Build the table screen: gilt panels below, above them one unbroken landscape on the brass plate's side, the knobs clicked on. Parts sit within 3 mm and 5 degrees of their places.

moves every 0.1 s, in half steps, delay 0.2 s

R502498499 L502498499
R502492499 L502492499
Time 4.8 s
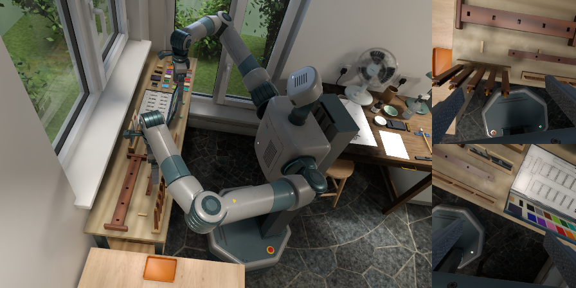C550 R491737517500600500478500598128e538684586 L476747409500600500478500598128e523692340

R502478499e497482497 L502478499e499484504
R502458499e497464497 L502460499e499466504
R503442497e497448497 L502442499e499450504
R505438497e497444497 L504440499e499448504
R505442497e497446497 L502442499e499450504
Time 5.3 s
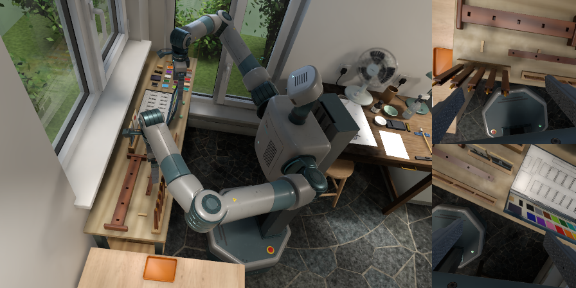C550 R491733517500600500478500598128e538679586 L475743410500600500478500598128e523687340

R502448499e496450499 L502450499e498454501
R502462499e496454499 L502460499e498458501
R502478499
hold
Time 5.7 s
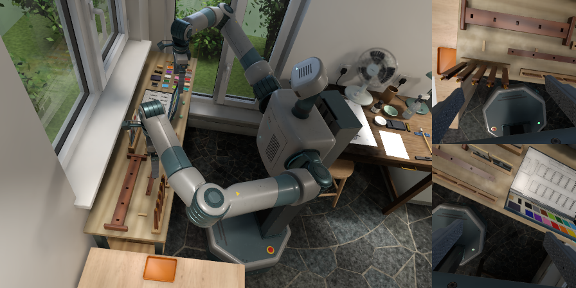C550 R491723517500600500478500598128e538671586 L475734410500600500478500598128e523679340

R502496499
hold
hold
hold
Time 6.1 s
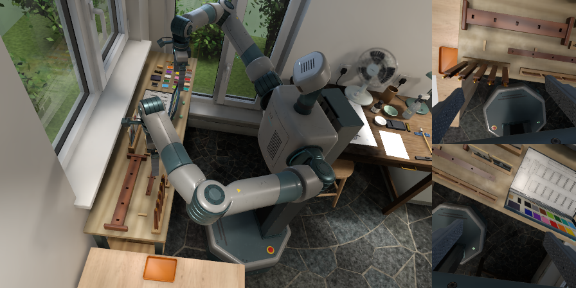C550 R491722517500600500478500598128e538669586 L476732410500600500478500598128e523677340

hold
L503498497 B501496500
B502486500
B505473500
B507460501
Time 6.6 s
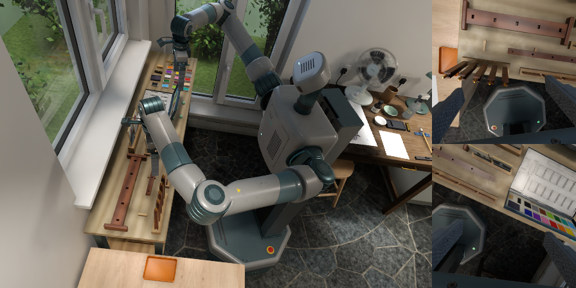C550 R491721517500600500478500598128e538669588 L475732410500600500478500598128e522677342

B509449501
B510442501
B511438500
B511438500
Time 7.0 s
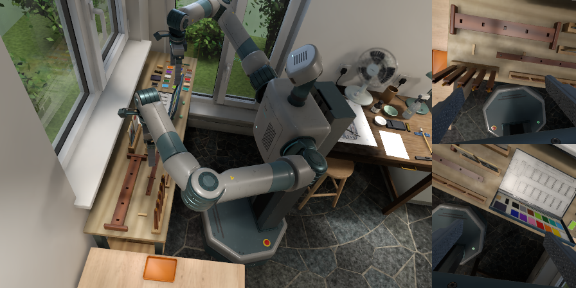C550 R484722533500600500478500598128e530669606 L469732426500600500478500598128e515677360

B510440500
B509446501
B508453501
B506464500
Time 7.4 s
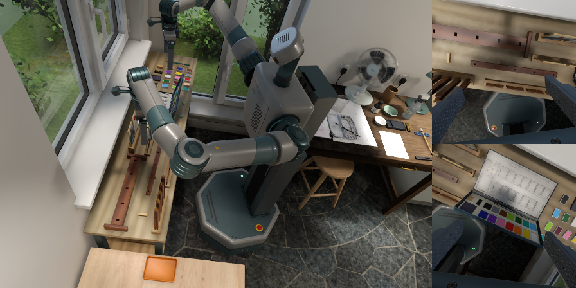C550 R474722558500600500478500598128e520669629 L459732450500600499478501598128e505677383

B504476500
B502489500
hold
hold
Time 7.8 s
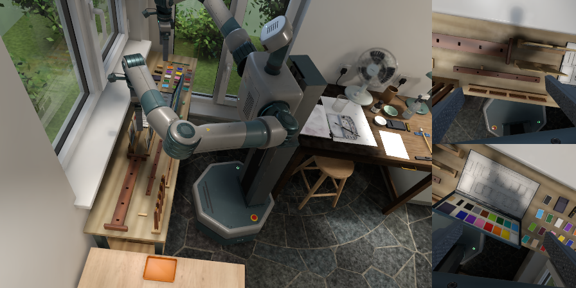C550 R469722571501600500478501598128e515668639 L453732463500600499478501598128e501677392

hold
hold
hold
hold
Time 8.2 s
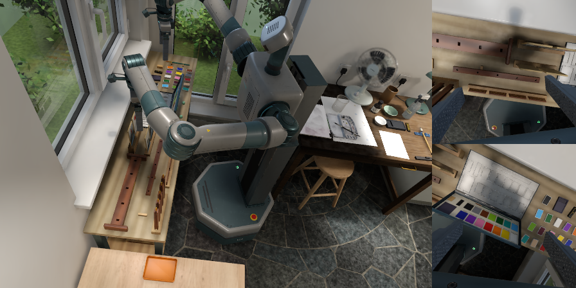C550 R469721569500600500478500598128e516669639 L454732461500600500478500598128e501677393

hold
hold
hold
hold
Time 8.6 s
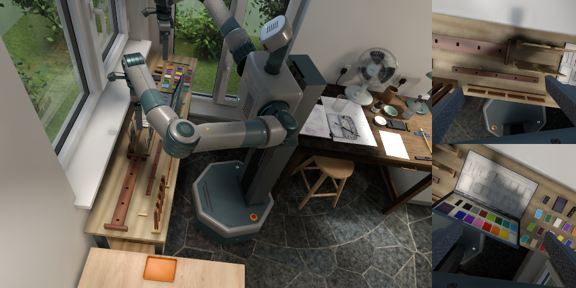C550 R469722570500600500478500598128e516669639 L454732463500600500478500598128e501677393

L502498501
hold
L505500489500496500460
L512504472500490500460
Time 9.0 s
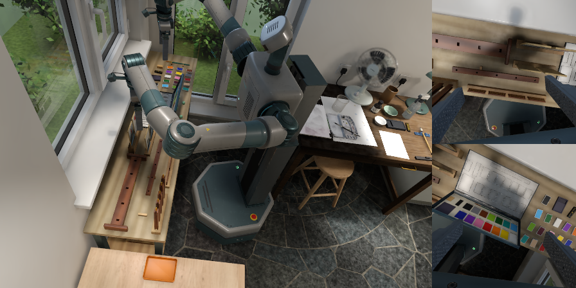C550 R469722570500600500478500598128e516669639 L454732462500600500478500598128e501677393

L521512448500480500460
L527518425500470500460
L533524405500462500460
L536526394500458500482
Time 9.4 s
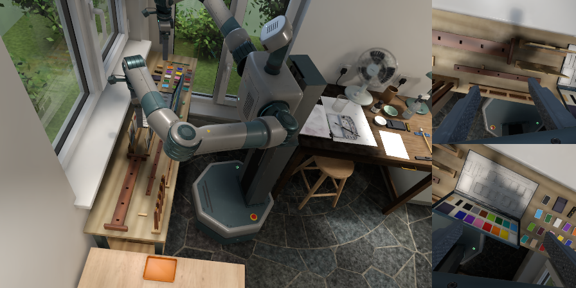C550 R469722570500600500478500598128e516669639 L455733458500600499471501596060e504678387

L539528388500456500500
L540528387500456500500
L540528387500454500500
L540528387500454500500e569518417
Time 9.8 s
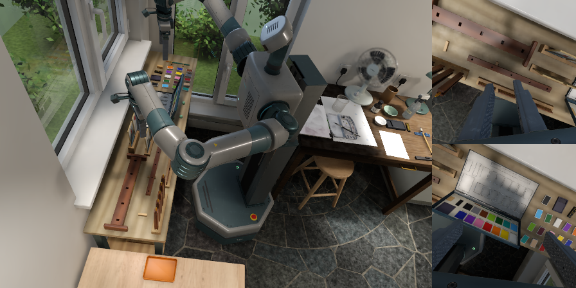C550 R469722570500600500478500598128e516669639 L461738440500600500449500586030e513682371

L540528387500454500500e571514422
L540528387500456500500
L540528387501456498500
L540528387501456498500
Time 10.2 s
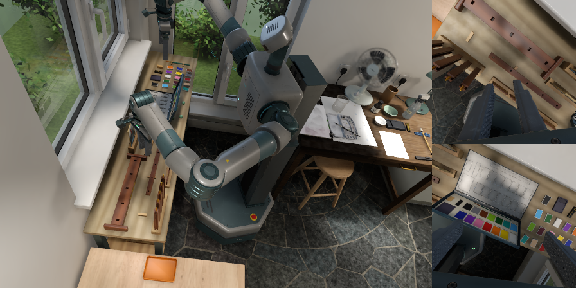C550 R469722570500600500478500598128e516669639 L467743421500600500428500569030e526684357

L540528387500454500500
L538528386500454500500
L540528387500454500500
L540528387500456500500e579516454
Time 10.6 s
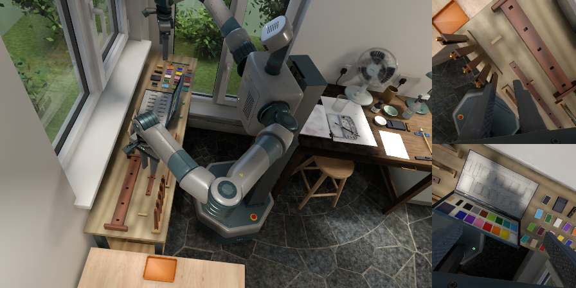C550 R469722570500600500478500598128e516669639 L473748402500600500413500548030e539689345

L539528390500456500500
L535526396498458499500
L531522411498464499500
L526516430498472499500
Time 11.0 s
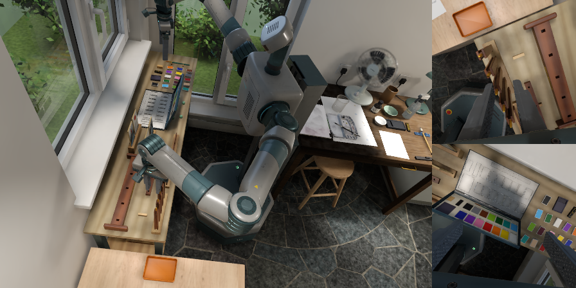C550 R469722570500600500478500598128e516669639 L479753384500600501403500524030e553692338

L517510453500482500500
hold
hold
hold
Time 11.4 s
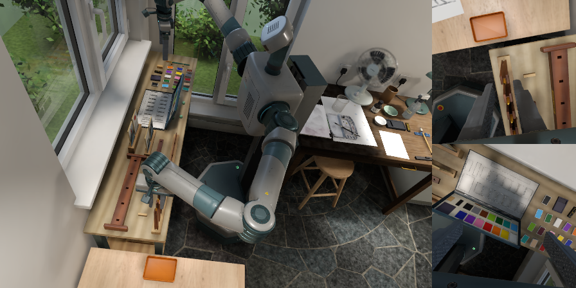C550 R469722570500600500478500598128e516669639 L483756372500600501400500508030e560693335

hold
hold
hold
L504496501
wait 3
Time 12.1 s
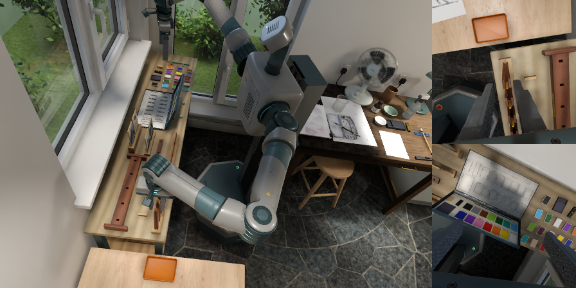C550 R469722570500600500478500598128e516669639 L483756372500600500400500508030e560693335

L498520506
L495544509
L495576511
L498598508e486534504
L501606502
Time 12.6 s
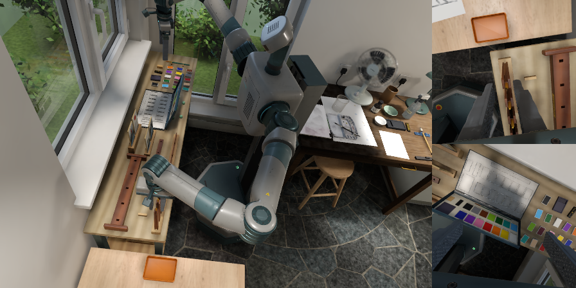C550 R469722570500600500478500598128e516669639 L483760373500600500400500508030e559696335

L502602501
L502580499
L502558501
L502532501
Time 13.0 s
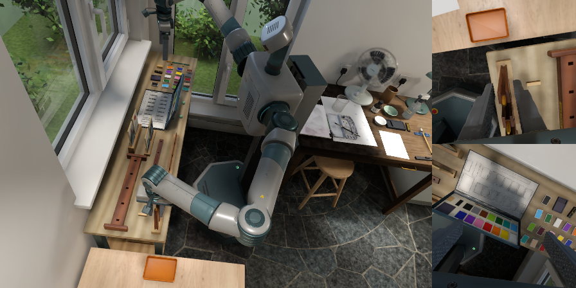C550 R469722570500600500478500598128e516669639 L482779373500600500400500508030e558702335

hold
hold
hold
L504498501500500500470
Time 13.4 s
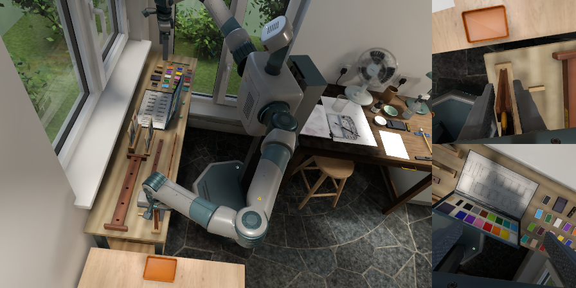C550 R469722570500600500478500598128e516669639 L482783373500600500400500508030e558704335

hold
hold
hold
L502496501
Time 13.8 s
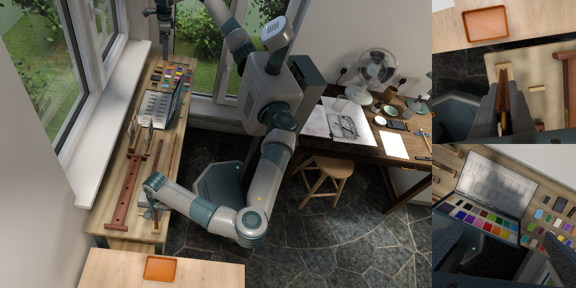C550 R469722570500600500478500598128e516669639 L483783373500600500400500508015e558704335

L502478501
L498456499
L483436501
L463430506
L426442513e433474531
L396460517
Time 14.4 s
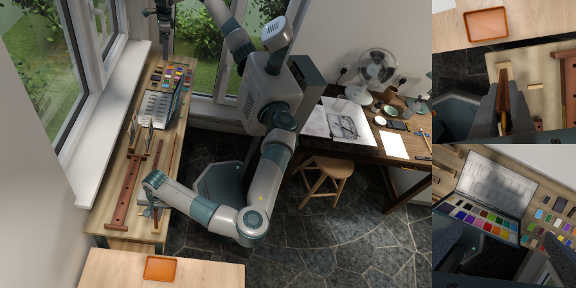C550 R469721570500600500478500598128e516669639 L481776373501600501400500508015e556701336

L375478517
L369488517
L373496515
L385502512
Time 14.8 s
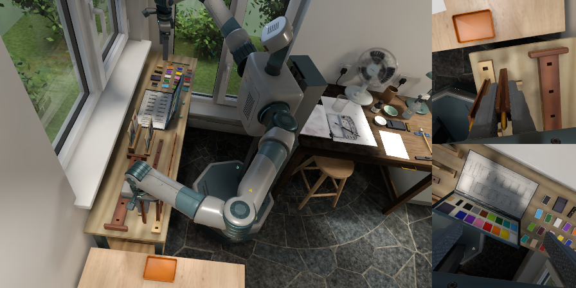C550 R469722570500600500478500598128e516669639 L461770376501600501400501508015e540698344

L409502508
L432502506
L462500502
hold
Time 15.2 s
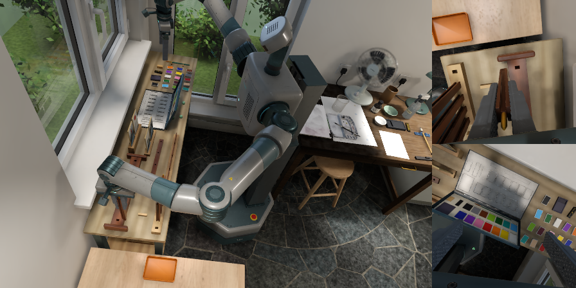C550 R469722570500600500478500598128e516669639 L445770378501600501400501508015e526699355

L498500499499498502500
hold
hold
hold
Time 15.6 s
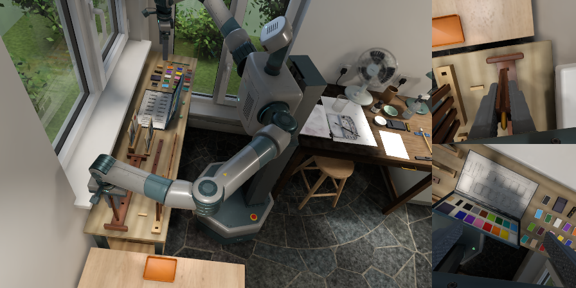C550 R469722570500600500478500598128e516669639 L442770378500600500400500508015e524699356

L496510505
L492522512
L492536512
L496538507
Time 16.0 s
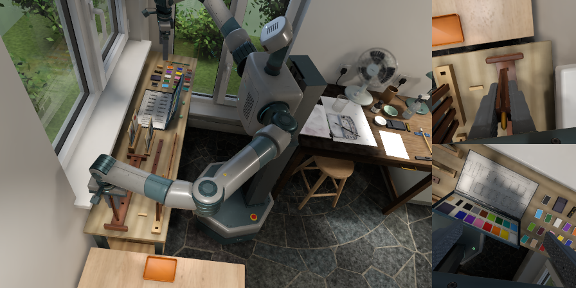C550 R469722570500600500478500598128e516669639 L441772379500600500400500507015e524700357

L504530501
hold
L502506501
L496502501
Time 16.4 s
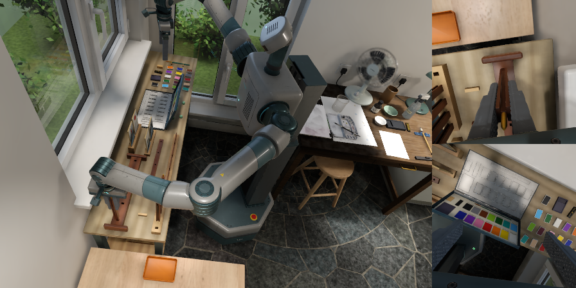C550 R469722570500600500478500598128e516669639 L440777380500600500400500507015e523703358

L498508501
L502514501
L504524499
L504528499
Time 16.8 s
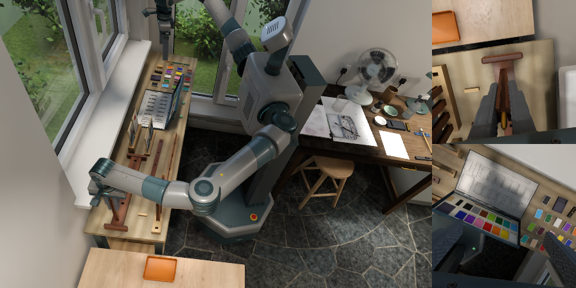C550 R469722570500600500478500598128e516669639 L440779380501600500400501507015e522704359

L502522499
hold
hold
hold
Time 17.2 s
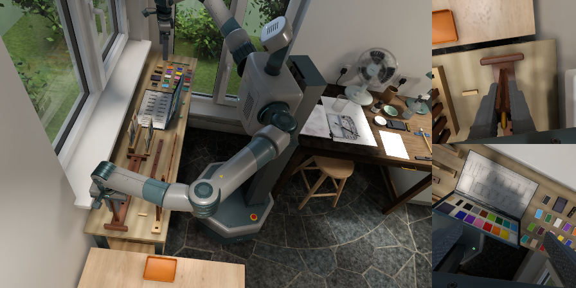C550 R469722570500600500478500598128e516669639 L440783380500600500400500507015e522706358

L502502499500500500515
hold
hold
hold
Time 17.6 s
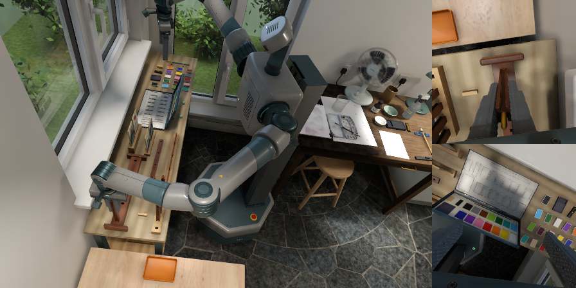C550 R469722570500600500478500598128e516669639 L440783380500600500400500507030e522706359

L502486501
L502464501
L502442499e500466500
L502426499
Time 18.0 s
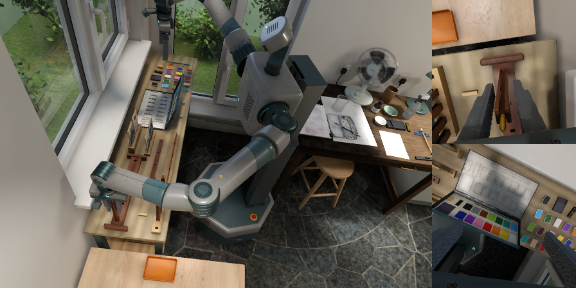C550 R469722570500600500478500598128e516669639 L440781380500600500400500507030e522705358

L504416499
L504408499
L519402499
L543398495
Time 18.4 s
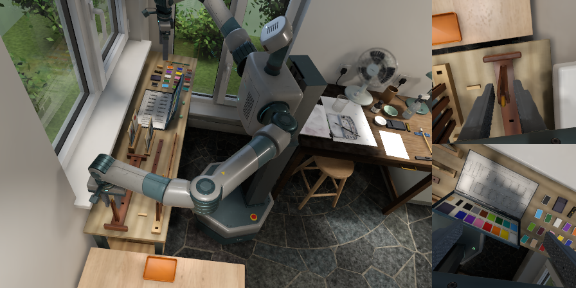C550 R469722570500600500478500598128e516669639 L440769380500600500400500507030e523698358

L574412494
L605440494
L627472500
L637496507
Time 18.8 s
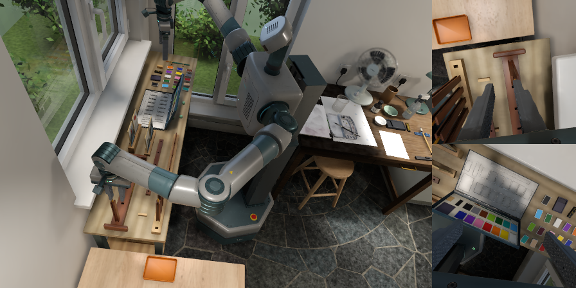C550 R469722570500600500478500598128e516669639 L450754379500600500400500507030e531691351

L636508513
L628514517e586504451
L609514518e570502464
L585512515e553506473
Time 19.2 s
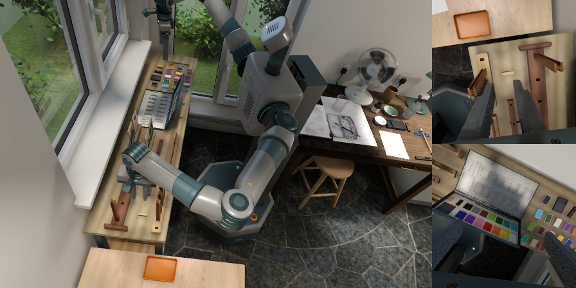C550 R469722570500600500478500598128e516669639 L472754380499600500400499507030e547692341

L557508512e531510484
Le514504494
hold
hold
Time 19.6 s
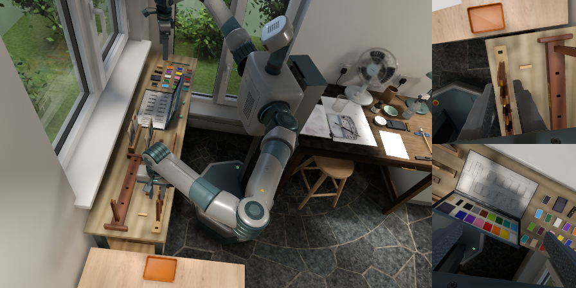C550 R469721570500600500478500598128e516669639 L483755383500600500400500507030e555692337

L502498501
hold
hold
hold
hold
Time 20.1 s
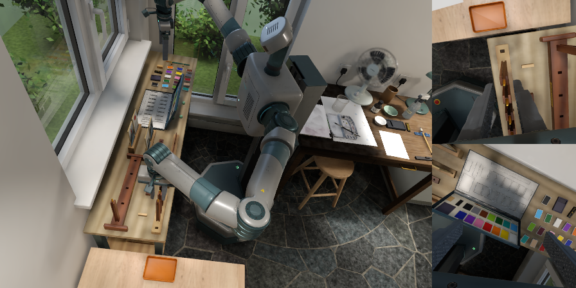C550 R469722570500600500478500598128e516670639 L483756383500600500400500507030e555692337

L502500499
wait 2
L502520499
L502546501
L502578499
L502600499
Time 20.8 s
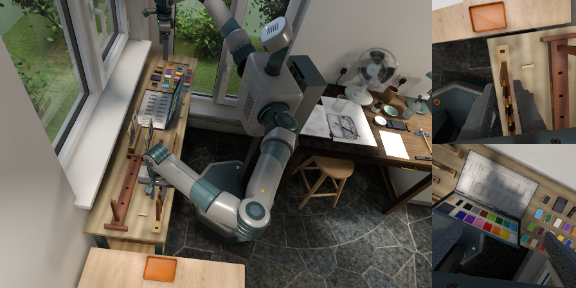C550 R469722570500600500478500598128e516670639 L483759382500600500400500507030e555693337

L502606499
L502602501
L502580501
L502558501
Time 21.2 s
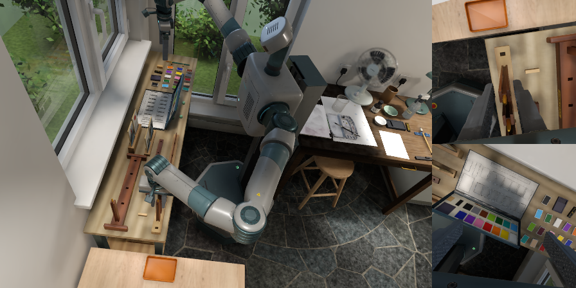C550 R469722570500600500478500598128e516670639 L483778382501600500400501507030e555701337

L502532501
hold
hold
hold
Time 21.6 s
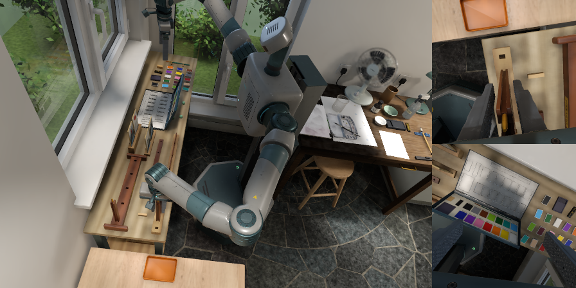C550 R469722570500600500478500598128e516670639 L483784382500600500400500507030e554704337

L502498501499502502470
hold
hold
L502498499500500500500
L502494499
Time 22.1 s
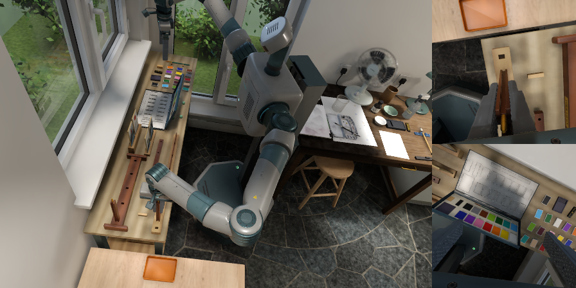C550 R469722570500600500478500598128e516670639 L483784382500600500400500508015e555704337

L502476499e498484501
L500452500
L499424502
L495408505
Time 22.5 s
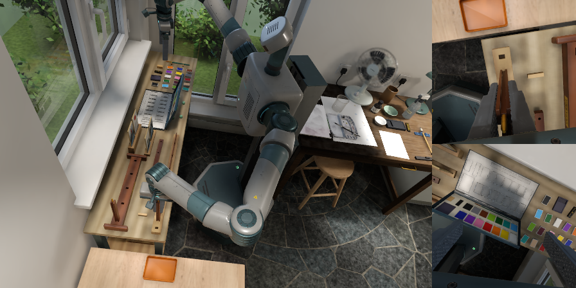C550 R469721570500600500478500598128e516668639 L483780382500600500400500508015e555702337

L473396515
L446402529501498498500
L417440545
L395486556e391488563
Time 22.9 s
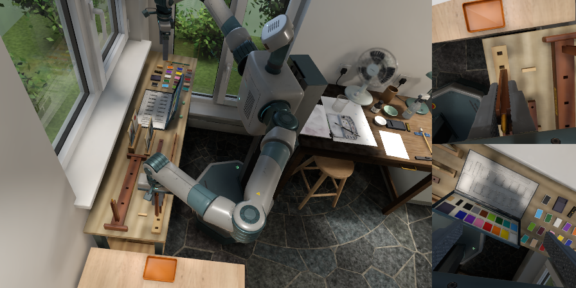C550 R469721570500600500478500598128e516668639 L479765384500600500400500508015e551696338

L386524560
L381540556
L383538546499502504500
L390536538
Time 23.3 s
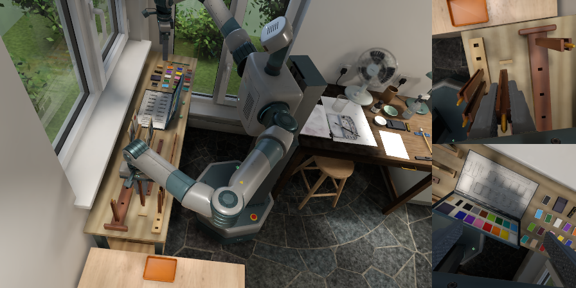C550 R468722570500600500478500598128e516670639 L458766395502600500400502507015e533696349

L408528524
L432518514
L461510506
hold
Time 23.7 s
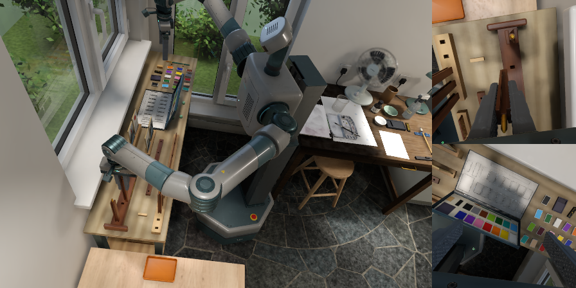C550 R469722570500600500478500598128e516670639 L444771399501600500400501508015e520699360

hold
hold
hold
L502498499
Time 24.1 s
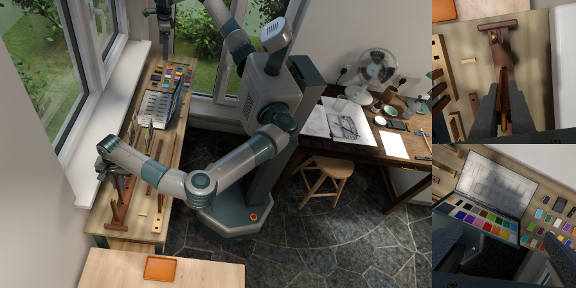C550 R469722570500600500478500598128e516670639 L442771399500600500400500508015e519699362

L502506499
L502522499
L502534499
L502538499
L504528499
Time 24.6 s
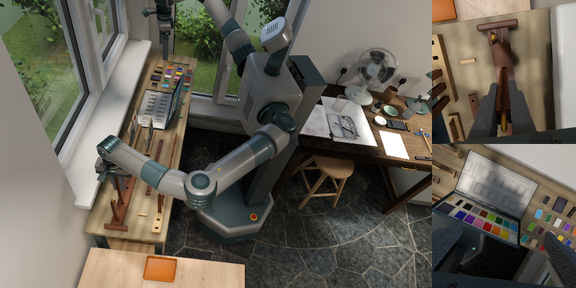C550 R469722570500600500478500598128e516670639 L442774399500600500400500508015e519701362

L506518500
L504506499
L498504499
L496504499
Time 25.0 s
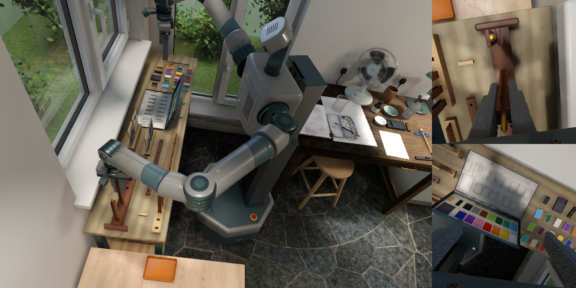C550 R469722570500600500478500598128e516670639 L442778399499600500400499508015e519703362

L500510500
L504518499
L504526499
L504526499
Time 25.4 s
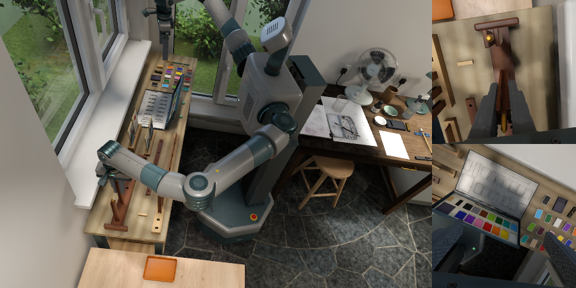C550 R469722570500600500478500598128e516670639 L442780399500600500400500508015e518704362

L502518499
hold
hold
L502500499500500500515
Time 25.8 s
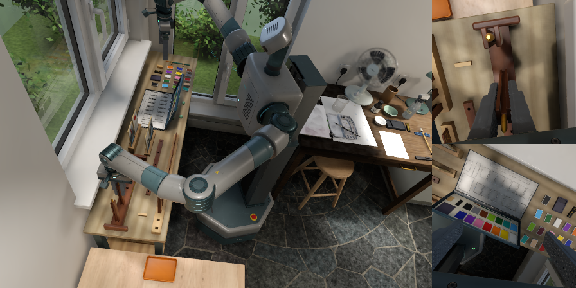C550 R469722570500600500478500598128e516670639 L442783399500600500400500508015e518706362

hold
hold
hold
L502494501
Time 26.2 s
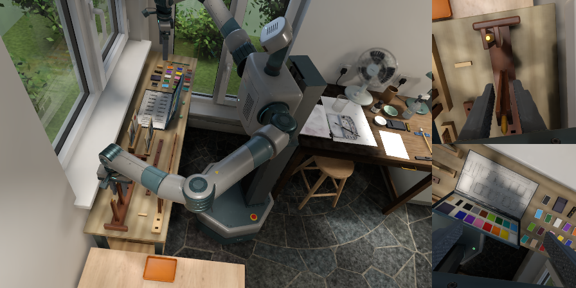C550 R469722570500600500478500598128e516670639 L442784399500600500400500508030e518706362

L502478499
L502458499
L502436499
L502424499
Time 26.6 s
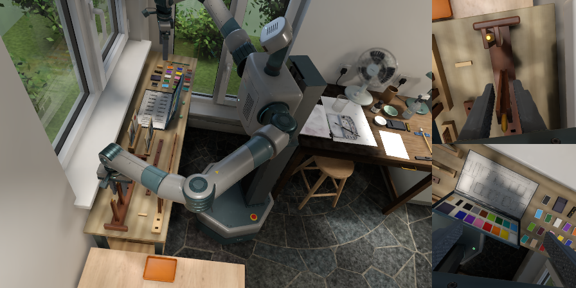C550 R469722570500600500478500598128e516670639 L442781399500600500400500508030e519704362

L504416499
L504410499
L511398499
L521388498
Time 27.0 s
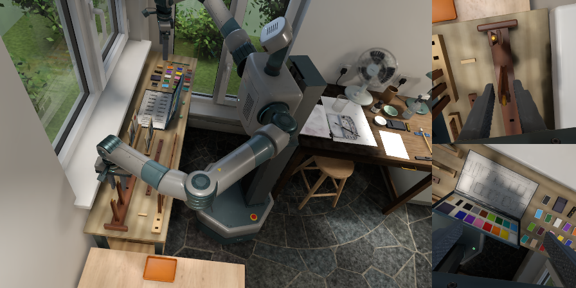C550 R469722570500600500478500598128e516670639 L442768399500600500400500508030e519698362

L545388496
L571404493e543448466
L598440490
L617478483
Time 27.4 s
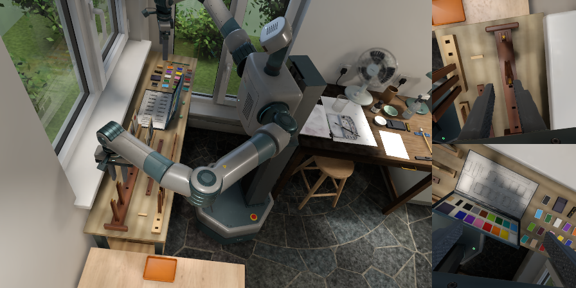C550 R469722570500600500478500598128e516670639 L447750399500600500400500508030e523689358

L626512479
L625532475
L617542476
L606544478
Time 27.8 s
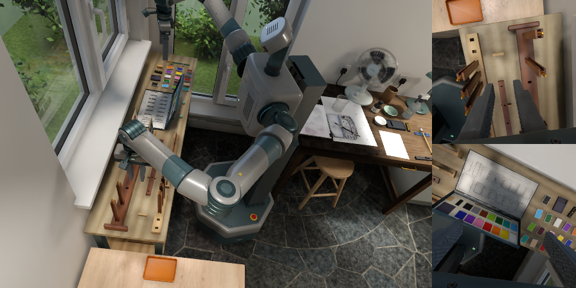C550 R469722570500600500478500598128e516670639 L467749396499600500400499508030e537688347

L584538482
L562526486
L536516491
hold
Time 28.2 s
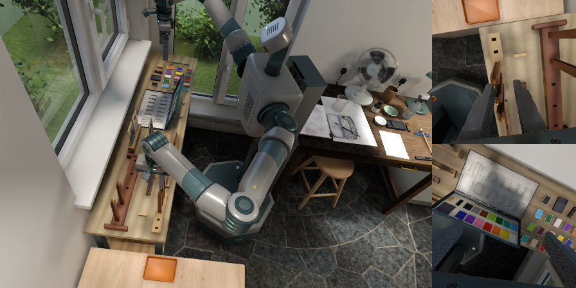C550 R469721570500600500478500598128e516670639 L482755392499600500400499508030e549693340

hold
hold
hold
hold
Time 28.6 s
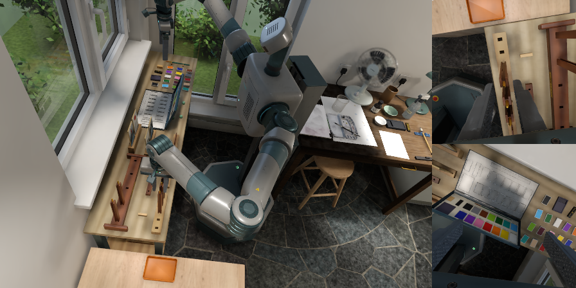C550 R469722570500600500478500598128e516670639 L484756392500600500400500508030e551693339

Re496490499 L502520501e496502501
L502544501
L504578501
L504600501
L504606501
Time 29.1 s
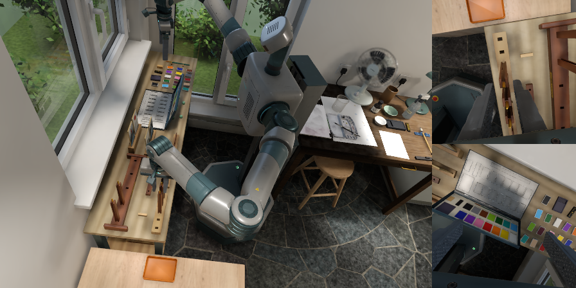C550 R469721570500600500478500598128e516669639 L484760392500600500400500508030e550695339

L502598501
L502578501
L502558501
L502532501
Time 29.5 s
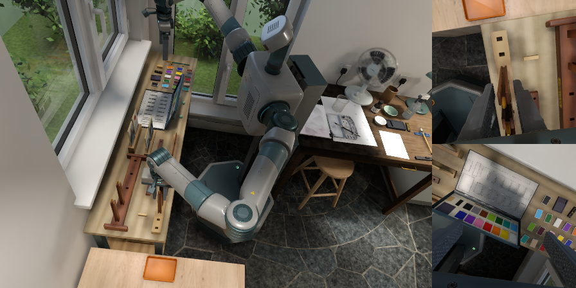C550 R469722570500600500478500598128e516669639 L484778392500600500400500508030e550703339

hold
hold
hold
L502498501500500500470
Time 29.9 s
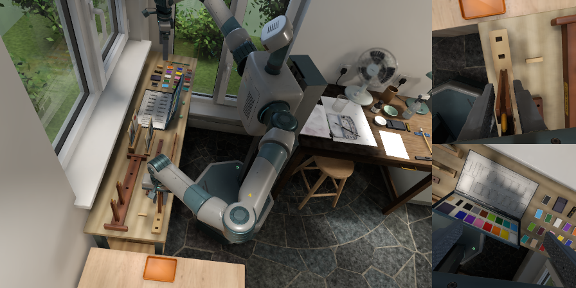C550 R469722570500600500478500598128e516669639 L484784392500600500400500508030e550705339

hold
hold
hold
L502494499
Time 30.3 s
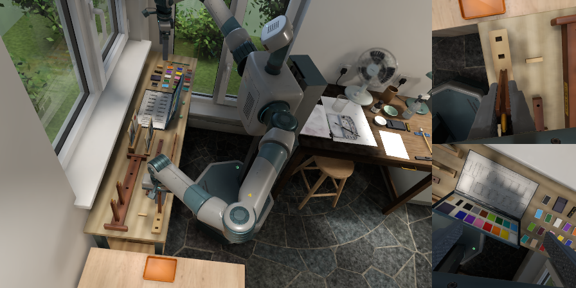C550 R469722570500600500478500598128e516669639 L484784392500600500400500508015e550705339

L502476499
L502452499e501472498
L500422500
L497402503
L489384509
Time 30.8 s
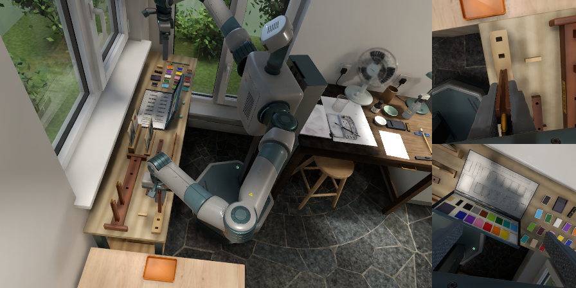C550 R469722570500600500478500598128e516669639 L484777392500600500400500508015e550702339

L474378520
L448396537
L422428555
L402476568
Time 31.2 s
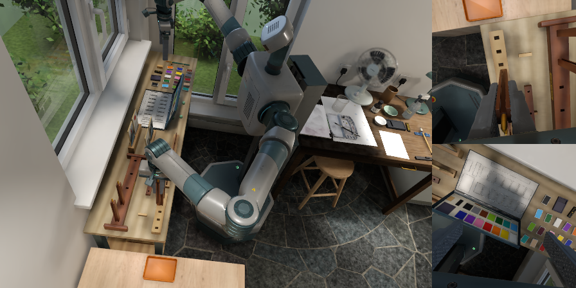C550 R469721570500600500478500598128e516669639 L480758394500600500400500508015e546694341

L393514572e394502574
L393544572e397516579
L395554571e405522581
L400558568
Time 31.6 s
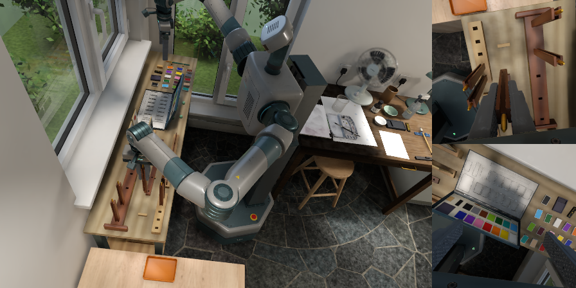C550 R469722570500600500478500598128e516669639 L462758406501600500400501508015e529692353

L408558562
L431554547
L454544531
L477528514
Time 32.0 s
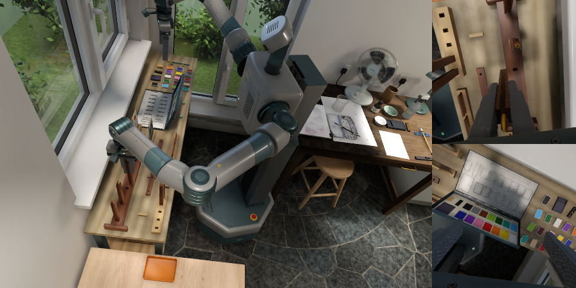C550 R469722570500600500478500598128e516669639 L446767417501600500400501508015e515697366

L493512504
hold
L502500499
hold
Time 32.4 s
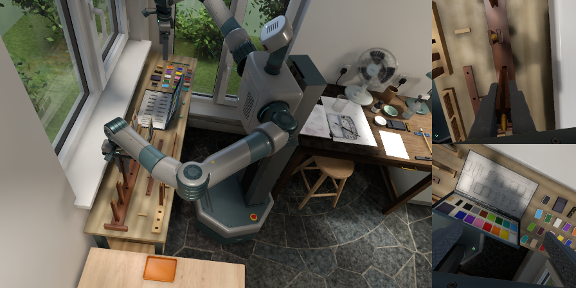C550 R469722570500600500478500598128e516669639 L443771419500600500400500508015e513699369

hold
L501516498
L501530498
L501540498
L502536499
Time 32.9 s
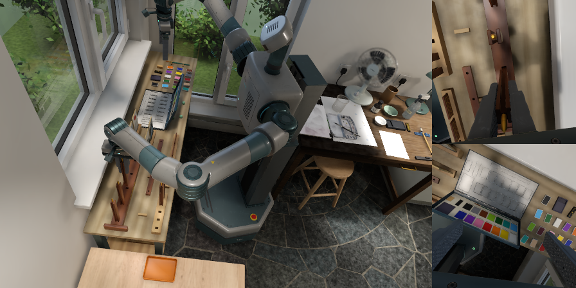C550 R469722570500600500478500598128e516669639 L443774419500600500400500508015e512700369

L506524500
L509512498
L502504499
L496504499
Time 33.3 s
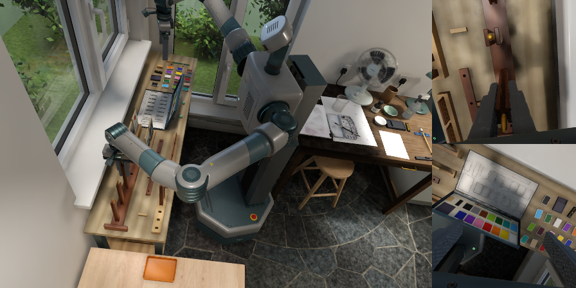C550 R469722570500600500478500598128e516669639 L443778419500600500400500508015e513703369

L496508499
L501512498
L504522499
L504528499
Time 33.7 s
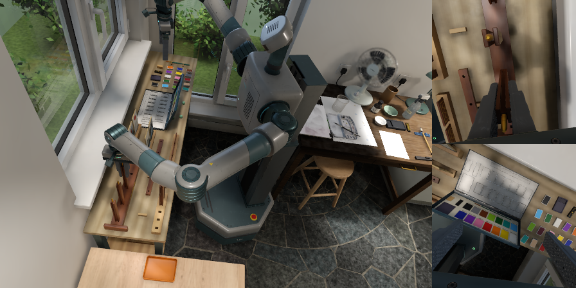C550 R469722570500600500478500598128e516669639 L443779419501600500400501508015e512704370

L502522499
L502512499
hold
hold
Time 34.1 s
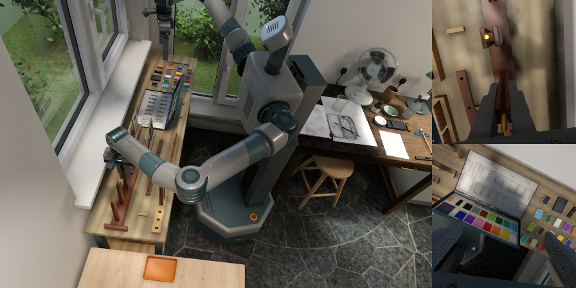C550 R469722570500600500478500598128e516669639 L443783419500600500400500508015e512706370

L502502499499500502515
hold
hold
hold
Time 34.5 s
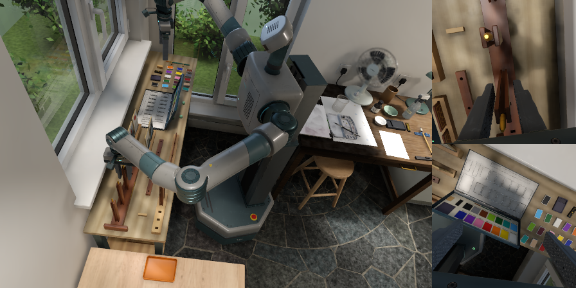C550 R469722570500600500478500598128e516669639 L443784419500600500400500508030e512706370

L502486499
L502464499
L501440498
L501424498
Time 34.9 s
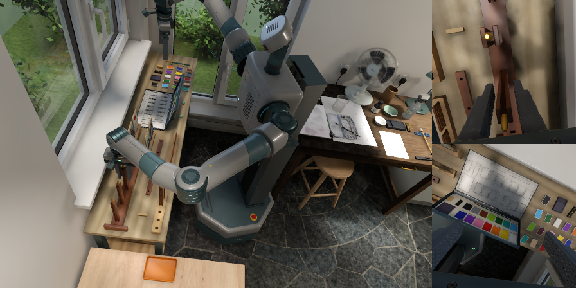C550 R469722570500600500478500598128e516669639 L443782419500600500400500508030e512705369

L502414499
L506406500501500498500
L523400498
L549398495e523446475
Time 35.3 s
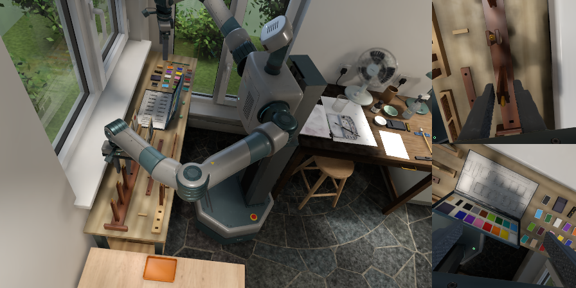C550 R469722570500600500478500598128e516669639 L443769419500600500400500508030e513698369

L582416488e547452451
L610444477
L627476463
L631498447
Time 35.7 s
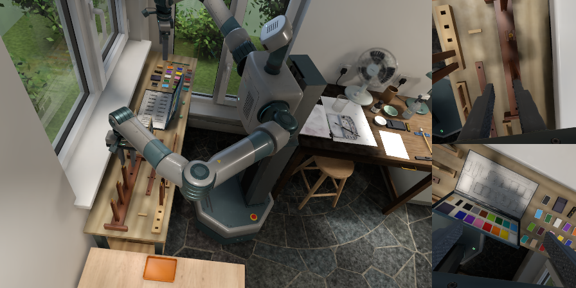C550 R469722570500600500478500598128e516669639 L454754418500600500400500508030e519690362

L623508437
L617514431
L598514438
L576512451
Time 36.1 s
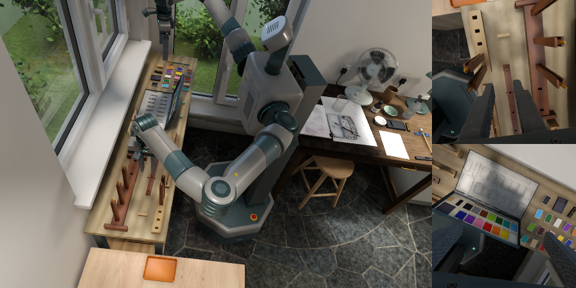C550 R469722570500600500478500598128e516669639 L474754408499600500400499508030e535691348

L550508468
L528504483
hold
L504500499500500500500
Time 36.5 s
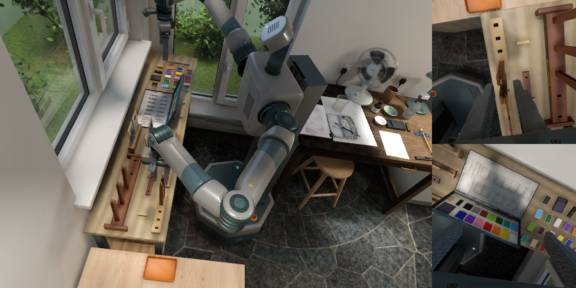C550 R469722570500600500478500598128e516669639 L484756401500600500400500508030e545693342

hold
hold
hold
hold
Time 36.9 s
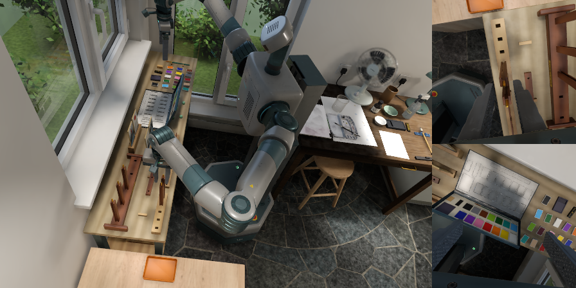C550 R469722570500600500478500598128e516669639 L484756401500600500400500508030e545693342

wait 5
L502520499e498502501
L502544501
L502578499
L502598501
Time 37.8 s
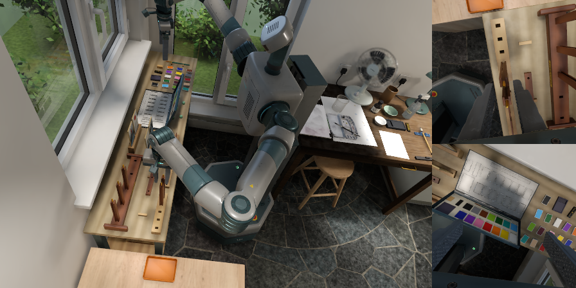C550 R469722570500600500478500598128e516669639 L484759401500600500400500508030e545693342

L502606499
L502600501
L502580501
L502558501
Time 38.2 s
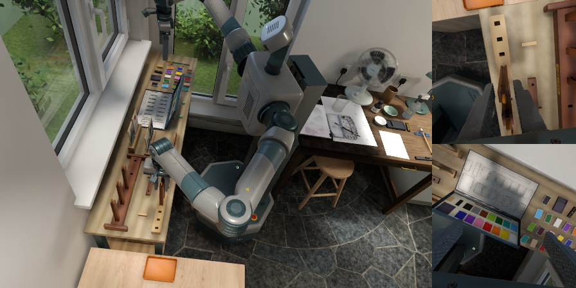C550 R469722570500600500478500598128e516669639 L484776401500600500400500508030e545701342

L502530501
hold
L502502501
hold
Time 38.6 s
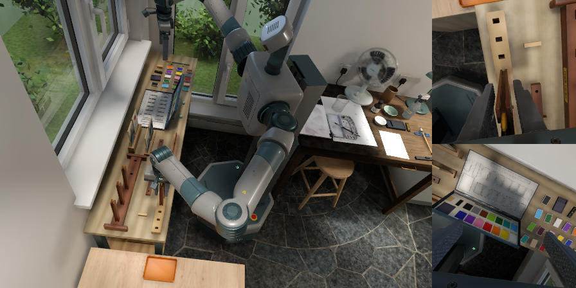C550 R469722570500600500478500598128e516669639 L484784401500600500400500508030e544705342

hold
L502498499500500500470
hold
hold
hold
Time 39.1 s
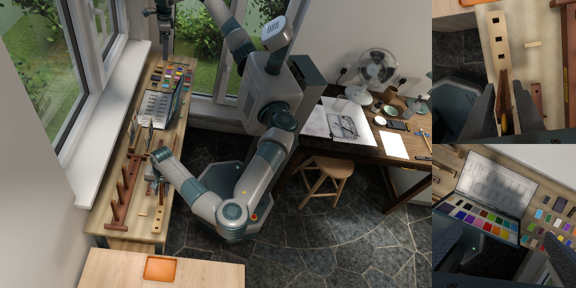C550 R469722570500600500478500598128e516669639 L485784401500600500400500508015e545705342

L502488501
L502468501
L498446501
L489430503e488462505
L468426512
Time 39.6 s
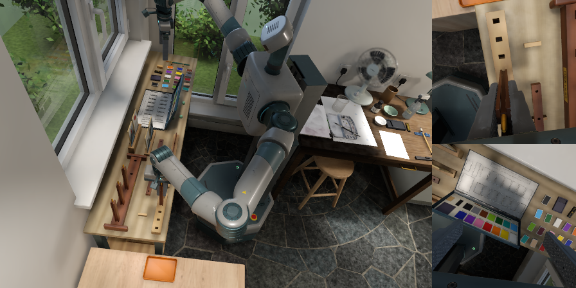C550 R469722570500600500478500598128e516669639 L484781401500600500400500508015e545704342

L439428525
L418442542
L407460559
L406480576
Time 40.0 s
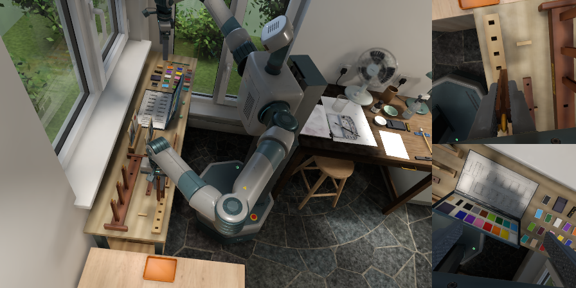C550 R469721570500600500478500598128e516669639 L478769404500600500400500508015e537698346

L411498587
L417510595
L421516598
L426518596e418508593
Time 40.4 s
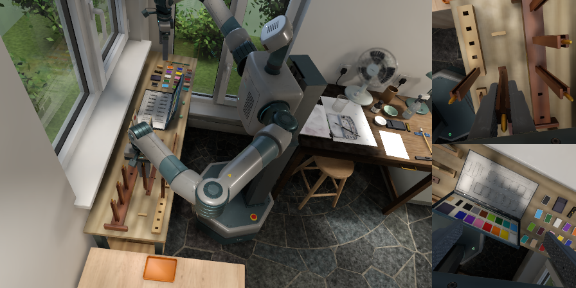C550 R469722570500600500478500598128e516669639 L462766416501600500400501508015e521697359

L434518589
L446516574
L459512557499500502500
L473506536
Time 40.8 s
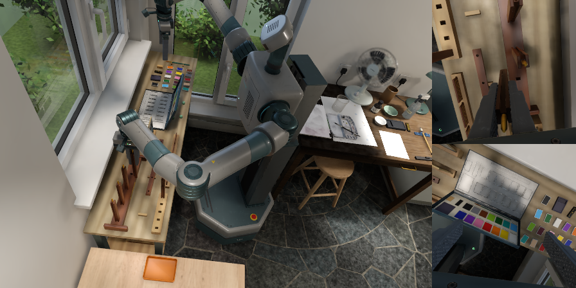C550 R469722570500600500478500598128e516668639 L449769432501600500400501508015e509698374

hold
hold
L502498501
hold
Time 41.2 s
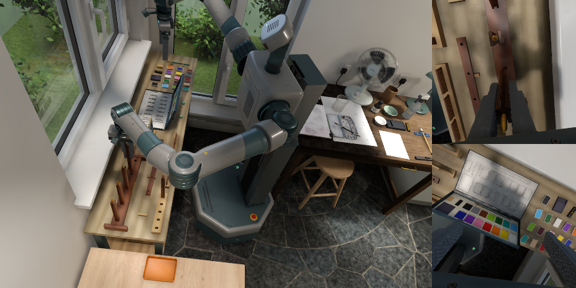C550 R469722570500600500478500598128e516668639 L445771438500600499400500508015e506699379

hold
L502514501
L502530501
L502540499
L502534499
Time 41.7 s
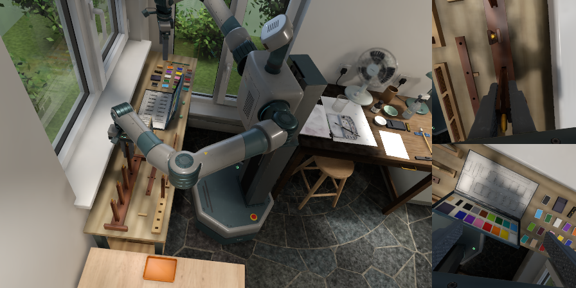C550 R469722570500600500478500598128e516668639 L445772439500600500400500508015e505700379

L507522498
L509512498
L502504499
L496504499
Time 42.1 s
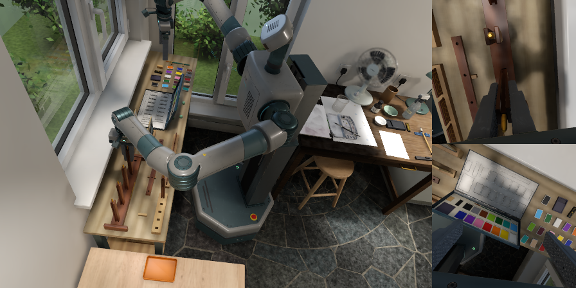C550 R469722570500600500478500598128e516668639 L445778439500600499400500508015e506703379

L496510499
L500518500
L502524499
L504528499
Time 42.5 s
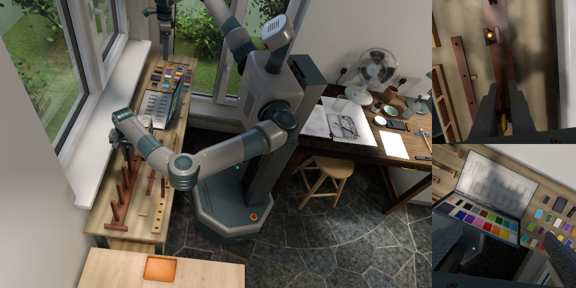C550 R469722570500600500478500598128e516668639 L444779439501600499400501508015e505704380

L504522499
hold
hold
hold
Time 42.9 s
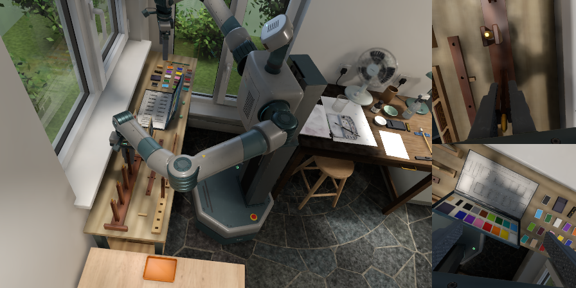C550 R469722570500600500478500598128e516668639 L445783439500600499400500508015e505706380

L502500499500500500515
hold
hold
hold
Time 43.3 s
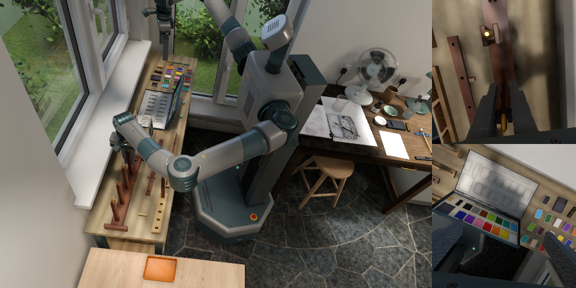C550 R469722570500600500478500598128e516668639 L445783439500600499400500508030e505706380

L502486499
L502468499
L502446501
L502430501
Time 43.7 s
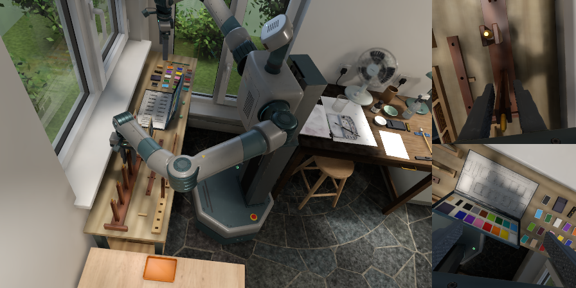C550 R469722570500600500478500598128e516668639 L445783439500600499400500508030e505705380

L502420499
L503412497
L512406493
L525396484
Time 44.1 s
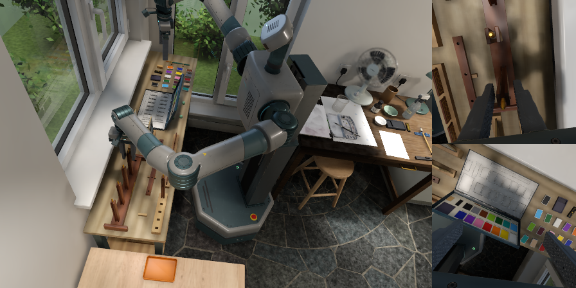C550 R469722570500600500478500598128e516668639 L445771439500600499400500508030e505699379

L546402469
L572418451
L592450436
L605480428
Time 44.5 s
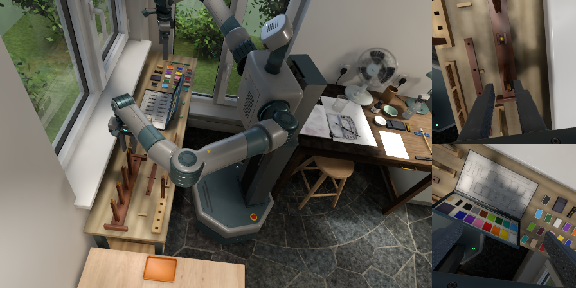C550 R469722570500600500478500598128e516668639 L449755436500600499400500508030e510690374

L608504424502500499500e581504408
L610518425e587512410
L607522428e587512418
L602522433
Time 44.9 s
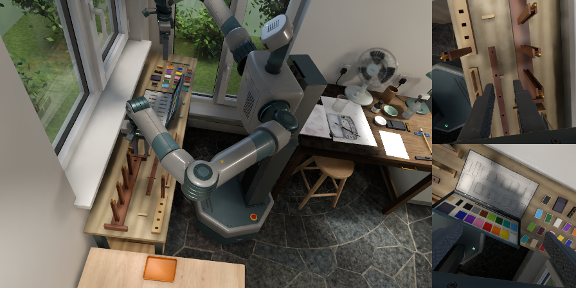C550 R469722570500600500478500598128e516668639 L465752424499600500400499508030e523689358

L585518441
L567514454
L543510471
L523504486
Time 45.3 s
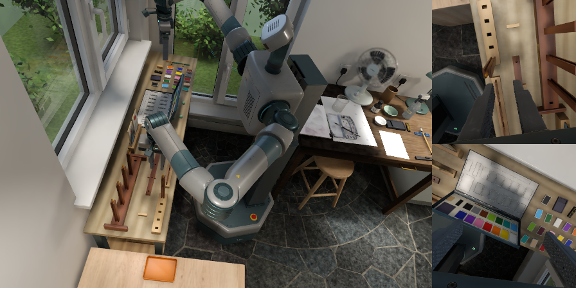C550 R469722570500600500478500598128e516668640 L481755414499600500400499508030e537692347

hold
hold
hold
hold
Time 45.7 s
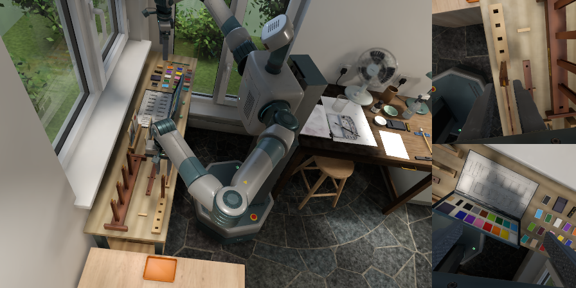C550 R469722570500600500478500598128e516668639 L485756411500600500400500508030e539692345

L502520499
L502546499
L502578499
L502598501
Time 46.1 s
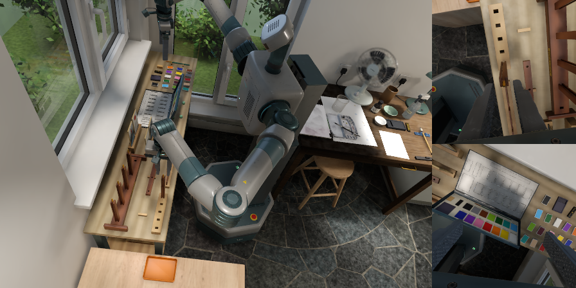C550 R469722570500600500478500598128e516668639 L485759411500600500400500508030e539694345

L502606501e498554501
L504600501e497548503
L504580499
L504558501
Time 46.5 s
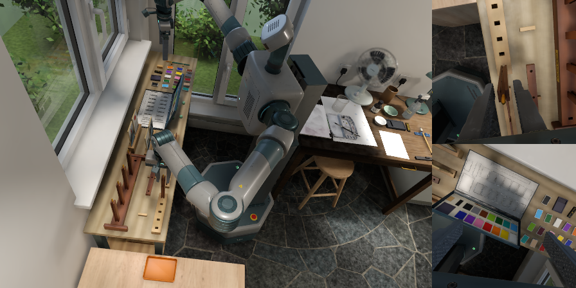C550 R469722570500600500478500598128e516668639 L485778411501600500400501508030e539702345

L502532501
hold
hold
hold
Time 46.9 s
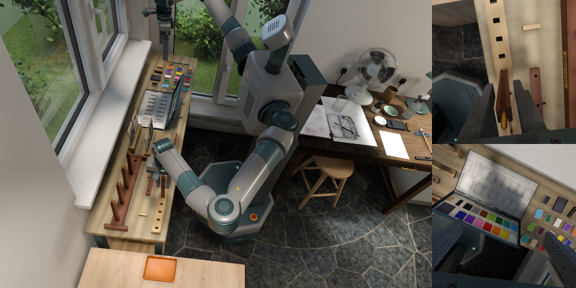C550 R469722570500600500478500598128e516668639 L485783411500600500400500508030e539706346

L502498499500500500470
hold
hold
hold
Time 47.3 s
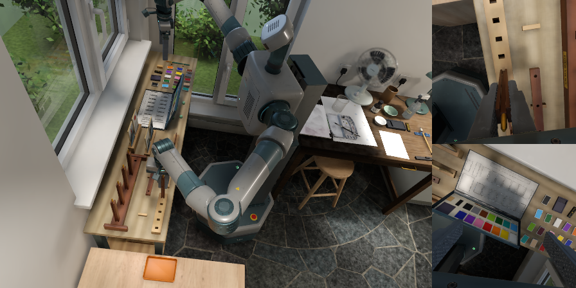C550 R469722570500600500478500598128e516668639 L485783411500600500400500508015e539706346

L502496501
L502478501
L499458504
L491442516
L482440536
L463452566
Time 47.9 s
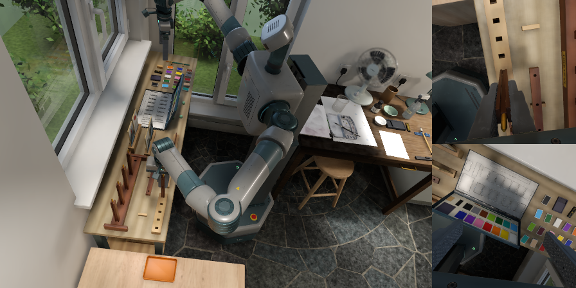C550 R469722570500600500478500598128e516668639 L485780411500600500400500508015e538704346

L448466591e416480564
L437478607
L433486614
L433488614
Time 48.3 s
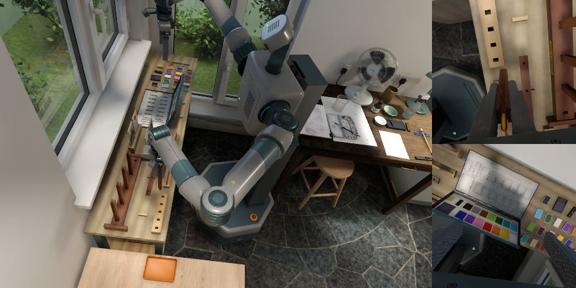C550 R469722570500600500478500598128e516668639 L478772422501600500400501508015e526700355

L431490614
L428492609
L422494603
L415498589
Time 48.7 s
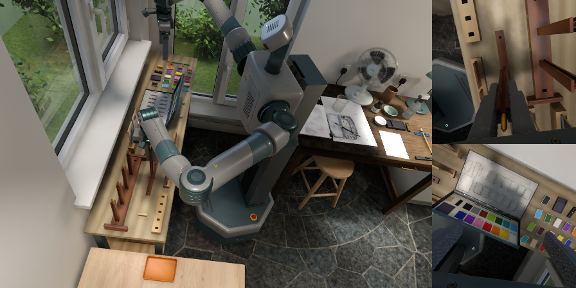C550 R469722570500600500478500598128e516668639 L466771441501600500400501508015e510700372

L414500570
L425502546
L444502524
L466500509
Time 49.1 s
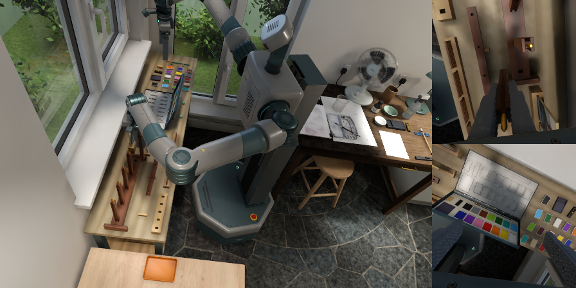C550 R469722570500600500478500598128e516668639 L451771457501600500400501508015e500700388

hold
hold
L501498498499498502500
hold
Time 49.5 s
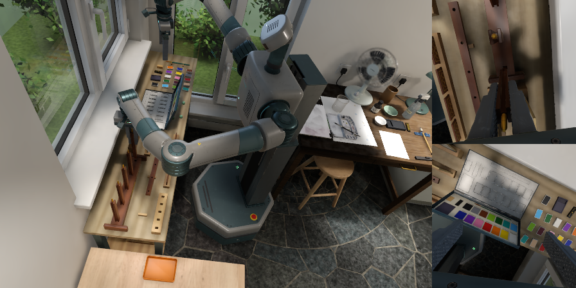C550 R469722570500600500478500598128e516668639 L446771458501600500400500508015e499700392

hold
hold
L503514497
L502528499
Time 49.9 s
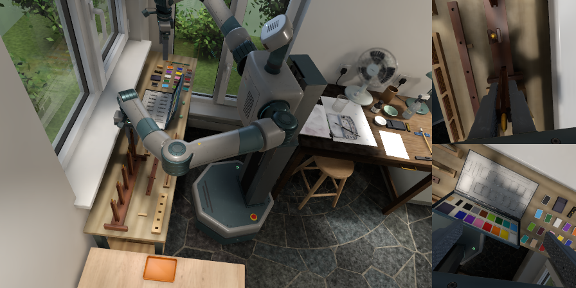C550 R469722570500600500478500598128e516668639 L446771459500600500400500507015e499700392

L502540499
L504536499
L507524498
L507510498
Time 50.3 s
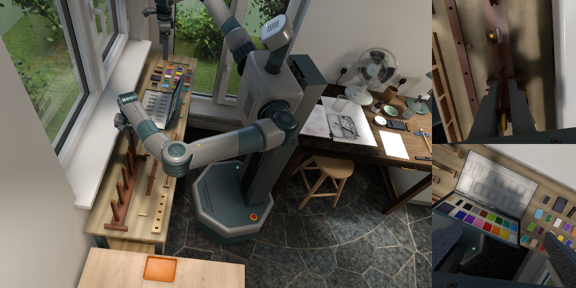C550 R469722570500600500478500598128e516668639 L446777459500600500400500507015e499704392

L501504498
L496504499
L496508499
L502512499
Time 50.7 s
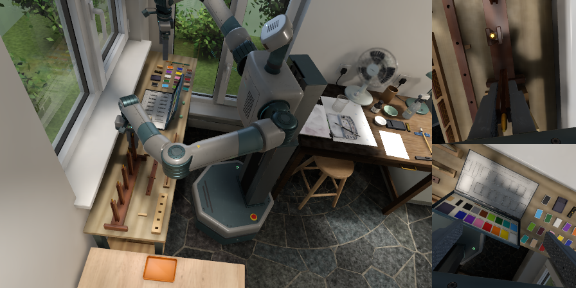C550 R469722570500600500478500598128e516668639 L446778458500600500400500507015e499705392

L504522499
L504528499
L502522499
hold
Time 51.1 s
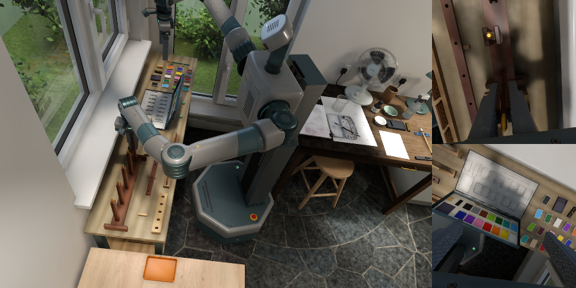C550 R469722570500600500478500598128e516668639 L446782458500600500400500507015e499707392

L502502499
hold
hold
L502502499500500500512
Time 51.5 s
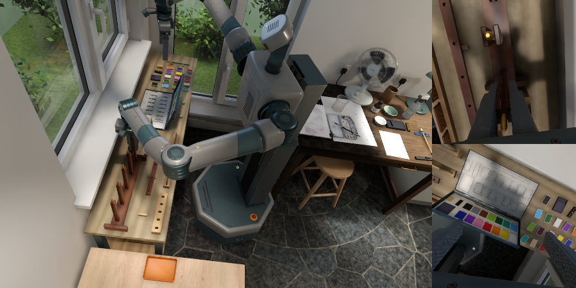C550 R469722570500600500478500598128e516668639 L446783458500600500400500507015e499707392

hold
hold
L502496499
L502484499
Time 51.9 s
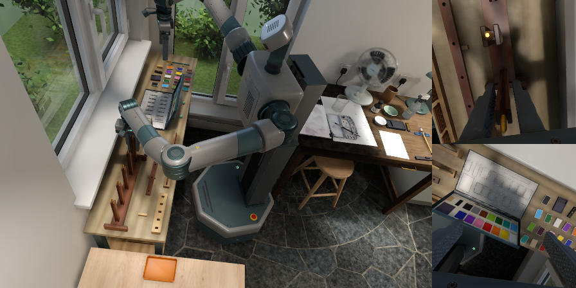C550 R469722570500600500478500598128e516668639 L446784458500600500400500507027e499708392

L502464499
L502442499
L502426499
L502416499
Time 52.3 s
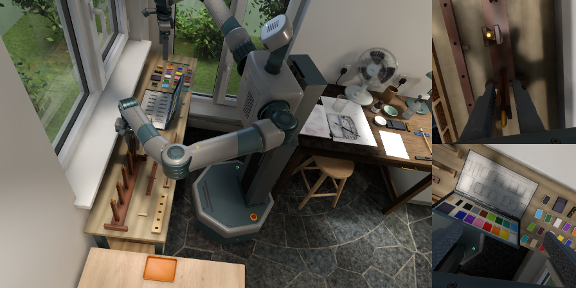C550 R469722570500600500478500598128e516668639 L446779458500600500400500507027e499705392

L504410499
L516406511
L534406526e497442510
L556436547
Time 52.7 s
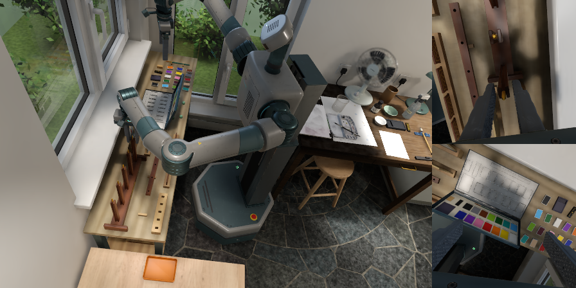C550 R469722570500600500478500598128e516668639 L447763459500600500400500507027e499697391

L574482564
L583534573
L585566574
L582580571
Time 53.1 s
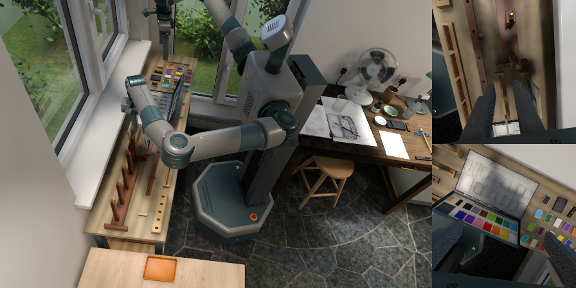C550 R469722570500600500478500598128e516668639 L459761470499600499400500507027e498693394

L583584569
L582584571
L582584571
L582584571
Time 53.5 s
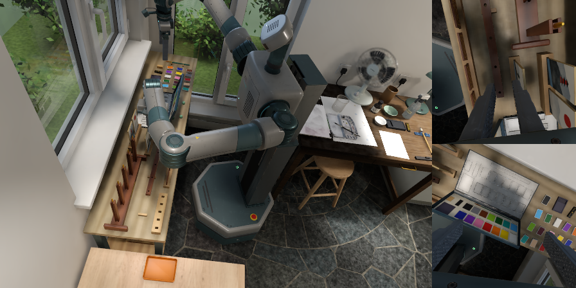C550 R469722570500600500478500598128e516668639 L470773480500600499400500507027e496701400

L582584571502502499500
L580582570
L575576565
L564566555
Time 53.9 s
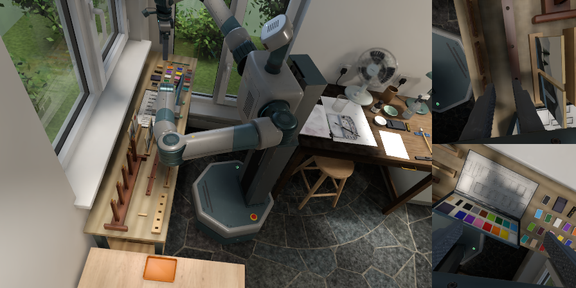C550 R469722570500600500478500598128e516668639 L483788492500600500400500507027e494711409

L551550541
L534532528
hold
hold
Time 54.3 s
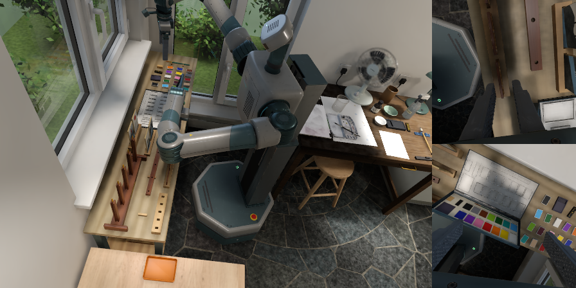C550 R469722570500600500478500598128e516668639 L492797501500600500400500508027e493719416

hold
L502498499
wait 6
L501514496499500502497
L501530496
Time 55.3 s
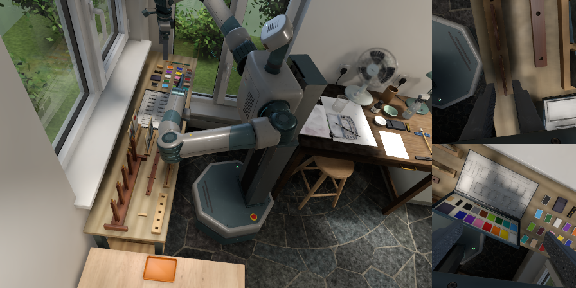C550 R469722570500600500478500598128e516668639 L493798501500600500400500508027e493720417

L503542497
L503538497
L502524499
hold
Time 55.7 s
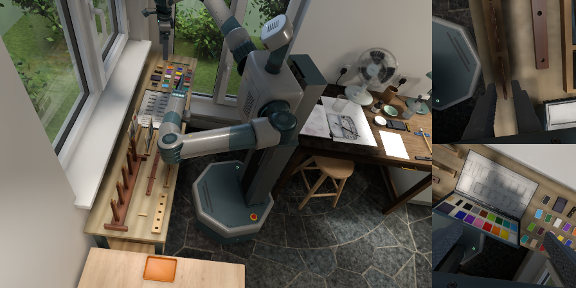C550 R469722570500600500478500598128e516668639 L493803501500600500400500508024e494723417

hold
hold
L502498499500500500476
hold
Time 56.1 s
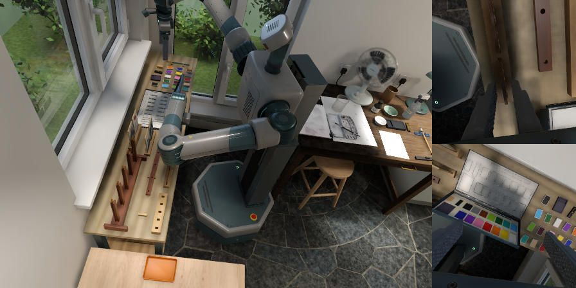C550 R469722570500600500478500598128e516668639 L493805501500600500400500508024e494724417

hold
hold
L501496498
L501478498
L501454496
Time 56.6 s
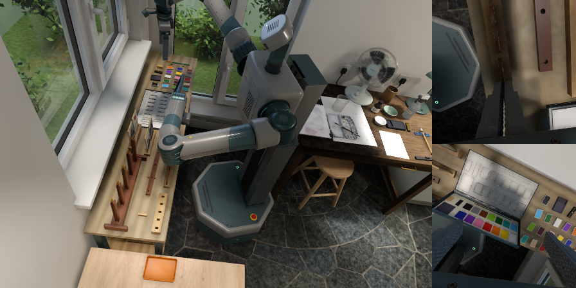C550 R469722570500600500478500598128e516668639 L493805501500600500400500508004e494724417

L495422488
L487402478
L474392460
L464392442
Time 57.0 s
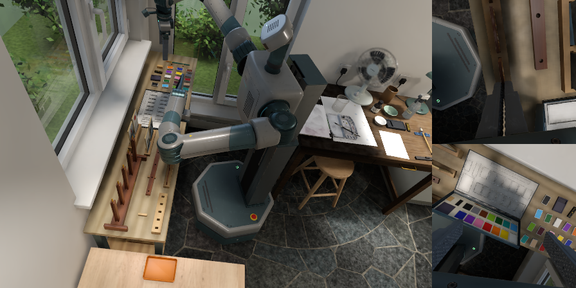C550 R469722570500600500478500598128e516668639 L492795500499600500400499508004e493717415

L452400426
L444408416
L440418411
L438422408e523442425
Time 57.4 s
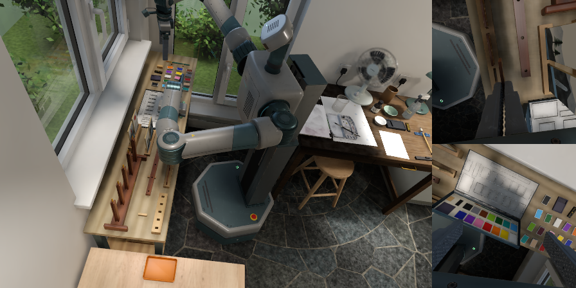C550 R469722570500600500478500598128e516668639 L483776487500600500400500508004e494706405

L437424406
L435424405
L435426405
L435426407
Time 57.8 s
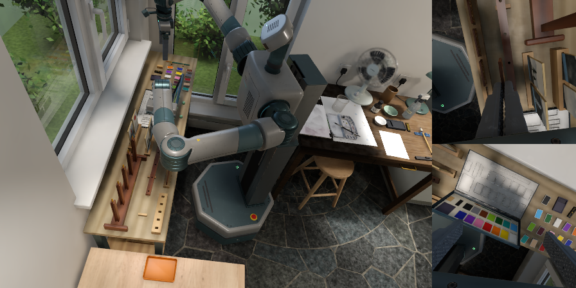C550 R469722570500600500478500598128e516668639 L474765473500600500400500508004e499697392

L430430408
L422434414
L415444426
L412458442
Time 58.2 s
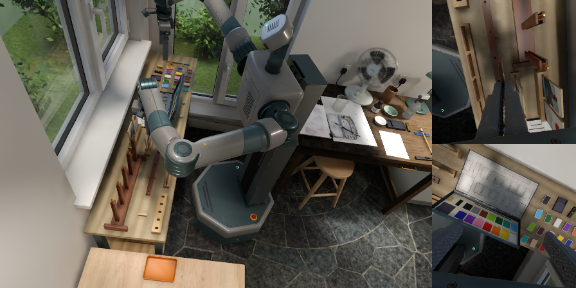C550 R469722570500600500478500598128e516668639 L462754458500600500400500508004e503690384

L423474464
L439488481
L465496492
hold
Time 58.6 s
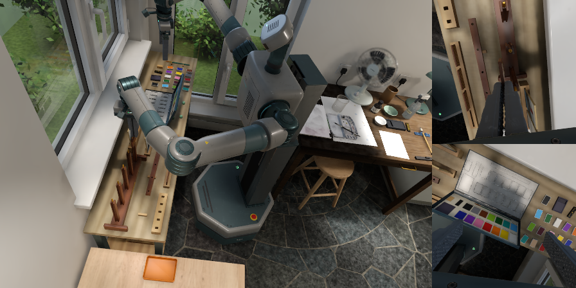C550 R469722570500600500478500598128e516668639 L448748451501600500400501508004e502688386

L499498498
hold
hold
hold
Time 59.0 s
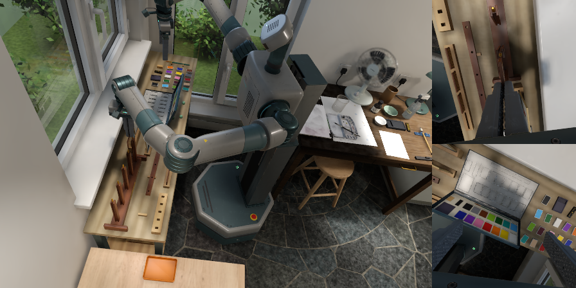C550 R469722570500600500478500598128e516668639 L446748450500600500400500508004e502688387

L502514501
L501528502
L502542501
L502546501
L502550499
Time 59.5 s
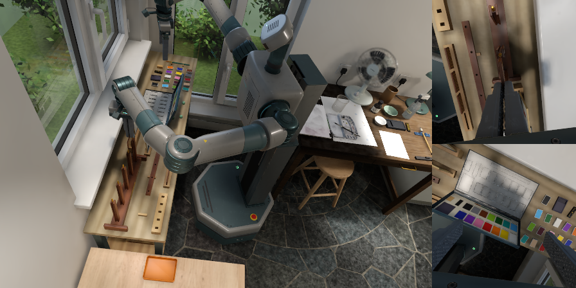C550 R469722570500600500478500598128e516668639 L445751451500600500400500508004e502690387

L502554499
L502570499
L504588499
L504606499
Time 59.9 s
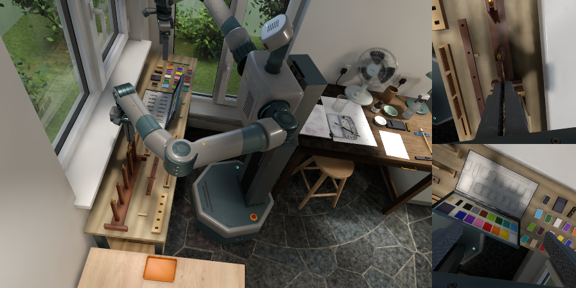C550 R469722570500600500478500598128e516668639 L445760451500600500400500508004e501695387

L502612499
L502610499
L502602499
L502586499
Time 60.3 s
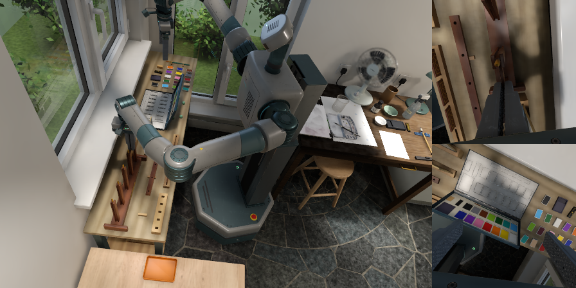C550 R469722570500600500478500598128e516668639 L445777451500600500400500508004e501706387

L502570499
L502554499
L502544499
L502526499
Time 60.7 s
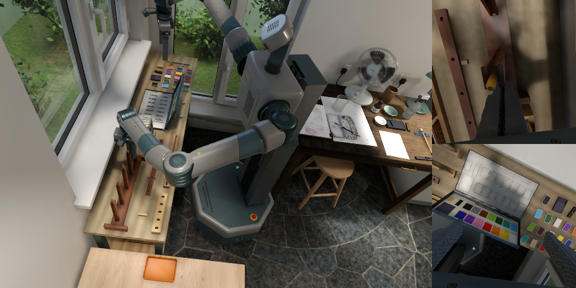C550 R469722570500600500478500598128e516668639 L445792451500600500400500508004e502714388

hold
hold
hold
L502498499500498500520
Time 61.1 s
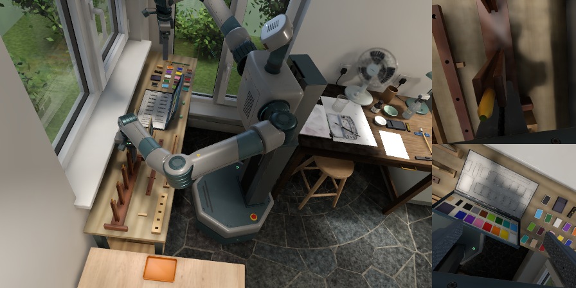C550 R469722570500600500478500598128e516668639 L446797451500600500400500508004e502716388

hold
hold
hold
L502496499
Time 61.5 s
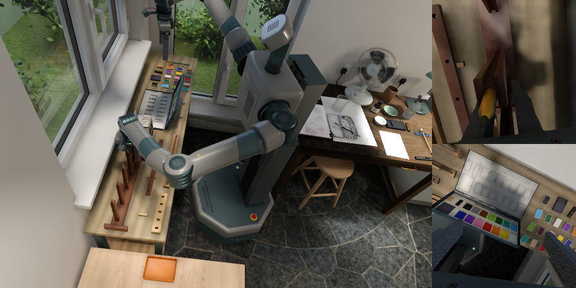C550 R469722570500600500478500598128e516668639 L446797451500600500400500507024e502716388

L502478501
L502456499
L511436497e501462488
L529432492500502500500e506458477
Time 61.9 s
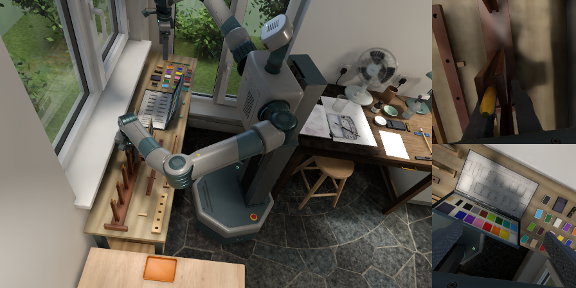C550 R469722570500600500478500598128e516668639 L445793451500600500400500507024e502714388

L564448493e518464459
L596472498e523484455
L615498520
L617516543
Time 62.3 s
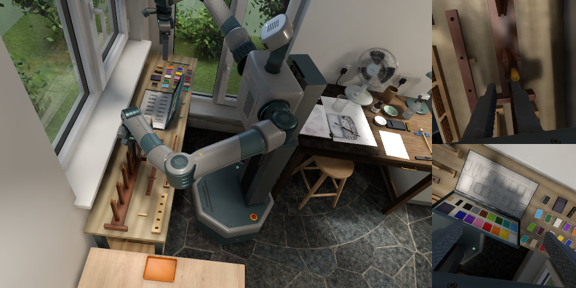C550 R469722570500600500478500598128e516668639 L453785450499600500400499508024e504708382

L608528567
L599534584
L593538590
L591538592
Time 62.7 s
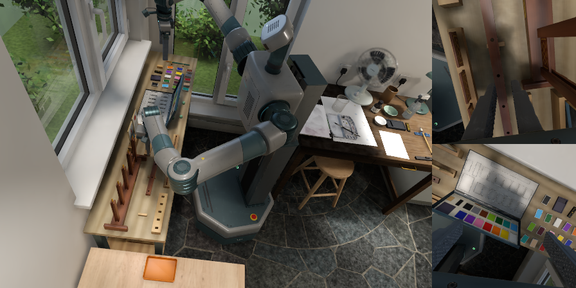C550 R469722570500600500478500598128e516668639 L472789460499600500400499508024e505711382

L584536586
L577532580
L563526563
L545520546
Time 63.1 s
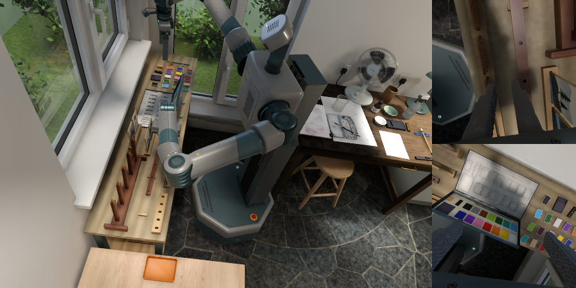C550 R469722570500600500478500598128e516668639 L486795475500600499400500508024e501718392

L526510526
hold
hold
hold
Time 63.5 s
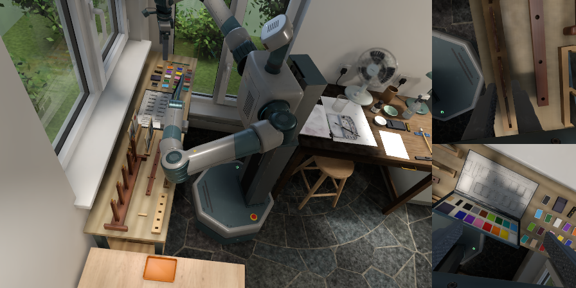C550 R469722570500600500478500598128e516668639 L491798481500600499400500508024e499721397

L504516499
L504532499
L505542497
L503538497
L503524497
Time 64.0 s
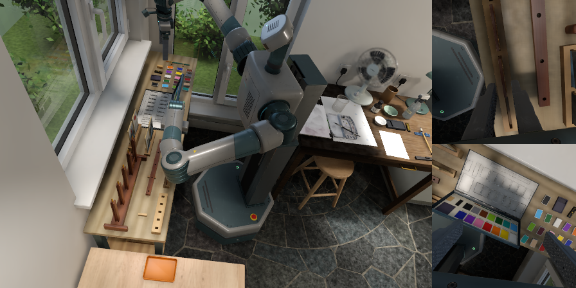C550 R469722570500600500478500598128e516668639 L491801481500600500400500508024e500724397

hold
hold
hold
L502498501502500501476
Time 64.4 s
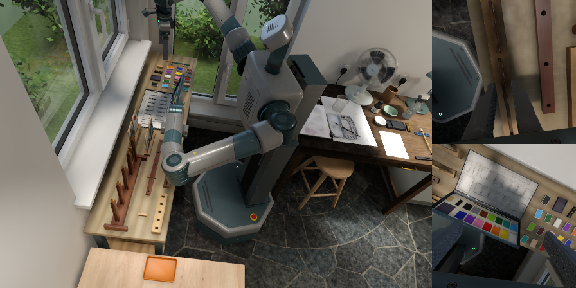C550 R469722570500600500478500598128e516668639 L492805481500600500400500508024e500726397

hold
hold
L502500499500500500500
L502496499
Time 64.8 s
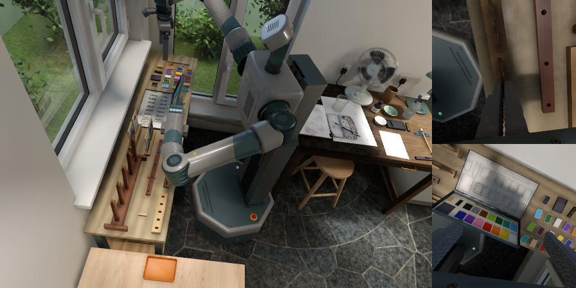C550 R469722570500600500478500598128e516668639 L492805481500600500400500508004e500726397

L502478499
L501454496
L495424488
L487402478e493428479
L474392460e499418465
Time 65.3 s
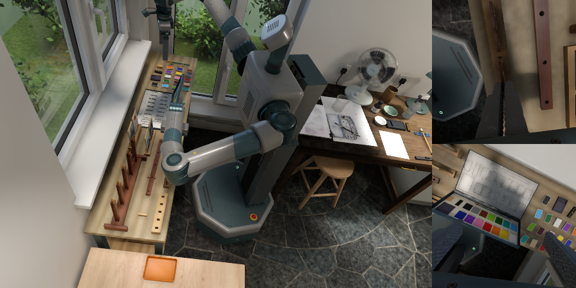C550 R469722570500600500478500598128e516668639 L491800480500600500400500508004e500722396

L464392444e508422455
L451400428e517428445
L444408416e525438439
L440418411
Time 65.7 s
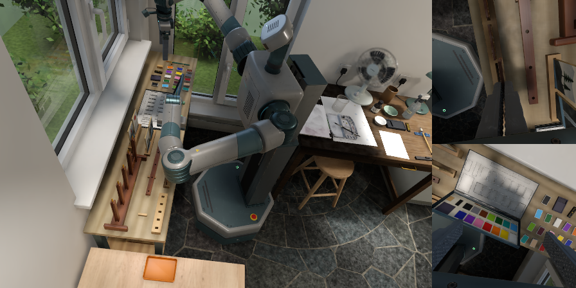C550 R469722570500600500478500598128e516668639 L486782472500600500400500508004e501709389

L438422408
L436424408
L435424407
L435426407
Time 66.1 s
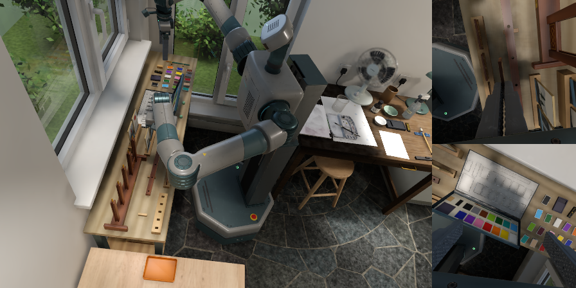C550 R469722570500600500478500598128e516668639 L475769457500600501400500508004e506700378

L435426407
L430428410
L424432415
L414444428
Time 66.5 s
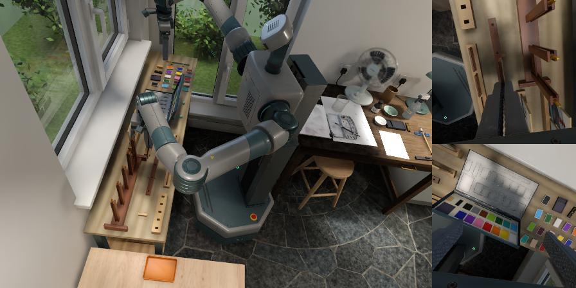C550 R469722570500600500478500598128e516668639 L462755440500600501400500508004e511693371

L412458444
L422476466
L439490481
L465496492
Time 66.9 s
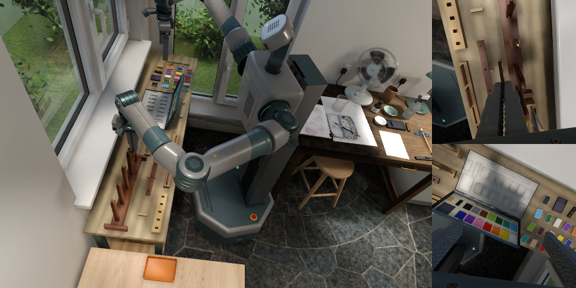C550 R469722570500600500478500598128e516668640 L449749432501600501400501508004e510690373

hold
hold
hold
hold
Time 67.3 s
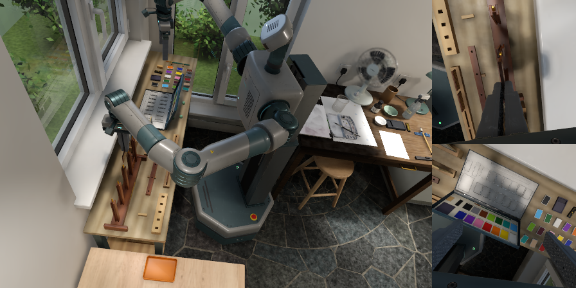C550 R469722570500600500478500598128e516668640 L444748431500600500400500508004e508690375

hold
L502514501
L500530500
L502544501
L502548499
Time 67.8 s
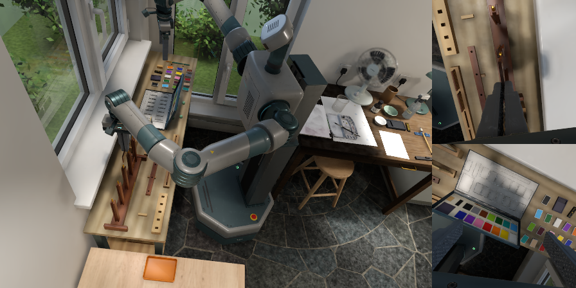C550 R469722570500600500478500598128e516668639 L444749431500600500400500508004e508691375

L502550499
L502552499
L502568499
L502588499e497542503
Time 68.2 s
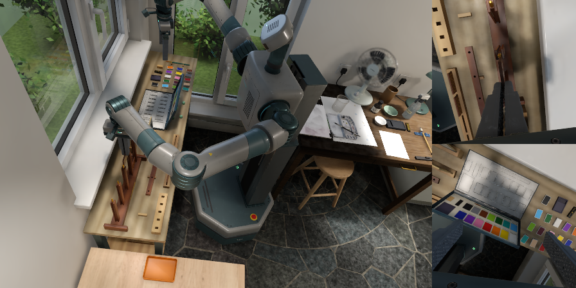C550 R469722570500600500478500598128e516668639 L444758431500600500400500508004e508695375

L502606499
L502612499
L502608499
L502600499
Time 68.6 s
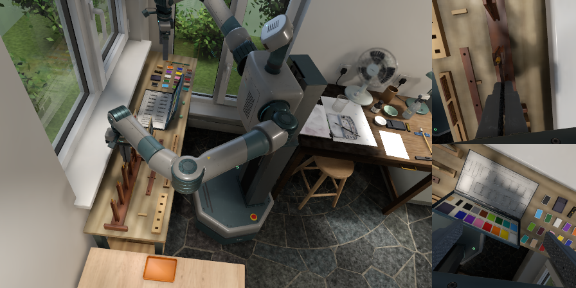C550 R469722570500600500478500598128e516668639 L444773431500600500400500508004e508703375

L502586499
L502570501
L502554501
L502544499
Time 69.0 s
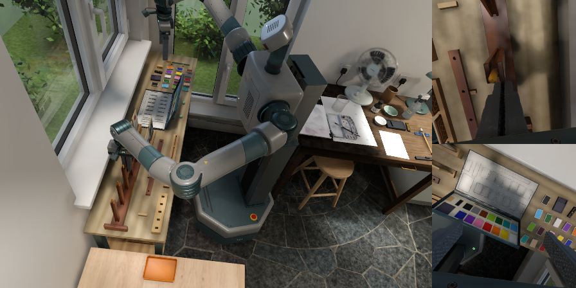C550 R469722570500600500478500598128e516668639 L444791431500600500400500508004e508712376

L502528499
hold
hold
hold
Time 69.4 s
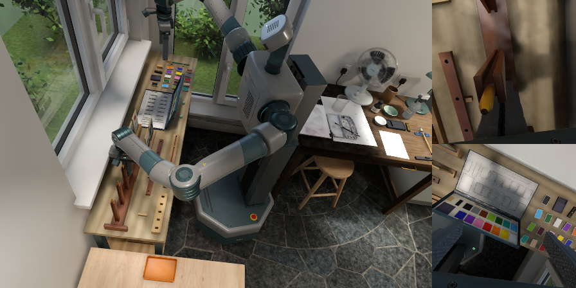C550 R469722570500600500478500598128e516668639 L444797431500600500400500508004e508715377

L502498499500500500520
hold
hold
hold
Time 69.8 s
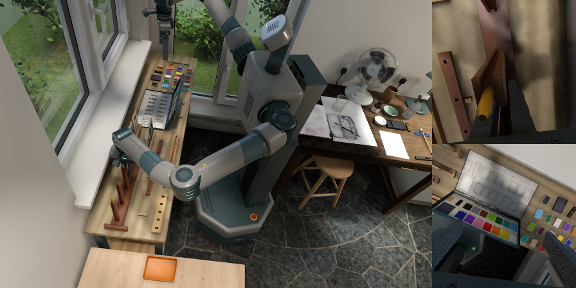C550 R469722570500600500478500598128e516668639 L444797431500600500400500508024e508715377

L502488499
L502468499
L507446498
L518430495
L545434494
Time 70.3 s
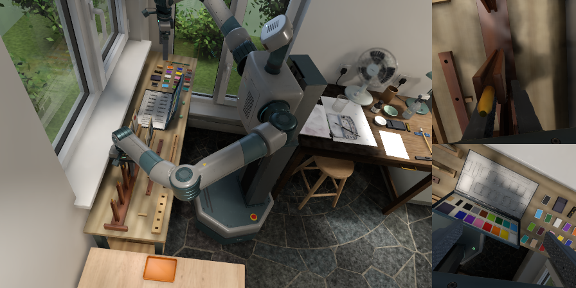C550 R469722570500600500478500598128e516668639 L444793431500600500400500508024e508713376

L579450493
L608478507
L617502528
L614522554
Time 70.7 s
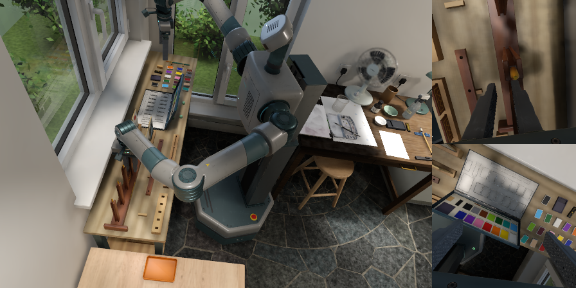C550 R469722570500600500478500598128e516668639 L452785431500600500400500508024e513709369

L604534575
L597540585
L591542590
L588542587e476536541
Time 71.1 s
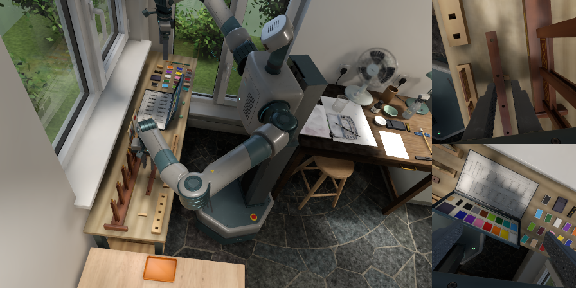C550 R469722570500600500478500598128e516668639 L470788440499600500400499508024e514713368

L583540581e475534545
L569534571
L555526555
L536516535
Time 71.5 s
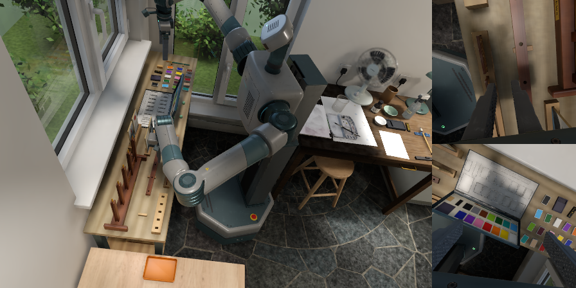C550 R469722570500600500478500598128e516668639 L484795454500600500400500508024e510718375

hold
L509502505
hold
hold
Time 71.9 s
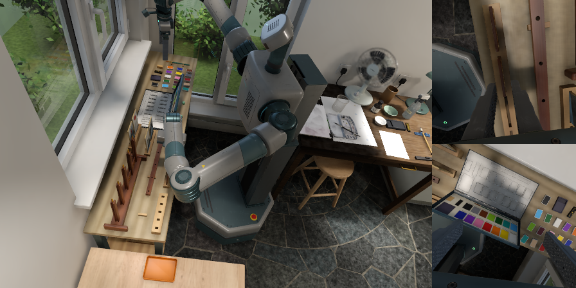C550 R469722570500600500478500598128e516668639 L490798460500600500400500508024e509721378

hold
L502516499
L502532499
L503542497
L501536496
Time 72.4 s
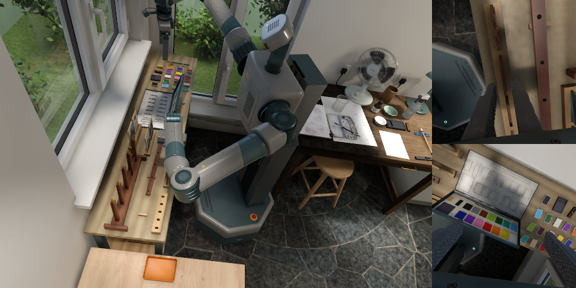C550 R469722570500600500478500598128e516668639 L490799460500600500400500508024e509722378

L502524499
hold
hold
hold
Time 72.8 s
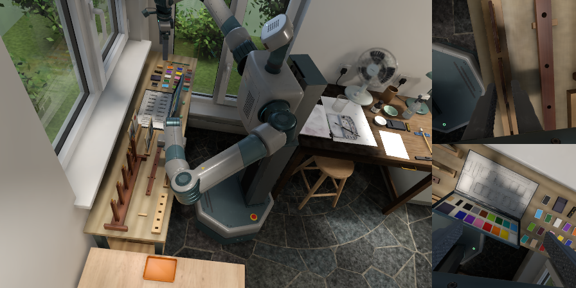C550 R469722570500600500478500598128e516668639 L490805460500600500400500508024e510726379

L501498498500500500476
hold
hold
L502498499
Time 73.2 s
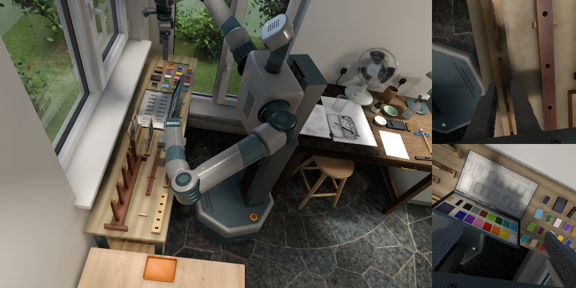C550 R469722570500600500478500598128e516668639 L490806460500600500400500508004e510726379

L502494499
L502478499
L501454498
L494424490
L487404480
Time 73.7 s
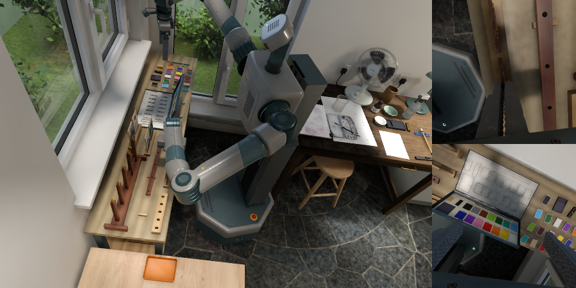C550 R469722570500600500478500598128e516668639 L490804460500600500400500508004e510724378

L476394460
L464394444
L453400429
L444408418e528432452
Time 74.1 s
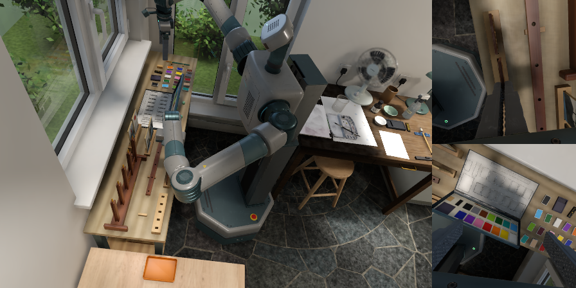C550 R469722570500600500478500598128e516668639 L486786455500600500400500508004e510713374

L439416413
L436420410
L436424410
L436426408
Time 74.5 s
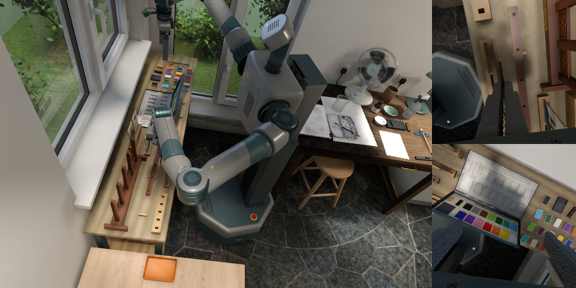C550 R469722570500600500478500598128e516668639 L478773443500600500400500508004e515703366

L436426408
L434426409
L427428411499500502500
L422432416
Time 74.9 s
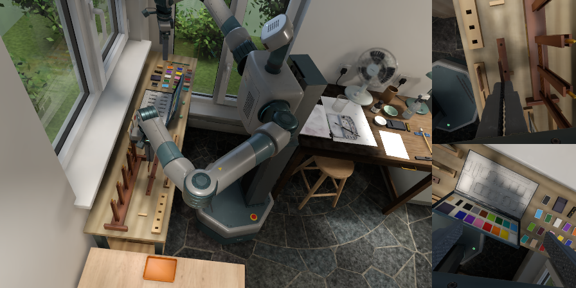C550 R469722570500600500478500598128e516668640 L466761428501600500400501508004e520696361

L414444428
L414458445
L422476466
L440490483
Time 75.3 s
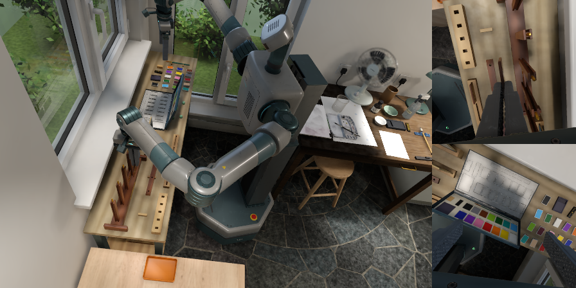C550 R469722570500600500478500598128e516668640 L451750413501600501400501508004e519691362

L464498496
hold
hold
hold
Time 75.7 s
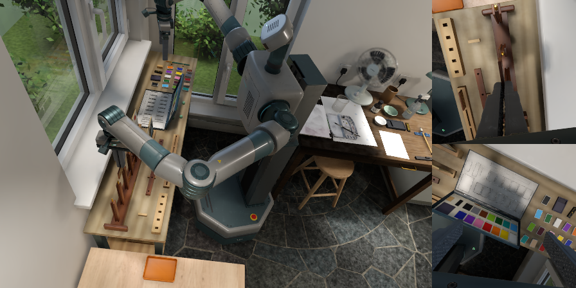C550 R469722570500600500478500598128e516668640 L442748412500600500400500508004e515691367

hold
hold
L502514499
L502528499
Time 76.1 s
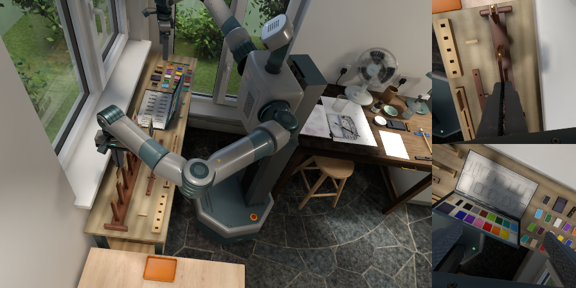C550 R469722570500600500478500598128e516668640 L442748412500600500400500508004e515691367

L504542499
L504546499
L504548499
L502554499
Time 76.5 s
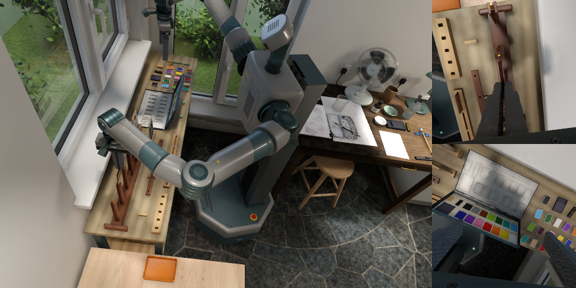C550 R469722570500600500478500598128e516668640 L443755412500600500400500508004e515694366

L502570499e498532501
L502588499
L502604499
L502612499
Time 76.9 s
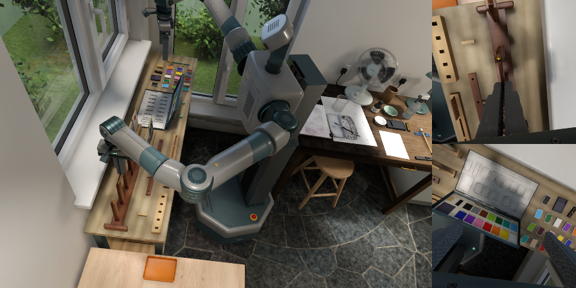C550 R469722570500600500478500598128e516668640 L443766412500600500400500508004e515699366

L502610499
L502602499
L502586499
L502570499
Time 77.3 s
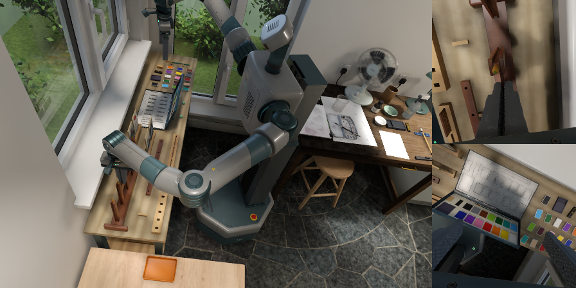C550 R469722570500600500478500598128e516668640 L443784411500600500400500508004e515709367

L502554499
L502542501
L502528501
hold
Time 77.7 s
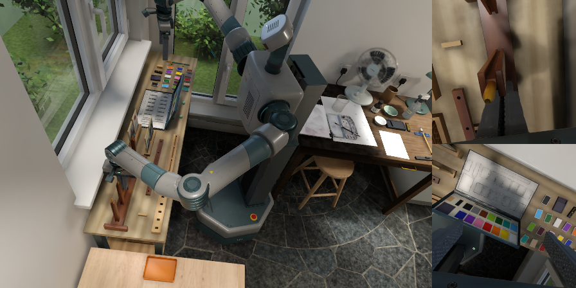C550 R469722570500600500478500598128e516668640 L443796411500600500400500508004e515714368

L502502499
hold
hold
L502498499500500500520
hold
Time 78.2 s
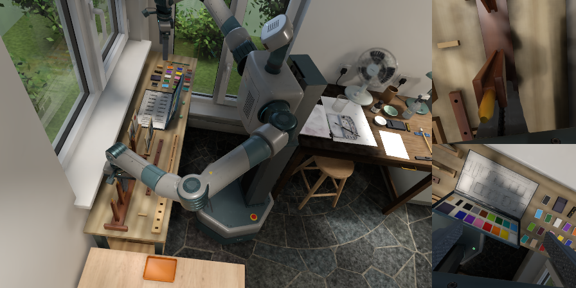C550 R469722570500600500478500598128e516668640 L443797412500600500400500508004e515715368

hold
hold
L502488499
L502468499
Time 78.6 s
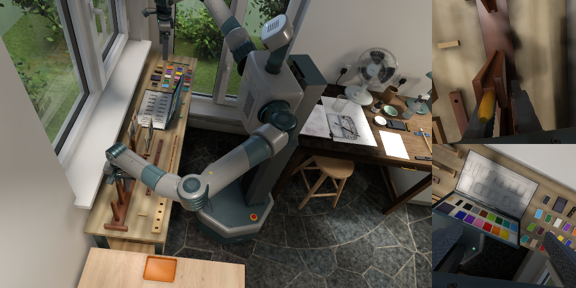C550 R469722570500600500478500598128e516668640 L443797411500600500400500508024e515715368

L507444498
L516428496
L541432493
L577448492
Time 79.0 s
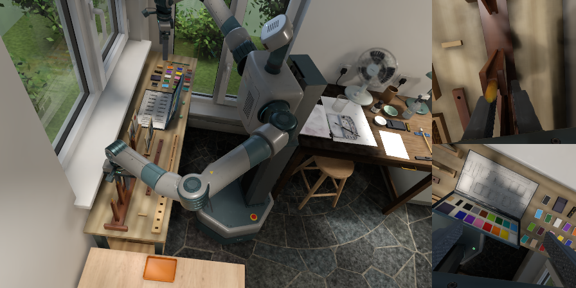C550 R469722570500600500478500598128e516668640 L443790411500600500400500508024e516712367

L604474506
L616500530
L611522558e528510475
L603536576
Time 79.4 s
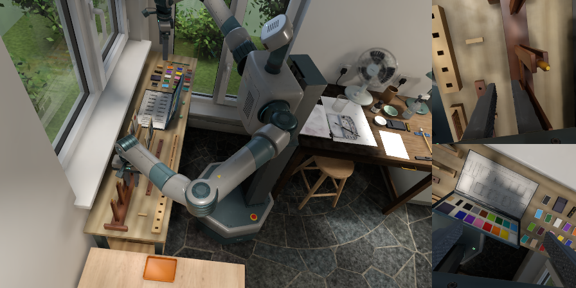C550 R469722570500600500478500598128e516668640 L457784412499600500400499508024e523709358

L597544585
L594546586
L589544583
L586542580
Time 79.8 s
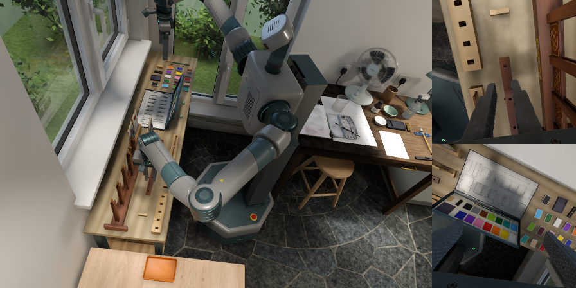C550 R469722570500600500478500598128e516668639 L474790425499600500400499508024e524713358

L572534568
L558526553
L536516533
hold
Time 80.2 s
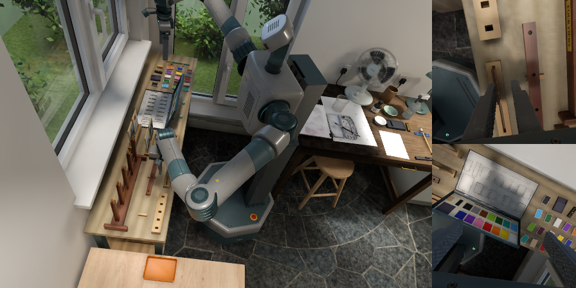C550 R469722570500600500478500598128e516668639 L486797438499600500400499508024e522718361

hold
hold
L502498499
hold
L502502499
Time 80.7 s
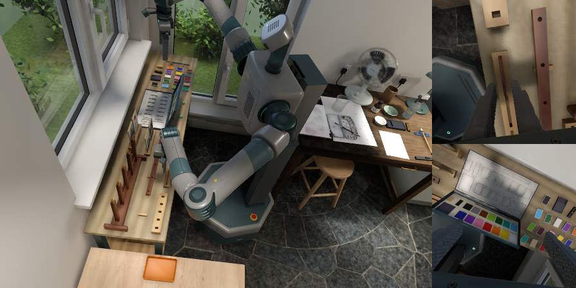C550 R469722570500600500478500598128e516668639 L488798440500600500400500508024e522720362

L502516499
L502532499
L502540499
L502538499
L502524499
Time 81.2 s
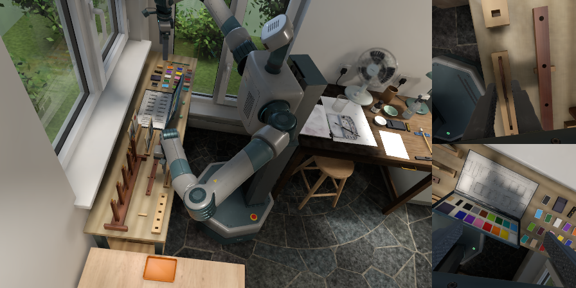C550 R469722570500600500478500598128e516668639 L488802440500600500400500508024e522722362

hold
L502502501
hold
hold
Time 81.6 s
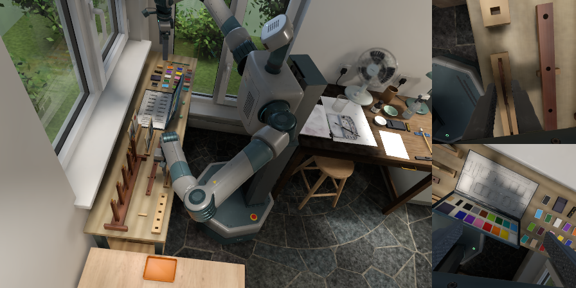C550 R469722570500600500478500598128e516668639 L489806440500600500400500508024e522724363

hold
L502498499500500500476
hold
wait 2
L501486498
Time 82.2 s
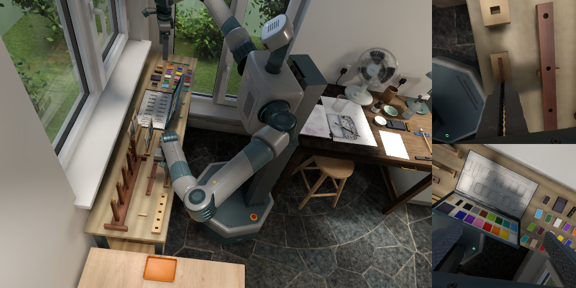C550 R469722570500600500478500598128e516668639 L489806440500600500400500508004e522724363

L501464496
L490438483
L475416462e506442477
L457406438e515430467
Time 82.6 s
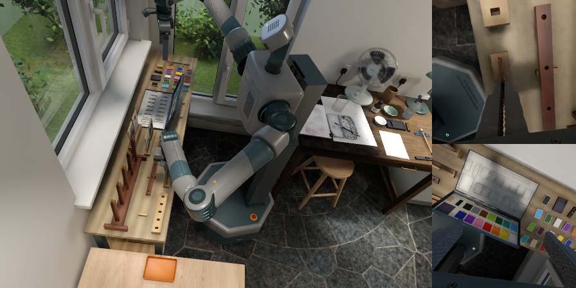C550 R469722570500600500478500598128e516668639 L488801439500600500400500508004e522722362

L445402422
L439402413
L438404410
L436404410
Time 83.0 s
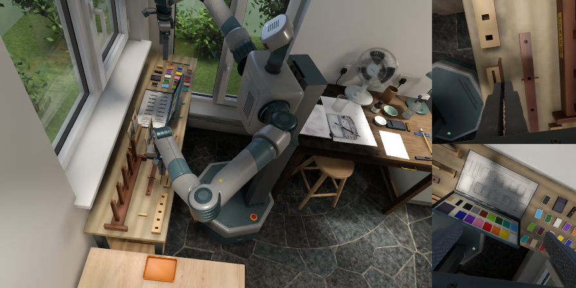C550 R469722570500600500478500598128e516668639 L480785428500600500400500508004e525710356

L436406410
L436406410
L436406410
L433406411
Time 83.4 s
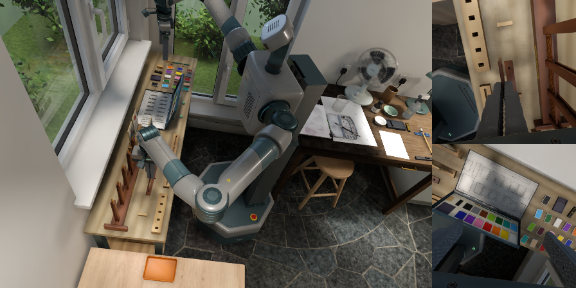C550 R469722570500600500478500598128e516668639 L469770413500600501400500508004e529701352

L427410411
L419418419
L409432431
L411452453499500502500
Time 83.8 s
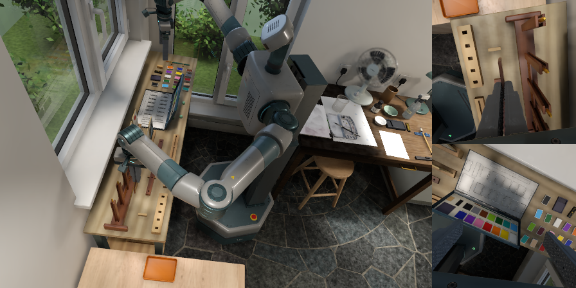C550 R469722570500600500478500598128e516668639 L456755398501600501400501508004e528694353

L423472472
L447488489
L472496496
hold
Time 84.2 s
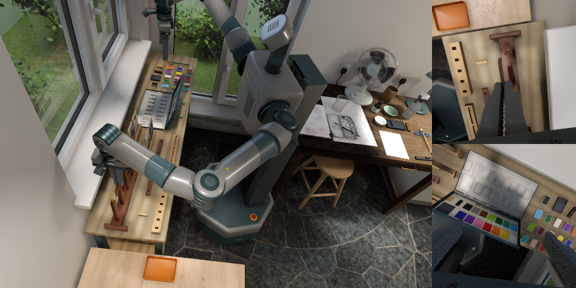C550 R469722570500600500478500598128e516668639 L443748392501600501400501508004e521691360

hold
hold
hold
hold
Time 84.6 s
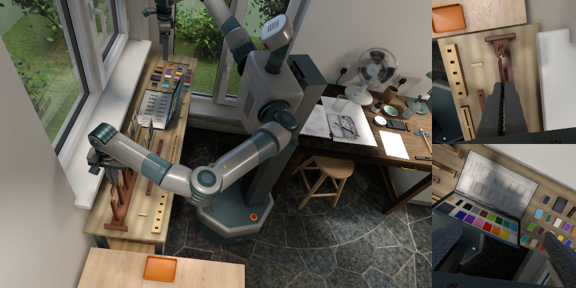C550 R469722570500600500478500598128e516668640 L441748392500600501400500508004e520691360

hold
L502514501e495502505
L502528501
L502542501
L502548501
L502550499
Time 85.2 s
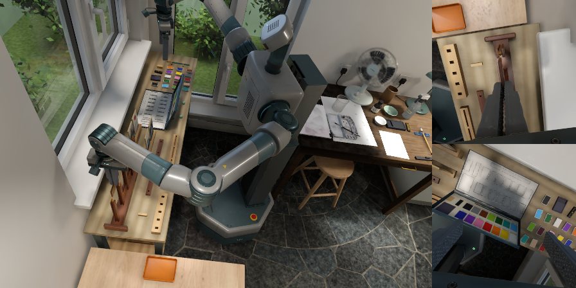C550 R469722570500600500478500598128e516668640 L441751392500600501400500508004e520692360

L502554499
L502568499
L502588501
L502604501
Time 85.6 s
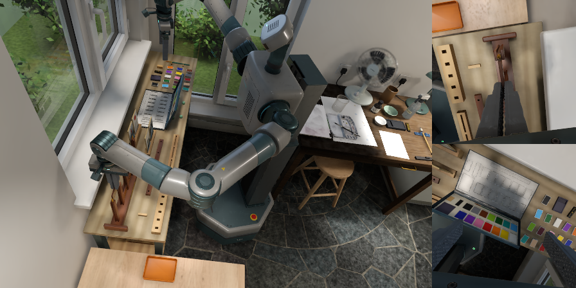C550 R469722570500600500478500598128e516668640 L441760392500600501400500508004e521697360

L502614501
L504610499
L504602499
L502584499
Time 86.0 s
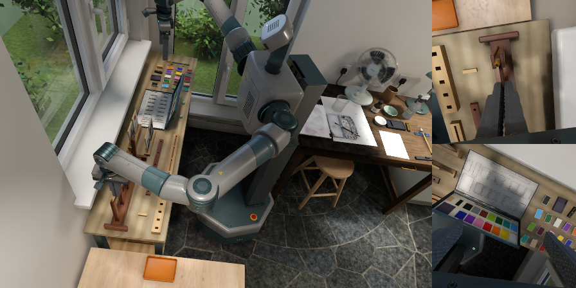C550 R469722570500600500478500598128e516668640 L441780392500600501400500508004e520706361

L502570499
L502556499
L502544499
L502528501
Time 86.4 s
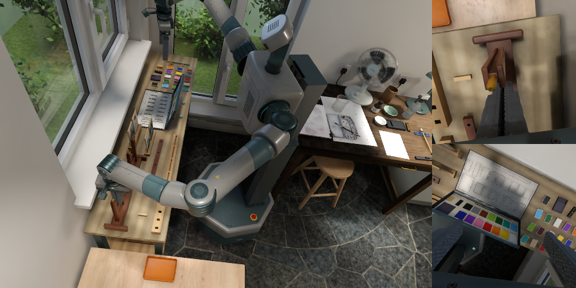C550 R469722570500600500478500598128e516668640 L441793392500600501400500508004e520713362

hold
hold
hold
L502498499500498500520
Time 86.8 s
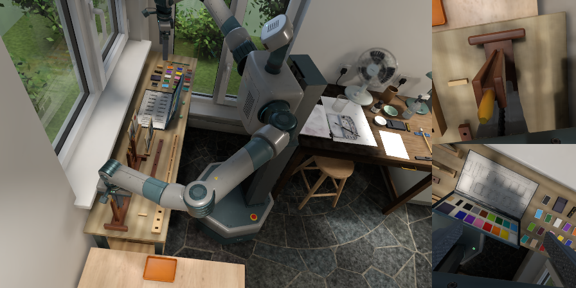C550 R469722570500600500478500598128e516668640 L441797392500600501400500508004e520715362

hold
hold
hold
L502496499
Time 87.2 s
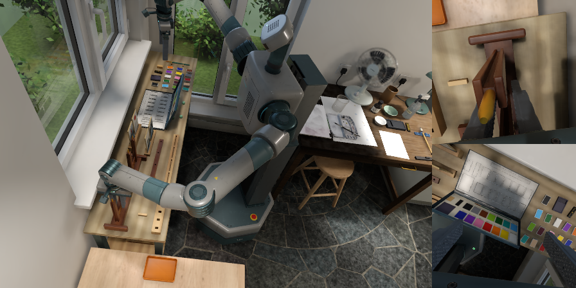C550 R469722570500600500478500598128e516668640 L441797392500600501400500507024e520715362

L502476499
L502452499
L502422501
L502402501
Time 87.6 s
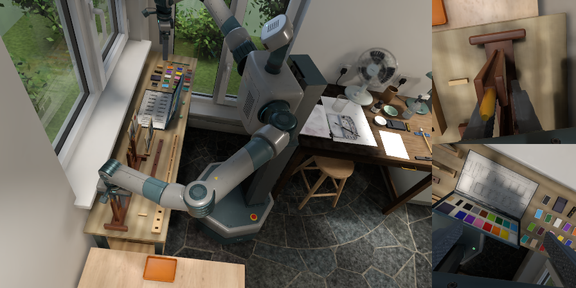C550 R469722570500600500478500598128e516668640 L441794392500600501400500507024e520714362

L504382499500502500500
L505368497
L509360498e499428496
L513356499e503424497
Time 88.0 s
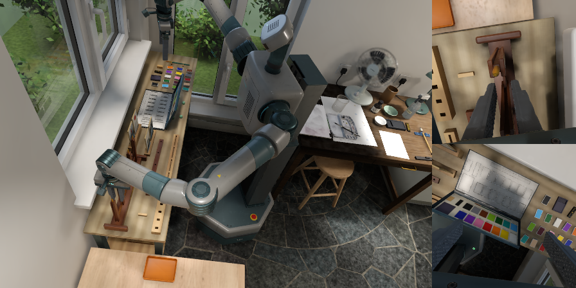C550 R469722570500600500478500598128e516668640 L441776392500600501400500508024e521705360

L519356499
L526358497
L545366496
L563382499501500498500
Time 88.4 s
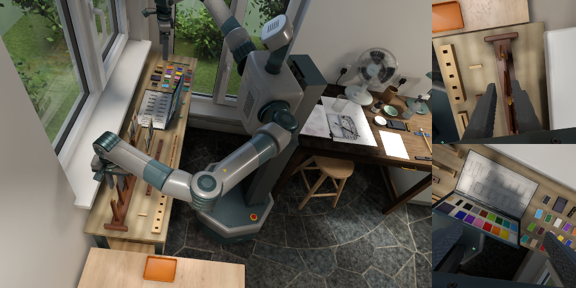C550 R469722570500600500478500598128e516668639 L444749392499600501400499508024e522692358

L578428524
L582476556
L565520595501500496500
L540538617
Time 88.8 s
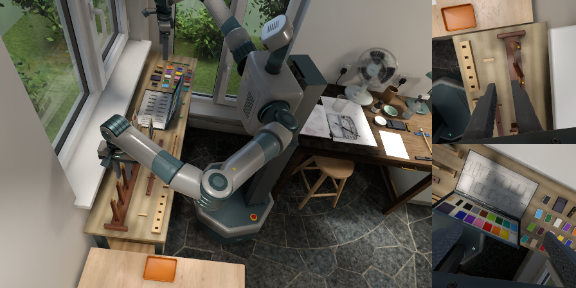C550 R469721570500600500478500598128e516668639 L455738395500600500400500508024e528686354

L517548631501500496500
L508550635499500496500e436518559
L504550636e431516568
L502548635e432518572
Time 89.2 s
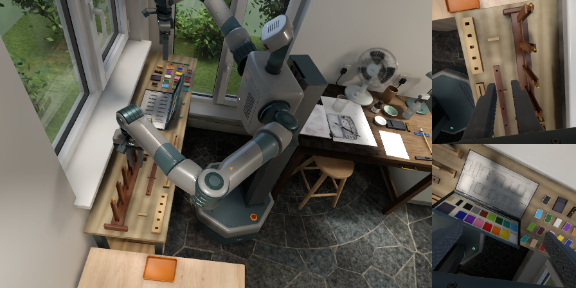C550 R469722570500600500478500598128e516668639 L459745415502600500400502508024e522689359

L502550634501500498500e432522579
L502550635e436524582
L502550635501500498500
L502548635
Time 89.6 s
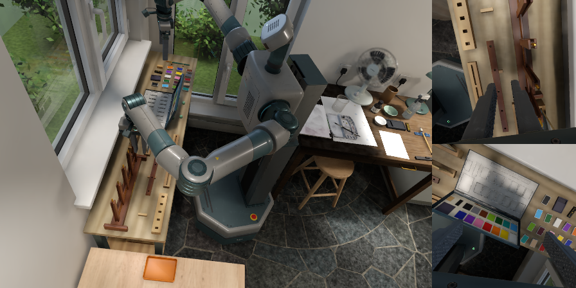C550 R469722570500600500478500598128e516668639 L459755441503600499400503508024e511691372

L502548634501500498500
L501548631
L500548633502500499500
L500548633
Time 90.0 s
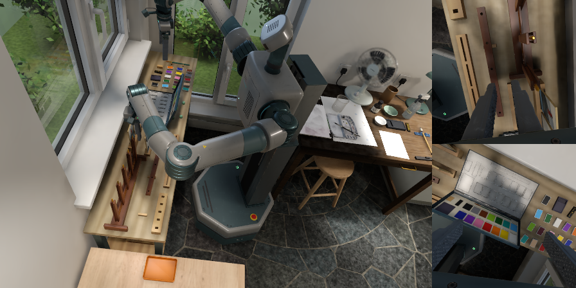C550 R469722570500600500478500598128e516668639 L459763464505600499400505508024e500696389

L502548634
L503548632500500500500
L502546627501500498500
L500542618
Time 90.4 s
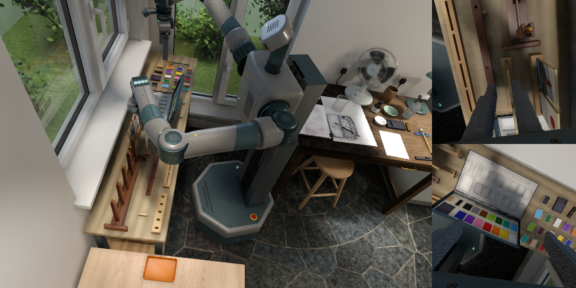C550 R469722570500600500478500598128e516668639 L459771483505600499400505508024e493701407

L500534596
L502522569
L502512538
hold
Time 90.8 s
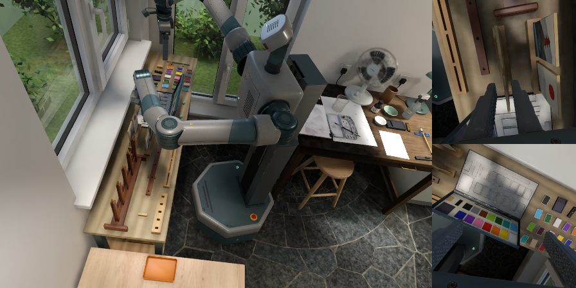C550 R469722570500600500478500598128e516668639 L458777501507600499400507507024e490705424

hold
hold
hold
L504514499
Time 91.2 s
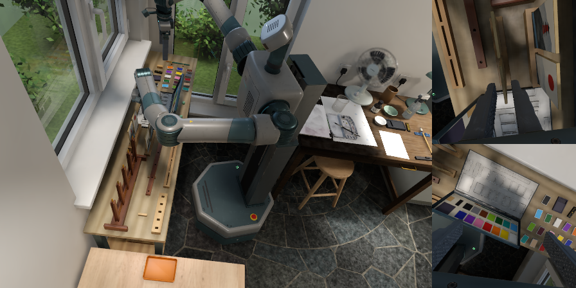C550 R469722570500600500478500598128e516668639 L458778503506600500400506508024e490706426

L507530498
L507546496
L507550496
L505546497
L504536499
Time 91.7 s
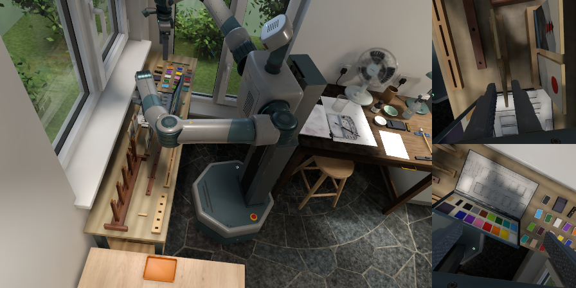C550 R469722570500600500478500598128e516668639 L459783503506600500400506508024e491710426

L502522499
hold
hold
hold
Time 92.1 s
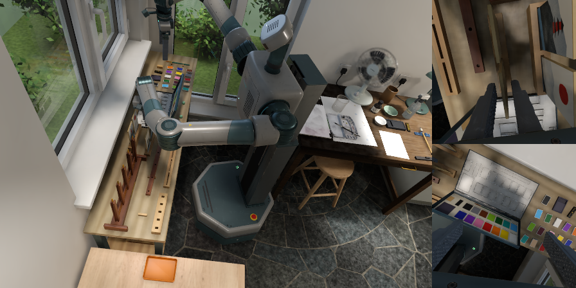C550 R469722570500600500478500598128e516668639 L459789503506600500400506508024e491713426

hold
L502496499500500500476
hold
hold
L502498499
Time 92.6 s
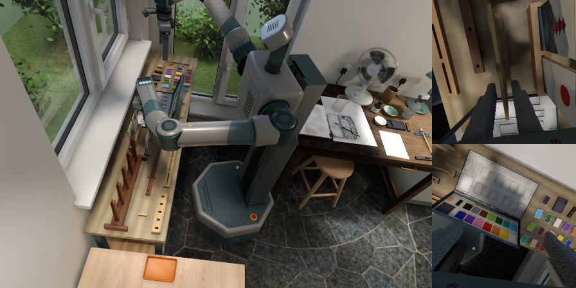C550 R469722570500600500478500598128e516668639 L459789503506600500400506508005e491713426

L502486499
L502466499
L522448496
L558446493
L583446477499500502500
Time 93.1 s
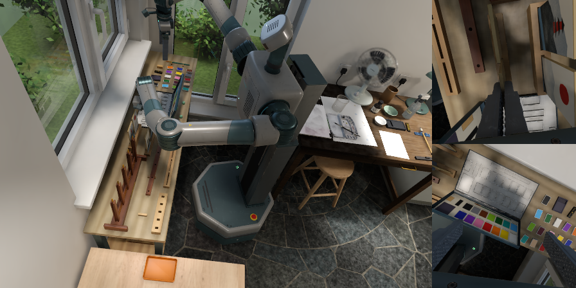C550 R469722570500600500478500598128e516668639 L460785503506600500400506507004e491710426

L586440453
L559426429
L525416409500500500500
L494410401500500500500
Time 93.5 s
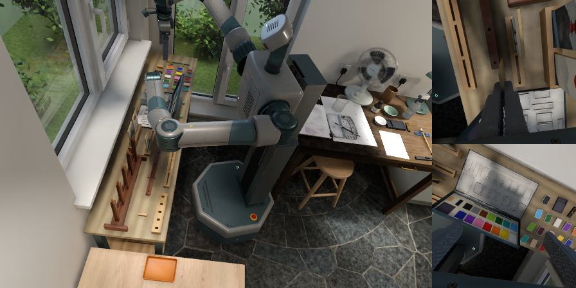C550 R469722570500600500478500598128e516668639 L471777499504600500400504508004e492704415

L476408398499500502500
L469408396
L466408397499500502500
L464408397499500502500
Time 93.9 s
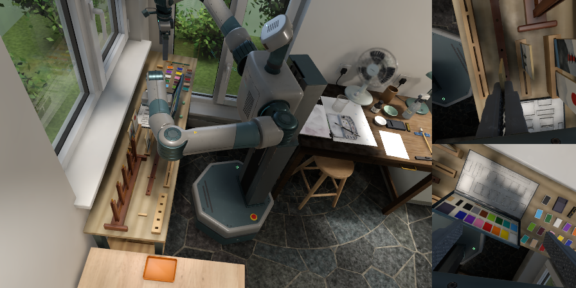C550 R469722570500600500478500598128e516668639 L470763483503600500400503508004e496695400

L464408399
L462408398499502504500
L455410400
L445418408499500504500
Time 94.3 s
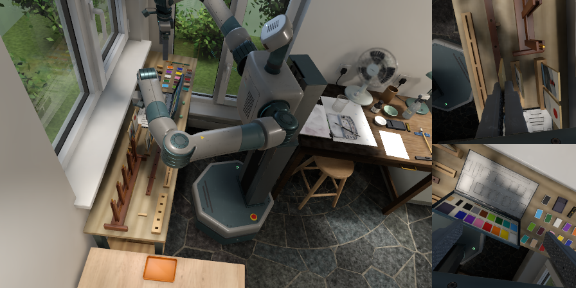C550 R469722570500600500478500598128e516668639 L463746464502600500400502508004e501687389

L431432421
L427452442
L432472467499500502500
L452488487
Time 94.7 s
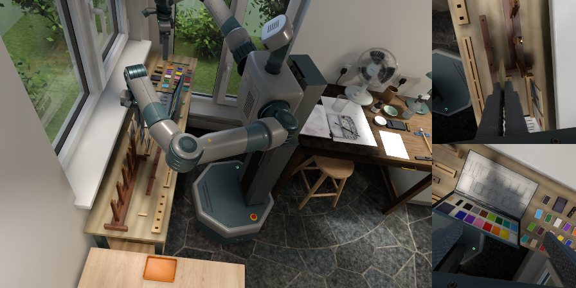C550 R469722570500600500478500598128e516668639 L454734451501600500400501508004e504681385

hold
hold
hold
L503500497499500502500
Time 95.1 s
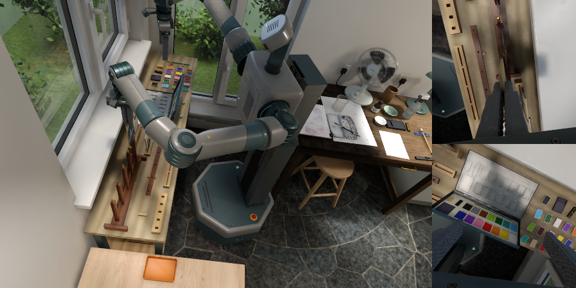C550 R469722570500600500478500598128e516668639 L446732448501600500400501508004e503681387

hold
hold
L500512500e500504500
L498526499
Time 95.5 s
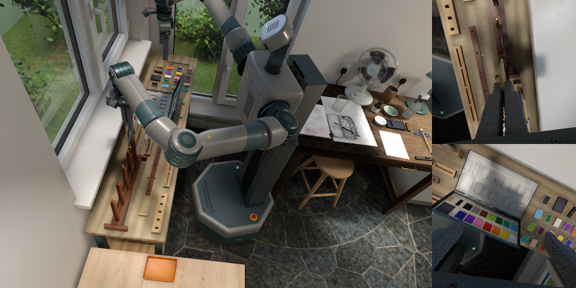C550 R469722570500600500478500598128e516668639 L446732448500600500400500508004e503681387

L501540498
L501548498
L502552499
L502556499
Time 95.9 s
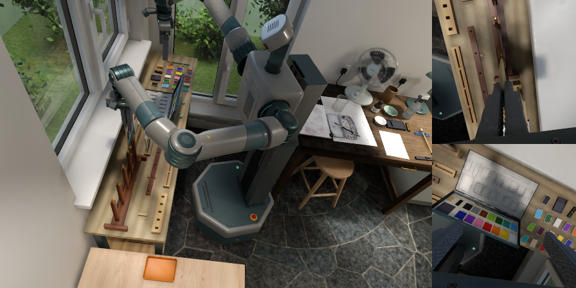C550 R469722570500600500478500598128e516668639 L445737448500600499400500508004e503683387

L502572499
L503590497
L502608499
L502612499
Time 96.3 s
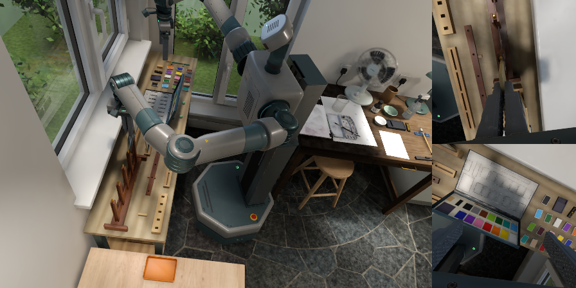C550 R469722570500600500478500598128e516668639 L445748448500600499400500508004e502690386

L502600499
L502582499
L504558499
L502542499
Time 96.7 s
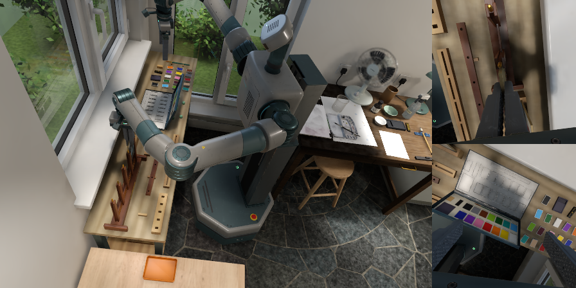C550 R469722570500600500478500598128e516668639 L445766448500600499400500508004e502700385

L504524499
hold
hold
L502500499500500500520
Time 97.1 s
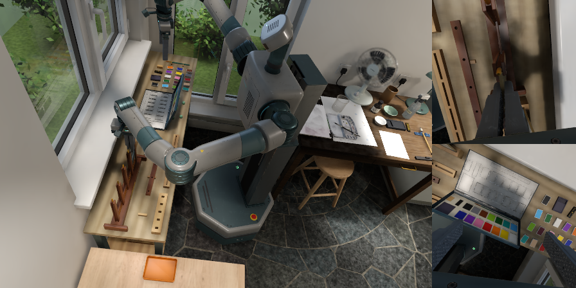C550 R469722570500600500478500598128e516668639 L445773448500600500400500508004e502703385

hold
hold
hold
L502494499
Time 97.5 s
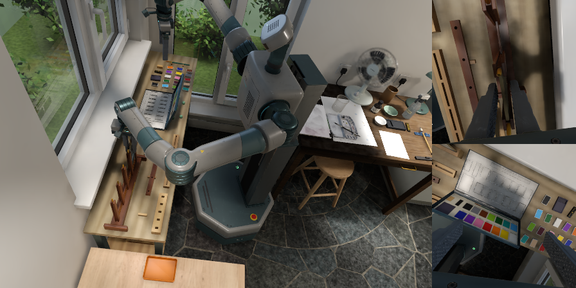C550 R469722570500600500478500598128e516668639 L445773448500600500400500508024e502703385

L502476499
L502454499
L500432500
L500418506
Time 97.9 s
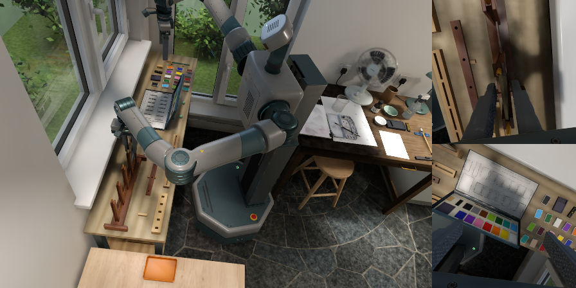C550 R469722570500600500478500598128e516668639 L445770448500600500400500508024e502702385

L495414532
L487418561
L480446594499500496500
L477478614500500494500
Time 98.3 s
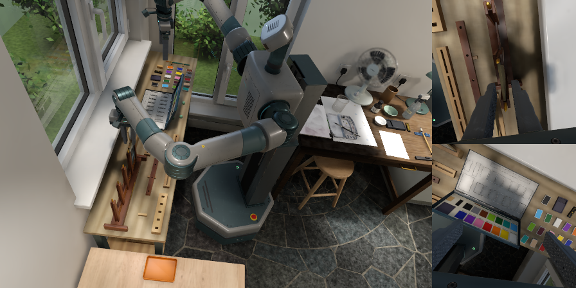C550 R469722570500600500478500598128e516668639 L444757452500600500400500508024e500694389

L476512624500500494500
L474534622500500494500
L479554604
L483566584501498498500
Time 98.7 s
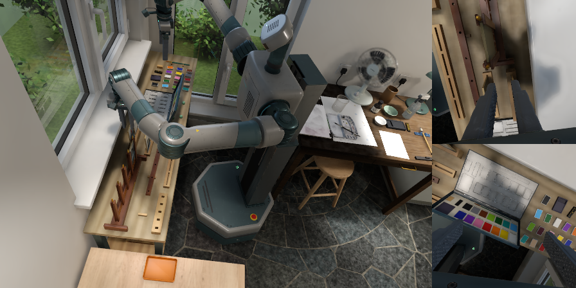C550 R469722570500600500478500598128e516668639 L439757475505600499400505508024e493694408

L489566553
L496554528502500501500
L502534509
hold
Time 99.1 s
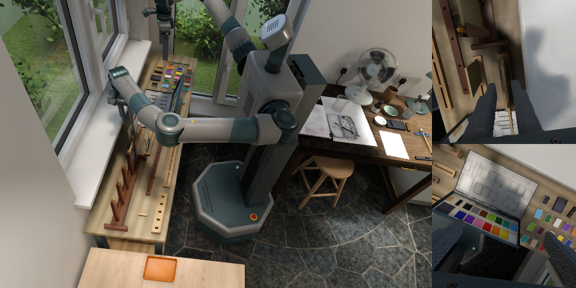C550 R469722570500600500478500598128e516668639 L437767484506600499400506507024e491700421

L502502499500500500500
L502498499
hold
hold
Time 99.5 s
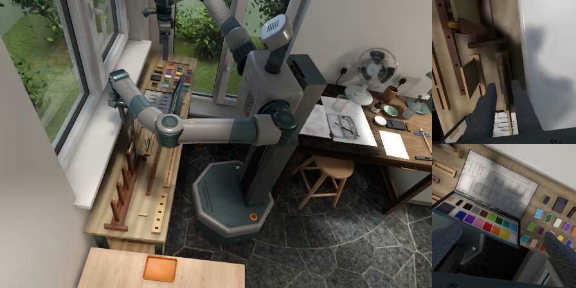C550 R469722570500600500478500598128e516668639 L437769484506600499400506508024e491701421

L504514499
L505530497
L507548498
L507552498
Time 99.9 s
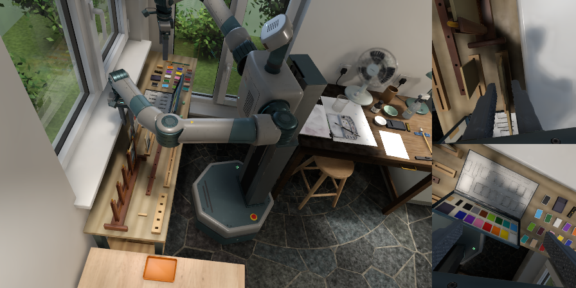C550 R469722570500600500478500598128e516668639 L437772484506600499400506508024e491702421

L507546498
L507536498
L505520497
hold
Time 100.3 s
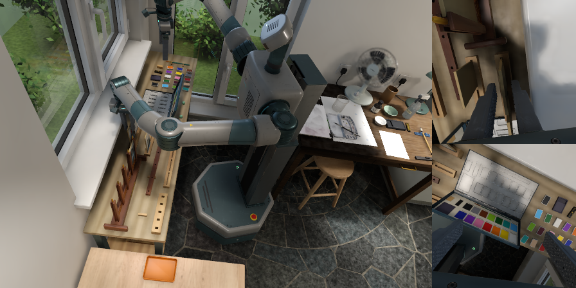C550 R469722570500600500478500598128e516668639 L438779484506600499400506508024e491707421

hold
hold
L502498499500500500476
hold
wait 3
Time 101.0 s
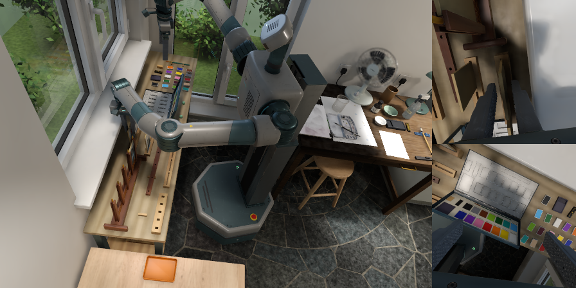C550 R469722570500600500478500598128e516668639 L438781484506600499400506508024e491708421

hold
L502494499
L500478500
L501454498
L501424498
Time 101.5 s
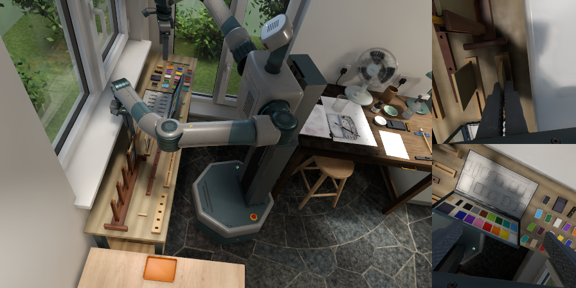C550 R469722570500600500478500598128e516668639 L438781484506600499400506508004e491707421

L502400494
L503384488
L503374482
L506372472
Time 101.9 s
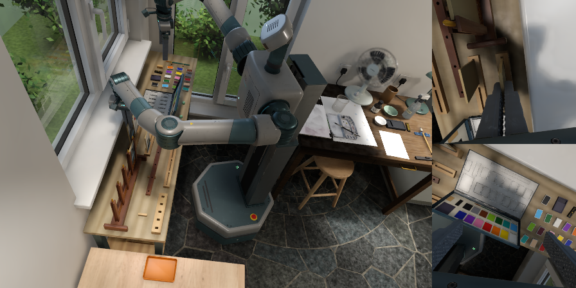C550 R469722570500600500478500598128e516668639 L437768484506600499400506508004e491699420

L507374460
L510380443500500500500
L510392426499500502500
L514412406501500502500
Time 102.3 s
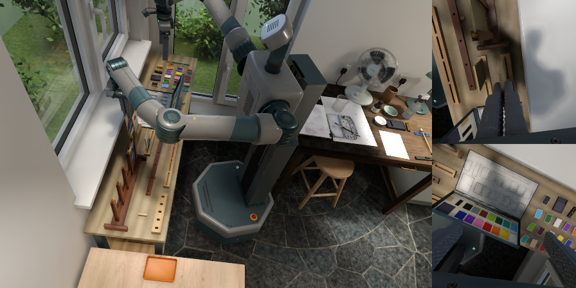C550 R469722570500600500478500598128e516668639 L438747479506600499400506508004e492687416

L516434390501500504500
L519456379
L519466372501500504500
L519474370
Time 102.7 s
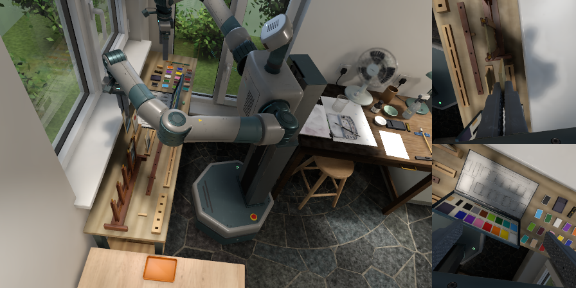C550 R469722570500600500478500598128e516668639 L440733461503600500400503508004e497681401

L519478370499500504500
L519486379499500504500
L517496388
L512512418
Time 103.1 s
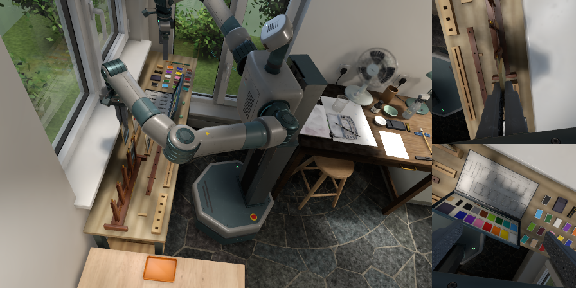C550 R469722570500600500478500598128e516668639 L443729440501600500400501508004e504680384

L509522446499500502500
L505520476
L503512490
hold
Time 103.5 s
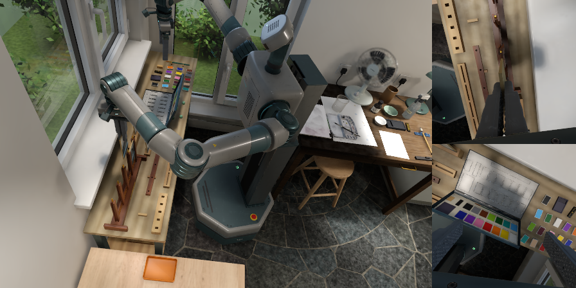C550 R469722570500600500478500598128e516668640 L444731429500600500400500508004e509682376

hold
hold
L503512497
L503526497e498510499
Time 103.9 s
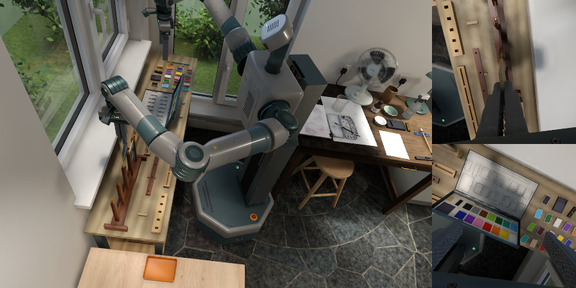C550 R469722570500600500478500598128e516668640 L444732429500600500400500508004e509682376

L503542497
L502546499
L502550499
L504556499
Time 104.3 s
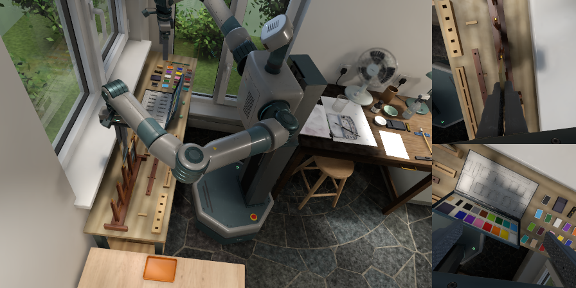C550 R469722570500600500478500598128e516668639 L444738428500600500400500508004e509685375

L502574499
L502592499
L502608499
L502610499502500501500
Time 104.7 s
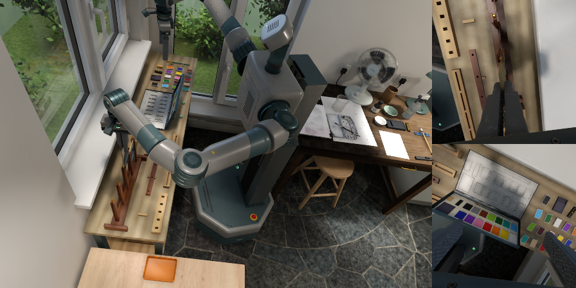C550 R469722570500600500478500598128e516668639 L444752428500600500400500508004e509691374

L504598499
L504580499
L502558499
L502542499
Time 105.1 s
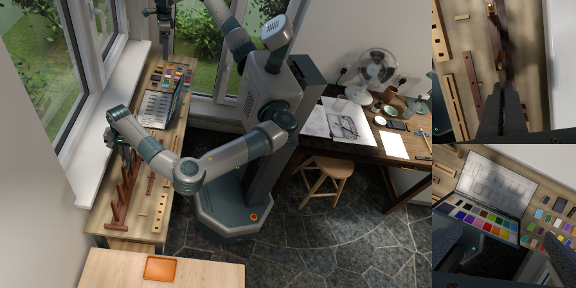C550 R469722570500600500478500598128e516668640 L444768428500600500400500508004e509701373

L502524499
hold
hold
hold
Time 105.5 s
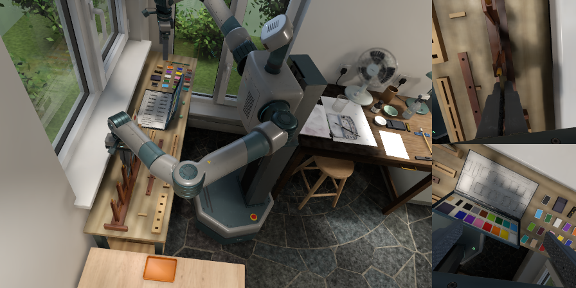C550 R469722570500600500478500598128e516668640 L444773428500600500400500508004e510704373

L502500499500500500520
hold
hold
hold
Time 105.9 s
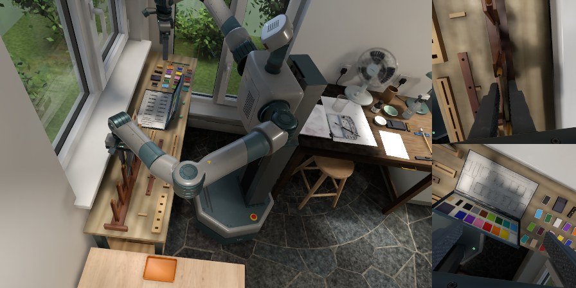C550 R469722570500600500478500598128e516668639 L444773428500600500400500508024e509704373

L502486499
L502466499
L507444498
L516430496
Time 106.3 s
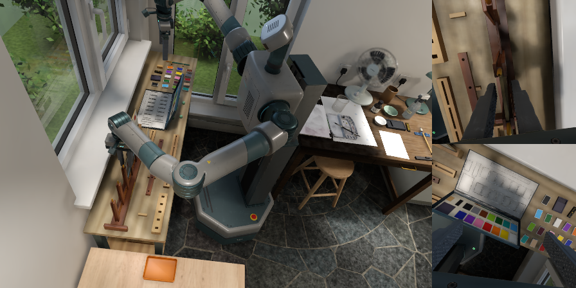C550 R469722570500600500478500598128e516668639 L444771428500600500400500508024e509703373

L540432497
L578446497501500498500
L595474516
L587500551499500496500e503496497
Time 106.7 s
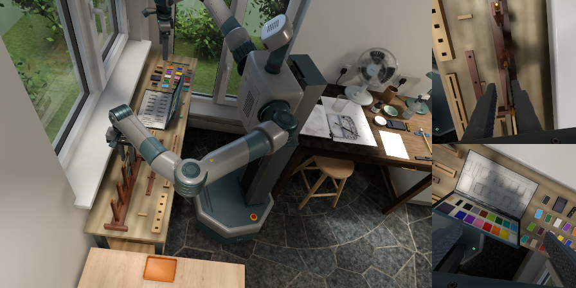C550 R469722570500600500478500598128e516668640 L449761428500600500400500508024e512698370

L560524589500500494500
L530536616500500494500
L508542627
L495542629501500496500
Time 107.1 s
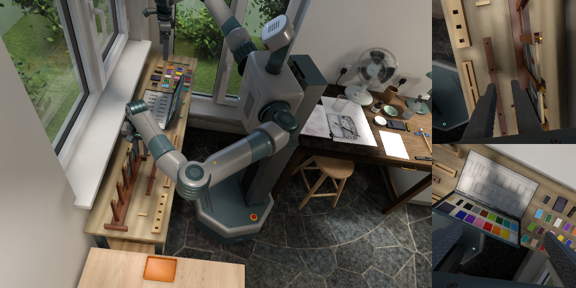C550 R469721570500600500478500598128e516668639 L461763440502600500400502508024e510698372

L492542626501500496500
L492542626
L491542622501500498500
L491538616501500498500
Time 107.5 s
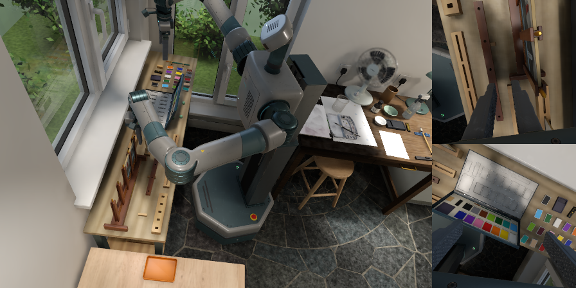C550 R469722570500600500478500598128e516668639 L459770462505600500400505507024e500703389

L491532599
L496524576
L497514547500500500500
L502506523
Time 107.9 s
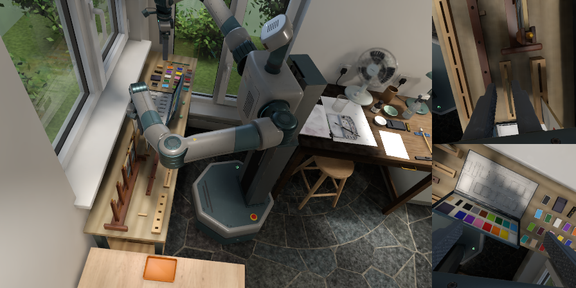C550 R469722570500600500478500598128e516668639 L457776479506600499400506507024e494707405

hold
hold
hold
L502514499
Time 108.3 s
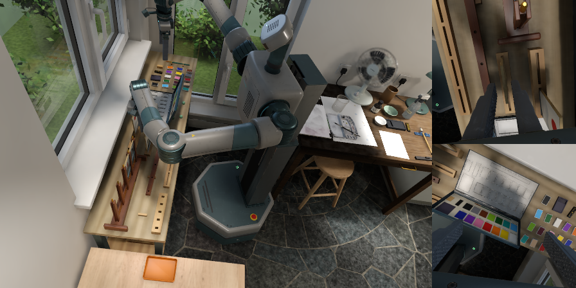C550 R469722570500600500478500598128e516668639 L457777483506600499400506507024e493707408

L502530499
L504548499
L505554497
L505548497
L504538499
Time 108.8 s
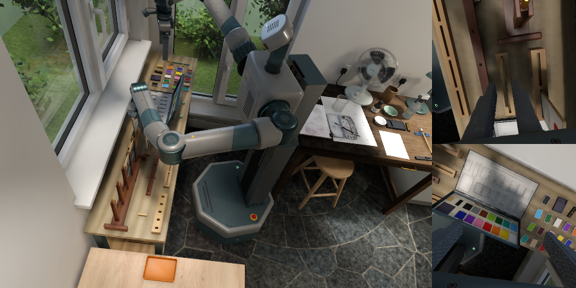C550 R469722570500600500478500598128e516668639 L457783483506600499400506508024e494711408

L504522499
hold
L502502499
hold
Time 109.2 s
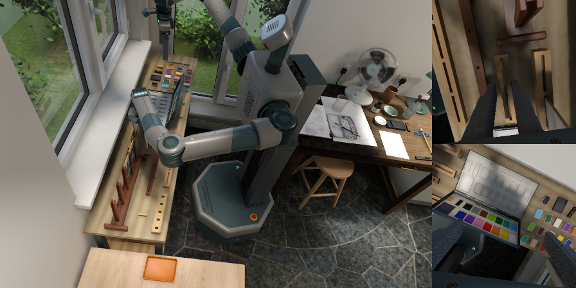C550 R469722570500600500478500598128e516668639 L458789483506600499400506508024e494714408

hold
hold
L502498499500500500476
hold
hold
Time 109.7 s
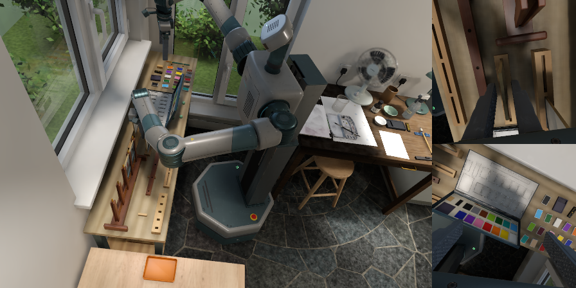C550 R469722570500600500478500598128e516668639 L458789483506600499400506508024e494714408

hold
L501486498
L501464498
L497438481
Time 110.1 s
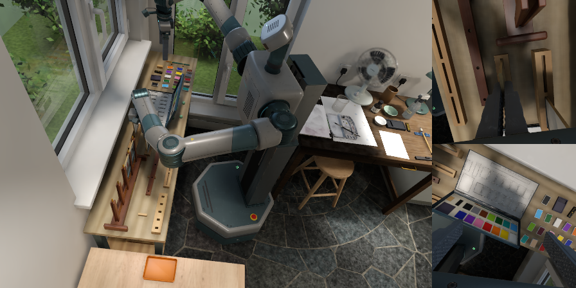C550 R469722570500600500478500598128e516668639 L458789483506600499400506508004e494714408

L497422451
L497416420
L499414400501500502500
L498414387
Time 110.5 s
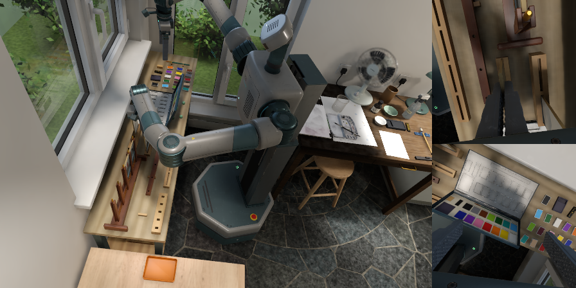C550 R469722570500600500478500598128e516668639 L457776474506600499400506507004e495708403

L497416383
L497418383499500502500
L497420383
L497420383499500504500
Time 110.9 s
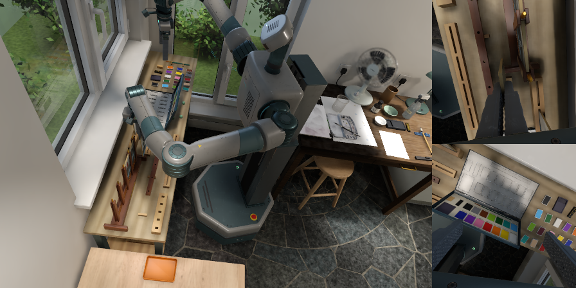C550 R469722570500600500478500598128e516668639 L456764458504600500400504508004e501700387

L497420383
L497420383
L497420383499502502500
L493420382
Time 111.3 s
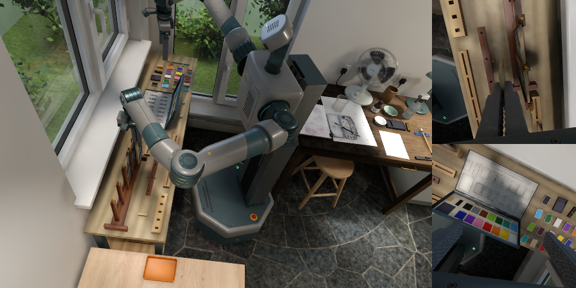C550 R469722570500600500478500598128e516668639 L455751438503600500400503508004e509693374

L489420383499500504500e545460450
L475426389499500504500e534460466
L457436401
L446454425499500502500
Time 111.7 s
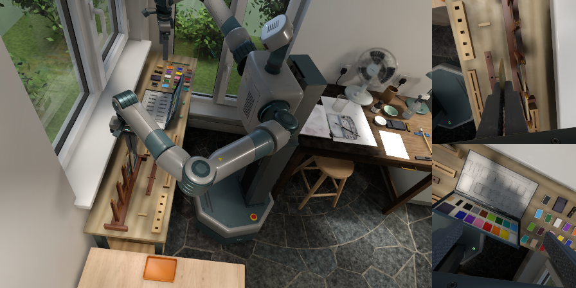C550 R469722570500600500478500598128e516668640 L453738419501600500400501508004e517686365

L444474455499500502500
L455488481
hold
L492498498
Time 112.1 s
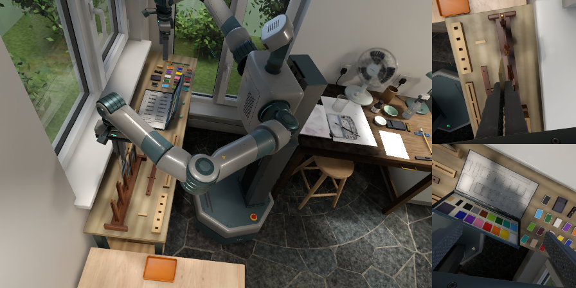C550 R469722570500600500478500598128e516668640 L444732409501600500400501508004e516683367

hold
hold
hold
L502514499
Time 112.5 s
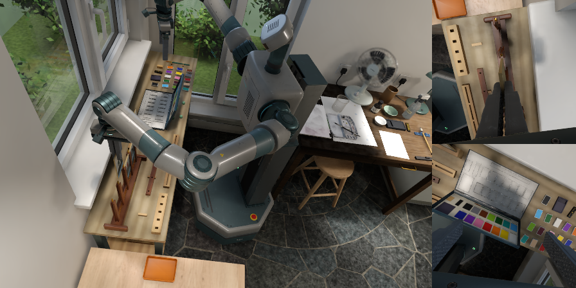C550 R469722570500600500478500598128e516668640 L443732409500600500400500508004e515683368

L502528499
L503542497
L501546496
L503550497
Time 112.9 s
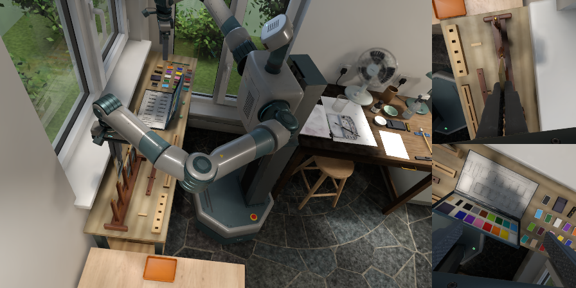C550 R469722570500600500478500598128e516668640 L442736409500600500400500508004e515685367

L502556499
L502574499
L502594499
L502608499
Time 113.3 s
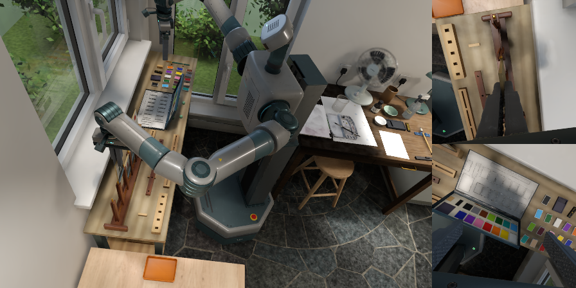C550 R469722570500600500478500598128e516668640 L442746409500600500400500508004e515690366

L504612499
L504598499
L504580501
L502558501
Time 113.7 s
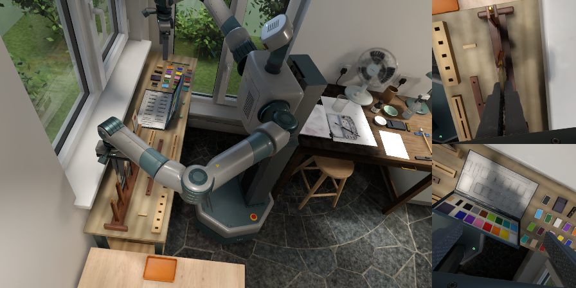C550 R469722570500600500478500598128e516668640 L442764409500600500400500508004e516700365

L502542499
L502524499
L502510499
hold
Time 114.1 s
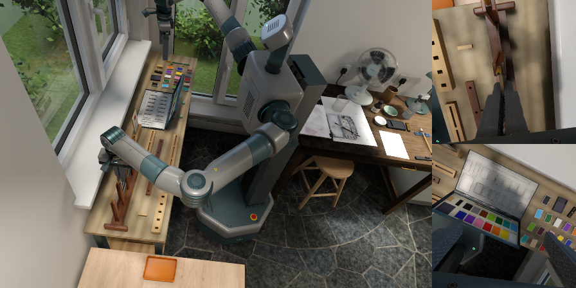C550 R469722570500600500478500598128e516668640 L442773409500600500400500508004e516704365

hold
hold
L502500499500500500520
hold
hold
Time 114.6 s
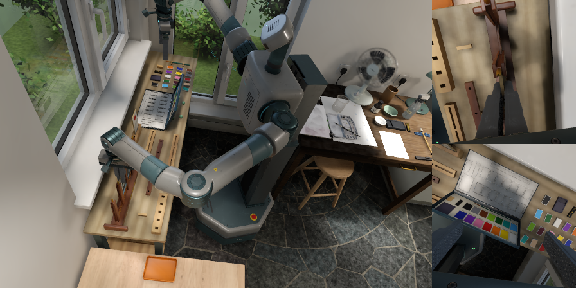C550 R469722570500600500478500598128e516668640 L442773409500600500400500508022e516704365

hold
L502486501
L502466499
L502442501
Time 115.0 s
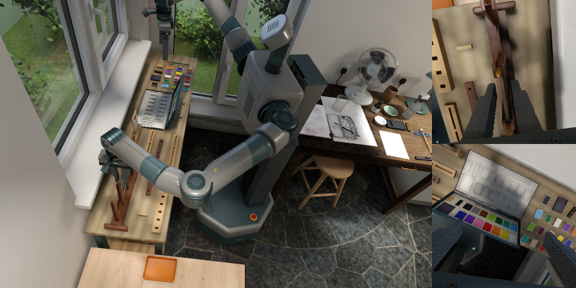C550 R469722570500600500478500598128e516668640 L442773409500600500400500508024e516704365

L501424502
L501414519
L501410548
L500424581
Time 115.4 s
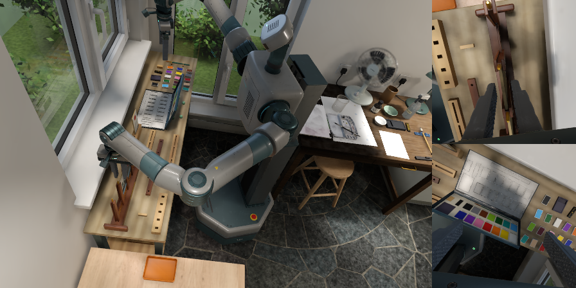C550 R469722570500600500478500598128e516668640 L442762409500600500400500508024e515699366

L499448610501500498500e453466564
L498474626
L497494632
L498502634501500498500
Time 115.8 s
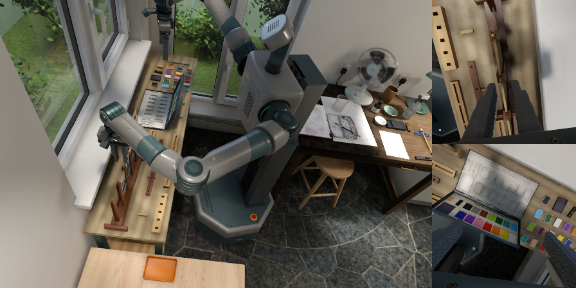C550 R469722570500600500478500598128e516668640 L442752425501600500400501508024e509693374

L498506634501500498500
L498508634501500498500
L498510634501500498500
L498510634501500498500
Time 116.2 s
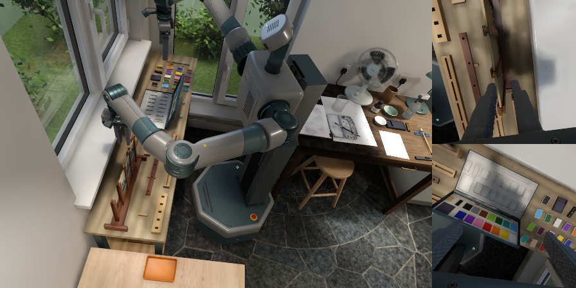C550 R469722570500600500478500598128e516668639 L441753448502600500400502508024e500693389

L498508634501500498500
L498508634501500498500
L498508632501500498500
L498514632
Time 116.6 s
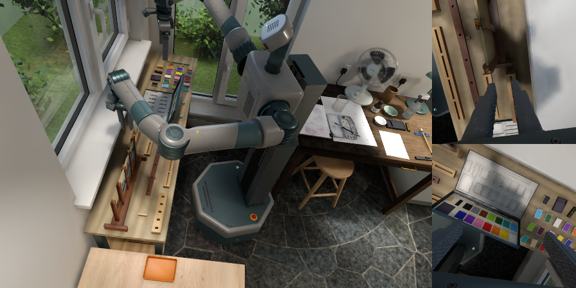C550 R469722570500600500478500598128e516668639 L440755471504600499400504508024e493693407

L499520631501500498500
L499532622
L499548608
L498556581500500500500
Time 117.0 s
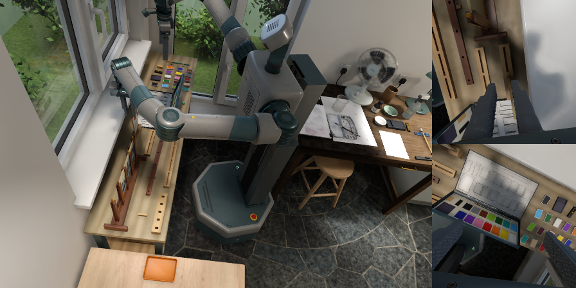C550 R469722570500600500478500598128e516668639 L439759496506600499400506508024e490695428

L499556548
L500542521
hold
L504506501502500501500
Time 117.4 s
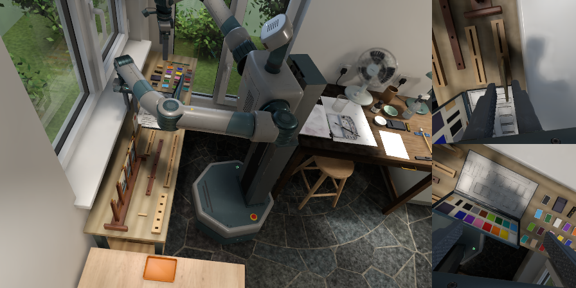C550 R469722570500600500478500598128e516668639 L438768504506600499401506508024e490700440

hold
hold
L502498499
L502500499
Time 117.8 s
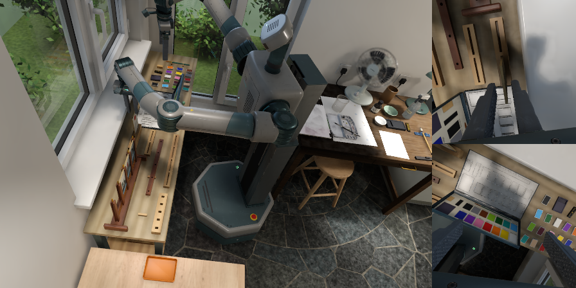C550 R469722570500600500478500598128e516668639 L439769505506600500401506508024e490701440

L503514497
L505530497
L507546498
L507554498
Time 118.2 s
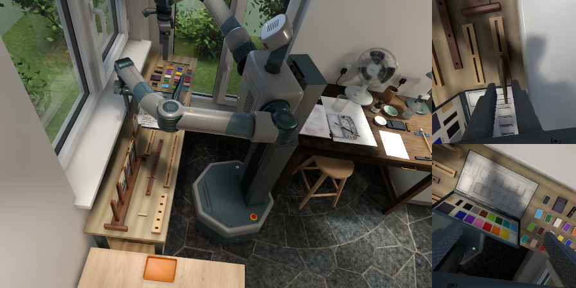C550 R469722570500600500478500598128e516668639 L439771505506600500401506508024e490702439

L507548498
L507540498
hold
L504508499
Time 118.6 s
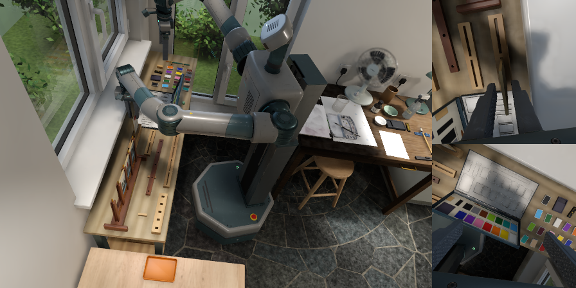C550 R469722570500600500478500598128e516668639 L439779504506600500401506508024e490707439

hold
hold
L502498499500500500476
hold
hold
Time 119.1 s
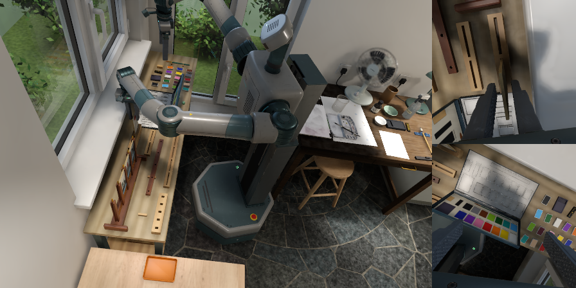C550 R469722570500600500478500598128e516668639 L439781505506600500401506508024e490708439

hold
L502486499
L501464498
L501430498
L500400494
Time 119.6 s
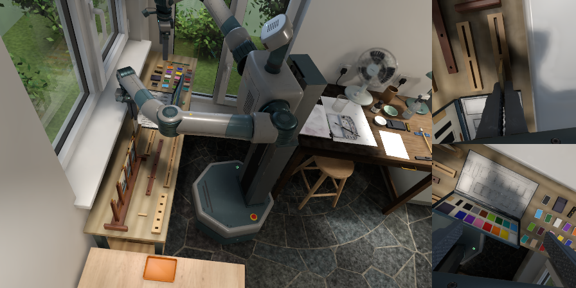C550 R469722570500600500478500598128e516668639 L439780505506600499401506508004e490707439

L501376488
L502364480
L503362468
L503366453
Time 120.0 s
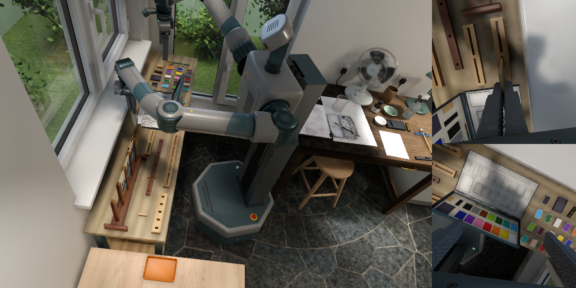C550 R469722570500600500478500598128e516668639 L439761503506600500400506508004e490696438

L505378431500500500500
L505396408
L505422385501500502500
L505448369
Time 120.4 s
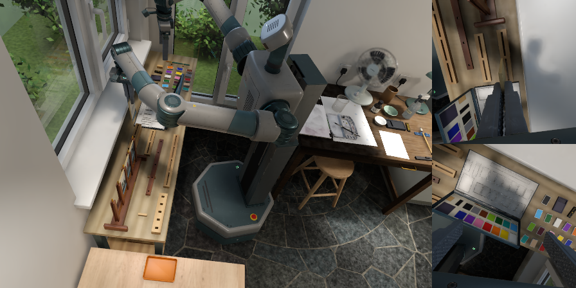C550 R469722570500600500478500598128e516668639 L439742496506600500400506508004e491684429

L506470360
L507482357499500502500
L507486357e532482393
L507486357e537480396
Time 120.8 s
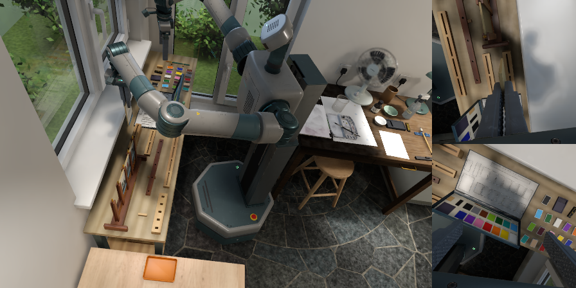C550 R469722570500600500478500598128e516668639 L439734474504600500400504508004e494681410

L507486357e542480402
L507486355499500502500
L505486354
L505486354499500502500
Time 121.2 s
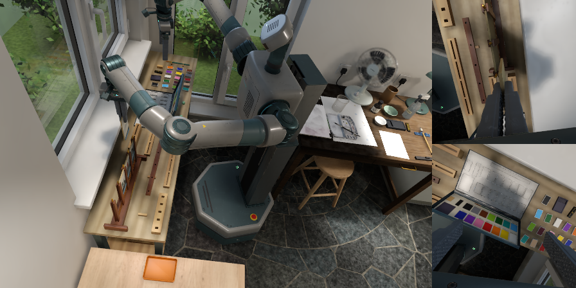C550 R469722570500600500478500598128e516668639 L440732447503600500400503508004e501678391

L505488356
L507486357499500502500
L507486357
L507486357501500504500
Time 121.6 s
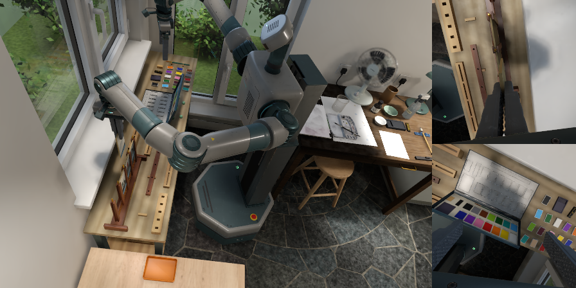C550 R469722570500600500478500598128e516668639 L440730426502600500400502508004e509678377

L506490358
L506498365
L506510388499500502500
L503524422
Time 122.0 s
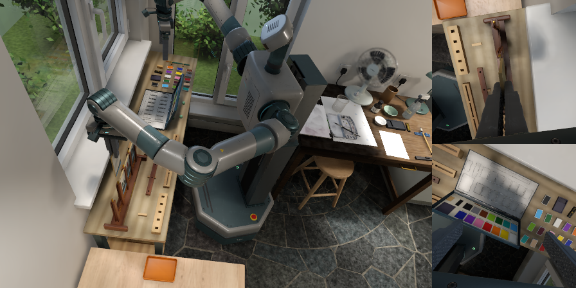C550 R469722570500600500478500598128e516668640 L441728402501600501400501508004e517679366

L502526457
L501518482
hold
L504500499
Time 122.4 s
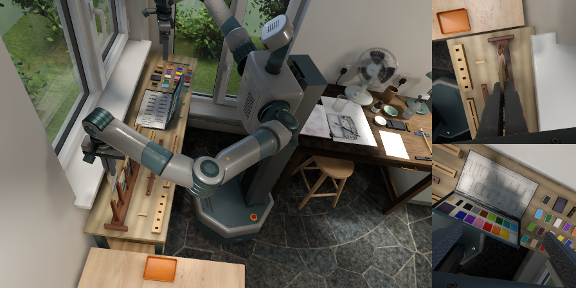C550 R469722570500600500478500598128e516668640 L441732389500600501400500508004e520682362

hold
hold
L502514499
L501528498
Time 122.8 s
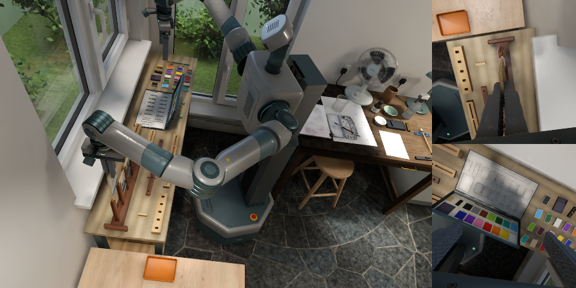C550 R469722570500600500478500598128e516668640 L441732389500600501400500508004e521682362

L501542498
L502548499
L502552499
L502556499
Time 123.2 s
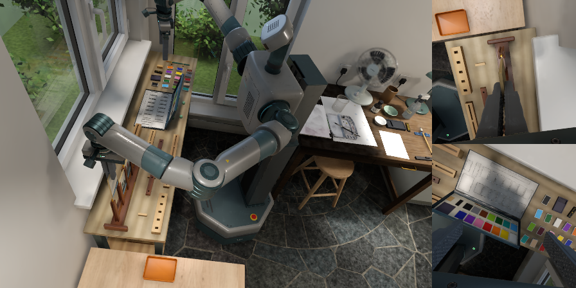C550 R469722570500600500478500598128e516668640 L441738389500600501400500508004e521685361

L504574499
L502592499
L502608499
L502610501e501550498
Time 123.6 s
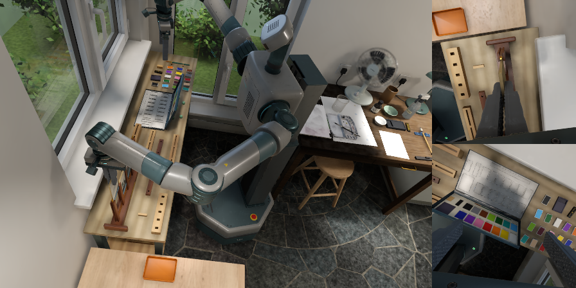C550 R469722570500600500478500598128e516668640 L441748389500600501400500508004e521691360

L502598501
L504580499
L502556499
L504542499
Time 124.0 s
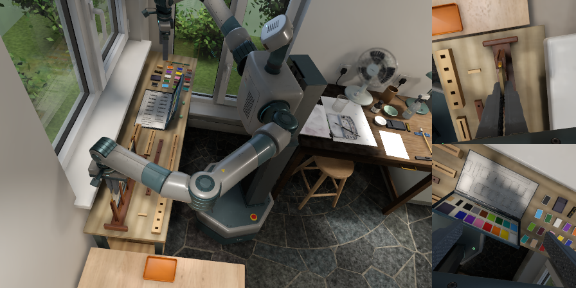C550 R469722570500600500478500598128e516668639 L441766389500600501400500508004e521699359

L502522499
hold
hold
L502500501
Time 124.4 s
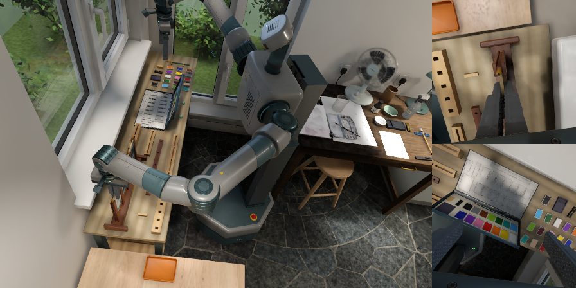C550 R469722570500600500478500598128e516668640 L441773389500600501400500508004e521702359

hold
hold
L502500499500500500536
hold
hold
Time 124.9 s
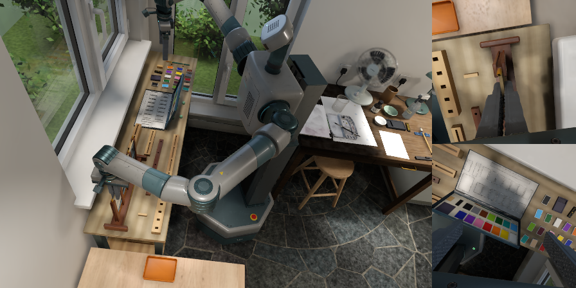C550 R469722570500600500478500598128e516668639 L441773389500600500400500508004e521702359

hold
L502486499
L502464499
L507442498
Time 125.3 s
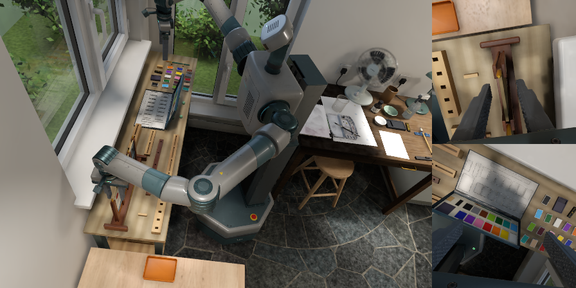C550 R469722570500600500478500598128e516668639 L441773389500600500400500508040e521702359

L518428497
L546434498
L584450498
L603482516498500499500
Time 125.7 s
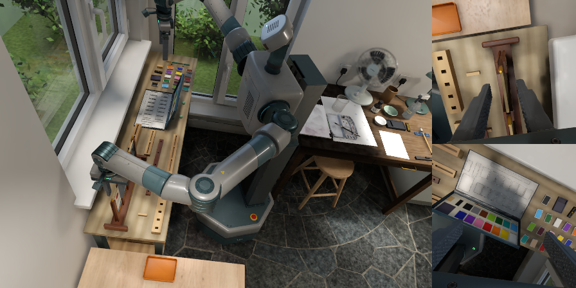C550 R469722570500600500478500598128e516668639 L442764388500600500400500508040e523697357

L599514546
L579544582498500499500
L554562604498500499500
L536568616498500499500
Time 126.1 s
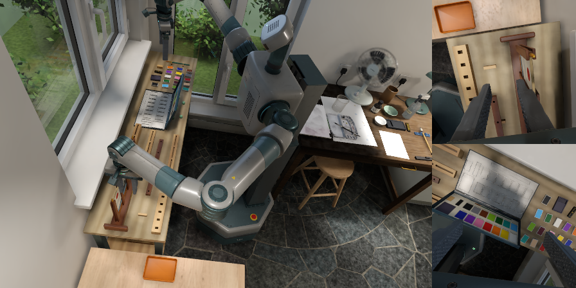C550 R469721570500600500478500598128e516668639 L457762392499600499400499508040e531697350

L527570618498500499500
L525568619e444532551
L524570617498500499500
L521568618
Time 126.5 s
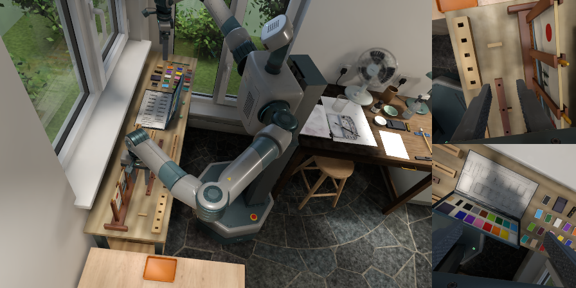C550 R469722570500600500478500598128e516668639 L463773411499600497400500508040e525703356

L522570616
L521568618500500500500
L522570616
L521568612498500501500
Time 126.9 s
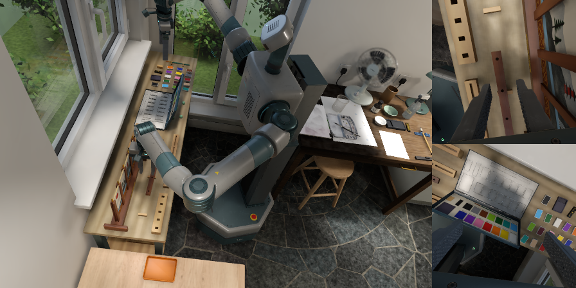C550 R469722570500600500478500598128e516668639 L467787434500600496400500508040e515710367

L521568605
L517560588
L514552562
L509536536
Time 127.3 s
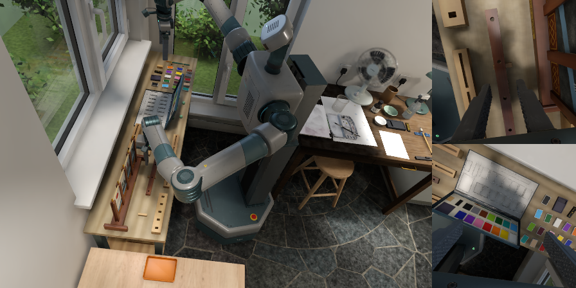C550 R469722570500600500478500598128e516668639 L470797450500600495400500508040e507718380

hold
L503506505
hold
hold
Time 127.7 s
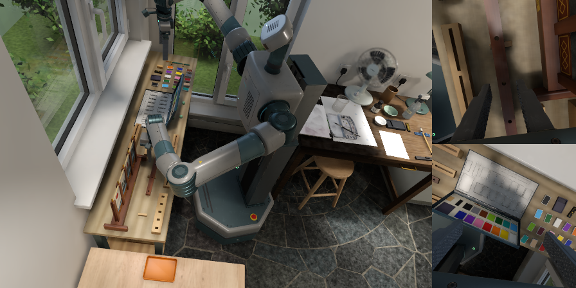C550 R469722570500600500478500598128e516668639 L471803456499600495400500508040e506721383

hold
L501520496
L502538494
L502550494
L503544497
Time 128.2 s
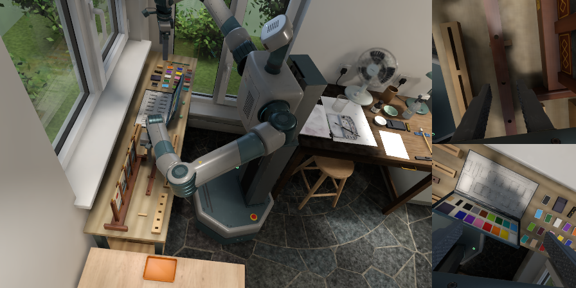C550 R469722570500600500478500598128e516668639 L471805456499600495400500508040e506723384

L502530499
L502514499
hold
hold
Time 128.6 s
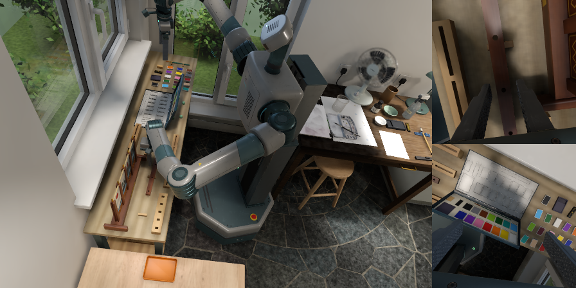C550 R469722570500600500478500598128e516668639 L471812456500600495400500508040e507727384

L502498499500500500460
hold
hold
hold
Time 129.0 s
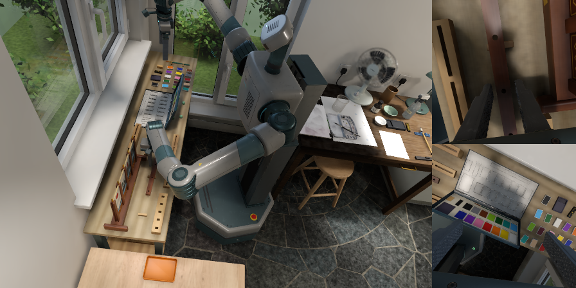C550 R469722570500600500478500598128e516668639 L471812456499600495400500508021e507727384

L502494499
L501474498
L499450496
L496416486
L493392473
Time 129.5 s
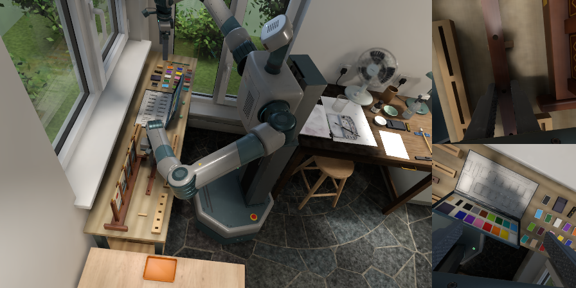C550 R469722570500600500478500598128e516668639 L471809456499600495400500508022e507725384

L488378459
L484374446e511420460
L479380432502500499500e519420453
L473382424
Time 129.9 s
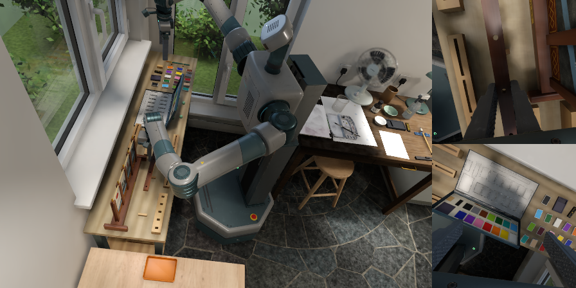C550 R469722570500600500478500598128e516668639 L469790450499600495400500508022e507714378

L471388419504500499500
L469388417
L469390417
L465392416502500501500
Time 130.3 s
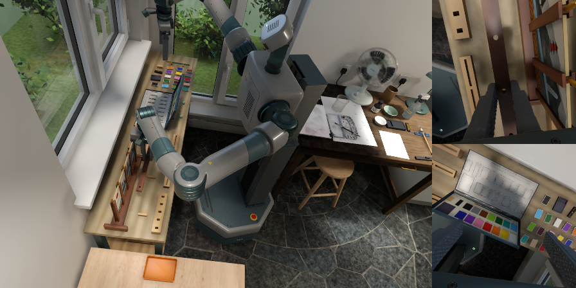C550 R469722570500600500478500598128e516668639 L464771437500600497400500508022e512702369

L450404418
L433420421502500501500
L413454440502500501500
L403486461502500501500
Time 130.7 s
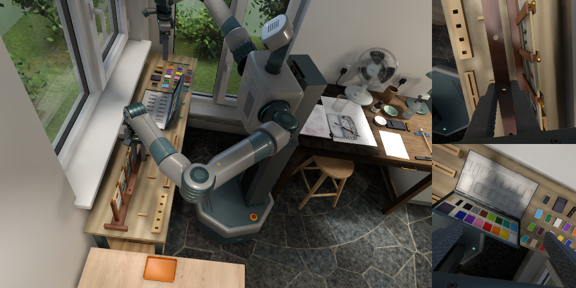C550 R469722570500600500478500598128e516668640 L454754422500600499400500508022e516693365

L414512482
L436522492
L465516499
L485508500
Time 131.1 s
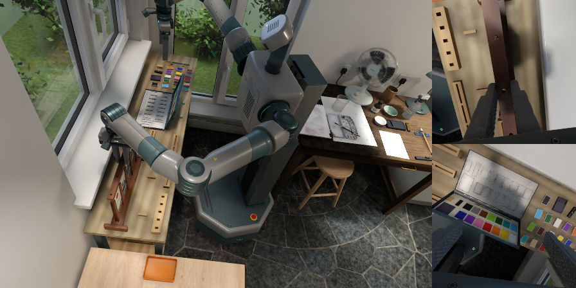C550 R468722570500600500478500598128e516668639 L441754419501600500400501508022e511693371

L498500499501500502500
hold
hold
hold
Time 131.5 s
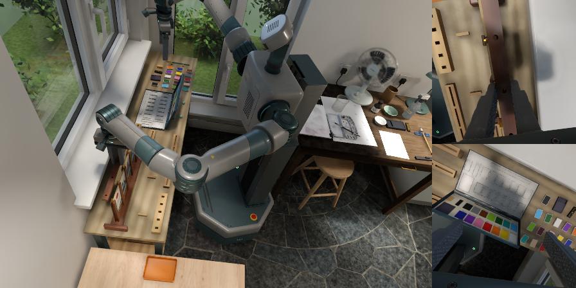C550 R469722570500600500478500598128e516668640 L439755419500600500400500508022e510694372

L517502499
L528506497
L532514496
L526518497
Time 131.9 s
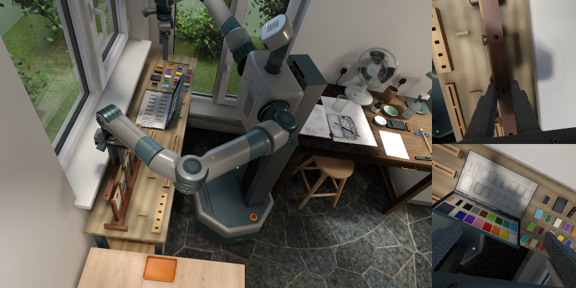C550 R469722570500600500478500598128e516668640 L440756419499600500400499508022e511694371

L515526500
L506530500
L502532499
L502532499
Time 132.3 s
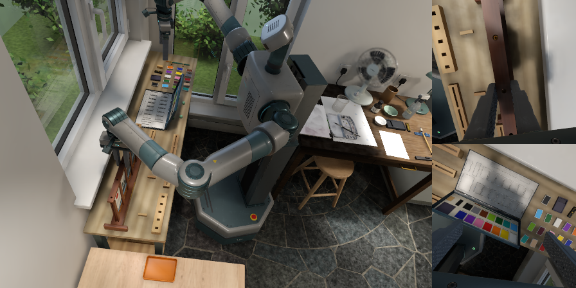C550 R469722570500600500478500598128e516668640 L443761419500600500400500508022e513697369

L504522499
hold
hold
hold
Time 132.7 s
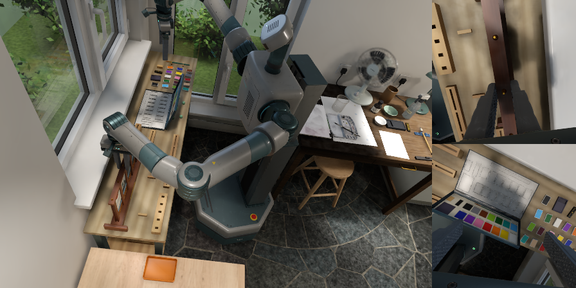C550 R469722570500600500478500598128e516668640 L443764419499600500400499508022e513699369

hold
L502506499500500500528
hold
hold
hold
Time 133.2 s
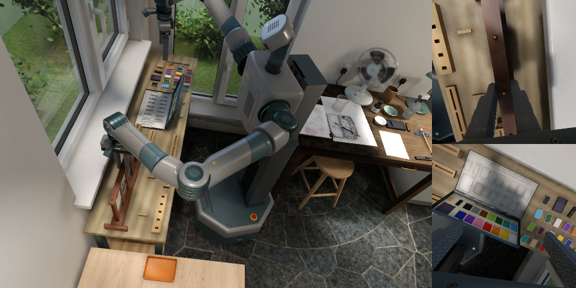C550 R469722570500600500478500598128e516668639 L443765419500600500400500508050e513699369

L502484499
L505462497
L518442486
L543432466
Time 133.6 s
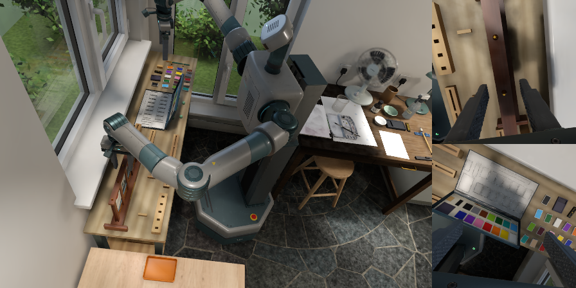C550 R469722570500600500478500598128e516668640 L443764419500600500400500508050e513698369

L568438442
L590452421e578474420
L602470410
L607480407
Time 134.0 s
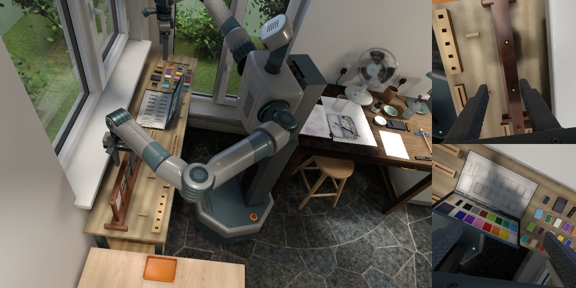C550 R469722570500600500478500598128e516668640 L450754413499600500400499508050e521693360

L604486411
L600488416
L587490427
L568492442
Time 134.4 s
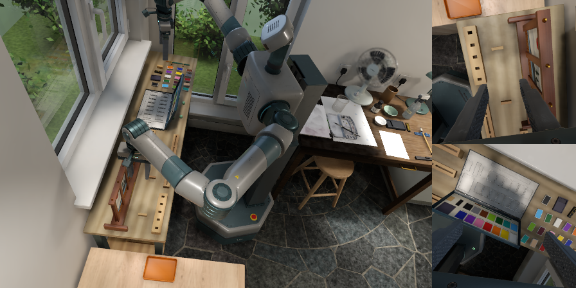C550 R469722570500600500478500598128e516668639 L467750398499600500400499508050e538692346

L544494462
L524496482
hold
hold
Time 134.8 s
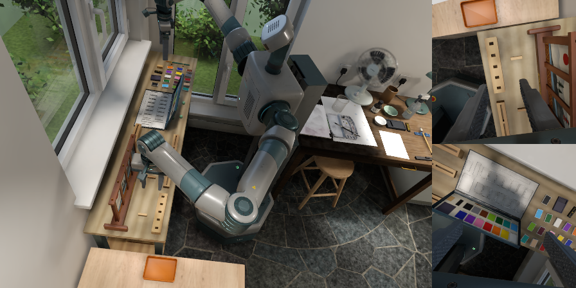C550 R469721570500600500478500598128e516668639 L478749389499600500400499508050e548693340

hold
hold
B500501500
B499509500
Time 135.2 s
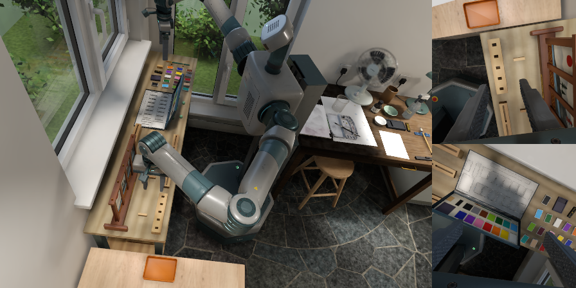C550 R469722570500600500478500598128e516668639 L478749388499600500400499508050e548693340

B498523500
L504500495 B496539500
B495551500
B494557500
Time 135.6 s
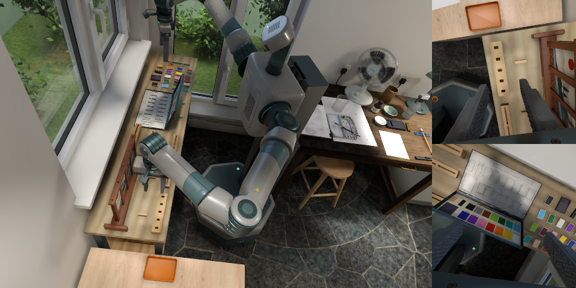C550 R472722561501600499478501598128e518668632 L481749379500600500400500508050e551693332

B494556500
B495548500
B496535499
B498517499
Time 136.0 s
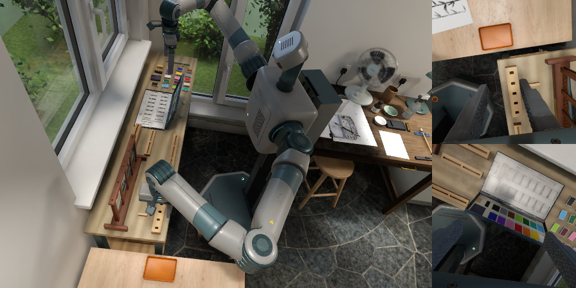C550 R479721539500600501478500598128e526668610 L489750358499600501400499508050e558693311

B497508500
B491511501
B482523500
B473535500
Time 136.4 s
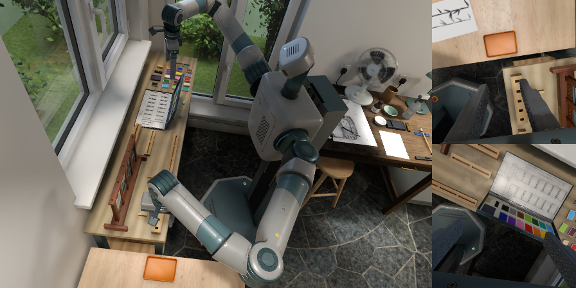C550 R481722536501600500478501598128e529669605 L490749355500600500400500508050e561692305

B467545500
B463551501
B462552500
B464550500
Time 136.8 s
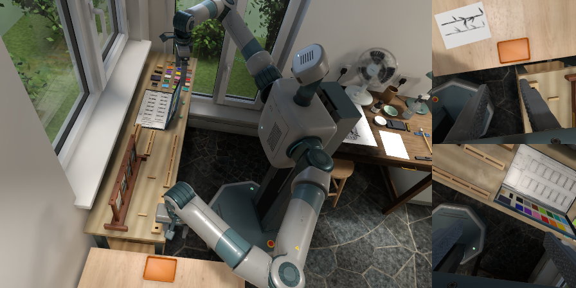C550 R498721521500600500478500598128e545668591 L508749339499600500400499508050e578693291

B467545500
B472538500
B479528500
B488517500
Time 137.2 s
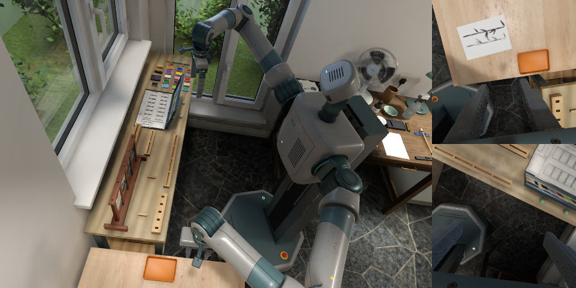C550 R516721505500600500478500598128e562668575 L525749324499600500400499508050e595693276

hold
hold
hold
hold
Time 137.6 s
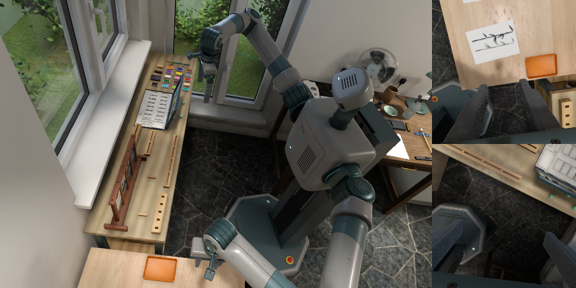C550 R519722502500600500478500598128e566668572 L529749320499600500400499508050e598693273

hold
hold
hold
hold
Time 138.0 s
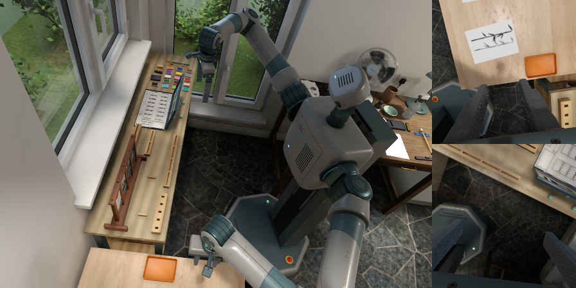C550 R520721502500600500478500598128e566668572 L529749321499600500400499508050e599692273

hold
hold
hold
hold
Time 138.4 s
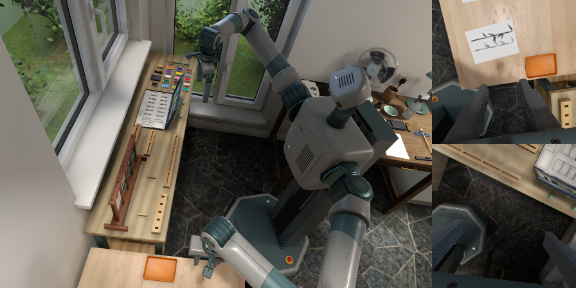C550 R519722502500600500478500598128e566668572 L529749321500600500400500508050e599693273

hold
R500502500
R496508501496500501500
R494516500493500502500
R489524501489502503500
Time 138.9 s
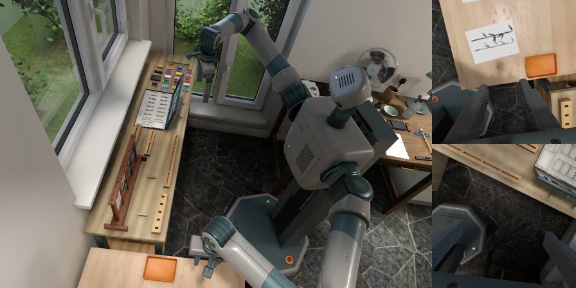C550 R519722502500600500478500598128e566669572 L529749321500600500400500508050e599693273

R484532504486504504500e508540517
R479540507484504506500e513552522
R474546511481504507500e518560526
R473554515481506509500e527566530
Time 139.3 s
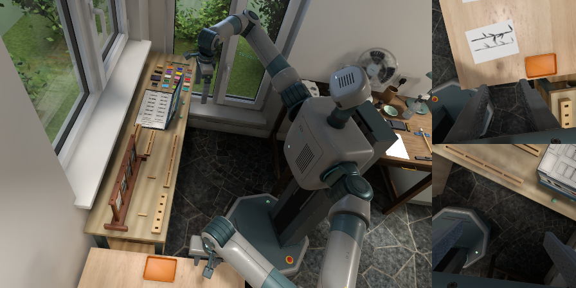C550 R517726503499600493479506598128e568675575 L529749321500600500400499508050e599692273

R471558523480508511500e536566533
R471560531480512513500e548570536
R471560544481514516500
R472562557483516518500
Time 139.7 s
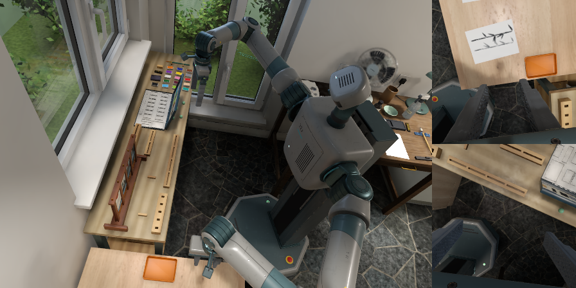C550 R511737506492598481483517597128e574686580 L529749321500600500400500508050e599692272

R474560570486516521500
R477558581488516522500
R483554593492518523500
R488548604498520522500
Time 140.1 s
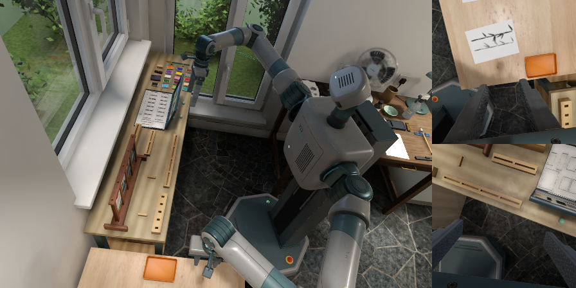C550 R507746515482595474488524596128e587696586 L529749321500600500400499508050e599693273

R495542617502520523500
R503534623508520523500
R510526627510518524500
R517516627515516521500
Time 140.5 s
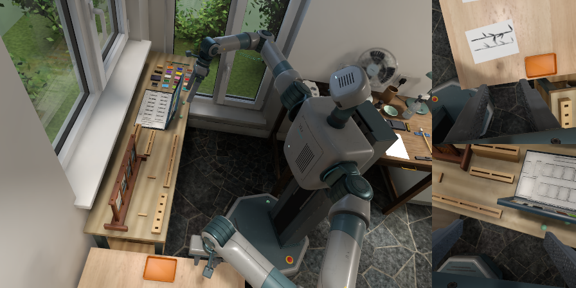C550 R504755533467591475496525597128e603704591 L529749321500600500400499508050e599693273

R521506626517514519500
R523498620520512518500e585456507
R525492613520510516500e578398503 Le497500503
R527486605523508515500e568388500
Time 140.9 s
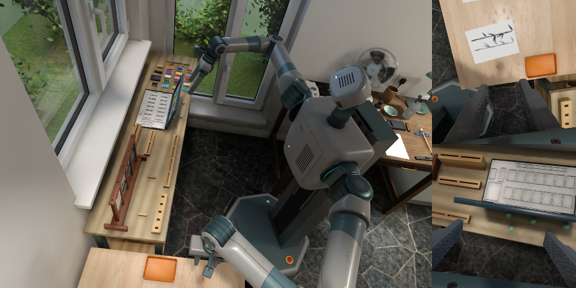C550 R506758554454588485502518598128e619708592 L529749321500600500400499508050e599693273

R527480605525508515500e565398497
R528472599523506515500e560420494
R526476578520504512500e543450493
R518484549512502508500e526476495
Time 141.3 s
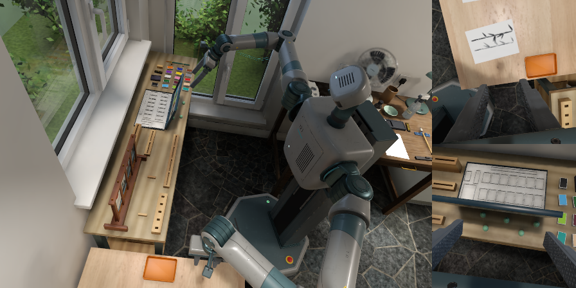C550 R510756570447585497505507600128e630693592 L529749321500600500400500508050e598692273

R508488529509502505500e511486497
R506494514e507490498
hold
hold
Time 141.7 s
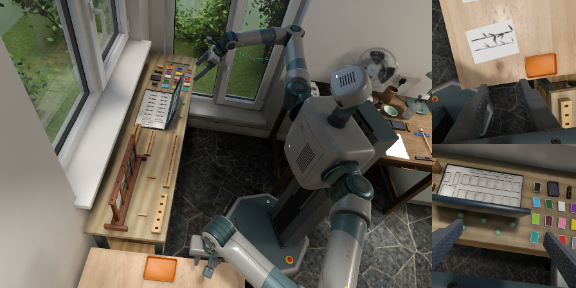C550 R512754579444583503507500600128e634689591 L529749321500600500400500508050e599692273

hold
hold
hold
hold
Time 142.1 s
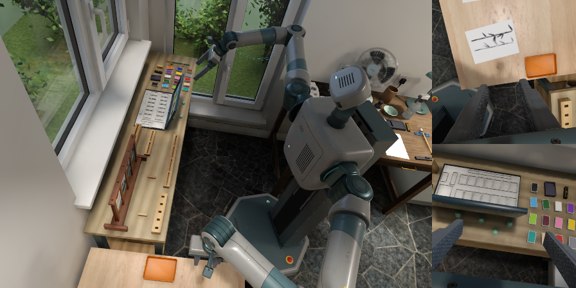C550 R513754579444582504507500600128e635689591 L529749321500600500400500508050e598693273

hold
R503496497
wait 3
R497518503500500500460
R488542507500500500460
R476576512500500500460
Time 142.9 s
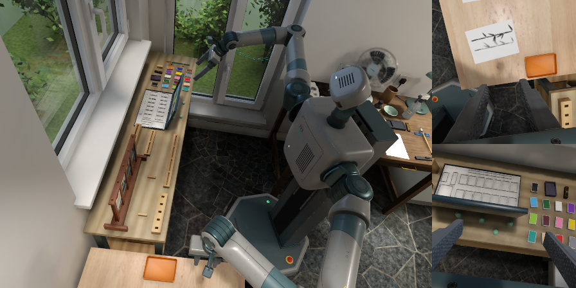C550 R513754579444582504507500600128e634689591 L529749321500600500400500508050e598693273

R466598518500500500460
R461616520500500500460e432526506
R459624522500500500480
R459626522
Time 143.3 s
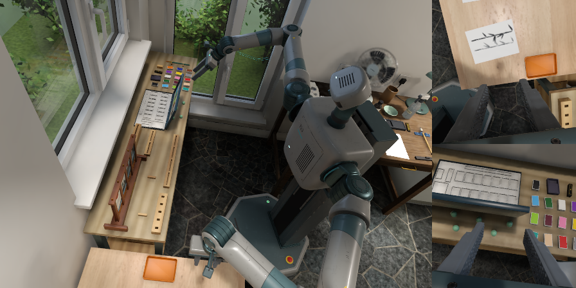C550 R508766581444583504507500600038e627691592 L529749321500600500400500508050e598692273

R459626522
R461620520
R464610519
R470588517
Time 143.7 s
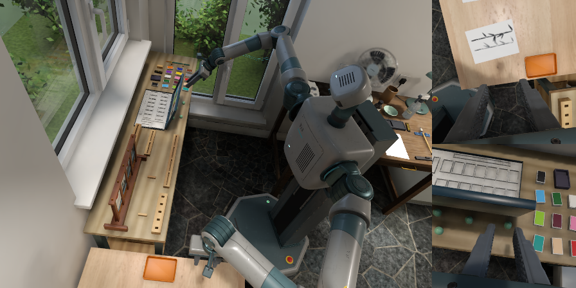C550 R501788585444583503507501600029e613695592 L529749321500600500400500508050e599692273

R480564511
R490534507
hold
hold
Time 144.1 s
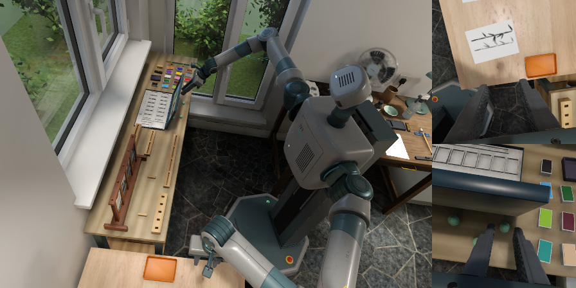C550 R496803588444583503507501600029e603699591 L529749321500600500400500508050e599692273

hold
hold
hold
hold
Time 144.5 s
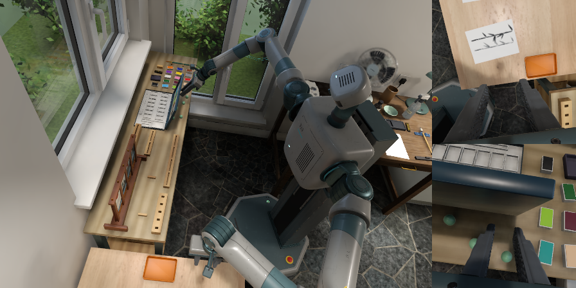C550 R495804588444583504507500600029e603699591 L529749321500600500400500508050e599692273

R506496500499504496500
R512496501499506489500
R520496503497510481500
R526496503497512474500
R532496505496516470500
R534496503495516467500
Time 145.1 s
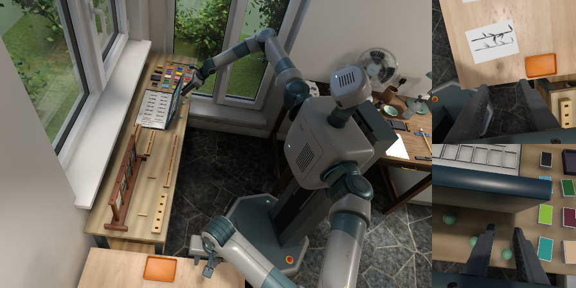C550 R497804589450586505511501599029e602699590 L529749321500600500400500508050e599692273

R534494503494516469500
R531494502495514472500
R524494503498512479500
R518496501499508483500
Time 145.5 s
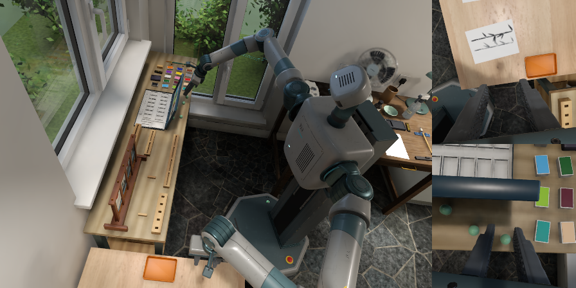C550 R503804589467594506520501598029e599699590 L529749321500600500400500508050e599692273

hold
hold
hold
hold
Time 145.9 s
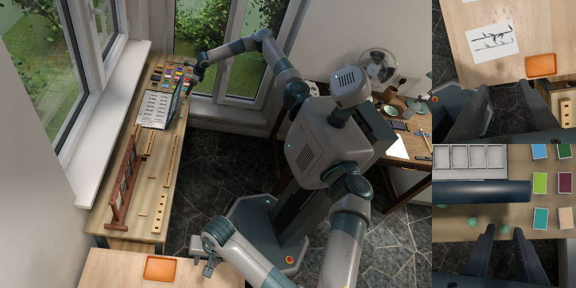C550 R505804590476597506524500597029e598700590 L529749321500600500400500508050e599692273

R500510500
R498526501
R493540502
R491546502
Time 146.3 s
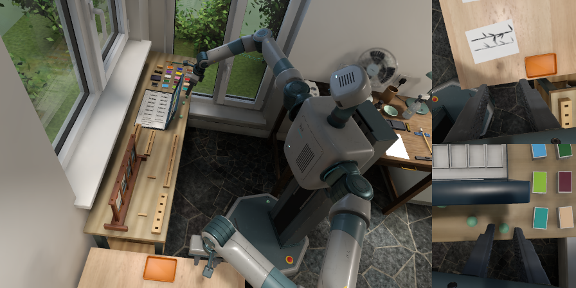C550 R505805590476597506524500597029e597700589 L529749321500600500400500508050e599692273

R491540502
R496532501
hold
R500506500
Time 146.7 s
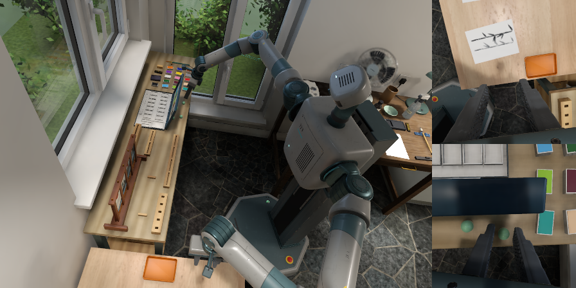C550 R503813590476597506524500597029e592702588 L529749321500600500400500508050e599692273

hold
hold
hold
R502496499500500500471
hold
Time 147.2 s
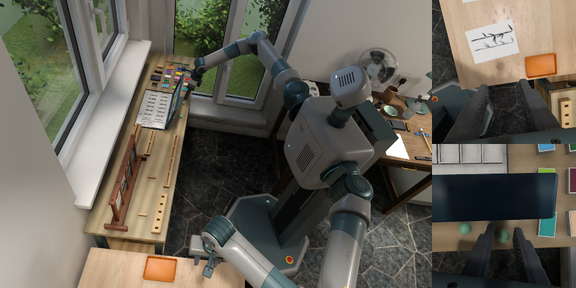C550 R503814591476597506524500597029e591703588 L529749321500600500400500508050e599692273

hold
hold
R501492498
R502474499
R505446497
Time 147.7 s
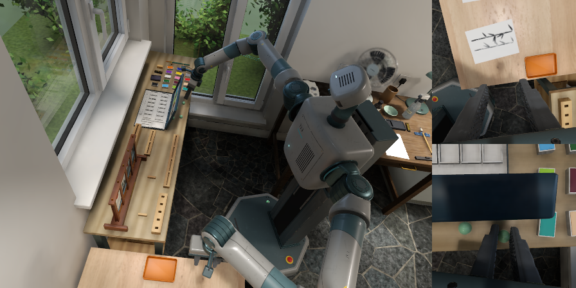C550 R503814591476597506524500597018e591703588 L529749321500600500400500508050e599692273

R505412497
R505384495e543482510
R502366492e541484509
R501358490e539488511
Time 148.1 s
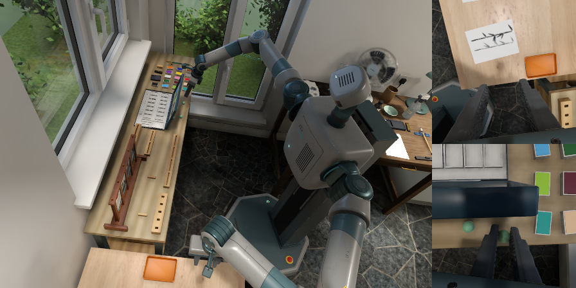C550 R503805590476597506524500597018e597700589 L529749321500600500400500508050e599692273

R500354485e529490508
R497356481e518494503
R495356474
R493360465
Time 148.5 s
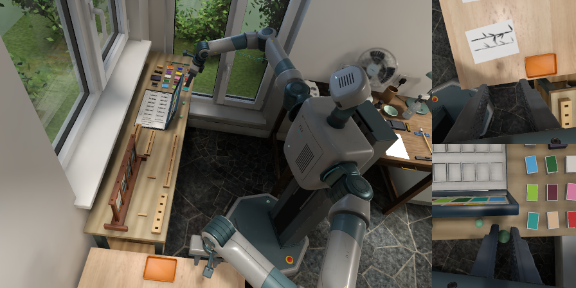C550 R503781589476597506524500597018e603698591 L529749321500600500400500508050e599692273

R487366451
R481378434
R471406411
R462436390
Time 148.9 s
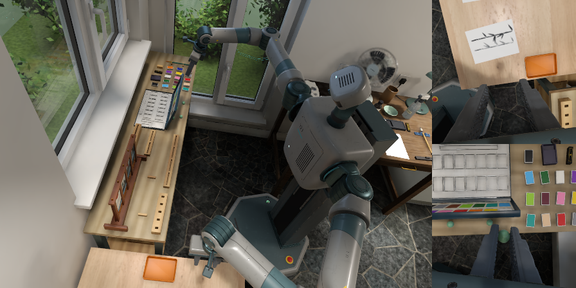C550 R501758583476597506524500597018e601697590 L529749321500600500400500508050e599692273

R456468374
R454488367
R455500365
R453504362
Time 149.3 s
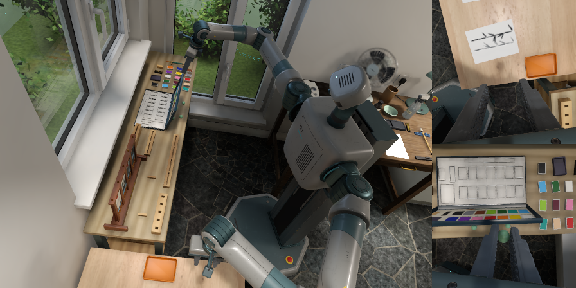C550 R495748565476597506524500597018e589697587 L529749321500600500400500508050e599692273

R453506364e400502456 Le498502501
R453506362e397502451
R453506364e397500446
R453506364e395504438
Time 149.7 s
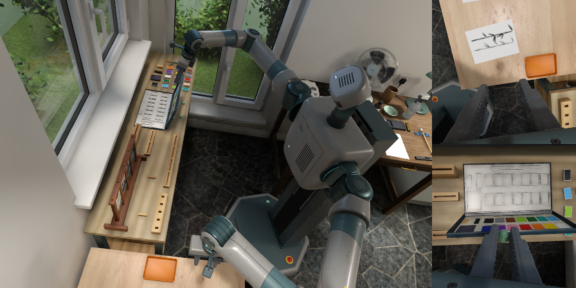C550 R486749542476597506524500597018e572698580 L529749321500600500400500508050e599692273

R453506364e393506429
R453504364e397504424
R455504365e398502418
R455504365
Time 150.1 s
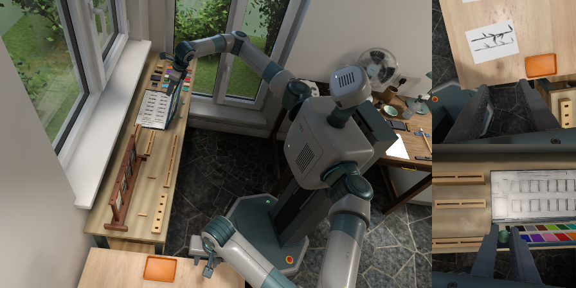C550 R478751519476597506524500597018e555699569 L529749321500600500400500508050e599693273

R455504365
R453506364
R453506364
R453506364
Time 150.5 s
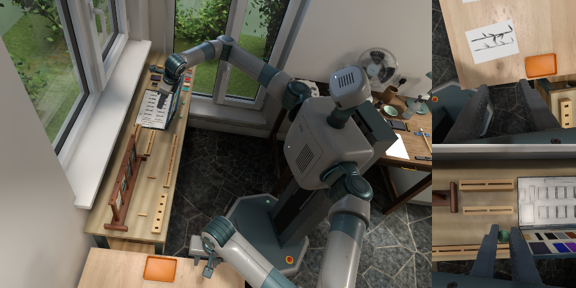C550 R470752497476597506524500597018e539699554 L529749321500600500400500508050e599693272

R448506367
R440506373
R429508389
R421510410
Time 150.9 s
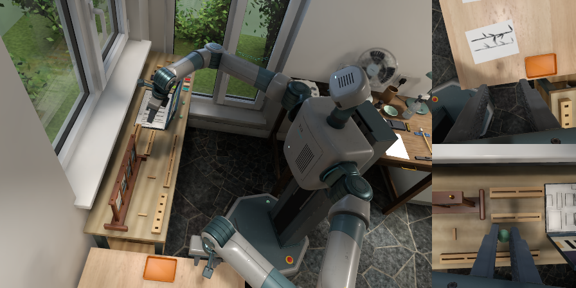C550 R461753474477597506524499597018e526700535 L529749321500600500400500508050e599693272

R425508442
R438506470
R462502494
R483500501
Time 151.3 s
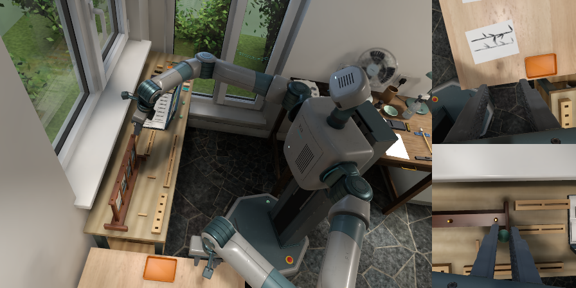C550 R448755459477597506524499597018e519700518 L529749320500600500400500508050e599693272

hold
hold
hold
hold
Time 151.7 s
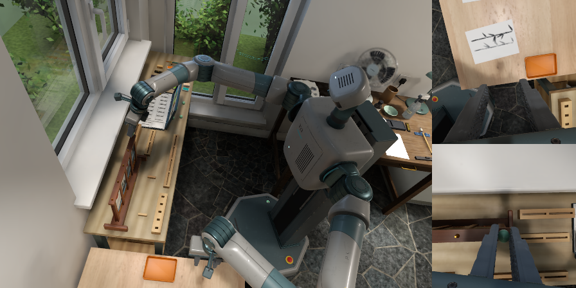C550 R445756459476597506524500597018e519700517 L529749321499600500400499508050e599693272

hold
R503498505
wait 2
R501498502
hold
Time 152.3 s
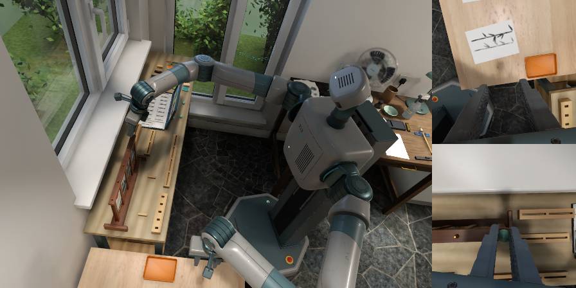C550 R445756459476597506524500597018e519700517 L529749321500600500400499508050e599693272

hold
R504504499
R507512498
R507520498
R504524499
R502524501
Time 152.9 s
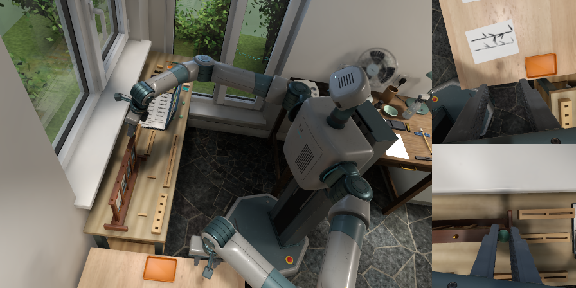C550 R445757459476597506524500597018e519701517 L529749321500600500400499508050e599693272

R502524501
R502522501
R504522501
R503524503
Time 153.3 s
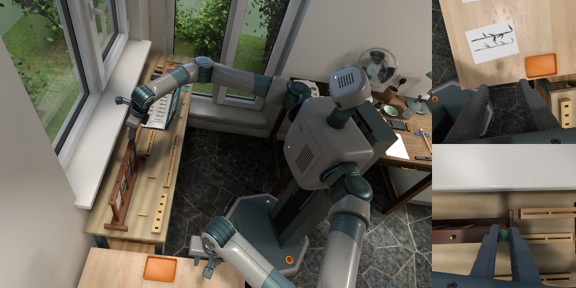C550 R445760459476597506524500597018e519702517 L529749321499600500400499508050e599693272

R503522503
R501512502
R503504503
hold
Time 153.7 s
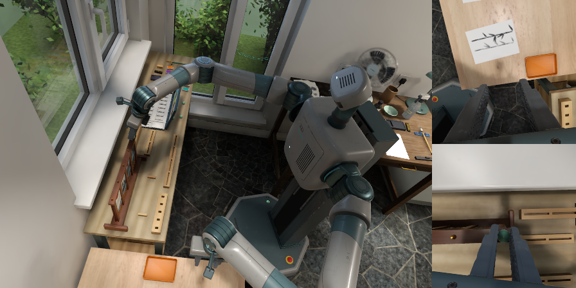C550 R445761458475597506524500597018e519703517 L529749320499600500400499508050e599693273

R503502503
hold
hold
hold
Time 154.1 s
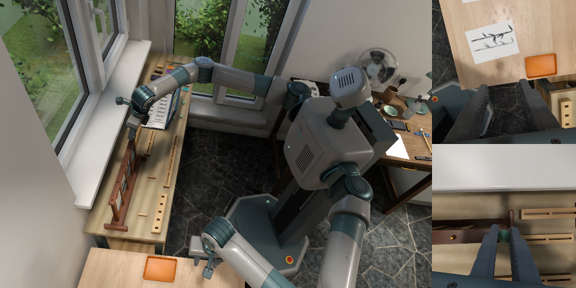C550 R445761458476597506524500597018e519702517 L529749321500600500400499508050e599693272

R503502503501500498512
hold
hold
R502502501500500500500
R502498501
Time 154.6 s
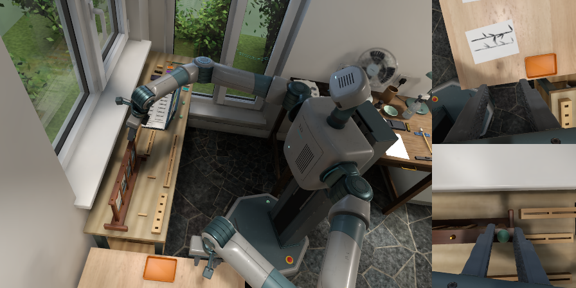C550 R445761459476597506524500597029e519702517 L529749321499600500400499508050e599693272

R506480500
R511456499499500502500
R516422496
R524398496
R537384496500498500500
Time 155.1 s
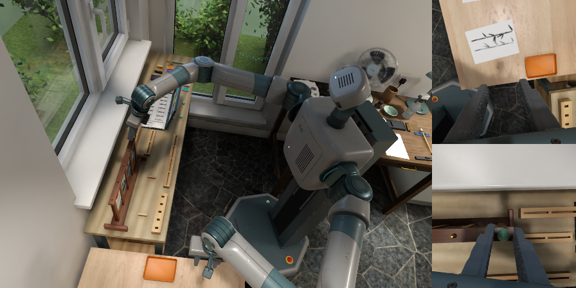C550 R446757458476597506524500597030e519700518 L529749321500600500400500508050e599693272

R553384496
R579410499501496498500
R604444508501496498500
R608488538501496498500
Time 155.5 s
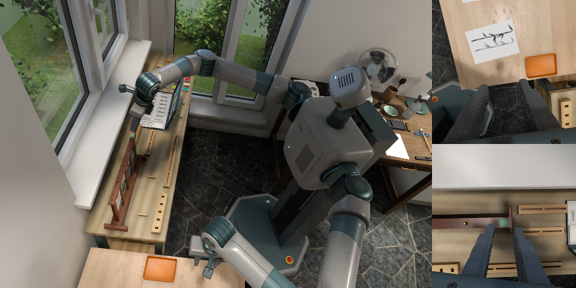C550 R452739457475597506524500597030e520691521 L529749321500600500400499508050e599693272

R597520570500496500500
R580546599499496498500
R569558611499496498500
R559562616499496498500
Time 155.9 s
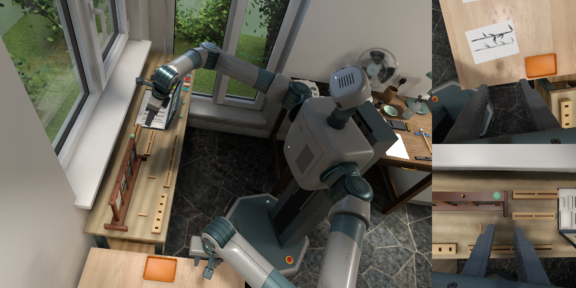C550 R468736464474596506521500598030e527692536 L529749320500600500400499508050e599693272

R555560617501496498500
R555558617501496498500
R555558617501496498500
R553558616
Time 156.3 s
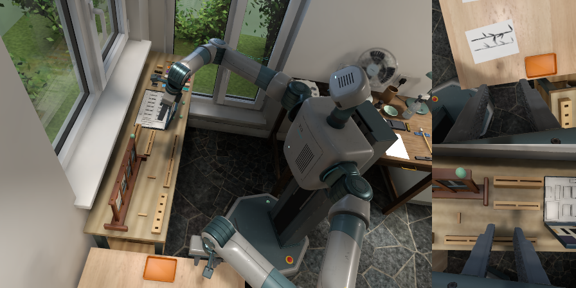C550 R479748486475597504518500598030e539698554 L529749321500600500400499508050e599693272

R553558616500496500500
R553558616
R553558616500496500500
R553558614
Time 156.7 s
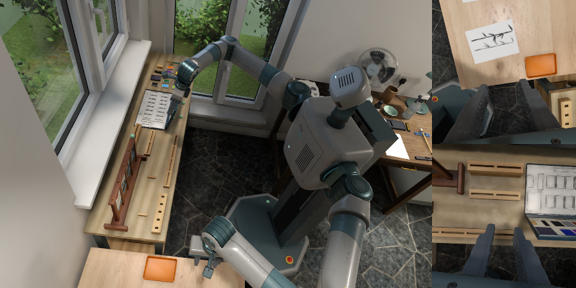C550 R487757503475597504517500599030e556702570 L529749321500600500400499508050e599693272

R553558614501496498500
R553558614
R553556614500496500500
R553556616
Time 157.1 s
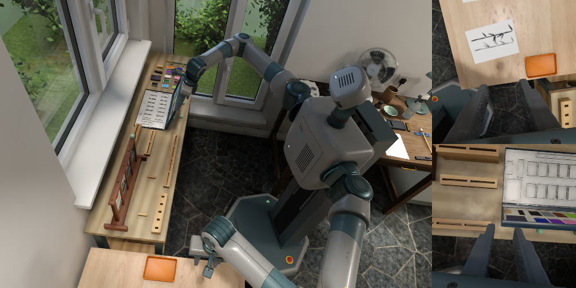C550 R495767522475597503514501599030e575702581 L529749321500600500400499508050e599693272

R553556616502496501500
R553558616
R551558614502496501500
R549558613500496500500e576482519
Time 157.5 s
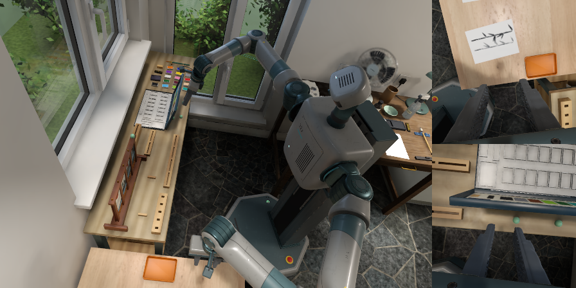C550 R504777542475597503512500599030e592699588 L529749321499600500400499508050e599693273

R543560614500496500500e564490516
R527566611500496500500
R504574605500496500500
R472578586500496500500
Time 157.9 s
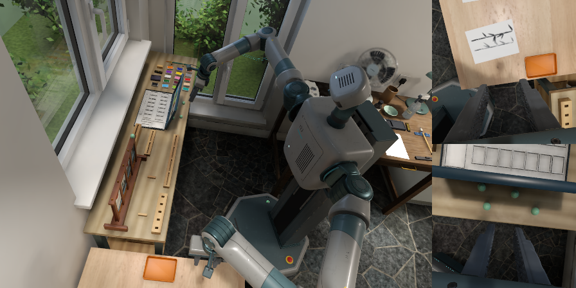C550 R511787561475597502510500599030e604697591 L529749321500600500400500508050e599693273

R445572562502496501500
R438554535
R448538515502498501500
R470518504
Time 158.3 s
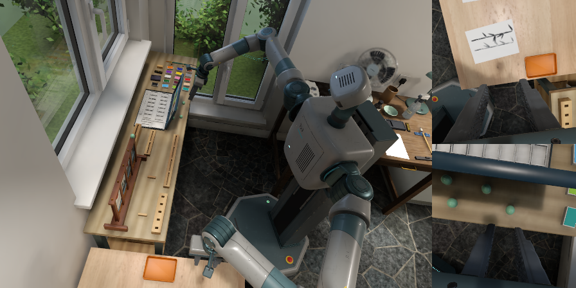C550 R506800575475597501507501600030e597700589 L529749321500600500400499508050e599693273

hold
R498498499
hold
hold
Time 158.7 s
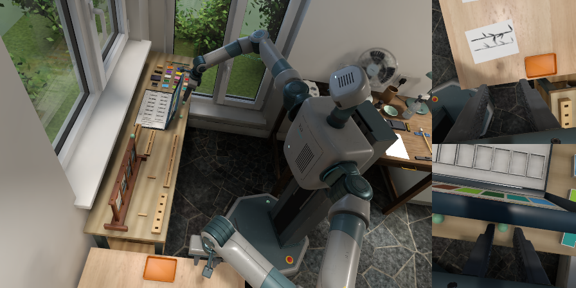C550 R501804576476597501507500600030e593701588 L529749321500600500400500508050e599693273

hold
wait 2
R501496496
hold
R501496496
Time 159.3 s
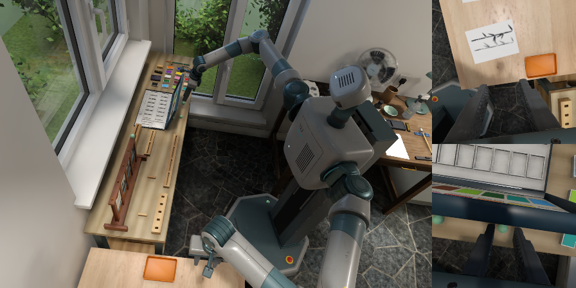C550 R501804576475597501507500600030e593701588 L529749321500600500400500508050e599693273

hold
hold
R499510498
R496524499
R492540498
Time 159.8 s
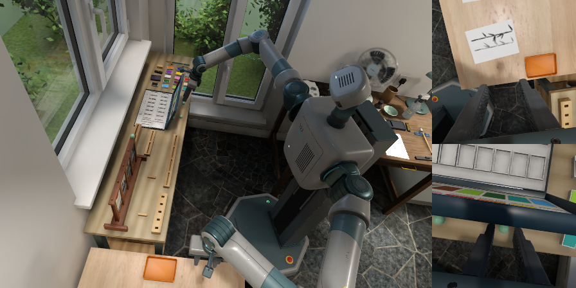C550 R501804576475597501507500600030e593701588 L529749321500600500400500508050e599693273

R492544500
R492538500
R496530501
R498516499
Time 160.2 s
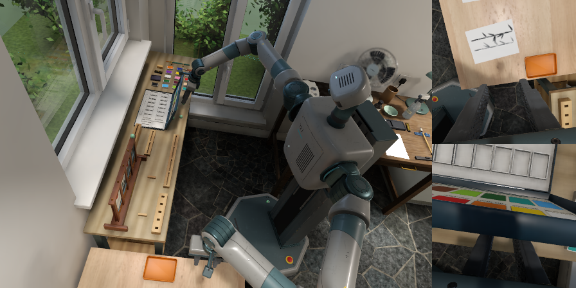C550 R499811576476597501507500600030e589704587 L529749321500600500400500508050e599693273

hold
R501500498
hold
hold
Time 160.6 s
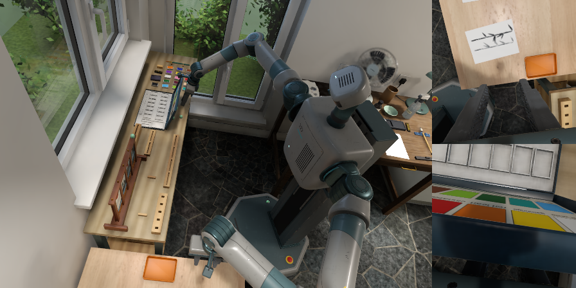C550 R498814576475597501507500600030e588705587 L529749321500600500400500508050e599693273

R502496499500500500470
hold
hold
hold
R503486497
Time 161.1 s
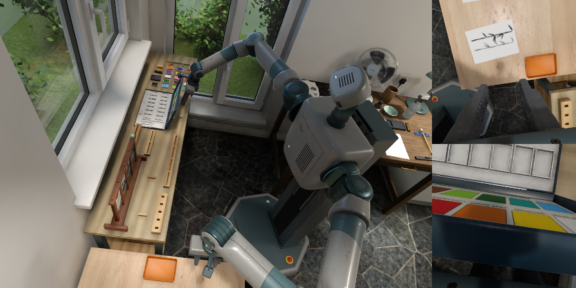C550 R498814576475597501507500600018e588705587 L529749321500600500400500508050e599693273

R507464491
R515436475
R526414451
R533400426
R540398409
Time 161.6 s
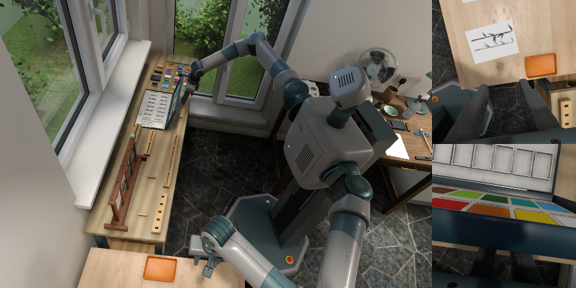C550 R499808574475597502507500600018e592702588 L529749321500600500400500508050e599693273

R537398402
R535400398
R521402394
R508406388
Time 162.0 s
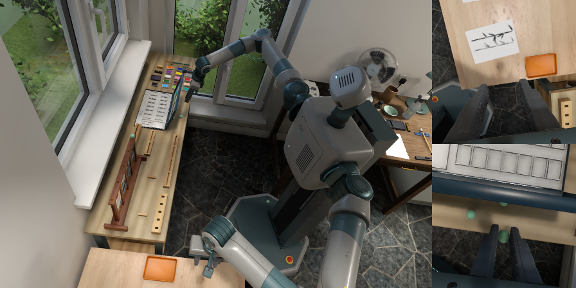C550 R506789557475597502507500600018e597698589 L529749321500600500400500508050e598693273

R487416384
R467426381
R450436380
R440440381e378514454
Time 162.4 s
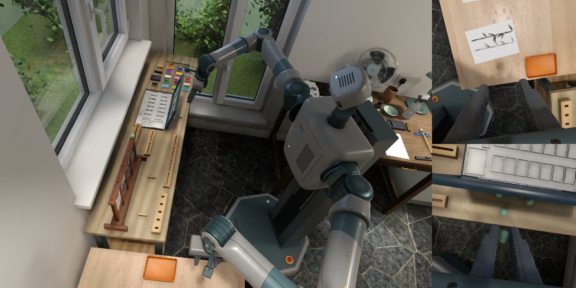C550 R506776541475597502507500600018e590700587 L529749321500600500400500508050e598693273

R433444382e372506444
R431444383
R431446383
R431446383
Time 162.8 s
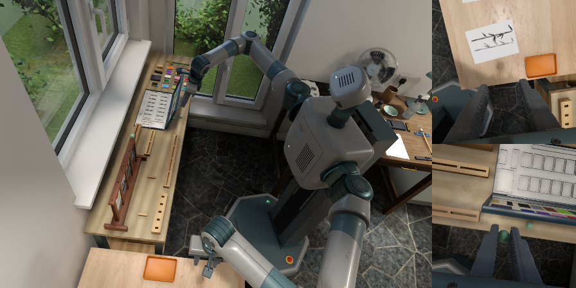C550 R495766521476597501507500600018e570701579 L529749321500600500400500508050e598693273

R431446383
R429446383
R429450383
R429456381
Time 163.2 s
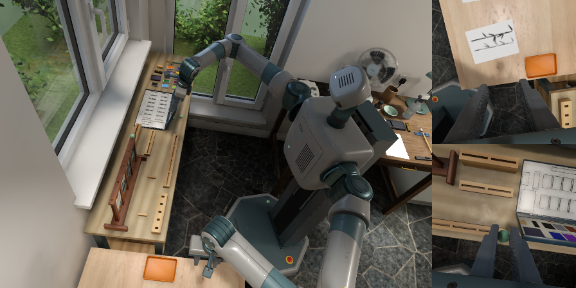C550 R483758502476597502507500600018e550701565 L529749321500600500400500508050e599693273

R427466380
R426474378
R426488380
R424500379
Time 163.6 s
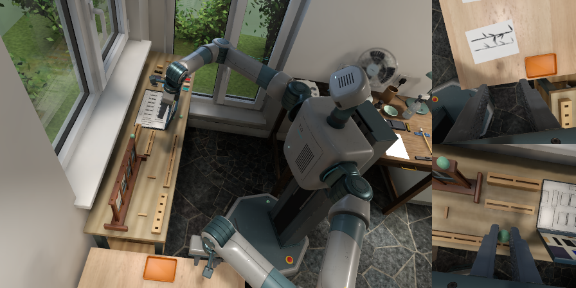C550 R471751482476597502507500600018e534699547 L529749321500600500400500508050e599693272

R424510379
R424516379
R424518384
R427518388
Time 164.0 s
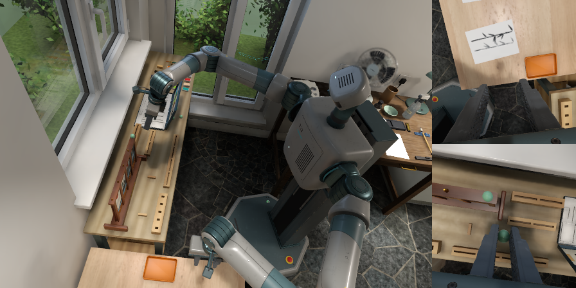C550 R458751461477597502507500600018e522699526 L529749321500600500400500508050e599693272

R438516404
R452512426
R469506454
R485502479
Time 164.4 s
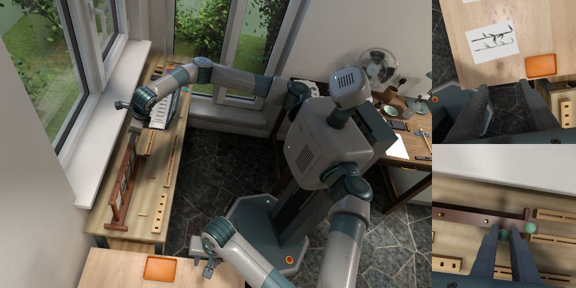C550 R446754443477597502507500600018e516699505 L529749320500600500400500508050e599693272

hold
hold
hold
hold
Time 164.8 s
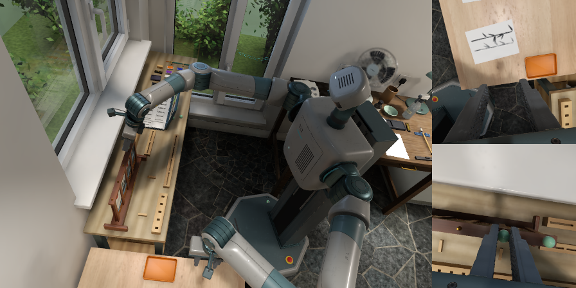C550 R443755438475597502507500600018e515699502 L529749321499600500400499508050e599693272

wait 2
R501498504
hold
R503500505
hold
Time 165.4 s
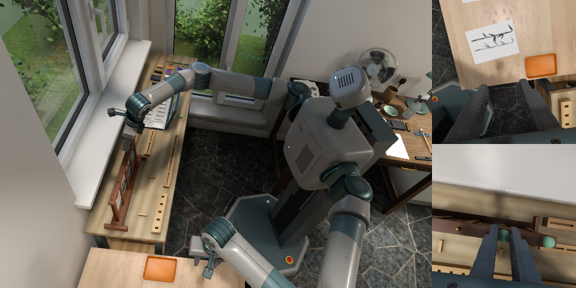C550 R443755439475597502507500600018e515699502 L529749321500600500400499508050e599693272

hold
R501498502
hold
hold
R506504502
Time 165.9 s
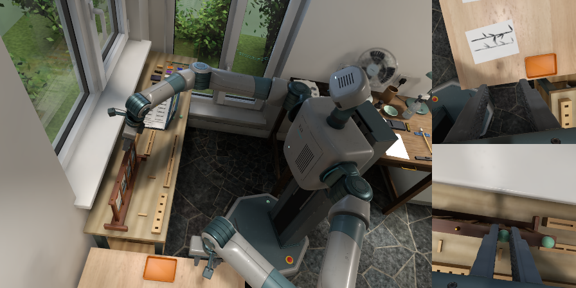C550 R443755439475597502507500600018e515699502 L529749321500600500400499508050e599693272

R508510500
R508518502
R506524502
R504526501
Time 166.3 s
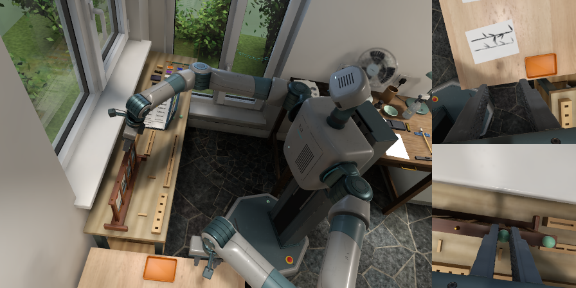C550 R443757439475597502507500600018e515700503 L529749321500600500400499508050e599693272

R504524501
R502520501
R503520503
R501522502
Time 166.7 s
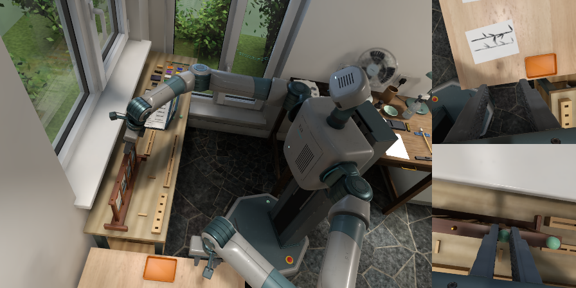C550 R444760439475597501507500600018e515702503 L529749321499600500400499508050e599693272

hold
R501512502
R503502503
R503498503
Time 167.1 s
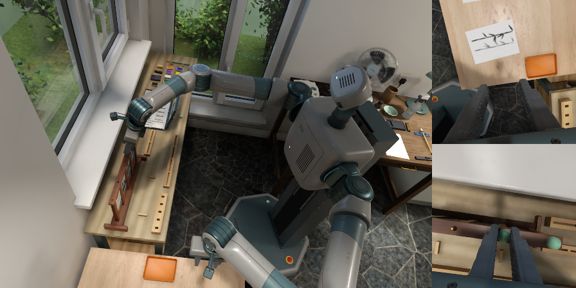C550 R443761439475597501507500600018e515702503 L529749320499600500400499508050e599693272

hold
hold
R503498503
hold
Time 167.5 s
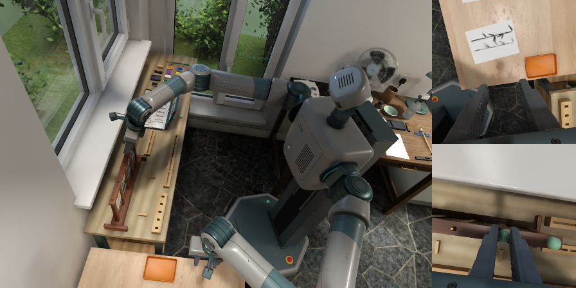C550 R444761439475597501507500600018e515702503 L529749321500600500400500508050e599693272

hold
R501498502500500500512
hold
hold
hold
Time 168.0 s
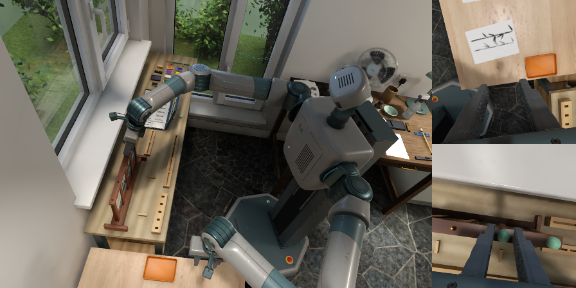C550 R443761439475597501507500600030e515702503 L529749321499600500400499508050e599693272

R506488502
R510468501
R523458513499500502500
R543464539499500504500
R564488570500500506500
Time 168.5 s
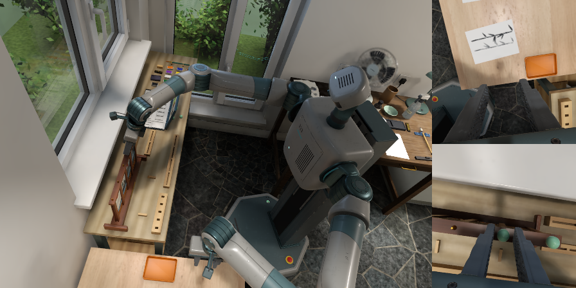C550 R444758439475597502507500600030e516700504 L529749321500600500400500508050e599693272

R576512592500500506500
R582530602500500506500
R583538606500500506500
R583540606500500508500
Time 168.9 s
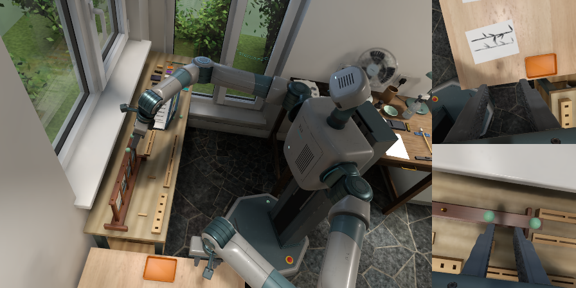C550 R454756449471596502507500600030e521702522 L529749321499600500400499508050e599693272

R585540607502500509500
R585540605502500509500
R585538605500500506500
R583538604500500506500
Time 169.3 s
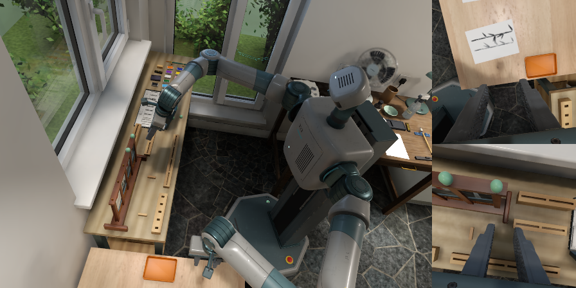C550 R467763467466594502507500600030e532706544 L529749321500600500400500508050e599693272

R583538604500500506500
R581538604502500509500e594502597
R579538605502500509500
R574540608502500509500
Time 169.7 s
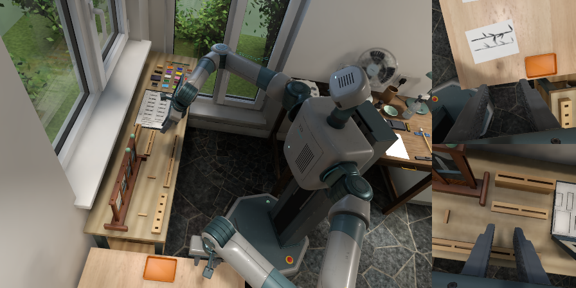C550 R481770484462592502507500600030e547708562 L529749321500600500400499508050e599693272

R564544613500500508500
R550548618500500508500
R535550622500502508500
R520552622502500509500
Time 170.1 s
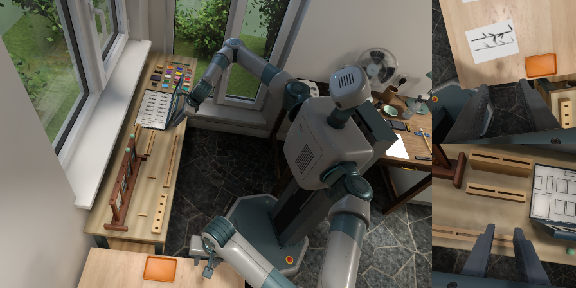C550 R493777503456590502507500600030e566707577 L529749321500600500400499508050e599693272

R507554624502500509500
R499556624502500509500
R496556626502500509500
R496556626502500509500
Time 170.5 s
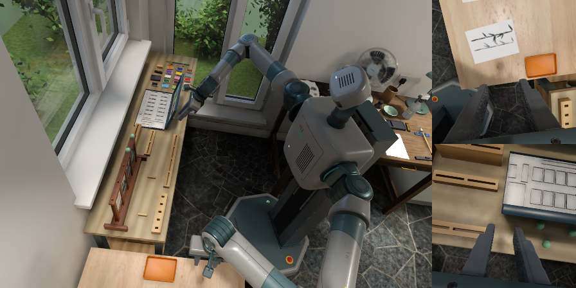C550 R496786523452588503507500600030e583705585 L529749321499600500400499508050e599693273

R496554626502500509500
R495552621502500509500
R495550615502500509500
R497544601500500508500
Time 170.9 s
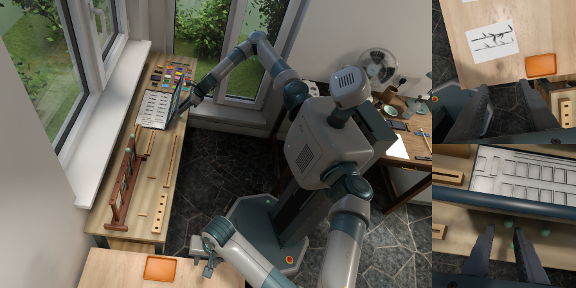C550 R494796544448585503507500600030e593702588 L529749321500600500400499508050e599693273

R497532578500500506500
R500520554
R501508527501502502500
hold
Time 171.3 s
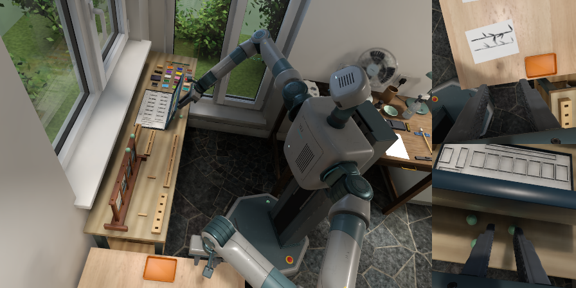C550 R494804561444583503506501600030e596701589 L529749321500600500400500508050e599693273

hold
hold
hold
hold
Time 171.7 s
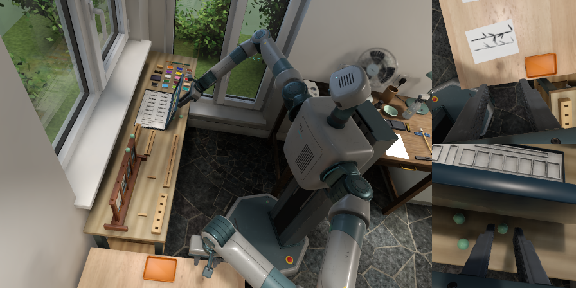C550 R493804563444583504507500600030e596701589 L529749321500600500400500508050e599693273

hold
R502496494
hold
hold
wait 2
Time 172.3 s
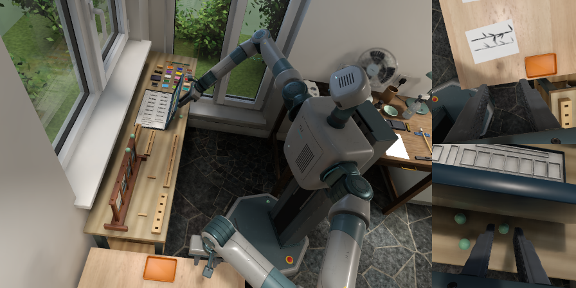C550 R493804563444583504507500600030e596701589 L529749321500600500400500508050e599693273

R494510500
R485522500
R477534502
R474538503
R479534502
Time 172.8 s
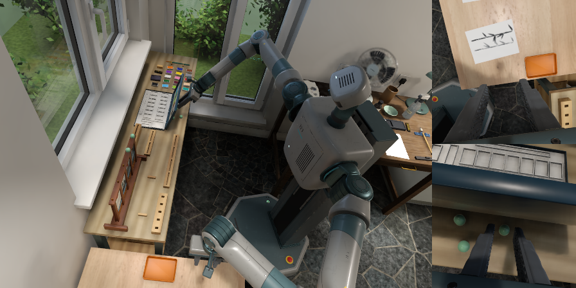C550 R491807563444583504507500600030e593702588 L529749321500600500400499508050e599693273

R485526502
R492514500
hold
hold
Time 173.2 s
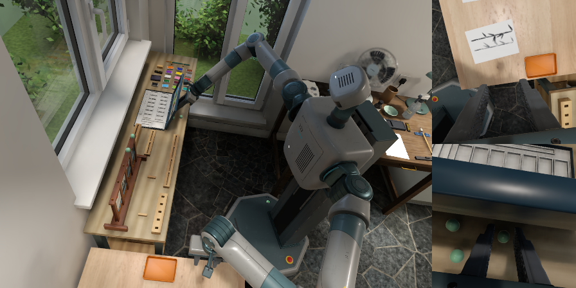C550 R488813563444583504507500600030e589706587 L529749321500600500400500508050e599693273

hold
R502498499500500500470
hold
hold
hold
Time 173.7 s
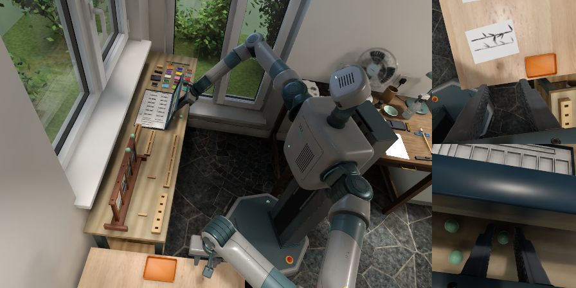C550 R488813563444583504507500600018e589706587 L529749321500600500400500508050e599693273

R502494499
R508476492
R514454481
R520436450
R523430417
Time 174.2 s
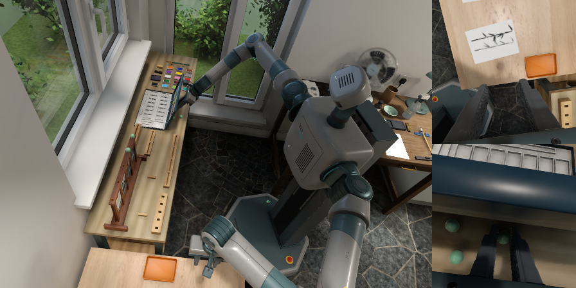C550 R488811563444583504507500600018e590705587 L529749321500600500400500508050e599693273

R523430388
R522432375
R521434371
R521434371
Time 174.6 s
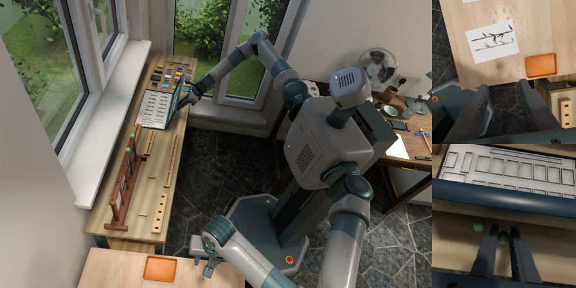C550 R492800549444583504507500600018e591703588 L529749321500600500400500508050e599693273

R523436372e449514484
R521434371e436516476
R517436370e422516468
R509436370
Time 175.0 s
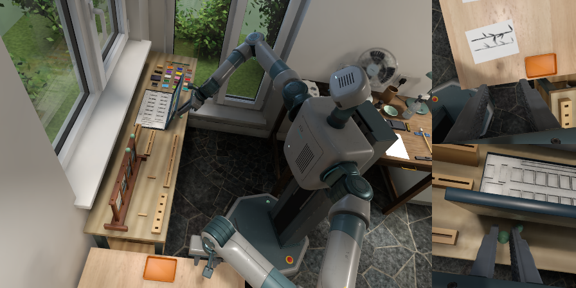C550 R495790528444583504507500600018e584705585 L529749321500600500400500508050e599693273

R497438370
R484440371
R469442373
R456444376e374510409
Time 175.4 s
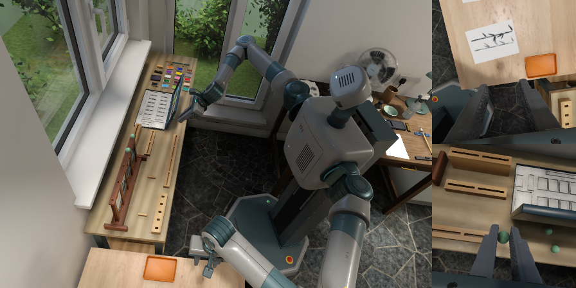C550 R496779506444583504507500600018e567709577 L529749321500600500400500508050e598693273

R445446377
R441446378
R438446379
R438448381
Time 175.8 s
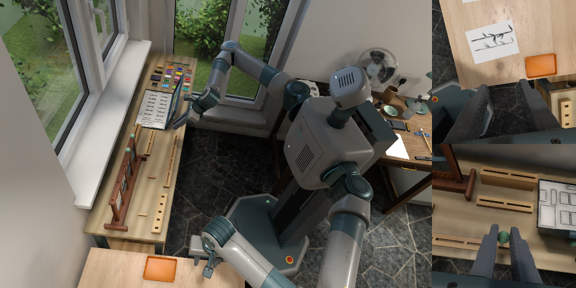C550 R488770485444583504507500600018e547710562 L529749321500600500400500508050e599693273

R438448381
R438448381
R438448379
R438450381
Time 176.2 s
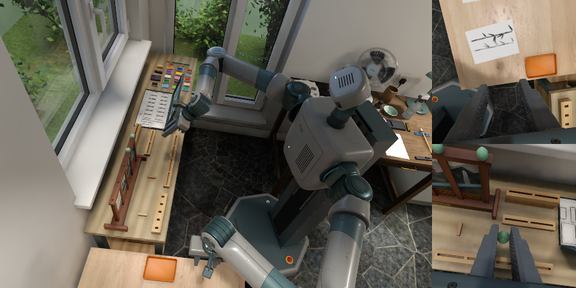C550 R476761462444583504507500600018e531708543 L529749321500600500400500508050e599693273

R433456382
R426462386
R417476390
R409486396
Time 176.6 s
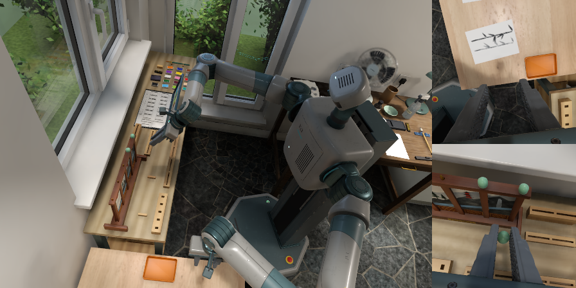C550 R466754445445583504507500600018e521705522 L529749321500600500400500508050e599693272

R406500405
R407508416
R425512435
R444508455
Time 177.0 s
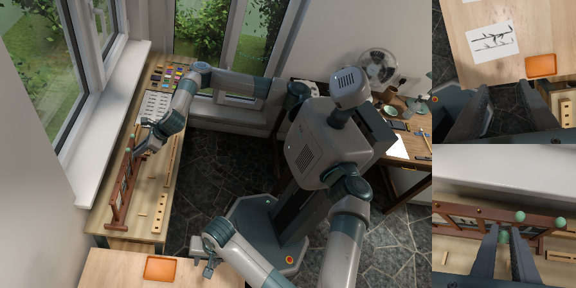C550 R451752427445583505508499600018e515703502 L529749320500600500400499508050e599693272

R469504477
hold
R495500503
hold
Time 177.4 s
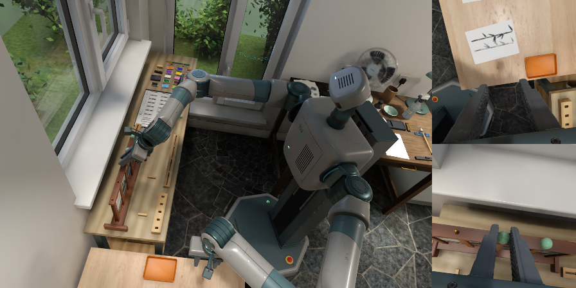C550 R441754419444583504507500600018e514703494 L529749320500600500400499508050e599693272

hold
hold
hold
hold
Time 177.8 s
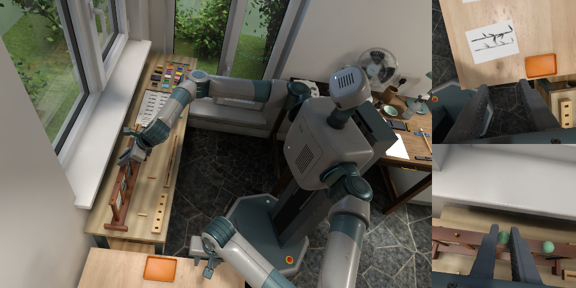C550 R441754419444583504507500600018e514704494 L529749320500600500400499508050e599693272

R503498505
R502498507
hold
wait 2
R506506502
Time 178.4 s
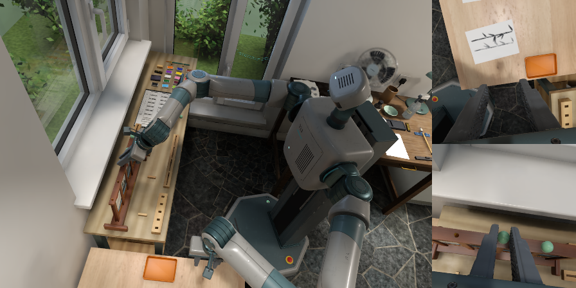C550 R441754419444583504507500600018e514704494 L529749320500600500400499508050e599693272

R508514500
R506522500
R504524499
R502524501
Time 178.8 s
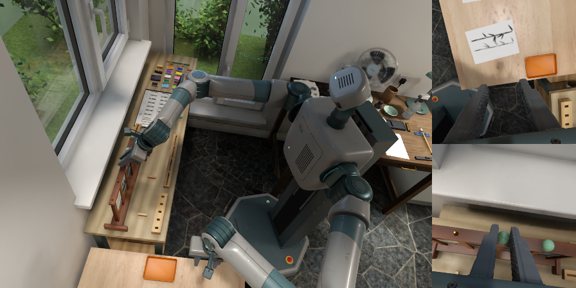C550 R442756419444583504507500600018e514705494 L529749320500600500400499508050e599693272

R502522501
R501522502
R503522503
R503524505
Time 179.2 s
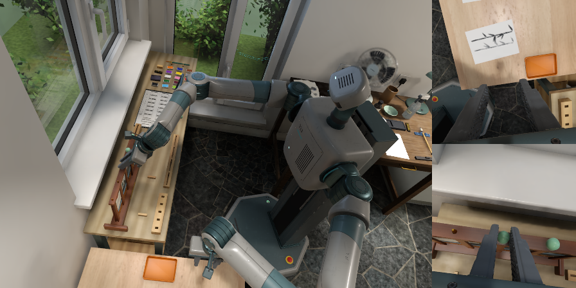C550 R441759419443582504507500600018e514706494 L529749321499600500400499508050e599693272

hold
R501512504
R501502504
hold
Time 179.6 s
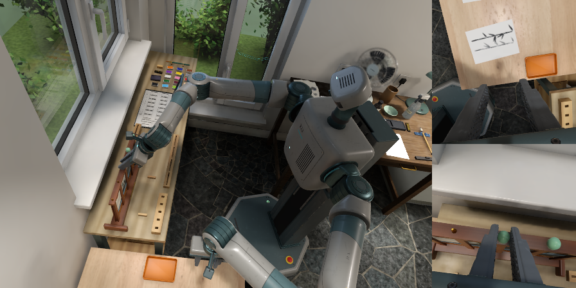C550 R442760419443582504507500600018e515707494 L529749320499600500400499508050e599693273

R503500503
hold
hold
hold
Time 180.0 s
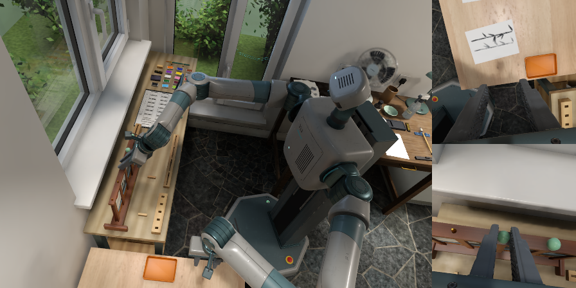C550 R442760419444582504507500600018e514707494 L529749320500600500400500508050e599693272

hold
hold
R501500502500500500512
hold
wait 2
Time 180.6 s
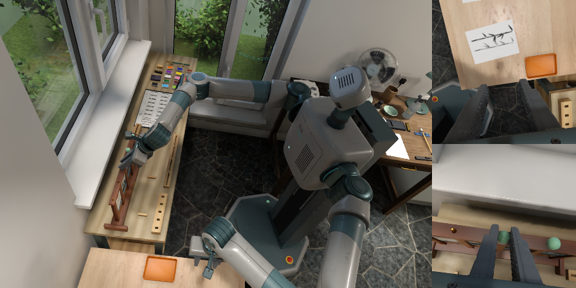C550 R442760419444582504507500600030e514707494 L529749320499600500400499508050e599693272

R509490505
R520472503
R538464521
R554472550
R567496587499500498500
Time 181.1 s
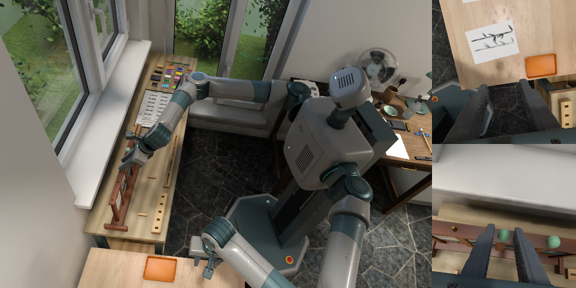C550 R443758419444582504507500600030e515705496 L529749320500600500400500508050e599693272

R573518610498500491500
R574532622499500487500
R571536626499500487500
R571538626499500489500
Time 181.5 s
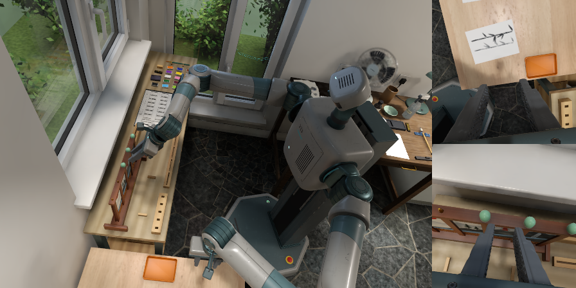C550 R454757432445584504507500600030e518706514 L529749321499600500400499508050e599693272

R571540626499500489500
R571540626501500490500
R569540625501500490500
R571540626501500490500
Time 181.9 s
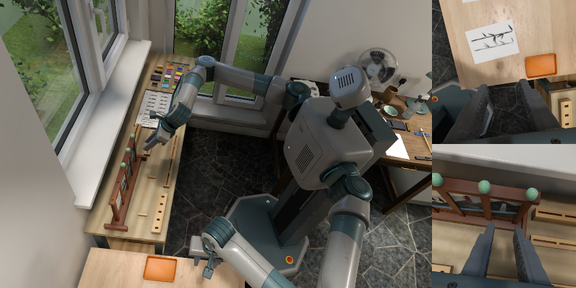C550 R465764453450587503507501600030e527709535 L529749321500600500400499508050e599693272

R569540625499500489500
R571538624499500489500
R570538623501502490500
R570538623501500490500
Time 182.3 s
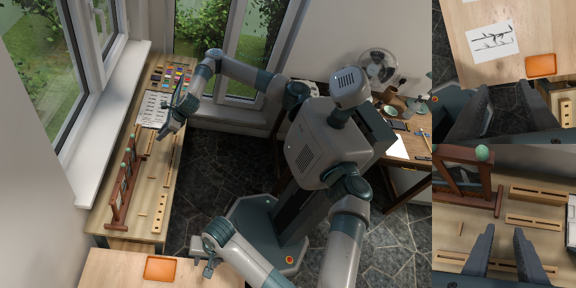C550 R477771474455589503507500600030e540710554 L529749321500600500400499508050e599693272

R570538623500500492500
R569538625498500491500
R571538624498500491500
R571538624501500490500
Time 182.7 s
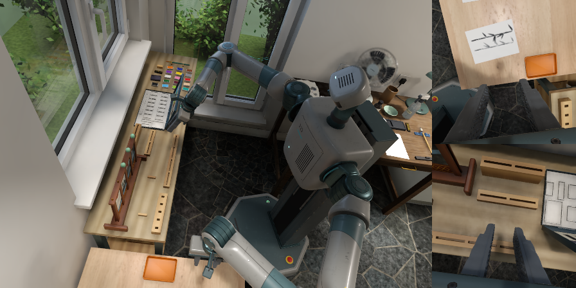C550 R490778497460592502507500600030e557709570 L529749321500600500400500508050e599693272

R570538623501500490500
R570540623501500490500
R570540623499500489500
R559544622499500489500
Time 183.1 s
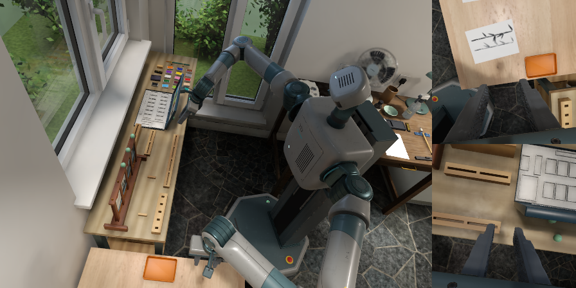C550 R500784516464593502507500600030e577706582 L529749321499600500400499508050e599693273

R543552622499502489500
R511562611501502490500
R473568588501500490500
R448564558500500492500
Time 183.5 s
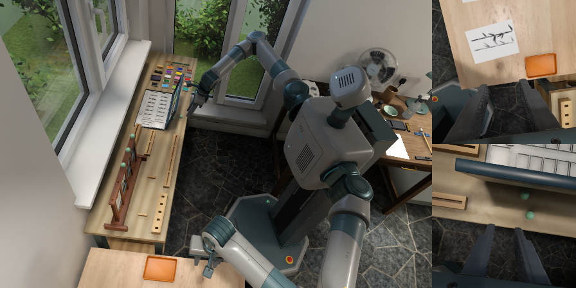C550 R509792536470595501507501600030e591701588 L529749321499600500400499508050e599693273

R441548531500500494500
R457530513
hold
R494502500502500501500
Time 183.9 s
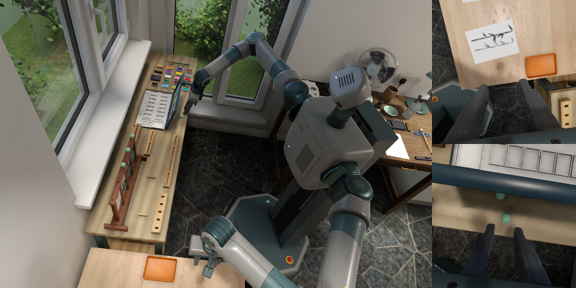C550 R501803546475597501507501600030e585705586 L529749321500600500400500508050e598693273

hold
hold
hold
hold
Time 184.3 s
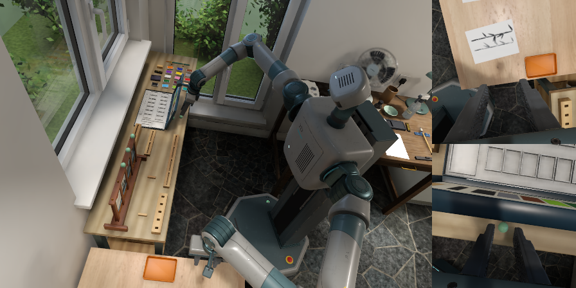C550 R499804547475597501507500600030e584706585 L529749321499600500400499508050e599693273

hold
R503496497
hold
R501496496
hold
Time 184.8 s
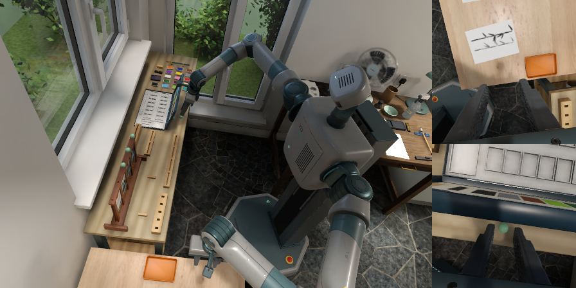C550 R499804546475597502507500600030e584706585 L529749321500600500400500508050e599693273

hold
hold
R500510500
R496524501
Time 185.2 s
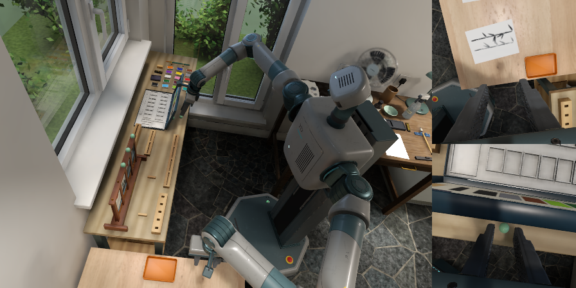C550 R499804546475597502507500600030e584706585 L529749321500600500400500508050e599693273

R491540502
R489544501
R492540500
R496530501e478510490
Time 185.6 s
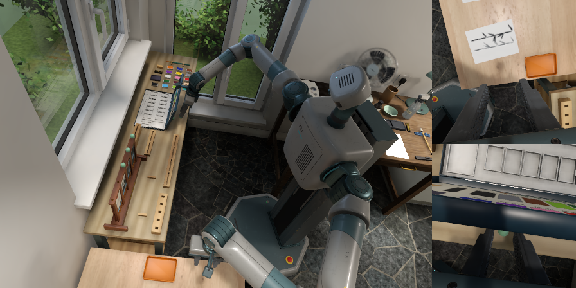C550 R497809546475597501507500600030e581708584 L529749321500600500400500508050e599693273

R498518499e487502494
hold
hold
hold
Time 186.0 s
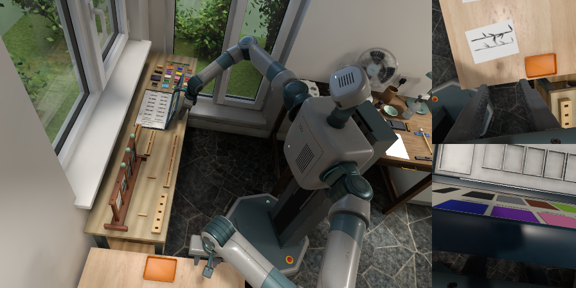C550 R497814546475597502507500600030e579709583 L529749321500600500400500508050e599693273

hold
R502496499500500500470
hold
hold
hold
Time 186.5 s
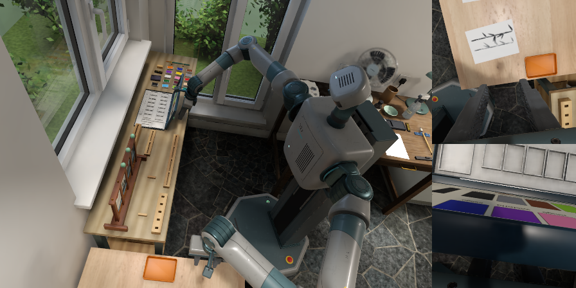C550 R497814546475597501507500600018e579709583 L529749321500600500400500508050e599693273

R506488500
R515470500
R540456497
R575456492
R589460471
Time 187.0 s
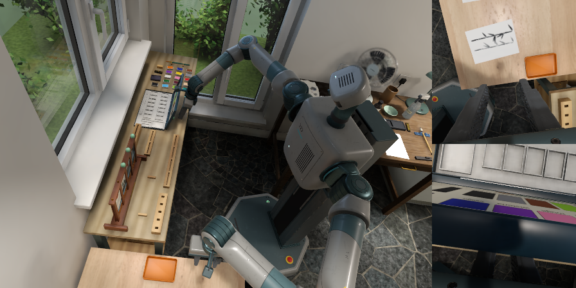C550 R498811546475597501507500600018e581707584 L529749321500600500400500508050e599693273

R572460437
R533456403
R493454384
R468454377
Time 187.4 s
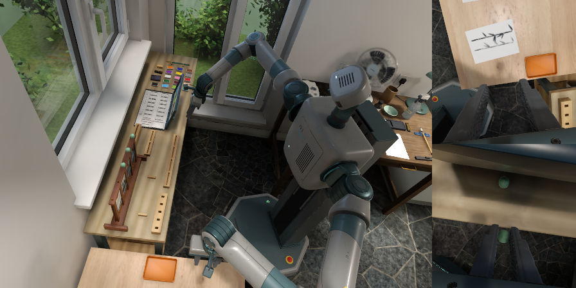C550 R510804540475597502507500600018e587704587 L529749321499600500400499508050e599693273

R455454378
R451454378e396522448
R450454380
R448454380
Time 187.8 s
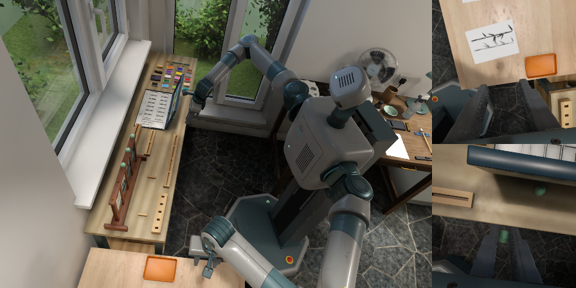C550 R505797520475597502507500600018e573709580 L529749321500600500400500508050e598693273

R448456380
R448456380
R448454380
R450454380
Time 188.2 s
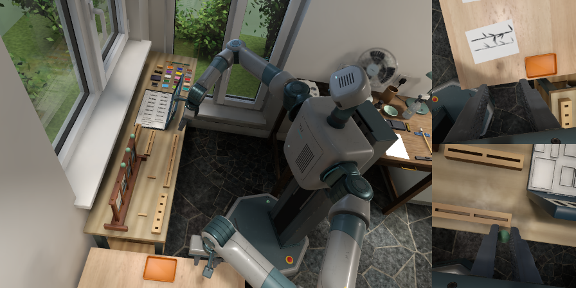C550 R496790500476597502507500600018e555711569 L529749321500600500400500508050e599693273

R450454380
R451456378
R448456380
R448456380
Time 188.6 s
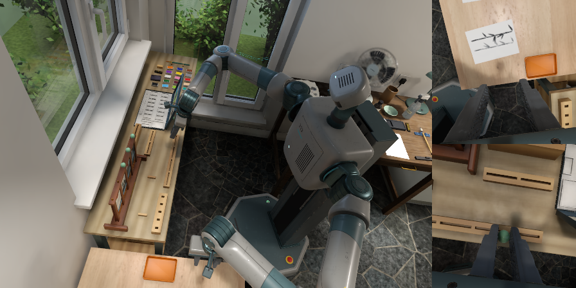C550 R487783480476597502507500600018e539712553 L529749321500600500400500508050e599693273

R448454380e427484388
R448454380e433482384
R450454380e438478379
R450456380
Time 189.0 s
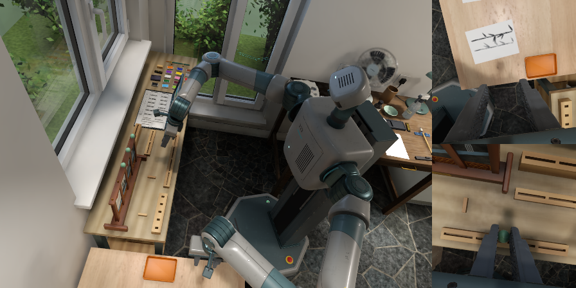C550 R478776460476597502507500600018e527710534 L529749321500600500400500508050e599693272

R448454382
R448456382
R450454382
R450456382
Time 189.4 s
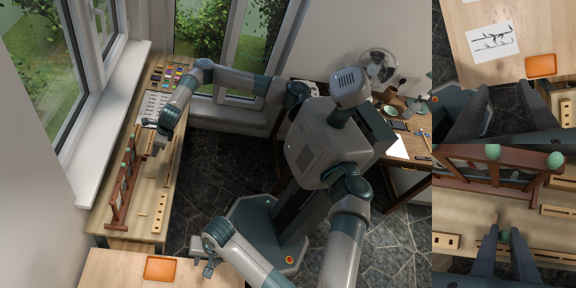C550 R469768439476597502507500600018e518706514 L529749321500600500400500508050e599693272

R450454382
R445456385
R438458387
R430464400
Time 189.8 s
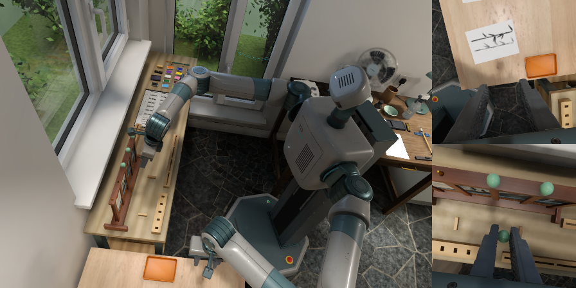C550 R460761419476597502507500600018e514701491 L529749321500600500400500508050e599693272

R424472416
R423480441
R432490467
R447496487499500504500
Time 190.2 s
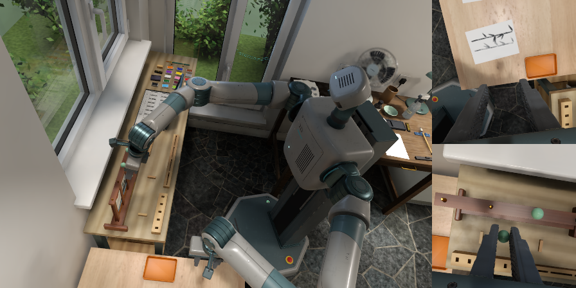C550 R448756402477597502507500600018e515697467 L529749320499600500400499508050e599692272

hold
R486498506
hold
hold
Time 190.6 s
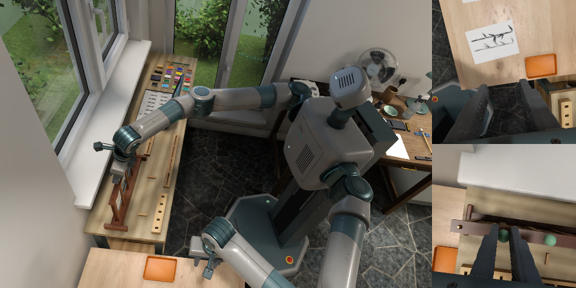C550 R440755399476597502507500600018e517696458 L529749320500600500400499508050e599692272

hold
hold
hold
hold
R506500508
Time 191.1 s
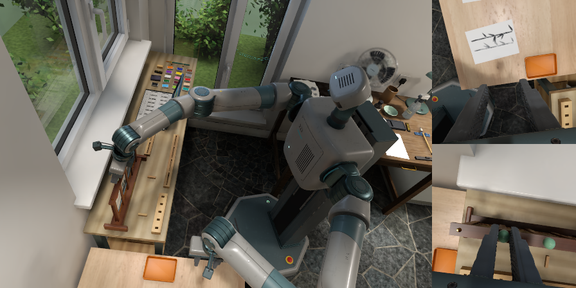C550 R439755399475597502507500600018e517696458 L529749320499600500400499508050e599692272

hold
hold
hold
hold
R506504500
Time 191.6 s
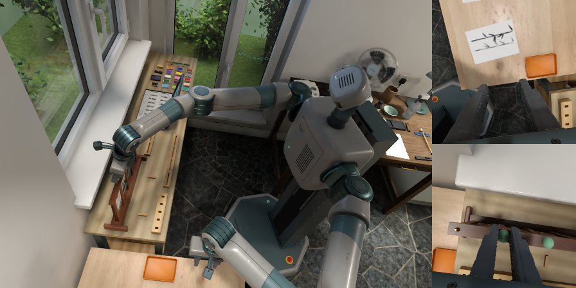C550 R440755400475597501507500600018e517696460 L529749321500600500400499508050e599692272

R510512501
R510520503
R507524504
R503524503
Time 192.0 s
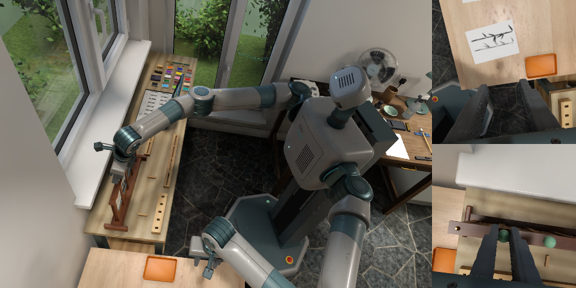C550 R440757399475597502507500600018e517697460 L529749320499600500400499508050e599692272

R503524503
R503522503
R503524503
hold
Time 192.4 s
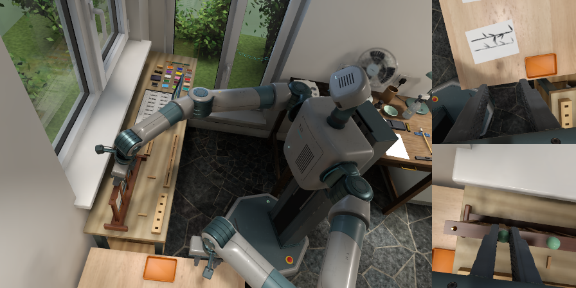C550 R441760399475597501507500600018e517699461 L529749321499600500400499508050e599692272

hold
R501510502
R503502503
R503500503
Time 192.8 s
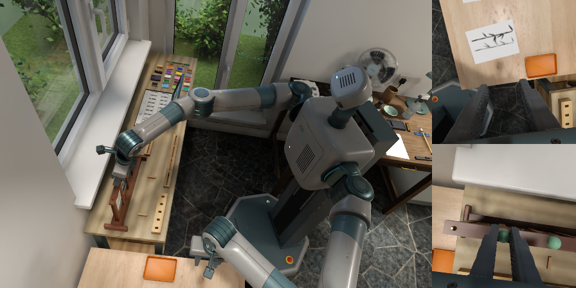C550 R441761399475597501507500600018e517699460 L529749321499600500400499508050e599693273

hold
hold
hold
hold
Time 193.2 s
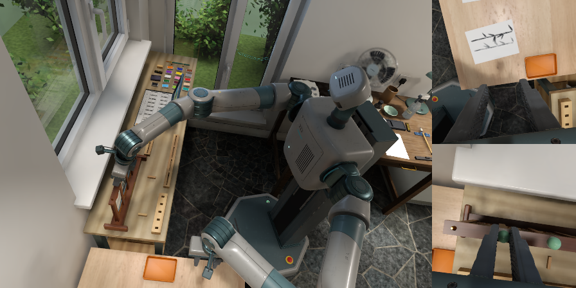C550 R441761399475597502507500600018e517699461 L529749320500600500400500508050e599693272

R503500503500500500512
hold
hold
hold
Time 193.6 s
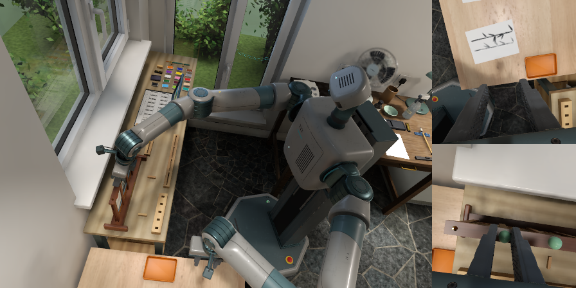C550 R441761399475597502507500600030e517699461 L529749320499600500400499508050e599692272

R505490505
R510468503
R520452516
R538444542
R552462575499500502500
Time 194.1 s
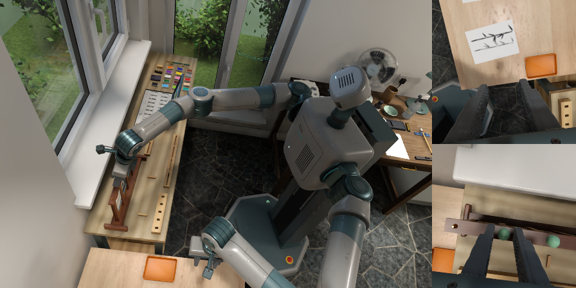C550 R442757399475597502507500600030e516697462 L529749320500600500400500508050e599692272

R558488603498500506500
R560512619500500508500
R561530625500500508500
R561536625500500506500e514538645
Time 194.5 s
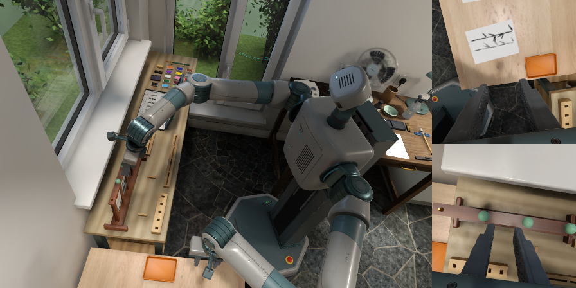C550 R450754414471596501507501600030e514696486 L529749321499600500400499508050e599692272

R561540623501500504500
R559540624501500504500
R559540624500500506500
R558540626500500506500
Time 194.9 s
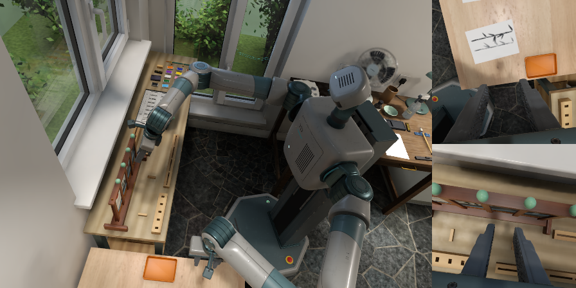C550 R460760434467594502507501600030e517702511 L529749320500600500400499508050e599692272

R559540624500500506500
R559540622503500505500
R557540622503502505500
R557540622502502507500
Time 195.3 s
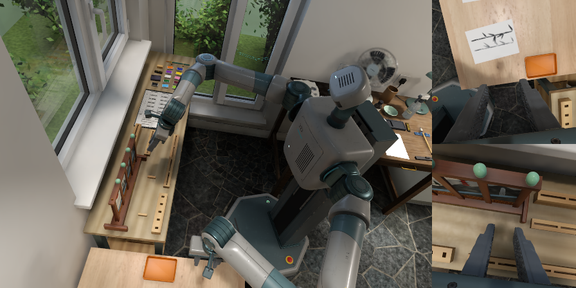C550 R469767455463593502507501600030e525706533 L529749321500600500400499508050e599692272

R557538622500500506500
R559538622500500506500
R557538622500500506500
R557538622500500506500
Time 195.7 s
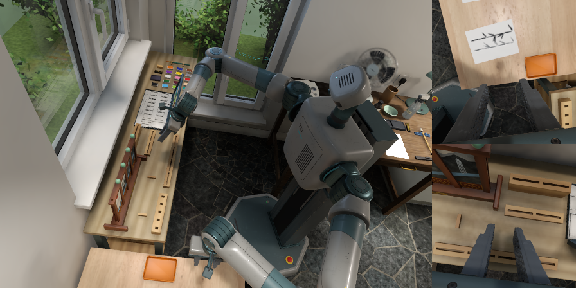C550 R480774477459591502507501600030e538709552 L529749321500600500400499508050e599692272

R558538620502500507500
R558536620502500507500
R558538620502500507500
R557538622500500506500
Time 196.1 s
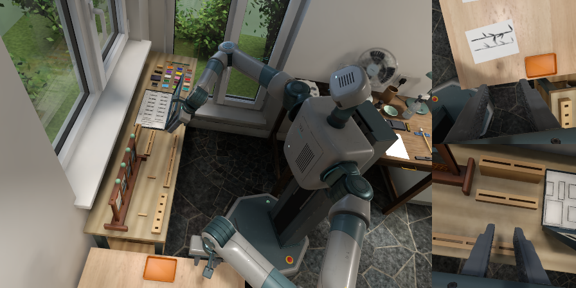C550 R488780495455589503507500600030e556710569 L529749321500600500400499508050e599693272

R558538620500500508500
R557538622500500508500
R556538619502500509500
R543544620502500509500
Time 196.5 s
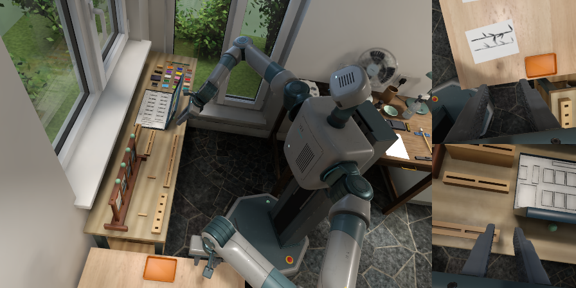C550 R497787516451587503507501600030e576707582 L529749321500600500400499508050e599693272

R523552619501500511500
R493562606501500511500
R460566582
R442560552500500506500
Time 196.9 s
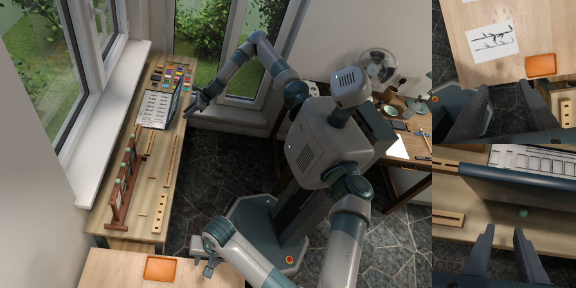C550 R502795535446584503507500600030e592702588 L529749321499600500400499508050e599693273

R441544527
R458526509
R479510502501502502500
hold
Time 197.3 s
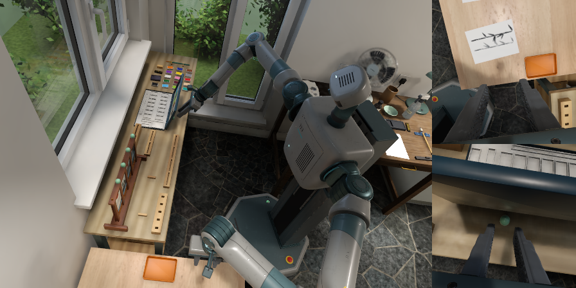C550 R492804542444583503507501600030e587705586 L529749321500600500400500508050e598693273

hold
hold
hold
hold
hold
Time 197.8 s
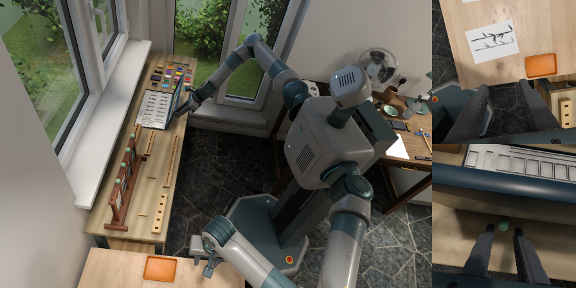C550 R491805542444583504508500600030e586706586 L529749321500600500400500508050e599693273

R503496497
R501496496
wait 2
R501498498
hold
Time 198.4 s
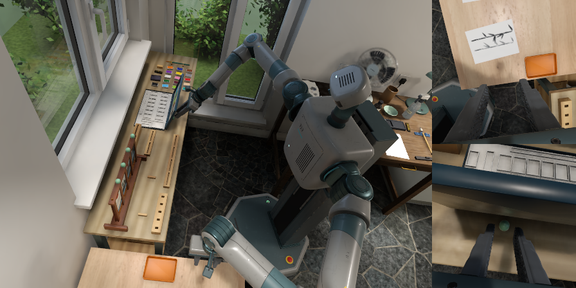C550 R491805542444583504507500600030e586706586 L529749321500600500400500508050e599693273

hold
R496508501
R487520503
R479532502
R474536503
R477532502
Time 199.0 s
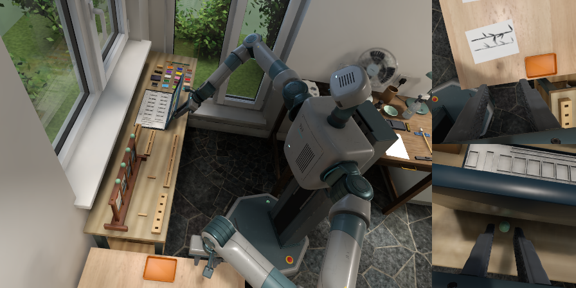C550 R490807542444583504507500600030e584707585 L529749321499600500400499508050e599693273

R483526501
R492514500
R498506499
hold
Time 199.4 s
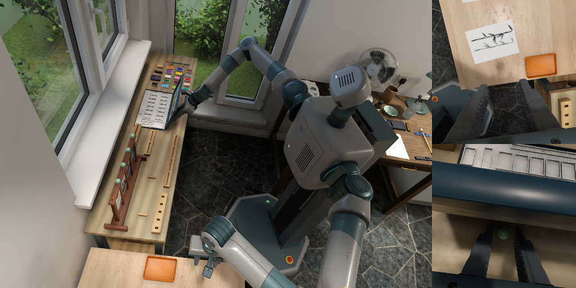C550 R486813543444583504507500600030e580710583 L529749321500600500400500508050e599693273

hold
hold
R502498501500500500470
hold
hold
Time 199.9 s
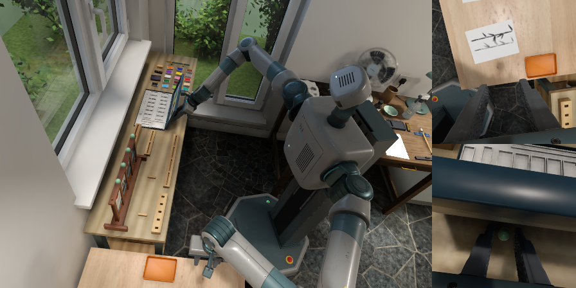C550 R486813543444583504507500600019e580711583 L529749321500600500400500508050e599693273

hold
R509486498
R521468498
R550456493
R586456489
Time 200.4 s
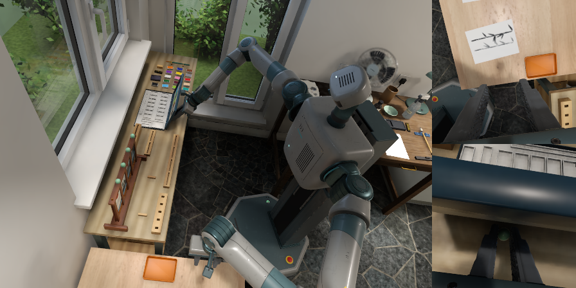C550 R486813543444583504507500600018e581710584 L529749321500600500400500508050e599693273

R595460464
R574458429
R532456393
R496456372e427530471
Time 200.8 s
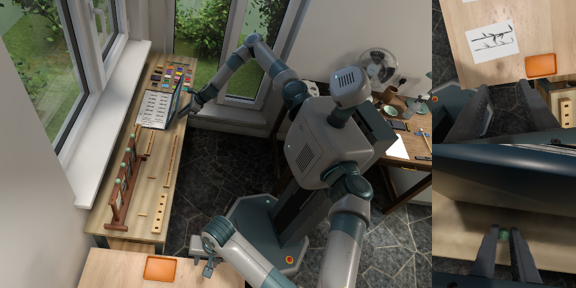C550 R499806540443582504508500600018e589705587 L529749321500600500400499508050e599693273

R473456366
R462454367
R458452366
R458454368
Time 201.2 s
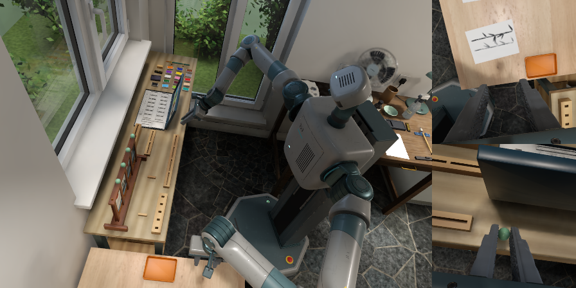C550 R498799519444583504508500600018e576710581 L529749321500600500400500508050e598693273

R458454368
R458456368e383522412
R458456368e386516404
R456454367e389508399
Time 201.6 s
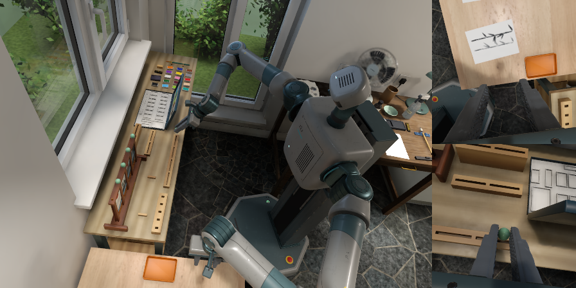C550 R491791497444583504508500600018e557715569 L529749321500600500400500508050e599693273

R456454367
R458454368
R458454368
R457456370
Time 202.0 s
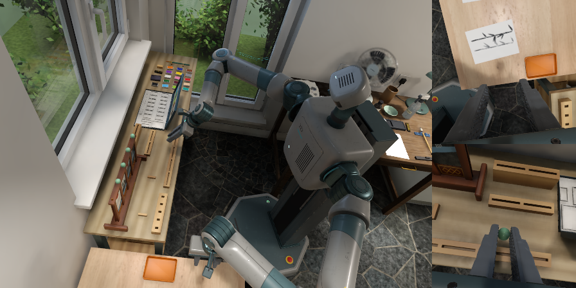C550 R483784475444583504508500600018e539717552 L529749321500600500400500508050e599693273

R457456370
R457454370
R457454370
R457454370
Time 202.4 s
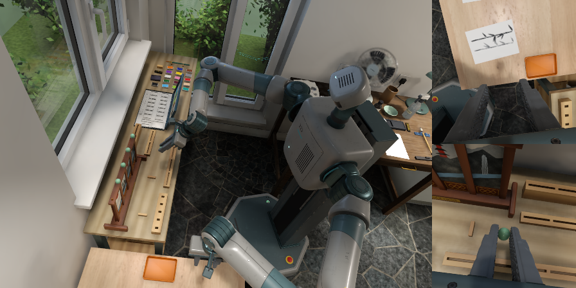C550 R476777453444583504508500600018e526716531 L529749321500600500400500508050e599693272

R457454370
R457456370
R457454370
R457456370
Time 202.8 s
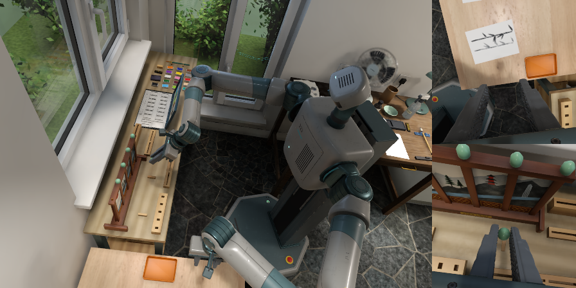C550 R468770431444583505508500600018e518712509 L529749321500600500400500508050e599693272

R457454370
R457454370
R455454371
R450456374
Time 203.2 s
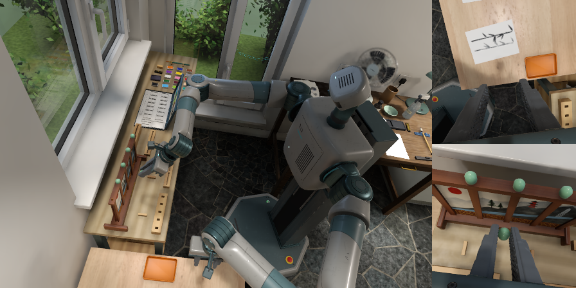C550 R461763408444583505508499600018e514708486 L529749320500600500400500508050e599693272

R438462385
R424468400
R422478429
R428486459
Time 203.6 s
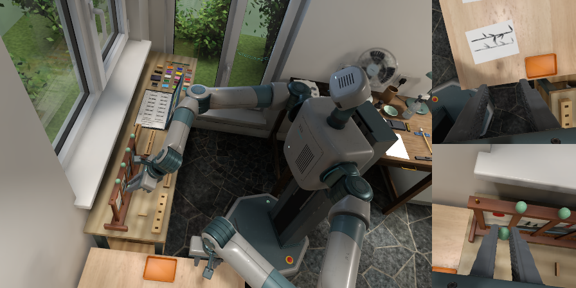C550 R451756387445583505508499600018e516703462 L529749320499600500400499508050e599693272

R448494486
hold
hold
hold
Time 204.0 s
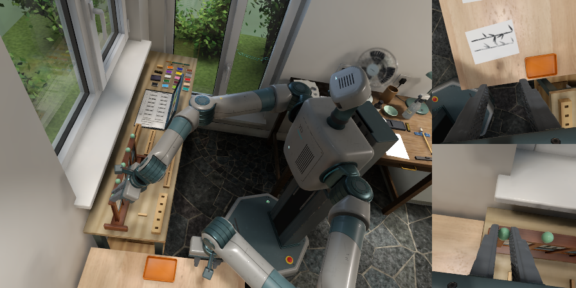C550 R440754379444583504508500600018e519701451 L529749320500600500400499508050e599693272

hold
R501498504
hold
hold
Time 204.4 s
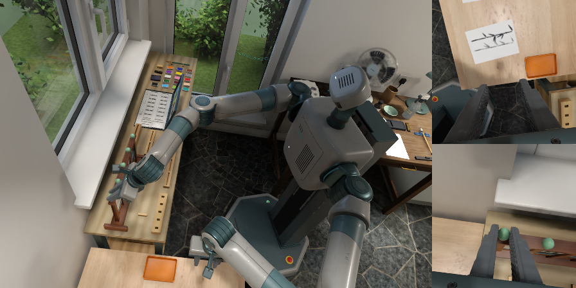C550 R439754379444583504507500600018e519701452 L529749321499600500400499508050e599693272

R501498504
R500498506
hold
R502498507
R503498505
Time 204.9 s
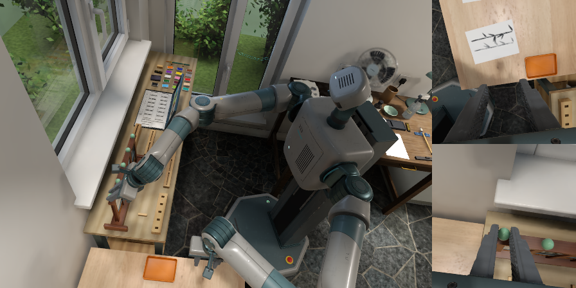C550 R439754380444583504507500600018e519701452 L529749320499600500400499508050e599693272

hold
hold
R506504500
R509512498
R509520498
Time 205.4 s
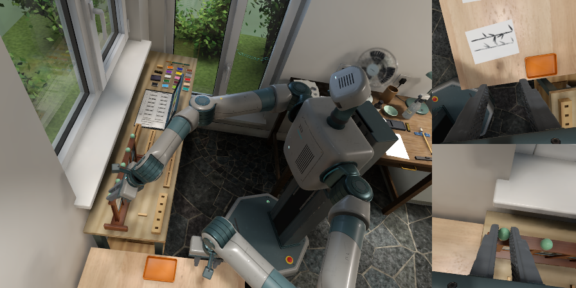C550 R439755380444583504507500600018e519701452 L529749320500600500400499508050e599693272

R506524502
R503524503
R501524502
R501522502
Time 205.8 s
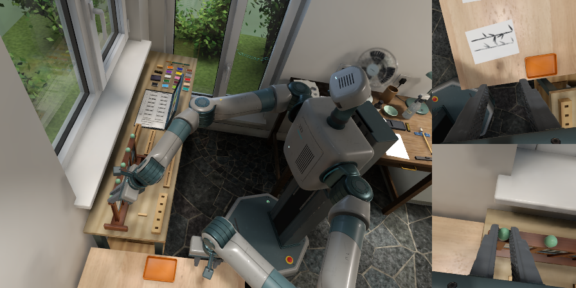C550 R440759380444583504507500600018e519703452 L529749320500600500400499508050e599693272

R503522503
R503524503
R501522502
R501512502
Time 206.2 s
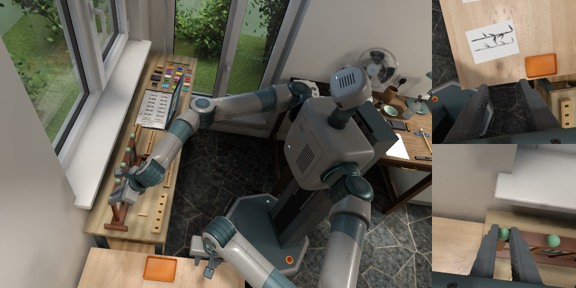C550 R440760380442582504507500600018e519704452 L529749321499600500400499508050e599693272

R501504502
R503502503
hold
hold
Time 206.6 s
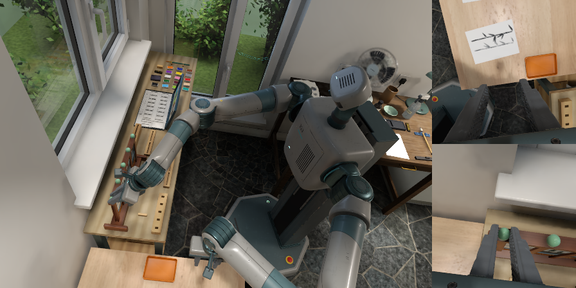C550 R440760379443582504507500600018e519704452 L529749320500600500400500508050e599693273

hold
R503502505499500498532
hold
hold
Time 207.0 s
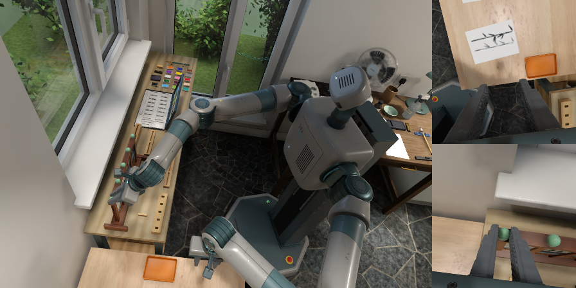C550 R440760379443582504507500600032e519704452 L529749320499600500400499508050e599693272

R502502507500500500500
R507492506
R518474503
R537456500499500502500e495486509
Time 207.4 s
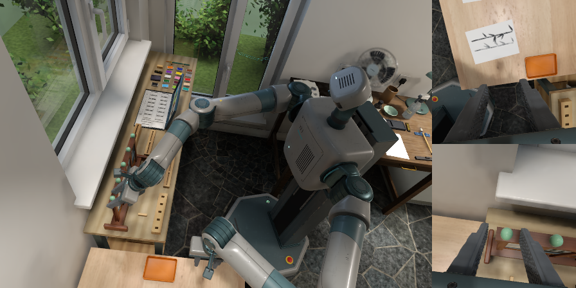C550 R440760379444582504507500600050e519704452 L529749320499600500400499508050e599693272

R568446496e493486517
R595446495
R614452494
R622458494
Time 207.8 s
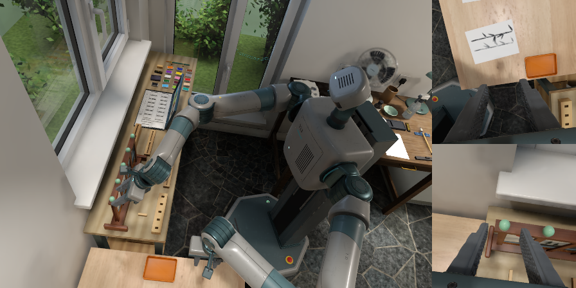C550 R449752379443582504507501600050e518701457 L529749320499600500400499508050e599692272

R620464494
R605470496
R582476496
R554484499
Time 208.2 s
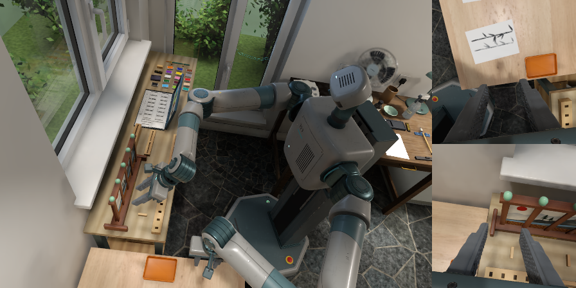C550 R468746377442582503507501600050e517698460 L529749320500600500400500508050e599692272

R529490500
hold
hold
hold
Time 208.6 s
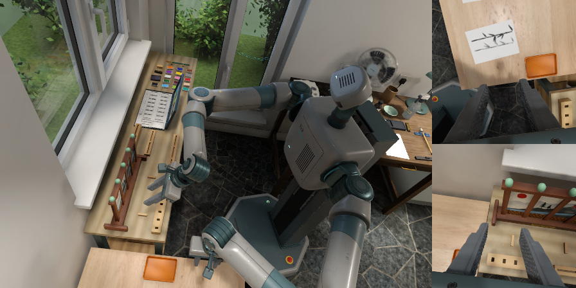C550 R475744377443582504507501600050e517697459 L529749320500600500400499508050e599692272

hold
hold
hold
R502498501
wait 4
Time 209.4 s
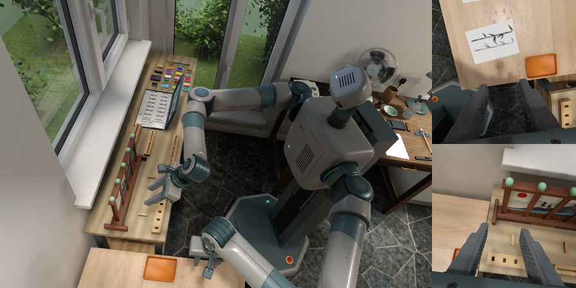C550 R475744377443582504507500600050e517697459 L529749320500600500400499508050e599692272

hold
hold
hold
hold
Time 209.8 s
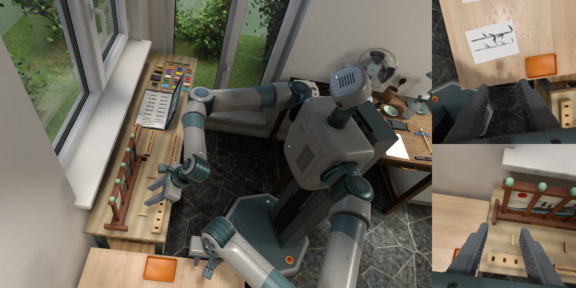C550 R475744377443582504507500600050e517697459 L529749320500600500400499508050e599692272

hold
hold
hold
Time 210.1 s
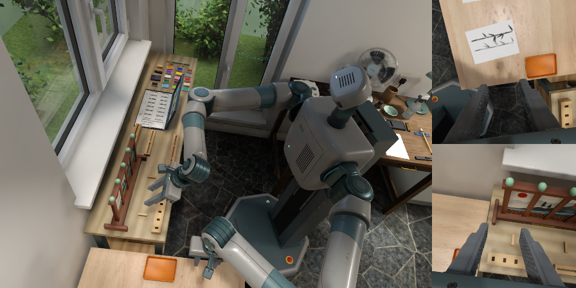C550 R475744377443582504507500600050e517697459 L529749320500600500400499508050e599692272

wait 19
R503498503
done
